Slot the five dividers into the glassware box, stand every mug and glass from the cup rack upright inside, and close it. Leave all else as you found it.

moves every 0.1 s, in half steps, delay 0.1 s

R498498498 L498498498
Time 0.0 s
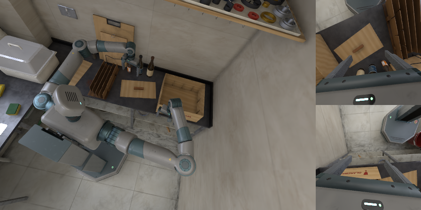C561 R558750350500600500408500540128e569688265 L482755460500600500408500540128e398697452

R498494498 L496494498
R498484498e500486504 L496486498e504490498
R496470498e500470504 L496470500e504474498
R496454498e500454504 L496454500e504460498
R496440498e500442504 L498440500e506448498
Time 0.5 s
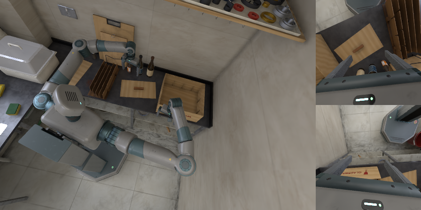C561 R558748350499600500408499540128e569687265 L482754460500600500408500540128e398696452

R498432498e500436504 L498432498e506442498
R498430500e500434504 L498432498e506438498
R498436500e500436504 L498436498e504440498
R496438498e500440504 L496438498e504444498
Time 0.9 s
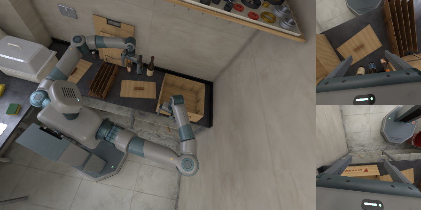C561 R558738350500600500408500540128e568677265 L482744460500600500408500540128e398687452

R496442498e500444502 L496442498e504448498
R496446498e502446502 L496446498e504450500
R496446498e502444504 L498446500e504448500
R498442498e502440504 L498442500e504444500
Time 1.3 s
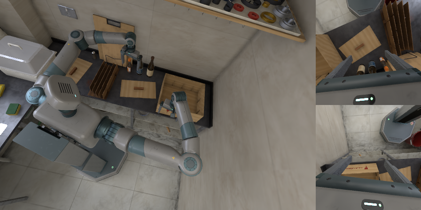C561 R558729350500600500408500540128e568668265 L482735459500600500408500540128e398678452

R498438498e502438504 L498438500e504442498
R498436498e502438504 L496438498e504442498
R496436498e500438504 L496436498e504442498
R496440498e500440504 L496440498e504444498
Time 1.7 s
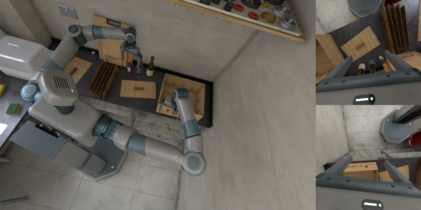C561 R558720350499600500408500540128e568659265 L482726460500600500408500540128e398669452

R496444498e502444504 L496444498e504448498
R496454498e504450504 L498454498e504452500
R498466500e504462504 L498468500e504464500
L498482500e504480500
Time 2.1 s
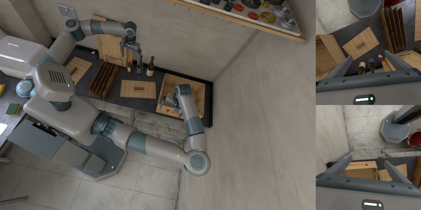C561 R558712350500600500408500540128e569651265 L482717459500600500408500540128e398660452

hold
hold
R496496498
L496496498
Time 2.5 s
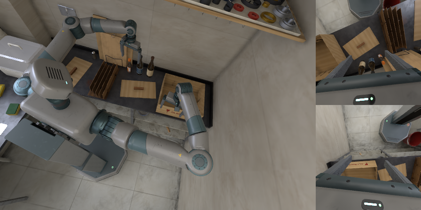C561 R558710350499600500408499540128e569648265 L483715460500600500408500540128e398658452

hold
hold
B500499502
B499497511
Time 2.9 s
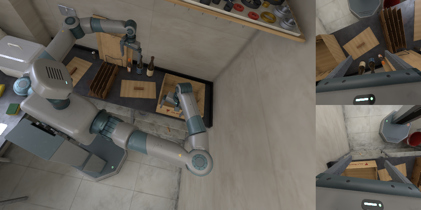C561 R558710350499600500408499540128e569648265 L482715460500600500408500540128e398657452

B499493524
B499489537
B498486549
B498483559
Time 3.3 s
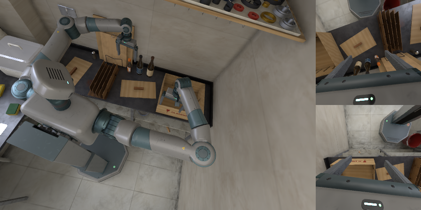C561 R558710359500600500405499533128e574648274 L473715463500600500405500533128e392657450

B498480568
B498478574
B497477579
B498477580
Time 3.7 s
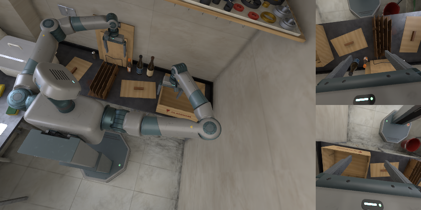C561 R553710383499600500401499513128e585648301 L450715468500600500401500513128e373657440

B498477579
B498478575
B498480569
B498483561
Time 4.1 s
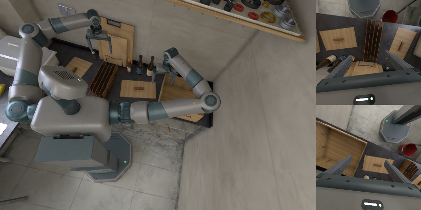C561 R542710409500600500400499491128e592648336 L423715468500600500400500491128e354657423

B498486550
B498489539
B499492526
B500496513
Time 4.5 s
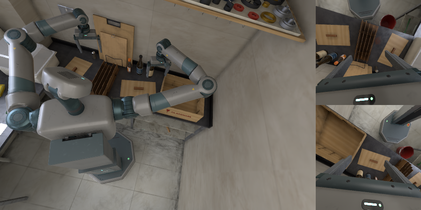C561 R533710423500600500403500477128e592648360 L406715465500600500403500477128e343657410

hold
hold
hold
L489498485
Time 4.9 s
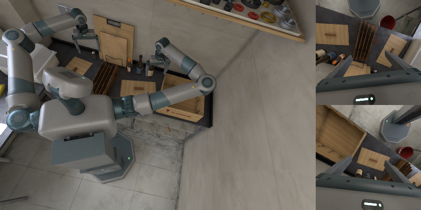C561 R532710424500600500403500476128e591648363 L405715465500600500403500476128e342657408

L477498475
L454498452
L431498433
L414498414
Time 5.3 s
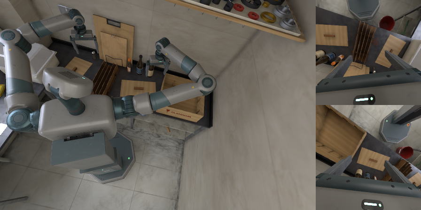C561 R532710424499600500403499476128e591648363 L401715461500600500403500476128e338657407

L406498404
L402498400e389500435
L403498398
L403498398
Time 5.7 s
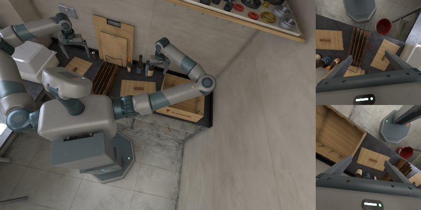C561 R532710424499600500403499476128e591648363 L387715447500600501403500476128e321658398

L403498398
L401498397
L401498397
L401500397
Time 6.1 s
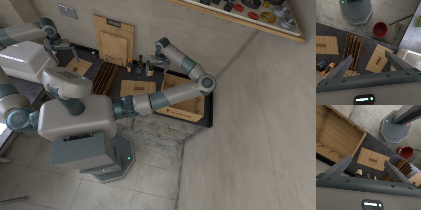C561 R532710424499600500403499476128e592648363 L372715432500600501403500476128e304659385

L400500399e415508398
L402500400
L402498400
L403498398
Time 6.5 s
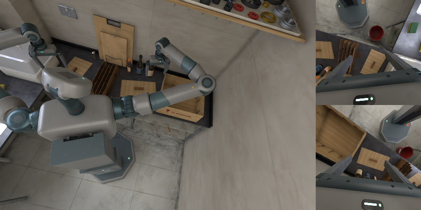C561 R532710424499600500403499476128e592648363 L357715417500600501403500476128e290660369

L402498400
L404500402
L410500406
L427500423
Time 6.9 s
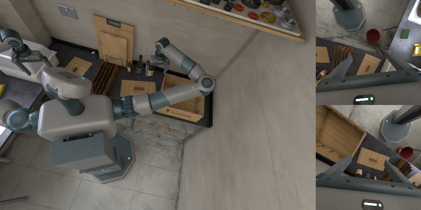C561 R532710424499600500403499476128e592648363 L342715401500600500403500476128e278663350

L446498444
L467498467
hold
hold
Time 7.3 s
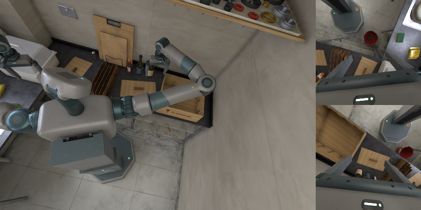C561 R532710424500600500403500476128e591648363 L333715393500600500403500476128e273666336

hold
hold
hold
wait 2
L500498496
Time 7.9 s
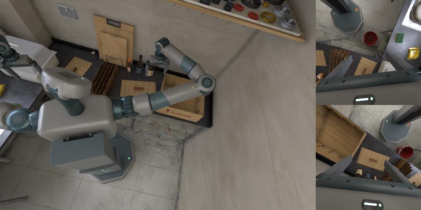C561 R532710424500600500403500476128e591648363 L333715392500600500403500476128e273666335

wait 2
L498498496
R500502498500502500500
R500506498500504502500
R500514500500508506500
R500520502500510508500
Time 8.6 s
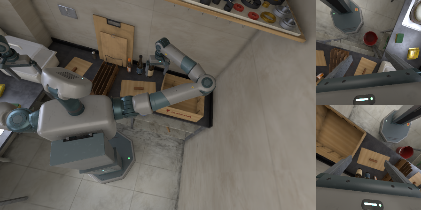C561 R532710424499600500403499477128e592648364 L333715392500600500403500476128e273666335

R498530504498514510500
R496536504497518512500
R492546506495520516500
R486552509495522518500e514574509
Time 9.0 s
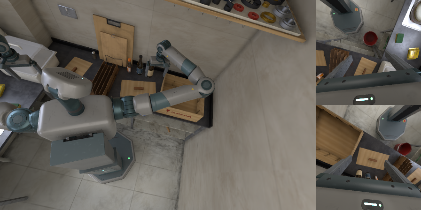C561 R531715425493600499401493485128e593654364 L333715392500600500403500476128e273666335

R477560513495524520500e511586515
R467566515493524520500e509596522
R457570518491524520500e500606536
R445574520489524520500e494612542
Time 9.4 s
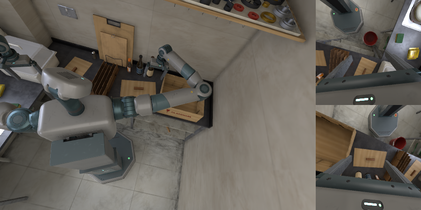C561 R528724427482598497402482498128e595666365 L333715392500600500403500476128e273666335

R431578523487522521500e487616555
R415578524487522521500e475614565
R401576526485518519500e465610576
R385572527485516517500e454606586 L500498496
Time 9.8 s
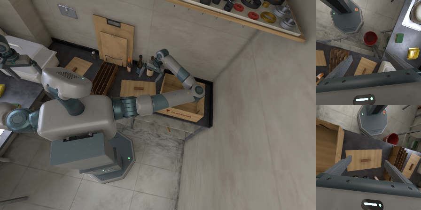C561 R519735431472596493404473510128e594683372 L333715392500600500403500476128e273666335

R373568526485512513500e444596596
R361562524485510511500e431588603
R353554521486508507500e421574611
R347548517486504503500e411560616
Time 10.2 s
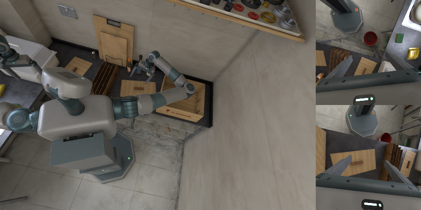C561 R497748436463592487408466521128e586699386 L333715392500600500403500476128e273666335

R345540513488502499500e401546620
R345534509490500496500e395528619
R348528505494498492500e389512617
R354522501496498490500e385496613
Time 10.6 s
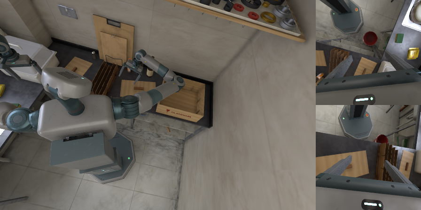C561 R473755438463591480408468524128e572707405 L333715392500600500403500476128e273666335

R364518498501496486500e383482607
R376516496503496482500e379470601
R388512497507496480500e380458593
R400510497509498478500e382450583
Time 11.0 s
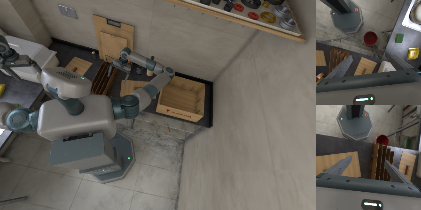C561 R452758438471593479406476523128e553705422 L333715392500600500403500476128e273666335

R412508498513498479500e385444573
R426508499515498479500e395440561
R438506503515498479500e402440552
R450504506515500481500e404436544
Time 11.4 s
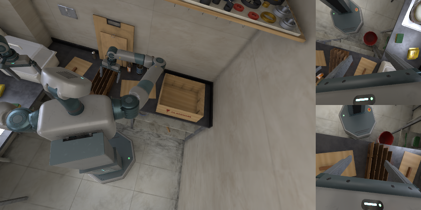C561 R438760438483597485403486520128e535697434 L332715392500600500403500476128e273666335

R458502508517500481500e414438534 Le502496502
R468502509517500483500e423440529
R476500509515500485500e433448521
R482500509513500487500e447458516
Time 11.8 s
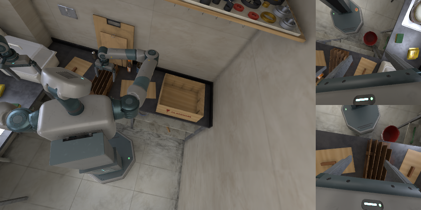C561 R431761440494600493402495519128e522687440 L332715392500600500403500476128e273666335

R488498507510500490500e455464512
R492498506508500492500
R496498504506500496500
hold
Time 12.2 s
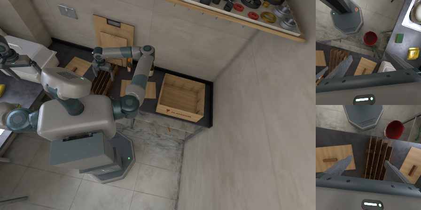C561 R429761441499600499402500519128e514681442 L332715392500600500403500476128e273666335

hold
R502498498502500500500
hold
hold
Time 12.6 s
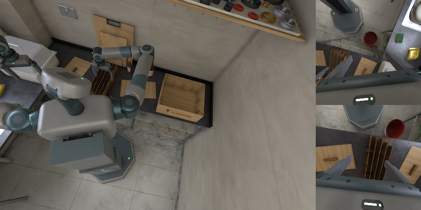C561 R428761441500600500402500520128e513680443 L332715392500600500403500476128e273666335

hold
hold
hold
R504498498
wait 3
R504506506500500500460
R507516518500500500460
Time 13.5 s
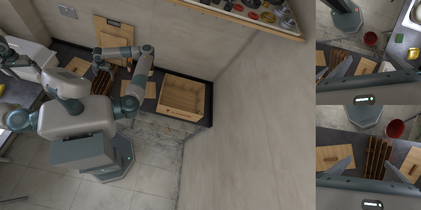C561 R429761441500600500402500519128e513680443 L332715392500600500403500476128e273666335

R510538540500500500460
R515558561
R518576579
R520586587500500500460
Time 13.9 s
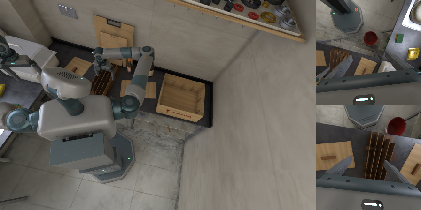C561 R430767448500600500402500519107e513683442 L332715392500600500403500476128e273666335

R520590585500500500460
R519590577502500500460e488548497
R514588555502500500464e484546497
R510586537
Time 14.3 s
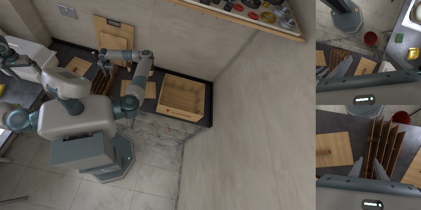C561 R432779459500600499402501519043e513691442 L332715392500600500403500476128e273666335

R505586518
R504584506
R504580502
R502574498
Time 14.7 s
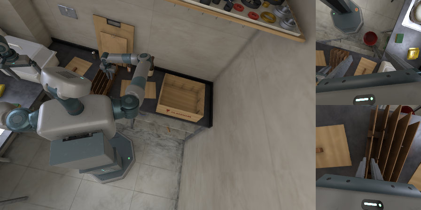C561 R433794464501600499402501520018e510698441 L332715392500600500403500476128e273666334

R502560498
R502542498
R502524498
hold
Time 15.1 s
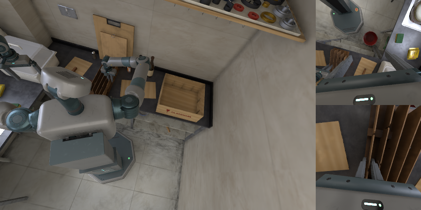C561 R433804464500600499402500519018e509704440 L332715392500600500403500476128e273666334

hold
R502500498500500500481
hold
hold
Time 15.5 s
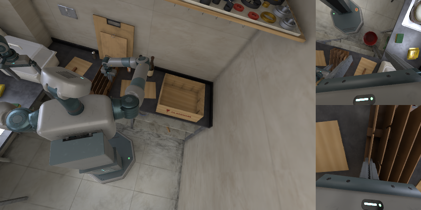C561 R433805464500600500402500519002e508705440 L332715392500600500403500476128e273666334

R502498498
hold
hold
hold
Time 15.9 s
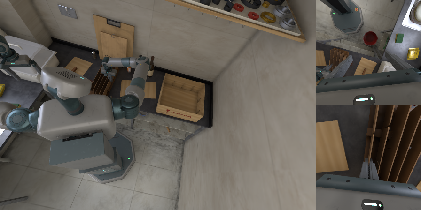C561 R433805464500600500402501519002e508705440 L332715392500600500403500476128e273666334

hold
hold
hold
hold
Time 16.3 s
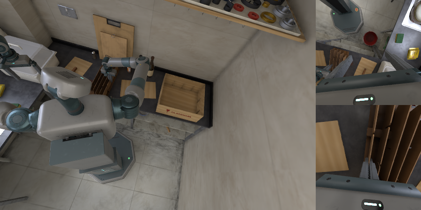C561 R433805464501600500402501519002e508705440 L332715392500600500403500476128e273666334

hold
hold
hold
hold
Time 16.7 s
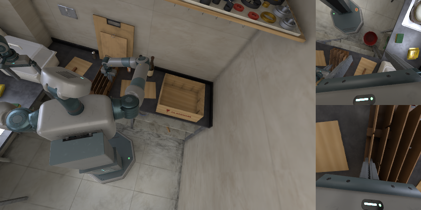C561 R433805464500600500402501519002e508705440 L332715392500600500403500476128e273666334

hold
hold
hold
hold
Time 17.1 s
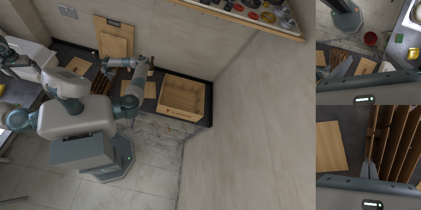C561 R433805464500600500402501519002e508705440 L332715392500600500403500476128e273666334

R502486498
R502472498
R502444500
R502420500
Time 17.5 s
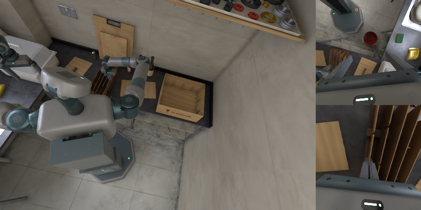C561 R433803464500600500402500519002e509705440 L332715392500600500403500476128e273666334

R502390498
R506370492500502502500
R527364479500506500500e544422502
R552370460500514500500e568424493
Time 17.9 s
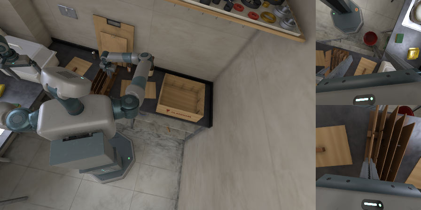C561 R433786464500600500402500520002e512696441 L332715392500600500403500476128e273666334

R579384439498522500500e593428482
R601400424498528500500
R622416419498532500500
R634432424498534500500
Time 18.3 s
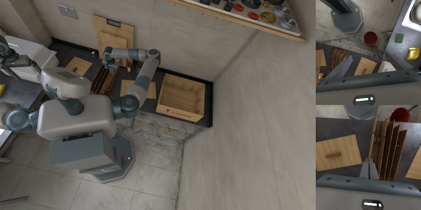C561 R445768456500600501405499531002e525685439 L332715392500600500403500476128e273666334

R645448436498536500500
R654464451498536500500
R664478467498536500500e642490408
R671490478498536498500e639496398
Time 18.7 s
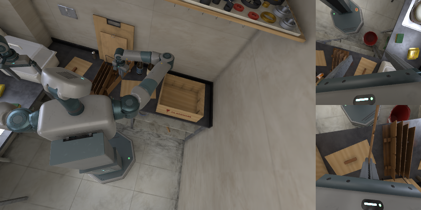C561 R467760446499600501412499548002e547680430 L332715392500600500403500476128e273666334

R675496484498536498500e633496388
R675500486498534498500e625504382
R675500488500534500500e614504373
R675500488500534500500e604504369
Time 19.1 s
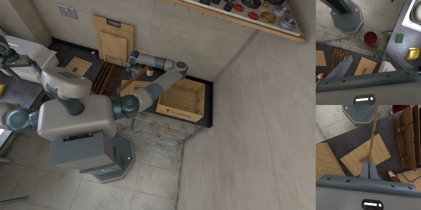C561 R494760444499600500423500564002e569679412 L333715392500600500403500476128e273666334

R677500488500536498500
R677498488500536498500
R675498488500536498500
R675500490500534498500
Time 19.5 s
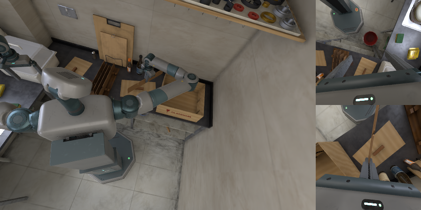C561 R521760443499600500437500577002e585680391 L333715392500600500403500476128e273666335

R675500490500534498500
R675500488500534498500
R675498488500534498500
R675498488500534498500
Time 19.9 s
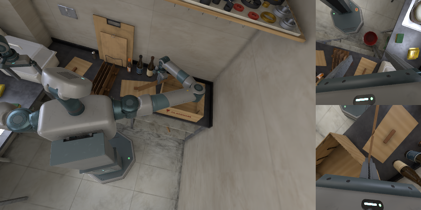C561 R549760442499600500452500588002e594681372 L333715392500600500403500476128e273666335

R675498488500534498500
R675498490500536498500e515508439 Le500500502
R675500488500536498500
R673500490500536498500
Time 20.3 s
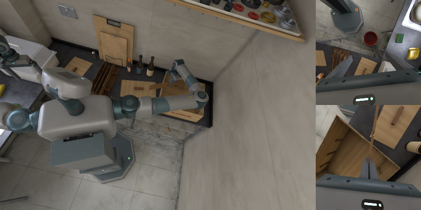C561 R573760440499600499467500594002e597681360 L333715392500600500403500476128e273666335

R669500490502534498500
R659498489502532498500
R629498492502526498500
R592496494500518498500
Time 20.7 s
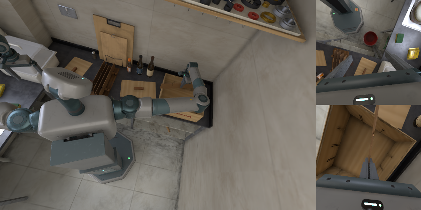C561 R602761439498600500487500599002e598682354 L333715392500600500403500476128e273666335

R554496496500510498500
hold
hold
hold
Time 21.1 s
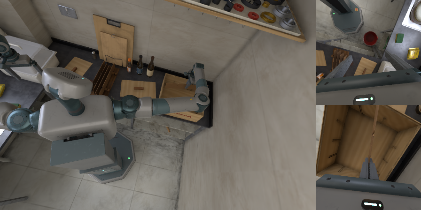C561 R612760438499600500493500600002e598682355 L333715392500600500403500476128e273666335

hold
hold
R498498498
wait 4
R494496498
hold
hold
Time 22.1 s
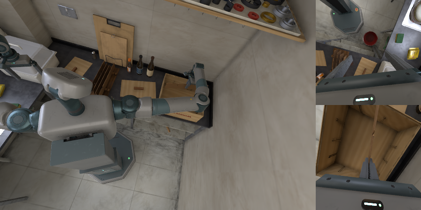C561 R612760438499600500493500600002e598682355 L333715392500600500403500476128e273666335

hold
hold
R496508498500500498500
R494522498
R492542498
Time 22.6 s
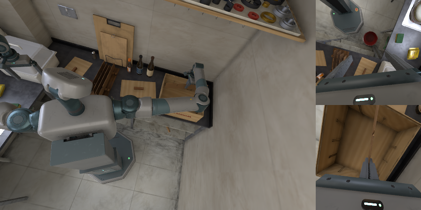C561 R611761438499600500493500600002e598682355 L333715392500600500403500476128e273666335

R494556498
R496560498502506500500
R498556498502514500500
R498544500502526500500
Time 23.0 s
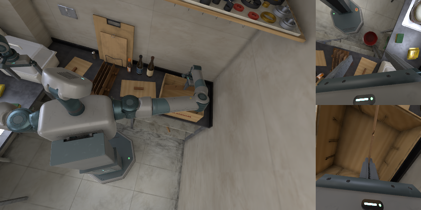C561 R610769438500600500494500600002e598682356 L333715392500600500403500476128e273666335

R498536498500532500500
R498528500500536498500
R498526498500532498500
R500528498500524500500
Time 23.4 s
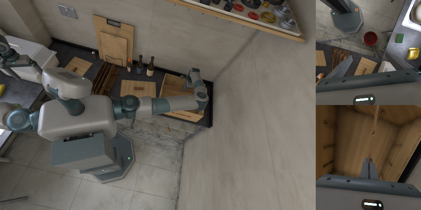C561 R610775439500600500509500600002e598682358 L333715392500600500403500476128e273666335

R500530498
R500532498
R498532498
R498534498
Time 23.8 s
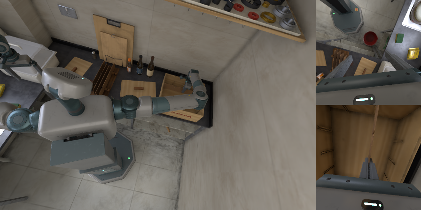C561 R610780439500600500519500598002e597682360 L333715392500600500403500476128e273666335

R498538498
R498544498
R500550496
R498556496
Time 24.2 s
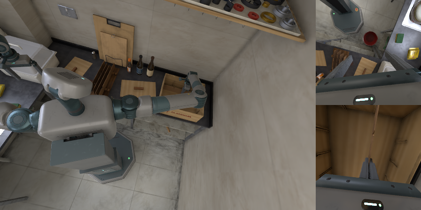C561 R610787439500600500519500598002e597683363 L333715392500600500403500476128e273666335

R498560498
R500562496500500498500
R498558498
R500550498
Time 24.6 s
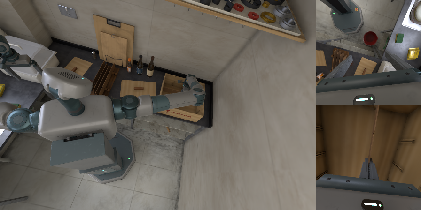C561 R610796439500600500519500598002e595684367 L333715392500600500403500476128e273666335

R498540498
R498530498
R500520496
hold
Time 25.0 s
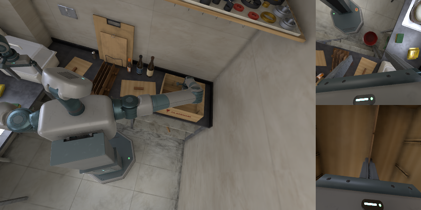C561 R610804439500600500519500598002e594686371 L333715392500600500403500476128e273666335

hold
hold
hold
R498498498500500500522
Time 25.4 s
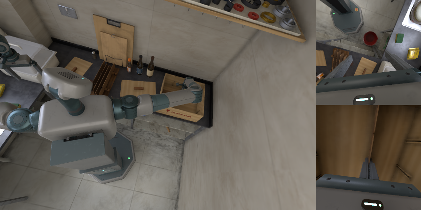C561 R610805439500600500519500598002e594687372 L333715392500600500403500476128e273666335

hold
hold
hold
R498488498
R498474498
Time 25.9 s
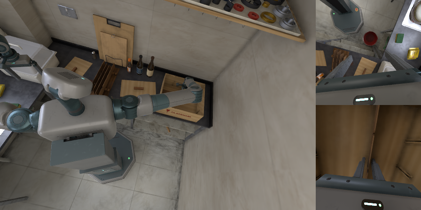C561 R610805439500600500519500598024e594687372 L333715392500600500403500476128e273666335

R500444498
R500410498
R500376498500500500520
R498356498
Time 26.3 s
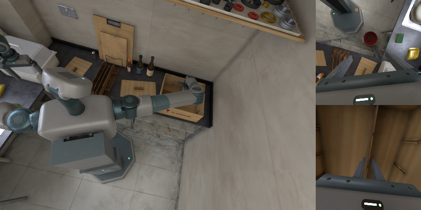C561 R610797439500600500519500598025e595685368 L333715392500600500403500476128e273666335

R492350498
R484354499500498500500
R462372498500492500485
R434396499500484500500
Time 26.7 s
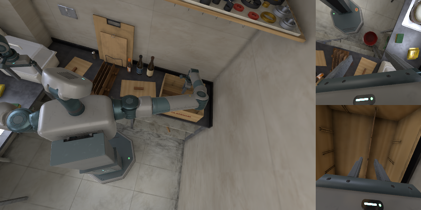C561 R609774439500600501519499598044e598681359 L333715392500600500403500476128e273666335

R400426499498476500500e505500486
R370454500498470500500e500502500
R348476501498464500500e497504514
R334488501500460500500e495502528
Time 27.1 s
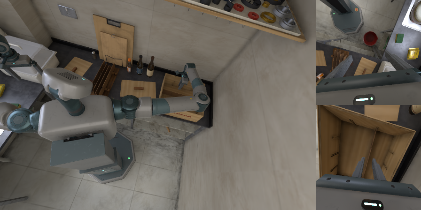C561 R594763439500600500506500600029e598680355 L333715392500600500403500476128e273666335

R326494500500458500500e492502542
R324494500500458502500e488504553
R322496500500460502500
R324496500500460502500
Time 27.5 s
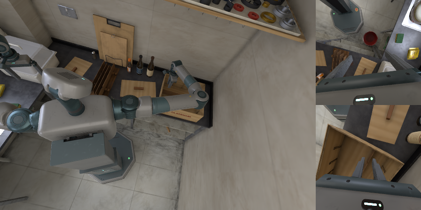C561 R567762440501600500484500599029e597681360 L333715392500600500403500476128e273666335

R324496500498460502500
R324496500498458502500
R326496500498458502500e457508614
R326496498500458502500e446504622
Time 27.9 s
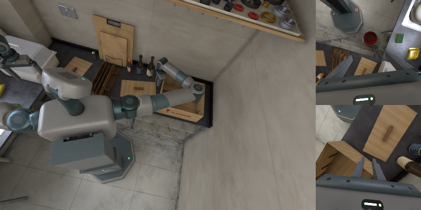C561 R540762440501600500463500593029e594682373 L333715392500600500403500476128e273666335

R326496500500458502500
R324496498500458502500
R324496500500460502500
R326496500500460502500
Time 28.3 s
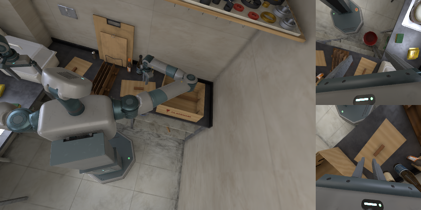C561 R513762441501600500443500582029e585683392 L333715392500600500403500476128e273666335

R326496500500460502500e386504635
R326496500500458500500
R326496500500458500500
R326496500500458500500
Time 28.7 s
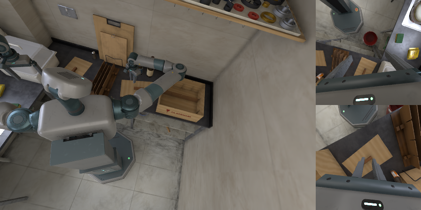C561 R486761441501600500426501568029e568684413 L333715392500600500403500476128e273666335

R326496500500460502500
R326496498500458502500e340504595
R326496498500458502500
R326496500500458502500
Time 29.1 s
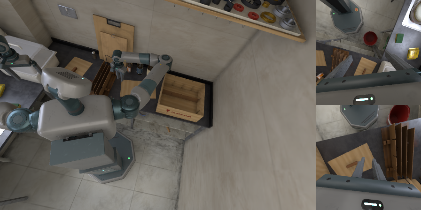C561 R458761442501600499413501549029e545685431 L333715392500600500403500476128e273666335

R328496500500460502500
R334496501500462502500
R356496500502466502500
R390496499502474502500
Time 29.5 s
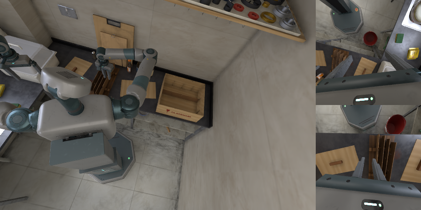C561 R431761442501600499404501529029e519686441 L332715392500600500403500476128e273665335

R430498497502482502500
R464498498
hold
hold
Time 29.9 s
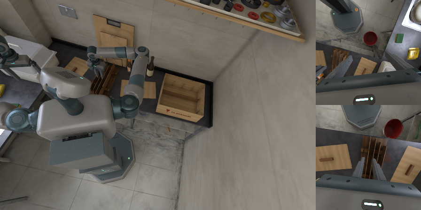C561 R420761442501600500402501520029e504686444 L332715392500600500403500476128e273665335

hold
hold
hold
hold
hold
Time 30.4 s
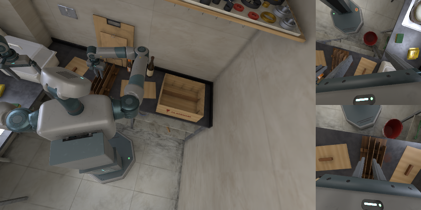C561 R419761442500600500402500520029e504686444 L332715392500600500403500476128e273665334

hold
R504498498
R506500498
R508500498
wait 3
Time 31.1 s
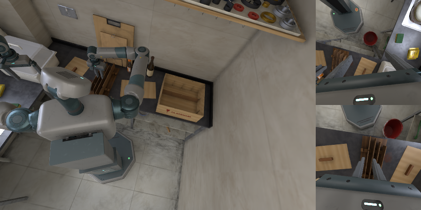C561 R420761442500600500402500520029e505686444 L332715392500600500403500476128e273665334

hold
R504506508500500500489
R507518520
R512538543e506516498
R517556563
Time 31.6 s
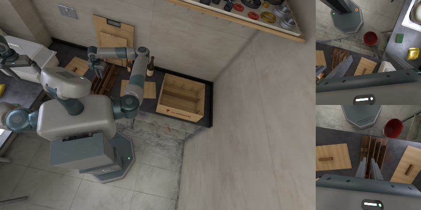C561 R420762443500600500402500520018e505687444 L332715392500600500403500476128e273665334

R522572581
R524582589
R524588589
R522588579
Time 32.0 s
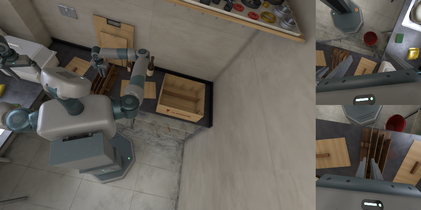C561 R423772454500600499402501520018e506692443 L332715392500600500403500476128e273665335

R515586559
R510586539
R507586520
R506584508
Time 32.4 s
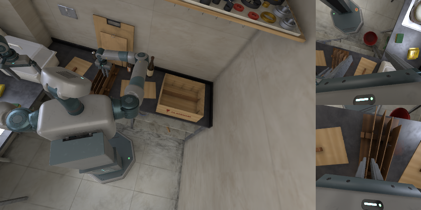C561 R425786465500600499402501520018e505699442 L332715392500600500403500476128e273666334

R504582502
R502574498
R502560498
R502542498
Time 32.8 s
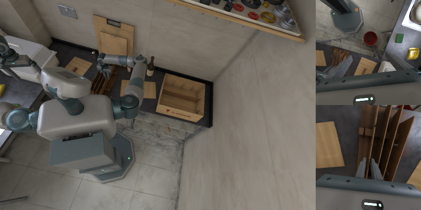C561 R426799466500600499402501520018e503707441 L332715392500600500403500476128e273666334

R502524498
hold
hold
R502500498500500500482
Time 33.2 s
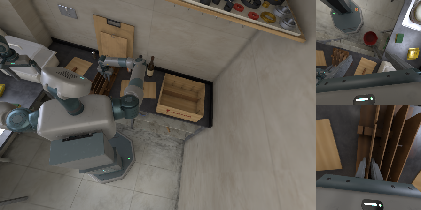C561 R425805466500600500402500520018e502710440 L332715392500600500403500476128e273665334

hold
hold
hold
hold
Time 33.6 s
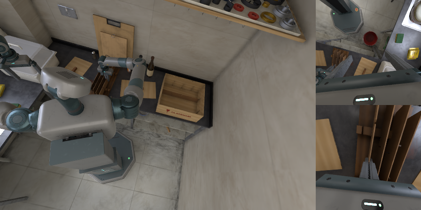C561 R425805466500600500402501520002e502710440 L332715392500600500403500476128e273665334

hold
hold
hold
hold
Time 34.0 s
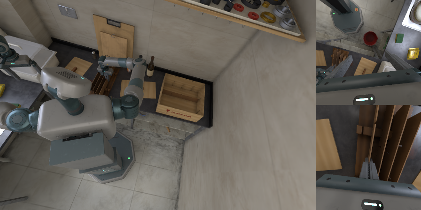C561 R425805466500600500402500520002e502710440 L332715392500600500403500476128e273666334

hold
hold
hold
hold
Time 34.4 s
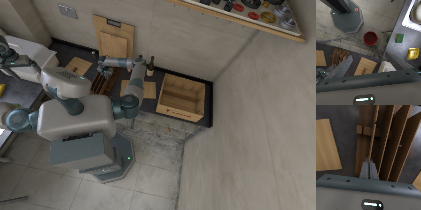C561 R425805466500600500402500520002e502710440 L332715392500600500403500476128e273666334

hold
R502486500
R502472500
R502444500
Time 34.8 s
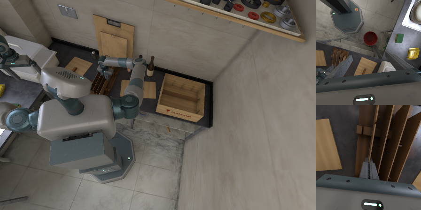C561 R426805466500600500402501520002e502710440 L332715392500600500403500476128e273666334

R502420498
R504390496
R506370492500504500500
R523366477500520500500
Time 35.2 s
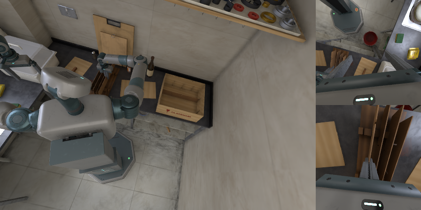C561 R426794466500600500402500520002e504704441 L332715392500600500403500476128e273665334

R544374456498542500500
R571390431498568500500e588438492
R592404414498590500500
R608420405498602500500
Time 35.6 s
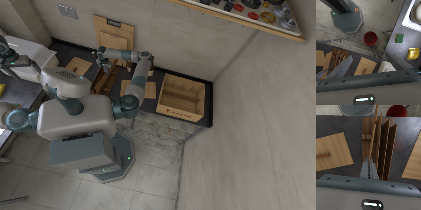C561 R430775461500600500407500536002e513693442 L332715392500600500403500476128e273666334

R618432403498608500500
R628446410498612500500
R638458420498612500500
R649472433498612500500
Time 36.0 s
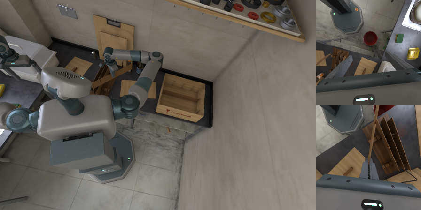C561 R447763447500600500440499580002e532687437 L332715392500600500403500476128e273666334

R657484443498612500500
R664492449498612500500e649492399
R666498453498612500500e643492386
R666500455498612500500e642490372
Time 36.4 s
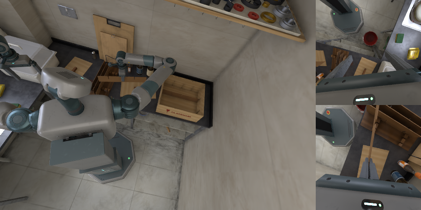C561 R471759438499600500496500600002e555686424 L333715392500600500403500476128e273666334

R666500457498612500500e632488362
R666500457498610498500
R666500459498610498500
R666498457498610498500
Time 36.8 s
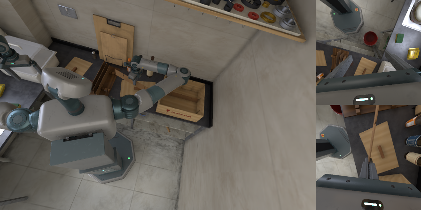C561 R497760432499600500554501584002e577684403 L333715392500600500403500476128e273666334

R666498457500610498500
R668498458500610498500
R666500457500610498500
R666500459500610498500
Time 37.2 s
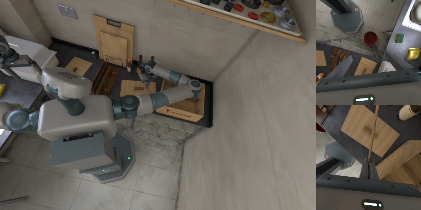C561 R523760425499600500592501539002e592682376 L333715392500600500403500476128e273666335

R666500459500610498500e535484349
R666498459500610498500e524488357
R666498457500610500500
R666498457500610500500
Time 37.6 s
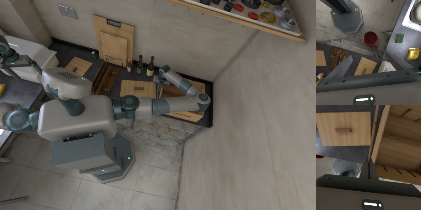C561 R549760420499600500598501480002e599679351 L333715392500600500403500476128e273666335

R666500457498610498500
R666500457498610498500e498490412
R664498459498610498500e497498424
R660498459500606498500
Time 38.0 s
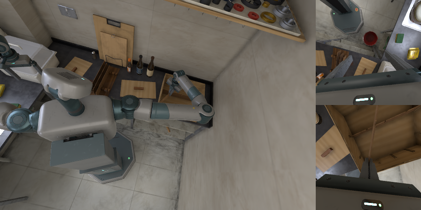C561 R575760413498600500570501428002e600677333 L333715392500600500403500476128e273666335

R650498461500600498500
R624500468500580496500
R589500476500558498500
R551498486500534498500
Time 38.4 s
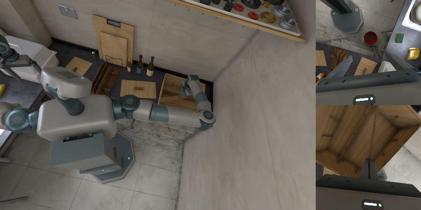C561 R599760408498600500522501402002e599677324 L333715392500600500403500476128e273665335

hold
L498500498
hold
hold
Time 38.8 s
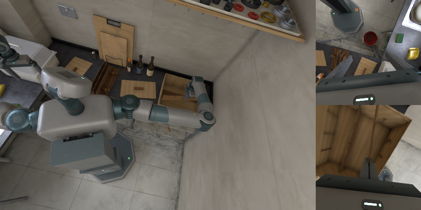C561 R605760406499600500507500400002e599676323 L333715392500600500403500476128e273665335

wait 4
R496496498
R494496498
hold
hold
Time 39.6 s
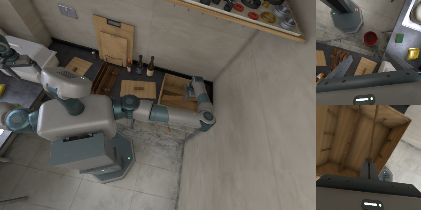C561 R605760406499600500507500400002e599676323 L333715392500600500403500476128e273665335

hold
R498510494500502498500
R498522492
R498542490
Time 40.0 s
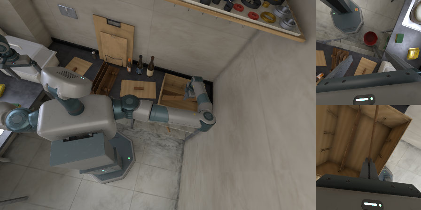C561 R605761406500600500507500400002e599676323 L333715392500600500403500476128e273665335

R498556492500502498500
R498562494500506500500
R498558498500512500500e503512520
R498548498500524500500
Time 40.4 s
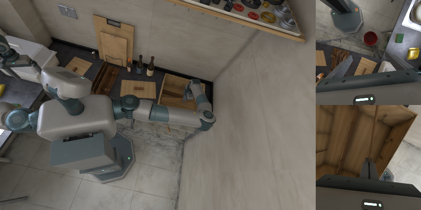C561 R604770405500600500505500400002e599676324 L333715392500600500403500476128e273665335

R498536498500532500500
R500528498500536498500
R500526498500534498500
R500528498500524500500
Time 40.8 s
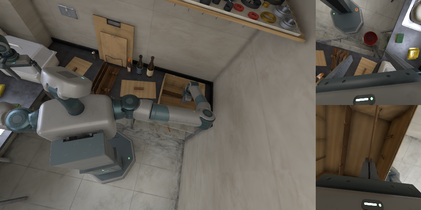C561 R604776405500600499489500401002e599678326 L333715392500600500403500476128e273665335

R498530498502514500500
R498534498
R498534498e504510510
R500536496
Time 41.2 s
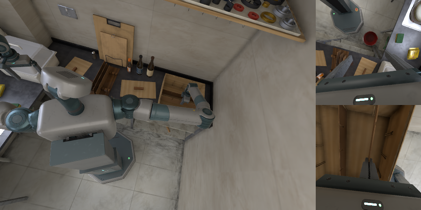C561 R604781405500600500481500402002e599678328 L333715392500600500403500476128e273665335

R500538498
R500544498
R498550498
R498558496
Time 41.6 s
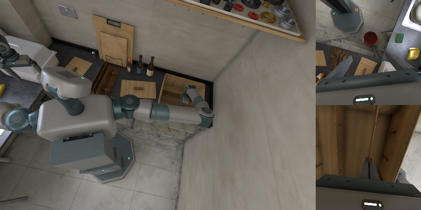C561 R605788405500600501480501402002e600679330 L333715392500600500403500476128e273665335

R498560496498500500500
R498562496e500510540
R500560496e500512540
R500552496e499512532
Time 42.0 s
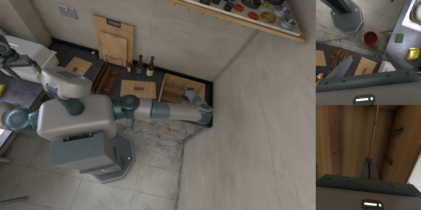C561 R604797405500600500480500402002e600680336 L333715392500600500403500476128e273665335

R500542496e499510528
R500530496
R498520496
R498510496
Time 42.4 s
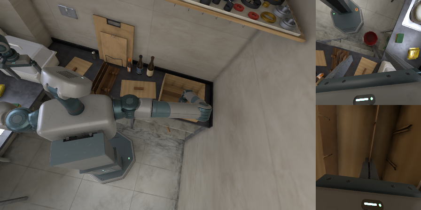C561 R605804405500600500480500402002e600682340 L333715392500600500403500476128e273665335

hold
hold
hold
R498498498500500500500
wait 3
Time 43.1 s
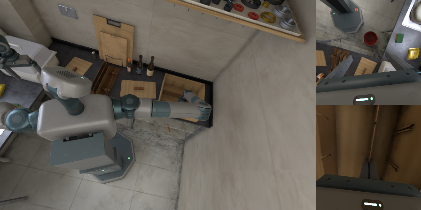C561 R605805405500600500480500402002e600682341 L333715392500600500403500476128e273665335

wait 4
R500498498500500500522
hold
hold
hold
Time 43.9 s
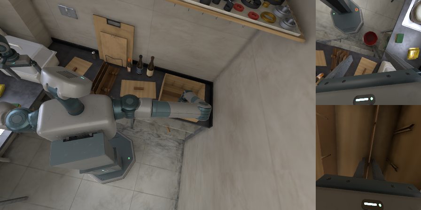C561 R605805405500600500481500402024e600682341 L333715392500600500403500476128e273665335

R498494498
R498480498
R498456498
R498420498
R498384496500500500520e501484436
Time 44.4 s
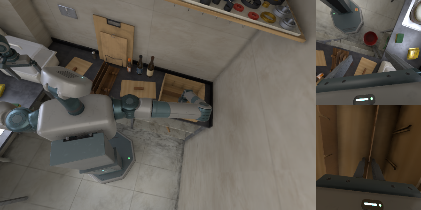C561 R604802405500600500480500402024e600682340 L333715392500600500403500476128e273665335

R498358498e499484430
R496344498e497484432
R486348501500492500500e496484448 Le500498500
R470364505500480500485e496484464
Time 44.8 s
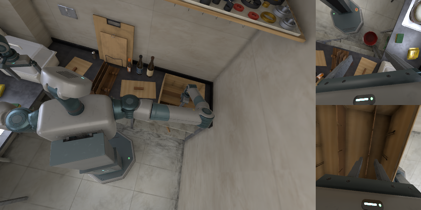C561 R604781406500600500481500402044e600679329 L333715392500600500403500476128e273665335

R442392509498458500500e499490486
R411420516498438500500
R381450523498416500500
R359474528500402500500
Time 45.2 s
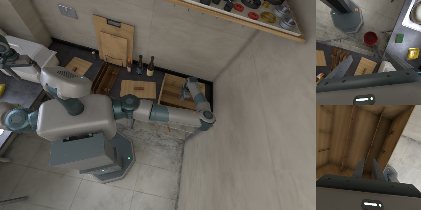C561 R595765407500600500503500400029e599677324 L333715392500600500403500476128e273664335

R345488529500392500500e505504560
R338494531500388502500e502508578
R336496531500386502500e502512592
R336496531500386502500e495508608
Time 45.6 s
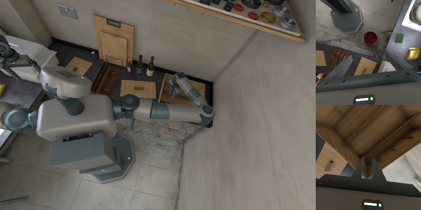C561 R572762413501600500557500418029e600677333 L333715392500600500403500476128e273664335

R336496531500386502500e493510620
R336496531500386502500e486514634
R336496531500386502500
R336496531500386502500
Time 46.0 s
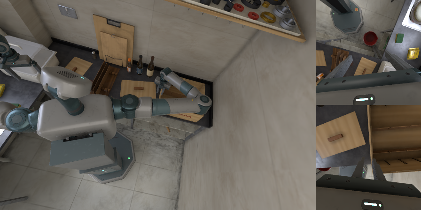C561 R546762418501600500594499466029e599678350 L333715392500600500403500476128e273665335

R338496531500386500500
R338496531500386500500
R336496531500386502500e424518673
R336496531498386502500e412514672
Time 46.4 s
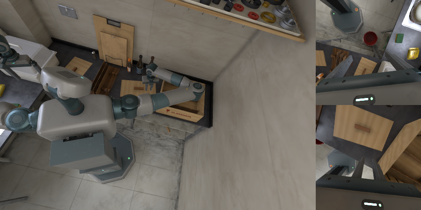C561 R521762423501600500596499527029e593681375 L333715392500600500403500476128e273665335

R336496531498386502500e400510668
R336496531500386502500e387510661
R337496529500386502500e375508653
R339496529500386502500e365504642
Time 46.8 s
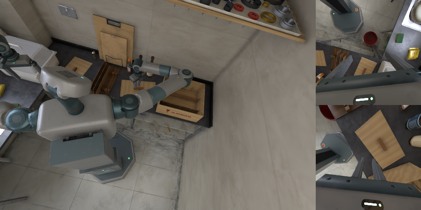C561 R496762428500600500562500578029e578683401 L333715392500600500403500476128e273665335

R338496531500386502500
R338496531500386502500
R338496531500386502500
R338496531500386502500
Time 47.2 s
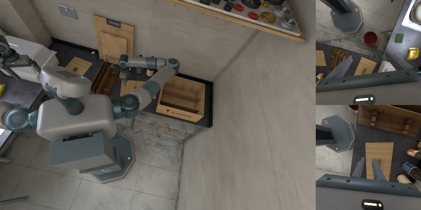C561 R470761433500600499505501600029e557684423 L333715392500600500403500476128e273665334

R338496531502386502500
R338496531502384502500e335494571
R338496531502384502500
R338496531500386502500
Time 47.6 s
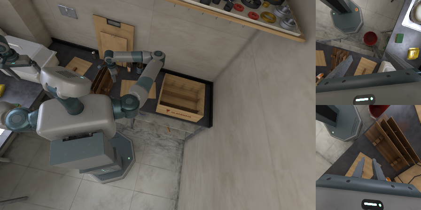C561 R445761439500600499446501584029e532684437 L333715392500600500403500476128e273665334

R342496531500388502500
R355496527500396502500
R383496521502416502500
R417498514502440502500
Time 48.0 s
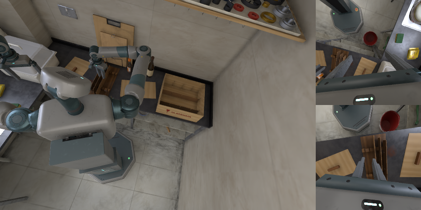C561 R420761444501600499408501540029e507684443 L332715392500600500403500476128e273665334

R454498508502464502500
hold
hold
R502498500
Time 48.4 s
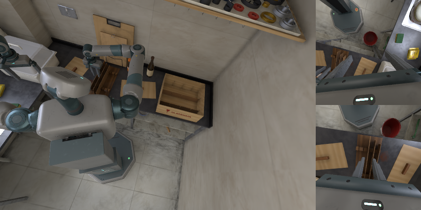C561 R412761445500600499402500520029e497684444 L332715392500600500403500476128e273665334

hold
hold
hold
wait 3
R504498498
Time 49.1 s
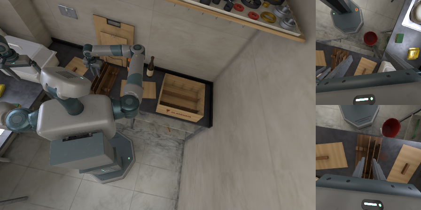C561 R412761445500600500402500519029e497684444 L332715392500600500403500476128e273665334

R506500498
hold
R506500498
hold
R504498498
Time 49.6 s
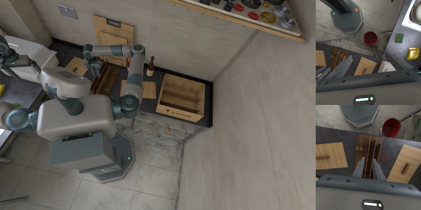C561 R413761445500600500402500520029e497684444 L332715392500600500403500476128e273665334

hold
hold
R506508508500500500489
R507524520
R512550543
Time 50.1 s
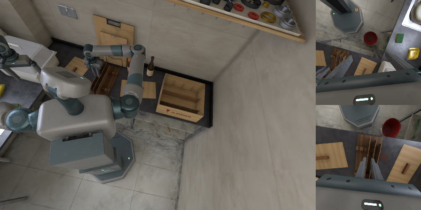C561 R413761446500600500402500519018e498684444 L332715392500600500403500476128e273665334

R517574561
R521594575
R522604579
R519606567502500500500
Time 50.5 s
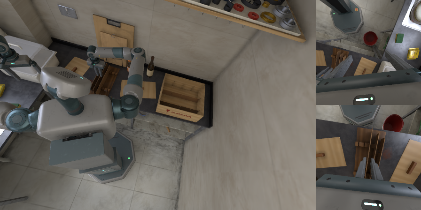C561 R415773455500600499402500520018e498690444 L332715392500600500403500476128e273665334

R516602549
R509598528
R505594514
R504590504
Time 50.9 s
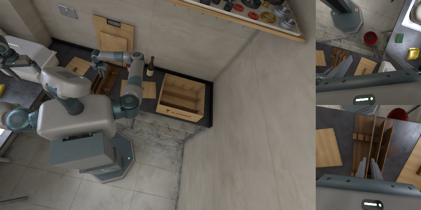C561 R417789463500600499402501520018e497699443 L332715392500600500403500476128e273665334

R502584500
R502568498
R502548498
R502528498
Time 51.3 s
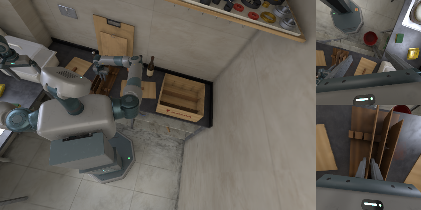C561 R417801463500600500402500520018e495707441 L332715392500600500403500476128e273665334

R502512498
hold
R502500498500500500482
hold
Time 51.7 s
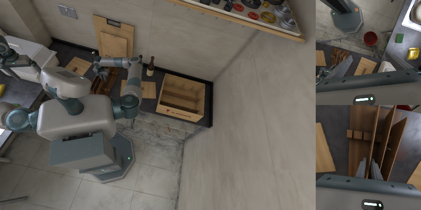C561 R417805463500600500402500520018e494709440 L332715392500600500403500476128e273665334

hold
hold
hold
hold
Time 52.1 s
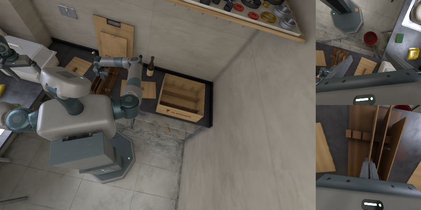C561 R417805463500600500402500520002e494709440 L332715392500600500403500476128e273665334

hold
hold
R502486498
R502470498
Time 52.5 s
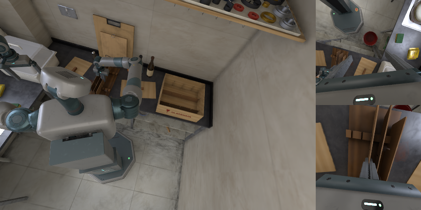C561 R417805463500600500402500520002e494709440 L332715392500600500403500476128e273665334

R502440498
R502412498
R506384498
R514366497500504500500
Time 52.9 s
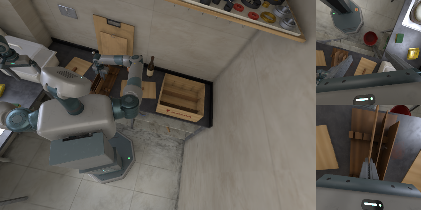C561 R417796463500600500402500520002e496705441 L332715392500600500403500476128e273665334

R544372490500516500500
R583390484500530500500
R621416475498546500500e623446490
R651434471498556500500
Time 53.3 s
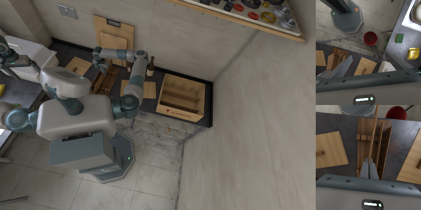C561 R424777462500600501404500529002e504694443 L332715392500600500403500476128e273665334

R668446468498562500500
R674452466498566500500
R676456464498566500500
R676456464498568500500
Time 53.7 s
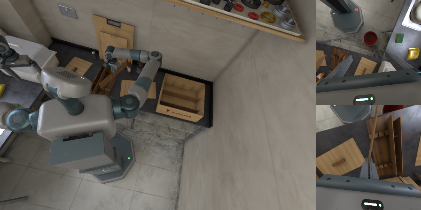C561 R449768458500600500419500558002e528688438 L333715392500600500403500476128e273665334

R678460464498568500500
R678464464498568498500e650478405
R678472464498566498500e641480396
R678476464498566498500e635478386
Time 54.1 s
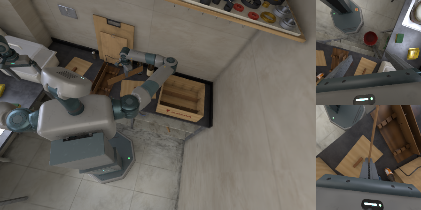C561 R476762452499600500445500583002e554685425 L333715392500600500403500476128e273665334

R678484464500566498500
R678490466500566500500
R678494464500566500500
R678498464500566500500
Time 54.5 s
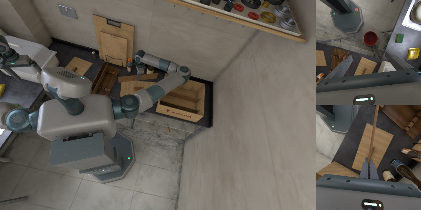C561 R501760448500600500473500596002e575682406 L333715392500600500403500476128e273665334

R678498464500566498500
R678498464500566498500
R678498464500566498500
R680498464500566498500
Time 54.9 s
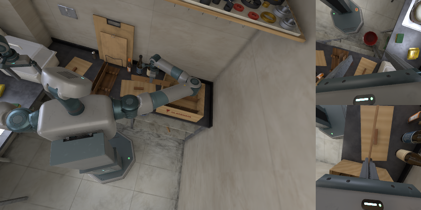C561 R532760442499600500513500599002e589682384 L333715392500600500403500476128e273665334

R680500464500566498500
R680498464500566498500e531496387
R678498464500566498500e525500399 Le502504506
R678498464500566498500
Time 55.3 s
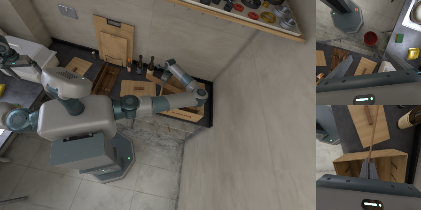C561 R560760437499600500547500588002e597680363 L333715392500600500403500476128e273665335

R678498464500566500500
R678500462500566500500
R678500462500566498500e508498446
R678498464500566498500e506500460
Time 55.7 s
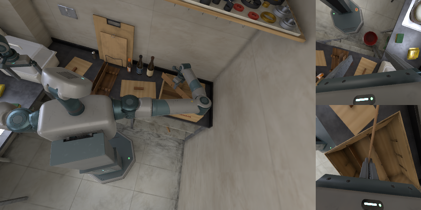C561 R588760432498600500575501566002e599680349 L333715392500600500403500476128e273666335

R678498464500566498500e503502476
R678498464500566498500e500502490
R674498466500564496500e500502504
R664498467500560496500e499502518
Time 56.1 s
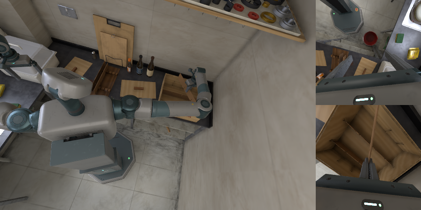C561 R616760427498600500594502535002e600680344 L333715392500600500403500476128e273666335

R633496474500550496500e499502524
R597496480500536498500e495502524
R555496488500522498500
hold
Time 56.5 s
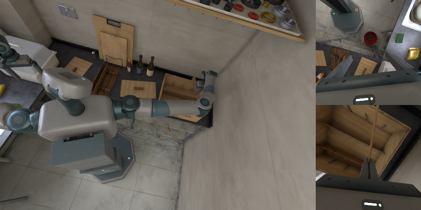C561 R637760423499600500600501509002e599681347 L333715392500600500403500476128e273666335

R508496498
R502496498500500498500
hold
R498498498
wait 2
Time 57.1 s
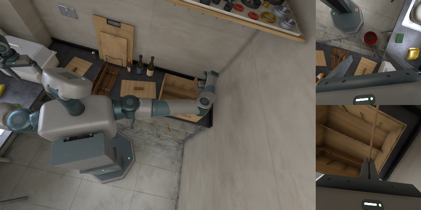C561 R639760423500600500600500507002e599681348 L333715392500600500403500476128e273666335

hold
hold
hold
R496496498
R494496498
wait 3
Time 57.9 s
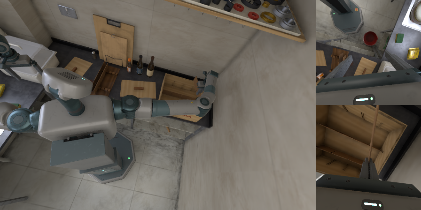C561 R638760423500600500600500507002e599681347 L333715392500600500403500476128e273666335

hold
R498508496
R498522496
R498542496
R498556496
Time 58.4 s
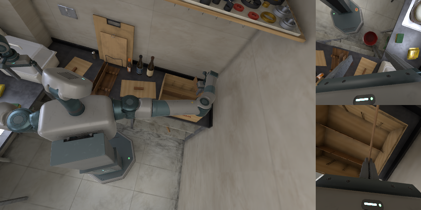C561 R638761422500600500600500507002e599681347 L333715392500600500403500476128e273666335

R498562498500506500500
R498558498500512500500
R498546498500524500500
R498534498500532500500
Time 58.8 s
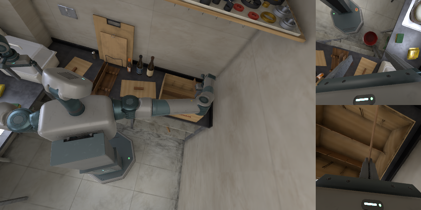C561 R638771422499600500600501504002e599681350 L333715392500600500403500476128e273666335

R498528498502536500500
R498526498502534498500
R498528496500524498500
R498530498500514498500
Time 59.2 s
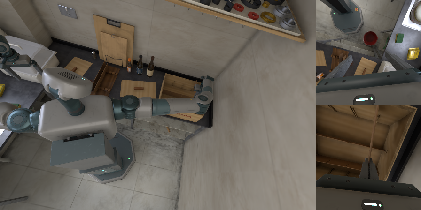C561 R638776422499600500599501487002e599681352 L333715392500600500403500476128e273666335

R500532498500506500500
R500534498
R498534498
R498538498
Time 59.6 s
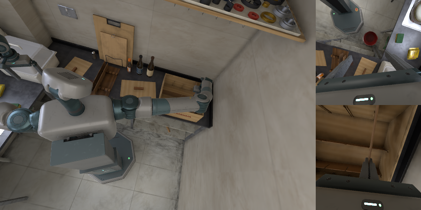C561 R638782422500600500598500481002e598682354 L333715392500600500403500476128e273666335

R498542498
R498550498
R498556498
R498560498
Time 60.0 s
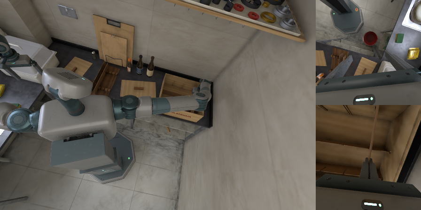C561 R638789422499600500598500481002e598683358 L333715392500600500403500476128e273666335

R500560498
R500558498
R500550498
R500540498
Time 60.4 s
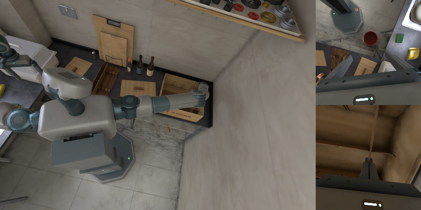C561 R638799422499600500598501481002e596685364 L333715392500600500403500476128e273666335

R500528498
R500518496
R498510498
hold
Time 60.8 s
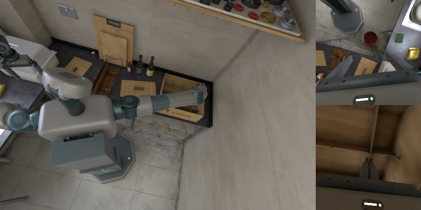C561 R638805422500600500598500481002e595687368 L333715392500600500403500476128e273666335

hold
hold
R498498498500500500522
hold
hold
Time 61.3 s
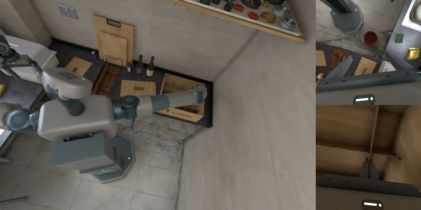C561 R638805422500600500598500481007e595687369 L333715392500600500403500476128e273666335

hold
R498494498
R498480498
R500460498
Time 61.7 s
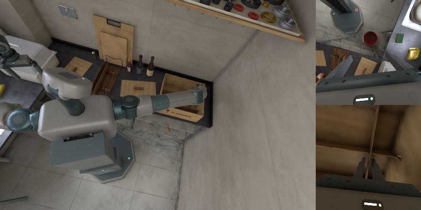C561 R638805422500600500598500481024e595687369 L333715392500600500403500476128e273666335

R500424498
R498392498500500500520
R498364498
R496350498
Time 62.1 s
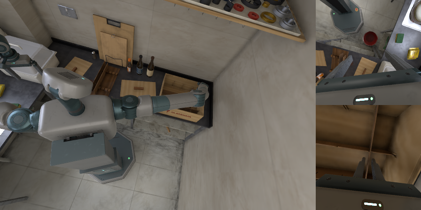C561 R638797423500600500598500481032e597684362 L333715392500600500403500476128e273666335

R488350497500496500500
R474360501500490500485
R446384504500480500500
R418412508500468500500
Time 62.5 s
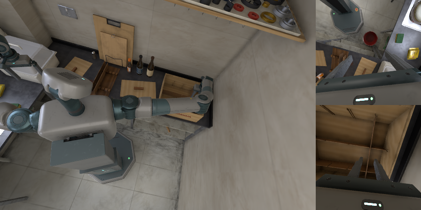C561 R636774423500600500598500482031e599680351 L333715392500600500403500476128e273666335

R381442513500454500500e504490462
R355466515500444500500e501494472
R337482517500438502500e503502488
R327492518498434502500
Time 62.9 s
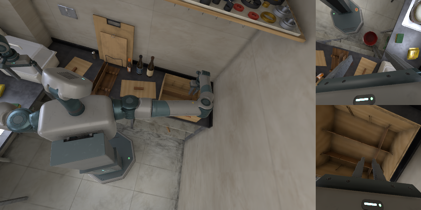C561 R621763425501600501600499503029e600677344 L333715392500600500403500476128e273666335

R323496518498432502500
R321498518500432502500
R321498518500432502500
R321496518500432502500e496510554
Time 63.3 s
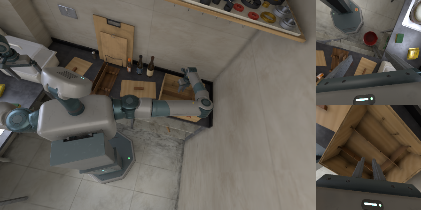C561 R595762428501600500593499538029e600677345 L333715392500600500403500476128e273665335

R321496518500432502500e491516568
R321496520500432502500
R323496518500432502500
R323496518500432502500
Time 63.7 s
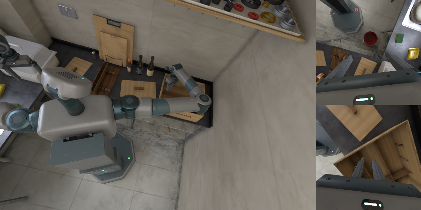C561 R567762431501600500573499569029e599679354 L333715392500600500403500476128e273666335

R323496518498432502500
R325496518498432502500
R325496518500432502500
R325496518500432502500e438522641
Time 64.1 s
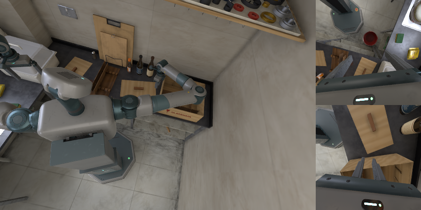C561 R540762435501600500543500590029e594681371 L333715392500600500403500476128e273666335

R325496518500432502500e425516647
R323496518500432502500
R325496518500432500500
R325496518500432500500
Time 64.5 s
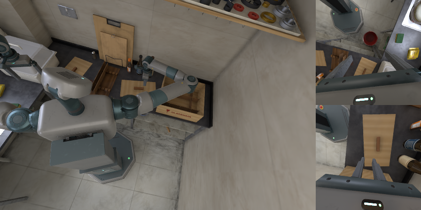C561 R512761438500600500507500600029e584685393 L333715392500600500403500476128e273666335

R325496518500432502500
R325496518500434502500
R325496518500434502500e358508622
R325496518500432502500
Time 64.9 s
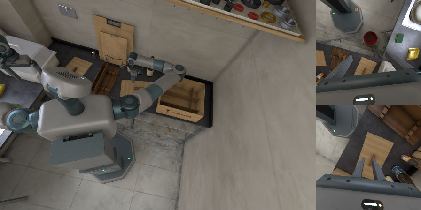C561 R485761441500600500471501596029e566687415 L333715392500600500403500476128e273666335

R325496518500432502500
R325496518502432500500
R325496518502432502500
R325494518502432502500
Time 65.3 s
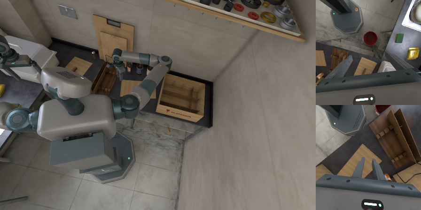C561 R458761444500600499438501579029e541688432 L333715392500600500403500476128e273666335

R327496518500432502500
R327496518500434502500e328494542
R333496517502434502500e330494530
R343496517502438502500
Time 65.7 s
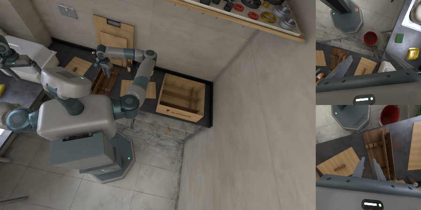C561 R430760448500600499414501551029e515689442 L332715392500600500403500476128e273666335

R373496514502450502500
R407496510502464502500
R448496506502480502500
hold
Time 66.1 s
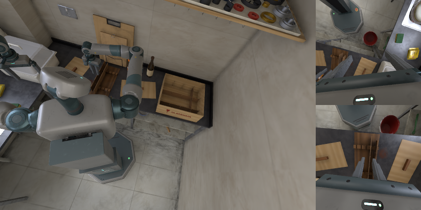C561 R408760450501600499403501524029e493688444 L332715392500600500403500476128e273665335

hold
hold
hold
hold
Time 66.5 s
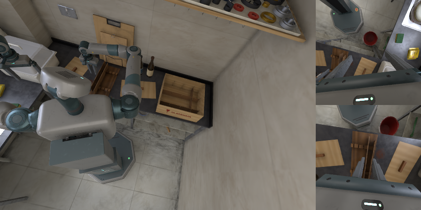C561 R405760451500600500402500520029e490688444 L333715392500600500403500476128e273665335

hold
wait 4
R506500500
hold
hold
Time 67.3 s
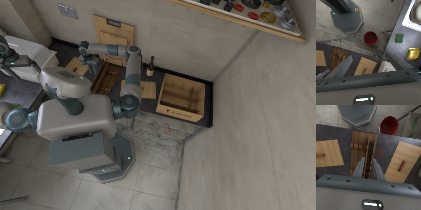C561 R405760451500600500402500520029e490688444 L332715392500600500403500476128e273665335

hold
hold
R506510506500498500489
R511524519
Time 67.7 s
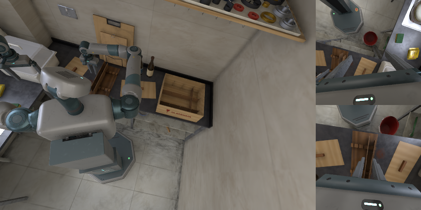C561 R405760451500600500402500520029e490688444 L332715392500600500403500476128e273665335

R518552541
R523576559
R529596573
R529606577
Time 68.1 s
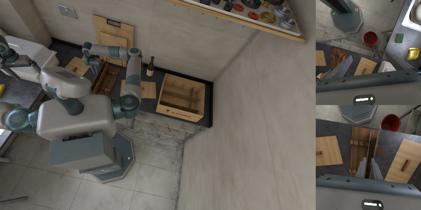C561 R408768457500600499402500519018e491692444 L332715392500600500403500476128e273665335

R525608567
R520604549502498500500
R513600529
R507596512
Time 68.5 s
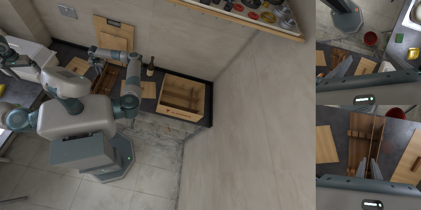C561 R411785468500600499402500519018e491701442 L332715392500600500403500476128e273665335

R504590504
R504584500
R502568498
R502550498
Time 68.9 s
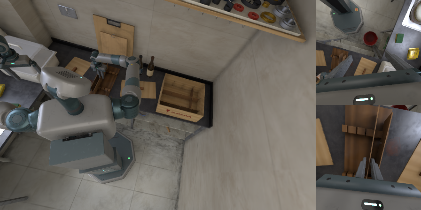C561 R411800469500600500402500518018e489709440 L332715392500600500403500476128e273665335

R502528498
hold
hold
R502500498500500500482
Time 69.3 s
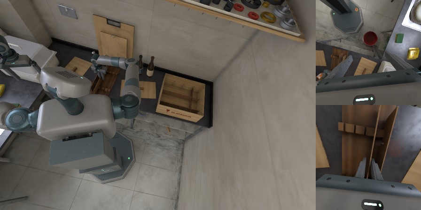C561 R411805469500600500402500518018e488712439 L332715392500600500403500476128e273665335

hold
hold
hold
hold
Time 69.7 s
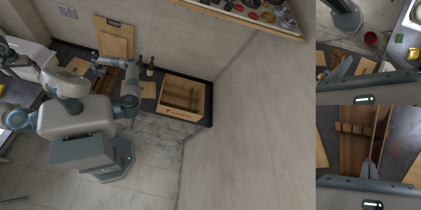C561 R411805469500600500402500518002e488712439 L332715392500600500403500476128e273665335

hold
R502486498
R502472498
R502442500
R502416498
R504386498500502500500
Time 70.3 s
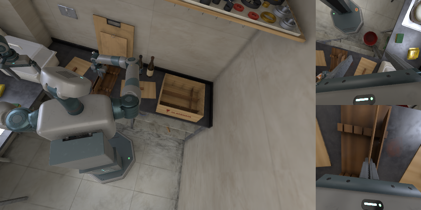C561 R411800469500600500402500518002e488711440 L332715392500600500403500476128e273666335

R512368495500504500500
R538370492500516500500
R573386483500530500500
R613410475498546500500
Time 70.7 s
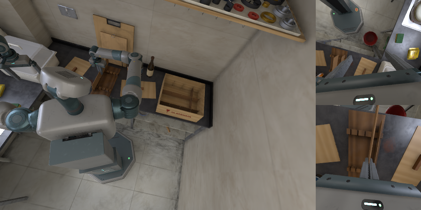C561 R413783468500600501402500521002e493700442 L332715392500600500403500476128e273665335

R644430468498560500500
R662442465498566500500
R668448464498570500500
R670452464498572500500
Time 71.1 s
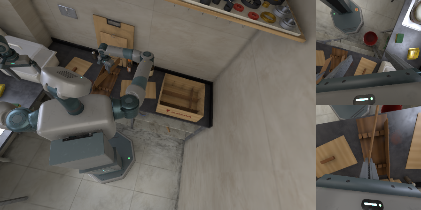C561 R435770464500600501414499551002e514694441 L333715392500600500403500476128e273665335

R670454462498572500500e659470443
R672458462498572500500
R672464462498572500500
R674472462498572498500
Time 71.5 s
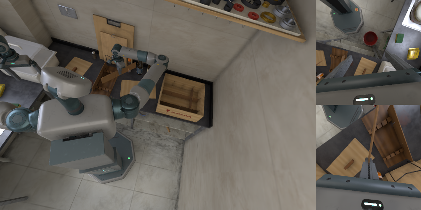C561 R461763459499600500439499580002e539689433 L332715392500600500403500476128e273666334

R674478462498572498500
R674486460498572498500
R674492460500572500500
R674496460500572500500
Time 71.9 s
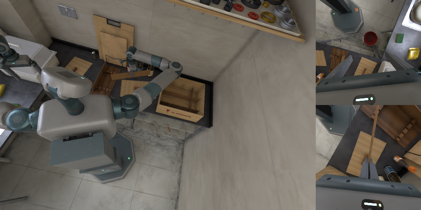C561 R488760453500600500474500597002e562687418 L333715392500600500403500476128e273666334

R676498460500572500500
R676498462500570498500
R674498462500570498500
R674498462500570498500
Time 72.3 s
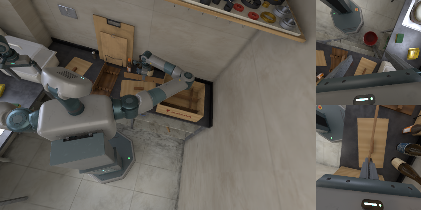C561 R515759447499600500513500599002e581685397 L333715392500600500403500476128e273666335

R674498462500572500500
R674498462500572500500
R674498460500572500500
R674498460500570498500
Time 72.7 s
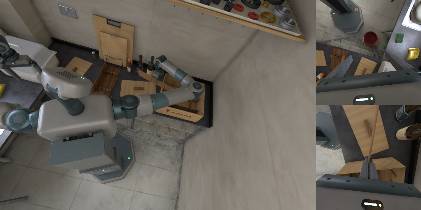C561 R543760442499600500550500587002e592682376 L333715392500600500403500476128e273666335

R674498460500570498500e529484397
R674498462500570498500e522490407
R674498462500572498500e518494415
R674498462500572498500e511494426
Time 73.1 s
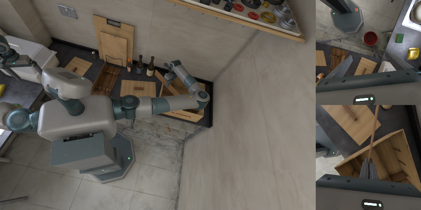C561 R570760436499600500578501562002e598679358 L333715392500600500403500476128e273666335

R672498462500572498500e509494438
R668498462500568498500
R658498463500564498500
R629498470500552498500
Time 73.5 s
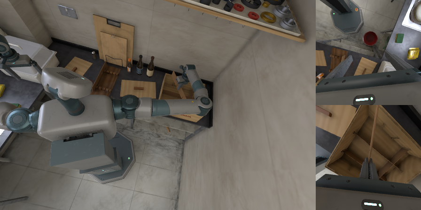C561 R593760431499600500595501532002e599678347 L333715392500600500403500476128e273666335

R595498476500538498500
R555496484500522498500
R524496491500512498500
hold
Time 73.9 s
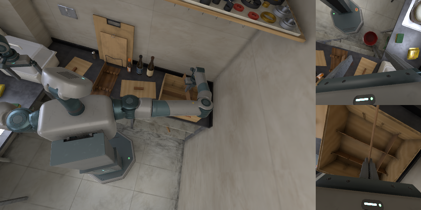C561 R612760427499600500600501508002e600677344 L333715392500600500403500476128e273666335

hold
hold
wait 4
R496496498
R494496498
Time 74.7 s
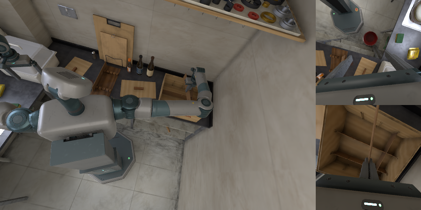C561 R612760427500600500600500506002e600677344 L333715392500600500403500476128e273666335

hold
hold
hold
R498508500
R500522500
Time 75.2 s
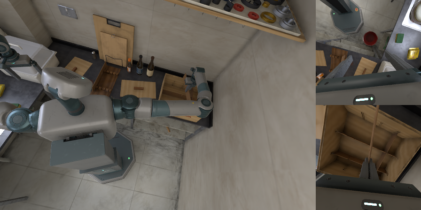C561 R612760427500600500600500506002e600677344 L333715392500600500403500476128e273666335

R500542500
R500556498
R500562498500504500500
R500560498500510498500e499510516
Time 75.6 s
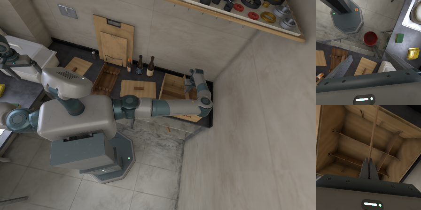C561 R612766428500600500600500506002e599677346 L333715392500600500403500476128e273666335

R498548498500522500500
R498536498500532500500
R498528498500536500500
R498526498500534500500
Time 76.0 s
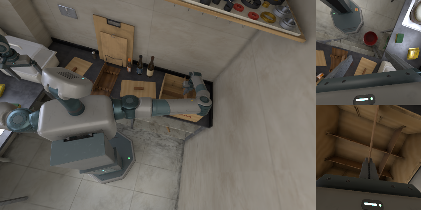C561 R612774428500600499600500495002e599678348 L333715392500600500403500476128e273666335

R498528498500524498500
R498530498500516498500
R500532498
R500534498
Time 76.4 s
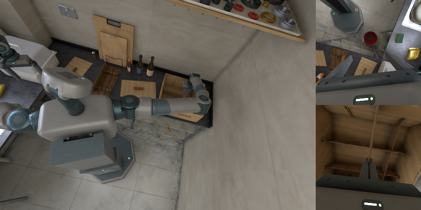C561 R612779428500600499598500481002e599679350 L333715392500600500403500476128e273666335

R498536498502500500500
R498538498
R498544496
R500550498
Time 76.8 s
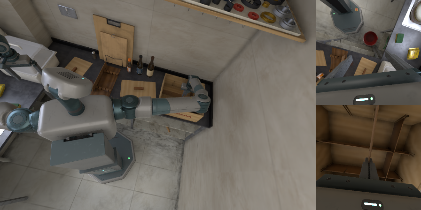C561 R612785428500600500598500481002e599679352 L333715392500600500403500476128e273666335

R500556498
R500560498
R500560498
R498558498
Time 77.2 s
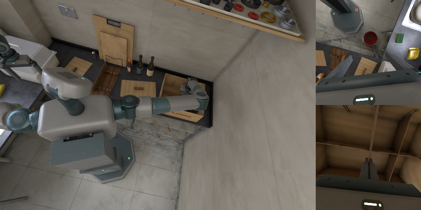C561 R612795428500600500598500481002e598681357 L333715392500600500403500476128e273666335

R498552498
R498542498
R500530498500500500500
R500520496
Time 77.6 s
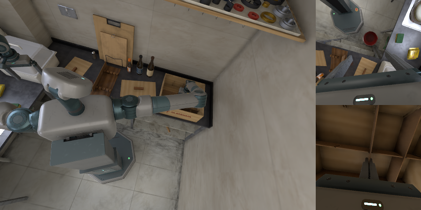C561 R612803428500600500598500481002e597683362 L333715392500600500403500476128e273666335

hold
hold
hold
hold
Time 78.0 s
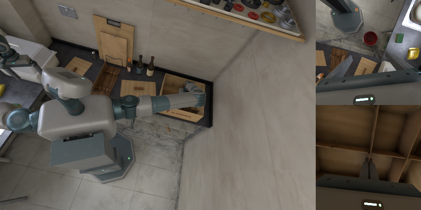C561 R612805428500600500598500481002e596684364 L333715392500600500403500476128e273666335

R498498498500500500522
hold
hold
hold
R500494498
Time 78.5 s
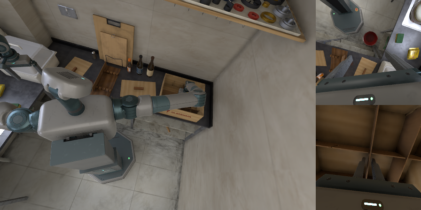C561 R612805428500600500598500481024e596684364 L333715392500600500403500476128e273666335

R500480498
R500458498
R498422498
R498386500500500500520e513482439 Le500502502
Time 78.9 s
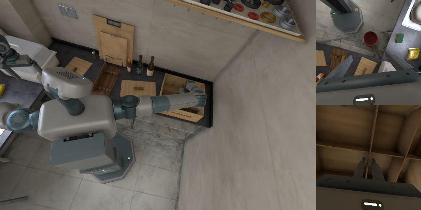C561 R612802428500600499598500481024e597683362 L333715392500600500403500476128e273666335

R498358498
R496344500
R484348501
R468362507500500500485
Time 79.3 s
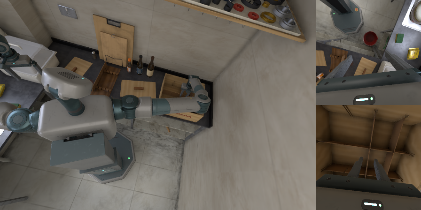C561 R611781428500600500598500481044e599680352 L333715392500600500403500476128e273666335

R437390517
R407420528
R372450538
R350474545
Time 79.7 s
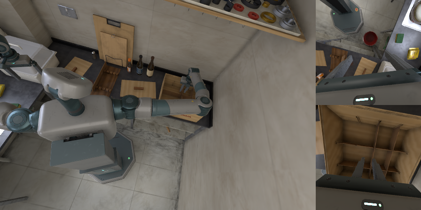C561 R602765431500600500598500481029e599678347 L333715392500600500403500476128e273666335

R334488551
R329492552
R325494552
R325496552
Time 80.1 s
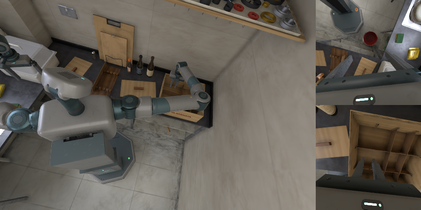C561 R577762439500600500598500481029e598678356 L333715392500600500403500476128e273666335

R325496552
R325496552e458518622 Le502500502
R325496552
R325494554
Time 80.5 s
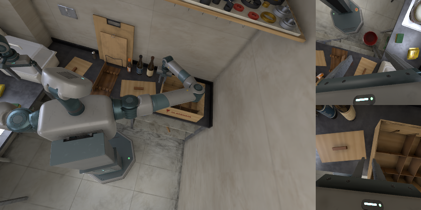C561 R550762448500600499598500481029e594682373 L333715392500600500403500476128e273666335

R325494552
R325496552
R325496552
R327496552
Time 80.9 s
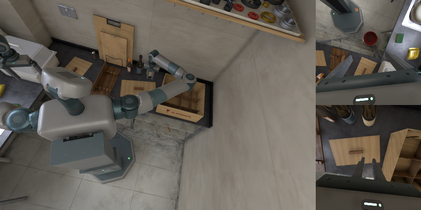C561 R523762456500600499598500481029e584684394 L333715392500600500403500476128e273666335

R327496552e390512627
R325496552e378508625 Le500496500
R325496552502500500500
R325496552
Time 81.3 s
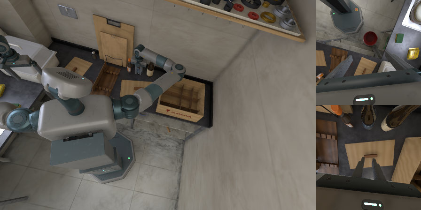C561 R496762465500600499598500481029e567686414 L333715392500600500403500476128e273666335

R327496552
R327496552
R327496552
R327496552e335500573
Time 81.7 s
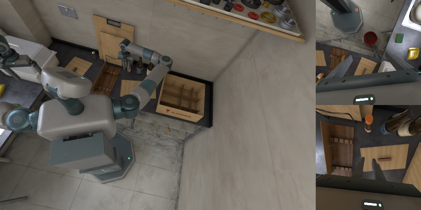C561 R469761474501600499598499480029e545688430 L333715392500600500403500476128e273665334

R327496552e327502562
R327496552e321498552
R327496552e316502540
R329498552
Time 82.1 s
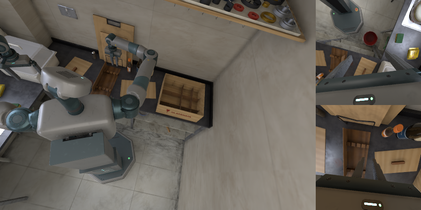C561 R441761482501600499598499481029e519688441 L332715392500600500403500476128e273665334

R333496553
R342496549
R372496538
R407496528
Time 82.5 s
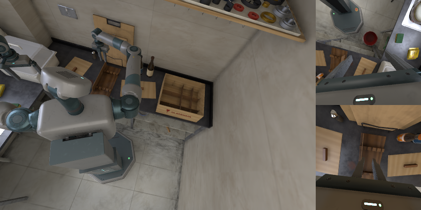C561 R415761490501600499598499481029e490688444 L332715392500600500403500476128e273665334

R449496516
hold
hold
hold
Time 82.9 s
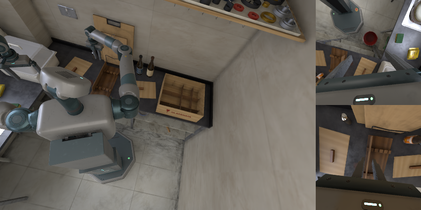C561 R406761493500600499598499480029e475688443 L332715392500600500403500476128e273665335

hold
hold
hold
R502498498
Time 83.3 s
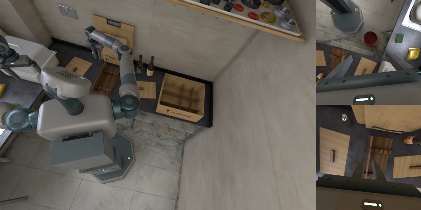C561 R406761493500600500598500481029e475688443 L332715392500600500403500476128e273665334

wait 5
R504498498
R506498498
hold
R506498498
hold
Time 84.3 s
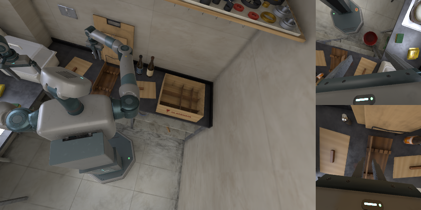C561 R406761493500600500598500481029e475688443 L332715392500600500403500476128e273665334

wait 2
R503510488500500500489
R501524476
R500552454
R499574434500498500500
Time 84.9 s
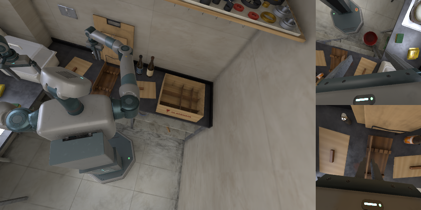C561 R406762492500600500598500481018e476689443 L332715392500600500403500476128e273665334

R500596420
R500604418
R499606428
R500602446
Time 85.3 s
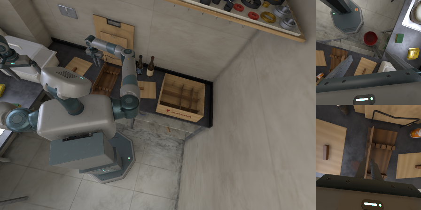C561 R406775482501600500598499481018e481696443 L332715392500600500403500476128e273665334

R502598466
R501594482
R502590492
R502584498
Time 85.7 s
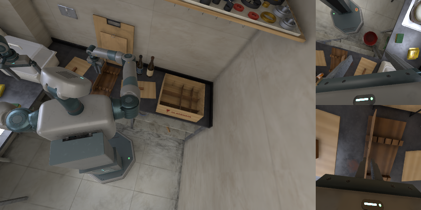C561 R405791475500600500598499481018e481705441 L332715392500600500403500476128e273665334

R502568498
R502548498
R502528498
hold
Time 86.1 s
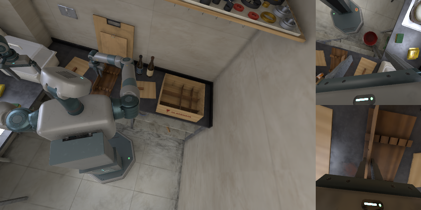C561 R405803475500600499598499481018e479712439 L332715392500600500403500476128e273665334

R504502498502500500500
R502500498502500500482
R502498498
hold
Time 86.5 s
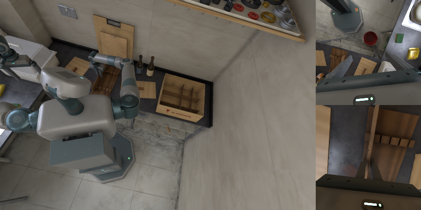C561 R405805475500600500598500482002e479713438 L332715392500600500403500476128e273665334

hold
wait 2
R502486498
R502472498
R502444498
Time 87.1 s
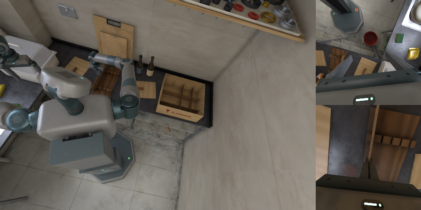C561 R405805475501600500598500481002e479713438 L332715392500600500403500476128e273665334

R504418498
R504388498
R510372494
R535374486
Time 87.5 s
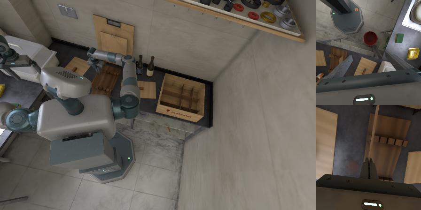C561 R405792475500600501598500481002e481707440 L332715392500600500403500476128e273665334

R565392473498502500500
R604420457498504500500
R633442446498506500500
R653458437498508500500
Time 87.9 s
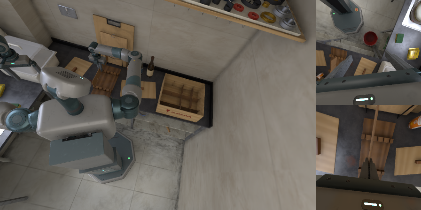C561 R415776471500600501598500480002e493698443 L332715392500600500403500476128e273665334

R661464433498508500500
R663468431498508500500e662474467
R663468431498508500500e658472457
R663468431e655472447
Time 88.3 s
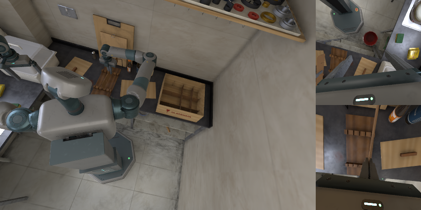C561 R439770462500600501597501476002e519694440 L333715392500600500403500476128e273665334

R663468429498506498500
R663468429498508498500
R663470431498508500500
R665470435498508500500
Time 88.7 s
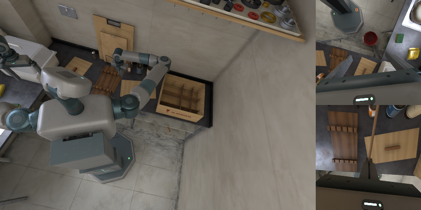C561 R464765451500600501596500473002e544689431 L333715392500600500403500476128e273665334

R665474439498508500500
R667478445
R666482453498508498500
R670486462
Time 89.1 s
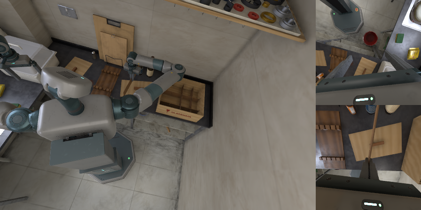C561 R490761442499600501595501469002e567687414 L333715392500600500403500476128e273665334

R672490470498508498500
R673494476498508500500
R673496482500508500500
R675498486500508500500
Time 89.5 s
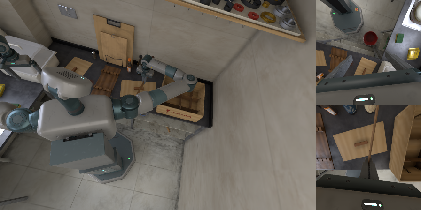C561 R517760438500600500594500465002e585684392 L333715392500600500403500476128e273665334

R675498486
R675498486500506498500
R675498486500508498500
R675498484500508498500e528488401
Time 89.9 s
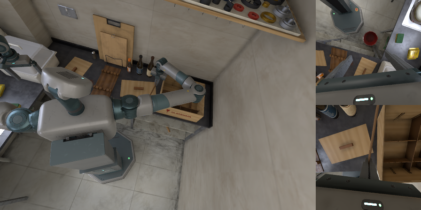C561 R544760436499600500593501462002e594681371 L333715392500600500403500476128e273665334

R673498484500508498500e522492413
R669498486500508498500e515496427
R659496487e513496441
R629498488500506500500e508498458
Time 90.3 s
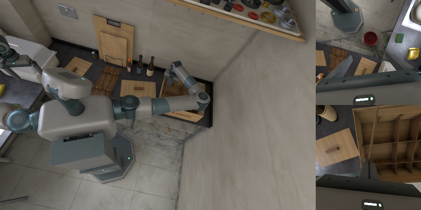C561 R571760434499600500591500458002e598679356 L333715392500600500403500476128e273666335

R595498490
R554498494
hold
hold
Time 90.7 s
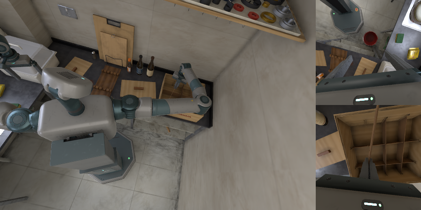C561 R586760433499600500590501456002e599679350 L333715392500600500403500476128e273665335

hold
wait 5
R496498498
hold
hold
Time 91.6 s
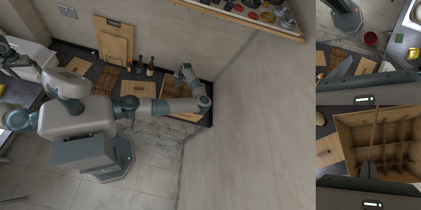C561 R586760433499600500590500456002e599679350 L333715392500600500403500476128e273665335

hold
R496508496502500498500
R496522494
R496542494
R498556494
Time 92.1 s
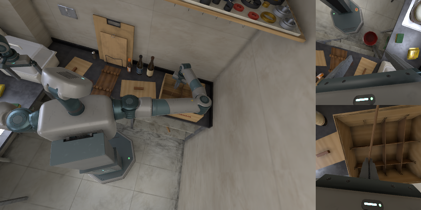C561 R586761433500600500590500456002e599679350 L333715392500600500403500476128e273665335

R498562496500496498500
R500560498500490498500
R500548498500478500500
R500538498502468500500
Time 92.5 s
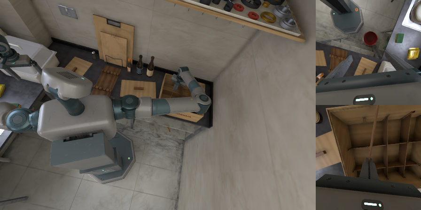C561 R585770433501600500591499458002e599679352 L333715392500600500403500476128e273665335

R498530498502464500500
R498526496500466500500
R498526498500474500500
R500530498
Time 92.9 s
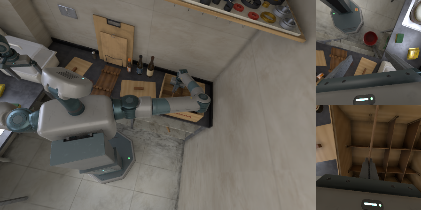C561 R585776433500600501597500474002e599679354 L333715392500600500403500476128e273665335

R500534498
R500534498
R500536498
R498536498
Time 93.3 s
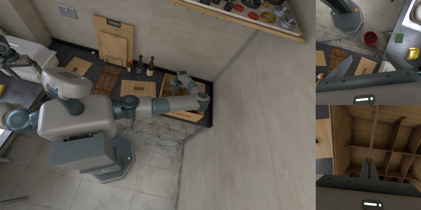C561 R586782433500600500598500480002e598680356 L333715392500600500403500476128e273665335

R498544498
R498550498
R500558498
R500562498
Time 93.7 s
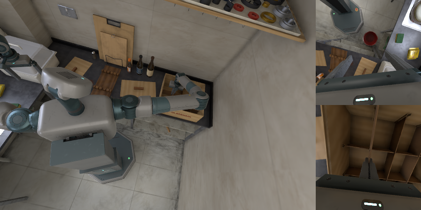C561 R585788433500600500598500480002e598681359 L333715392500600500403500476128e273665335

R500562498
R500558498
R500552498
R500542498
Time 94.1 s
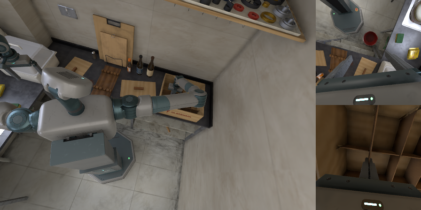C561 R585798433500600500598500480002e597682363 L333715392500600500403500476128e273665335

R500530498
R500520498
hold
hold
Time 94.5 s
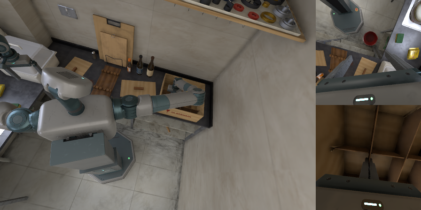C561 R585804433500600500598500480002e596684367 L333715392500600500403500476128e273665335

hold
hold
R500498498500500500522
hold
hold
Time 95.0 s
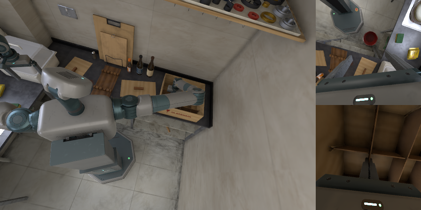C561 R585805433500600500598500480004e595684367 L333715392500600500403500476128e273665335

hold
hold
hold
hold
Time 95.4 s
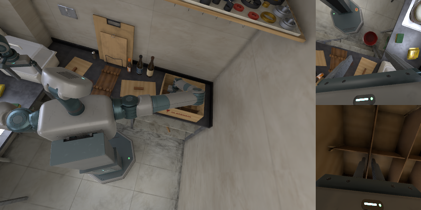C561 R586805433500600500598500480024e595684367 L333715392500600500403500476128e273665335

hold
R498494498 L498496498
R500484498e500488502 L498486498e500488502
R500468498e500472502 L498470498e500472502
R500450498e500456500 L500452496e500454502
R500436498e500446496 L500436496e502444504
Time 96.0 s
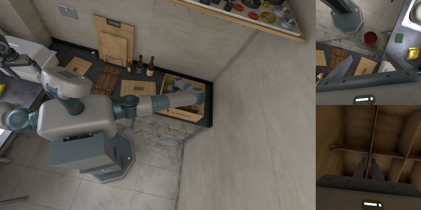C561 R586803433500600500598500480024e596683367 L333713392500600500403500476128e273664335

R498432498e502444496 L500432496e502442504
R498436498e500446498 L498438498e502444504
R498442498e500448500 L498444498e500446502
R498446498e500450504 L498448498e500448502
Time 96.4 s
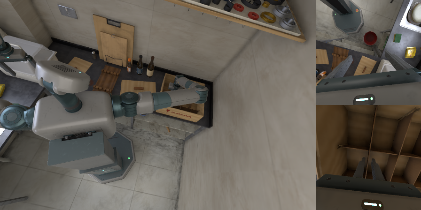C561 R586794433500600500598500480024e596674366 L333704392500600500403500476128e273655335

R498446498e500448504 L498448498e500448502
R498446498e498448504 L498448496e500448502
R500444498e500446504 L498446496e500448502
R500442498e500446504 L498444496e500446502
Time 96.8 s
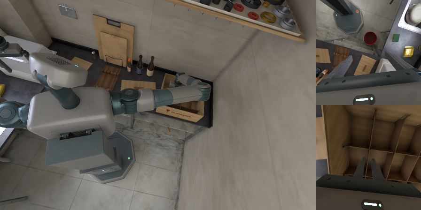C561 R586786433500600500598500480024e596666366 L333695392500600500403500476128e273647335

R500442498e500446504 L500444496e500444502
R498446498e498446506 L500448498e500446502
R498458498e498450510 L500458498e500452500
R498474498 L498474498
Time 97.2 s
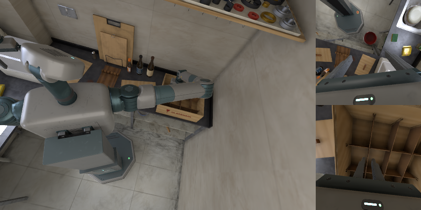C561 R586777433500600500598500480024e596657366 L333687392500600500403500476128e273638335

hold
hold
hold
hold
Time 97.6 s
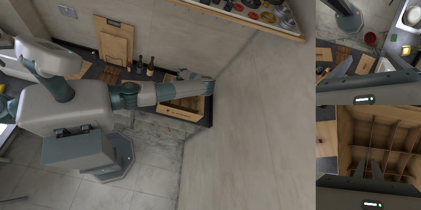C561 R586774433500600500598500480024e595653367 L333684392500600500403500476128e273634335

R500468496500500498526 L502504506504508504500
R494440498502500498540 L505512518508518508500
R468412505504496498540 L512528541515536517500
R433402513508492498536 L519540561521554525500
R395404521510488496500 L526552579525568531500
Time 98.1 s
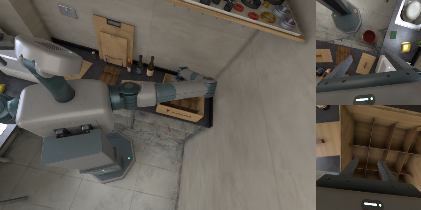C561 R585768433501600501598499481076e597652363 L334686395496600503401497483128e274634337

R367410528512486495500 L530556589528576535500
R350416531514484493500 L534558594528580539500
R342420531514484493500 L536556592528582541500e532522580
R342420531516484493500 L540554590526582545500e536520582
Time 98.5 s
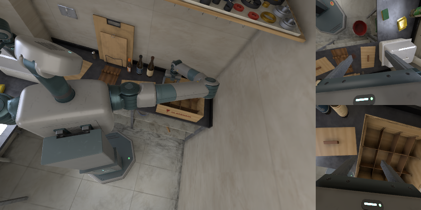C561 R567754437503600507599498488100e597650362 L338694408483596520404479520128e278637350

R340420531516484493500 L544550586524582547500
R342422531516482493500e472512587 L546548582522580551500
R340420531516482495500e461508604 L550546580522580553500
R340420531516482495500e451498616 L553546578520578555500
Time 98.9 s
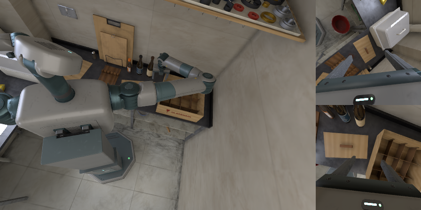C561 R542741443507598516600494496100e594652372 L344703422473587542429453553128e284640363

R340420531516484495500e440498623 L555546575519576557500
R340420533518484495500e432492629 L557544571519572559500
R340420531520484497500 L559542569519570561500
R338420533524484499500 L563540565519568565500
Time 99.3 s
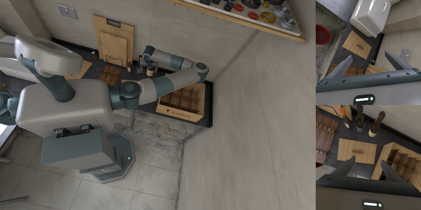C561 R517729448508596526599491505100e586652390 L353710435470573562473432568128e292645375

R338418533526486503500 L565538561521566567500
R336418533530488505500 L569536557521564569500
R336418535532488507500e389482613 L572536555521560571500e587518576
R334418535534488510500e381480607 L574534551523558573500e585530568
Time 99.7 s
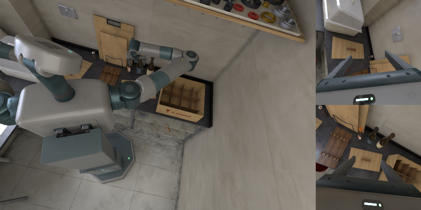C561 R493717454505592539599490511100e572650409 L363717445473555579524424561128e302649387

R334416535536488512500e377476599 L576534549525554575500e572560553
R334416535535488514500e372480592 L578532546525550577500e558586537
R334416533537490514500e366480584 L580532540526546579500e555604524
R332414532537490514500e362480576 L580530536528542581500e551604516
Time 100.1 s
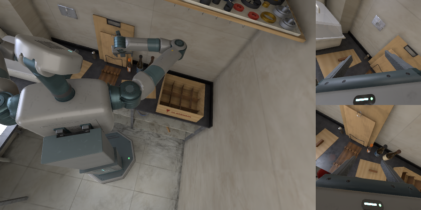C561 R467705460498583555599492515100e553647426 L375723454481535592568437538128e314657396

R332414532537490516500e359480568 L581530532530538581500e548606508
R334412533539490516500e359480558 L581528528530534581500e542604500
R336412533539490516500e360480548 L577524523531530575500e534598492
R340414531537490514500e364480538 L563520517525524563500e521580485
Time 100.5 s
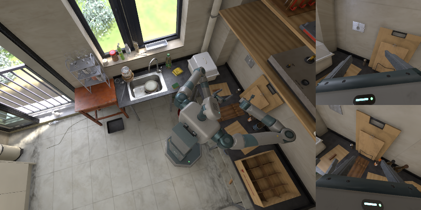C564 R696834408558571541561496421100e711785315 L667870454584514553554470422128e583815484

R457420648526490473500e470482628 L529514464548518504500e489562482
R464432622522490478500e471486601 L516506479529510502500e489538491
R471450589516492484500e480492569
R482468552e488498537
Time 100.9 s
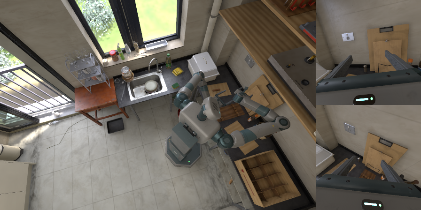C564 R690822431564555553565499424100e706782336 L673873447589501546546498411128e582827481

R490484522507498495500e496500516
hold
hold
hold
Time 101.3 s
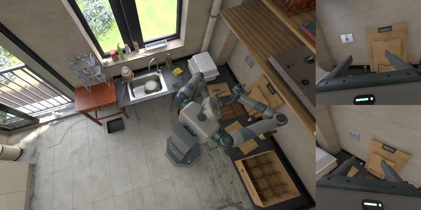C564 R688818438565550557566499425100e704781341 L673873447589500545545500411128e582827481

R498498499
hold
hold
R499498497
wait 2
B500500502
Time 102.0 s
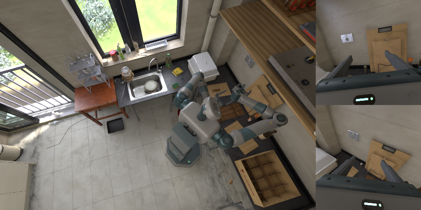C564 R688818438565550557566500425100e705781341 L673873447589500545545500411128e581827481

B499502507
B497504515
R496498500 B496506523
B495508531
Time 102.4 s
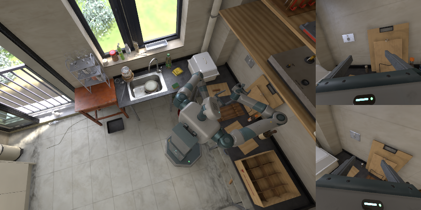C564 R686818440564550559568500426100e704781344 L671873449588500547547500412128e578827481

B494510538
B492512545
B491513552
B489515559
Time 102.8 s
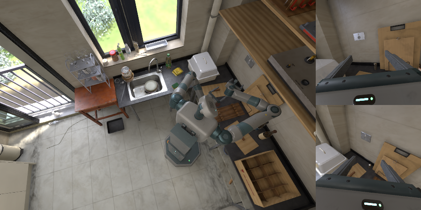C564 R669818455558550565575500434100e698781361 L654873463583500556556500417128e558827485

B488516565
B487517570
B487518575
B486520579
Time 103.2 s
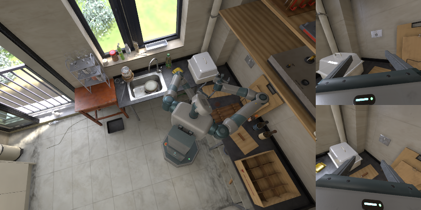C564 R638818477545550574586500449100e683781389 L621873481571500570570500429128e524827485

B486521582
B485521584
B484521586
B484521588
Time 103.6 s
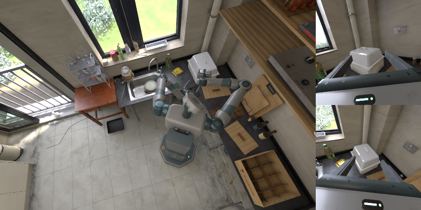C564 R593818495526550583595500470100e658781421 L576873496553500585585500447128e480827476

B484521588
B484521587
B484521586
B485521584
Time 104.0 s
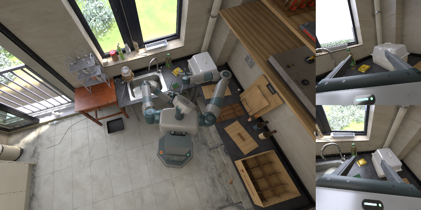C564 R542818502505550587600499495100e623781447 L525873498530500595595500470128e437827456

B486520581
B486519578
B487518574
B488517569
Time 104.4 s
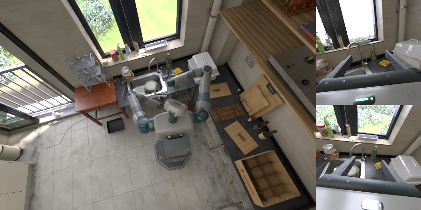C564 R493818498484550585598499519100e586781462 L478873490507500600600499493128e403827428

B489516563
B490514557
B491513550
B492511544
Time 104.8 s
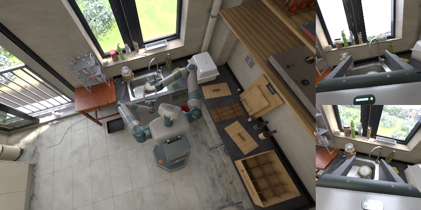C564 R457818485469550581593499536100e554781468 L443873475488500599599499512128e381827400

B494509537
B495507529
B497505521
B498503513
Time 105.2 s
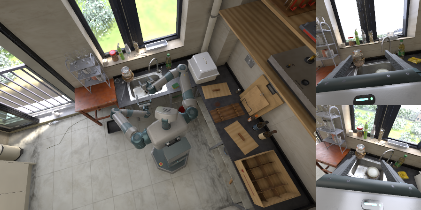C564 R438818476461550577589499546100e535781469 L426873464478500598598499522128e370827382

hold
hold
R504496500 B500500500
R504486497
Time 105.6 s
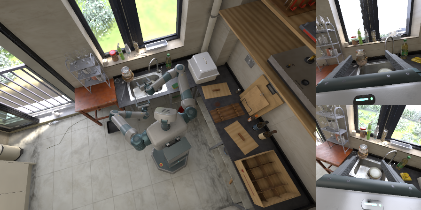C564 R433818473458550576587499549100e531781469 L421873461475500597597500525128e368827378

R502470497
R502444497
R504418497
R504394500e509436491
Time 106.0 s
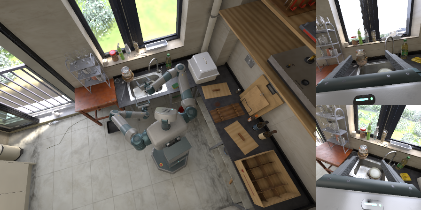C564 R433816473458550576587500549100e532779469 L421873461475500597597500525128e368827378

R507382499e511426488
R507374499e513420484
R507372499
R505376498499502502500
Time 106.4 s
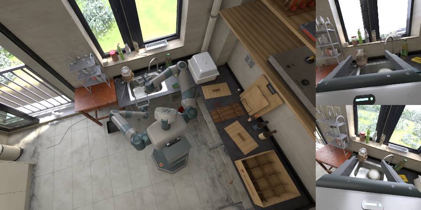C564 R434798474458550576587499549100e533768467 L421873461475500597597500525128e368827378

R505384498
R505408498
R504432497500500500500
R504460497
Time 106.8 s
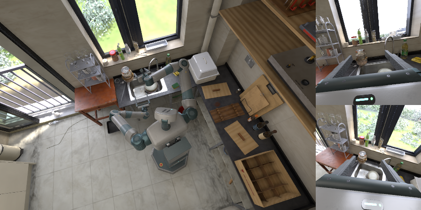C564 R434780474458550576588500548100e535758465 L421873461475500597597500525128e368827378

hold
hold
R501496498
hold
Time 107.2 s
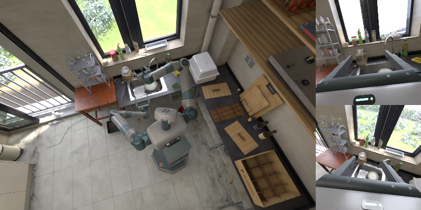C564 R435775474458550576588500548100e535755464 L421873461475500597597500525128e368827378

hold
B501501500
B504505500
B509511500
B514517500
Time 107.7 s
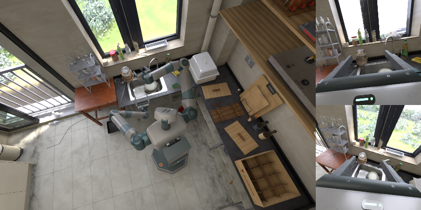C564 R434775474458550576588500548100e534755464 L420873461475500597597500525128e368827378

B519522501
B524527501
B528532501
B532537501
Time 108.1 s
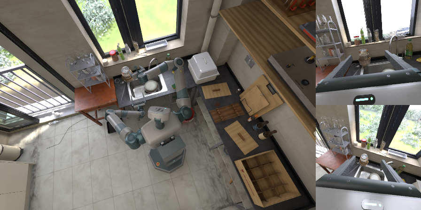C564 R423775477458550576587500548100e523756467 L409873463475500597597500525128e356827380

B535541501
B538545501
B541548502
B544552502
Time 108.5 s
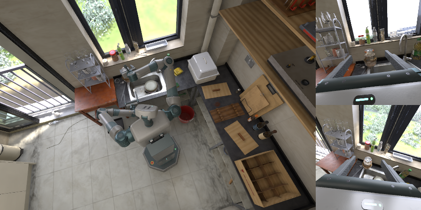C564 R398775482458550576587500549100e501756471 L384873468474500597597500526128e335827385

B546554502
B547556501
B549556501
B549557501
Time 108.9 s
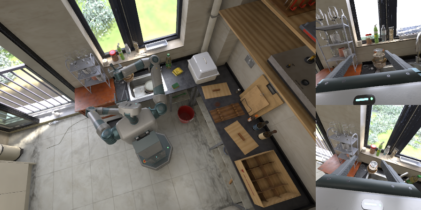C564 R367775488457550575587500549100e472756477 L354873474474500597597500526128e306827390

B549557502
B548557502
B548556502
B547555502
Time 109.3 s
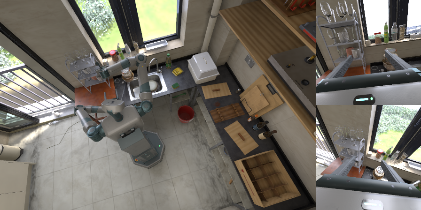C564 R336775494457550575587500549100e441755484 L322873480474500596596500526128e275827396

B545553502
B542549501
B539546501
B536542501
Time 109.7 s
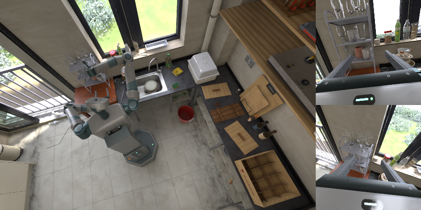C564 R307775499457550575587500550100e412755490 L294873485473500596596499527128e247827401

B533538501
B529533501
B524529501
B520524501
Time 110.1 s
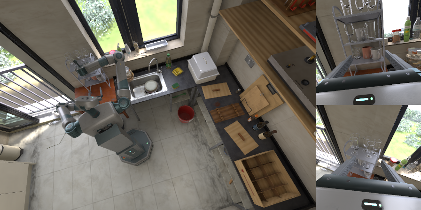C564 R287775502457550575587500550100e390755494 L273873489473500596596499527128e225827405

B516518500
B511512500
B505507500
hold
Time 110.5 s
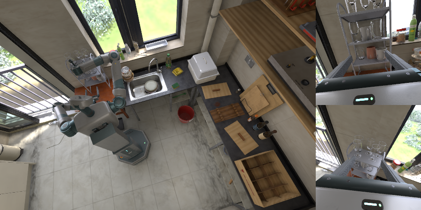C564 R278775504457550575587500550100e380755496 L264873490473500596596499527128e215827407

hold
hold
hold
hold
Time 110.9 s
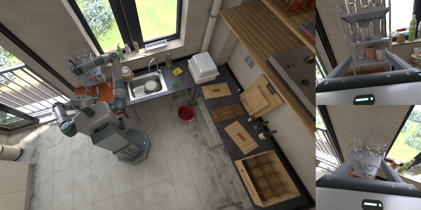C564 R279775504456550575586500550100e379755496 L265873490473500596596500527128e214827407

hold
hold
hold
hold
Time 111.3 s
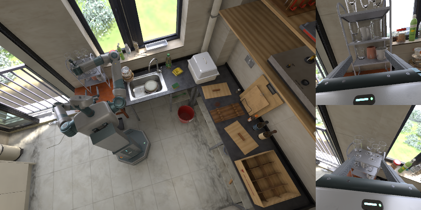C564 R278775504457550575586500550100e379756496 L264873491473500596596500527128e214827407

R488498505495498497481 L509502509500498500460e506518497
R470500517489496491500 L517508523500496500460e515536497
R436500540478492486500 L533520551500494500460
R410500558469490478500 L549530573500492500460
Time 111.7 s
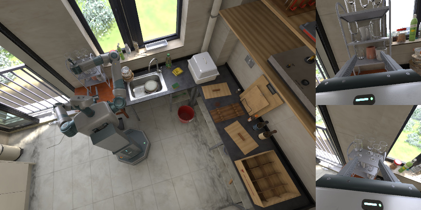C564 R276775506457553573586500551081e378755496 L266874492472500596596500528088e215829406

R397500566464488475500 L559536588500490500460
R394500567462486474500 L562538590500488500475
R400498561464486475500 L561534584500488500500
R411496553468488480500 L555530574500490500500e594530545
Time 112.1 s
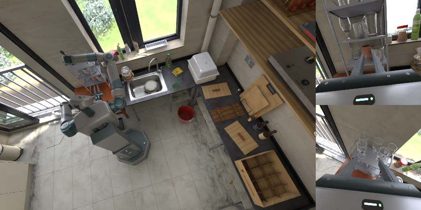C564 R260776516462572558583498556081e366755494 L274880506466500594594500534030e227837413

R420494545471488482500 L548526566500492500500e586522539
R427494540475490484500 L541524557500494500500e581518536
R437496536478492486500 L536520550500494500500e569516527
R449498529484494488500 L530516540
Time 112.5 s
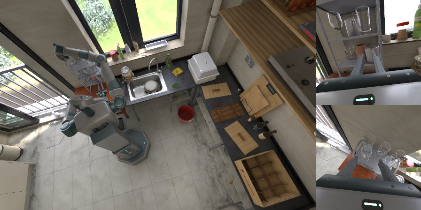C564 R247775524467584542579499562081e349753487 L282884517462499592592500538030e241842419

R467498518491496492500 L520510525
hold
hold
L503498499
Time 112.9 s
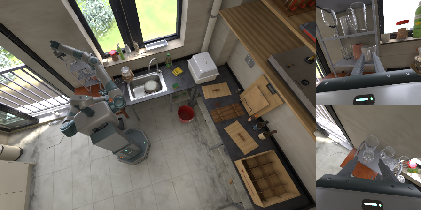C564 R241775527470588536577500563081e336751478 L284886521460500592592500540030e248844422

hold
hold
hold
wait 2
R503498495
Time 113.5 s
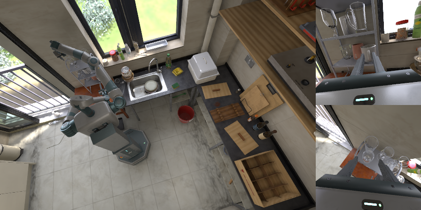C564 R241775528470588537577500563081e335751478 L285886522461500592592500539030e248844422

R504498493
hold
hold
hold
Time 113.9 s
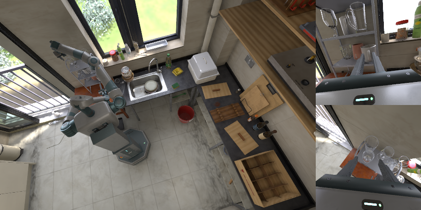C564 R242775527470588537577500563081e336751478 L285886521461500592592500539030e248844422

hold
R498508499 L499504502500498500500
R495520504 L496512507
R489540515 L492528518
R483558522 L488542530
R478570527498498499500 L485552540
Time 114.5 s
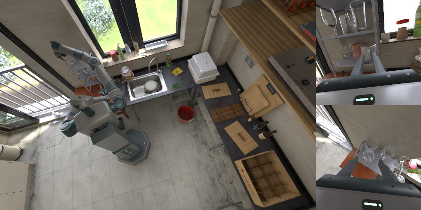C564 R241777528470588537577500563081e335752479 L284887522460500592592500540030e250845422

R478572527 L482552545
R481562522 L480538548
R486552517 L479520546
R490538510 L481506542498500499500
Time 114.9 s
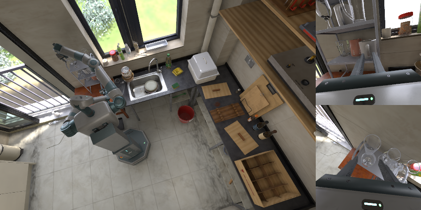C564 R237789533471589536577500564081e332758479 L281896530460499591591500540030e255848422

R493526508 L482498536
R496514503 L486498529
L491498520
hold
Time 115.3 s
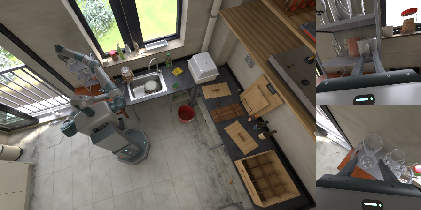C564 R236794535470589536577500564081e330761479 L278897536460500591591500540030e258848423

hold
hold
hold
R502498497501500503473 L499496497500500500470
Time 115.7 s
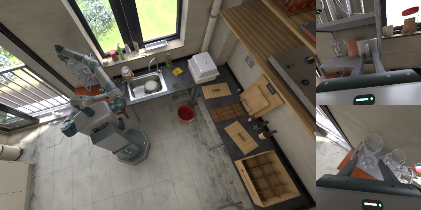C564 R235794535470589536577500564081e330761479 L278897538460500591591500540030e259848423

hold
hold
R503500495500500500500
hold
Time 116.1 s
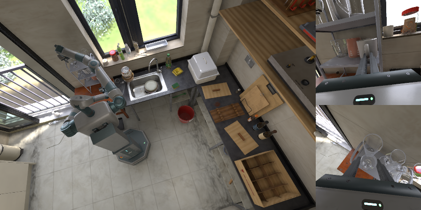C564 R235794535470588536577500564060e331761479 L278897538460501592592500540010e259848423

R503500495500500500490
hold
L501498498
hold
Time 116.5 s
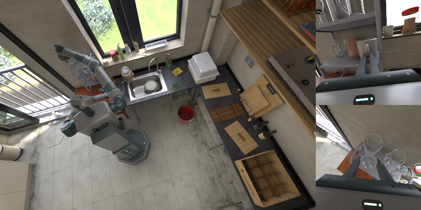C564 R235794535470588536577500564060e331761479 L278897538460501592592500540010e259848423

hold
hold
R502494497 L501492498
R502488492 L500488496
R507484474 L500484479
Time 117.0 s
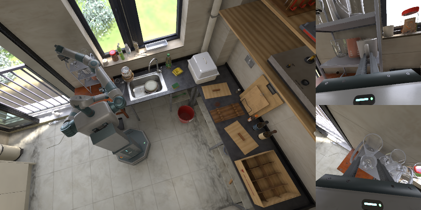C564 R235794535470588536577500564060e331761479 L278897538460500591591500540010e259848423

R514480450 L499480461e468490496
R525484422 L500482431e456494489
R537488406500496500500 L499484408
R554498404498488499500 L499488394
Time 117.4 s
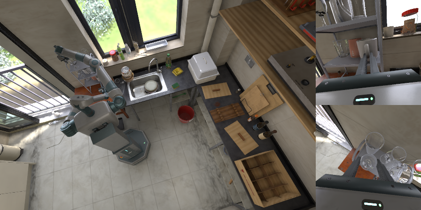C564 R237792530470588536577500564060e335760482 L278895533460501591591500540010e254846422

R573510415498478499500 L498490389
R598524436498466499500 L504488390503504502500
R621536455498452499500 L510482391503510502500
R643546474498442499500 L523472394503520502500e431486468
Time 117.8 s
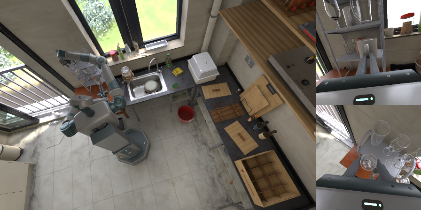C564 R246793517466588534571500571060e349762490 L277894517460501592592500540010e244847417

R657550485498434499500 L535462396502530501500e424470471
R663554488498430499500 L546450397502540501500e420460471
R667554488498428499500 L555442398502546501500e411468455
R667554488498426499500 L560436396502550501500e408468447
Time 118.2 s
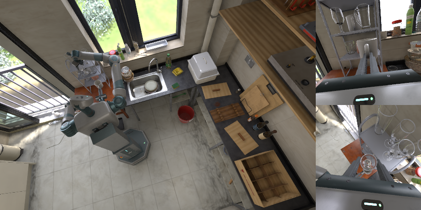C564 R268801514457588521545500590060e376772500 L282890501473501596596500527010e232844412

R667554488498426499500 L563434395502554501500e408478430
R667554488498426499500 L566430395503554499500e412472432
R669554489498426499500 L566430395504556500500e415478423
R669554489498426499500 L565432396504554500500e421476424
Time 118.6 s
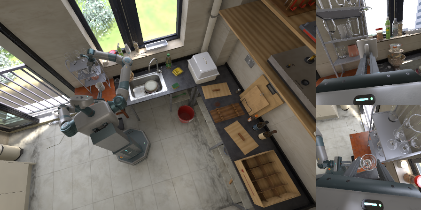C564 R294810513453588503507500600060e404783502 L291880485500502600600500500010e218839403

R671554490498426499500 L559438402504550500500e428482421
R671554490500428500500 L549448420503540499500e446482438
R672554491500428500500 L536462440503530499500
R672554491500428500500 L520476463
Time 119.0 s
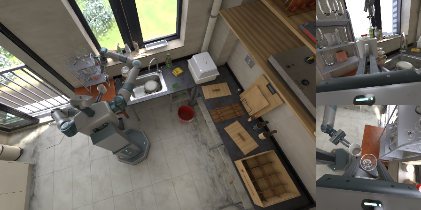C564 R320819511456588485469501595060e425792497 L301871471527501596596501473010e207836392

R674556492498426499500 L511488481
R674554492498426499500
R676554493498426499500
R676554493498426499500
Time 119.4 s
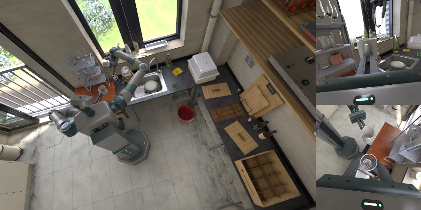C564 R347827511464588469435500576060e440797491 L303869467534501594594501466010e204834389

R678554494500426500500
R673550494500428500500
R663548495500432500500e551490467 L500496496503500499500
R633538496498444499500
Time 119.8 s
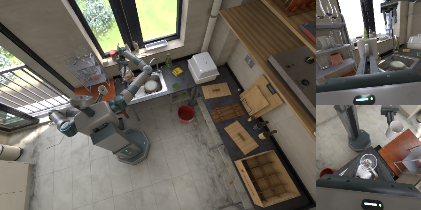C564 R374836510479588458411500546060e451799484 L303869467534501594594501466010e204834389

R599528498498460499500
R559514496498476499500
hold
hold
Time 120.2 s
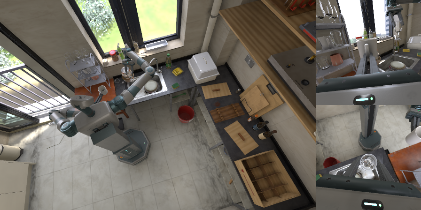C564 R392842510490588453402500522060e457798481 L304869466534500594594501466010e204835389

R502498497
L499496497
L499496497
hold
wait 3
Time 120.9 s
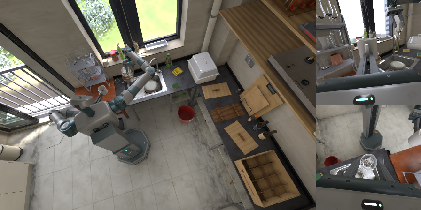C564 R393842510491588453402501520060e457798480 L303869467534500594594501466010e204835389

R497496496 L497496496
hold
hold
R497496496
L499496497
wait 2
B499499499
B498496498
B495492495
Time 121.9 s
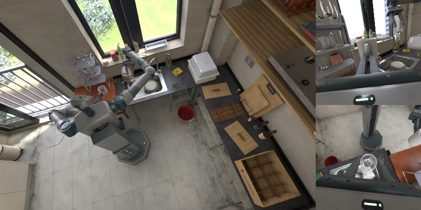C564 R393842510491588453402501520060e457798480 L303869467534500594594501466010e204835389

B492487492
R504498497502500501500 B489483488
B486478485
B483474483
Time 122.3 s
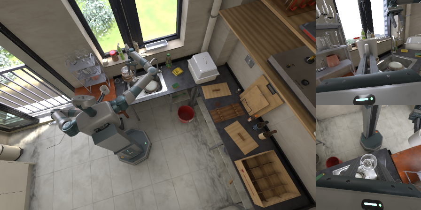C564 R402842509490588453402501522060e465798478 L311869467536500593593501464010e211835392

B480470481
B478467478
R500496496 B475463474
B473460472
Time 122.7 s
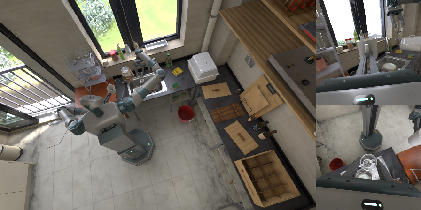C564 R425842505488588454404501527060e487798470 L332869468541500591591501459010e227835398

B471456470
B469453468
B466450466
B464448464
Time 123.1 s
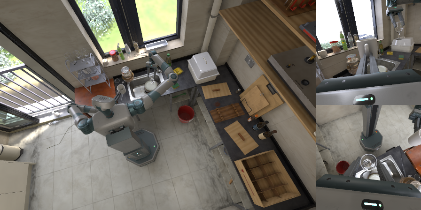C564 R459842496484588455407501536060e518798455 L364869467549500587587501451010e253835407

B462445463
B461443461
B460441460
B459439458
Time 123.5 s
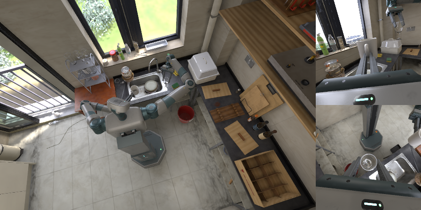C564 R502842480479588457411501545060e555798434 L403868462558500581581501442010e287835413

B457438457
B456437457
B456436456
B456435456
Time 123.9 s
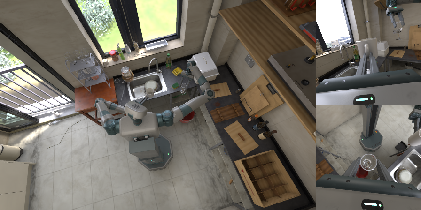C564 R547842457474588460417501556060e595798404 L448869451568500574574501432010e326835417

B456435456
B456436456
B456436456
B456437456
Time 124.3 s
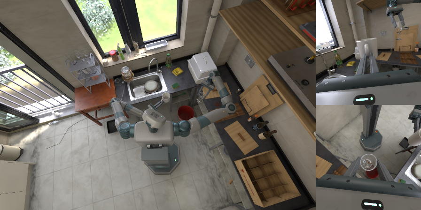C564 R592842427469588464425500566060e632798369 L492869434576500564564501424010e367835416

B457437457
B458439458
B459440459
B460442460
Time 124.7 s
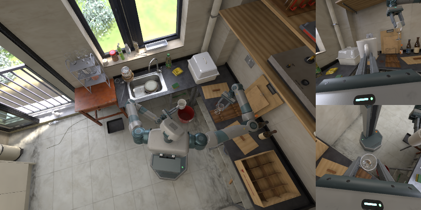C564 R631842392465588468434500575060e664798330 L533868411584500554554501416010e406835409

B462444462
B464447464
B466449465
B467452467
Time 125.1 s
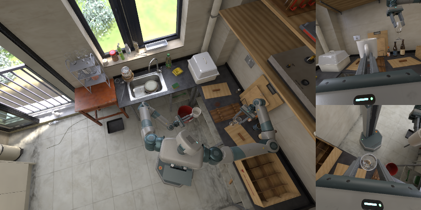C564 R662842357461588473443500582060e687798292 L567868387589500545545501411010e441835399

B469455469
B472458472
B475461474
B477465476
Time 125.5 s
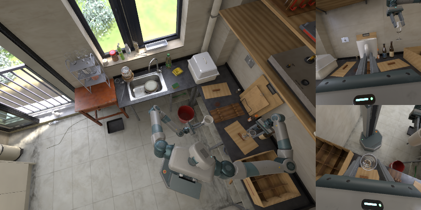C564 R684842326459588476450500587060e704798259 L592868365593500536536501407010e468834389

B479469479
B482473482
B485477485
B488482487
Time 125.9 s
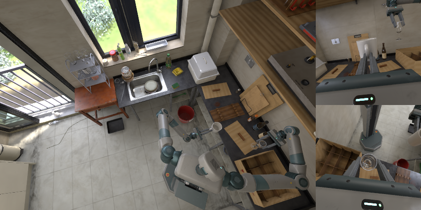C564 R698842304457588479456500590060e713798236 L608868348595500531531501405010e485834380

B491486490
B494490493
B497494496
hold
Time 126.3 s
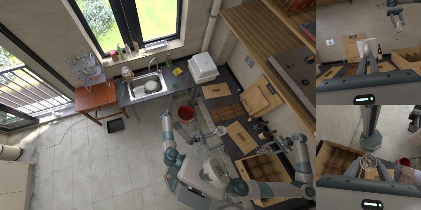C564 R704842293457588480459500591060e717798224 L616868340596500528528501404010e494834375

hold
hold
hold
hold
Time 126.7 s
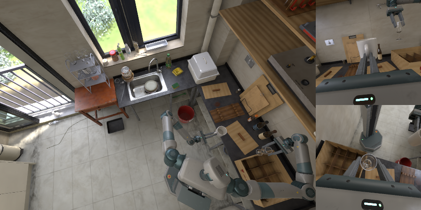C564 R704842293457588480459501591060e717798223 L616869340596500527527501404010e495834375

hold
hold
hold
hold
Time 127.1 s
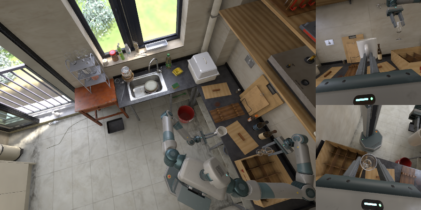C564 R704842292457588480459500591060e717798223 L616868340596500527527501404010e495835375

R495504484
R493514464
R493532427500498500500
R490548396500496500500 L500498496
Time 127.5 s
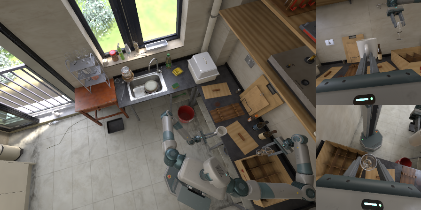C564 R704843291457588480459501591060e717798221 L616869340596500527527501404010e495835375

R486562369500494500500 L508502493
R485568354500494500500 L520508488501502498500
R485572347500494500500 L544522479501504498500
R485574350500494500500 L568534469500508500500e573526488
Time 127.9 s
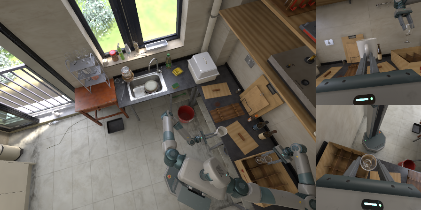C564 R703852273458588479456500590060e715796203 L618869339596500527527501404010e496835375

R486578361 L588544462500508500500e594530484
R489586377500496500500 L599548459500510500500
R490594403500496500500 L602550456500510500500
R493604427 L602552456500510500500
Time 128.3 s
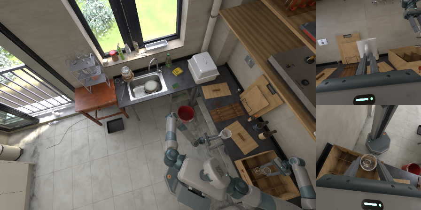C564 R701865251458588478454500589060e709790185 L630875334597500523523501403010e509840372

R493614455 L602552456500510500500e598532463
R496622475 L602552456500510500500
R497626489 L604552457500510500500
R498626495 L602552456499510502500
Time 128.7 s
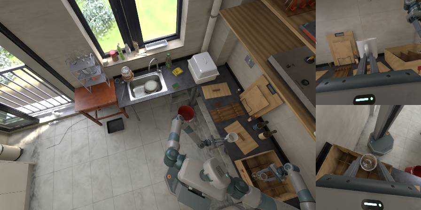C564 R700883242458588478453500588060e708789182 L647884328598501518518501402010e524845367

R497618496 L600550457500510500500e590526450
R495608497 L594546459500510500500
R497596498 L574536466500508500500
R497588498 L555526476
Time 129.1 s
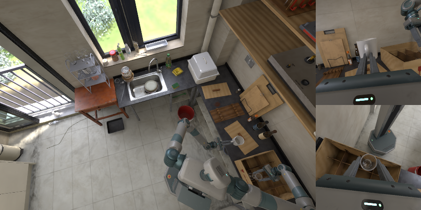C564 R701902242458588478453500588060e710795188 L663893321599501512512501401010e537850359

R498584499 L529514484
R496580500
R496570500
R496558500 L498496499499502497500
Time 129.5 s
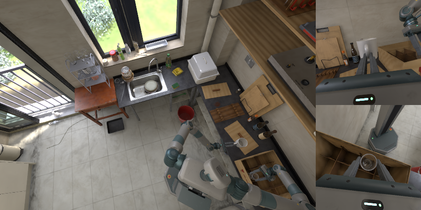C564 R701916242458588478453500588060e712802193 L670896318599502510510501401010e543852355

R498540499
R498526499e504514521
hold
R497504501
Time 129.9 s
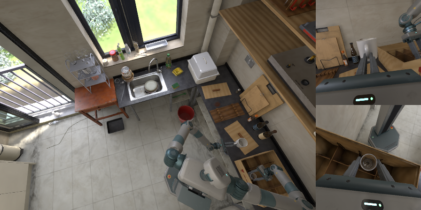C564 R700925242458588478453500588060e712806197 L671897318600502509509500400010e543852355

hold
R497498498
hold
hold
R497496498500500500510
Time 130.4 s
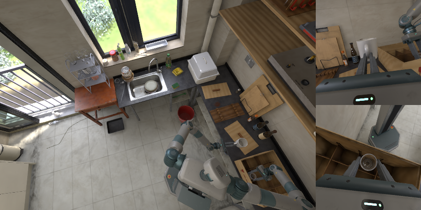C564 R700926242458588478453500588060e712806197 L670896318600502509509500400010e543852355

R497496498500500500508
hold
hold
R498498499
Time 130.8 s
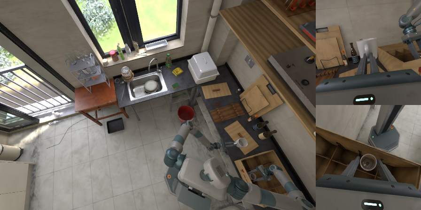C564 R700925242458588478453500588068e712806197 L670896318600502509509500400010e543852355

hold
R498492499
R497480501
R496456500
R496426500
R497400501
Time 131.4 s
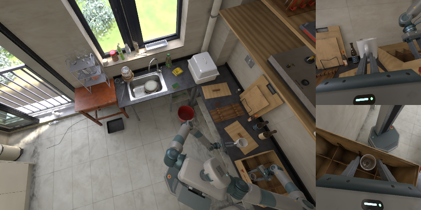C564 R700922242458588478453500588068e712805197 L671897318600502509509500400010e543852355

R496384507501500498500
R493380521503500495536
R488384542506500490500
R483394568510500483500
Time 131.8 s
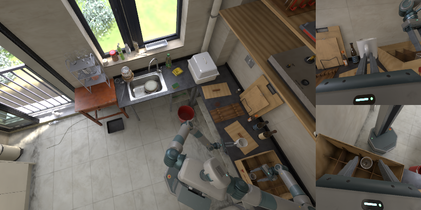C564 R700905244460589479453500588095e711798190 L670896318600502509509500400010e543852355

R477404595511502476500
R470412619515502469500
R468416636517502466500
R466420646520502463500
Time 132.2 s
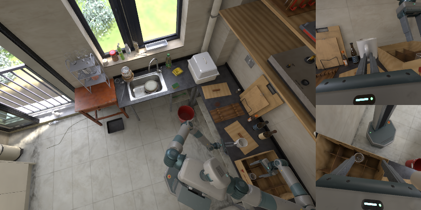C564 R697890258472595484454501589104e711795189 L670896318600502509509500400010e543852355

R466422651520504463500
R465428652520504465500
R463438651517502470500e526534622
R461454648513502477500
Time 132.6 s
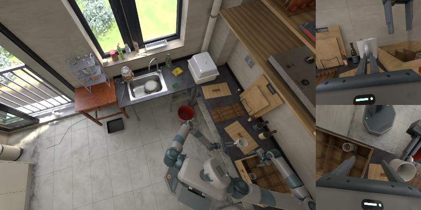C564 R692879282491599494455501589104e714799200 L670896318600502509509500400010e543852355

R459470647509502484500
R458484641
R458494637
R462498616
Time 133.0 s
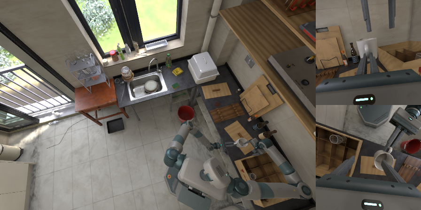C564 R687874304499600499456501590104e717805223 L670897318600502509509500400010e543852355

R471500589503500499500
R479498557
R486498529
hold
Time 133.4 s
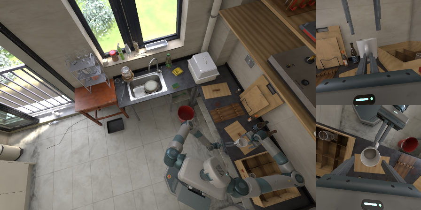C564 R683874319500600499456501590104e715809240 L670897318600502509509500400010e544852355

hold
hold
hold
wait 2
R495506497
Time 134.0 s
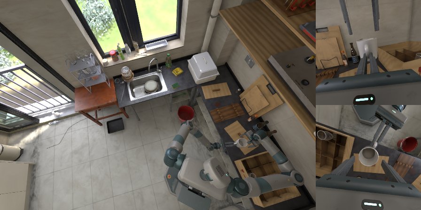C564 R682874320500600500456500590104e715809241 L670897318600502509509500400010e543852355

R495518497
R493534496499502497500
R493548496
R492554498
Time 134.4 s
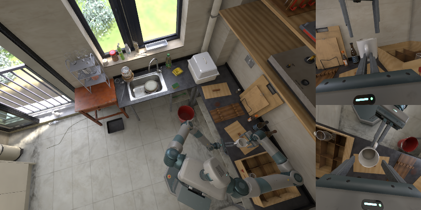C564 R682878319500600500457500590104e715810241 L670896318600502509509500400010e543852355

R493554496
R495542497
R497530498
R497516498
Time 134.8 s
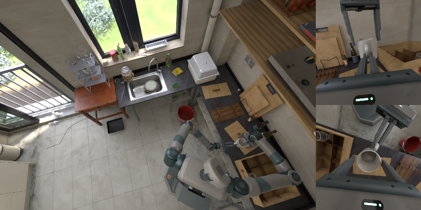C564 R681886319501600499457501590104e714814241 L670897318600502509509500400010e544852355

hold
hold
hold
R498498499500500500460
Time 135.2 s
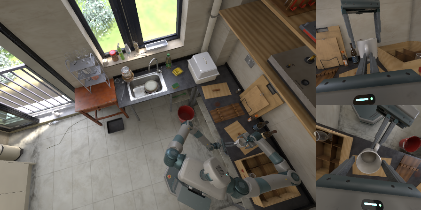C564 R681888319501600499457501590104e714815241 L670896318600502509509500400010e544852355

R498498499500500500460
R498498499500500500460
R497498498500500500490
R497498498500500500490
R497498498500500500490
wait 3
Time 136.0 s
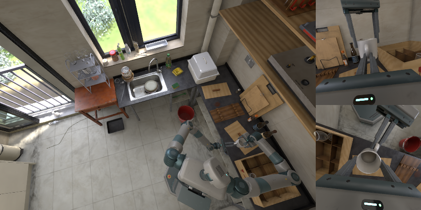C564 R681888319500600499457501590088e714815241 L670897318600502509509500400010e544852355

hold
L497496498500500500527
hold
hold
hold
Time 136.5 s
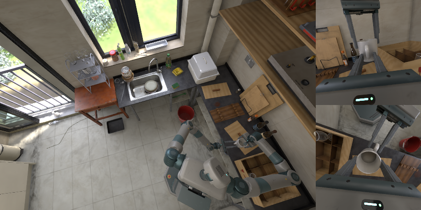C564 R681888319500600499457501590088e714815241 L670896318600502509509500400037e544852355

L489498499
L476498498
L446498495
L411496491e442502525
R501494494501506498500 L383494492501498498500e421502531
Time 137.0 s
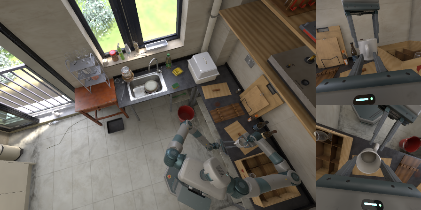C564 R681888319500600499457501590088e714815241 L666896318600502509509500400037e541852356

R512494482501514498500 L366490498501496498500e408502533
R534496459500532500500 L365488516501490498500e402502532
R563498432500554500500 L377482539501484498500e402500528
R587498406500572500500 L395474569501474498500e408496524
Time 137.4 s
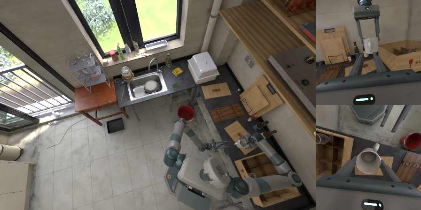C564 R684888316501600500466501594088e714814238 L646895318599502512512501401037e528853361

R603498390500586500500 L413466598501466498500e419492521
R608496384500590500500 L425460621499458497540e429490520
R610496381501594498500 L433458637499452497540e438490516
R610496381501594498500 L436458647499450497540e447488514
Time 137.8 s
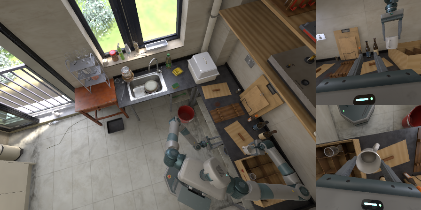C564 R700888300500600500510500599088e716809220 L633891333595502530530500405058e514852365

R610498381501594498500 L437456650501448498540e452488512
R612498382500594500500 L437456650501448498540e459486512
R612496382500594500500 L435456649501448498517e465486510
R613496380500594500500 L437456646501450498500e472486509
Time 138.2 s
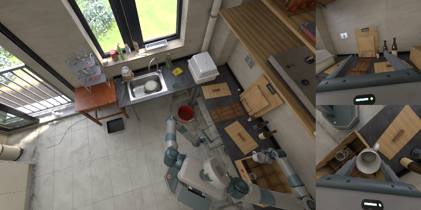C564 R715889284500600500552500585088e714801201 L625885354586501552552500414122e506850367

R611496379501594498500 L437458641501452498500e476486510
R611496379499594497500 L444464620501458498500e484488507
R610496381499596497500 L455472592501466498500e493490505
R612496382498596499500 L470480559501478498500
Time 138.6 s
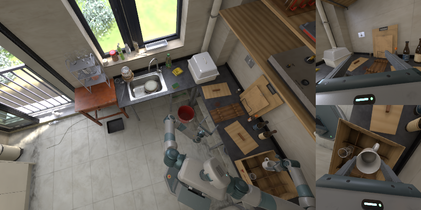C564 R736889263499600500590500543088e710793188 L615878378568501573573500432128e501847369

R612496382500594500500
R610498381501592498500
R607496383501590498500
R593494399499580497500 L496498500
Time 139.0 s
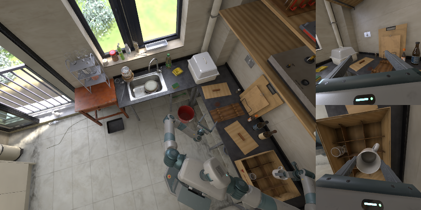C564 R751890247499600500600501499088e708788182 L612876384563500578578500437128e500846369

R572494421499562497500
R547496448499540497500
hold
hold
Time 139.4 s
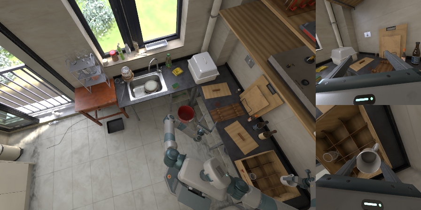C564 R765890233500600501592501461088e707787180 L612876384563500578578500437128e500846369

R498494495
R497494496500502500500
hold
hold
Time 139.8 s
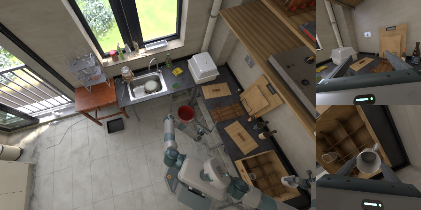C564 R766889232500600501591500458088e707787180 L612877384563500578578500437128e500846369

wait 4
R497494501
hold
hold
R497494498
R497494498
hold
hold
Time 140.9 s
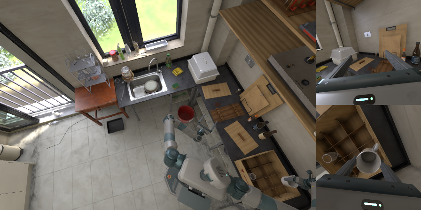C564 R766889232500600501591501458088e707787180 L612876384563500578578500437128e500846369

R497512498500498500500
R498532499498496499500
R497566501
R497592501498496499500
R497610501
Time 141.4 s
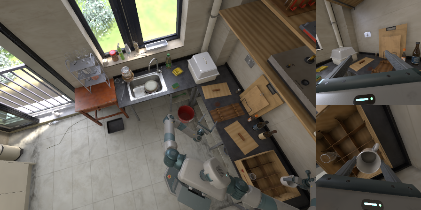C564 R766894232500600500591500459088e708788182 L612876384563500578578500437128e500846369

R497614498
R497608498
R496600495
R497590498
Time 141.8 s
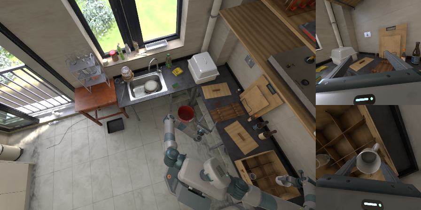C564 R766912232499600500592500460088e710796188 L612877384563500578578500437128e500846369

R497584498
R497580498
R498574499e504550541
R498564499e505548540
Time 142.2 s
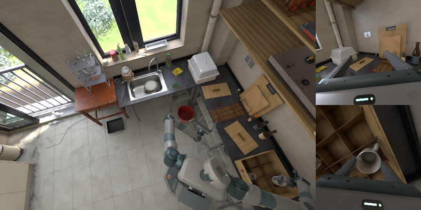C564 R766926232500600500592500460088e712804194 L612876384563500578578500437128e500846369

R498550499e504538534
R498534499
R497522498
hold
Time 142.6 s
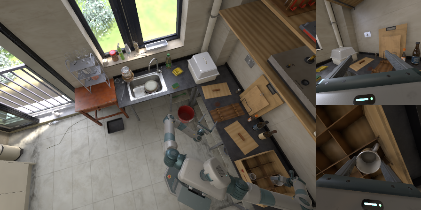C564 R766936232500600500592500460088e712810199 L612877384563500578578500437128e500846369

hold
hold
hold
R496500500500500500510
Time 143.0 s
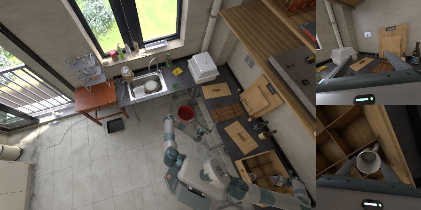C564 R766937232500600500592500460088e712811200 L612876384563500578578500437128e500846369

R496500500500500500508
hold
R498496499
hold
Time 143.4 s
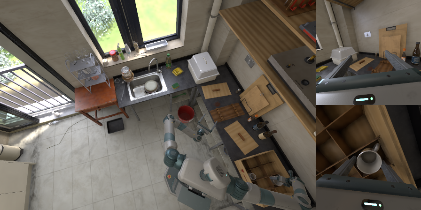C564 R766938232500600500592500460096e712812200 L612876384563500578578500437128e500846369

hold
R498494499
R498484499
R498466499
R498434499
R496404500
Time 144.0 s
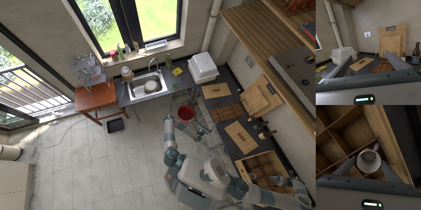C564 R766935232500600500592500460096e712810199 L612877384563500578578500437128e500846369

R496380500
R496368500
R491366504500502500500
R484370512500506500494
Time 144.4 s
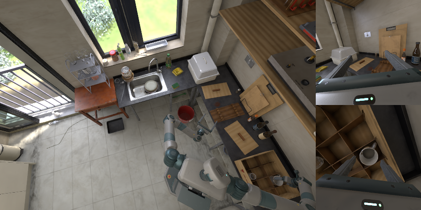C564 R766918232500600500592500460096e711800192 L612876384563500578578500437128e500846369

R469382531500512500500
R452394549500518500500
R429408573499526502500
R412422593499532502500
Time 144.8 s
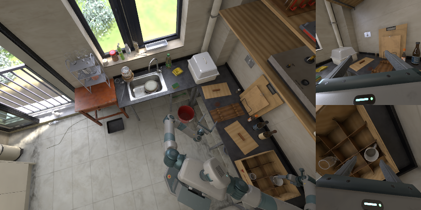C564 R761900237501600500589499454090e709791184 L612876384563500578578500437128e500846369

R397432607502538501500
R390438615502540501500
R385440619502542501500
R384442621500542500500
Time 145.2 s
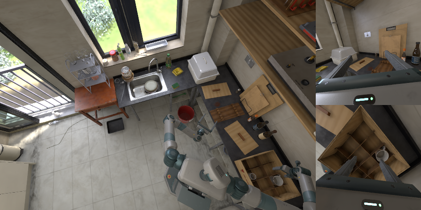C564 R746889254500600500578500438090e708790183 L612877384563500578578500437128e500846369

R384442621500544500500
R384442621500544500500
R384442621502544501500
R384442621502544501500e527536591
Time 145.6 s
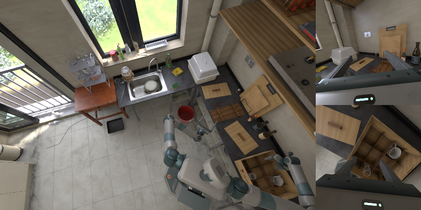C564 R729880273501600500562499421090e711793190 L612876384563500578578500437128e500846369

R386444617501542503500
R394446612500540500500
R413456591500532500500
R436468565500524500500
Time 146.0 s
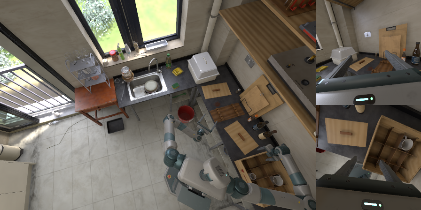C564 R712872291500600500543500410090e715799204 L612876384563500578578500437128e500846369

R462480536
R480488516
hold
hold
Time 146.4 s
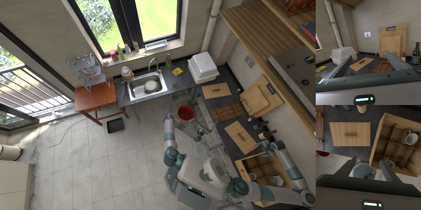C564 R706869297500600500535500406090e716801213 L612876384563500578578500437128e500846369

hold
hold
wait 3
R498500499
hold
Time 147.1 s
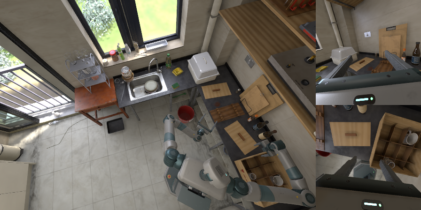C564 R705869298500600500535500406090e716801213 L612876384563500578578500437128e500846369

R498500499
hold
R497498498
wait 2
B501501500
B502504502
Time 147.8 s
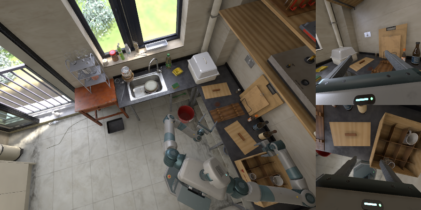C564 R705870298500600500535500406090e716802213 L612876384563500578578500437128e500846369

B504508505
B507512508
B510517510
B512522512
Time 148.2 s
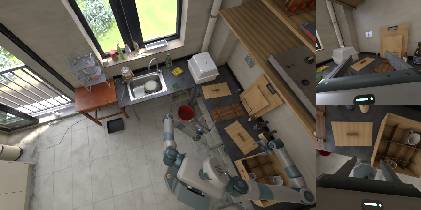C564 R703870302500600500536500407090e715802218 L609876387562500579579500438128e497846371

B514526514
B516529517
B518533519
B520537522
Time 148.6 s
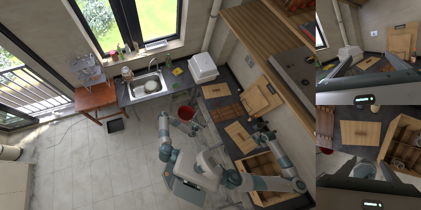C564 R693870318500600500540500408090e708802234 L595877399558500581581500442128e484846378

B522541524
B524545526
B525548527
B527551529
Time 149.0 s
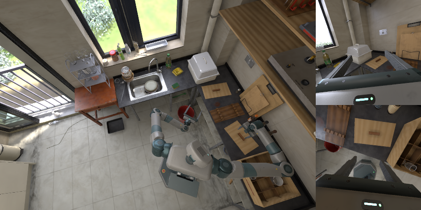C564 R676870342500600500546500411090e696802260 L573876416553500585585500447128e463846389

B528554531
B530557533
B531560534
B532562536
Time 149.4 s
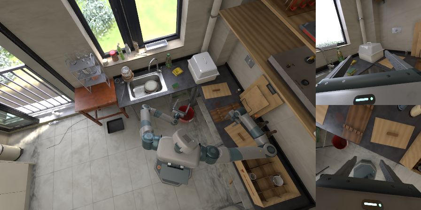C564 R650870373500600500554500416090e678802292 L541876437545500589589500455128e434846400

B533564537
B534565538
B535567538
B535568539
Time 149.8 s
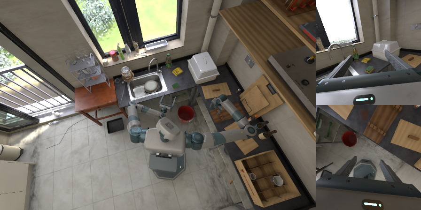C564 R621870402500600500562500421090e653802329 L506877456537500593593500463128e399846410

B535569539
B536570540
B536570540
B536570540
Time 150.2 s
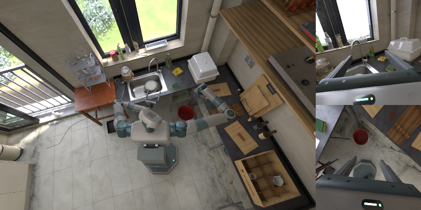C564 R576870437500600500571500430090e621802365 L456877477525500597597500475128e360846417

B536570540
B536569540
B535568539
B534567538
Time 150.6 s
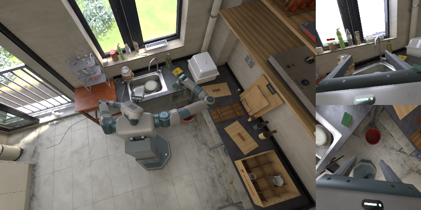C564 R532870465500600500579500438090e585802398 L408877490513500599599500487128e319846419

B534566538
B533564537
B532562536
B531560534
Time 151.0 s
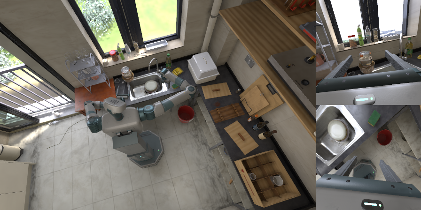C564 R487870485500600500585500447090e548802424 L361876497502500600600500498128e281846417

B530558533
B529555531
B528552530
B526548528
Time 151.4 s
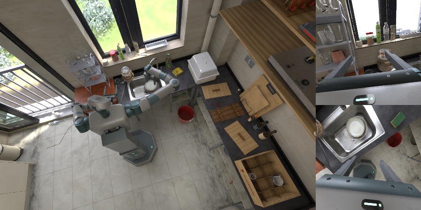C564 R451870498500600500589500455090e512802445 L324877499494500600600500506128e248846411

B524545526
B522542524
B520538522
B518534520
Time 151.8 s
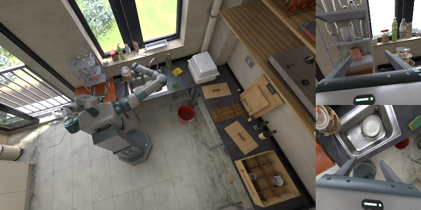C564 R413870508500600500593500463090e483802458 L287877497485500599599500515128e222846405

B516530518
B515527515
B512522513
B510518510
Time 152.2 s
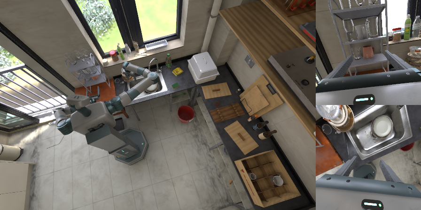C564 R390869512500600500595500468090e462802466 L264877495480500598598500520128e204846399

B507513508
B505509505
B503504503
hold
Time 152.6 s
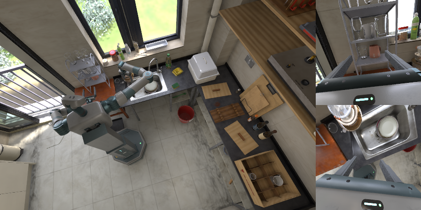C564 R379869514500600500595500470090e453802470 L254877493477500597597500523128e197846396

hold
hold
hold
hold
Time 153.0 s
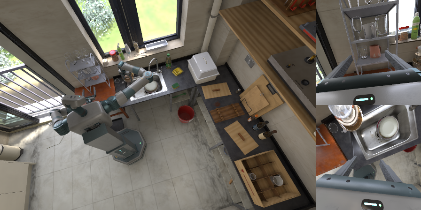C564 R379870514500600500595500470090e452802470 L254876493477500597597500523128e196846396

hold
hold
hold
R497496496 L501498498500498500460
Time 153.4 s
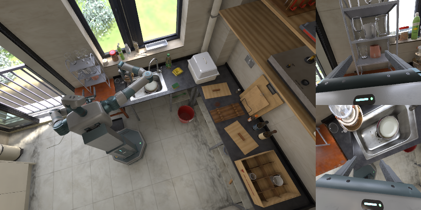C564 R378870514500600500595500470090e452802470 L253877493477500597597500523128e196846396

R487486499502498501500 L502502508500492500460
R469470501504496500500 L503508523500482500460
R441442508506490501500 L510520552500466500460
R414418514511486501500 L517530576500448500460
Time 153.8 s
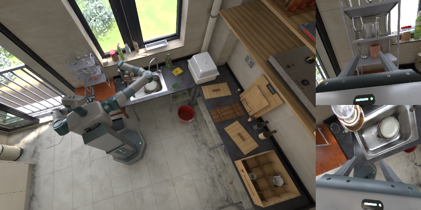C564 R376867514500600501596501471090e451802471 L254877495472500596596500528064e198848398

R393394520513484501500 L524536592500436500481
R381384520515482502500 L528540594500432500500
R374376521515480502500 L525534574498442499500
R370374519515480502500e383464579 L518524549499456497500
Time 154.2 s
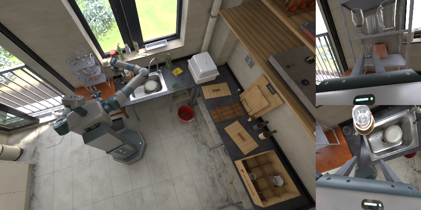C564 R360852518499600508598503480090e441801480 L257883510443499582582500557031e222857410

R368372518515480502500e385438571 L510512524499474497500e588504535
R367372517515480502500e388410561 Le544496520
R367370517515480502500e390386549
R368374518515480502500e391390540
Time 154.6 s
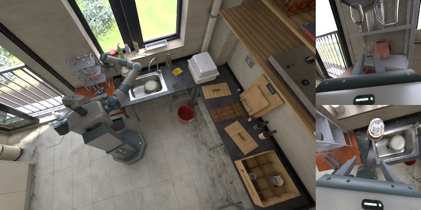C564 R340833521496599515599505491090e423793492 L259885515431500573573500569031e240860417

R372372520517480503500e392388529
R372372520517480503500e390394521
R371372522517480503500e384404515
R370374519517480503500e383396504
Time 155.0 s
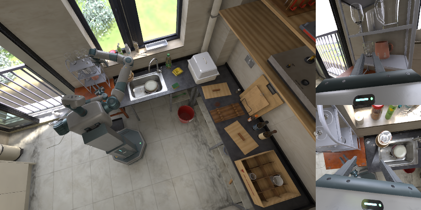C564 R320813525494597523600506503090e406776497 L259886515431500573573500569031e240859418

R367372520517480503500e383400496
R367374520517480503500e380408490
R366380519517478503500e377424486
R363392520519478504500
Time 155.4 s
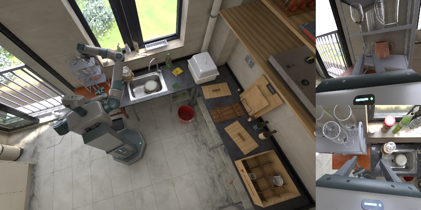C564 R299794529490595530599506514090e388760497 L259886515431500573573500569031e240859418

R360408520519476504500
R355426522519476504500
R349444524520476505500
R343462522521474503500
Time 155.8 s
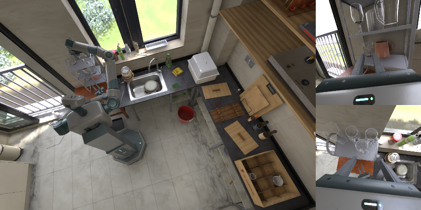C564 R278780533485592536596506527090e368750494 L259886515431500573573500569031e240860418

R339480525523474504500
R335494525523472504500
R338504524523472504500
R347508524523474504500
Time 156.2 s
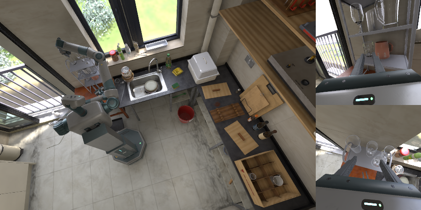C564 R253776537478587543591503541090e348748489 L259886515431500573573500569031e240860418

R375508519519478504500
R410506514514484503500
R449502506510490503500
hold
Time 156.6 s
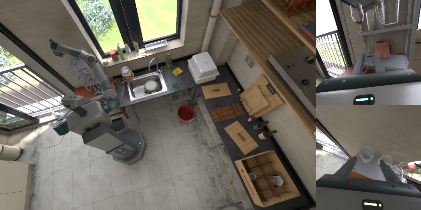C564 R233778540472583548586500551090e330750483 L259886515431500573573500569031e240860418

hold
hold
R501500498
R499500497
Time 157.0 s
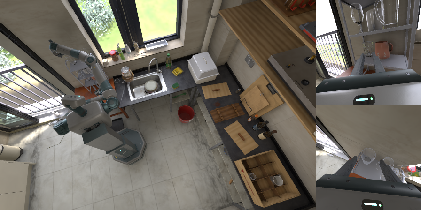C564 R232778541470582549585500552090e328750483 L259886515431500573573500569031e240860418

hold
hold
hold
hold
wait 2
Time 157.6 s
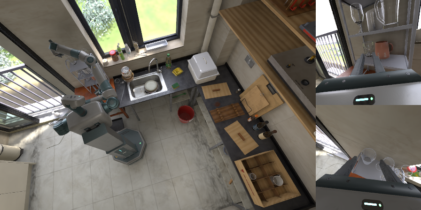C564 R231778541470582549585500552090e328751483 L259886515431500573573500569031e240860418

R503498495 L503498499
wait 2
L501498498
R502498497
hold
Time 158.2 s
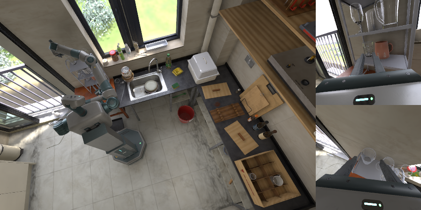C564 R232778540470582549585500552090e329751483 L259886515431500573573500569031e241860418

hold
R499506502 L494506503
R493516508 L487516511
R487536520 L472532526499498502500
R481554530 L460542539
R478564536 L446540552
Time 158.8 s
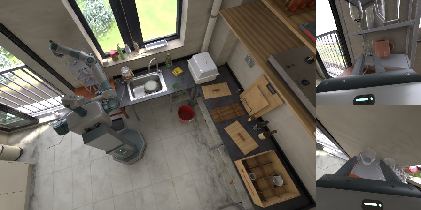C564 R230781542470582549585500552090e328752483 L257889518431500572572500569031e241860418

R479564538 L438528562
R480556532 L431514567
R484546525 L429504570
R488534516 L433500566
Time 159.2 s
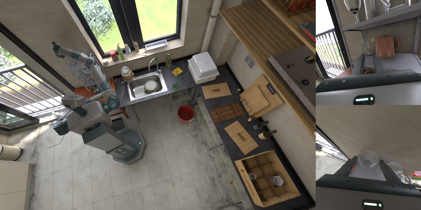C564 R227791549470582549585500552090e323758483 L247894528430499572572501570031e244859419

R492522509 L438496562
L447496553
R500506500 L455496544
L469498531
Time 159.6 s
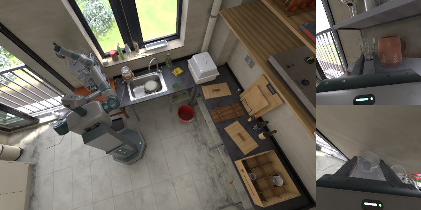C564 R225795551470582549585500552090e320761482 L237894538431500572572500569031e246856423

L479496521
L490496510
hold
hold
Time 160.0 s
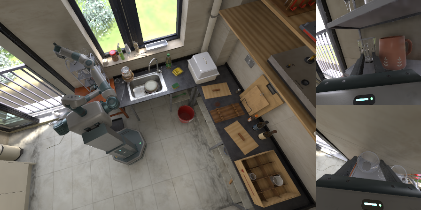C564 R225795551470582549585500552090e320761482 L234894541431500572572500569031e247854424

hold
R502498497500500500476 L499498497500500500470
hold
hold
hold
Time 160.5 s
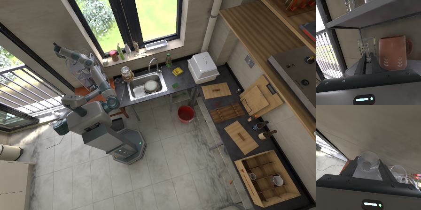C564 R225795551470582549585500552072e320761482 L233894542431500572572500569011e247854425

hold
R503498495500500500491
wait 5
L500496496
hold
hold
hold
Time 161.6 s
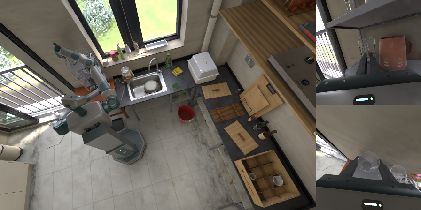C564 R225795551470582549585500552072e320761482 L234894542431500572572500569011e247854424

R502492497 L500492496
R502486492 L502486492
R508482473 L512482479
R516482447 L523480458
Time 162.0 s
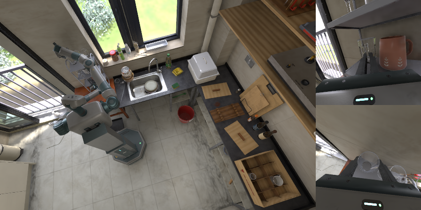C564 R225795551470582549585500552072e320761482 L234894541431500572572501569011e246854424

R525486418 L540482433e463510480
R530488398 L551486414
R534490386 L558488404
R535492380 L561494399
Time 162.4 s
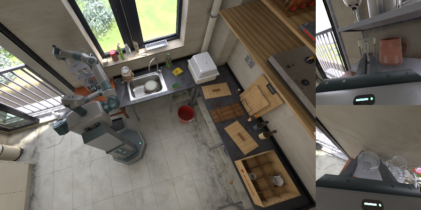C564 R228793542470582549585500552072e328759486 L238891533431501572572501569011e240855421

R537496381 L560494396
R541498385 L562494397502502501500
R556506400 L562490402502506501500e478522469
R575512423 L564484405502514501500e468516471
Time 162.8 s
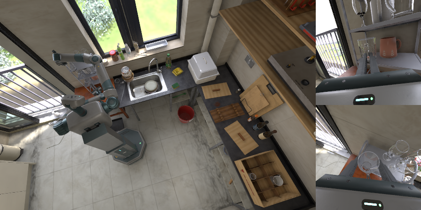C564 R234793522470582549585500552072e337756489 L249891516431501573573500569011e236860415

R603524450 L565474413502526501500e450504470
R627536477 L568466419502538501500e432494466
R648546498 L569458426503550502500e414480466
R662552510 L571452430503558502500e404466467
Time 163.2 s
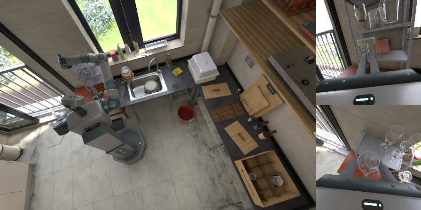C564 R249797515470582549585500552072e350756493 L259887503443501582582500557011e228861410

R668554516498502499500 L573448431503564502500e398454468
R670556519 L574446429502568501500e398444470
R670556519 L575444427502568501500e399436471
R670556519 L575444427502568501500e404430471
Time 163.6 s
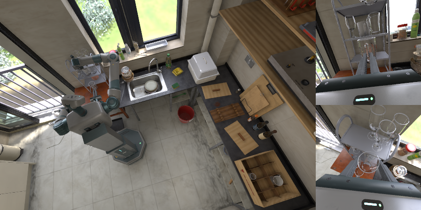C564 R275805518470582549586500552072e374762499 L270880493473501596596500527011e213856405

R670558519 L576444426503568499500e410426473
R670556519 L575446423503568499500e415420476
R668556518 L573446422501568498500
R668556518e664552448 L570450424500564500500
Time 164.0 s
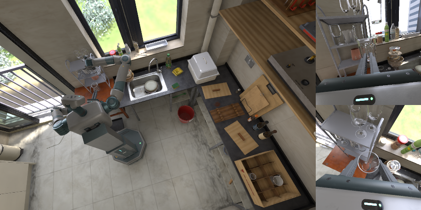C564 R301815521470582549586500552072e402770497 L282872481509500600600500491011e199845401

R667556518501502498500e664552436 L557458435500552500500
R667556518e659552424 L542470453502538501500
R668556518e653548411 L526482471503524499500
R668554518 L512488486503512499500
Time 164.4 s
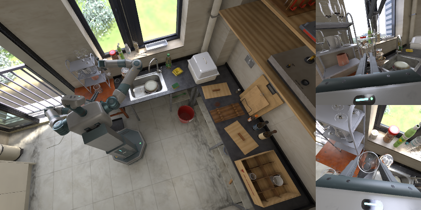C564 R327824525470582550586500551072e428778488 L290866472536501593593500464011e189834398

R668554518498502499500
R667554518
R666554519 L500496496
R664554518
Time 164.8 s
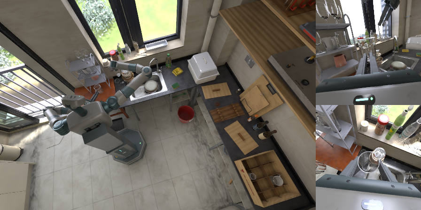C564 R354833529471582549586500551072e451786471 L291865472539500592592500461011e188832398

R662552517501502498500
R653548517
R626538513
R592528508
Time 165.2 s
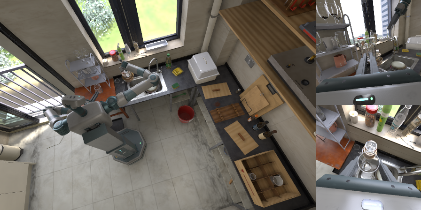C564 R378842532471582549586500550072e467790452 L292865471539500592592500461011e188832398

R553514504
R525506500
hold
hold
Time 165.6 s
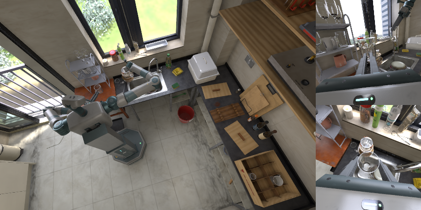C564 R388845533472582549587500550072e471791444 L291865471539500592592500461011e188832397

hold
hold
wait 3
R496494495
hold
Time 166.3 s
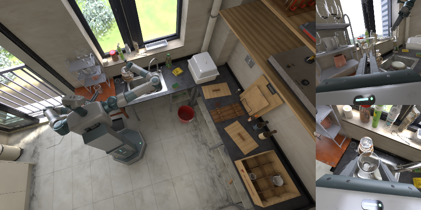C564 R388845533472582550587500550072e471791444 L292865471539500592592500461011e188832398

hold
R497494496
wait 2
B499499500
B498496498
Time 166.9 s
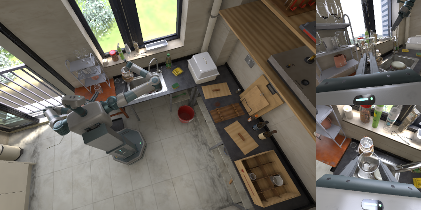C564 R387845533472582550587500550072e471791444 L291865471539500592592500461011e188832398

B496492495
B493488492
R505498496501500503500 B490483490
B488478488
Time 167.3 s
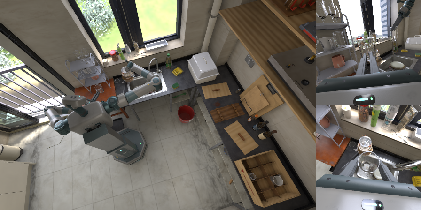C564 R392844532473582550587499549072e476791442 L296866472540500592592500460011e192832399

B485474485
B483471482
B481467480
R499496497 B479464478
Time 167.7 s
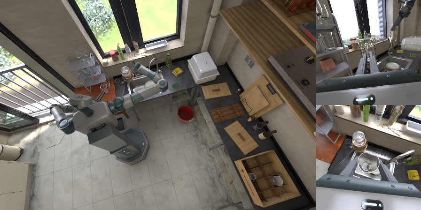C564 R412845529474582551589500545072e491791435 L313865473544500590590500456011e206832404

B476460476
B474456473
B472453471
B470450470
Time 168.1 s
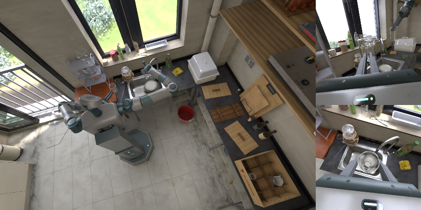C564 R443845522478582553592500539072e516791422 L340865472550500587587500450011e229832412

B468447468
B467445466
B465443465
B464440464
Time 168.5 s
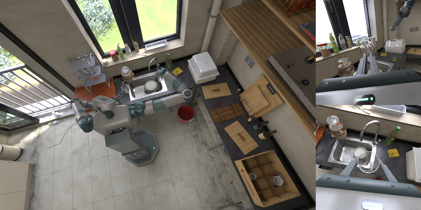C564 R483845509482582555595500530072e546791403 L377865469558500582582500442011e260832419

B463438463
B462437461
B460436460
B460434460
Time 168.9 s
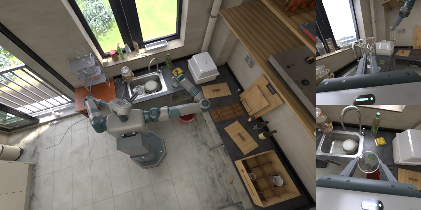C564 R529845489488582556598500520072e580791377 L418865461566500575575500434011e297832423

B459434460
B459433459
B459433459
B459433459
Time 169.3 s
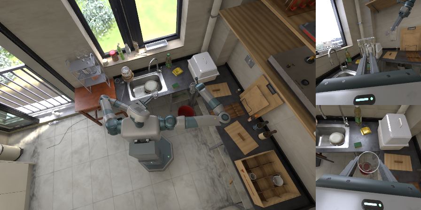C564 R576845461495582557600500508072e613791344 L463865446575500567567500425011e337832424

B459433459
B459433459
B460434460
B461436461
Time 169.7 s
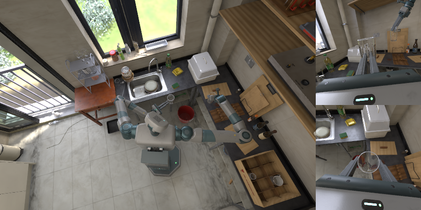C564 R620845429502582557600500496072e643791308 L505865427582500557557500418011e379832419

B462437461
B463439462
B464440464
B465442465
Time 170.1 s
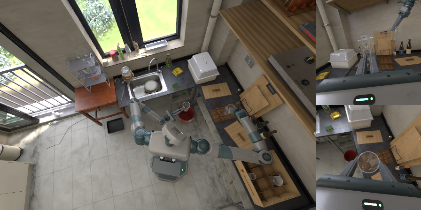C564 R657845393508582557599500485072e667791270 L544865404588500548548500412011e416832411

B467445466
B468448468
B470450470
B472453472
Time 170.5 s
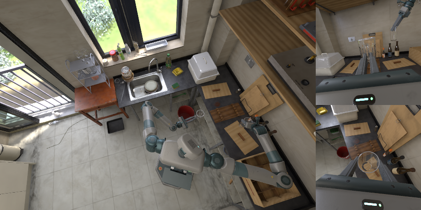C564 R687845358514582556597500476072e684791235 L575865380592500539539500408011e449832400

B474456473
B476460475
B479463478
B481467480
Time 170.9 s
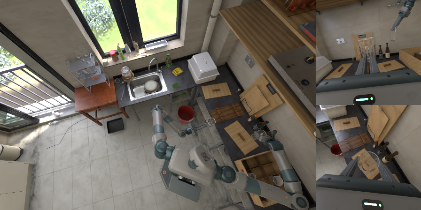C564 R707845328518582555595500468072e696791206 L598865360595500532532500405011e474832389

B483471482
B485475485
B488479488
B490483490
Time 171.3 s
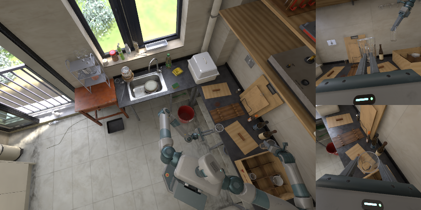C564 R720845308521582554593500463072e702791187 L612865345596500527527500404011e490832380

B493488492
B496492495
B498496498
hold
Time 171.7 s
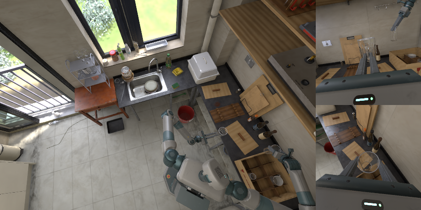C564 R725845298522582553592500461072e704791178 L618865338597500524524500403011e497832376

hold
hold
hold
hold
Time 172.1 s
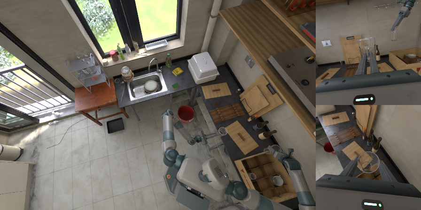C564 R725845298522582553592500461072e705791177 L618865338597500524524500403011e497832376

R509506491
R521520487
R547544474
R573566460500498500500 L498498499
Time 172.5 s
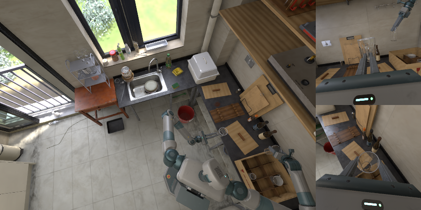C564 R727846297522582553592500461072e704791177 L619865338597500524524500403011e497832376

R593584449 L507502495
R602594445 L522510489501502498500
R596602446499498497500 L546522482501504498500
R584608453 L569534475501506498500e571526487
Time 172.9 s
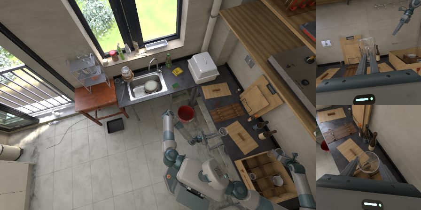C564 R740858291521582553592501462072e703791174 L620866337597500524524500403011e499833376

R563612464 L587542468500508500500e589530481
R544618474 L597548465500508500500e599532475
R526622482 L601550463500510500500e599534471
R510624490 L603552459501510498500e597536465
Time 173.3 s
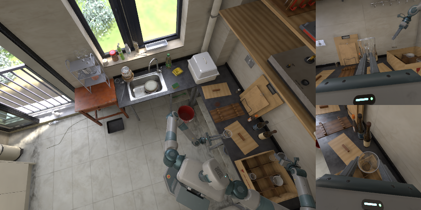C564 R752876285521582554593500463072e704792176 L632872333598500520520500402011e510837373

R501624494 L603552459501510498500e596536460
R497622498 L603550459501510498500e595534457
R495614497 L604550462500508500500e593532453
R495604497 L604552462500508500500e593532449
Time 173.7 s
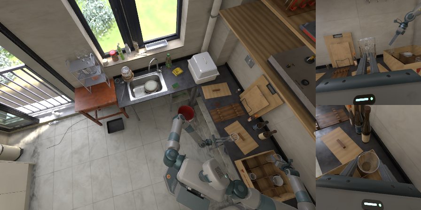C564 R754896284522582553593500463072e707795183 L649881327599500515515501401011e525843367

R495592497 L601550463500508500500
R495584497 L594546463500508500500
R495580497 L575536469500508500500
R494574499 L554526477
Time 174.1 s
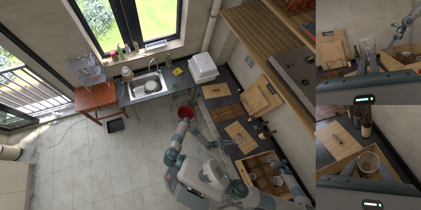C564 R754912284522582553593500462072e710800191 L666889321599500510510500401011e539848359

R494566499 L530514487
R494554499e510528544
R494536499e508520534
R494522499e506514526
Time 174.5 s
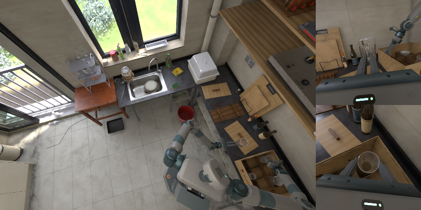C564 R754924284522582553593500463072e711805198 L673893319600501508508500400011e545850355

R494510499
hold
L497496498499500497500
hold
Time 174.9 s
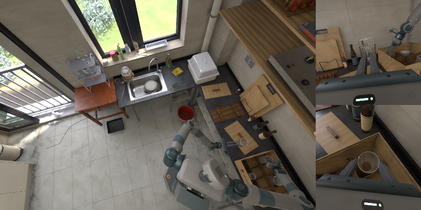C564 R754927284522582553593500462072e712806200 L673893319600501508508500400011e545850355

hold
L498496499
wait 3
L497496501
hold
hold
R494496499
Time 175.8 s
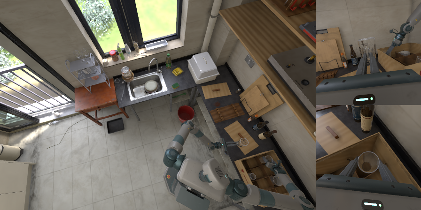C564 R754927284522582553593500462072e712806200 L673893319600500508508500400011e545850354

hold
hold
hold
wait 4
R494496499500500500510
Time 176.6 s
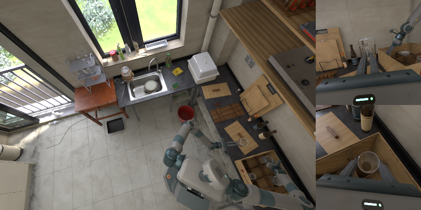C564 R754927284522582553593500462072e712806200 L673893319600500508508500400011e545850354

R494496499500500500508
hold
hold
hold
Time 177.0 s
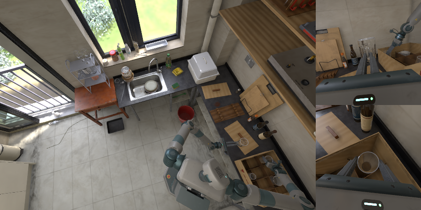C564 R754927284522582553593500462080e712806200 L673893319600500508508500400011e545850354

hold
R493494501
R493484501
R493466501
R493434501
R493406501
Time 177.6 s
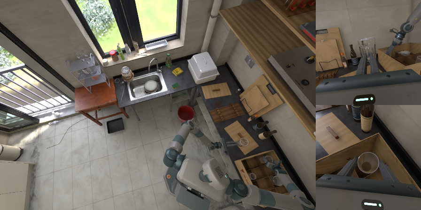C564 R754925284522582553593500462080e712805199 L673893319600500508508500400011e545850354

R487384502497500501500
R480374507496502503512
R464374514490504506500
R446380523483506509500
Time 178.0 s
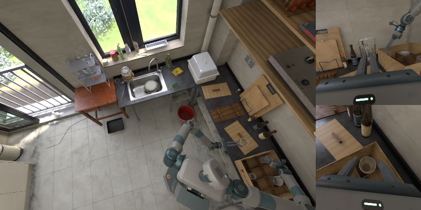C564 R753910284522582552593500462084e710799190 L673893319600500508508500400011e545850354

R420388536474508513500
R399398545467512518500
R381404553459514520500
R369408558455516523500e532492598
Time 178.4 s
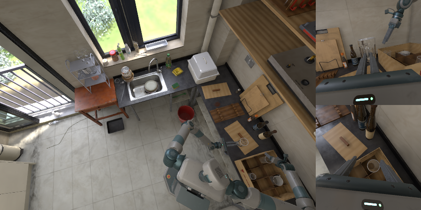C564 R743892289518589542591501458092e709795187 L673893319600500508508500400011e545850354

R361408560452516524500e534486627
R356410561452516524500e533480647
R356418561457516524500e526480654
R356432564463514521500e519482655
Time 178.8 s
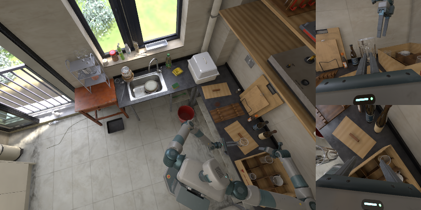C564 R723879298509598518587501450092e713794203 L673893319600500508508500400011e545850354

R356452569473512515500e509486645
R358472570483508509500e500488635
R362486570491506504500
R374496565496506503500
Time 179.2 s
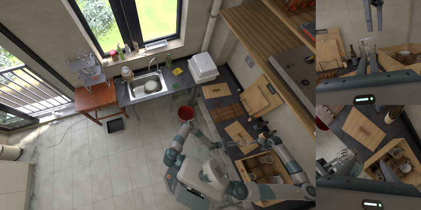C564 R702870309501600502583500444092e715791225 L673893319600500508508500400011e545850354

R399500554
R426500539
R456500521
hold
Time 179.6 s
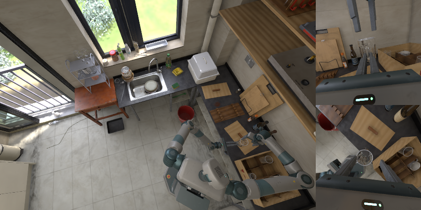C564 R685870318500600500581500442092e714791240 L673893319600500508508500400011e545850354

hold
hold
hold
hold
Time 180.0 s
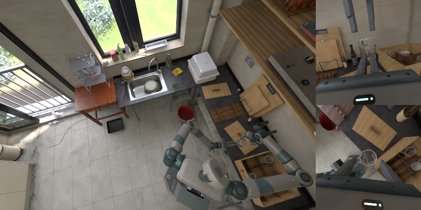C564 R682870319500600500581500442092e714791241 L673893319600500508508500400011e545850354

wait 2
R497498498
R497506498
R496516500
R497534501498500499500
R497548501
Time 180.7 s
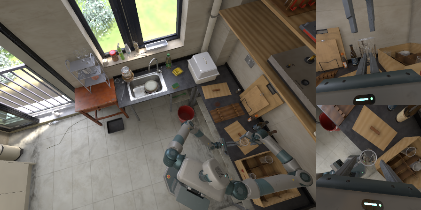C564 R682871320500600500581500442092e714791242 L673893319600500508508500400011e545850354

R497554501
R498552499
R498542499
R497530498e499508506
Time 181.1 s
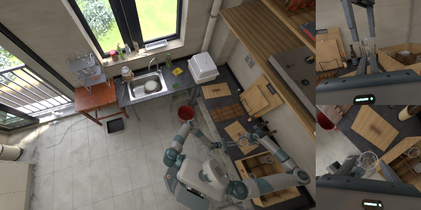C564 R682879320500600499581499442092e714795243 L673893319600500508508500400011e545850354

hold
R497506498
hold
hold
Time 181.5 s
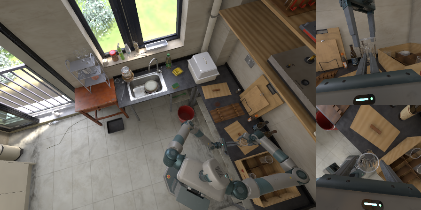C564 R682883320500600499581499442092e714796244 L673893319600500508508500400011e545850354

hold
R497496498500498500460
R497496498500498500460
R497496498500500500460
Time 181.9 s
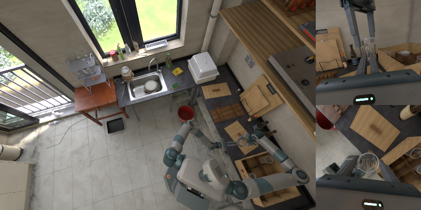C564 R682883320500600499582500442075e714796244 L673893319600500508508500400011e545850354

R497498498500500500490
R496498500501500498490
R497498501501500498490
hold
R497498498500500500500
hold
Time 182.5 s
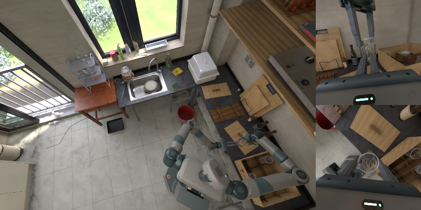C564 R682883320500600499582499442075e714796244 L673893319600500508508500400011e545850354

R497496498
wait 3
L498496499500500500527
hold
hold
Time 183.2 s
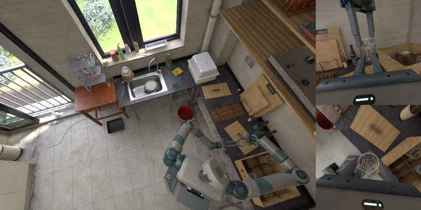C564 R682883320500600499582499442075e714796244 L673893319600500508508500400022e545850354

L497498498
L488498498
L470498497
L437498494
L399498492e431504533
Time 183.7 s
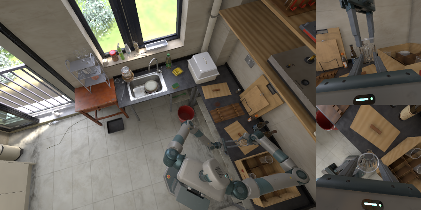C564 R682883320500600499582499442075e714796244 L671893319600500508508500400038e544850355

R501496494 L368496498501498498500e410504539
R511496485500498500500 L354492508501494498500e395502540
R530496466500496500500 L359486531501486498500e391502535
R553498442500494500500 L373478560501476498500e396498531
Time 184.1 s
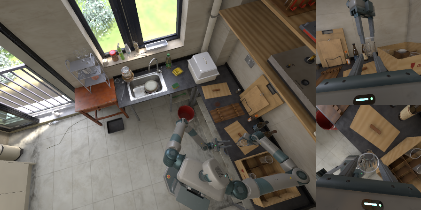C564 R683883319500600499582499443075e714796243 L652893319600500510510500400038e532851360

R574498420500492500500 L391472593501466498540e403496526
R590498404500492500500 L408464623501456498540e415494521
R597498396500492500500 L420458643501450498540e426492518
R601500394501490498500 L425456655500444500540e437490515
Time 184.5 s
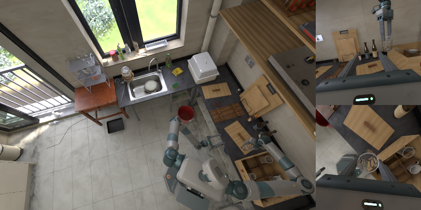C564 R695884307500600499584500446075e715795230 L636889333596500527527500404090e516850365

R602500392501490498500 L424456661500442500536e445488513
R602498392501490498500 L424456661500442500500e452488512
R599498393500490500500 L423456659501442498500e460488510
R594498397500490500500 L424456652501444498500e467488509
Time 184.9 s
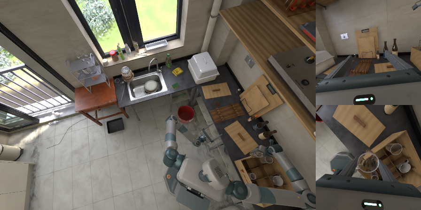C564 R711884291500600500587500451075e714794210 L624882358584501555555500416128e506848367

R581498412498492499500 L432462634501450498500e477488508
R561498431498494499500 L446470605501462498500
R538496457 L462480568500474500500
R520496477
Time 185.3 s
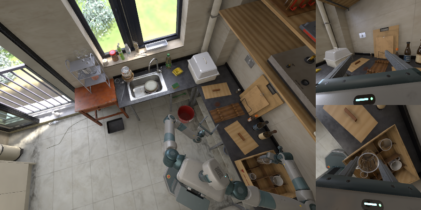C564 R724885277500600500589500455075e712794197 L615876378567500574574500433128e501846369

hold
R500496496 L495496504
hold
hold
hold
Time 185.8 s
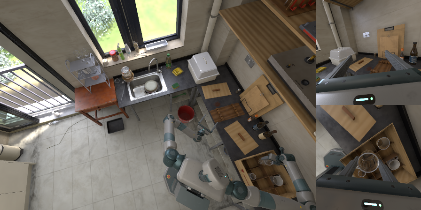C564 R726885276500600499589500455075e711794195 L613876382564500577577501436128e501846369

L497498498
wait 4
L497500498
hold
hold
R497512498
R497532498
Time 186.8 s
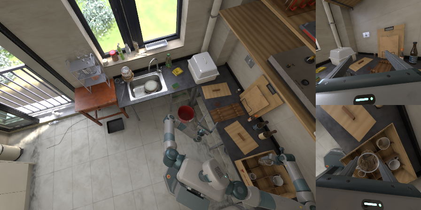C564 R726885276500600500589500455075e711794195 L613876381564500577577501436128e501846369

R497566498 L496498500
R496592500503500499500
R496608500
R497614498
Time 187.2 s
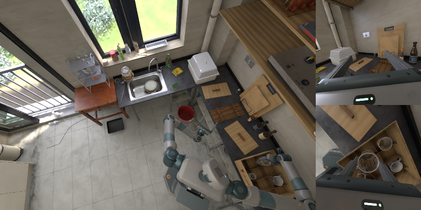C564 R726895276500600500589500455075e712795197 L613876381564500577577501436128e500846369

R497608498
R497600498
R496590500e508524548
R497584498e506526547
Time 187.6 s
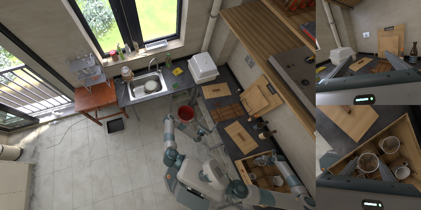C564 R726913276500600501589500455075e713800203 L613876382564500577577501436128e500846369

R497578501
R498574499
R498566499
R497552498
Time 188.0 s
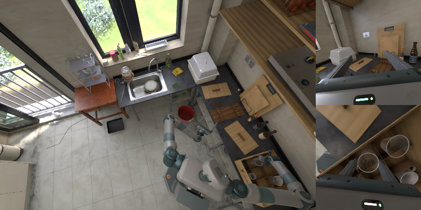C564 R726926276500600501589500455075e714804209 L613876382564500577577501436128e500846369

R497536498
R497522498
hold
hold
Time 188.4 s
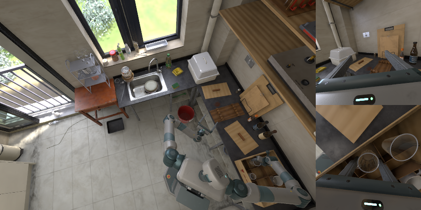C564 R726933276500600501589500455075e714808213 L613876382564500577577501436128e500846369

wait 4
R499496497
hold
hold
R498496499
hold
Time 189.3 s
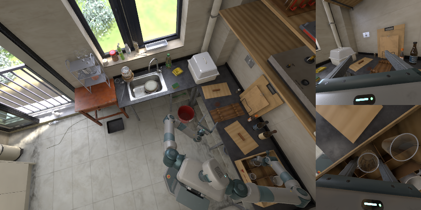C564 R726933276500600501589500455075e714808213 L613876381564500577577501436128e500846369

hold
R497496501500500500510
R497496501500500500509
hold
R497498498
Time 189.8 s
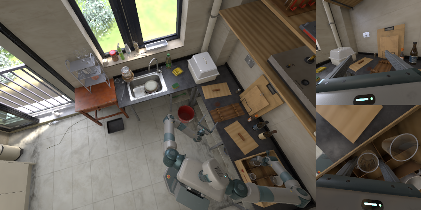C564 R726933276500600501589500455084e714808213 L613876381564500577577501436128e500846369

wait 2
R498490499
R498478499
R498454499
R498424499
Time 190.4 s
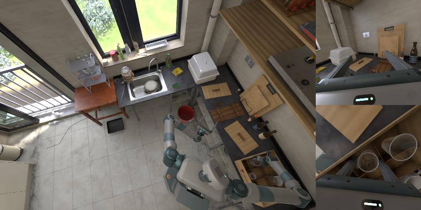C564 R726932276500600500589500455084e714808213 L613876382564500577577501436128e500846369

R497398501
R497378501
R491370504500504500500
R485368510500510500500
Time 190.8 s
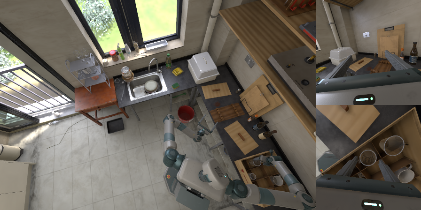C564 R726916276500600501589500455084e713802206 L613876381564500577577501436128e500846369

R473368519497524501506
R460370530497538501500
R445372545500554500500e504474509
R429374557500568500500e507474524
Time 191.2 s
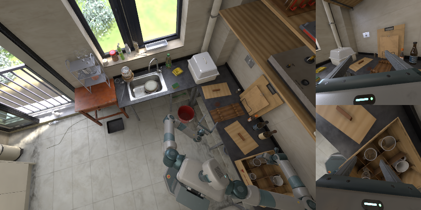C564 R722896279500600500582500443090e713797200 L613876381564500577577501436128e500846369

R421376564500576500500e510474540
R417380566500580500500
R426396559500574500500
R441420545500558500500
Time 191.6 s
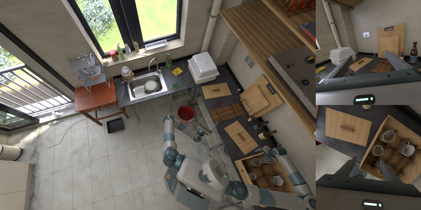C564 R711877289501600501554500416090e714793204 L613876382564500577577501436128e500846369

R458448529499540502500
hold
R488486505
hold
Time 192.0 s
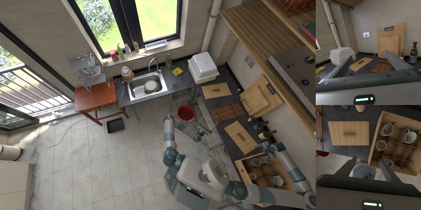C564 R705869294501600500534500406090e714791210 L613876382564500577577501436128e500846369

hold
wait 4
R496500500
hold
hold
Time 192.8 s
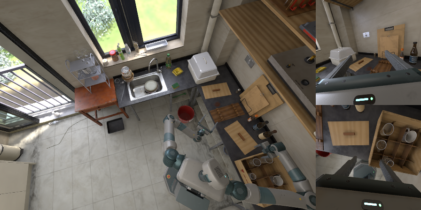C564 R704869294500600500534500406090e714791210 L613876382564500577577501436128e500846369

hold
hold
B501501501
B503504503
B505508506
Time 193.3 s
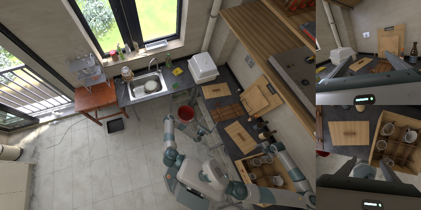C564 R704869295500600500534500406090e714791210 L613876382564500577577501436128e500846369

R496496503 B508512509
B512516512
B515521515
B517525518
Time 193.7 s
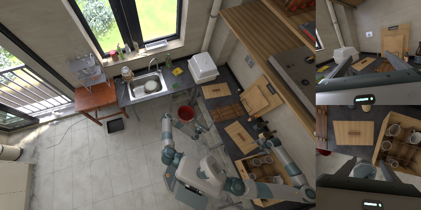C564 R699869305500600500537500407090e712791220 L605876389562500579579501438128e494846373

B520529522
B522532525
B525536527
B527539529
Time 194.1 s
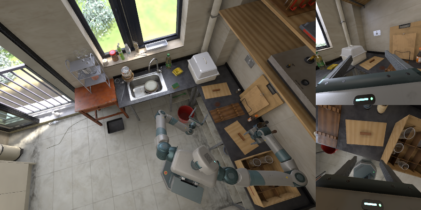C564 R687869328500600500543500409090e706791242 L587876406557500582582501443128e479846381

B530543532
B531547535
B533550537
B535552539
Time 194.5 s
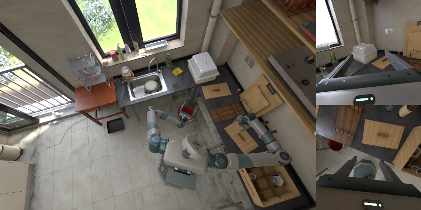C564 R666869360500600500551500414090e694791275 L560876428548500587587501452128e455846393

B536554541
B538557542
B539559544
B540561545
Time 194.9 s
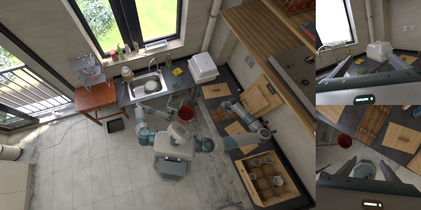C564 R636869396500600500561500421090e674791314 L522876452538500593593501462128e423846404

B541563547
B542564547
B543565548
B543565548
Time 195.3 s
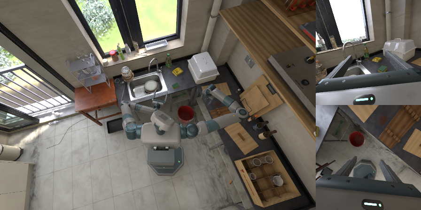C564 R596869433500600500571500430090e646791357 L476876473525500597597501475128e385846412

B543566549
B543566549
B543565548
B543564548
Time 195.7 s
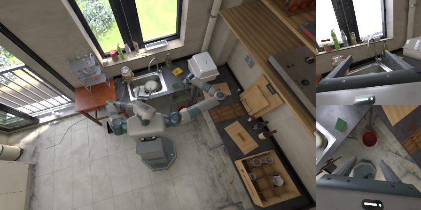C564 R550869466500600500580500440090e610791397 L426876488511500599599501489128e344846415

B542564547
B541563547
B540562545
B539560545
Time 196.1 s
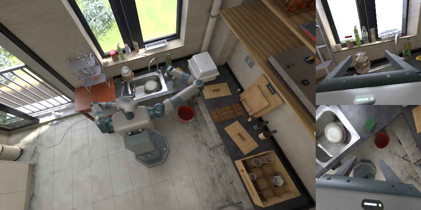C564 R502869491500600500588500452090e570791431 L375876496497500600600501503128e304846413

B538558543
B537555541
B536553539
B534550538
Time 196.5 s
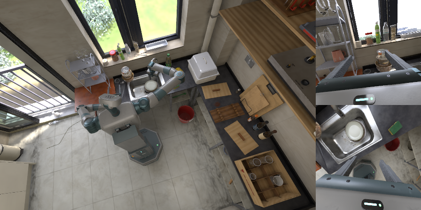C564 R455869508500600500593500463090e530791457 L329876497485500599599501515128e268846406

B532547536
B530544533
B528541530
B525538528
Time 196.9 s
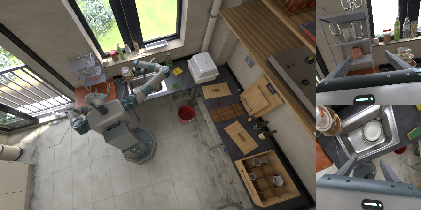C564 R416869517500600500596500472090e494791475 L292876494475500597597501525128e240846396

B523534525
B520530522
B518525519
B515521517
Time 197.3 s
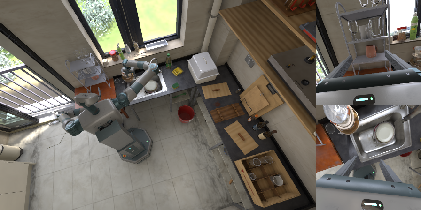C564 R388869521500600500598500479090e468791485 L266876489469500595595500531128e219846388

B513517514
B509514510
B506510507
B503505504
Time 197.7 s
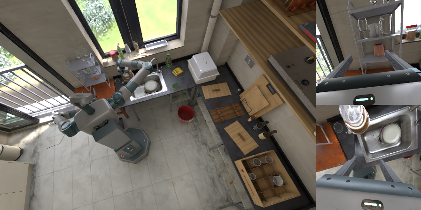C564 R373869523500600500599500483090e453791490 L252876486465500594594500535128e209846383

hold
hold
hold
hold
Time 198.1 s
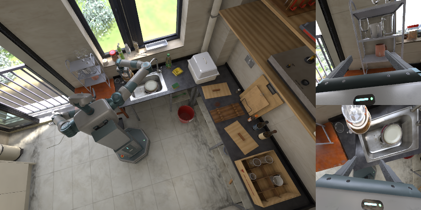C564 R372869523500600500599500483090e450791490 L251876486465500594594501535128e207846381

hold
hold
hold
hold
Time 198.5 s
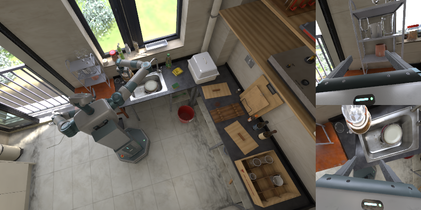C564 R372869523500600500599500483090e450791491 L251876486464500593593500536128e207846381

hold
R491484500502498501482 L504502514500502500476
R476468502502494501500 L507510532500506500500
R452436508504488500500 L517520569500510500500
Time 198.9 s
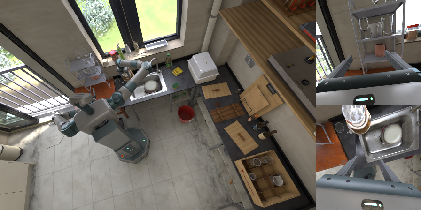C564 R372868523500600500599500484072e450791491 L251876487465500594594501535111e207846382

R430408514506484501500 L526532601501516498500
R413384520508480502500 L533538626501520498500e547496572
R403372522510476503500 L534540631500520500500e551494577
R399364521510474503500 L530532611500518500500e545492567
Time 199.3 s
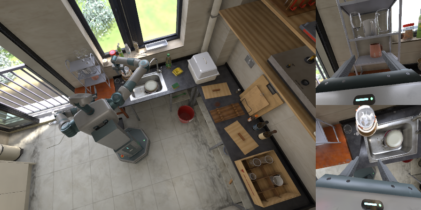C564 R361855526499600504600501492072e444788495 L255881503472499596596500528104e212847389

R397360520510474503500 L524524580498514499500
R397358520510474503500e402436539 L514514545
R394358521510474503500e401430534
R394358521510474503500
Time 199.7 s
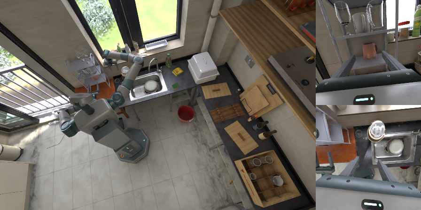C564 R345834530496600508600503507072e431780502 L259885516479500598598500521104e218846397

R394360521510476503500
R396360522510476503500
R396362522510476503500
R396362522511474504500
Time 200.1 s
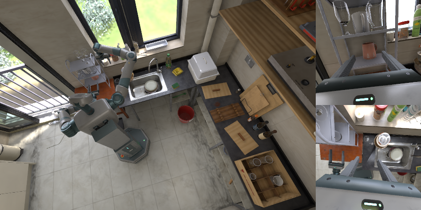C564 R329812534494599512598504520072e415769506 L259886516480500598598500520104e218846398

R394364521511474504500
R390370521512474502500
R384382522512474502500
R377398523512472502500
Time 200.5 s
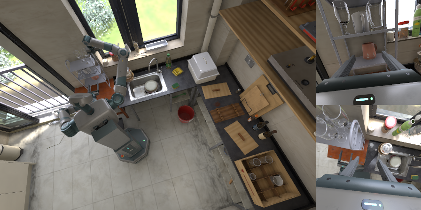C564 R312791538490598516594504534072e398758506 L259886516480500598598500520104e218846398

R371416526511472504500
R365432528511472504500
R359448531513472505500
R352464532513470505500
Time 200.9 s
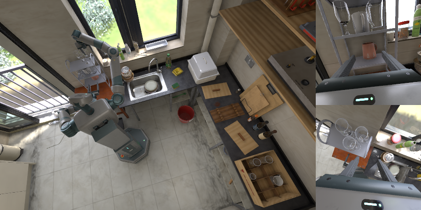C564 R292778543486597519588503548072e377750503 L259886516480500598598500520104e218846398

R347478531513470505500
R354488531514472503500
R364492530514474503500
R390494525511478504500
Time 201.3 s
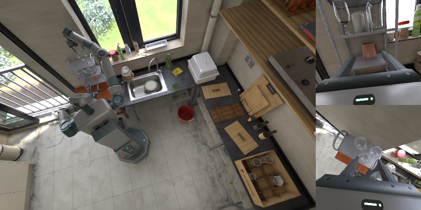C564 R272775547481596522580503560072e354746497 L259886516480500598598500520104e218846398

R415494517510484503500
R448496510508490502500
R475498504
R493500501503498502500
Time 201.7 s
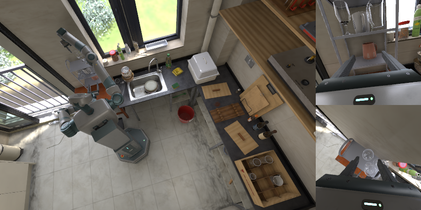C564 R255774551477594524573500568072e333746486 L259886516480500598598500520104e218846398

R501500498
hold
hold
hold
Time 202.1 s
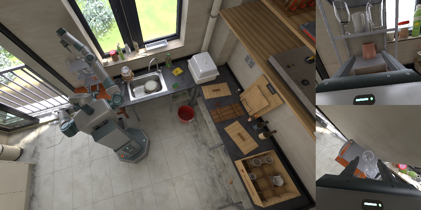C564 R254774552476594525573500569072e330746484 L259886516480500598598500520104e218846398

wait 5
R506500494
hold
L503498499
hold
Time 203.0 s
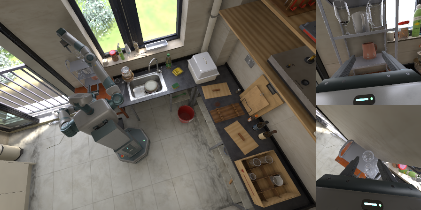C564 R254774552476594525573500569072e330746484 L259886516480500598598500520104e218846398

hold
hold
R503510495 L498504512
R501522498 L495510529
R495546504 L490518554502500501500
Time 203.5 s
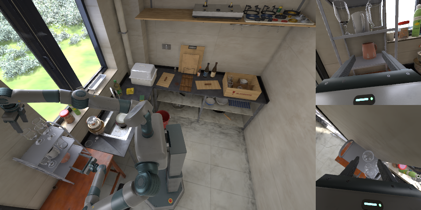C549 R283680365467594492476500597072e379652397 L316793351405500531531500595104e399752258

R488566498 L428520525
R484578496 L412516531
R482578496 L404508531e479492576
R484566496 L402502533e479486582
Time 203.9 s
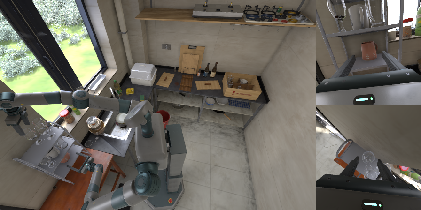C549 R280689364467594492476500597072e376657401 L306796355405499531531500595104e397754265

R488556496 L402498533
R494540496 L408496531
R498528498 L416494527
R502514498 L428494523
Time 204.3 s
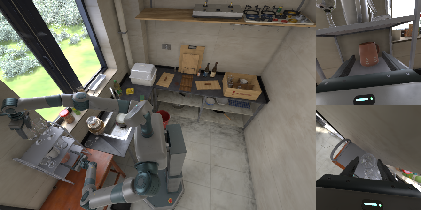C549 R277699364467594492476500597072e374663402 L290796360405499531531500595104e394752278

L440496518
L458496514
L472496508
L486496504
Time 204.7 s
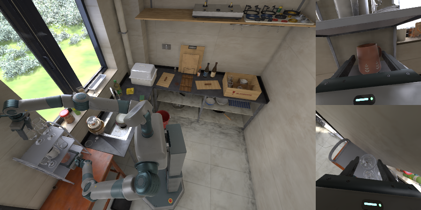C549 R276701364467594492476500597072e374664402 L279796363405499531531500595104e394752289

hold
hold
hold
hold
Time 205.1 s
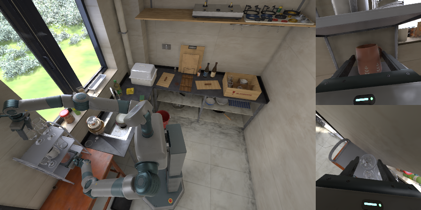C549 R276701364467594492476500597072e374664402 L277796364405500531531500595104e394751292

R506500500500500500482 L504496498500500500460
L504496498500500500460
L504496498500500500460
L504496498500500500490
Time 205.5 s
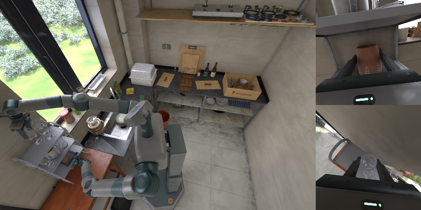C549 R276701364467594492476500597059e374664402 L277796364405500531531500595085e394751292

R508500500500500500492 L504496498500500500490
L504496498500500500490
hold
hold
hold
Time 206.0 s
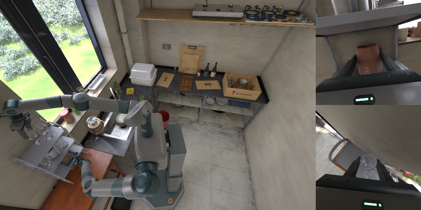C549 R276701364467594492476500597059e374664402 L277796364405500531531500595086e394751292

hold
hold
hold
hold
L504494496
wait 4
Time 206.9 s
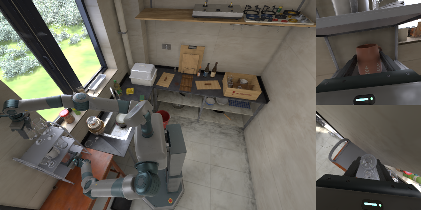C549 R276701364467594492476500597059e374664402 L277796364405500531531500595086e393751292

R508494500 L504490500
R510488496 L508486498
R524484484 L522482494
R546482468 L544480486
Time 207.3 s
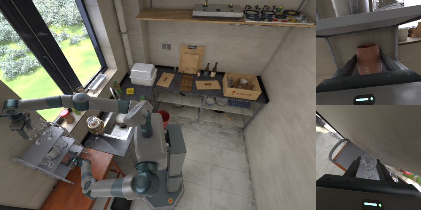C549 R276700364467594492476500597059e374664402 L277796364405500531531500595086e393751291

R570486449 L572484475e499496426
R588488435 L594484469e503498412
R597492427 L606490465
R599494423 L610492463
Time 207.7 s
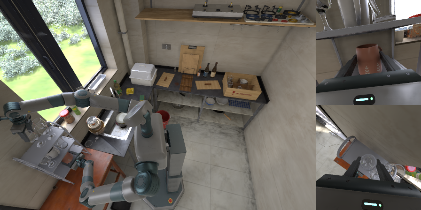C549 R286699356467594492476500597059e374662409 L288794360405500531531500595086e393750280

R599496423 L612494463
R599498427500498500500e504488506 L612492463500502502500
R598502445500492500500e504490518 L614488469500504502500
R596510471500486500500 L614482477500508502500e520502432
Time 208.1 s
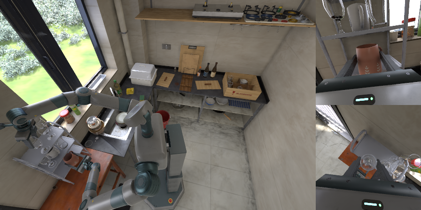C549 R300698344466594492476500597059e375661413 L304793355405500531531500595086e396751266

R590522515500476498500 L616472493502512502500e518494436
R586534555500464498500 L616462507502518502500e514486440
R581546597500454498500 L618452521500524502500e510478442
R579554625500446498500 L620444531500530502500e506472444
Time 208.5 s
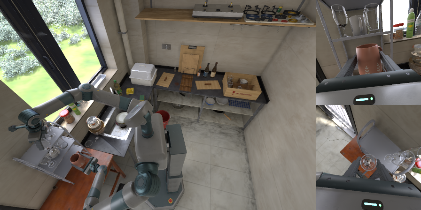C549 R314702346467594488463499593059e376661423 L322789353407500537537500593086e399751255

R579560641500442498500 L622438535500532502500e504468448
R579562647500438498500 L622436535502534502500e504468452
R581562647500438498500 L624432537502534502500e502466458
R581564649500438498500 L624436535502534502500e502468462
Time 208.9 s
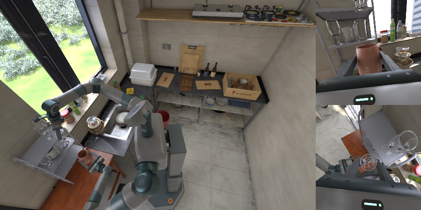C549 R326711367473594479437499577059e382670450 L340781358415500552552500585086e400746246

R579562647500438498500 L620436535500534502500e500466468
R579564649500438498500 L614440531500532502500e498466472
R579562649502438498500 L592450525500526502500
R581562649502438498500 L570462519502518500500
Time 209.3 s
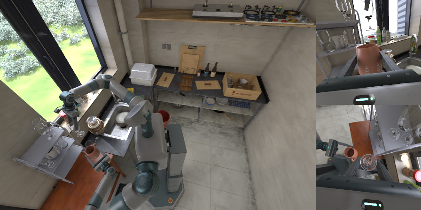C549 R337722390482594471415500553059e394681475 L358771363425500566566500575086e400741241

R581562647502438498500 L542478512502512500500
R581562647500438498500
R579560647500440500500
R581560647500440500500
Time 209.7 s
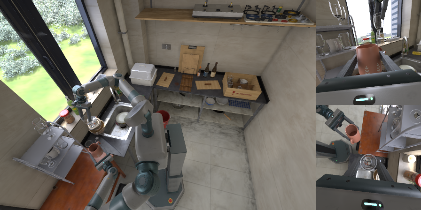C549 R349732414492594467402500522059e411690492 L365768365429500571571500571086e400739239

R581560649502438500500 L504496498
R581560647502438500500
R579560645502440500500
R575556637502444498500
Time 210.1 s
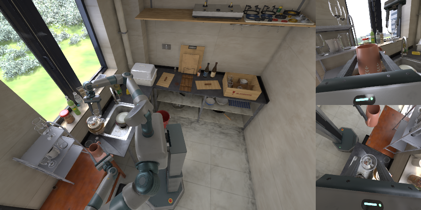C549 R361742437503594466401499489059e428696503 L365768365429500571571500571086e400739239

R563544612502454498500
R547532582502466498500
R528518546500478500500
hold
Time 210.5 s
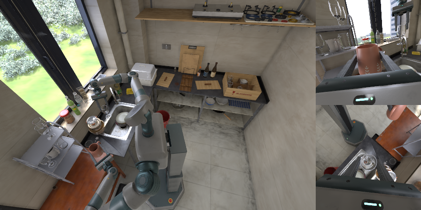C549 R370749455512594468406500466059e440698508 L365768366429500571571500571086e400739239

hold
hold
hold
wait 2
B499499499
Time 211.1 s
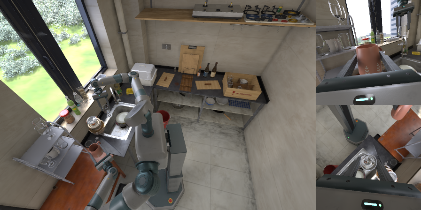C549 R371750456513594468407500462059e442698508 L365768365429500571571500571086e400739239

B497496497
B495492495
B492488492
B488484488
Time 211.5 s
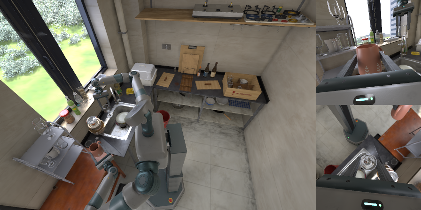C549 R373750458513594468407500463059e444698510 L366768367430500571571500570086e400739241

B484480484
R506496502 B481476482
B479472479
B476468476
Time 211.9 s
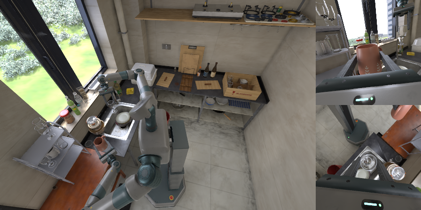C549 R383750472511594468406500467059e456698521 L372768382433500574574500567086e401739254

B474465473
B471462471
B468459468
B465456466
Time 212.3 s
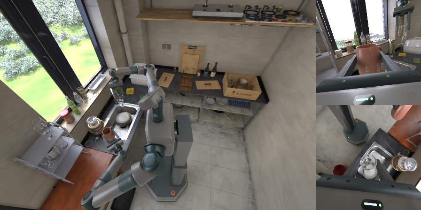C549 R402750496509594467403500474059e479698539 L384768406439500579579500561086e403739277

B463453464
B461451462
B459448460
B458446458
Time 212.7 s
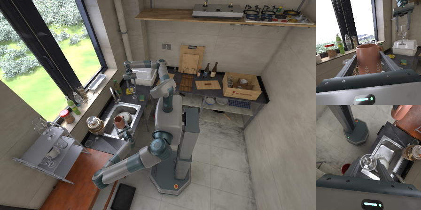C549 R432750525505594466401500484059e512698560 L405768438447500585585500553086e410739307

B456444457
B455443456
B453441455
B452440453
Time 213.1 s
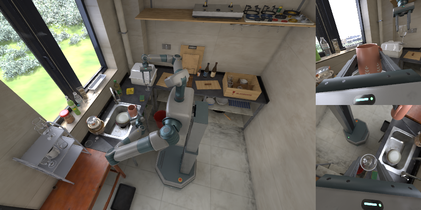C549 R470750557501594466400500497059e555698581 L433768473458500591591500542086e422739342

B451440453
B451439453
B451439452
B451439452
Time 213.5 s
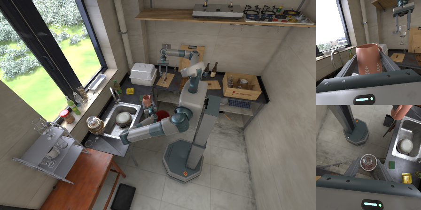C549 R518750585496594466401500510059e604698597 L469768507471500596596500529086e441739379

B452439452
B452439453
B452440454
B453441455
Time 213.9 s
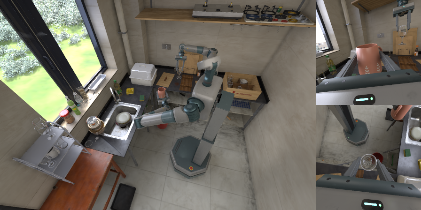C549 R568750607492594467403500524059e656698607 L510768537484500599599500516086e464739414

B454442455
B456444456
B457446458
B459448460
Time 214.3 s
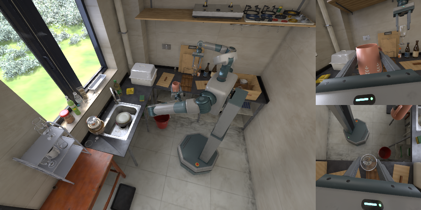C549 R619750621487594468407500536059e706698610 L552768559497500600600500503086e490739443

B461450462
B463453463
B465455465
B467458468
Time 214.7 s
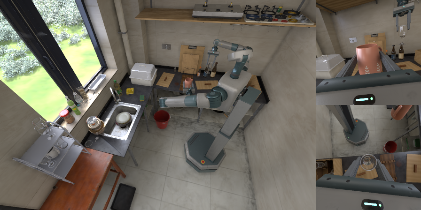C549 R664750628484594470412500547059e749698607 L590768574509500600600500491086e516739465

B470461471
B473465473
B476468475
B478472478
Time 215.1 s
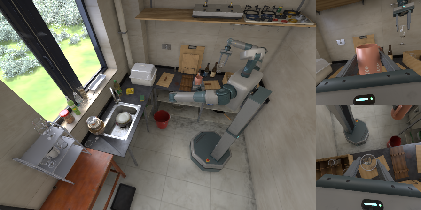C549 R699750629481594471416500554059e782698601 L621768582517500599599500483086e537739480

B481475481
B484479484
B488483487
B491488490
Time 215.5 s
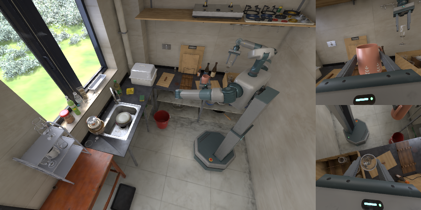C549 R722750629480594472419500559059e803698596 L641768586523500597597500477086e552739489

B494492494
B496495497
hold
hold
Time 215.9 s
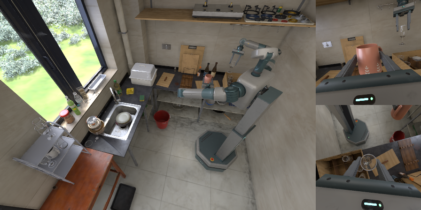C549 R730750628479594473420500561059e811698594 L649768587525500597597500475086e558739492

hold
hold
hold
R508506488
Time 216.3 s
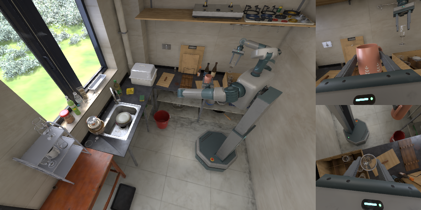C549 R730750628479594473420500561059e811698594 L649768587525500597597500475086e558739493

R518520476
R534546454
R552568436 L500498496
R565590420 L508500502
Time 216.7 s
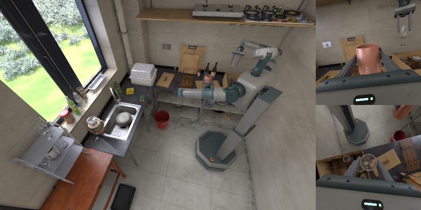C549 R733753626479594473420500561059e814698591 L649768587525500597597500475086e558739493

R569600413 L518506510500502500500
R565608420 L536516526502504500500
R556612432 L554528540500506500500
R542616448 L568538552500506500500e558530560
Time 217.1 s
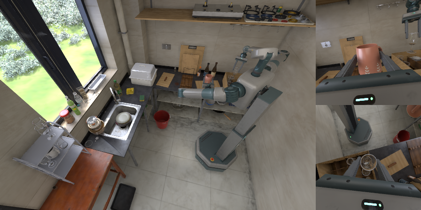C549 R743768614479594473421500561059e824698580 L651769589526500597597500474086e560740495

R528620464 L578544557500508500500e568532568
R516622476500502500500 L582544561500508500500e574532567
R510624486 L584546561500508500500e576534563
R504622492 L584544561500508500500e578532559
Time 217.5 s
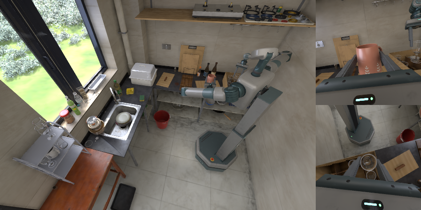C549 R748787607479594473421500561059e827698577 L662776598530500596596500470086e569745504

R502620496 L584544559502508500500e582532557
R500610496 L584542561502508500500
R500600496 L584544561500508500500
R500590496 L584544561500508500500
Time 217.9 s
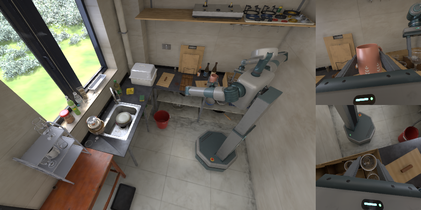C549 R749807607479594473421500561059e823702581 L676784608534499594594500466086e582751513

R502584496 L584544559500508500500
R500580496 L580542557500508500500e592524541
R500576496 L574538553500508500500e588518539
R498566498 L560532544
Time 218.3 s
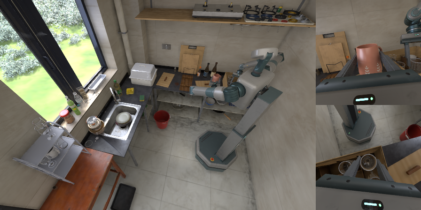C549 R749821607479594473421500561059e819707585 L689791618538499593593500462086e595756519

R500554498 L544522530
R500536498 L524512516500502500500
R500522496
R498510496
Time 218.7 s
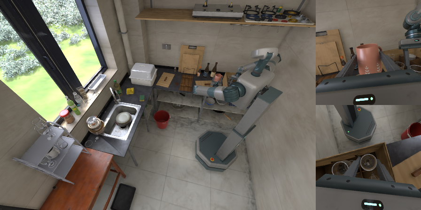C549 R749831607479594473421500561059e816711588 L697796625540499592592500460086e605758523

L500496496
hold
hold
hold
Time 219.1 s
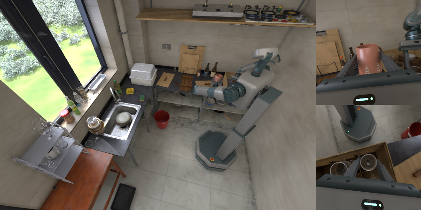C549 R749833607479594473421500561059e815712589 L698796625541500591591500459086e605758523

hold
hold
L500496498
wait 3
R500500498500500500510
R500500498500500500509
hold
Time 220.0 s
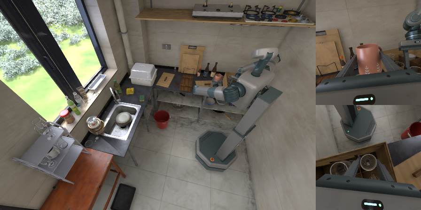C549 R749833607479594473421500561063e815712589 L698796625541500591591500459086e606758523

hold
R500496496
hold
R500494496
R500484498
R500470498
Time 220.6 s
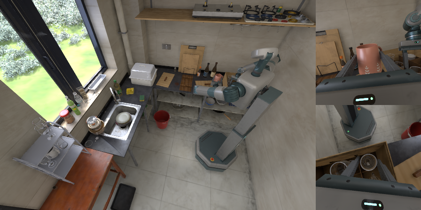C549 R749833607479594473421500561068e815712589 L698796625541500591591500459086e606758523

R498440498
R498412496
R494388498502504498500
R490378500502510496528
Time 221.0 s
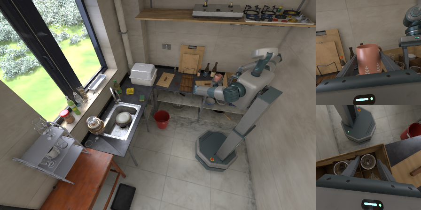C549 R749828607479594473421500561068e818709587 L698796625541500591591500459086e606758523

R478374504504524490500
R464376510506540486500
R446382516510558480500
R436388520512574474500
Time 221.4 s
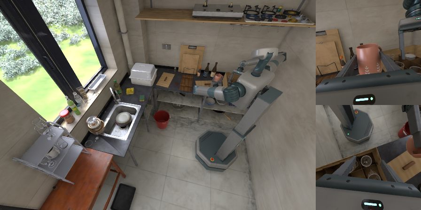C549 R746807608480595477428502569096e822702582 L698796625541500591591500459086e606758523

R426394523514584472500
R422398525514592470500e448510556
R412406527514590470500e425514577
R402418529514586472500e401514593
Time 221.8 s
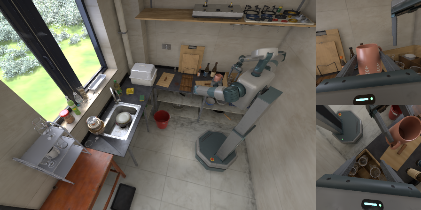C549 R735790611488599490462505593096e820702585 L698796625541500591591500459086e606758523

R390436531512574478500e383514599
R378458531508560484500
R370476531504546492500
R366490529502534496500
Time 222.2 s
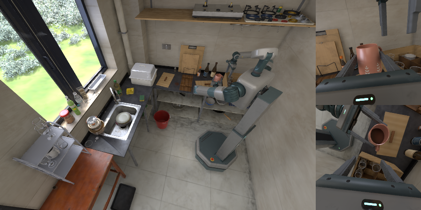C549 R719779617499600499504501600096e803704600 L698796625541500591591500460086e606758523

R382496525502524500500 L500496496
R408500517502516500500
R440500508502510500500
R468498502
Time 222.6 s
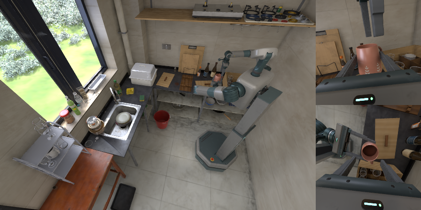C549 R701779621501600500520500598096e784707610 L698796625540500591591500460086e606758523

hold
hold
hold
hold
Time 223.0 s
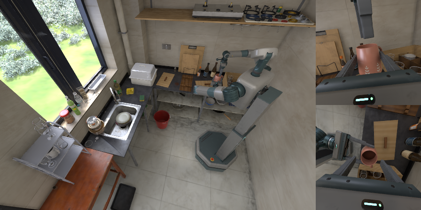C549 R697779622501600500522500597096e780708612 L698796625541500591591500459086e606758523

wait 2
R498506498
R500518500500498500500
R500536502
R500548502500496500500
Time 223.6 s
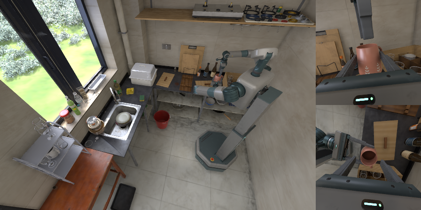C549 R696780622501600500522500598096e780708612 L698796625541500591591500459086e606758523

R498554500
R498552498
R498542498
R500530496
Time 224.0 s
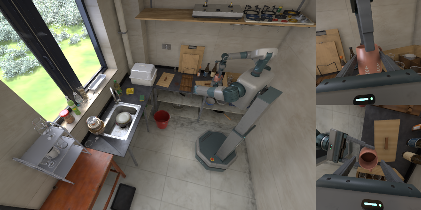C549 R696788623501600500520500598096e780712612 L698796625541500591591500459086e606758523

R500518496
hold
hold
hold
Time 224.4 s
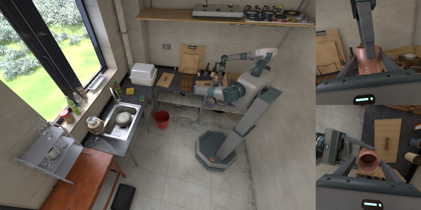C549 R696792623501600500520500598096e780713612 L698796625541500591591500459086e606758523

R500496498500500500460
R500496498500500500460
R500496496500500500460
R500496496500500500490
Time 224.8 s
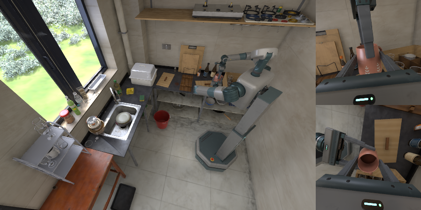C549 R696792623500600500520500598080e780713612 L698796625541500591591500459086e606758523

R500496496500500500490
R500498496500500500490
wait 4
L500496498500500500527
hold
hold
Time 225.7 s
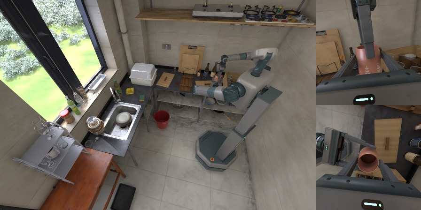C549 R696792623500600500520500598080e780714612 L698796625541500591591500459111e606758523

L500498496
L496498486
L488498472
R508494500500498500500 L476498442
R522494506500496500500 L459498408e436506458
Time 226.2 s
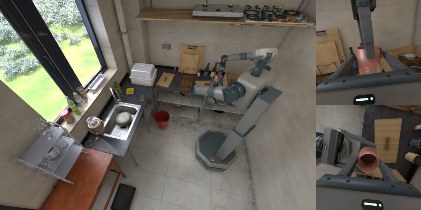C549 R697792623500600500520500598080e780714612 L697796624541500591591500459113e605758523

R552494518500490500500 L443494382502498500500e418504445
R588496531500482500500 L427486373502496500500e408502435
R620496543500476500500 L413472385502490500500e406498433
R642498551500472500500 L401456405502484500500e408490435
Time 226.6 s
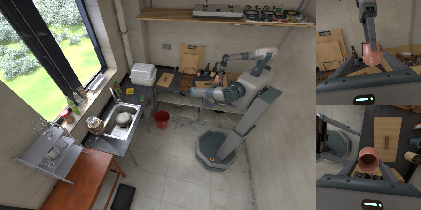C549 R703792625500600500516500599080e785712609 L690796609540500592592500460113e593759515

R652498555500470500500 L386438433502476500500e416480443
R654498557502468500500 L372422459500468500500e422470451
R654496557502468500500 L360410477500462498516e430464459
R654496557502468500500 L354404487502460498500e434460462
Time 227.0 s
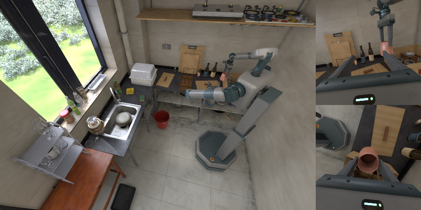C549 R725793634500600499500501600080e802708600 L673788597530500596596501470113e579756506

R656496557500468498500 L352402489502458500500e438458464
R656496557500468498500 L354400489502458500500e442456466
R656496557500468498500 L354400489502458500500e446452470
R656496557502468500500 L354402489502458500500
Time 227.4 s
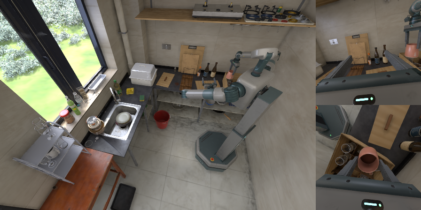C549 R749793644500600499483501598080e814704591 L651773595508500600600500492128e569749500

R654496555502468500500 L352402487500458500500
R650496553502468500500 L354402485500458500500
R630494547502472498500 L356402485500458500500e458446476
R602494537502478498500 L360404485502460500500e462444480
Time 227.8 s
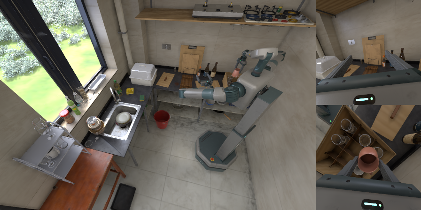C549 R773793653499600499466500594080e820701585 L628758594486500599599500514128e560742495

R566494524500486498500 L376416487502464500500
R536496512 L404434487502472500500
L436456490500480500500
hold
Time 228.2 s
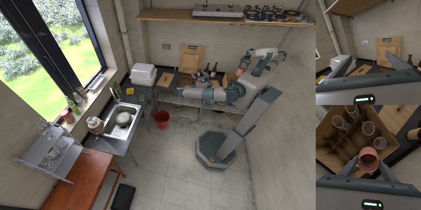C549 R787793658499600499457500590080e821701584 L608745592467500594594500533128e555734491

hold
hold
hold
L498498496
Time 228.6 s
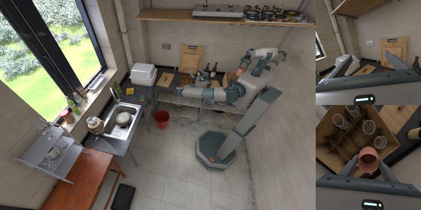C549 R788793658500600499457501590080e821701584 L604742592462500593593500538128e554732491

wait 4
R500492496 L500500494
hold
hold
hold
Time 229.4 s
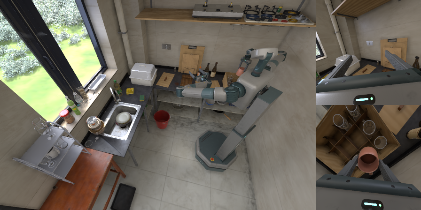C549 R787793658500600499457501590080e821701584 L604742592462500593593500538128e554732491

hold
R498510498502498500500
R498532498
R498564496
R498592496
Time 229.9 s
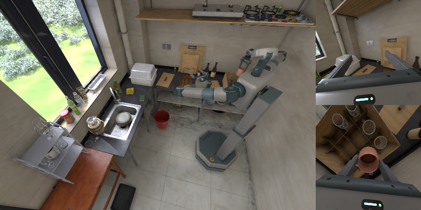C549 R787795658500600500456500590080e821701584 L604742592462500593593500538128e554732491

R500610496
R500616498
R500610498
R500600498e460536534
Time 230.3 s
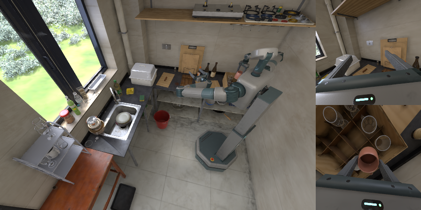C549 R787811658500600500456500590080e817706587 L604742592462500593593500538128e554732491

R500590496
R500582498
R500578496
R500576496
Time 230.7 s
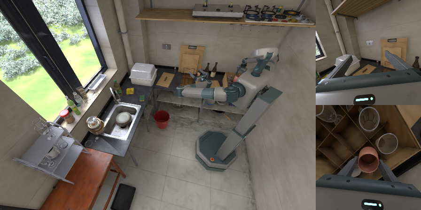C549 R787827659499600500456500590080e812711592 L604742592462500593593500538128e554732491

R500564496
R500552498
R500534498
R500520496
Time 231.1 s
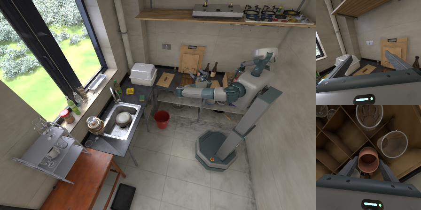C549 R787838659500600500456500590080e807717595 L604742592462500593593500538128e554732491

R500508496
hold
hold
hold
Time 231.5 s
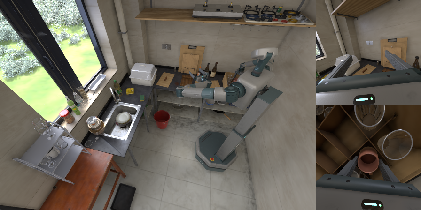C549 R787842658500600500456500590080e806719595 L604742592462500593593500538128e554732491

R500496498500500500510
R500496498500500500508
hold
hold
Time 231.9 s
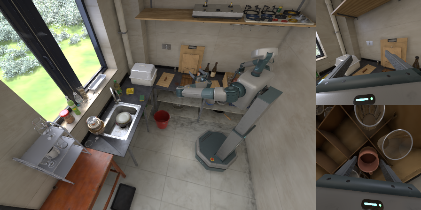C549 R787841659500600500456500590088e806719595 L604742592462500593593500538128e554732491

R500496496
R500484496
R500468496
R500440498
R498412498
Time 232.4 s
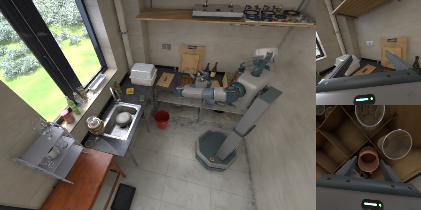C549 R787840658500600500456500590088e807718595 L604742592462500593593500538128e554732491

R498390496
R498376496
R492374492500502500500
R484376488500508500503
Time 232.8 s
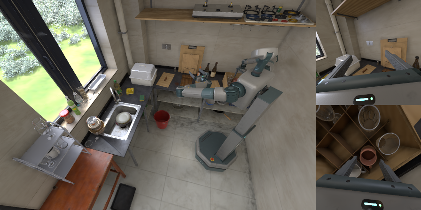C549 R787826659500600500456500590088e813711591 L604742592462500593593500538128e554732491

R464384480500516500500
R444394472500526500500
R418406461500538500500
R398416451500550500500
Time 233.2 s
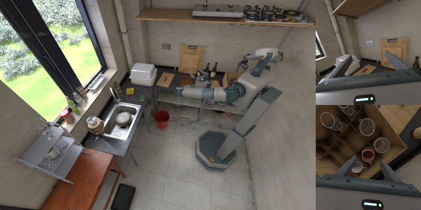C549 R783807657500600501462499593091e818704587 L604742592462500593593500538128e554732491

R378424445500558500500
R370428439500564500500
R364430437500566502500
R362432437500566502500
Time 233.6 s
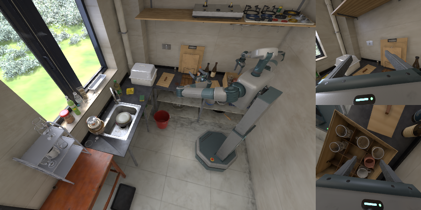C549 R766795649500600501490499599091e819702586 L604742592462500593593500538128e554732491

R360432435500566502500e458504542
R362432437500566502500e448502548
R366436437498564500500
R376438441498560500500
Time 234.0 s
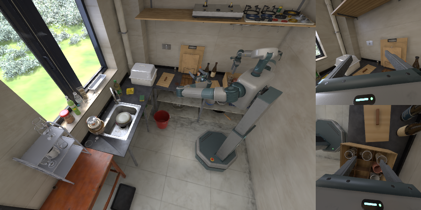C549 R744785639500600501525499597091e814703591 L604742592462500593593500538128e554732491

R400450451498550500500
R428464465500536502500
R458478478500522502500
hold
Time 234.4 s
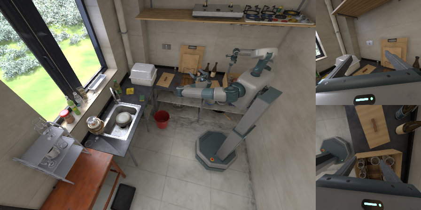C549 R728777632500600501550499587091e805703598 L603742592462500593593500538128e554732491

hold
hold
hold
hold
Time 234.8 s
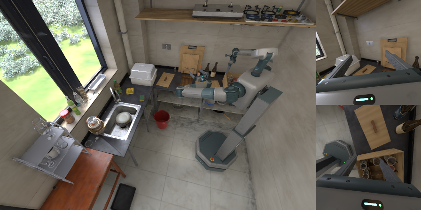C549 R724776631499600500556500583091e804703599 L604742592462500593593500538128e554732491

hold
R500498496
R500500496
hold
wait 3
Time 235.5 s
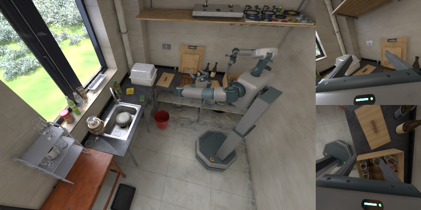C549 R724776631499600500555500583091e804703599 L604742592462500593593500538128e554732491

B501501500
B502504502
B505508505
L496498496 B508513508
B511517511
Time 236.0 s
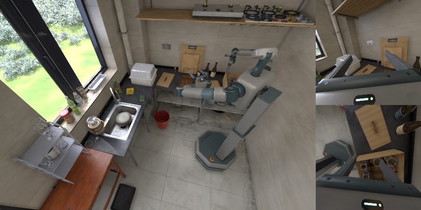C549 R722776631499600500555500584091e802703600 L602742591462500592592501538128e552732490

B514522514
B516526517
B518530519
B521534521
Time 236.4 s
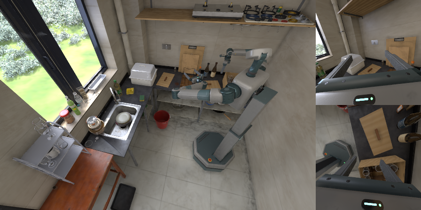C549 R705776631499600500552500586091e786703603 L586742586458500591591500542128e541732483

B523538523
B525541526
B527544529
B530548531
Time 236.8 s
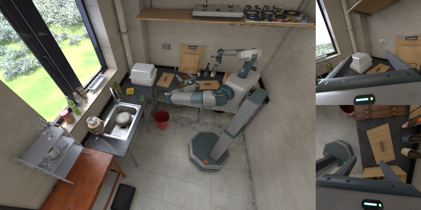C549 R676776629499600500546500589091e759703606 L561742577452500588588500548128e522732471

B531552532
B532555534
B534557536
B535559537
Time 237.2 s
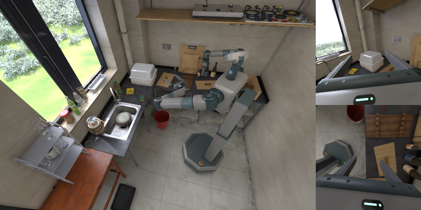C549 R636776623499600500537500593091e721703609 L526742561444500583583500556128e498732452

B536561538
B537563539
B539565541
B539566541
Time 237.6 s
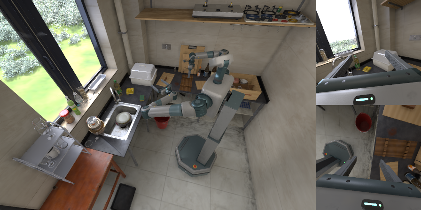C549 R590776612499600500527500596091e676703606 L487742537436500577577501564128e471732426

B539567542
B539567542
B540568543
B540568542
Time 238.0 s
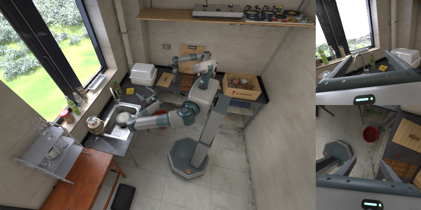C549 R541776593499600500515500599091e627703598 L448742507427500568568500573128e445732395

B540567542
B539566541
B539566541
B538565540
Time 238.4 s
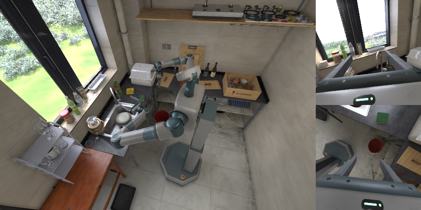C549 R494776569499600500503500600091e579703584 L412742472419500559559500581128e423732360

B537563540
B536561539
B535559537
B534556535
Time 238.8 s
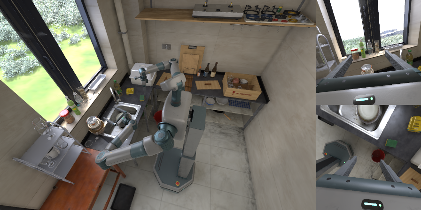C549 R453776541499600500491500600091e535703566 L383742435413500549549500587128e407732325

B532553533
B530551532
B528548530
B527544528
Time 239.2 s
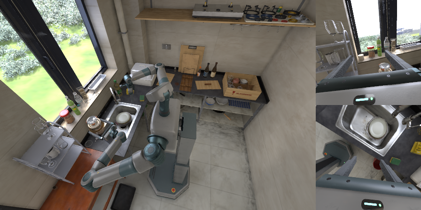C549 R420776513499600500482500598091e500703546 L361742401408500540540500592128e396732294

B525540526
B523537524
B520533521
B518529518
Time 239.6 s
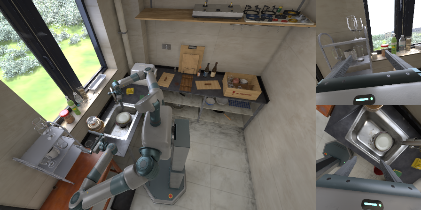C549 R397776489499600500474500597091e474703528 L346742373406500533533500594128e389732269

B515525516
B513521513
B510516510
B508512507
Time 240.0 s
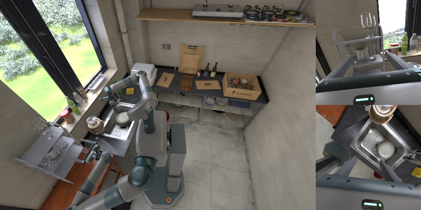C549 R384776473499600500470500595091e458703516 L339742355404500529529500596128e386732254

B505507505
hold
hold
hold
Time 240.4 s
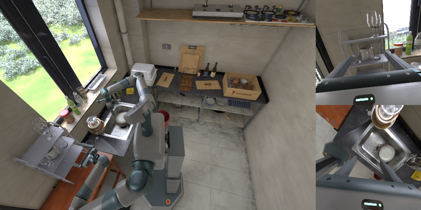C549 R379776468499600500468500595091e453703512 L336742349404500527527500596128e385732248

hold
hold
hold
hold
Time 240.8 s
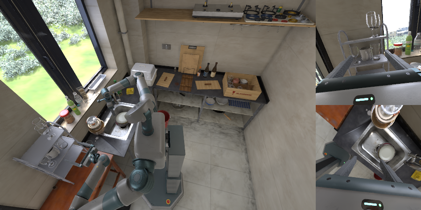C549 R380776469499600500468500595091e453703513 L337742350404500527527501596128e385732249

hold
hold
R496484490500502502486 L490502488500500500460
R486468476500504502500 L474510474500498500460
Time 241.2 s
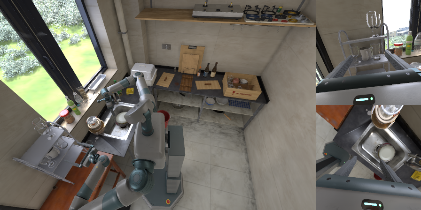C549 R380776469499600500468500595091e453703513 L336742350404500527527500596128e385732249

R468436454500510504500 L442520450500498500460
R454408434502514506500 L416532433500498500460
R441384420502518508500 L395538417502498500460
R435372412502520508500 L391540413502496500474e526482442
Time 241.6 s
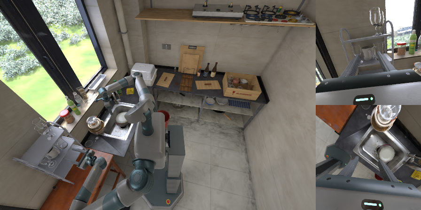C549 R376769464497600500472499596077e448702511 L329745344403500526526501597053e388731243

R431366410500520510500 L409534425
R431364408500520510500e392452445 L434524444
R431362408500520510500e394440439 L462514466
R431360408500520510500e393434431
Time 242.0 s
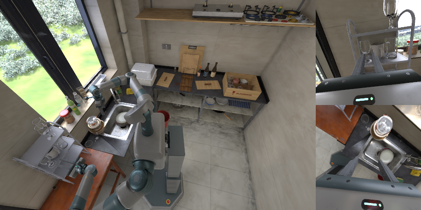C549 R365749450493600501483498598077e433698505 L314751333403500525525500597027e391729235

R431362406500522510500e399418425
R431360406500522510500e411396421
R431362406502522510500e421382415
R431362408502520510500e433370408
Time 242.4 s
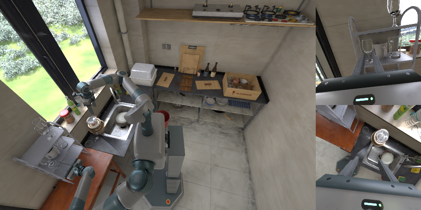C549 R354727436488599502494497600077e418685494 L311752331403500525525500597027e392728234

R431362408502520510500e439376400
R431362406500520512500e449372394
R429370407500522512500e451386386
R427380403500522512500
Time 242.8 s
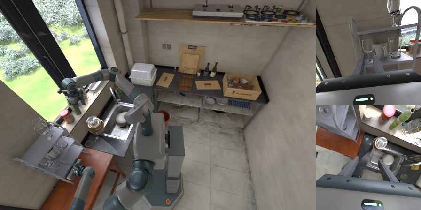C549 R342706422484599505506496600077e408665479 L311752331403500524524500597027e392728234

R423396399502524512500
R419412395502524512500
R413430389502524514500
R411446385500524514500
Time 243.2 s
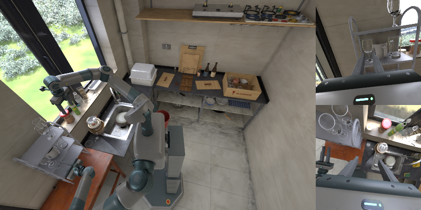C549 R330689407479598507518496598077e400651460 L311752331403500524524500597027e392728234

R407464379500524514500
R405476377500526514500
R405484377502526514500
R409488383502524514500
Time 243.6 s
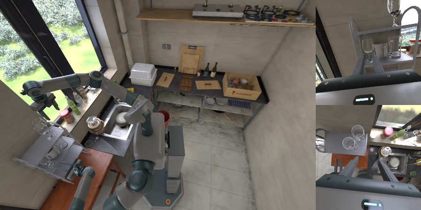C549 R315682388475596511531498595077e392646436 L311752330403500524524500597027e392728234

R427492407502520512500
R450496432500514510500
R472498464500508508500
hold
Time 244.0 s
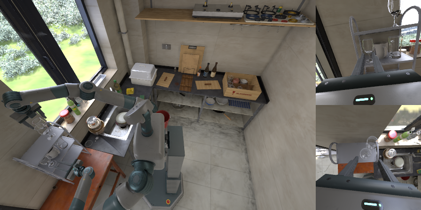C549 R302681372471595515543499590077e388647408 L311752330403500524524499597027e392728234

hold
hold
hold
hold
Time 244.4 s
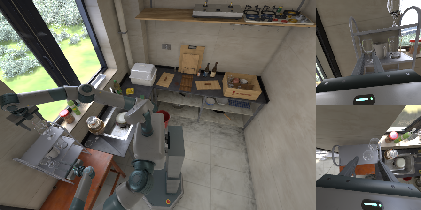C549 R300680370469594515544500590077e388647405 L311752331403500525525500597027e392728234

hold
hold
hold
hold
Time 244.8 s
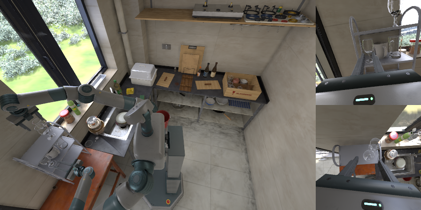C549 R300681369469594515544500590077e388647405 L311752330403500524524500597027e392728234

hold
hold
R506500506 L502498506
R506500508 L502496508
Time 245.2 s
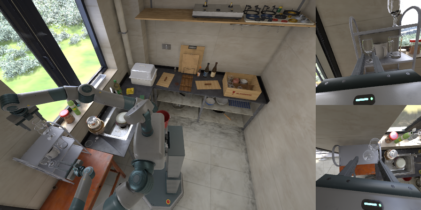C549 R300681370469594515544500590077e388647405 L311752330403500524524500597027e392728234

hold
hold
hold
hold
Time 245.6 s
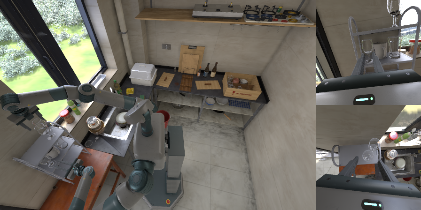C549 R301681370469594515544500590077e388647406 L311752331403500524524500597027e392728234

L504498502
hold
R504502504 L502502504
R500512506 L496508504
R494528508 L488520506
R486550512 L476536508
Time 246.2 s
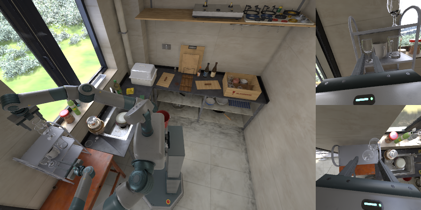C549 R300682370469594515544500590077e388647406 L311752331403500524524500597027e392729235

R482566514 L462548510498500500500
R478574514 L450552512
R480572514 L440546516
R484562512 L432530518e478508544
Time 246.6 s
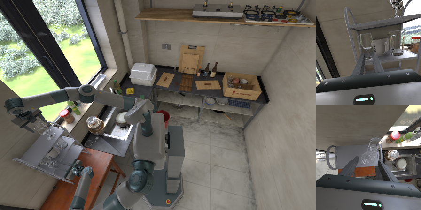C549 R297692372469594515544500590077e385652409 L304760332403500524524500597027e391732238

R490550510 L428516521
R494534508 L430504519
R498522506 L438500518500500500500
L448498514
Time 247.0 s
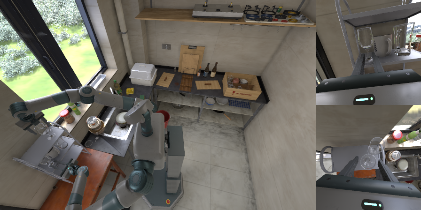C549 R294700373469594515544500590077e383657412 L293763335403500524524500597027e388733244

L460496512
L472496508
L482496506
hold
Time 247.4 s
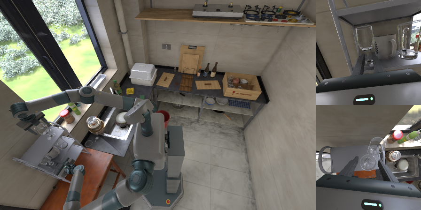C549 R294701374469594515544500590077e383657412 L286763337403500524524500597027e386733248

hold
hold
R504498502500500500477 L504498500500500500473
hold
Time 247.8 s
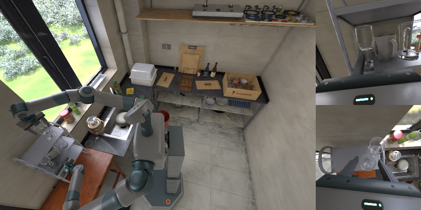C549 R294701374469594515544500590077e383657412 L285763337403500524524500597027e385733249

hold
R504498502500500500493
L502498502
R504498502500500500492
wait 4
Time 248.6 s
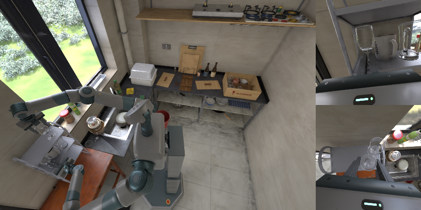C549 R294700374469594515544500590059e383658411 L285763337403500524524500597009e386733249

R504498500
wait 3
R506494502 L502492502
R508488500 L506488500
R524484496 L522484496
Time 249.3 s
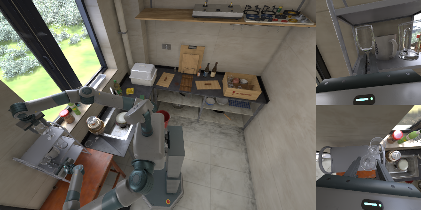C549 R294700373469594515544500590059e383658411 L285763337403500524524500597009e385733249

R546482492 L542480492
R574484485 L570484485e514494468
R596488483 L592488485
R608496489498504500500 L604494491500504502500
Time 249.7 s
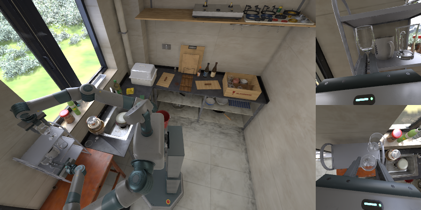C549 R299699372469594516544500590059e384655415 L290761336403500524524500597009e387732246

R610504501498510498500 L608500505500508500500
R606516527498518498500 L608506525500514500500
R602530555500528498500e521494580 L606512547500520500500e514516486
R597544587500538498500 L606520567500526500500e508518498
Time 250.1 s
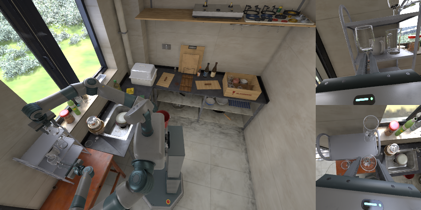C549 R317699372469594517549500587059e387652427 L308761336404500529529500596009e391733239

R593554613500546498500 L607522581500530502500
R591560631500550498500 L607522589500532502500
R591564639500554498500 L607524593500534500500
R591564639500556498500 L607524593500534500500e500526522
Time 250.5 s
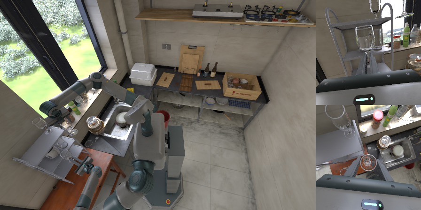C549 R331708389474594523568500574059e391652443 L324765348410500543543500590009e392736239

R591566639500556498500 L607524591500534500500e498524524
R589566637500556498500 L609524589500534500500e496522528
R589566637500556498500 L609524589500534500500e496526532
R591566637500556498500e563518600 L609526589500534500500e496528534
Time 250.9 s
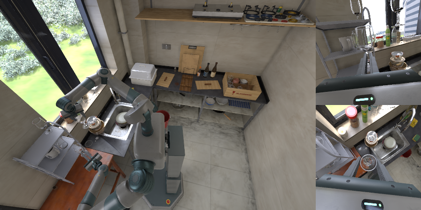C549 R344718410482594529586501551059e398657462 L341769363419500559559500581009e392741243

R591564635500554498500e571514595 L609524589500534500500e496528536
R591564635500554498500e575518593 L607524585500532500500e496528540
R591564633500554498500e575534595 L601522577500530500500e496524538
R591564631500556498500 L580518563500524500500e496520534
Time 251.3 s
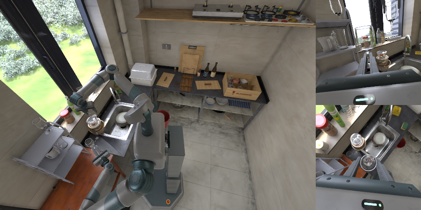C549 R357729432492594533597500523059e409660478 L357773377430500572572500570009e392745248

R591564631500556498500 L558512546500518500500e496512524
R591564629500554500500 L534506526
R589562629502554500500
R589560623502552500500
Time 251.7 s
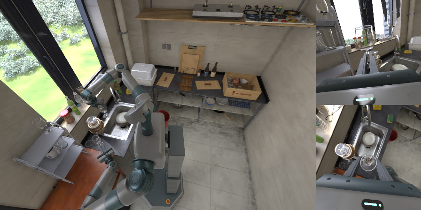C549 R371739453502594533600500494059e423667493 L366775384437501578578500563009e391748253

R583556615502550498500
R567546592500540498500
R548532568500530500500
R528518538
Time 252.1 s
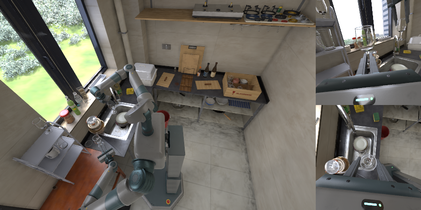C549 R383748470511594532595499469059e438677505 L366775384438501578578500562009e391748253

R516506516502508500500
hold
hold
hold
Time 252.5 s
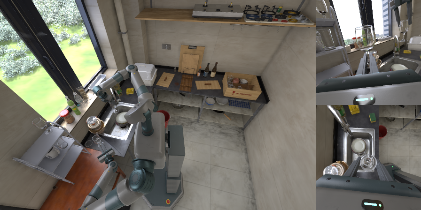C549 R385750474513594531593500464059e442680507 L366775384438501578578500562009e391748253

hold
hold
hold
hold
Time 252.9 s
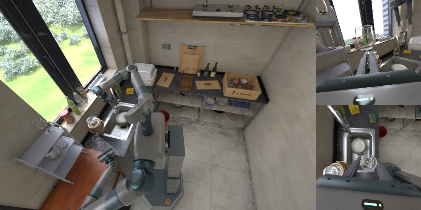C549 R385750474513594532593499464059e442680507 L366775384438501578578500562009e391748253

R500496494e494490496 L502498494
R500496492 L502498492
hold
hold
hold
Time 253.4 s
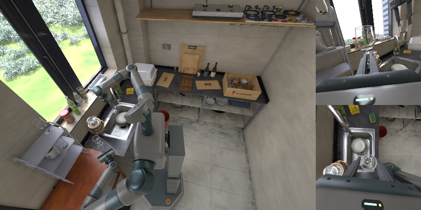C549 R385750473513594532593500464059e441679507 L366775384438501578578500562009e391748252

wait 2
R502496498 B499497498
B497492494
B494486490
B492481486
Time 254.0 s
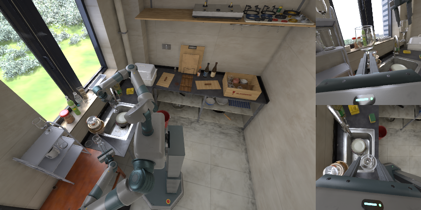C549 R386750475513594532593499463059e443679508 L367776385438500579579500562009e391748254

B490476482
B488471478
B486466475
B484462472
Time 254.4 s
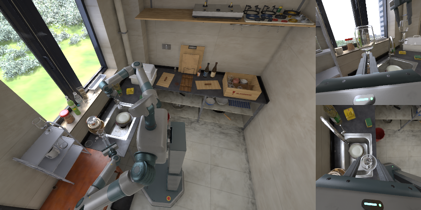C549 R397750490515594531591500459059e456679520 L373775401442501582582500558009e391748269

B482458468
B480454465
B478450462
B476446460
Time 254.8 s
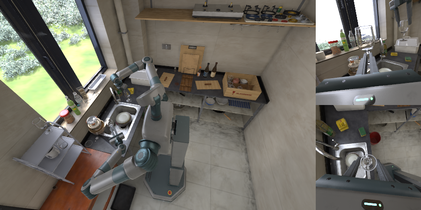C549 R418750515517594529587499451059e479679540 L386776429450501587587500550009e392748296

B474443457
B473440454
B472437452
B471435451
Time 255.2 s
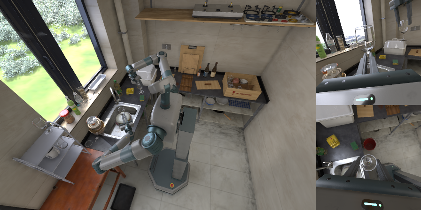C549 R451750547521594527580499440059e515679564 L409776465461501592592500539009e398748332

B470433450
B469432448
B469431447
B468430446
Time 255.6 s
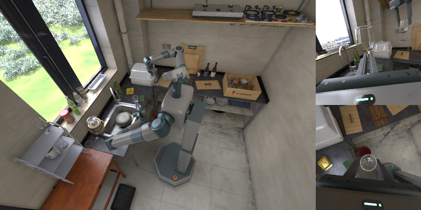C549 R494750578524594524571499429059e560679586 L441776504475501597597500525009e411748373

B468429446
B467429446
B468429446
B468430447
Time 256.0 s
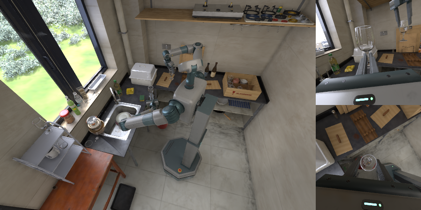C549 R545750605528594519559499419059e611679602 L481776539490501600600500510009e431748415

B469431448
B469433449
B471435450
B472437451
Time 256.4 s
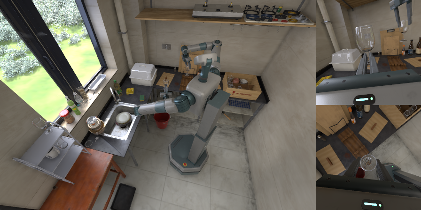C549 R598750623530594515546499411059e663679610 L525776568505501600600500495009e456748452

B473439453
B474441456
B476445459
B477448461
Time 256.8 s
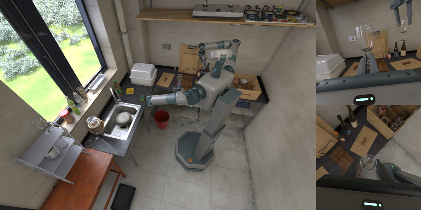C549 R647750631532594511533499406059e709679610 L567776587519501598598500481009e484748482

B479452464
B481456467
B483461470
B485465473
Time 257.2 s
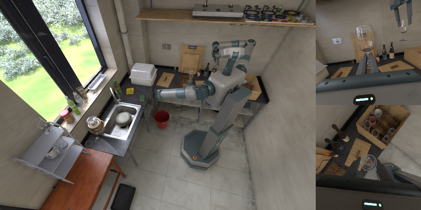C549 R687750633533594507523500403059e746678606 L602775598529501596596500471009e508748502

L498498496 B487469477
B489474481
B491479484
B494485488
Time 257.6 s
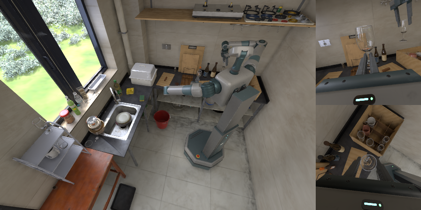C549 R712750633533594505516500401059e769678601 L625775603536501593593500464009e525748514

B496490492
hold
hold
hold
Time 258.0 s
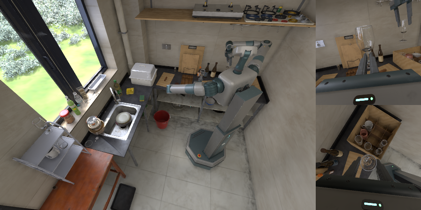C549 R721750632534594504514500401059e777678599 L634776604538501592592500462009e531748518

hold
hold
hold
hold
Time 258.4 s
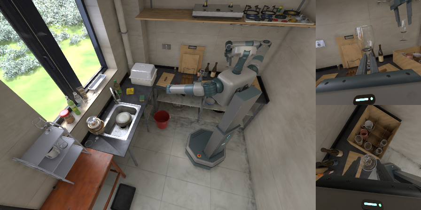C549 R720750632534594504514499401059e777679599 L633776604538501592592500462009e531748518

hold
hold
hold
hold
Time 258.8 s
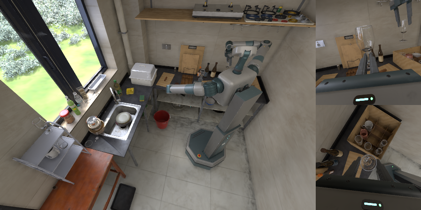C549 R721750632534594504514500401059e777679599 L633776604538501592592500462009e531748518

hold
R516500494
R536506490
R576514483
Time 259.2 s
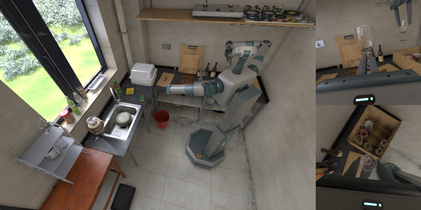C549 R721750632534594504514499401059e778679599 L633776604538501592592500462009e531748518

R612522479 L502498496
R642530475 L512502500
R658534473 L526508504500502500500
R664534471 L550518514500504500500
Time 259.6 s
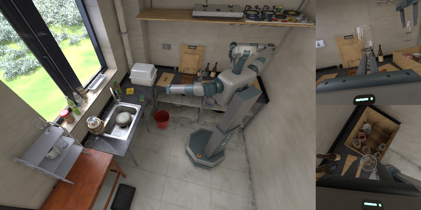C549 R736753630533594504514500401059e790686589 L634776604538501592592500462009e531748519

R666534471 L572528521500506500500
R666534469 L592536527500508500500e576536551
R666536471 L604542531502508500500e586538555
R666536469 L610544531500508500500e594538555
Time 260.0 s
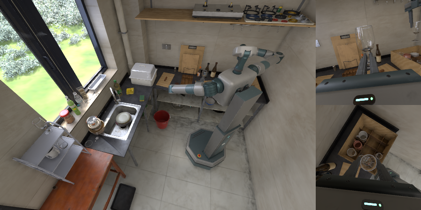C549 R761759626533594504514500401059e805699569 L643780608540501591591500460009e538753523

R668536469e547552376 L610544531500508500500e596538549
R668536469e539536382 L610544531500508500500e598536545
R668534471500498498500e531526390 L610544533500508500500e600534541
R668534471e525522400 L610544533500510500500e602532539
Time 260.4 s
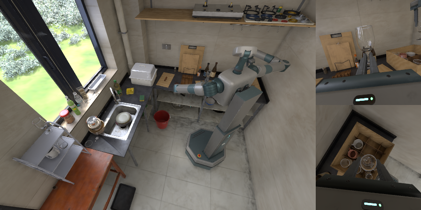C549 R787766622533594504514499401059e814709549 L661787613544500590590500456009e553759531

R666534473e517522410 L610544533500510500500e606530535
R654542475e511518424 L610544533500508500500e608526531
R638552477e508516440 L610544531500508500500e610524527
R610568481e504514458 L608544529500508500500e612522523
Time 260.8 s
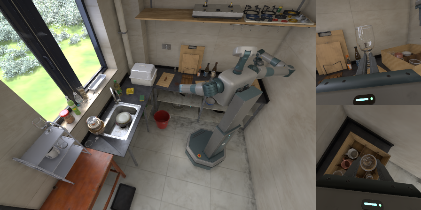C549 R813772618533594504515499401059e817713534 L678794619549500587587500451009e569764537

R582584485e502512474 L600540529500508500500
R550602490e500510490 L580532523
R526616494e498510502 L558522516500504500500
R510624496e496512514 L534514508
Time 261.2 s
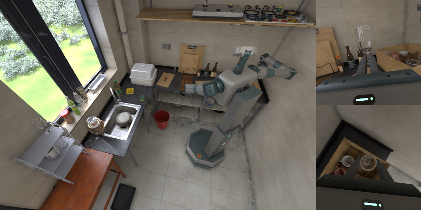C549 R829784616533594504515499401059e818715528 L694801624552499585585501448009e585767540

R502624498e494514522 L516506502500502500500
R498618496e492516530
R498608498e492514532
R498598496e492510534
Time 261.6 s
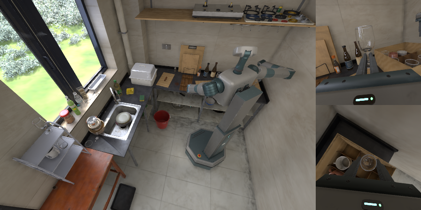C549 R830804615534594504514499401059e817717531 L699803626553500585585500447009e590768540

R498588496e492510532
R498572496e492508530
R498560498
R500550498e492476552 L498496496
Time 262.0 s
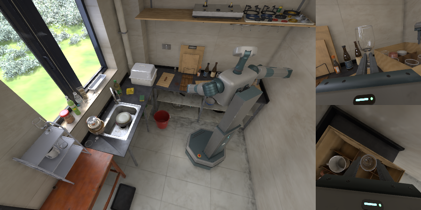C549 R830820615534594504515499401059e816719536 L699803626553500584584500447009e590768540

R500546498e491438576
R500544498e483420600
R498540496
R496530496
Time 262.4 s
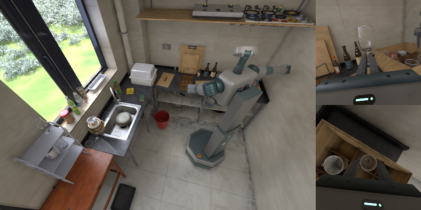C549 R830828616534594505515500401059e815712545 L699803625553500585585500447009e590768540

R496518494
hold
hold
hold
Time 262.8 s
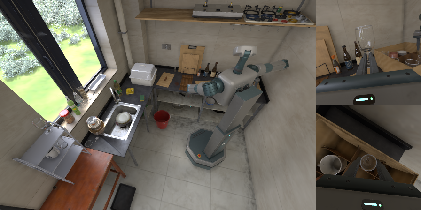C549 R830832616534594505515500401059e812707553 L699803626553500585585500447009e590768540

R500498496500500500500
hold
hold
R500496498
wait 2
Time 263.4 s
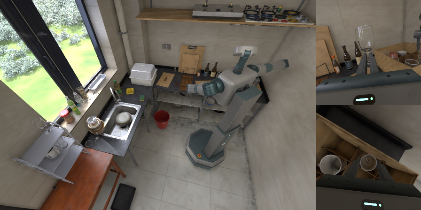C549 R830832615534594505515500401059e812706554 L699803625553500585585500447009e590768540

hold
R498496496
R498496496500500500510
R498496496500500500509
hold
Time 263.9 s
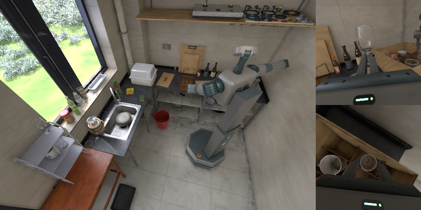C549 R830832615534594505515500401068e812706554 L699803625553500585585500447009e590768540

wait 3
R498492498
R500480496e502494498
R498456496e508484484
R500424496e516472462
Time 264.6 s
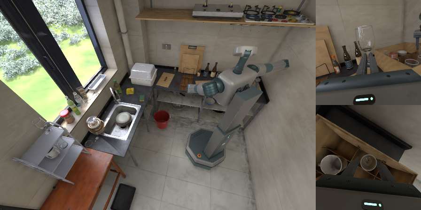C549 R830831616534594505515500401068e813706553 L699803626553500585585500447009e590768540

R494396498e520466448
R486380498500498500500
R466378500500494502506
R440386500498490504500
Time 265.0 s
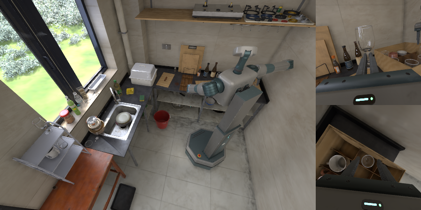C549 R829816615533594505515500401071e816702545 L699803625553500585585500447009e590768540

R410398503496486508500
R378412505494482510500e502498490
R352424507494478512500
R334432507494476514500
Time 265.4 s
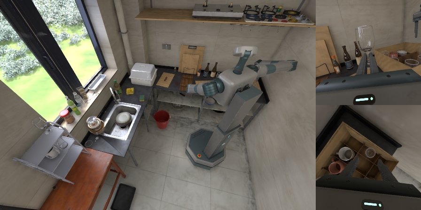C549 R818802616530595506521499402074e817699538 L699803625553500585585500447009e590768540

R324436507492474516500
R322438505492474516500
R320438505492474518500e482502562
R322438503492474516500e477508572
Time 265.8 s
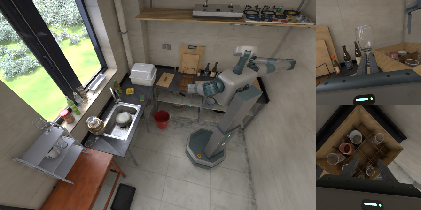C549 R789791618521598506536498407074e816699543 L699803625553500585585500447009e590768540

R320438503492474518500
R320438505492472516500
R320438505492474516500
R320438503492472516500
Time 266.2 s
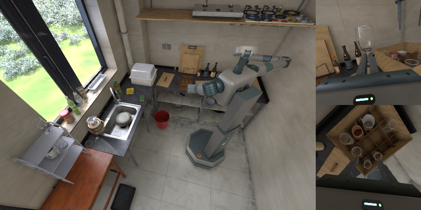C549 R761782619512599504549498413074e812700555 L699803625553500585585500447009e590768540

R322440503492474516500
R326446503494476516500
R328458503494478512500
R332472503496480510500e411484619 Le506500502
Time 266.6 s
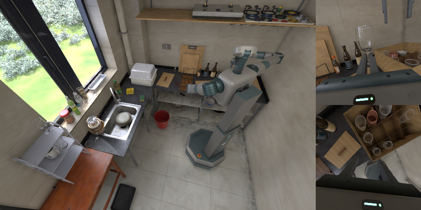C549 R733773620504600501561499421074e804698572 L699803625553500585585500447009e590768540

R338484503498482506500
R344494505500484504500
R364498503500486502500
R392500501
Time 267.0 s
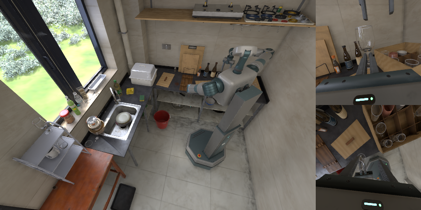C549 R708771622501600500568500427074e789696590 L699803625553500585585500447009e590768540

R428500499500494502500
R460498496
hold
hold
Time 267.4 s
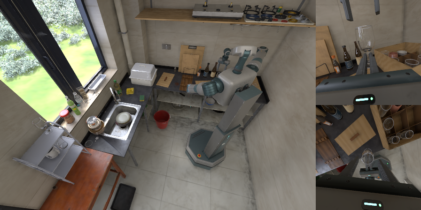C549 R697771622500600500571500429074e779696600 L699803625553500585585500447009e591768540

R498498498
hold
hold
hold
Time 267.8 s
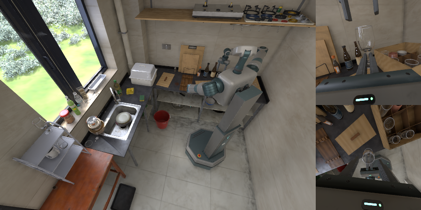C549 R696771622500600500571500429074e778696600 L699803625553500585585500447009e591768540

hold
R500506496
R500518496
R500536498500498500500
R500548498e496512506
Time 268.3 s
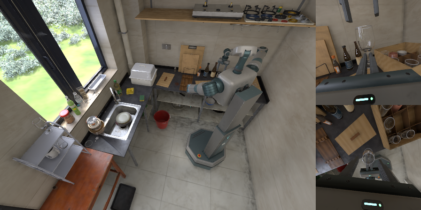C549 R696773622500600500571500429074e778696600 L699803625553500585585500447009e590768540

R500554500
R500552498
R498542498
R498530496
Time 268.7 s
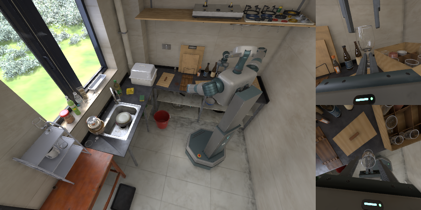C549 R697781622500600500571500430074e777698601 L699803625553500585585500447009e590768540

R498516496
hold
hold
hold
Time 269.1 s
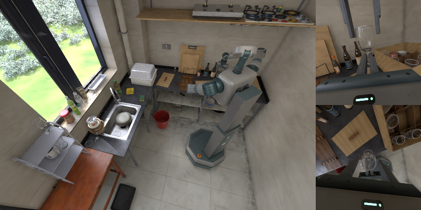C549 R696784622500600500571500430074e777700601 L699803625553500585585500447009e591768540

R500498496500500500477
hold
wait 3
R498498498502500500492
hold
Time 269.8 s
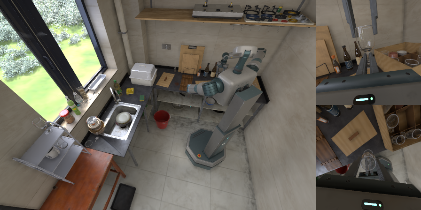C549 R697784622500600500571500430056e777700601 L699803625553500585585500447009e591768540

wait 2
L500496496500500500527
hold
R500496496500500500500
R500496496 L498498498
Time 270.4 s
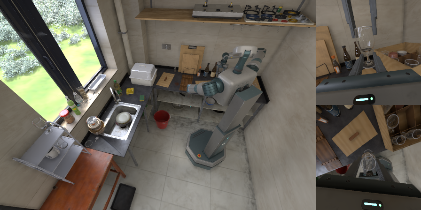C549 R696785622500600501571501430056e777700601 L699803625553500585585500447036e591768540

L496498496
L490498484
L478498464
L457498430
R500496496 L437496402
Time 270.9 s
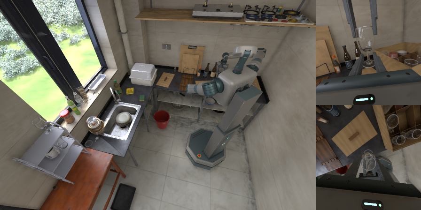C549 R697785622500600500571500430056e777700601 L698803624553500585585500447036e589768540

R512496492 L417490387500498500500e400512455
R532496488 L403480391500494498500e394506451
R570498477 L393464413500488498500e398496455
R604498469500498500500 L384450441502482498500e402490459
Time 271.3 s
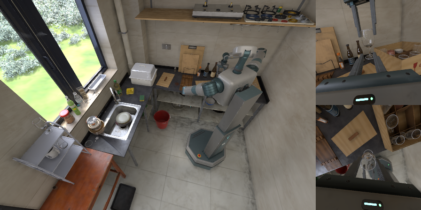C549 R698784622500600500571500430056e779700600 L686802609552500585585500448036e574770533

R632498463 L374430475502476500500
R648498459 L366416499502470500540
R652498457500498498500 L360406515502466500540
R654498455 L356404521500464500540e426460483
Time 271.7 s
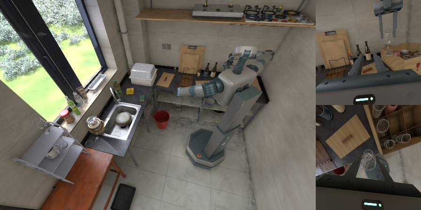C549 R716784617499600500572501431056e794700586 L668793602543500590590500457054e559768527

R654498455 L354402523502464500540e430456485
R654498455 L354402523502464498535e434452488
R656500455500498498500 L356404521502464498500
R656500455e555502354 L356402523500462498500
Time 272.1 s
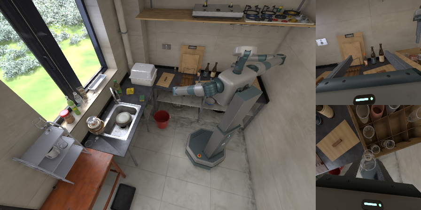C549 R740785611500600500573501431056e809699563 L645779606525500597597500475128e547761524

R656498455 L356402521500462500500
R654498455500498500500 L356402521500462500500
R654498455 L356402519502462500500e448446490
R654498455500498498500 L356402519502464500500
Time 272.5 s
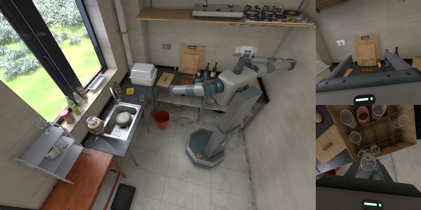C549 R764785605500600500573500432056e817699540 L623764610505501600600500495128e538753522

R650498455500498498500e511496396 L358404519502464500500
R642498457e507498408 L368410517500466500500
R616498465 L392426513500472500500
R584498473 L420446509500478500500
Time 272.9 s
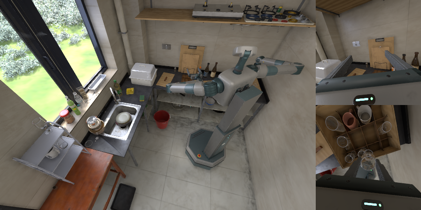C549 R788785598500600500574500433056e820698521 L601749614486500599599500514128e530744520

R548498484 L452468504
hold
R508496496
hold
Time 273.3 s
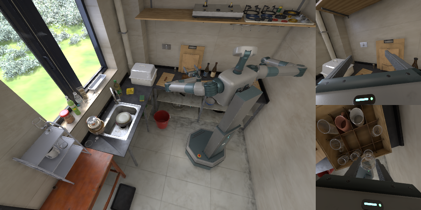C549 R799785595500600500574500433056e820698515 L591742615477501597597500523128e527740520

hold
hold
hold
R500514498500504500500
R500536498500510500500
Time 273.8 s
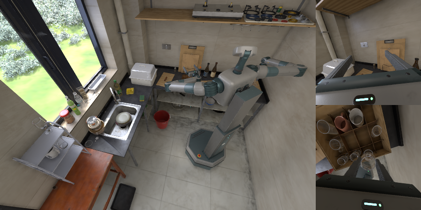C549 R799785595500600500574500433056e820698515 L591742615477500597597500523128e527740520

R500568498500512500500e500514524 Le502500502
R500594498e498520532
R500610498500506500500e498522538
R500616498e496526548
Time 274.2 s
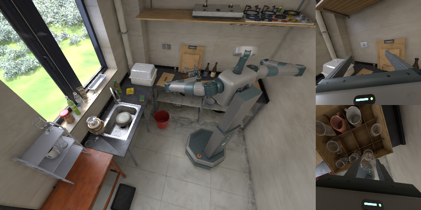C549 R799794595500600500571500429056e820699517 L591742615477500597597500523128e527740520

R500612496e496520548
R498602496e496518546
R500592496e494518548
R500584496e494516546
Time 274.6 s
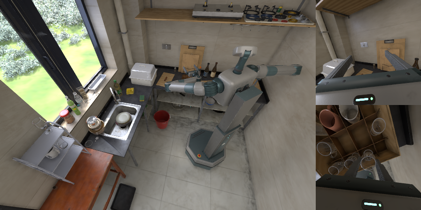C549 R799812595500600499570500428056e819702524 L591742615477500597597500523128e527740520

R500580498e492508556
R500576496e489496572
R500566496e487488576
R500554496e485480578
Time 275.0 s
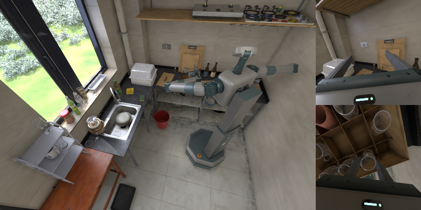C549 R799826595500600500570500428056e818704532 L591742615477500597597500523128e527740520

R500538496e486484562
R500524496e488486550
Re492494530
hold
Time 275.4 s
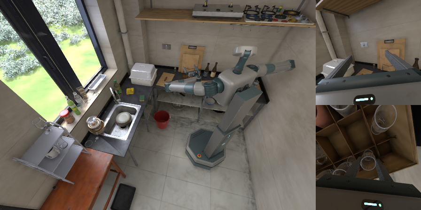C549 R800834595500600500570500428056e816701542 L591742615477500597597500523128e527740520

hold
hold
hold
R498498498500500500510
R498498498500500500508
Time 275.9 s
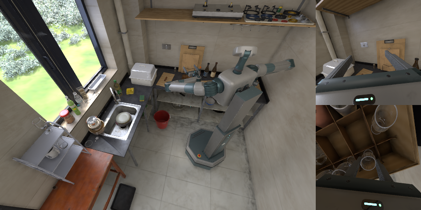C549 R800834595500600500570500428056e816701544 L591742615477500597597500523128e527740520

hold
R500498498
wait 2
R498492498
R498480498
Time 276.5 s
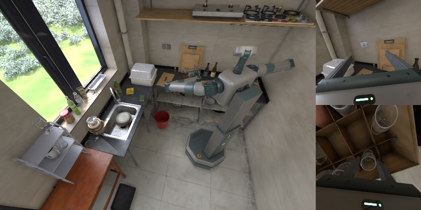C549 R800834595500600500570500428064e816701544 L591742615477500597597500523128e527740520

R498456498e508482480
R500428496
R498402496
R494386500500498500500
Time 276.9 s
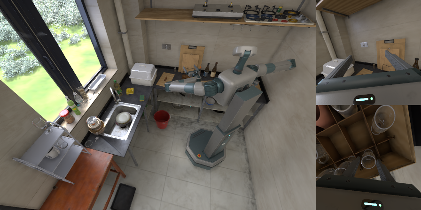C549 R799829595500600500570500428064e817699541 L591742615477500597597500523128e527740520

R480384506500496500526
R464388514500494500500e506482462
R440402526500490500500
R416414537500486500500
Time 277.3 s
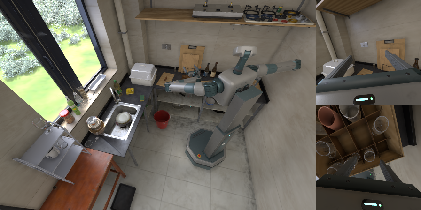C549 R797812596500600500571500429090e819694531 L591742615477500597597500523128e527740520

R392428549500482500500
R374438557500478500500
R364444561500476500500e479520594 L498498496
R358446563500476500500e473522604
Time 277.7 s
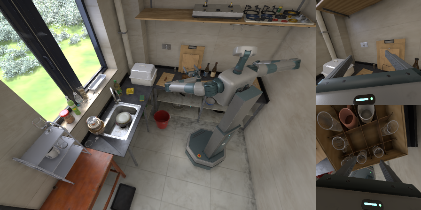C549 R783800603500600500576500436090e818693536 L591742615477500597597500523128e527740520

R356446563500476500500e465526614
R356446565500476500500
R356448563500476500500
R356448565500476500500
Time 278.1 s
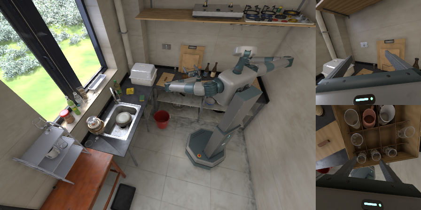C549 R761792614501600500584499446090e813697553 L591742615477500597597500523128e527740520

R356448565500476500500
R356448565500476502500
R358448563500476502500
R362450559500476502500
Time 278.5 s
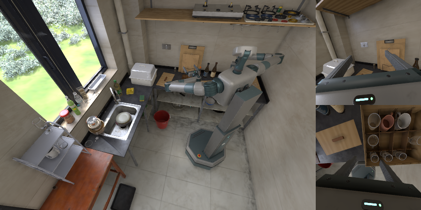C549 R739784624501600499591499458090e803700572 L591742615477500597597500523128e527740520

R382456551500480500500e417498603
R408466539500484500500
R440476524
R468486510
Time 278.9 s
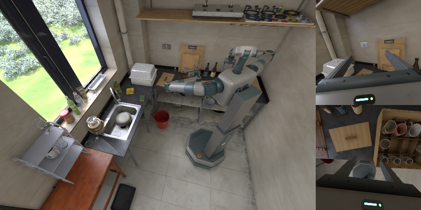C549 R720778633501600499595499468090e791700589 L591742615477500597597500523128e527740520

hold
hold
hold
hold
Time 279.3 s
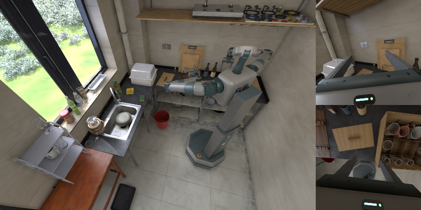C549 R716776635501600499595499470090e788700592 L591742615477500597597500523128e527740520

hold
B501501501
B503505504
B505510509
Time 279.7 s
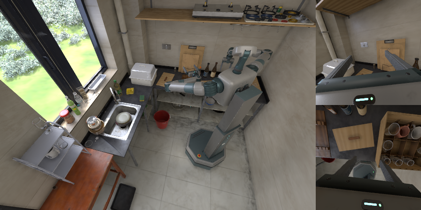C549 R716776635501600499595499470090e788700592 L591742615477500597597500523128e527740519

B508516514
B511521519
B514527523
B516532528
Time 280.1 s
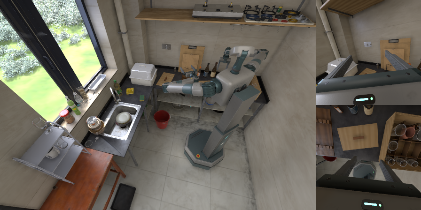C549 R703776637500600499597500474090e776700597 L579742612473500596596500527128e518740514

B519537532
B521541536
B523546540
B524550544
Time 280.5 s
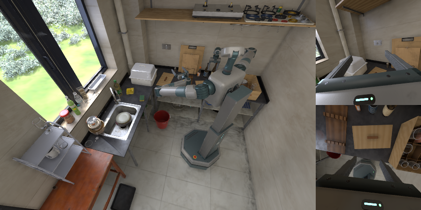C549 R671776639500600499598499483090e748700605 L550742603465500594594500535128e499740500

B526554548
B527558551
B529561553
B530563555
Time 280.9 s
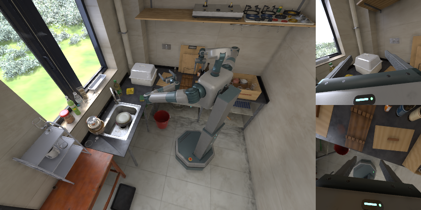C549 R624776637501600499600499496090e705700614 L509742585452500588588500548128e472740476

B531565557
B532567559
B532569560
B533570560
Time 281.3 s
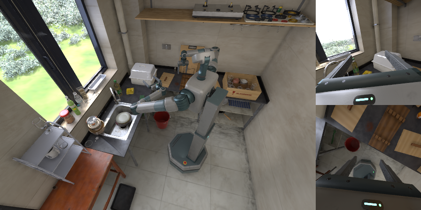C549 R568776626501600499599499513090e652700616 L463742556439500579579500561128e444740442

B533570561
B533569561
B532569561
B532568559
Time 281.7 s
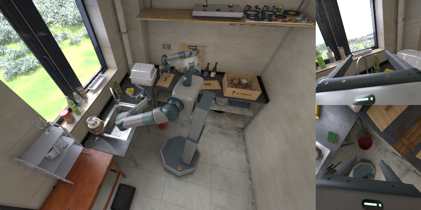C549 R510776603501600500595499530090e595700609 L419742516426500567567500574128e421740401

B532567558
B531565556
B530563555
B528560552
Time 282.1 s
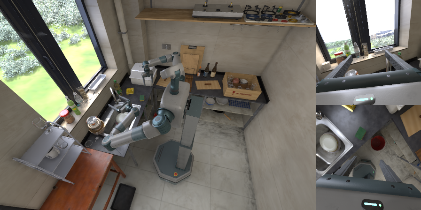C549 R460776573501600500589499545090e542700593 L385742472416500554554500584128e406740359

B527556550
B525552546
B524549543
B522545539
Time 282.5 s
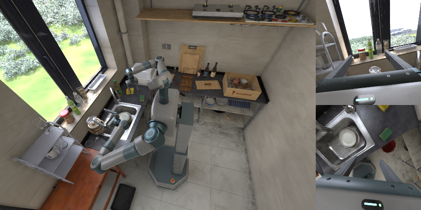C549 R421776540501600500582499558090e500700572 L361742429409500541541500591128e399740321

B520540535
B518535531
B516530527
B513525523
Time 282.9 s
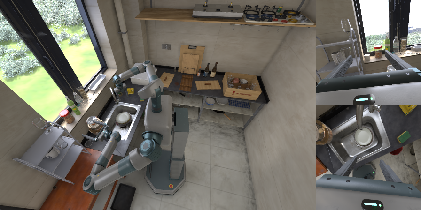C549 R396776513501600500575499566090e471700553 L348742396405500531531500595128e397740293

B510520518
B507514512
B504508507
hold
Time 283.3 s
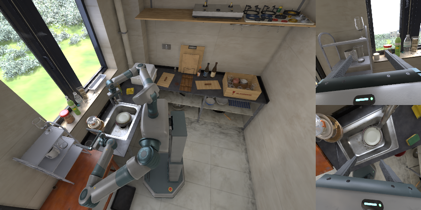C549 R384776498501600500571499570090e457700542 L343742379403500526526500597128e397740278

hold
hold
hold
hold
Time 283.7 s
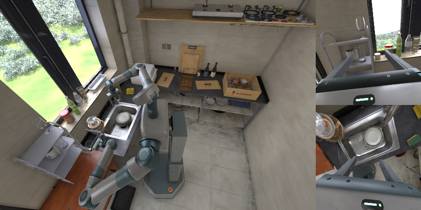C549 R384776498501600500571499570090e456700541 L343742378403500525525500597128e398740277

hold
hold
hold
hold
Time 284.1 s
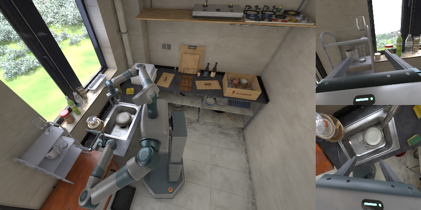C549 R384776497501600500571499570090e456700541 L343742378403500525525500597128e398740277

R496486490500498502487 L490496490500502500460
R484472476502494502500 L474496478500506500500
R466442452502490506500 L444492458500514500500
R448418432502484508500 L420490441500520500500
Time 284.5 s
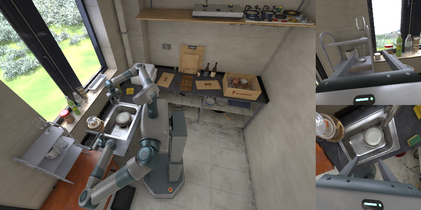C549 R383775497500600500570500571077e455699541 L342742377403500526526500597096e398739275

R433396416504480510500 L399486427500526500500
R425384407504478512500 L397484425500526500500
R423378403504478512500e400456451 L414486437500524500500e533442424
R423376403504478512500e400448445 L438490452500518500500e524460450
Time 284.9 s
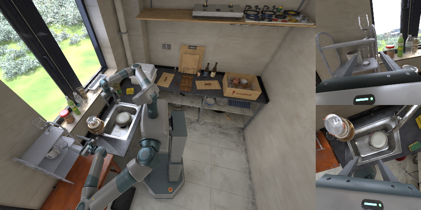C549 R374761486496600502563501577077e444696537 L328741368407500537537500593088e403730260

R423376405504476512500 L466494472e514476472
R423376403504476512500 L486496486
R421376403502476512500
R421376401502478512500
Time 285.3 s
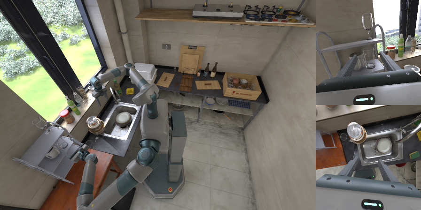C549 R361742471489599503553503585077e429688528 L319740362410500544544500590088e406725253

R421376401502476514500 L502498498
R421376401504476514500
R423376401504476514500
R423376401504476514500
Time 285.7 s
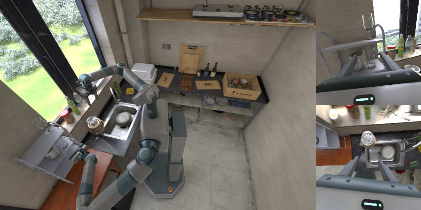C549 R348723456482598502542505591077e415678515 L319740362410500544544500590088e407724253

R423376401504478514500
R421378401504476514500e441428388
R419386399504476514500
R417396395504474514500
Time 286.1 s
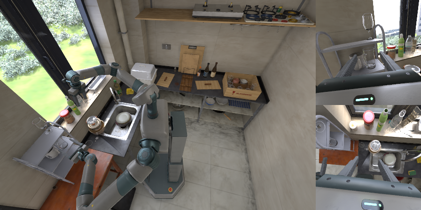C549 R336704440476597502529505595077e405668500 L319740362410500544544500590088e407724253

R415410391504474516500
R411422389504474516500
R409438385504472518500
R405452383504470518500
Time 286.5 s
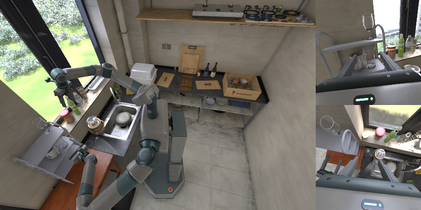C549 R322689424469595500515505599077e397658481 L319740362410500544544500590088e407724253

R403466379504470520500
R401478377504470518500
R401484379504470518500
R407490387504470518500
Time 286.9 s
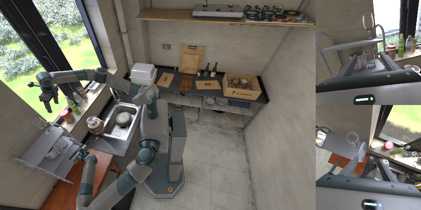C549 R307683405461592497499503600077e392655459 L319740362410500544544500590088e407724253

R425492409504476516500
R448494434502482514500
R472496464
R488498488
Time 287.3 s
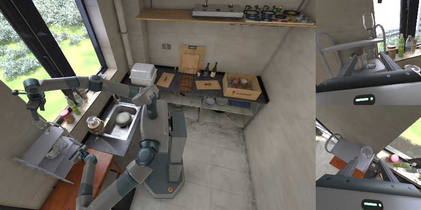C549 R294682388456589493485501599077e390655437 L319740361410500544544500590088e407724253

hold
hold
hold
hold
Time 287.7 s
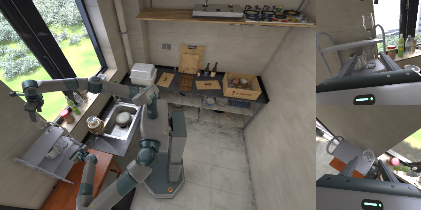C549 R292681387454588492483500599077e390655435 L319740362410500544544500590088e406724253

hold
hold
hold
hold
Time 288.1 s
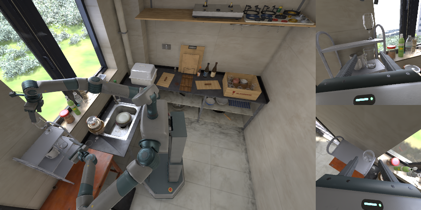C549 R291681386454588492483500599077e390655435 L319740361410500544544500590088e407724253

hold
hold
R506498506 L502498506
R506500508 L502498508
hold
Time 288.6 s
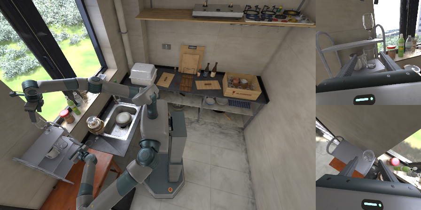C549 R291681386454588492483500599077e390655435 L319740362410500544544500590088e407724253

hold
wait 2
R506498502
L504496502
R504502502 L496496506
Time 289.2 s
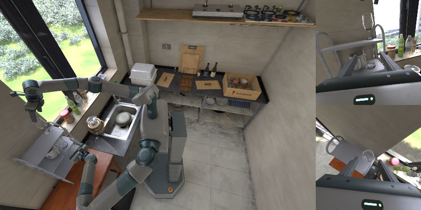C549 R292682387454588492483500599077e389655436 L319740362410500544544500590088e406725253

R498510502 L482496512
R490526500 L460496522
R478548498502500500500 L436496532
R470564496 L418498541
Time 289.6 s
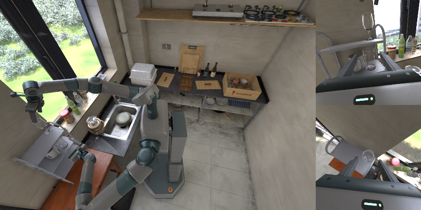C549 R291684387454588492483500599077e389656435 L316739364410500544544500590088e405725255

R466572496 L410498547
R468566498 L410498547
R474558498 L416496545e458496568
R482544498 L426496541e462496564
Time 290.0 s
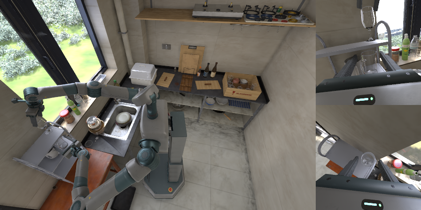C549 R284695385454589492483500599077e387661431 L301740371410500544544500590088e399725264

R490532500 L438496534e468496556
R496520500 L452496526e474498548
L466498520e482500536
L480498514e488502526
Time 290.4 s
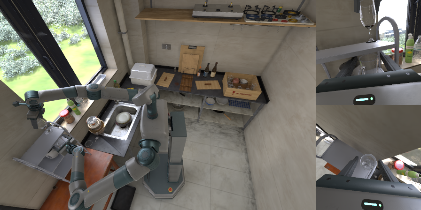C549 R282700385454588493483499599077e386665428 L291739376410500544544500590088e394724272

Le492502518
R508500504
hold
hold
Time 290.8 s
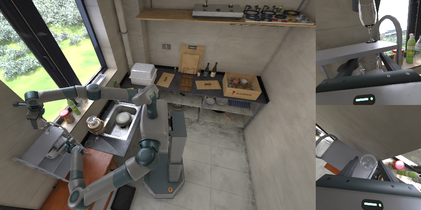C549 R282700385454588493483499599077e386665428 L289739377410500544544500590088e392724275

hold
R506498502500500500477 L502496502500500500460
L502496502500500500460
L502496502500500500460
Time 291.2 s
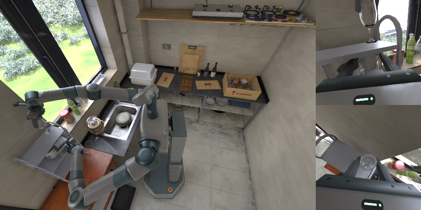C549 R281700385454588493483499599059e386665428 L289739377410500544544500590071e392724275

L502498502500500500490
L504498502500500500490
R508498504498500500490 L504498502500500500490
hold
hold
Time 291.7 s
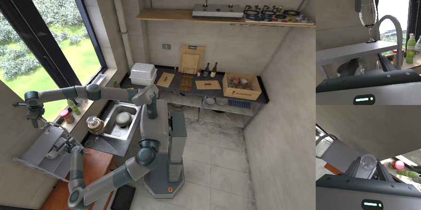C549 R281700385454588493483499599059e386665427 L289739377410500544544500590071e392724275

hold
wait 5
R510498502 L504498500
hold
hold
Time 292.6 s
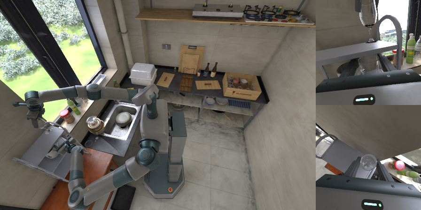C549 R282700385454588492483500599059e386665428 L289739377410500544544500590071e392723275

hold
hold
R508494502 L504492500
R510488502 L506488498
R526484494 L522484492
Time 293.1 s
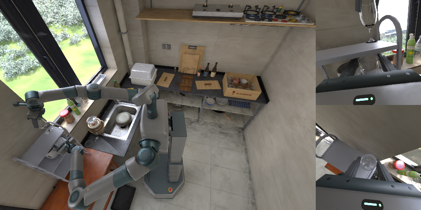C549 R282700385454588492483500599059e386665428 L289739377410500544544500590071e392724275

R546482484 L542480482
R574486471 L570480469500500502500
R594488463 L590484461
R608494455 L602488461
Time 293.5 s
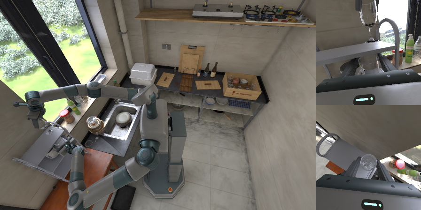C549 R286698382454588492483500599059e386664434 L293738374410501544544500590071e394722271

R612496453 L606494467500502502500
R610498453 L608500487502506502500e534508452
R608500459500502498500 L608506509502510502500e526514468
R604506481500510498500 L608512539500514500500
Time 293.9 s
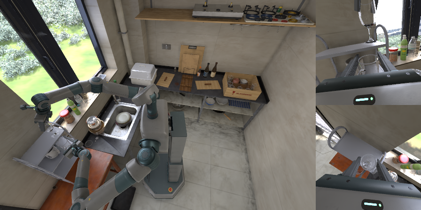C549 R302698375453588492483500599059e387662444 L309737368410500545545500590071e400723260

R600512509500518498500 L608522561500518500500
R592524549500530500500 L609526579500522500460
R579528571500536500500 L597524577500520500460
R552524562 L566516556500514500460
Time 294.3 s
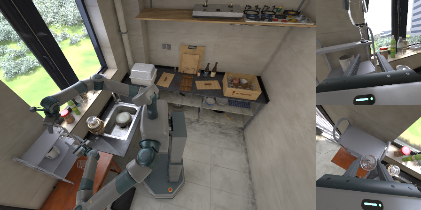C549 R318699374453588496491500600059e388660451 L326740375415500552552500585053e402726259

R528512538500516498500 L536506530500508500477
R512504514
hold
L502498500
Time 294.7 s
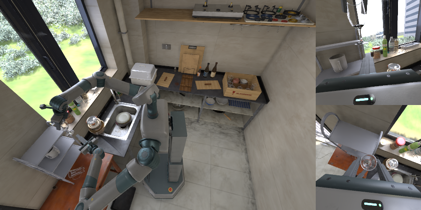C549 R324702382453588501502500600059e389660457 L334742382418500557557500582000e402729261

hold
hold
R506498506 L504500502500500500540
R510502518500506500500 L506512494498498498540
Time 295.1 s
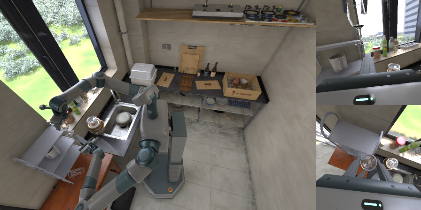C549 R324703381453588502503499600059e389660457 L334742382418500557557500582000e402729261

R520510534500514500500 L508532482498494494540
R536524568500528500500 L512566462494488486540
R553536602500542500500 L516596446492480480540
R567546630500554500500 L520622432490476474540
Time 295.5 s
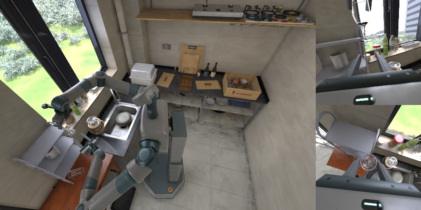C549 R326704385453588505509499600059e389661460 L334746380417503555555499583072e403730260

R575550645500560500500e523512590 L521636424490474472540e528538486
R579554651500564498500e535494592 L521644418488472470518e528538486
R579554651500564498500e541486590 L523648416488472470500e528536488
R581556653500566498500e549474586 L525648414488472470500e528538492
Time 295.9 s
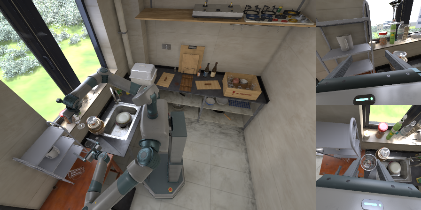C549 R336712406456588518537500593059e393662474 L337766368412518544544496590128e408736257

R583554651500566498500e549484586 L525648414488472470500e526538494
R583556651500566498500e551490586 L525646414488470470500e526538496
R585554651500566498500e553490582 L527646414488470470500e524538500
R583554651500566500500e555500584 L527642416488472470500e522536502
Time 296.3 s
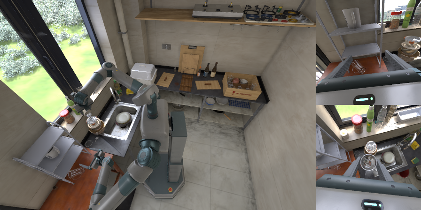C549 R348721429465588531567500574059e401659488 L340790355410534528529496596128e413742255

R585554651500566500500e557508584 L525634420488474472500e518532504
R585556649500566500500e561506580 L522608436490480476500
R587556647500566498500e565512582 L518578454494484482500
R587556645500564498500e567524584 L512546474496490490500
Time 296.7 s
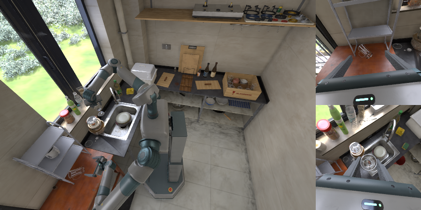C549 R361730453478588541589501546059e410659502 L344811342414549513515499599128e416748255

R587554645500564498500e569542588 L508522486
R587554643500564498500e573550587
R585554643502564500500e577556585
R583554637502562500500e581554579
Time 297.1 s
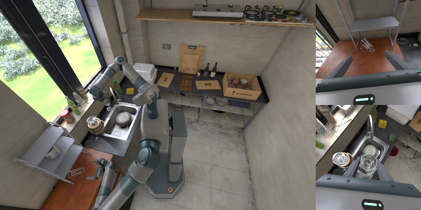C549 R373739476494589546599500513059e422664516 L345817339416553509511500599128e417749256

R579550627502558500500
R565540602500548500500
R547528572500536500500
R528514540
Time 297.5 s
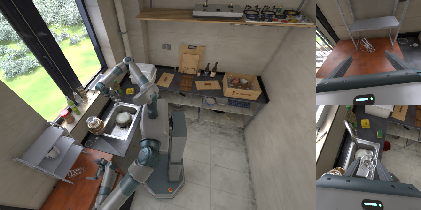C549 R385747496508589545598500481059e435672529 L345817339416553509511500599128e417749256

R514504518
hold
hold
hold
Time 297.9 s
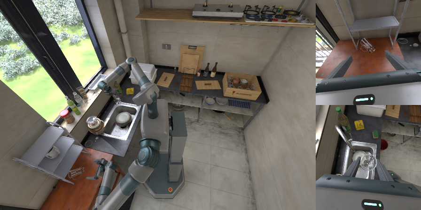C549 R389750502513589544596500473059e439675532 L345817339416553509511500599128e417749256

hold
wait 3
R500496494
R496496494 L500498496
hold
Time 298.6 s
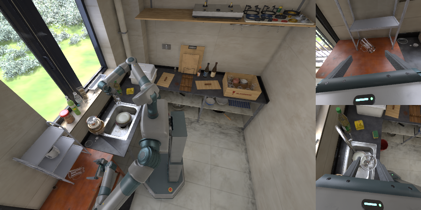C549 R389749502512589544596500473059e439675532 L345817339416553509511500599128e417749256

hold
R502498496
hold
hold
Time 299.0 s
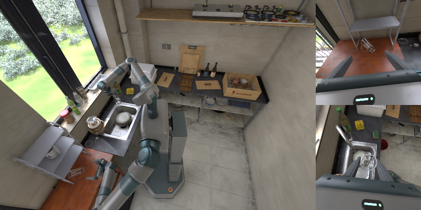C549 R388749501513589544596500473059e438675531 L345817339416553509511500599128e417749256

hold
R502496498 L492504502500496498460
L478512504500492496460
L454524512498482492460
L432536518496474490500
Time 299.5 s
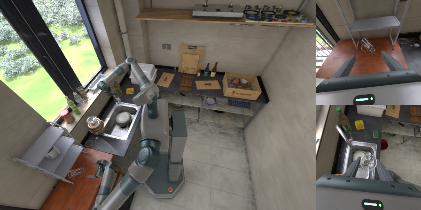C549 R388749501512589544596500473059e438675531 L344818339416553508509500600089e416749257

L412546525494466488500
L402554527494462486500
L398554529494460484500
L398554529494460484500
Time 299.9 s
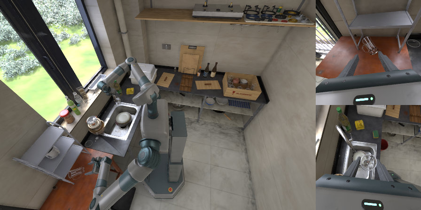C549 R388749501512589545596500473059e438675531 L331824342419558493494503600077e408753271

L400552527494462484500
L408548525494464486500
L428538521496470488500
L450526516498478492500
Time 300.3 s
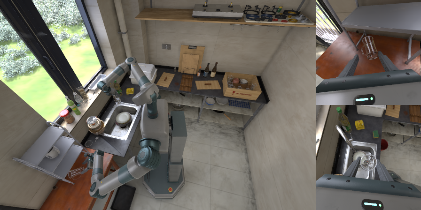C549 R388749501512589544596500473059e438675531 L315833347428564475473508596077e401757294

L472514508
L488506502500494498500
hold
hold
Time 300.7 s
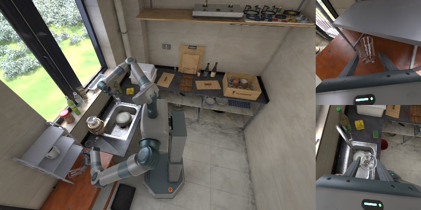C549 R388750501512589544596500473059e438675531 L308837349433567467464510593077e399758307

hold
hold
hold
L498502496500500500496
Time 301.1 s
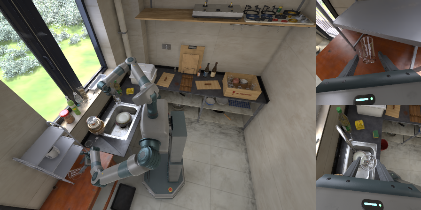C549 R388749501512589544596500473059e438675531 L308837349433567467464510593077e398758307

L492508492
L482518486
L472528480500498500500
L464536478
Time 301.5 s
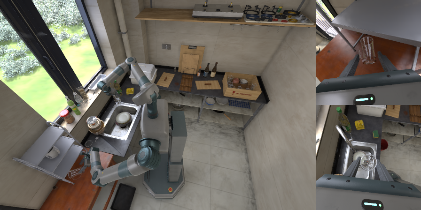C549 R388749501512589544596500473059e438675531 L307839348433567467464510593073e398758308

L458540474
L460538476
L464536476
L470530482
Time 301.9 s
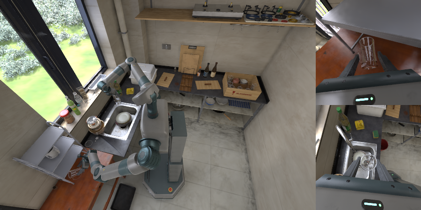C549 R388750501512589544596500473059e438675531 L300846345434567466463511592073e399759315

L474526482
L482518488
L488512488
L496506494
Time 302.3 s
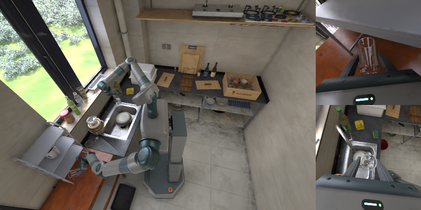C549 R388749501512589544596500473059e438675531 L295850342434567466463511592073e399760322

hold
hold
hold
L502496498500498500460
L502496498500498500460
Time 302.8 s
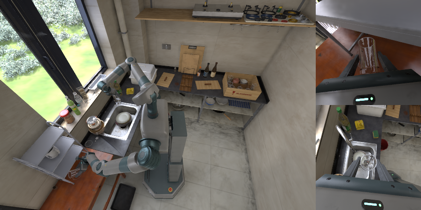C549 R388749501512589544596500473059e438675531 L294851342434567466463510592073e400760324

L502496498500500500460
L504496498500500500490
L504496498500500502490
L504496498500500502490
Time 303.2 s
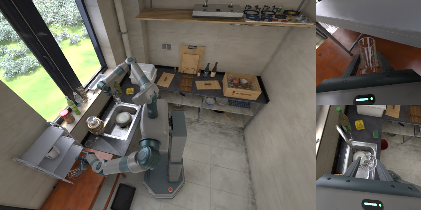C549 R388750501512589544596500473059e438675531 L294851342434567466463511592064e400760325

hold
hold
L504496498500500500500
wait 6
L506494498
hold
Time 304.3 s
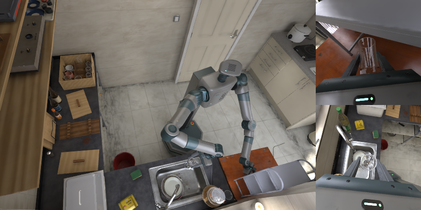C557 R595829331455589490478500598059e545755362 L780931325562567458436511424064e745840425

hold
hold
hold
L499492506
L495488509
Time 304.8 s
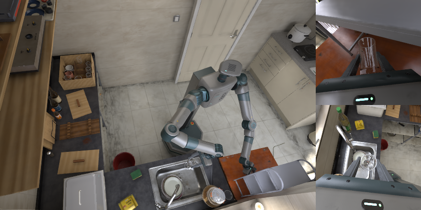C557 R595829331455589490479500598059e545755362 L780931325562567458436511424064e746840426

L489482512
L481476515
L472470524
L462466534e541492517
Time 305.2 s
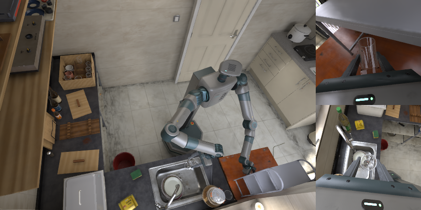C557 R595829331455589490479500598059e545755362 L779929326562566458436511424064e749840427

L448464547e547496522
L435464559e545498526
L426466567
L422464572
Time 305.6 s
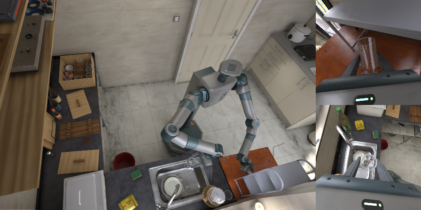C557 R595829331455589490479500598059e545755362 L771924332562566458436511424063e757839431

L419462568496502498500
L420458562490506497500
L421452551481512497500
L422442540473518495500
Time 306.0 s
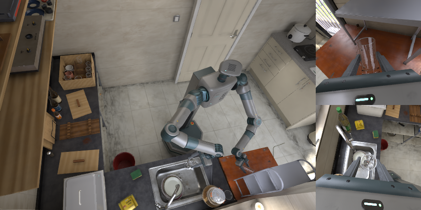C557 R595829332455589490479500598059e545755362 L759919342561566456435510424063e762841436

L422432527463524492500
L424426521457528491500
L423420514451532490500
L421416513448534491500
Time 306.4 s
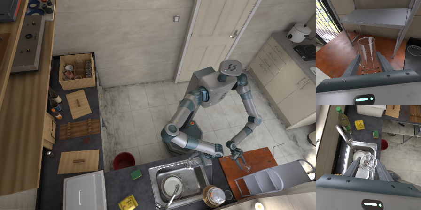C557 R595829332455589490479500598059e545755362 L747910346557555439427500431063e767843442

L419414512447536490500e517506523
L419412512446536492500e513506518
L418412513444536491500e509504514
L417412515447536490500
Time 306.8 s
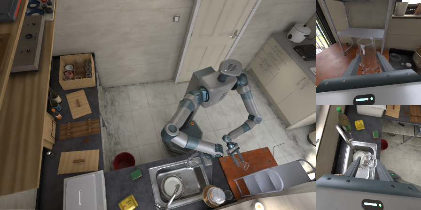C557 R595829332455589490479500598059e545755362 L734897348546532417415487448063e770844446

L418412518445536489500
L417412520447536490500
L416410521445536489500
L416410521447536490500e489500490
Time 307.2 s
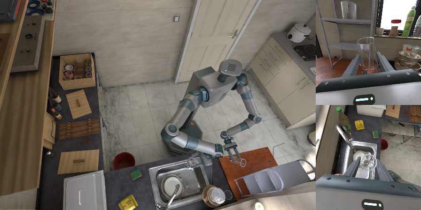C557 R595829331455589490479500598059e545755362 L722884350530503405407480470063e770845448

L415410523445536489500e487496482
L417410524445536489500e484492475
L416412526445536489500e479492471
L417412529447536490500e477490467
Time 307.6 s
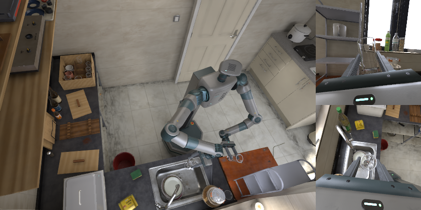C557 R595829332455589490479500598059e545755362 L708870353510474404402480495063e769845446

L416414530447536490500e475488462
L417414533447536490500e470484457
L419416534447534490500e468482454
L424420532450532492500
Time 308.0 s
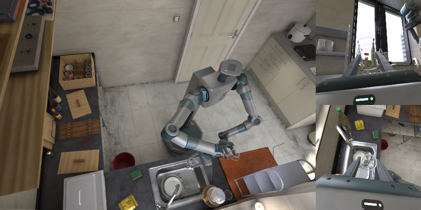C557 R595829332455589490479500598059e545755362 L695857357490448415403488519063e765843441

L439436526459526492500
L455452521471520496500e479494480
L475472514482512495500
L488484510
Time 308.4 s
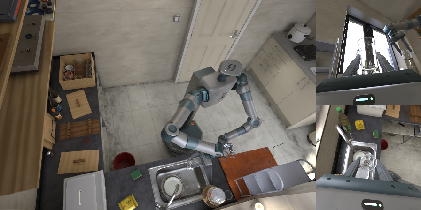C557 R595829331455589490478500598059e545755362 L685847361476430433407498535063e761841435

hold
hold
hold
L501496503499500502500
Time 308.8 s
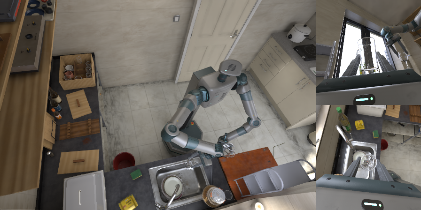C557 R595829332455589490478500598059e545755362 L683846362473428436408501538063e761841435

hold
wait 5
L502496501
hold
hold
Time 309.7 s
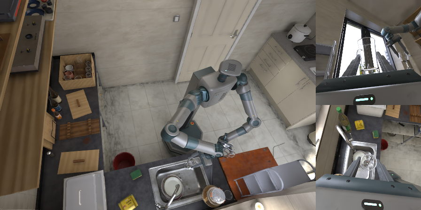C557 R595829331455589490479500598059e545755362 L683846361473428436408500538063e760841435

hold
hold
B499499499
B497495496
L500496504 B495490491
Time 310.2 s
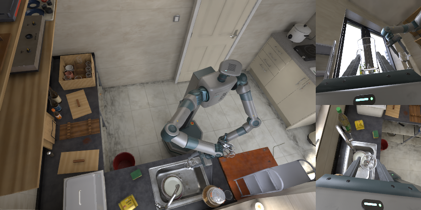C557 R595829332455589490479500598059e545755362 L683846361473428436408500538063e760841435

B492484486
B488479481
B485474477
B482469472
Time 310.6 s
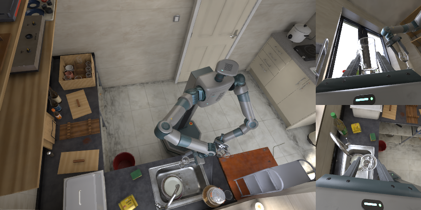C557 R580829334454589492483500599059e533755366 L669846360470428437409500542063e751841431

B479464468
B476460464
B474456460
B472452456
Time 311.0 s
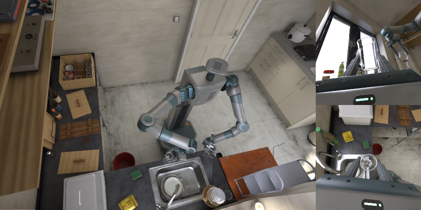C557 R547829343454589497493500600059e506755378 L639846360465428440414500551063e729841423

B470449453
B467446450
B465442448
B464440445
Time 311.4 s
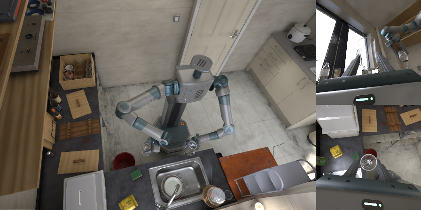C557 R502830360454589503506500600059e468755400 L595846364457428446422500562063e695841415

B463438443
B461437441
B460435441
B460435440
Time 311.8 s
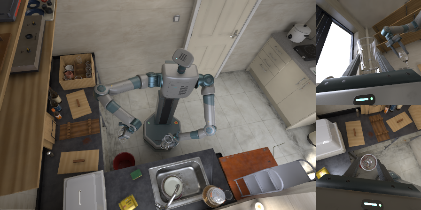C557 R452830389455589511523500597059e425755433 L544846378448428454433500574063e651841411

B460434440
B459434440
B460434440
B460436440
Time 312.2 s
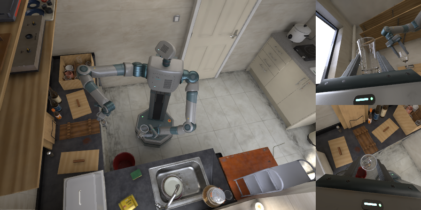C557 R405829428458589518539500592059e386755476 L494846401441428463447500585063e605841415

B461437442
B462439444
B465441446
B466444448
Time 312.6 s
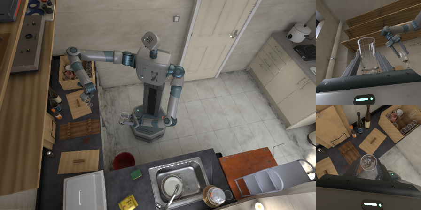C557 R367829473461589525554500584059e357755524 L451846431436428474462500592063e562841427

B468446451
B470450454
B472453457
B475457461
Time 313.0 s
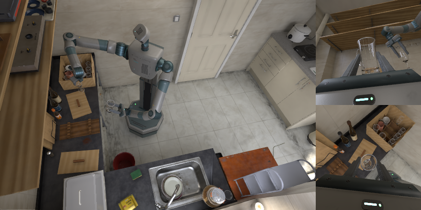C557 R342830514465589530565500576059e338755567 L418846461433428483475500597063e527841442

B478461465
B480466469
B483471473
B486476478
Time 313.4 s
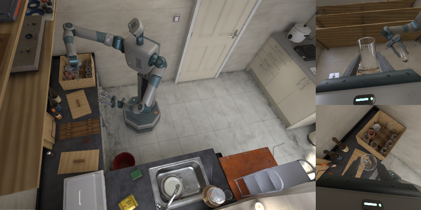C557 R327830545468589533573500569059e328754600 L398846485431428489485500599063e504841456

B489481483
B492486488
B496491492
hold
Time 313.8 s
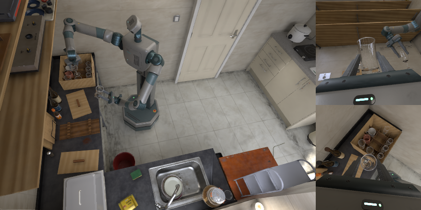C557 R322829561470589535576500565059e325754618 L390846497431428493489500599063e492841464

hold
hold
hold
hold
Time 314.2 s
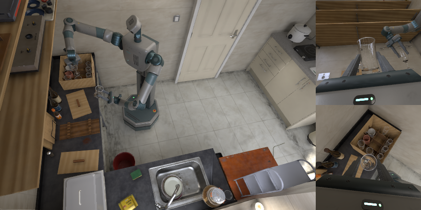C557 R321829561470589535576500565059e324754619 L389846497431428493490500599063e491841465

hold
hold
hold
hold
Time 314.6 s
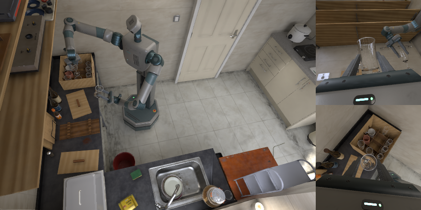C557 R321829562470589535576500565059e324755620 L389846498431428493490500599063e491841465

hold
hold
hold
R503498504
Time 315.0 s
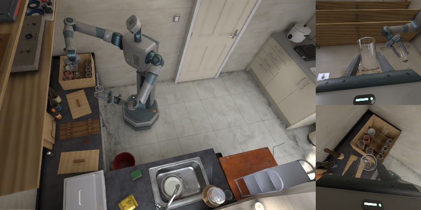C557 R321829561470589535576500565059e324755620 L389846498431428493490500599063e491841465

R495500513
R484504530
R463512562500502500500
R442520594
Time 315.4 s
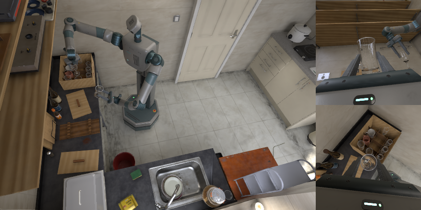C557 R320830563470589535576500565059e324755622 L389846498431428493490500599063e491841465

R426526619 L494500511500500500500
R417530632502502501500 L486504522499502497500
R414530638501504503500 L470512541499504493500
R411532639 L455520555499508488500
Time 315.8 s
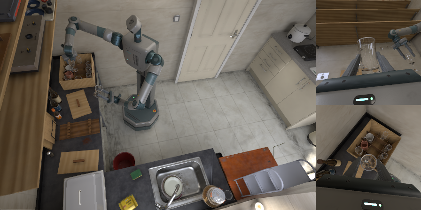C557 R308834581471589535577500564059e326764640 L388846500430429493490500600063e490841466

R411532639 L440526570499510486500e452510536
R411532639502502501500 L430530581499510484500e444510543
R410532640502502501500 L427532586498510483500e439510547
R410530640502504501500 L426534590498510483500e440510550
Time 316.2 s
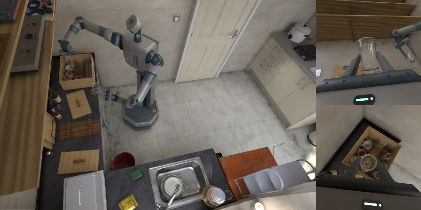C557 R293840602471589536578500563059e333775659 L378851510425434497495501600063e484843470

R410530640 L426534590498512483500e441510552
R410530640 L427534588498512483500e442508555
R410530640501502503500 L430532585499512484500e446506555
R408530639501502503500 L436530579499510484500e450506553
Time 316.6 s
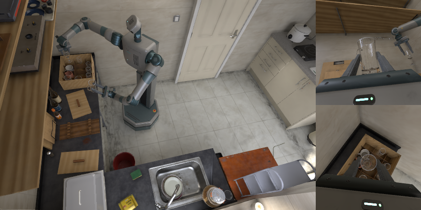C557 R279846624472589536579499562059e341783672 L366857524419441503501503600063e475845478

R409532638501502503500 L448524565500508487500e461504545
R411534634501502503500 L463516548498506490500
R420540623501502503500 L479508527
R430550608
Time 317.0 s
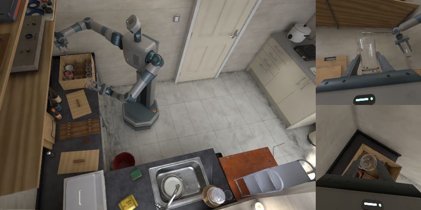C557 R264852645473589537580499560059e346787678 L358861534415447506506503600063e469846486

R447566583501502503500
R461584561 L504496502500500500500
R477600535e471474469
R488614519e463468458
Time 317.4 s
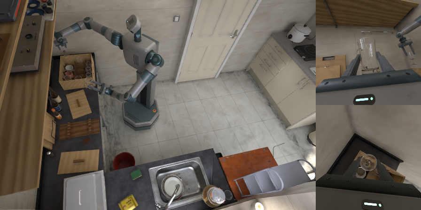C557 R256863659473589537580499559059e346787678 L357861535415448507506503600063e468846487

R497622505e456470445
R503622499 L503496499
R504614497
R503604499
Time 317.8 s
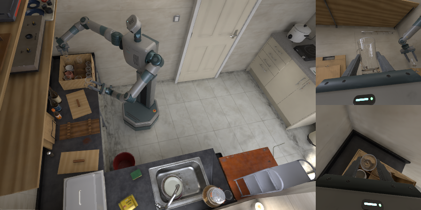C557 R254883660472588538580500559059e341782672 L357861535415448507506503600063e468846487

R504594500e462514430
R504586500e468524436
R504580500e473534440
R505576498e473540440
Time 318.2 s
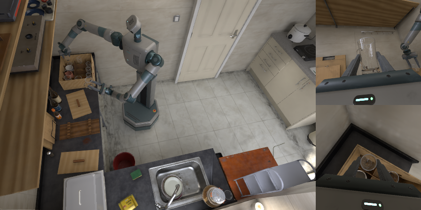C557 R254898660472589537580500559059e335783662 L357862535415448507506503600063e468846486

R507568499e478542448
R506558501e482536452
R504540500e487530464
R504524500
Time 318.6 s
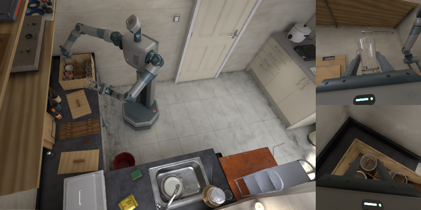C557 R254910660472589537580500559059e332789654 L357861535415448507506503600063e468846486

R504510500
hold
hold
hold
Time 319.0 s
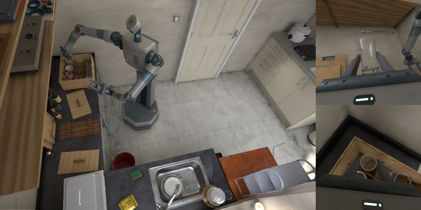C557 R254912660472589537580500559059e331791652 L357861535415448507506503600063e468846486

R504498500500500500510
R504498500500500500509
hold
hold
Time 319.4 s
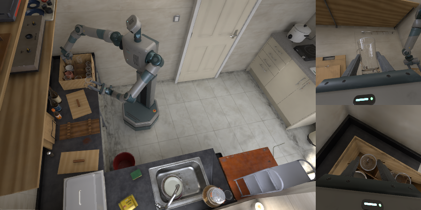C557 R254912660472588537580500559068e331791652 L357861535415448507506503600063e468846486

hold
hold
R504488502
R503474499
R503448499
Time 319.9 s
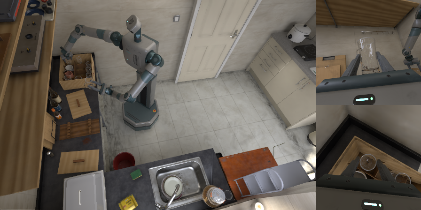C557 R254912660472589537580500559068e331791652 L357861535415448507506503600063e468846486

R503416499
R508392497500498500500
R515378490498496499500
R527378474497492496520
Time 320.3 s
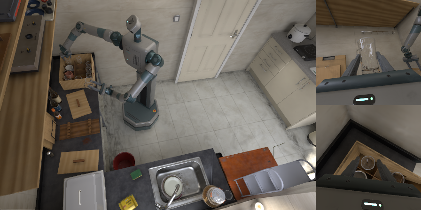C557 R254902660472588537580500560068e333786659 L357861535415448507506503600063e468846486

R542386454497486494500
R561400428496480491500
R581414402496472486500
R596426383494466486500
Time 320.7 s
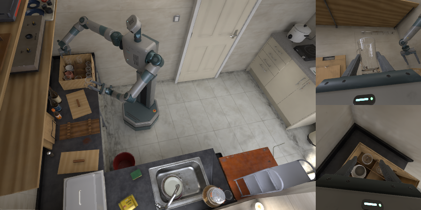C557 R259885654472590534576499564088e340780671 L357861535415448507506503600063e468846486

R608432372493462483500
R614436366493460483500e513498514
R617438360492458480500e504502502
R617440360492458480500e496506491
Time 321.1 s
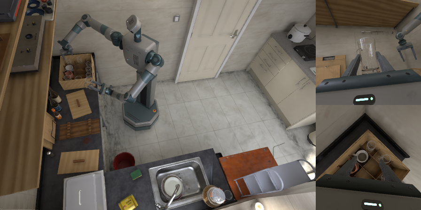C557 R274874635474593526563496578088e345778677 L357861535415448507506503600063e468846486

R618440361492458480500
R619440359492458480500
R621440360492458480500
R621440360493458478500
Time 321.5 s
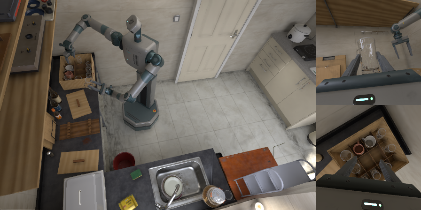C557 R292864614478596517543494590088e344779676 L357861535415448507506503600063e468846486

R621440360493458478500
R621440360493458478500
R621440360492458480500
R623438361492458480500
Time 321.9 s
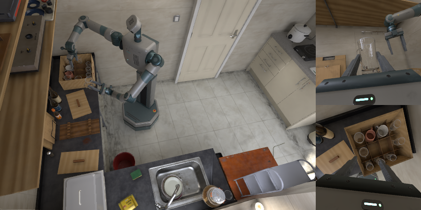C557 R309855592485598510521494597088e338778668 L357861535415448507506503600063e468846487

R622438363492458480500e449488399 Le495500504
R622442363492460480500e450482385
R620448367493462483500
R616460369494464486500
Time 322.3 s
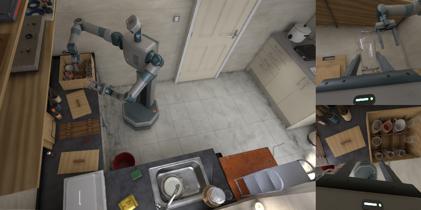C557 R325847573492600504501496600088e330777653 L357861535415448507506503600063e468846487

R615472373497464489500
R608484376497468492500
R603494382497470496500e476486347
R590500398499476497500
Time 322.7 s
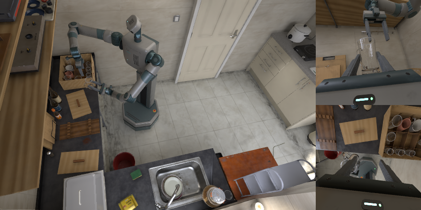C557 R345841550499600501479499598088e324774631 L357861535415448507506503600063e468846487

R572500423498480499500
R549498449
hold
R514498491
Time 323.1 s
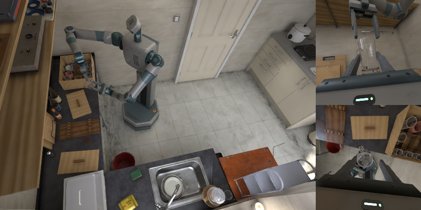C557 R357841536500600500468499595088e322773613 L357861535415448507506503600063e467846487

R506498497500498500500
hold
hold
hold
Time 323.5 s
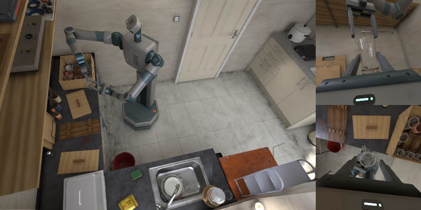C557 R358841535500600500467500594088e322773611 L357861535415448507506503600063e467846487

R504498502
hold
hold
hold
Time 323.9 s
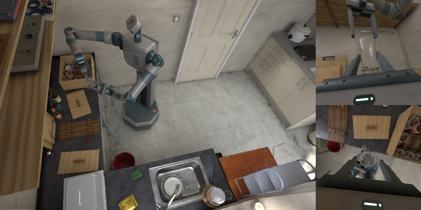C557 R358841535500600500466500594088e322773611 L357861535415448507506503600063e467846487

R504508500499500502500
R507520499499498502500
R510538498500498504500
R510552498500496504500
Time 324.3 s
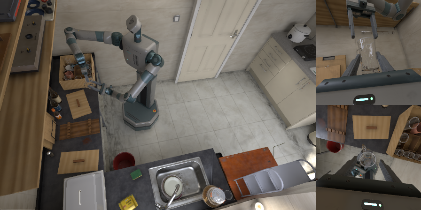C557 R358843535500600500466500594088e322773611 L357861535415448507506503600063e467846487

R509558500
R506554501
R504542502
R504530502
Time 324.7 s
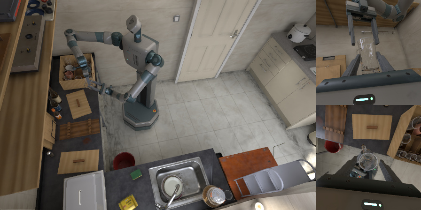C557 R359851534498600500465499594088e321777609 L357861535415448507506503600063e467846487

hold
hold
hold
hold
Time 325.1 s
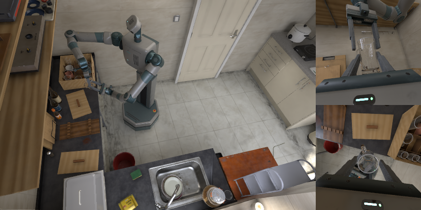C557 R359855535498600500465499594088e321779609 L357861535415448507506503600063e467846487

R503498499500500500460
R503498499500500500460
R503498499500500500460
R504498500499500502490
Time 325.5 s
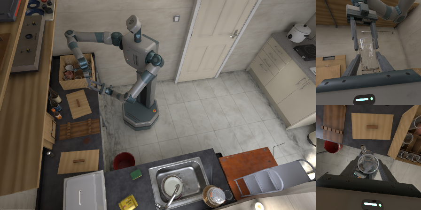C557 R359855534498600500465499594071e321779609 L357861535415448507506503600063e467846487

R504498500499500502490
R504498502499500502490
hold
R502498501500500500500
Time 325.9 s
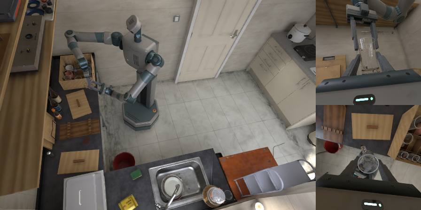C557 R359855534497600500465499593071e321779609 L357861535415448507506503600063e467846487

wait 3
R504498500
hold
hold
L504496500500500500510
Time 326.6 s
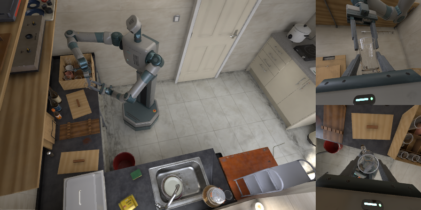C557 R359855534498600500465499593071e321779609 L357861535415448507506503600063e467846487

L504496502500500500506
hold
L504500500
hold
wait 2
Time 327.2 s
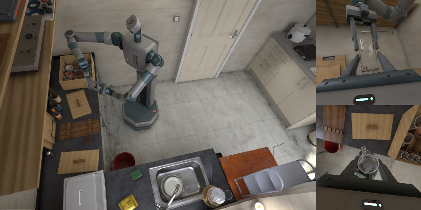C557 R359856534498600500465499593071e321780609 L357861535415448507506503600069e468846487

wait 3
L504496502500500500527
hold
hold
L503498499
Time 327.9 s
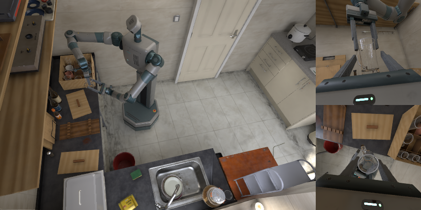C557 R359856534498600500465499593071e321780609 L357861535415449507506503600096e468846486

L510502498
L522510498
R501496507 L547524497
R492498519500502500500 L577542495
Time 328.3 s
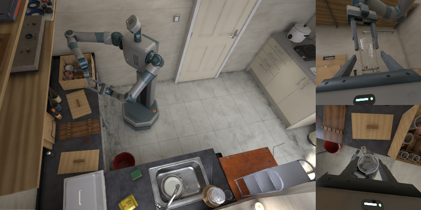C557 R359856534498600500465499593071e321780609 L358862534414449507506503600096e468846486

R480500542 L600554490e575544486
R465502570500504500500 L615556484500498500500
R452506595500506500500 L611542470502492496500
R443508612500508500500 L598520455504488493500
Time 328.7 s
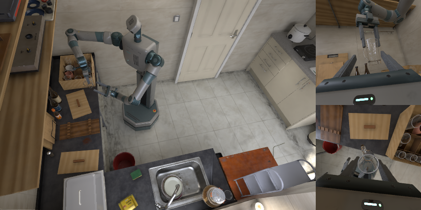C557 R355856541498600500466499594071e322780616 L373870532414449506506502600096e478852484

R436510622500510500500 L579490431506482489500
R434510626500508500500 L559460409506476485500e578476428
R434510626500508500500 L543434392508470481532e573462421
R434510626500508500500 L536418381508466480500e569452421
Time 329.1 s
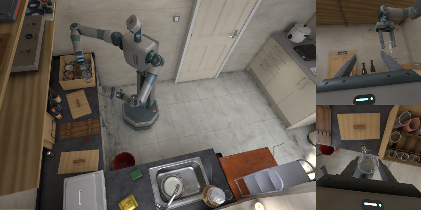C557 R345859560498600500470500595071e325780639 L384869522411455496496500600096e492853476

R434510626500508500500 L531410376509464478500e564448425
R434510626502510501500 L529408375509464478500e559444431
R433510627502510501500 L529408375509464478500e553442438
R434508626500508500500 L529408375509464478500e546440443
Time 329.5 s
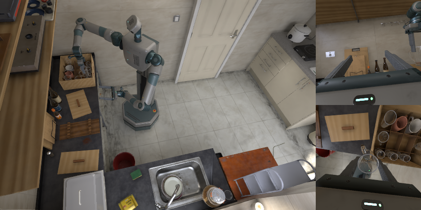C557 R334861579499600500474500597071e334779661 L389856502409467476476497597128e503845463

R433508627500508500500 L531408376509464478500e540438446
R434508626500508500500e568496590 L531408376510462476500e530434448
R434510626502508501500e565498577 L534408375510462476500e523430451
R434510626502508501500e561500568 L533408377510462476500e515426454
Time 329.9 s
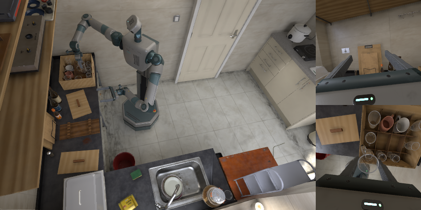C557 R323863598499600499479500598071e345778677 L393842483412481457457496590128e510835454

R434510626500508500500 L534410380509464478500e512422456
R434510626500510500500 L534414384509466478500
R433510627500510500500 L530426400508470481500
R433510627502508501500 L525442423506476485500
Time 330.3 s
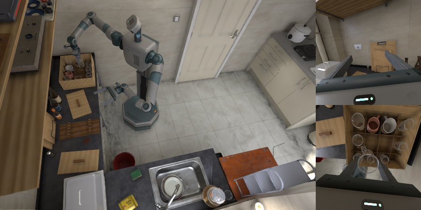C557 R312865618500600499483501599071e355777688 L398828464420494440440498580128e513823447

R435508624502508501500e533500531 L517460450503484490500
R437508620502508501500
R446506603 L507490490501496498500
R460504581500506500500
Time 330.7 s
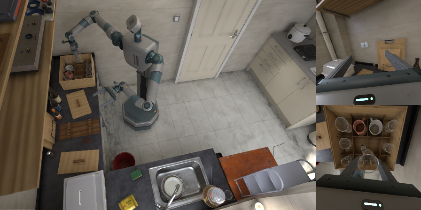C557 R301868637500600500488500599071e361777693 L400822456425500434434500575128e513816444

R475500552
hold
R496496512
hold
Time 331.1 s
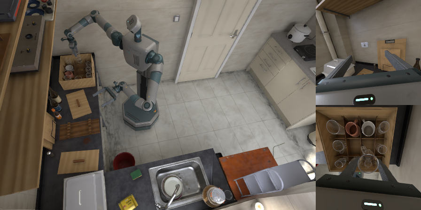C557 R297868645501600500490501599071e362777695 L400822456426500433433500574128e513816444

hold
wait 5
R504492500
hold
hold
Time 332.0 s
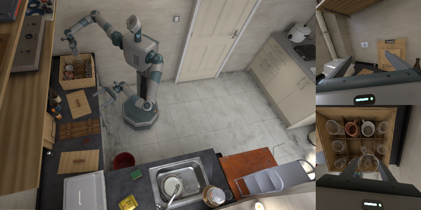C557 R296868646500600500490500599071e362776694 L400822456426500433433500574128e513816444

hold
hold
R502512501
R502532501
R502564501e481512485 Le497500501
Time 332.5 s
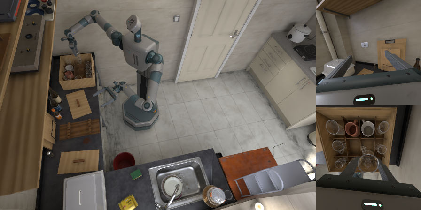C557 R296869646500600500490500599071e362776695 L400822456426500433433500574128e513816444

R502590501e475512478 L503498499
R502608501e467516469
R502616501e461512463
R503610499e458512460
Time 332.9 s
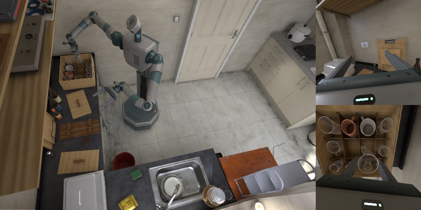C557 R296884646501600499490501599071e359778692 L400822456426500433433500574128e513816444

R504600502e457514457
R504588502
R504582502
R502578501e448500443
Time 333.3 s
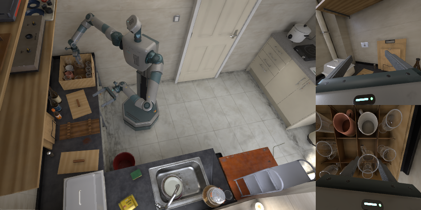C557 R296900646501600499490501599071e352780686 L400822455426500433433500574128e513816444

R502574501e445500437
R504564502502500501500e450502440
R504552502e461506450
R504536500
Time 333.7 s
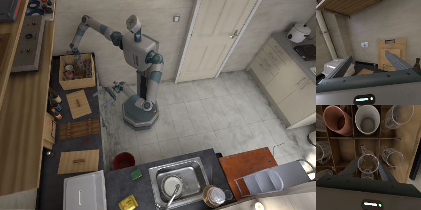C557 R296913646500600500490500599071e345781677 L400822455426500433433500574128e513816444

R504522500
hold
hold
hold
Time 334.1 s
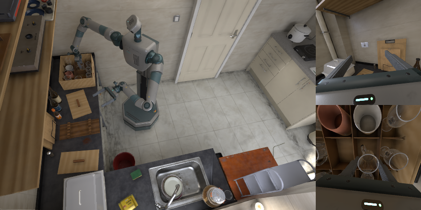C557 R296917646500600500490500599071e341782672 L400822456426500433433500574128e513816444

hold
R502496501500500500510
R502496501500500500508
hold
hold
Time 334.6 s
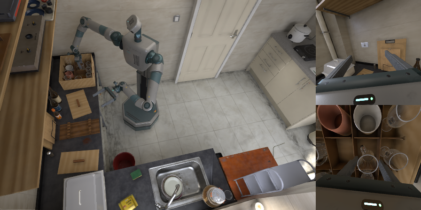C557 R296917646500600500490500599079e341782672 L400822455426500433433500574128e513816444

R504498500
hold
R504490500
R504478500
R502452501
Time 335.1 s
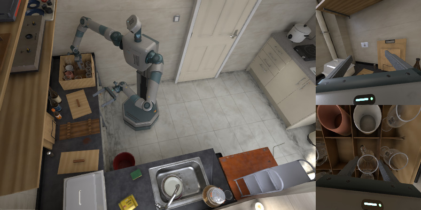C557 R296916646500600500490500599079e341782672 L400822455426500433433500574128e513816444

R502424501
R503396499
R504380497
R507376488499500502511
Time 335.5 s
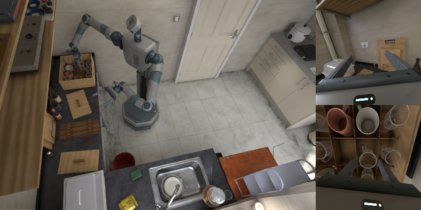C557 R296905645500600500490500599079e346779678 L400822456426500433433500574128e513816444

R512382473
R519392447
R527406419
R535420392
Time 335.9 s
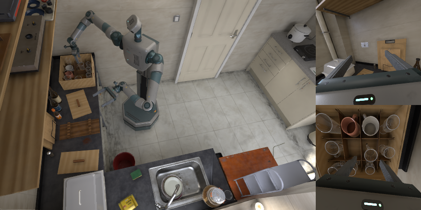C557 R298887640499600500490500599090e353774686 L400822456426500433433500574128e513816444

R541434370e475512475
R544440356
R546444348
R550444345
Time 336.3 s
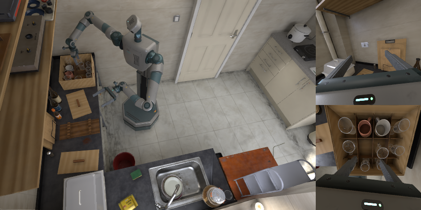C557 R303877621499600500490500599090e351774684 L400822455426500433433500574128e513816444

R550446345
R550446345
R548446344
R548446344
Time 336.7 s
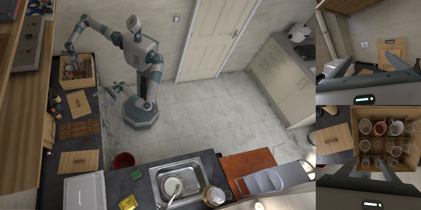C557 R311869596499600500490500599090e343777674 L400822455426500433433500574128e513816444

R551446344
R549448347
R549448352
R542454373
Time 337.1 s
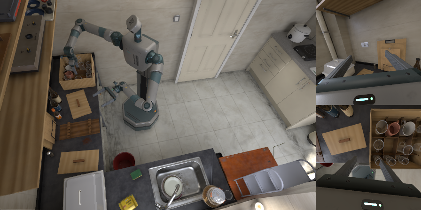C557 R318861572499600500490500599090e333780658 L400822455426500433433500574128e513816444

R533464402e465502407
R523476435
R513486466
hold
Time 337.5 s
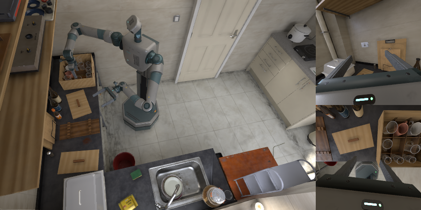C557 R322856557500600500490500599090e326781643 L400822455426500433433500574128e513816444

hold
hold
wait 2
L504498500
hold
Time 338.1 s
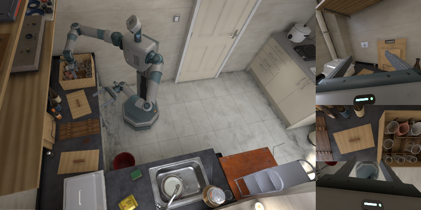C557 R323855556500600500490500599090e326781641 L400822456426500433433500574128e513816444

R504500502
hold
hold
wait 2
B501501501
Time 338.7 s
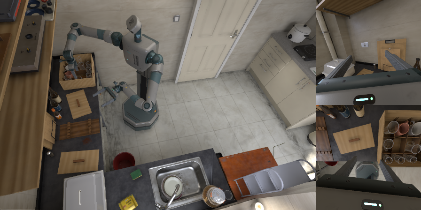C557 R323856556500600500490500599090e326781641 L400822456426500433433500574128e513816444

B502505504
B505510509
B508516514
B511521518
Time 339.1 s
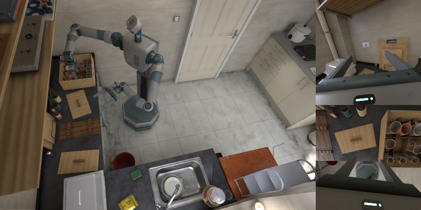C557 R324856551500600500488500599090e326781637 L403822452427500432432500573128e516816442

R505496496 B514527523
B516532527
B518537532
B520541536
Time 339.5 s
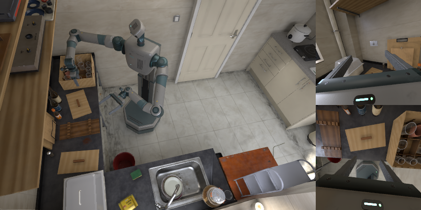C557 R334856528500600500481500598090e330781616 L420822434432500427427500568128e531816434

B522546540
B524550543
B525554546
B527557549
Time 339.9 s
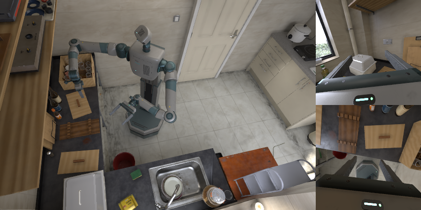C557 R354856492500600500470500595090e339781581 L450822409441500419419500559128e559816422

B528561552
B530564554
B530566556
B531567558
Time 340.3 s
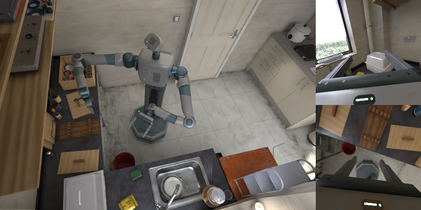C557 R386856449500600500456500590090e356781536 L493822382454500411411500546128e598816411

B532569559
B532570560
B532570560
B532570560
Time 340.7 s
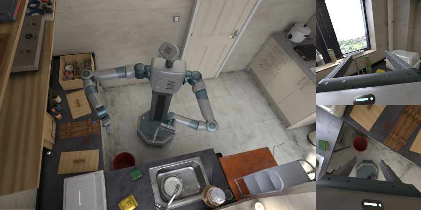C557 R429856407500600500441500581090e385781488 L546822359469500405405500531128e644816406

B532570559
B532569559
B531567558
B530566557
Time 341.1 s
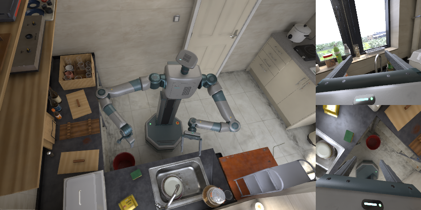C557 R479856373500600500428500569090e421781445 L603822346486500401401500514128e691816409

B529564554
B528561552
B527557549
B526554547
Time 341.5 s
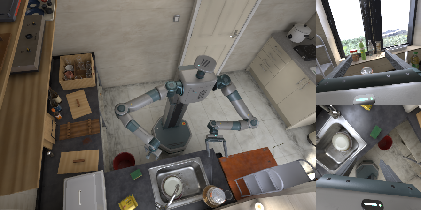C557 R529856350500600500418500557090e461781412 L655822343502500400400500498128e733816419

B524550543
B522546540
B520541536
B518536532
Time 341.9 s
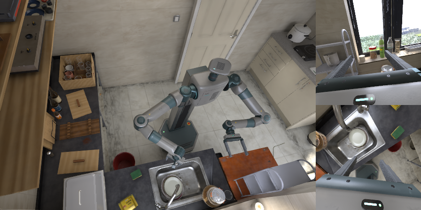C557 R570856337500600500412500547090e497781390 L696822345514500401401500486128e765816431

B516531527
B513527523
B511522518
B508516514
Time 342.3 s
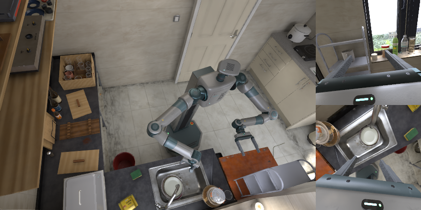C557 R596856332500600500408500540090e521781378 L721822350521500402402500479128e785816441

B505510509
hold
hold
hold
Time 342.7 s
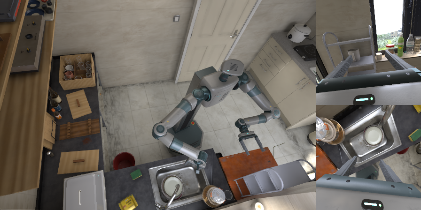C557 R604856331500600500407500538090e530781374 L729822352524500403403500476128e792816446

hold
hold
hold
hold
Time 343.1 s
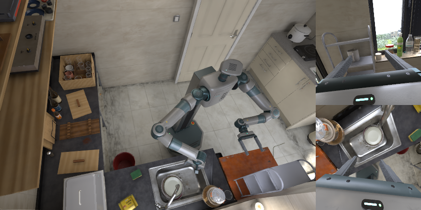C557 R603856331500600500408500538090e530781374 L728822351524500403403500476128e792816446

hold
hold
L512500499500500500474
L531506493
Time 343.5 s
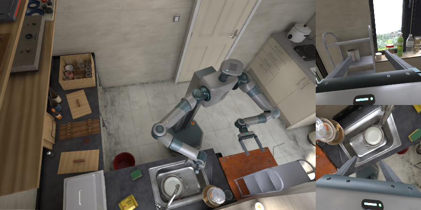C557 R603856331500600500408500538090e530781374 L728822352524500403403500476128e792816446

L563514483
L592522476
L616528468
L628530463
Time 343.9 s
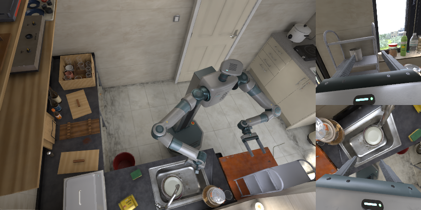C557 R603856331500600500408500538090e530781374 L737825348524500403403500476102e796814450

L631530463e544472562
L622530465500498500500e536476551
L600524474e526478536
L572518484e516490526
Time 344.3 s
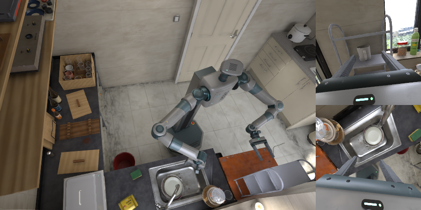C557 R603856331500600500408500538090e530781374 L757830342524500403403500476102e803811461

L543510491
hold
hold
L503498504
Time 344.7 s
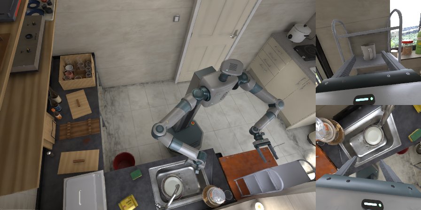C557 R603856331500600500408500538090e530781374 L764832340524500403403500476102e805809464

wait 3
L502506496
L505514487
L510528469
L514538453500502500503
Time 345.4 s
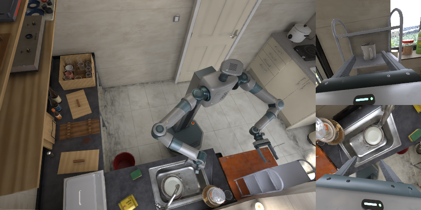C557 R603856331500600500408500538090e530781374 L764832340525500403403500475102e805810464

L517536434
L520528424
L521516416e469502443
L523506413e468496440
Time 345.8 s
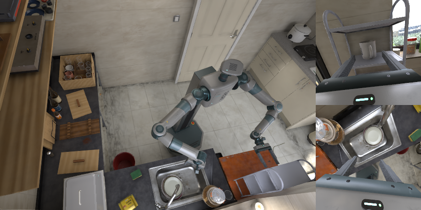C557 R603856331500600500408500538090e530781374 L767838330524500403403500476105e802813459

L524500411e466492437
L523498413
L522498419
L519498429
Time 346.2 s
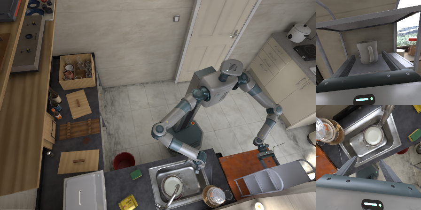C557 R603856331500600500408500538090e530781374 L770839317524500403403500476105e797812450

L517496439
L514496451
L510496464
L508498477
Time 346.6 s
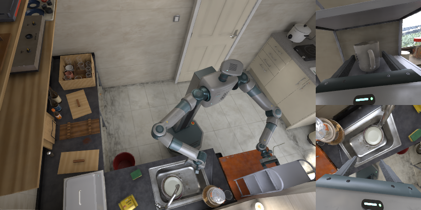C557 R603856331500600500408500538090e530781374 L773839305524500403403500476105e792812443

hold
hold
hold
hold
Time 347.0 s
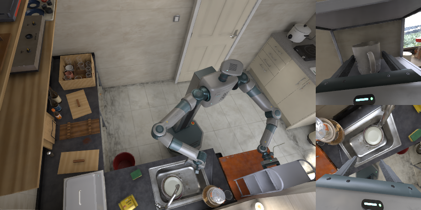C557 R603856331500600500408500538090e530781374 L774839301524500403403500476105e790812441

L503498504500500500460
L501498503500500500460
L501498503500500500460
L501498503500500500490
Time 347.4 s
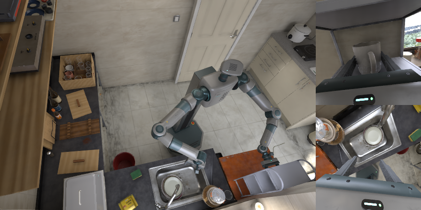C557 R603856331500600500408500538090e530781374 L774839301524500403403500476086e790812441

L501498503500500500490
L501498503500500500490
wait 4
L501492503
L501488507
L497482523
L492480545
L484482573e532492537
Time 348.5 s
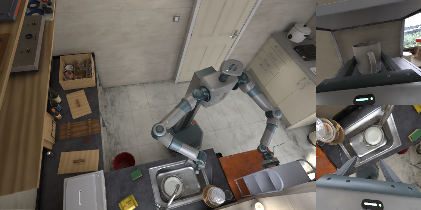C557 R603856331500600500408500538090e530781374 L774838302524500403403500476086e791811442

L477486594e537496549
L474490606e538500556
L471492611e536504560
L467496609e533506558
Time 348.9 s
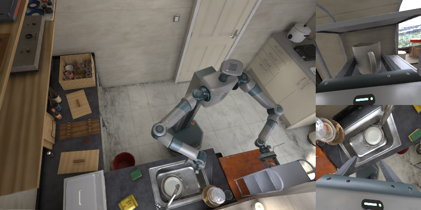C557 R603856331500600500408500538090e530781375 L770837316524501403403500476086e797810449

L460496606497502501500e528508553
L445500595497508501500
L428504584497512501500
L407510569500518500500
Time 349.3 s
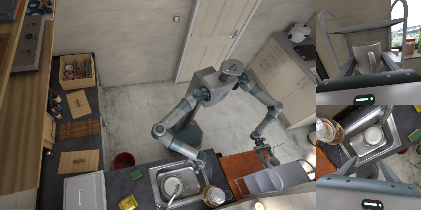C557 R603856331500600500408500538090e530781374 L763837332522500402402500478086e802811458

L391516558500524500500
L377518548500528500500
L370520545500530500500e482526491
L367520543498530499500e480524483
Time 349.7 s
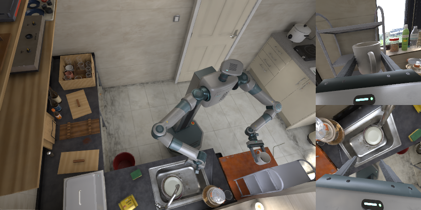C557 R603856331500600500408500538090e530781374 L747840341510501401401500490086e802815461

L365520542498530499500
L367524543500530500500
L365522542499530502500
L368520544499530502500
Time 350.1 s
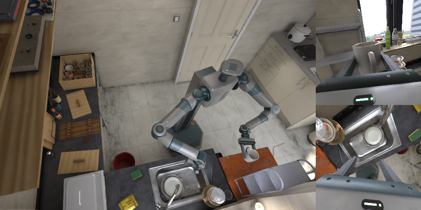C557 R603856331500600500408500538090e530781374 L726844347494500400400500506086e799819459

L367520543500530500500e468530472
L366520545500530500500e467526469
L368522544500530500500e464524465
L371522543500530500500e460528468
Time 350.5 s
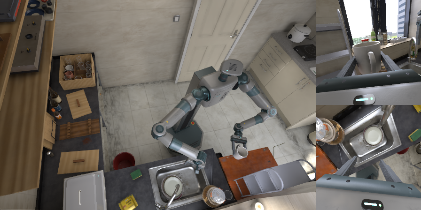C557 R603856331500600500408500538090e530781374 L705847353479500402402500521086e794824455

L379520540500528500500e462526469
L403514535500522500500e468522474
L430510526500516500500e474514480
L459504517e486508488
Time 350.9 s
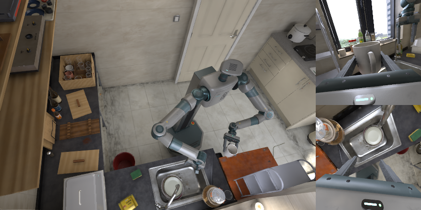C557 R603856331500600500408500538090e530781374 L687851358465500406406500535086e788829450

L481500510e492504494
L495498506e497500496
Le499498497
hold
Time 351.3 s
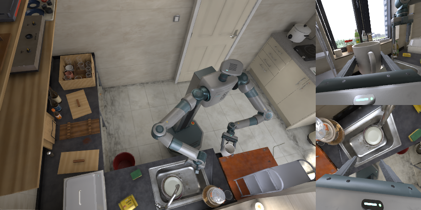C557 R603856331500600500408500538090e530781374 L683851360462501407407500538086e786830449

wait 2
B499499499
B497496497
B494491492
B490486488
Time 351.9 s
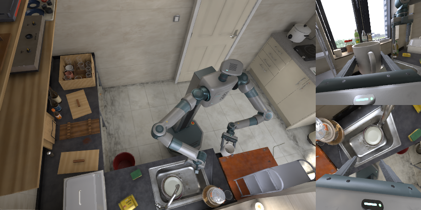C557 R602856331500600500408500538090e529781375 L682852359462500407407500538086e785830448

B487481483
B483477479
B480472475
B477468472
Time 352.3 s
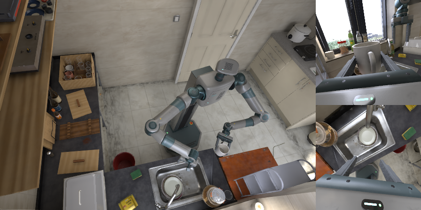C557 R586856335500600500410500543090e514781382 L667851360458500409409500542086e774830443

B474464468
B471461464
B468457461
B465454458
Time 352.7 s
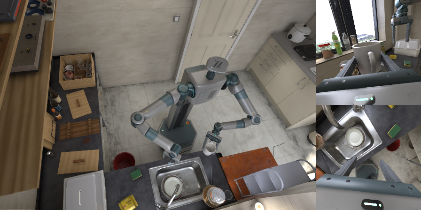C557 R554856344500600500414500551090e487781398 L637852361450501413413500550086e751830435

B463451455
B461448452
B459446450
B457444448
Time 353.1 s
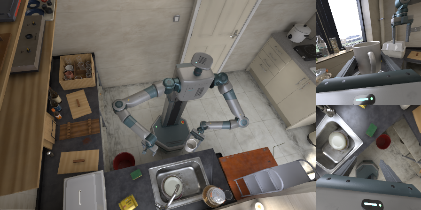C557 R511856363500600500421500561090e451781424 L595851369439500421421500561086e718830427

B455442447
B454440446
B453439444
B453439443
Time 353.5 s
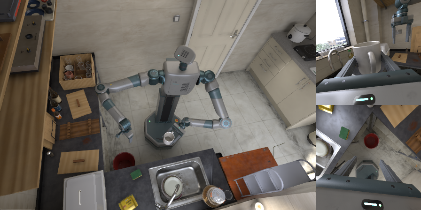C557 R463856391500600500431500573090e414781461 L547851385428501431431500572086e678830424

L503496504499500502500 B453439443
B453439444
B453439444
B453440444
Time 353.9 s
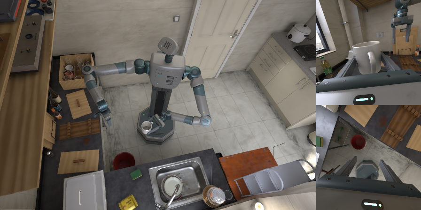C557 R417856430500600500444500583090e380781507 L499851410417500444444500583086e635830427

B454441445
B455442446
B457443448
L504498500 B459446450
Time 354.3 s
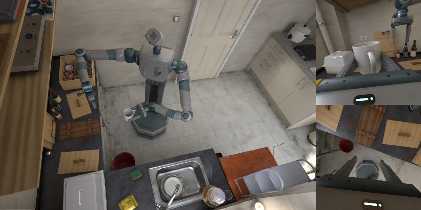C557 R379856475500600500458500591090e355781556 L457851441410500457457500590086e594830437

B461448453
B463451455
B466454458
B468457461
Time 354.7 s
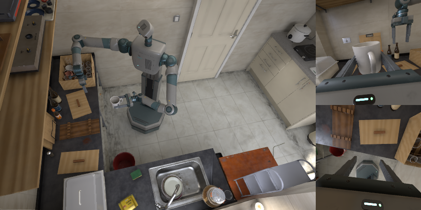C557 R352856518500600500471500596090e340781602 L425852474404500470470500596086e560830451

B471460464
B473464467
B477469471
B480473475
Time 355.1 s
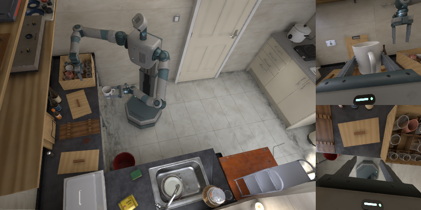C557 R336856553500600500481500598090e332781638 L404851502402500481481500598086e535830464

B484477480
L505498498500502500500 B487481484
B490486488
B493491491
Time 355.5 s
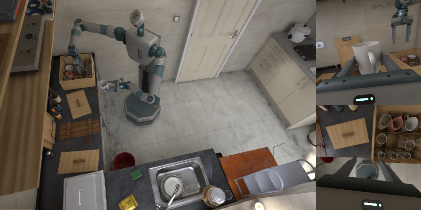C557 R328856575500600500487500599090e330781659 L393851519401500487487500599086e522830473

L504496500
hold
hold
hold
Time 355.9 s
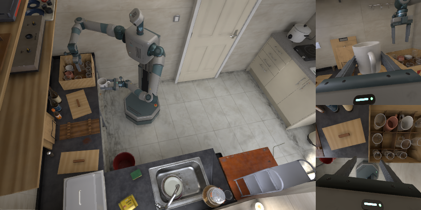C557 R326856580500600500489500599090e330781665 L390851524401500489489500599086e519830476

hold
R502498505
hold
hold
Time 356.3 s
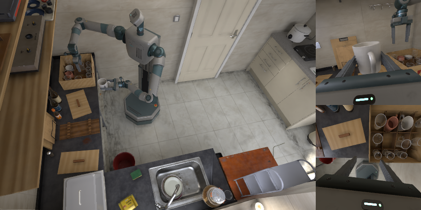C557 R327856580500600500489500599090e330781665 L390851523401500489489500599086e518830475

hold
R511498483500518500514 L494502503
R519498467500536500500 L478510511500502500500
R533500441500548500500 L454522523500504500500
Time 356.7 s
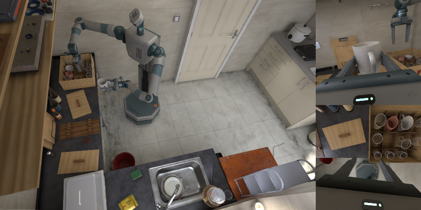C557 R327856579500600500490500600103e330781664 L390852523401500489489500599086e518830476

R545502415500548500500 L430534533500508500500
R555502396500536500500 L414544538500508500500e419524534
R562502383500522500500 L404550544500510500500
R562502383500512500500 L402552545501510498500
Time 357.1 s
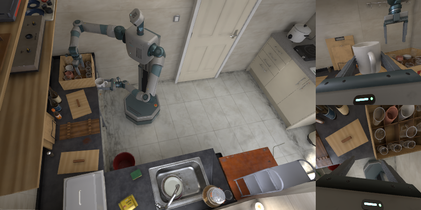C557 R332856568500600500515500599104e327782653 L381856527400500492492500600086e510833479

R560502391500508500500e494504379 L400552549499510497500
R547500414e499502400 L400552549499510497500
R536498440 L400552549499510497500
R521496464 L400552549500510500500e413524567
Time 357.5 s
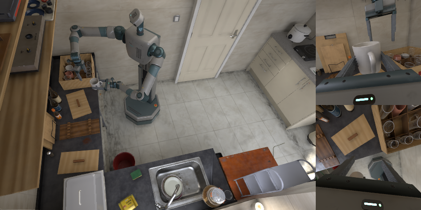C557 R341857551500600501521499598104e326784634 L364865534400501498498500600086e496838487

L400552549500510500500
L403550546500510500500
R504498500 L408548542499508497500
L425538535499506497500
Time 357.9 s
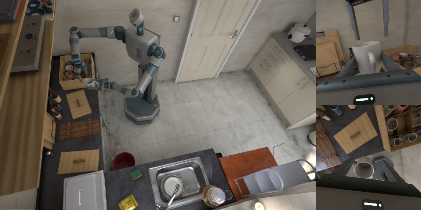C557 R343857546500600500521500598104e326784629 L348874542400500504504500600086e483842498

R504498500 L446528526
L471514516
L489506508500502500500
hold
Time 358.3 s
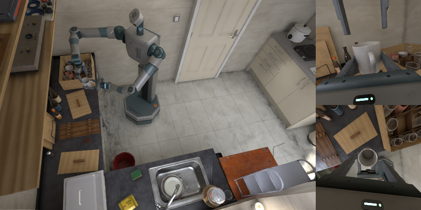C557 R343857546500600500521500598104e326784629 L337879546400501506506500600086e475844507

hold
hold
L504494502500500500500
hold
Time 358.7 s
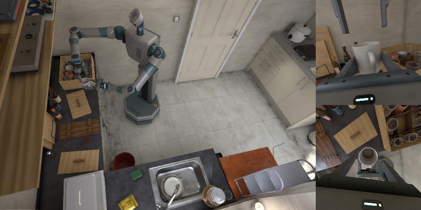C557 R343857546500600500521500598104e326784629 L337880547400502507507500600086e474844507

L504494502
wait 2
R502506501499502502500
R502518501
R499536502499504502500
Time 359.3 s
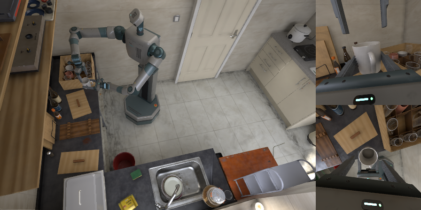C557 R343857546500600500521500598104e326784629 L337880547400502507507500600086e474844507

R499548502
R499556502
R499556502
R502544501
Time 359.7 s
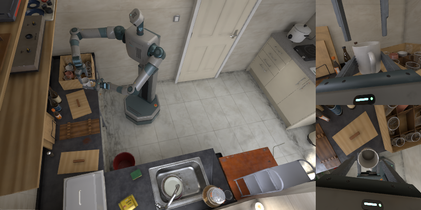C557 R342864546500600500523500597104e326787629 L337880547400502507507500600086e474844507

R504532502
hold
hold
hold
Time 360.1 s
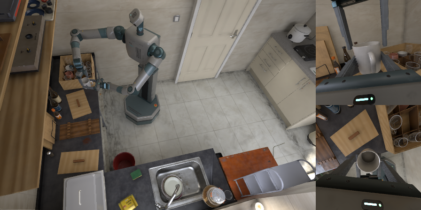C557 R342870546500600500523500597104e326790629 L337880547400502507507500600086e474844507

hold
R502498501500502500460
R502498501500502500460
R504498502500502500460
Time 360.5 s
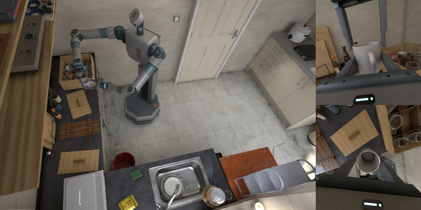C557 R342871546500600500523500597087e326790629 L337880547400502507507500600086e474844507

R504498502500500500490
R504498502499500502490
R504498502500500500490
hold
hold
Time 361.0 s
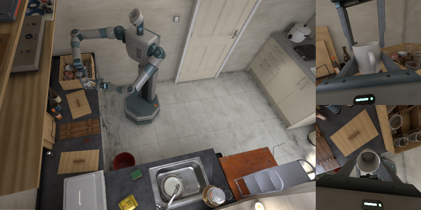C557 R342871546500600500524500597088e326790629 L337880547400502507507500600086e474844507

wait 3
L503496499500500500527
hold
R503496499
hold
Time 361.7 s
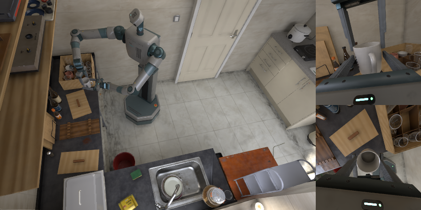C557 R342871547500600500524500597088e326790629 L337880547400502507507500600113e474844507

L513498500
L527498501
L557498499e536502471
L593496495e561504453
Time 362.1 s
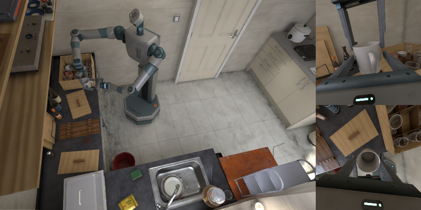C557 R342871546500600500524500597088e326790629 L338880546400502507507500600113e475844506

R500496509 L625494489e589506438
R491496522499502502500 L645492482501498503500e607506434
R472496549499506502500 L651490471501494503500e616504434
R451496580500510500500 L649488458501492503500
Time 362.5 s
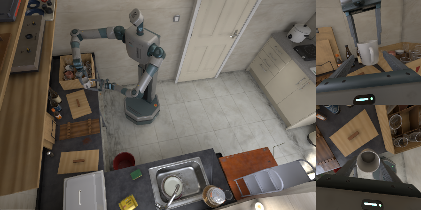C557 R342871547500600500524500597088e326790630 L354880545400502507507500600113e487844498

R431496609500514500500 L642484441499488502500
R419496627500516500500 L635480424499484502500e625492448
R413496635500518500500 L631478411499480502500e624486453
R411496639502518501500 L629476401501478503500e624480457
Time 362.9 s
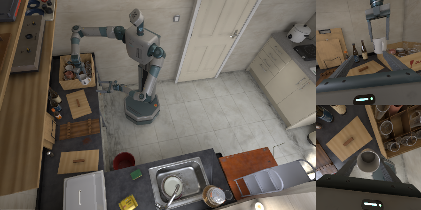C557 R332871561500600499530501595088e326788645 L376878537400502501501500600113e506844489

R411496639502520501500 L628476398501476503516e623478463
R411496639502518501500 L627478397499476502500e623474468
R410496640500518500500 L627478397499476502500e622472474
R410496640500518500500 L627478397499476502500e624468479
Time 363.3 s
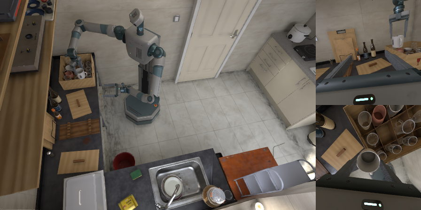C557 R318871582500600500539500592088e330785665 L396875521401502489489500599128e526841482

R411496639500518500500 L627476397501476503500e624464484
R413498635502518501500 L627476397501476503500e621460489
R427496617502516501500 L627478397499476502500e619458493
R443496592501512503500 L627478397499476502500e618454499
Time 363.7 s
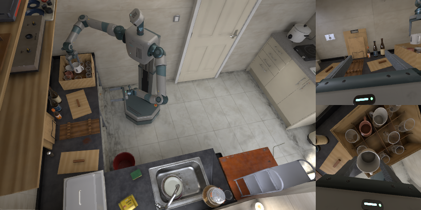C557 R303871604500600499548500588088e336782680 L415871505403501476476500597128e545835479

R464494560499508502500 L627478397499476502500e616450502
R481494533 L628478398499476502500e612446507
L628478398499476502500e608444509
L628478398499476502500e603442514
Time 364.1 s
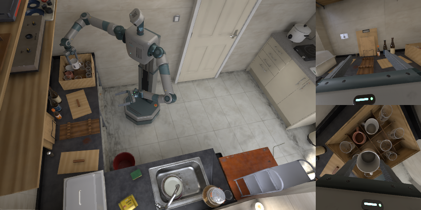C557 R296872616500600499553501585088e339780686 L434868489407501464464500593128e564828479

L628476398499476502500e601442519
L628476398499476502500e597440522
L627478400499476502500e589440524
L624478402499476502500e582442525
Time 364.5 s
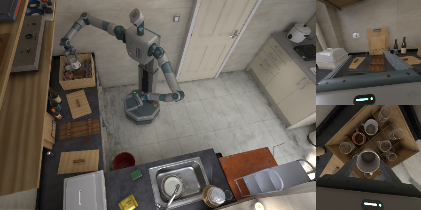C557 R295872616500600499553501585088e339780687 L454865473412501452452500588128e581818482

L608480415499480502500e567450524
L584484436499484502500e549462519
L556490457
L530494477500494500500
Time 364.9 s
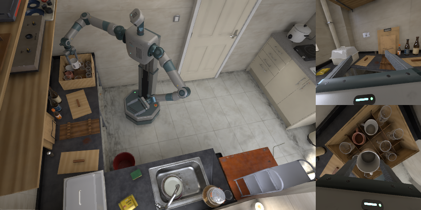C557 R295871616499600499553501585088e339780687 L471862459418500443443500582128e592810485

hold
hold
hold
hold
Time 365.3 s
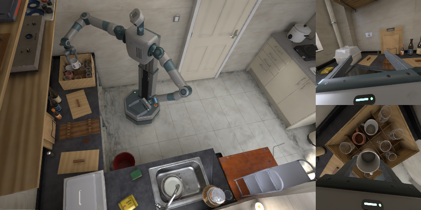C557 R295872616499600499553501585088e339780686 L475861456419500441441500581128e594808486

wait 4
L502500501
R504494502
hold
L504500502
hold
hold
R502512501
R502532501
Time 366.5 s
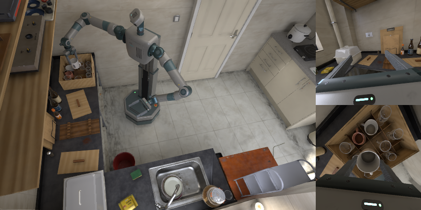C557 R295871616499600499553501585088e339780687 L475862456419500441441500581128e594808486

R502566501501500498500
R502592501
R502610501
R502618501
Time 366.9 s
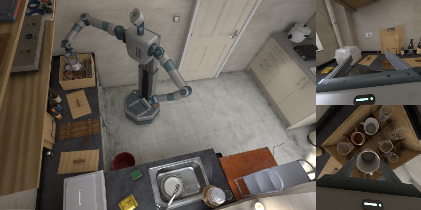C557 R295880616500600500553500585088e337782684 L475862456419500441441500581128e594808486

R504610502
R505602503
R504590502
R504584502
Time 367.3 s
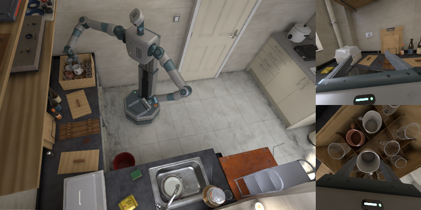C557 R295898616501600500553500585088e335787678 L474862456419500441441500581128e594808486

R502580501e487530457
R502576501
R502566501
R502552501
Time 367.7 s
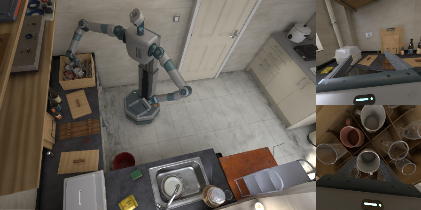C557 R295912617500600500553500585088e333792672 L475862456419500441441500581128e594808486

R504534502
R504522502
hold
hold
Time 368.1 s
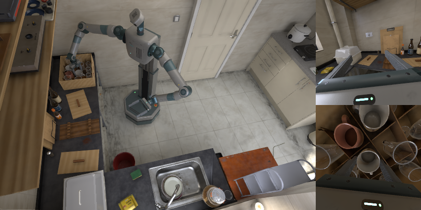C557 R295920616500600500553500585088e332795668 L475862456419500441441500581128e594808486

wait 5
R502500501
hold
R501502503
hold
hold
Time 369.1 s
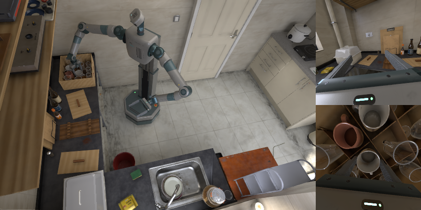C557 R295920616500600500553500585088e332796668 L475862456419500441441500581128e594808486

R502498501
hold
hold
hold
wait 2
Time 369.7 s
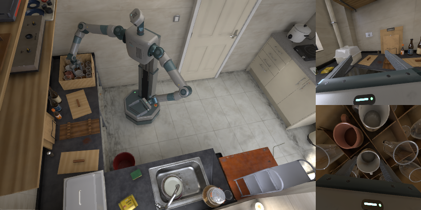C557 R295920616500600500553500585088e332796668 L475862456419500441441500581128e594808486

hold
hold
R502498501500500500510
R502498501500500500508
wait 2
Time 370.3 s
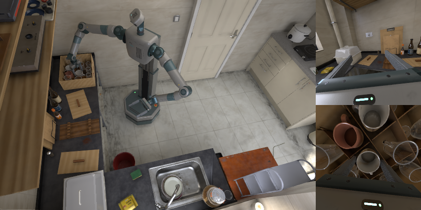C557 R295920617500600500553500585096e332796668 L475862456419500441441500581128e594808486

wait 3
R502490501
R501480503
R499454502
R501426503
R502398501
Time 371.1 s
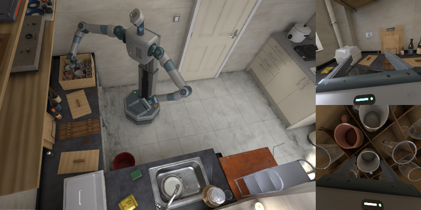C557 R295918617500600500553500585096e332794669 L475862456419500441441500581128e594808486

R502380501
R502374501
R502374501
R502394501
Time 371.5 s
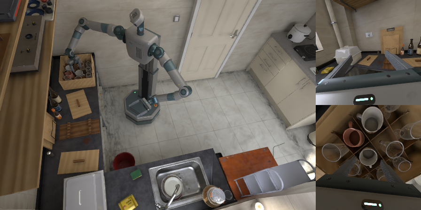C557 R295901617500600500553500585096e334788677 L475862456419500441441500581128e594808486

R502418501
R502448501
hold
R502486501
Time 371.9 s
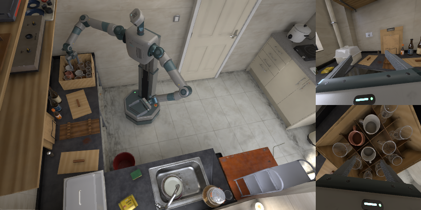C557 R295887617500600500553500585096e336783682 L475862456419500441441500581128e594808486

hold
hold
hold
hold
B502500502
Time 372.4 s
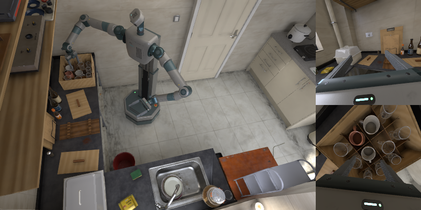C557 R295886617500600500553500585096e337783682 L475862456419500441441500581128e594808486

B508501509
B516502518
B524504528
B532505536
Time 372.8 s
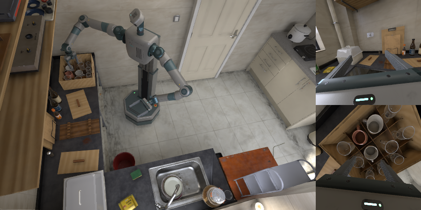C557 R294885610500600499551501586096e334783676 L478861454421500439439500579128e596808486

B539507545
B545508552
B550509559
B555510564
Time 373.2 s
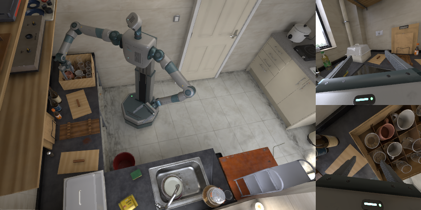C557 R290886570500600500540500592096e321783641 L491862438429500430430500571128e605808486

B559511568
B561512571
B563512574
B564513575
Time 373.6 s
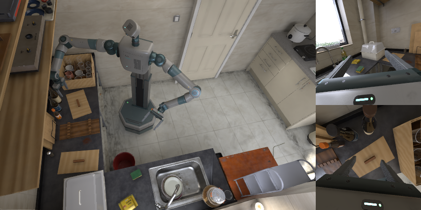C557 R293886509501600500522500598096e311783585 L517862419444500417417500556128e620808487

B564512574
B562512572
B559511570
B556511566
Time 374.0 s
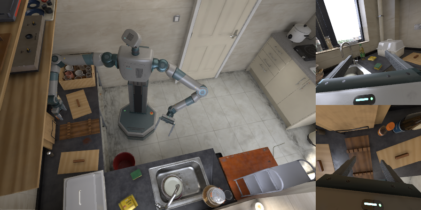C557 R311886444500600500500500600096e312783522 L549862403463500407407500537128e635808492

B551510560
R502496505 B546509554
B540507547
B534505540
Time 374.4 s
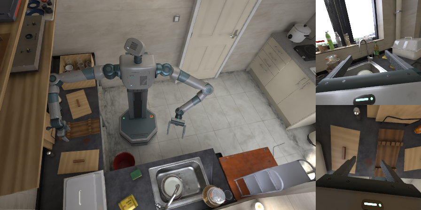C557 R334886399500600500484500599096e324783472 L575862396478500402402500522128e646808499

B527504531
B519503522
B510501512
hold
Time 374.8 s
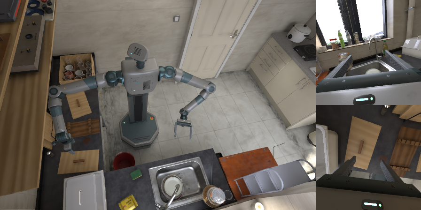C557 R354886369500600500473500596096e333783445 L594862394489500401401500511128e652808503

hold
hold
hold
hold
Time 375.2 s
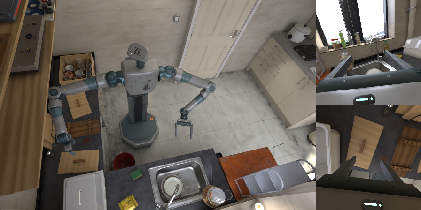C557 R355885369500600500472500596096e334783444 L594861395490500401401500510128e652808504

hold
hold
hold
hold
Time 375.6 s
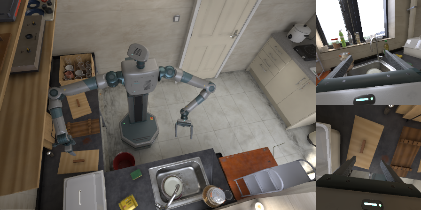C557 R355886368500600500472500596096e334783443 L595862394490500401401500510128e652808503

hold
hold
hold
R500506491500504500460
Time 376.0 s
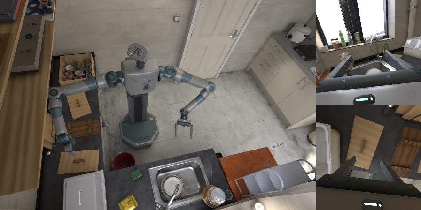C557 R355886368500600500472500596096e334783443 L594862395490500401401500510128e652808504

R495518479500508500460
R491536457500518500461
R489552440499524502500
R489552440499524502500
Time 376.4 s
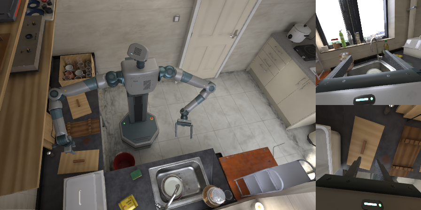C557 R354888365500600500476500597046e336784440 L594862395490500401401500510128e652808503

R491542452499520502500
R495524470
R498510487
hold
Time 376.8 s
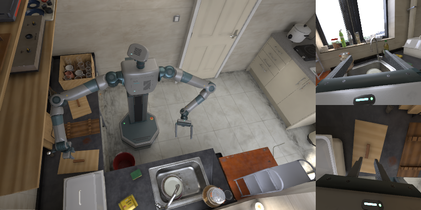C557 R353896357500600500487500599045e340789432 L594862394490500401401500510128e652808503

hold
hold
hold
hold
R501508503500500500496
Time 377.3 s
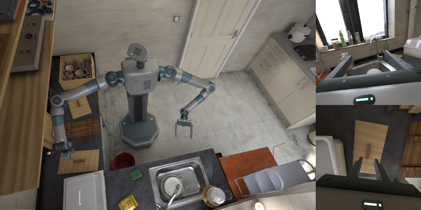C557 R353896356500600500488500599045e340790431 L594862395490500401401500510128e652808504

R501522503
R499552502
R498578499
R499600497
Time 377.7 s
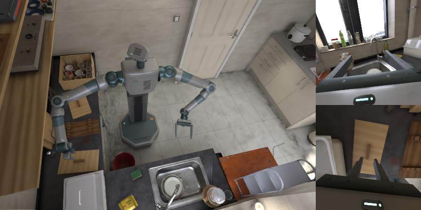C557 R353899356500600500488500599041e341791430 L594862395490500401401500510128e652808504

R499612497
R499616497
R498614499
R498604499
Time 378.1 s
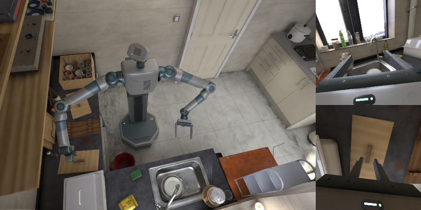C557 R352916355500600501488499599041e346799425 L594862395490500401401500510128e652808504

R500592500
R499578502e541552470
R501566503e537546477
R499548502
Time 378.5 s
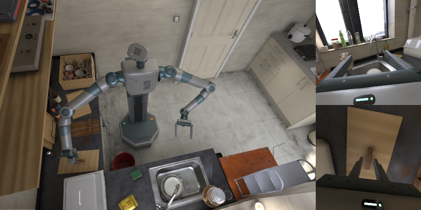C557 R352930355500600500488500599041e353809420 L594862395490500401401500510128e652808504

R501534503
R499518502
hold
hold
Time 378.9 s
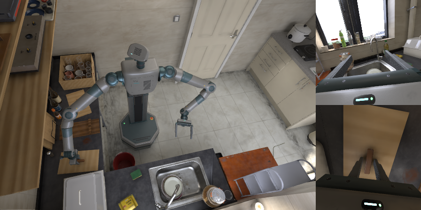C557 R352939355500600500488500599041e356814418 L594862395490500401401500510128e652808504

hold
R501498503500500500460
R501498503500500500460
R502498501500500500478
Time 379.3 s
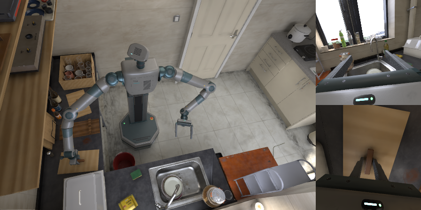C557 R352939355500600500488500599022e357814418 L595862395490500401401500510128e652808504

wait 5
R502496501
hold
hold
R501486503
R501472503
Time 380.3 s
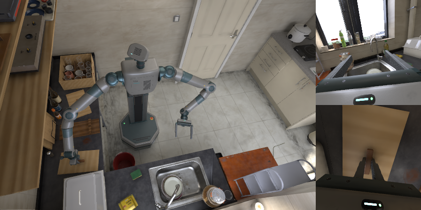C557 R352939355500600500488500599021e357814418 L594862395490500401401500510128e652808504

R501446503
R501420503
R502386501
R501362503
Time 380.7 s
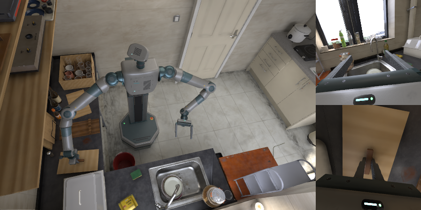C557 R352933355500600500488500599021e354809419 L594862394490500401401500510128e652808504

R501346503
R503342506
R507348517501496498500
R515362533501492498500
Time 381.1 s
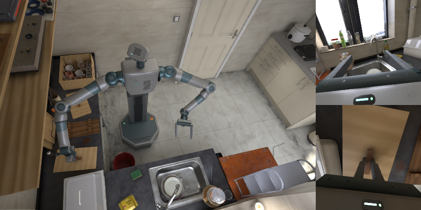C557 R352915355500600500488500599021e345797426 L594862395490500401401500510128e652808504

R527384557501486498500
R541406581500482500500
R554430608500476500500
R563448628500470500500
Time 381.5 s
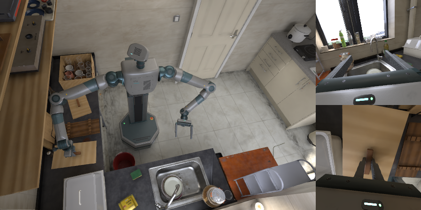C557 R355893362500600500482500598021e338787436 L594862395490500401401500510128e652808504

R571462644501466498500
R573468649501466498500
R574472647502466496500
R571474639502468496500
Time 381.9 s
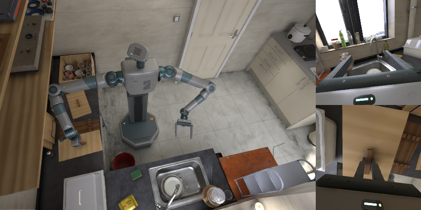C557 R365886382499600499466500594021e331780450 L594862395490500401401500510128e652808503

R558480617504474497500e484478557
R543484586501480498500e490490540
R526490550
R514494525
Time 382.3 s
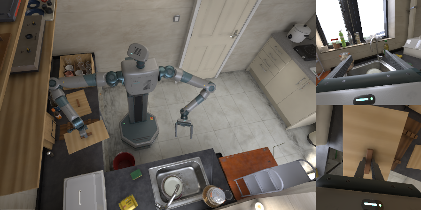C557 R375882401500600500452500588021e329776461 L595862395490500401401500510128e652808503

hold
hold
hold
hold
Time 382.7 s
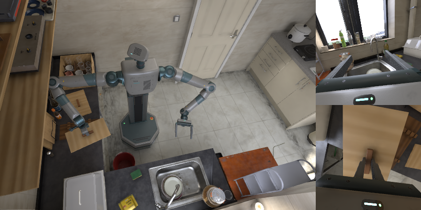C557 R376882403500600500450500587021e328776463 L594862394490500401401500510128e652808503

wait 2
B497499495
B491497485
R500496504500500500500 B483495473
B476494463
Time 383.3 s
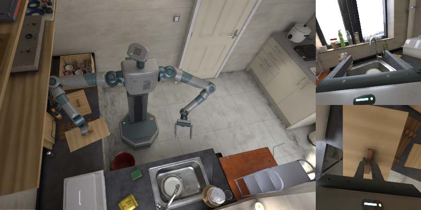C557 R374882406500600500452500588021e327776467 L592862393488500401401500512128e651808502

B470493454
B464491444
B459490436
B455490429
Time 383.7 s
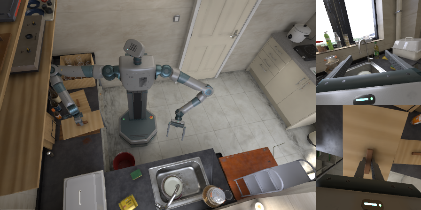C557 R355882433500600500463500593021e316775499 L570862393475500403403500525128e643808492

B452490424
R501496503 B449489420
B448489418
B447489417
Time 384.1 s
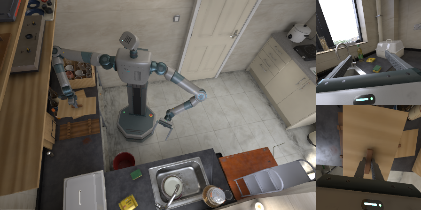C557 R332882481500600500484500599021e309776554 L533862396455500411411500545128e626808477

R504496502 B447489417
B449488420
B452489424
B455490429
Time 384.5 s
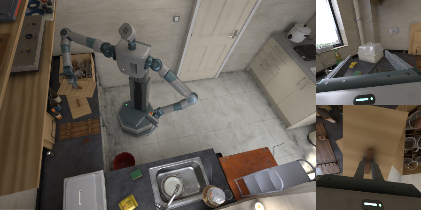C557 R320882540500600500508500600021e314776616 L495862409435500424424500565128e604808466

B459491435
B464491443
B470492451
B476494461
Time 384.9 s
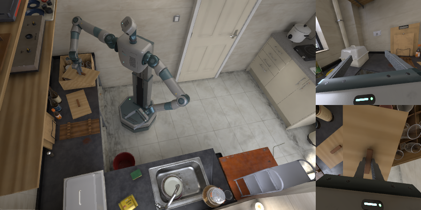C557 R320882587500600499527501596021e329776663 L467862426422500437437500578128e585808461

B483496472
B490497484
hold
hold
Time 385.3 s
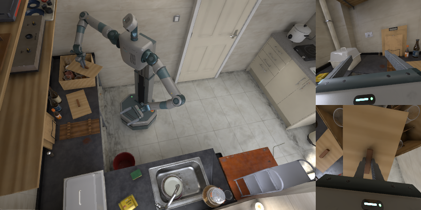C557 R324882609500600499535501594021e338776683 L456861435417500444444500583128e576808459

hold
hold
hold
hold
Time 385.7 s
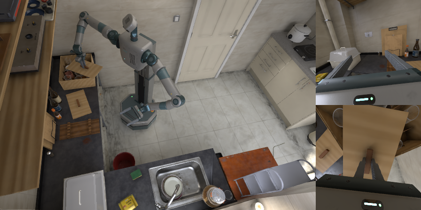C557 R323882608500600500535500594021e338776683 L455862434417500444444500583128e576808459

hold
hold
hold
R492498511500496500500
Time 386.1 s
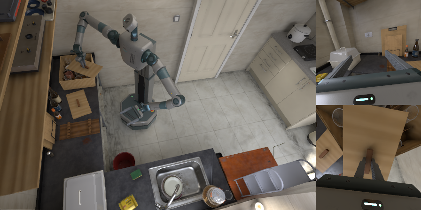C557 R323882609500600500535500594021e338776683 L455862435417500444444500583128e576808460

R476502528500490500500
R451508558500478500500
R428514582500468500500
R407518603500458500500
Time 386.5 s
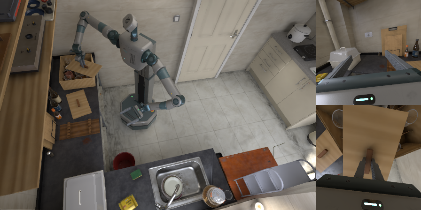C557 R320882612500600500531500595021e340775685 L455862435417500444444500583128e576808460

R393520613499454502500
R386522621501452503500e516494517
R386522623501450503500
R389520620501452503500
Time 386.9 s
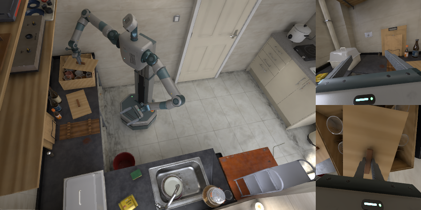C557 R305886628501600499508501600021e343772688 L455862435417500444444500583128e576808460

R397518613501454503500
R418514592501462503500
R440508566501472503500
R468502540
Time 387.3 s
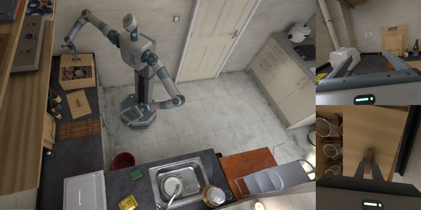C557 R288890646501600499483501599021e343773688 L455862435417500444444500583128e576808460

R485498519502492501500
hold
hold
R503496499
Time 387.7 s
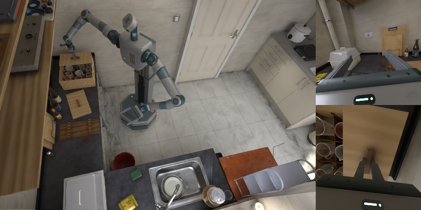C557 R283891651500600500476500597021e342773688 L455862435417500444444500583128e576808460

hold
hold
R503504499497500494500
R502512496494500490500
R500518496492500489500
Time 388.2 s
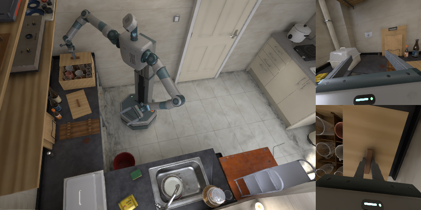C557 R284891651502600500476501597021e342773687 L455862435417500444444500583128e576808460

R499518497
R500516500
R502514501
R502508501
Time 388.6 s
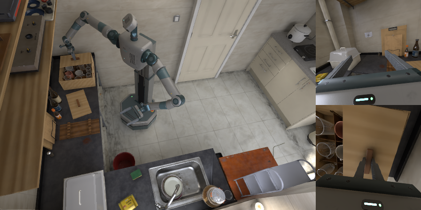C557 R283895650506600497476505597021e339775685 L455862435417500444444500583128e576808460

R502504501
R501500503
R501500503
R501502503502500501500
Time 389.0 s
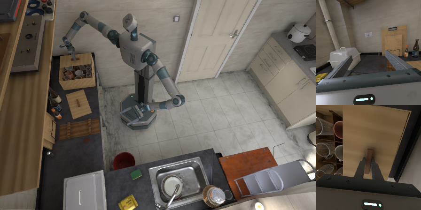C557 R283896650505600497476504597021e339776684 L455862435417500444444500583128e576808460

R502506501503500504500
R502508501504500505500
R503510499503500506500
R503512499503500506500
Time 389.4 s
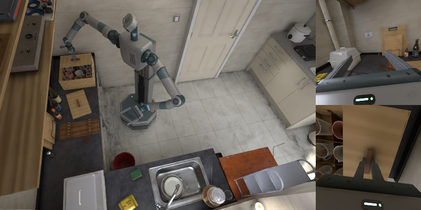C557 R283897650503600498476502597021e339776684 L455862435417500444444500583128e576808460

R504512500
hold
hold
hold
hold
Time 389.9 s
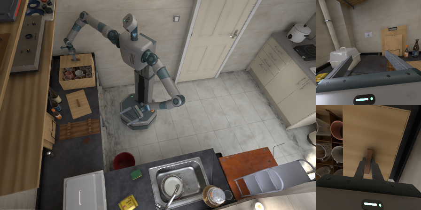C557 R283899651500600500476500597021e338776683 L455862435417500444444500583128e576808460

R502496501
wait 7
R502498501500500500522
hold
hold
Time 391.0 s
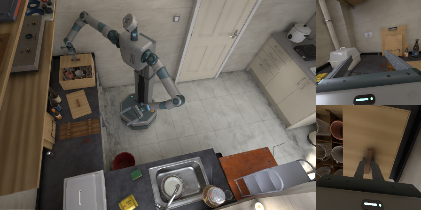C557 R283899651501600500476500597036e338776683 L455862435417500444444500583128e576808460

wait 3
R504496500
R504486500
R504470497
R505442494501498503500
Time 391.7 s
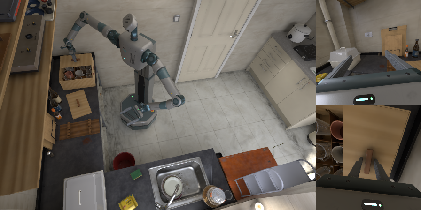C557 R283899651501600500476500597043e338776683 L455862435417500444444500583128e576808460

R507422483501494503503
R513424455500482500500
R520442420500468500500
R528472382500452500500
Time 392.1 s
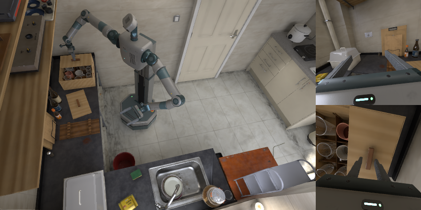C557 R283889648500600500473500596046e342773687 L455862435417500444444500583128e576808460

R534494355500442500500
R536508341500438500500
R538514334500434500500
R540514334500434500500 L504498502
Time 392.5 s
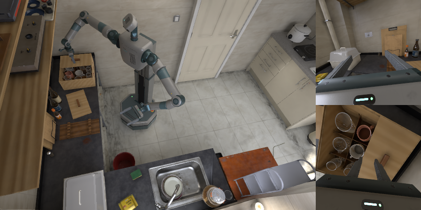C557 R288886628500600500447500585046e337775682 L455862435417500444444500583128e576808460

R539514331500434500500
R541514332500434500500
R539514331500434500500e444548391
R539514331498434499500e447548382
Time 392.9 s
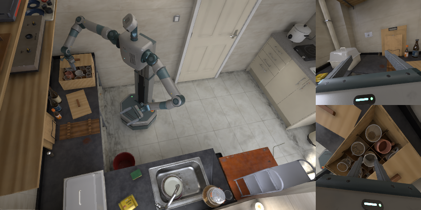C557 R293889605500600501424500565046e328783669 L455862435417500444444500583128e576808460

R538514333500434500500e451544375
R538514333500434500500e455544366
R540514334500434500500
R538514333500434500500
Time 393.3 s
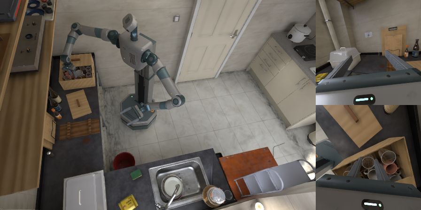C557 R299892576500600501404500529046e321790650 L455862435417500444444500583128e576808460

R538514333500434500500
R539514331498432499500
R538514333497434501500
R538514337497436501500
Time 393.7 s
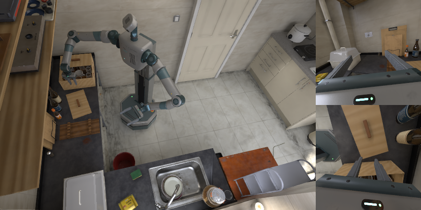C557 R305894549500600501400500494046e316797628 L455862435417500444444500583128e576808460

R535512351499440502500e508522353
R528510382500452500500
R521506416500466500500
R512502452
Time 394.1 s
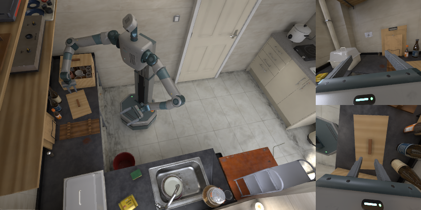C557 R310897525500600501408500461046e317801605 L456862435417500444444500583128e576808460

hold
R503498495499496502500
hold
hold
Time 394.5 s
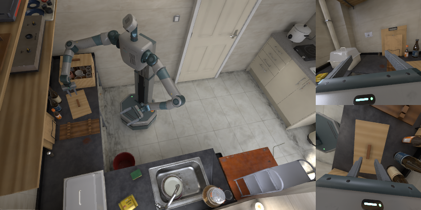C557 R312897519500600501411500454046e318801599 L456862435417500444444500583128e576808460

hold
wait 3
R500500504
R499500506
hold
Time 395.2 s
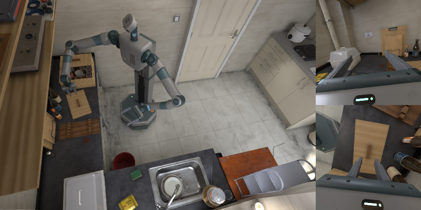C557 R312897519499600501411500454046e318801599 L456862435417500444444500583128e576808460

hold
hold
R501500503498500499495
R501508503
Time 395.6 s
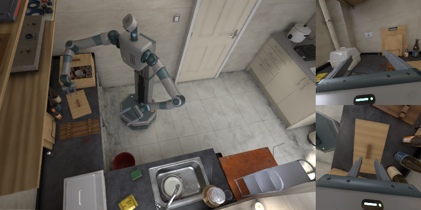C557 R312897519499600501411500454046e318801599 L456862435417500444444500583128e576808460

R502522501
R502550501
R502576501
R500598500
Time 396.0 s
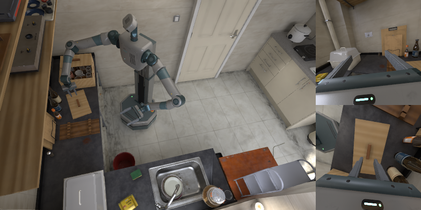C557 R312901519500600500411500454041e318803599 L456862435417500444444500583128e576808460

R500610500
R500614500
R502612501498500499500
R502602501
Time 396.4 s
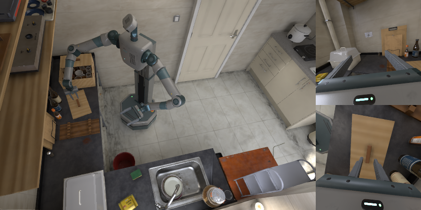C557 R311917519500600500411500454041e321812595 L456862435417500444444500583128e576808460

R504590502
R501574503
R502562501
R501548503
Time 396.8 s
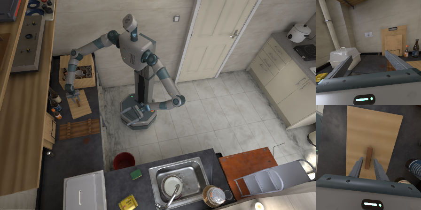C557 R312932519501600500411501454041e326820591 L456862435417500444444500583128e576808460

R502532501
R501518503
hold
hold
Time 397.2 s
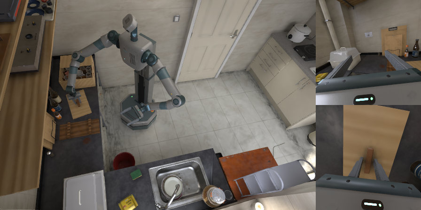C557 R312939519501600500411501454041e328824589 L456862435417500444444500583128e576808460

hold
R501498503500500500460
R501498503500500500460
R502498501500500500473
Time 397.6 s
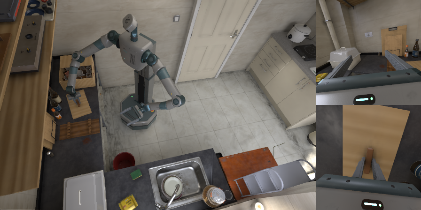C557 R312939519501600500411500454021e328825589 L456862435417500444444500583128e576808460

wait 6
R503498499
hold
hold
hold
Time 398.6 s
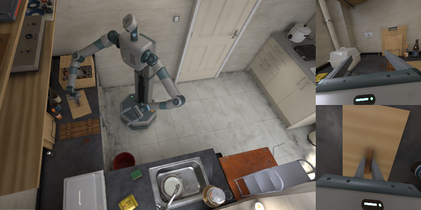C557 R312939519500600500411500454021e328825588 L456862435417500444444500583128e576808460

hold
R499488502
R501476503
R499450502
R499424502
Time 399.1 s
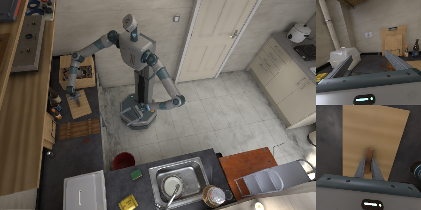C557 R312938519501600500411500454021e328824589 L456862435417500444444500583128e576808460

R501392503
R501368503e464424531
R501348503
R501338503
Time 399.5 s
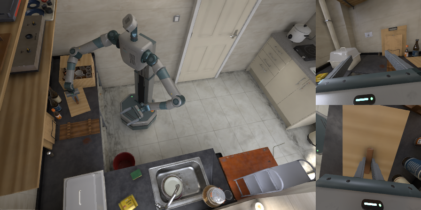C557 R312922518500600499411500454021e323816593 L456862435417500444444500583128e576808460

R501340512500496500500
R498352526500488500500
R490384562500472500500
R484420600501456498500
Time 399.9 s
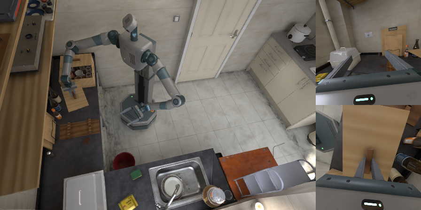C557 R312898520500600499413500451021e318803600 L456862435417500444444500583128e576808460

R477456635501440498500
R473480655501430498500
R471492666500426500500
R471496670500424500500
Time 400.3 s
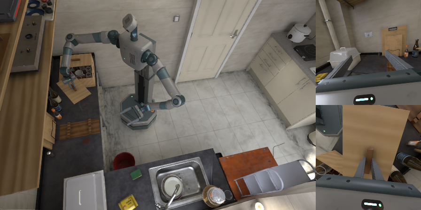C557 R308891540500600499433500426021e315796618 L456862435417500445445500583128e576808460

R470496672502422501500
R470496672502422501500
R470496672502422501500
R471496670502422501500
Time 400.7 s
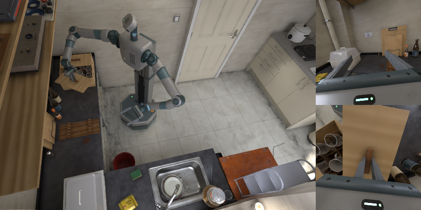C557 R303891563500600499464499407021e318791642 L456862435417500445445500583128e576808460

R473498667502424501500
R474496656502428501500
R479496627503442499500
R485496594503458499500
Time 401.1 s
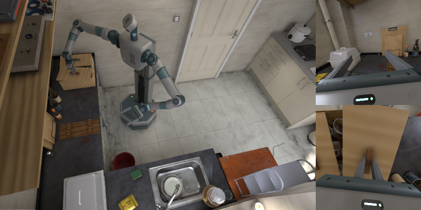C557 R298891592500600500510500400021e325785662 L455862435417500445445500583128e576808460

R493496553
R498496526500488500500
hold
hold
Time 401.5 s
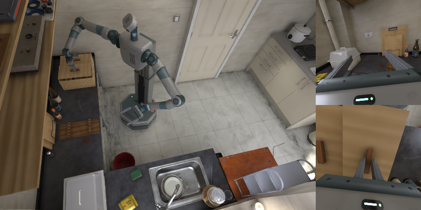C557 R296891601500600500524500403021e328783668 L455862435417500444444500583128e576808460

hold
hold
hold
R502506501506500497500
R502514501510500494500
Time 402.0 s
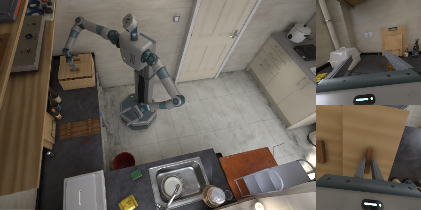C557 R296891601500600500524500403021e329782669 L455862435417500444444500583128e576808460

R504520502510498494500
R502520501
R504518502
R504512502503500499500
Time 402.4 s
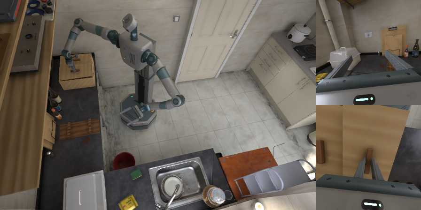C557 R296894601503600505525504403021e327784665 L455862435417500444444500583128e576808460

R503508499
R502504496
R500502496
R499500497499500502500
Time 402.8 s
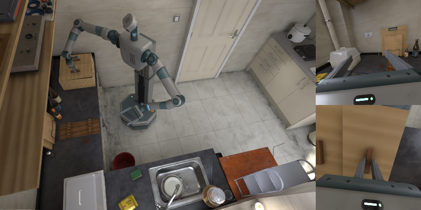C557 R296896601504600506525505403021e326785664 L455862435417500444444500583128e576808460

R501502498496500503500
R502504501494500503500
R504508502494500503500
R504510502494500503500
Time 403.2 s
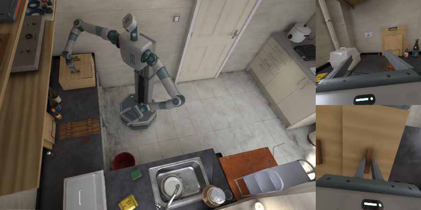C557 R296897601502600504525503403021e326786664 L455862435417500444444500583128e576808460

R504512502494500503500
R504512502494500503500
hold
hold
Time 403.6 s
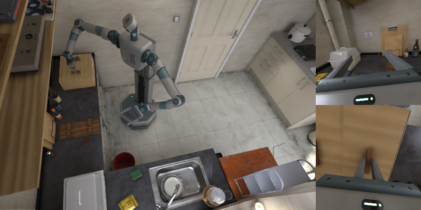C557 R296899601501600500525500403021e327785665 L455862435417500444444500583128e576808460

hold
R502498501
hold
hold
R502500501500500500522
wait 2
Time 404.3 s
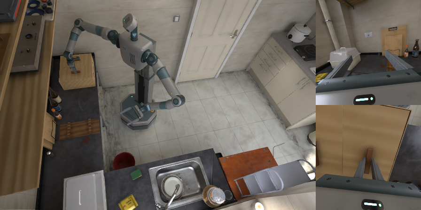C557 R296900601500600500525500403026e327785665 L455862435417500444444500583128e576808460

hold
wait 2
R502490501
R502476501
R502450501500500500540
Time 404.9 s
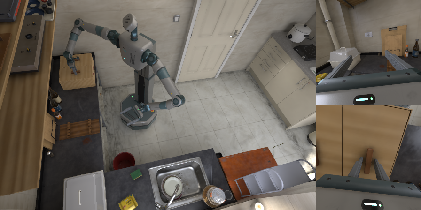C557 R296900601500600500525500403043e327785665 L455862435417500444444500583128e576808460

R502420501500500500540
R502392501500500500540
R503374499500500500540
R504366502500500500533
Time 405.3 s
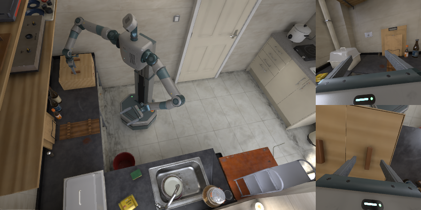C557 R296890601500600500525500403095e328782669 L455862435417500444444500583128e576808460

R504368502
R502384501
R502408501
R502438501
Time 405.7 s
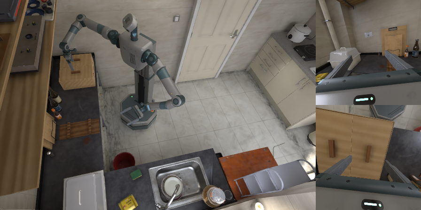C557 R296870601500600500525500403128e332778675 L456862435417500444444500583128e576808460

hold
hold
hold
hold
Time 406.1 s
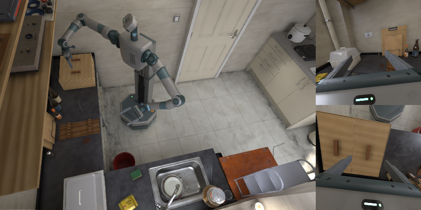C557 R296862601500600500525500403128e333777676 L455862435417500444444500583128e576808460

hold
hold
hold
hold
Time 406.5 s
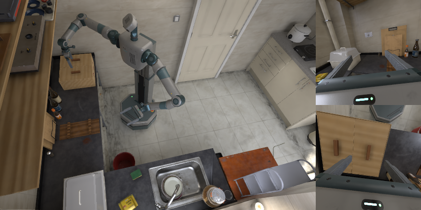C557 R296862601500600500525500403128e333777676 L455862435417500444444500583128e576808460

hold
hold
hold
hold
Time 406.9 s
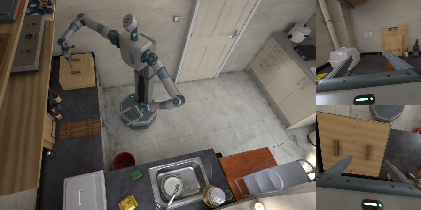C557 R296862601500600500525500403128e333777676 L455862435417500444444500583128e576808460

done
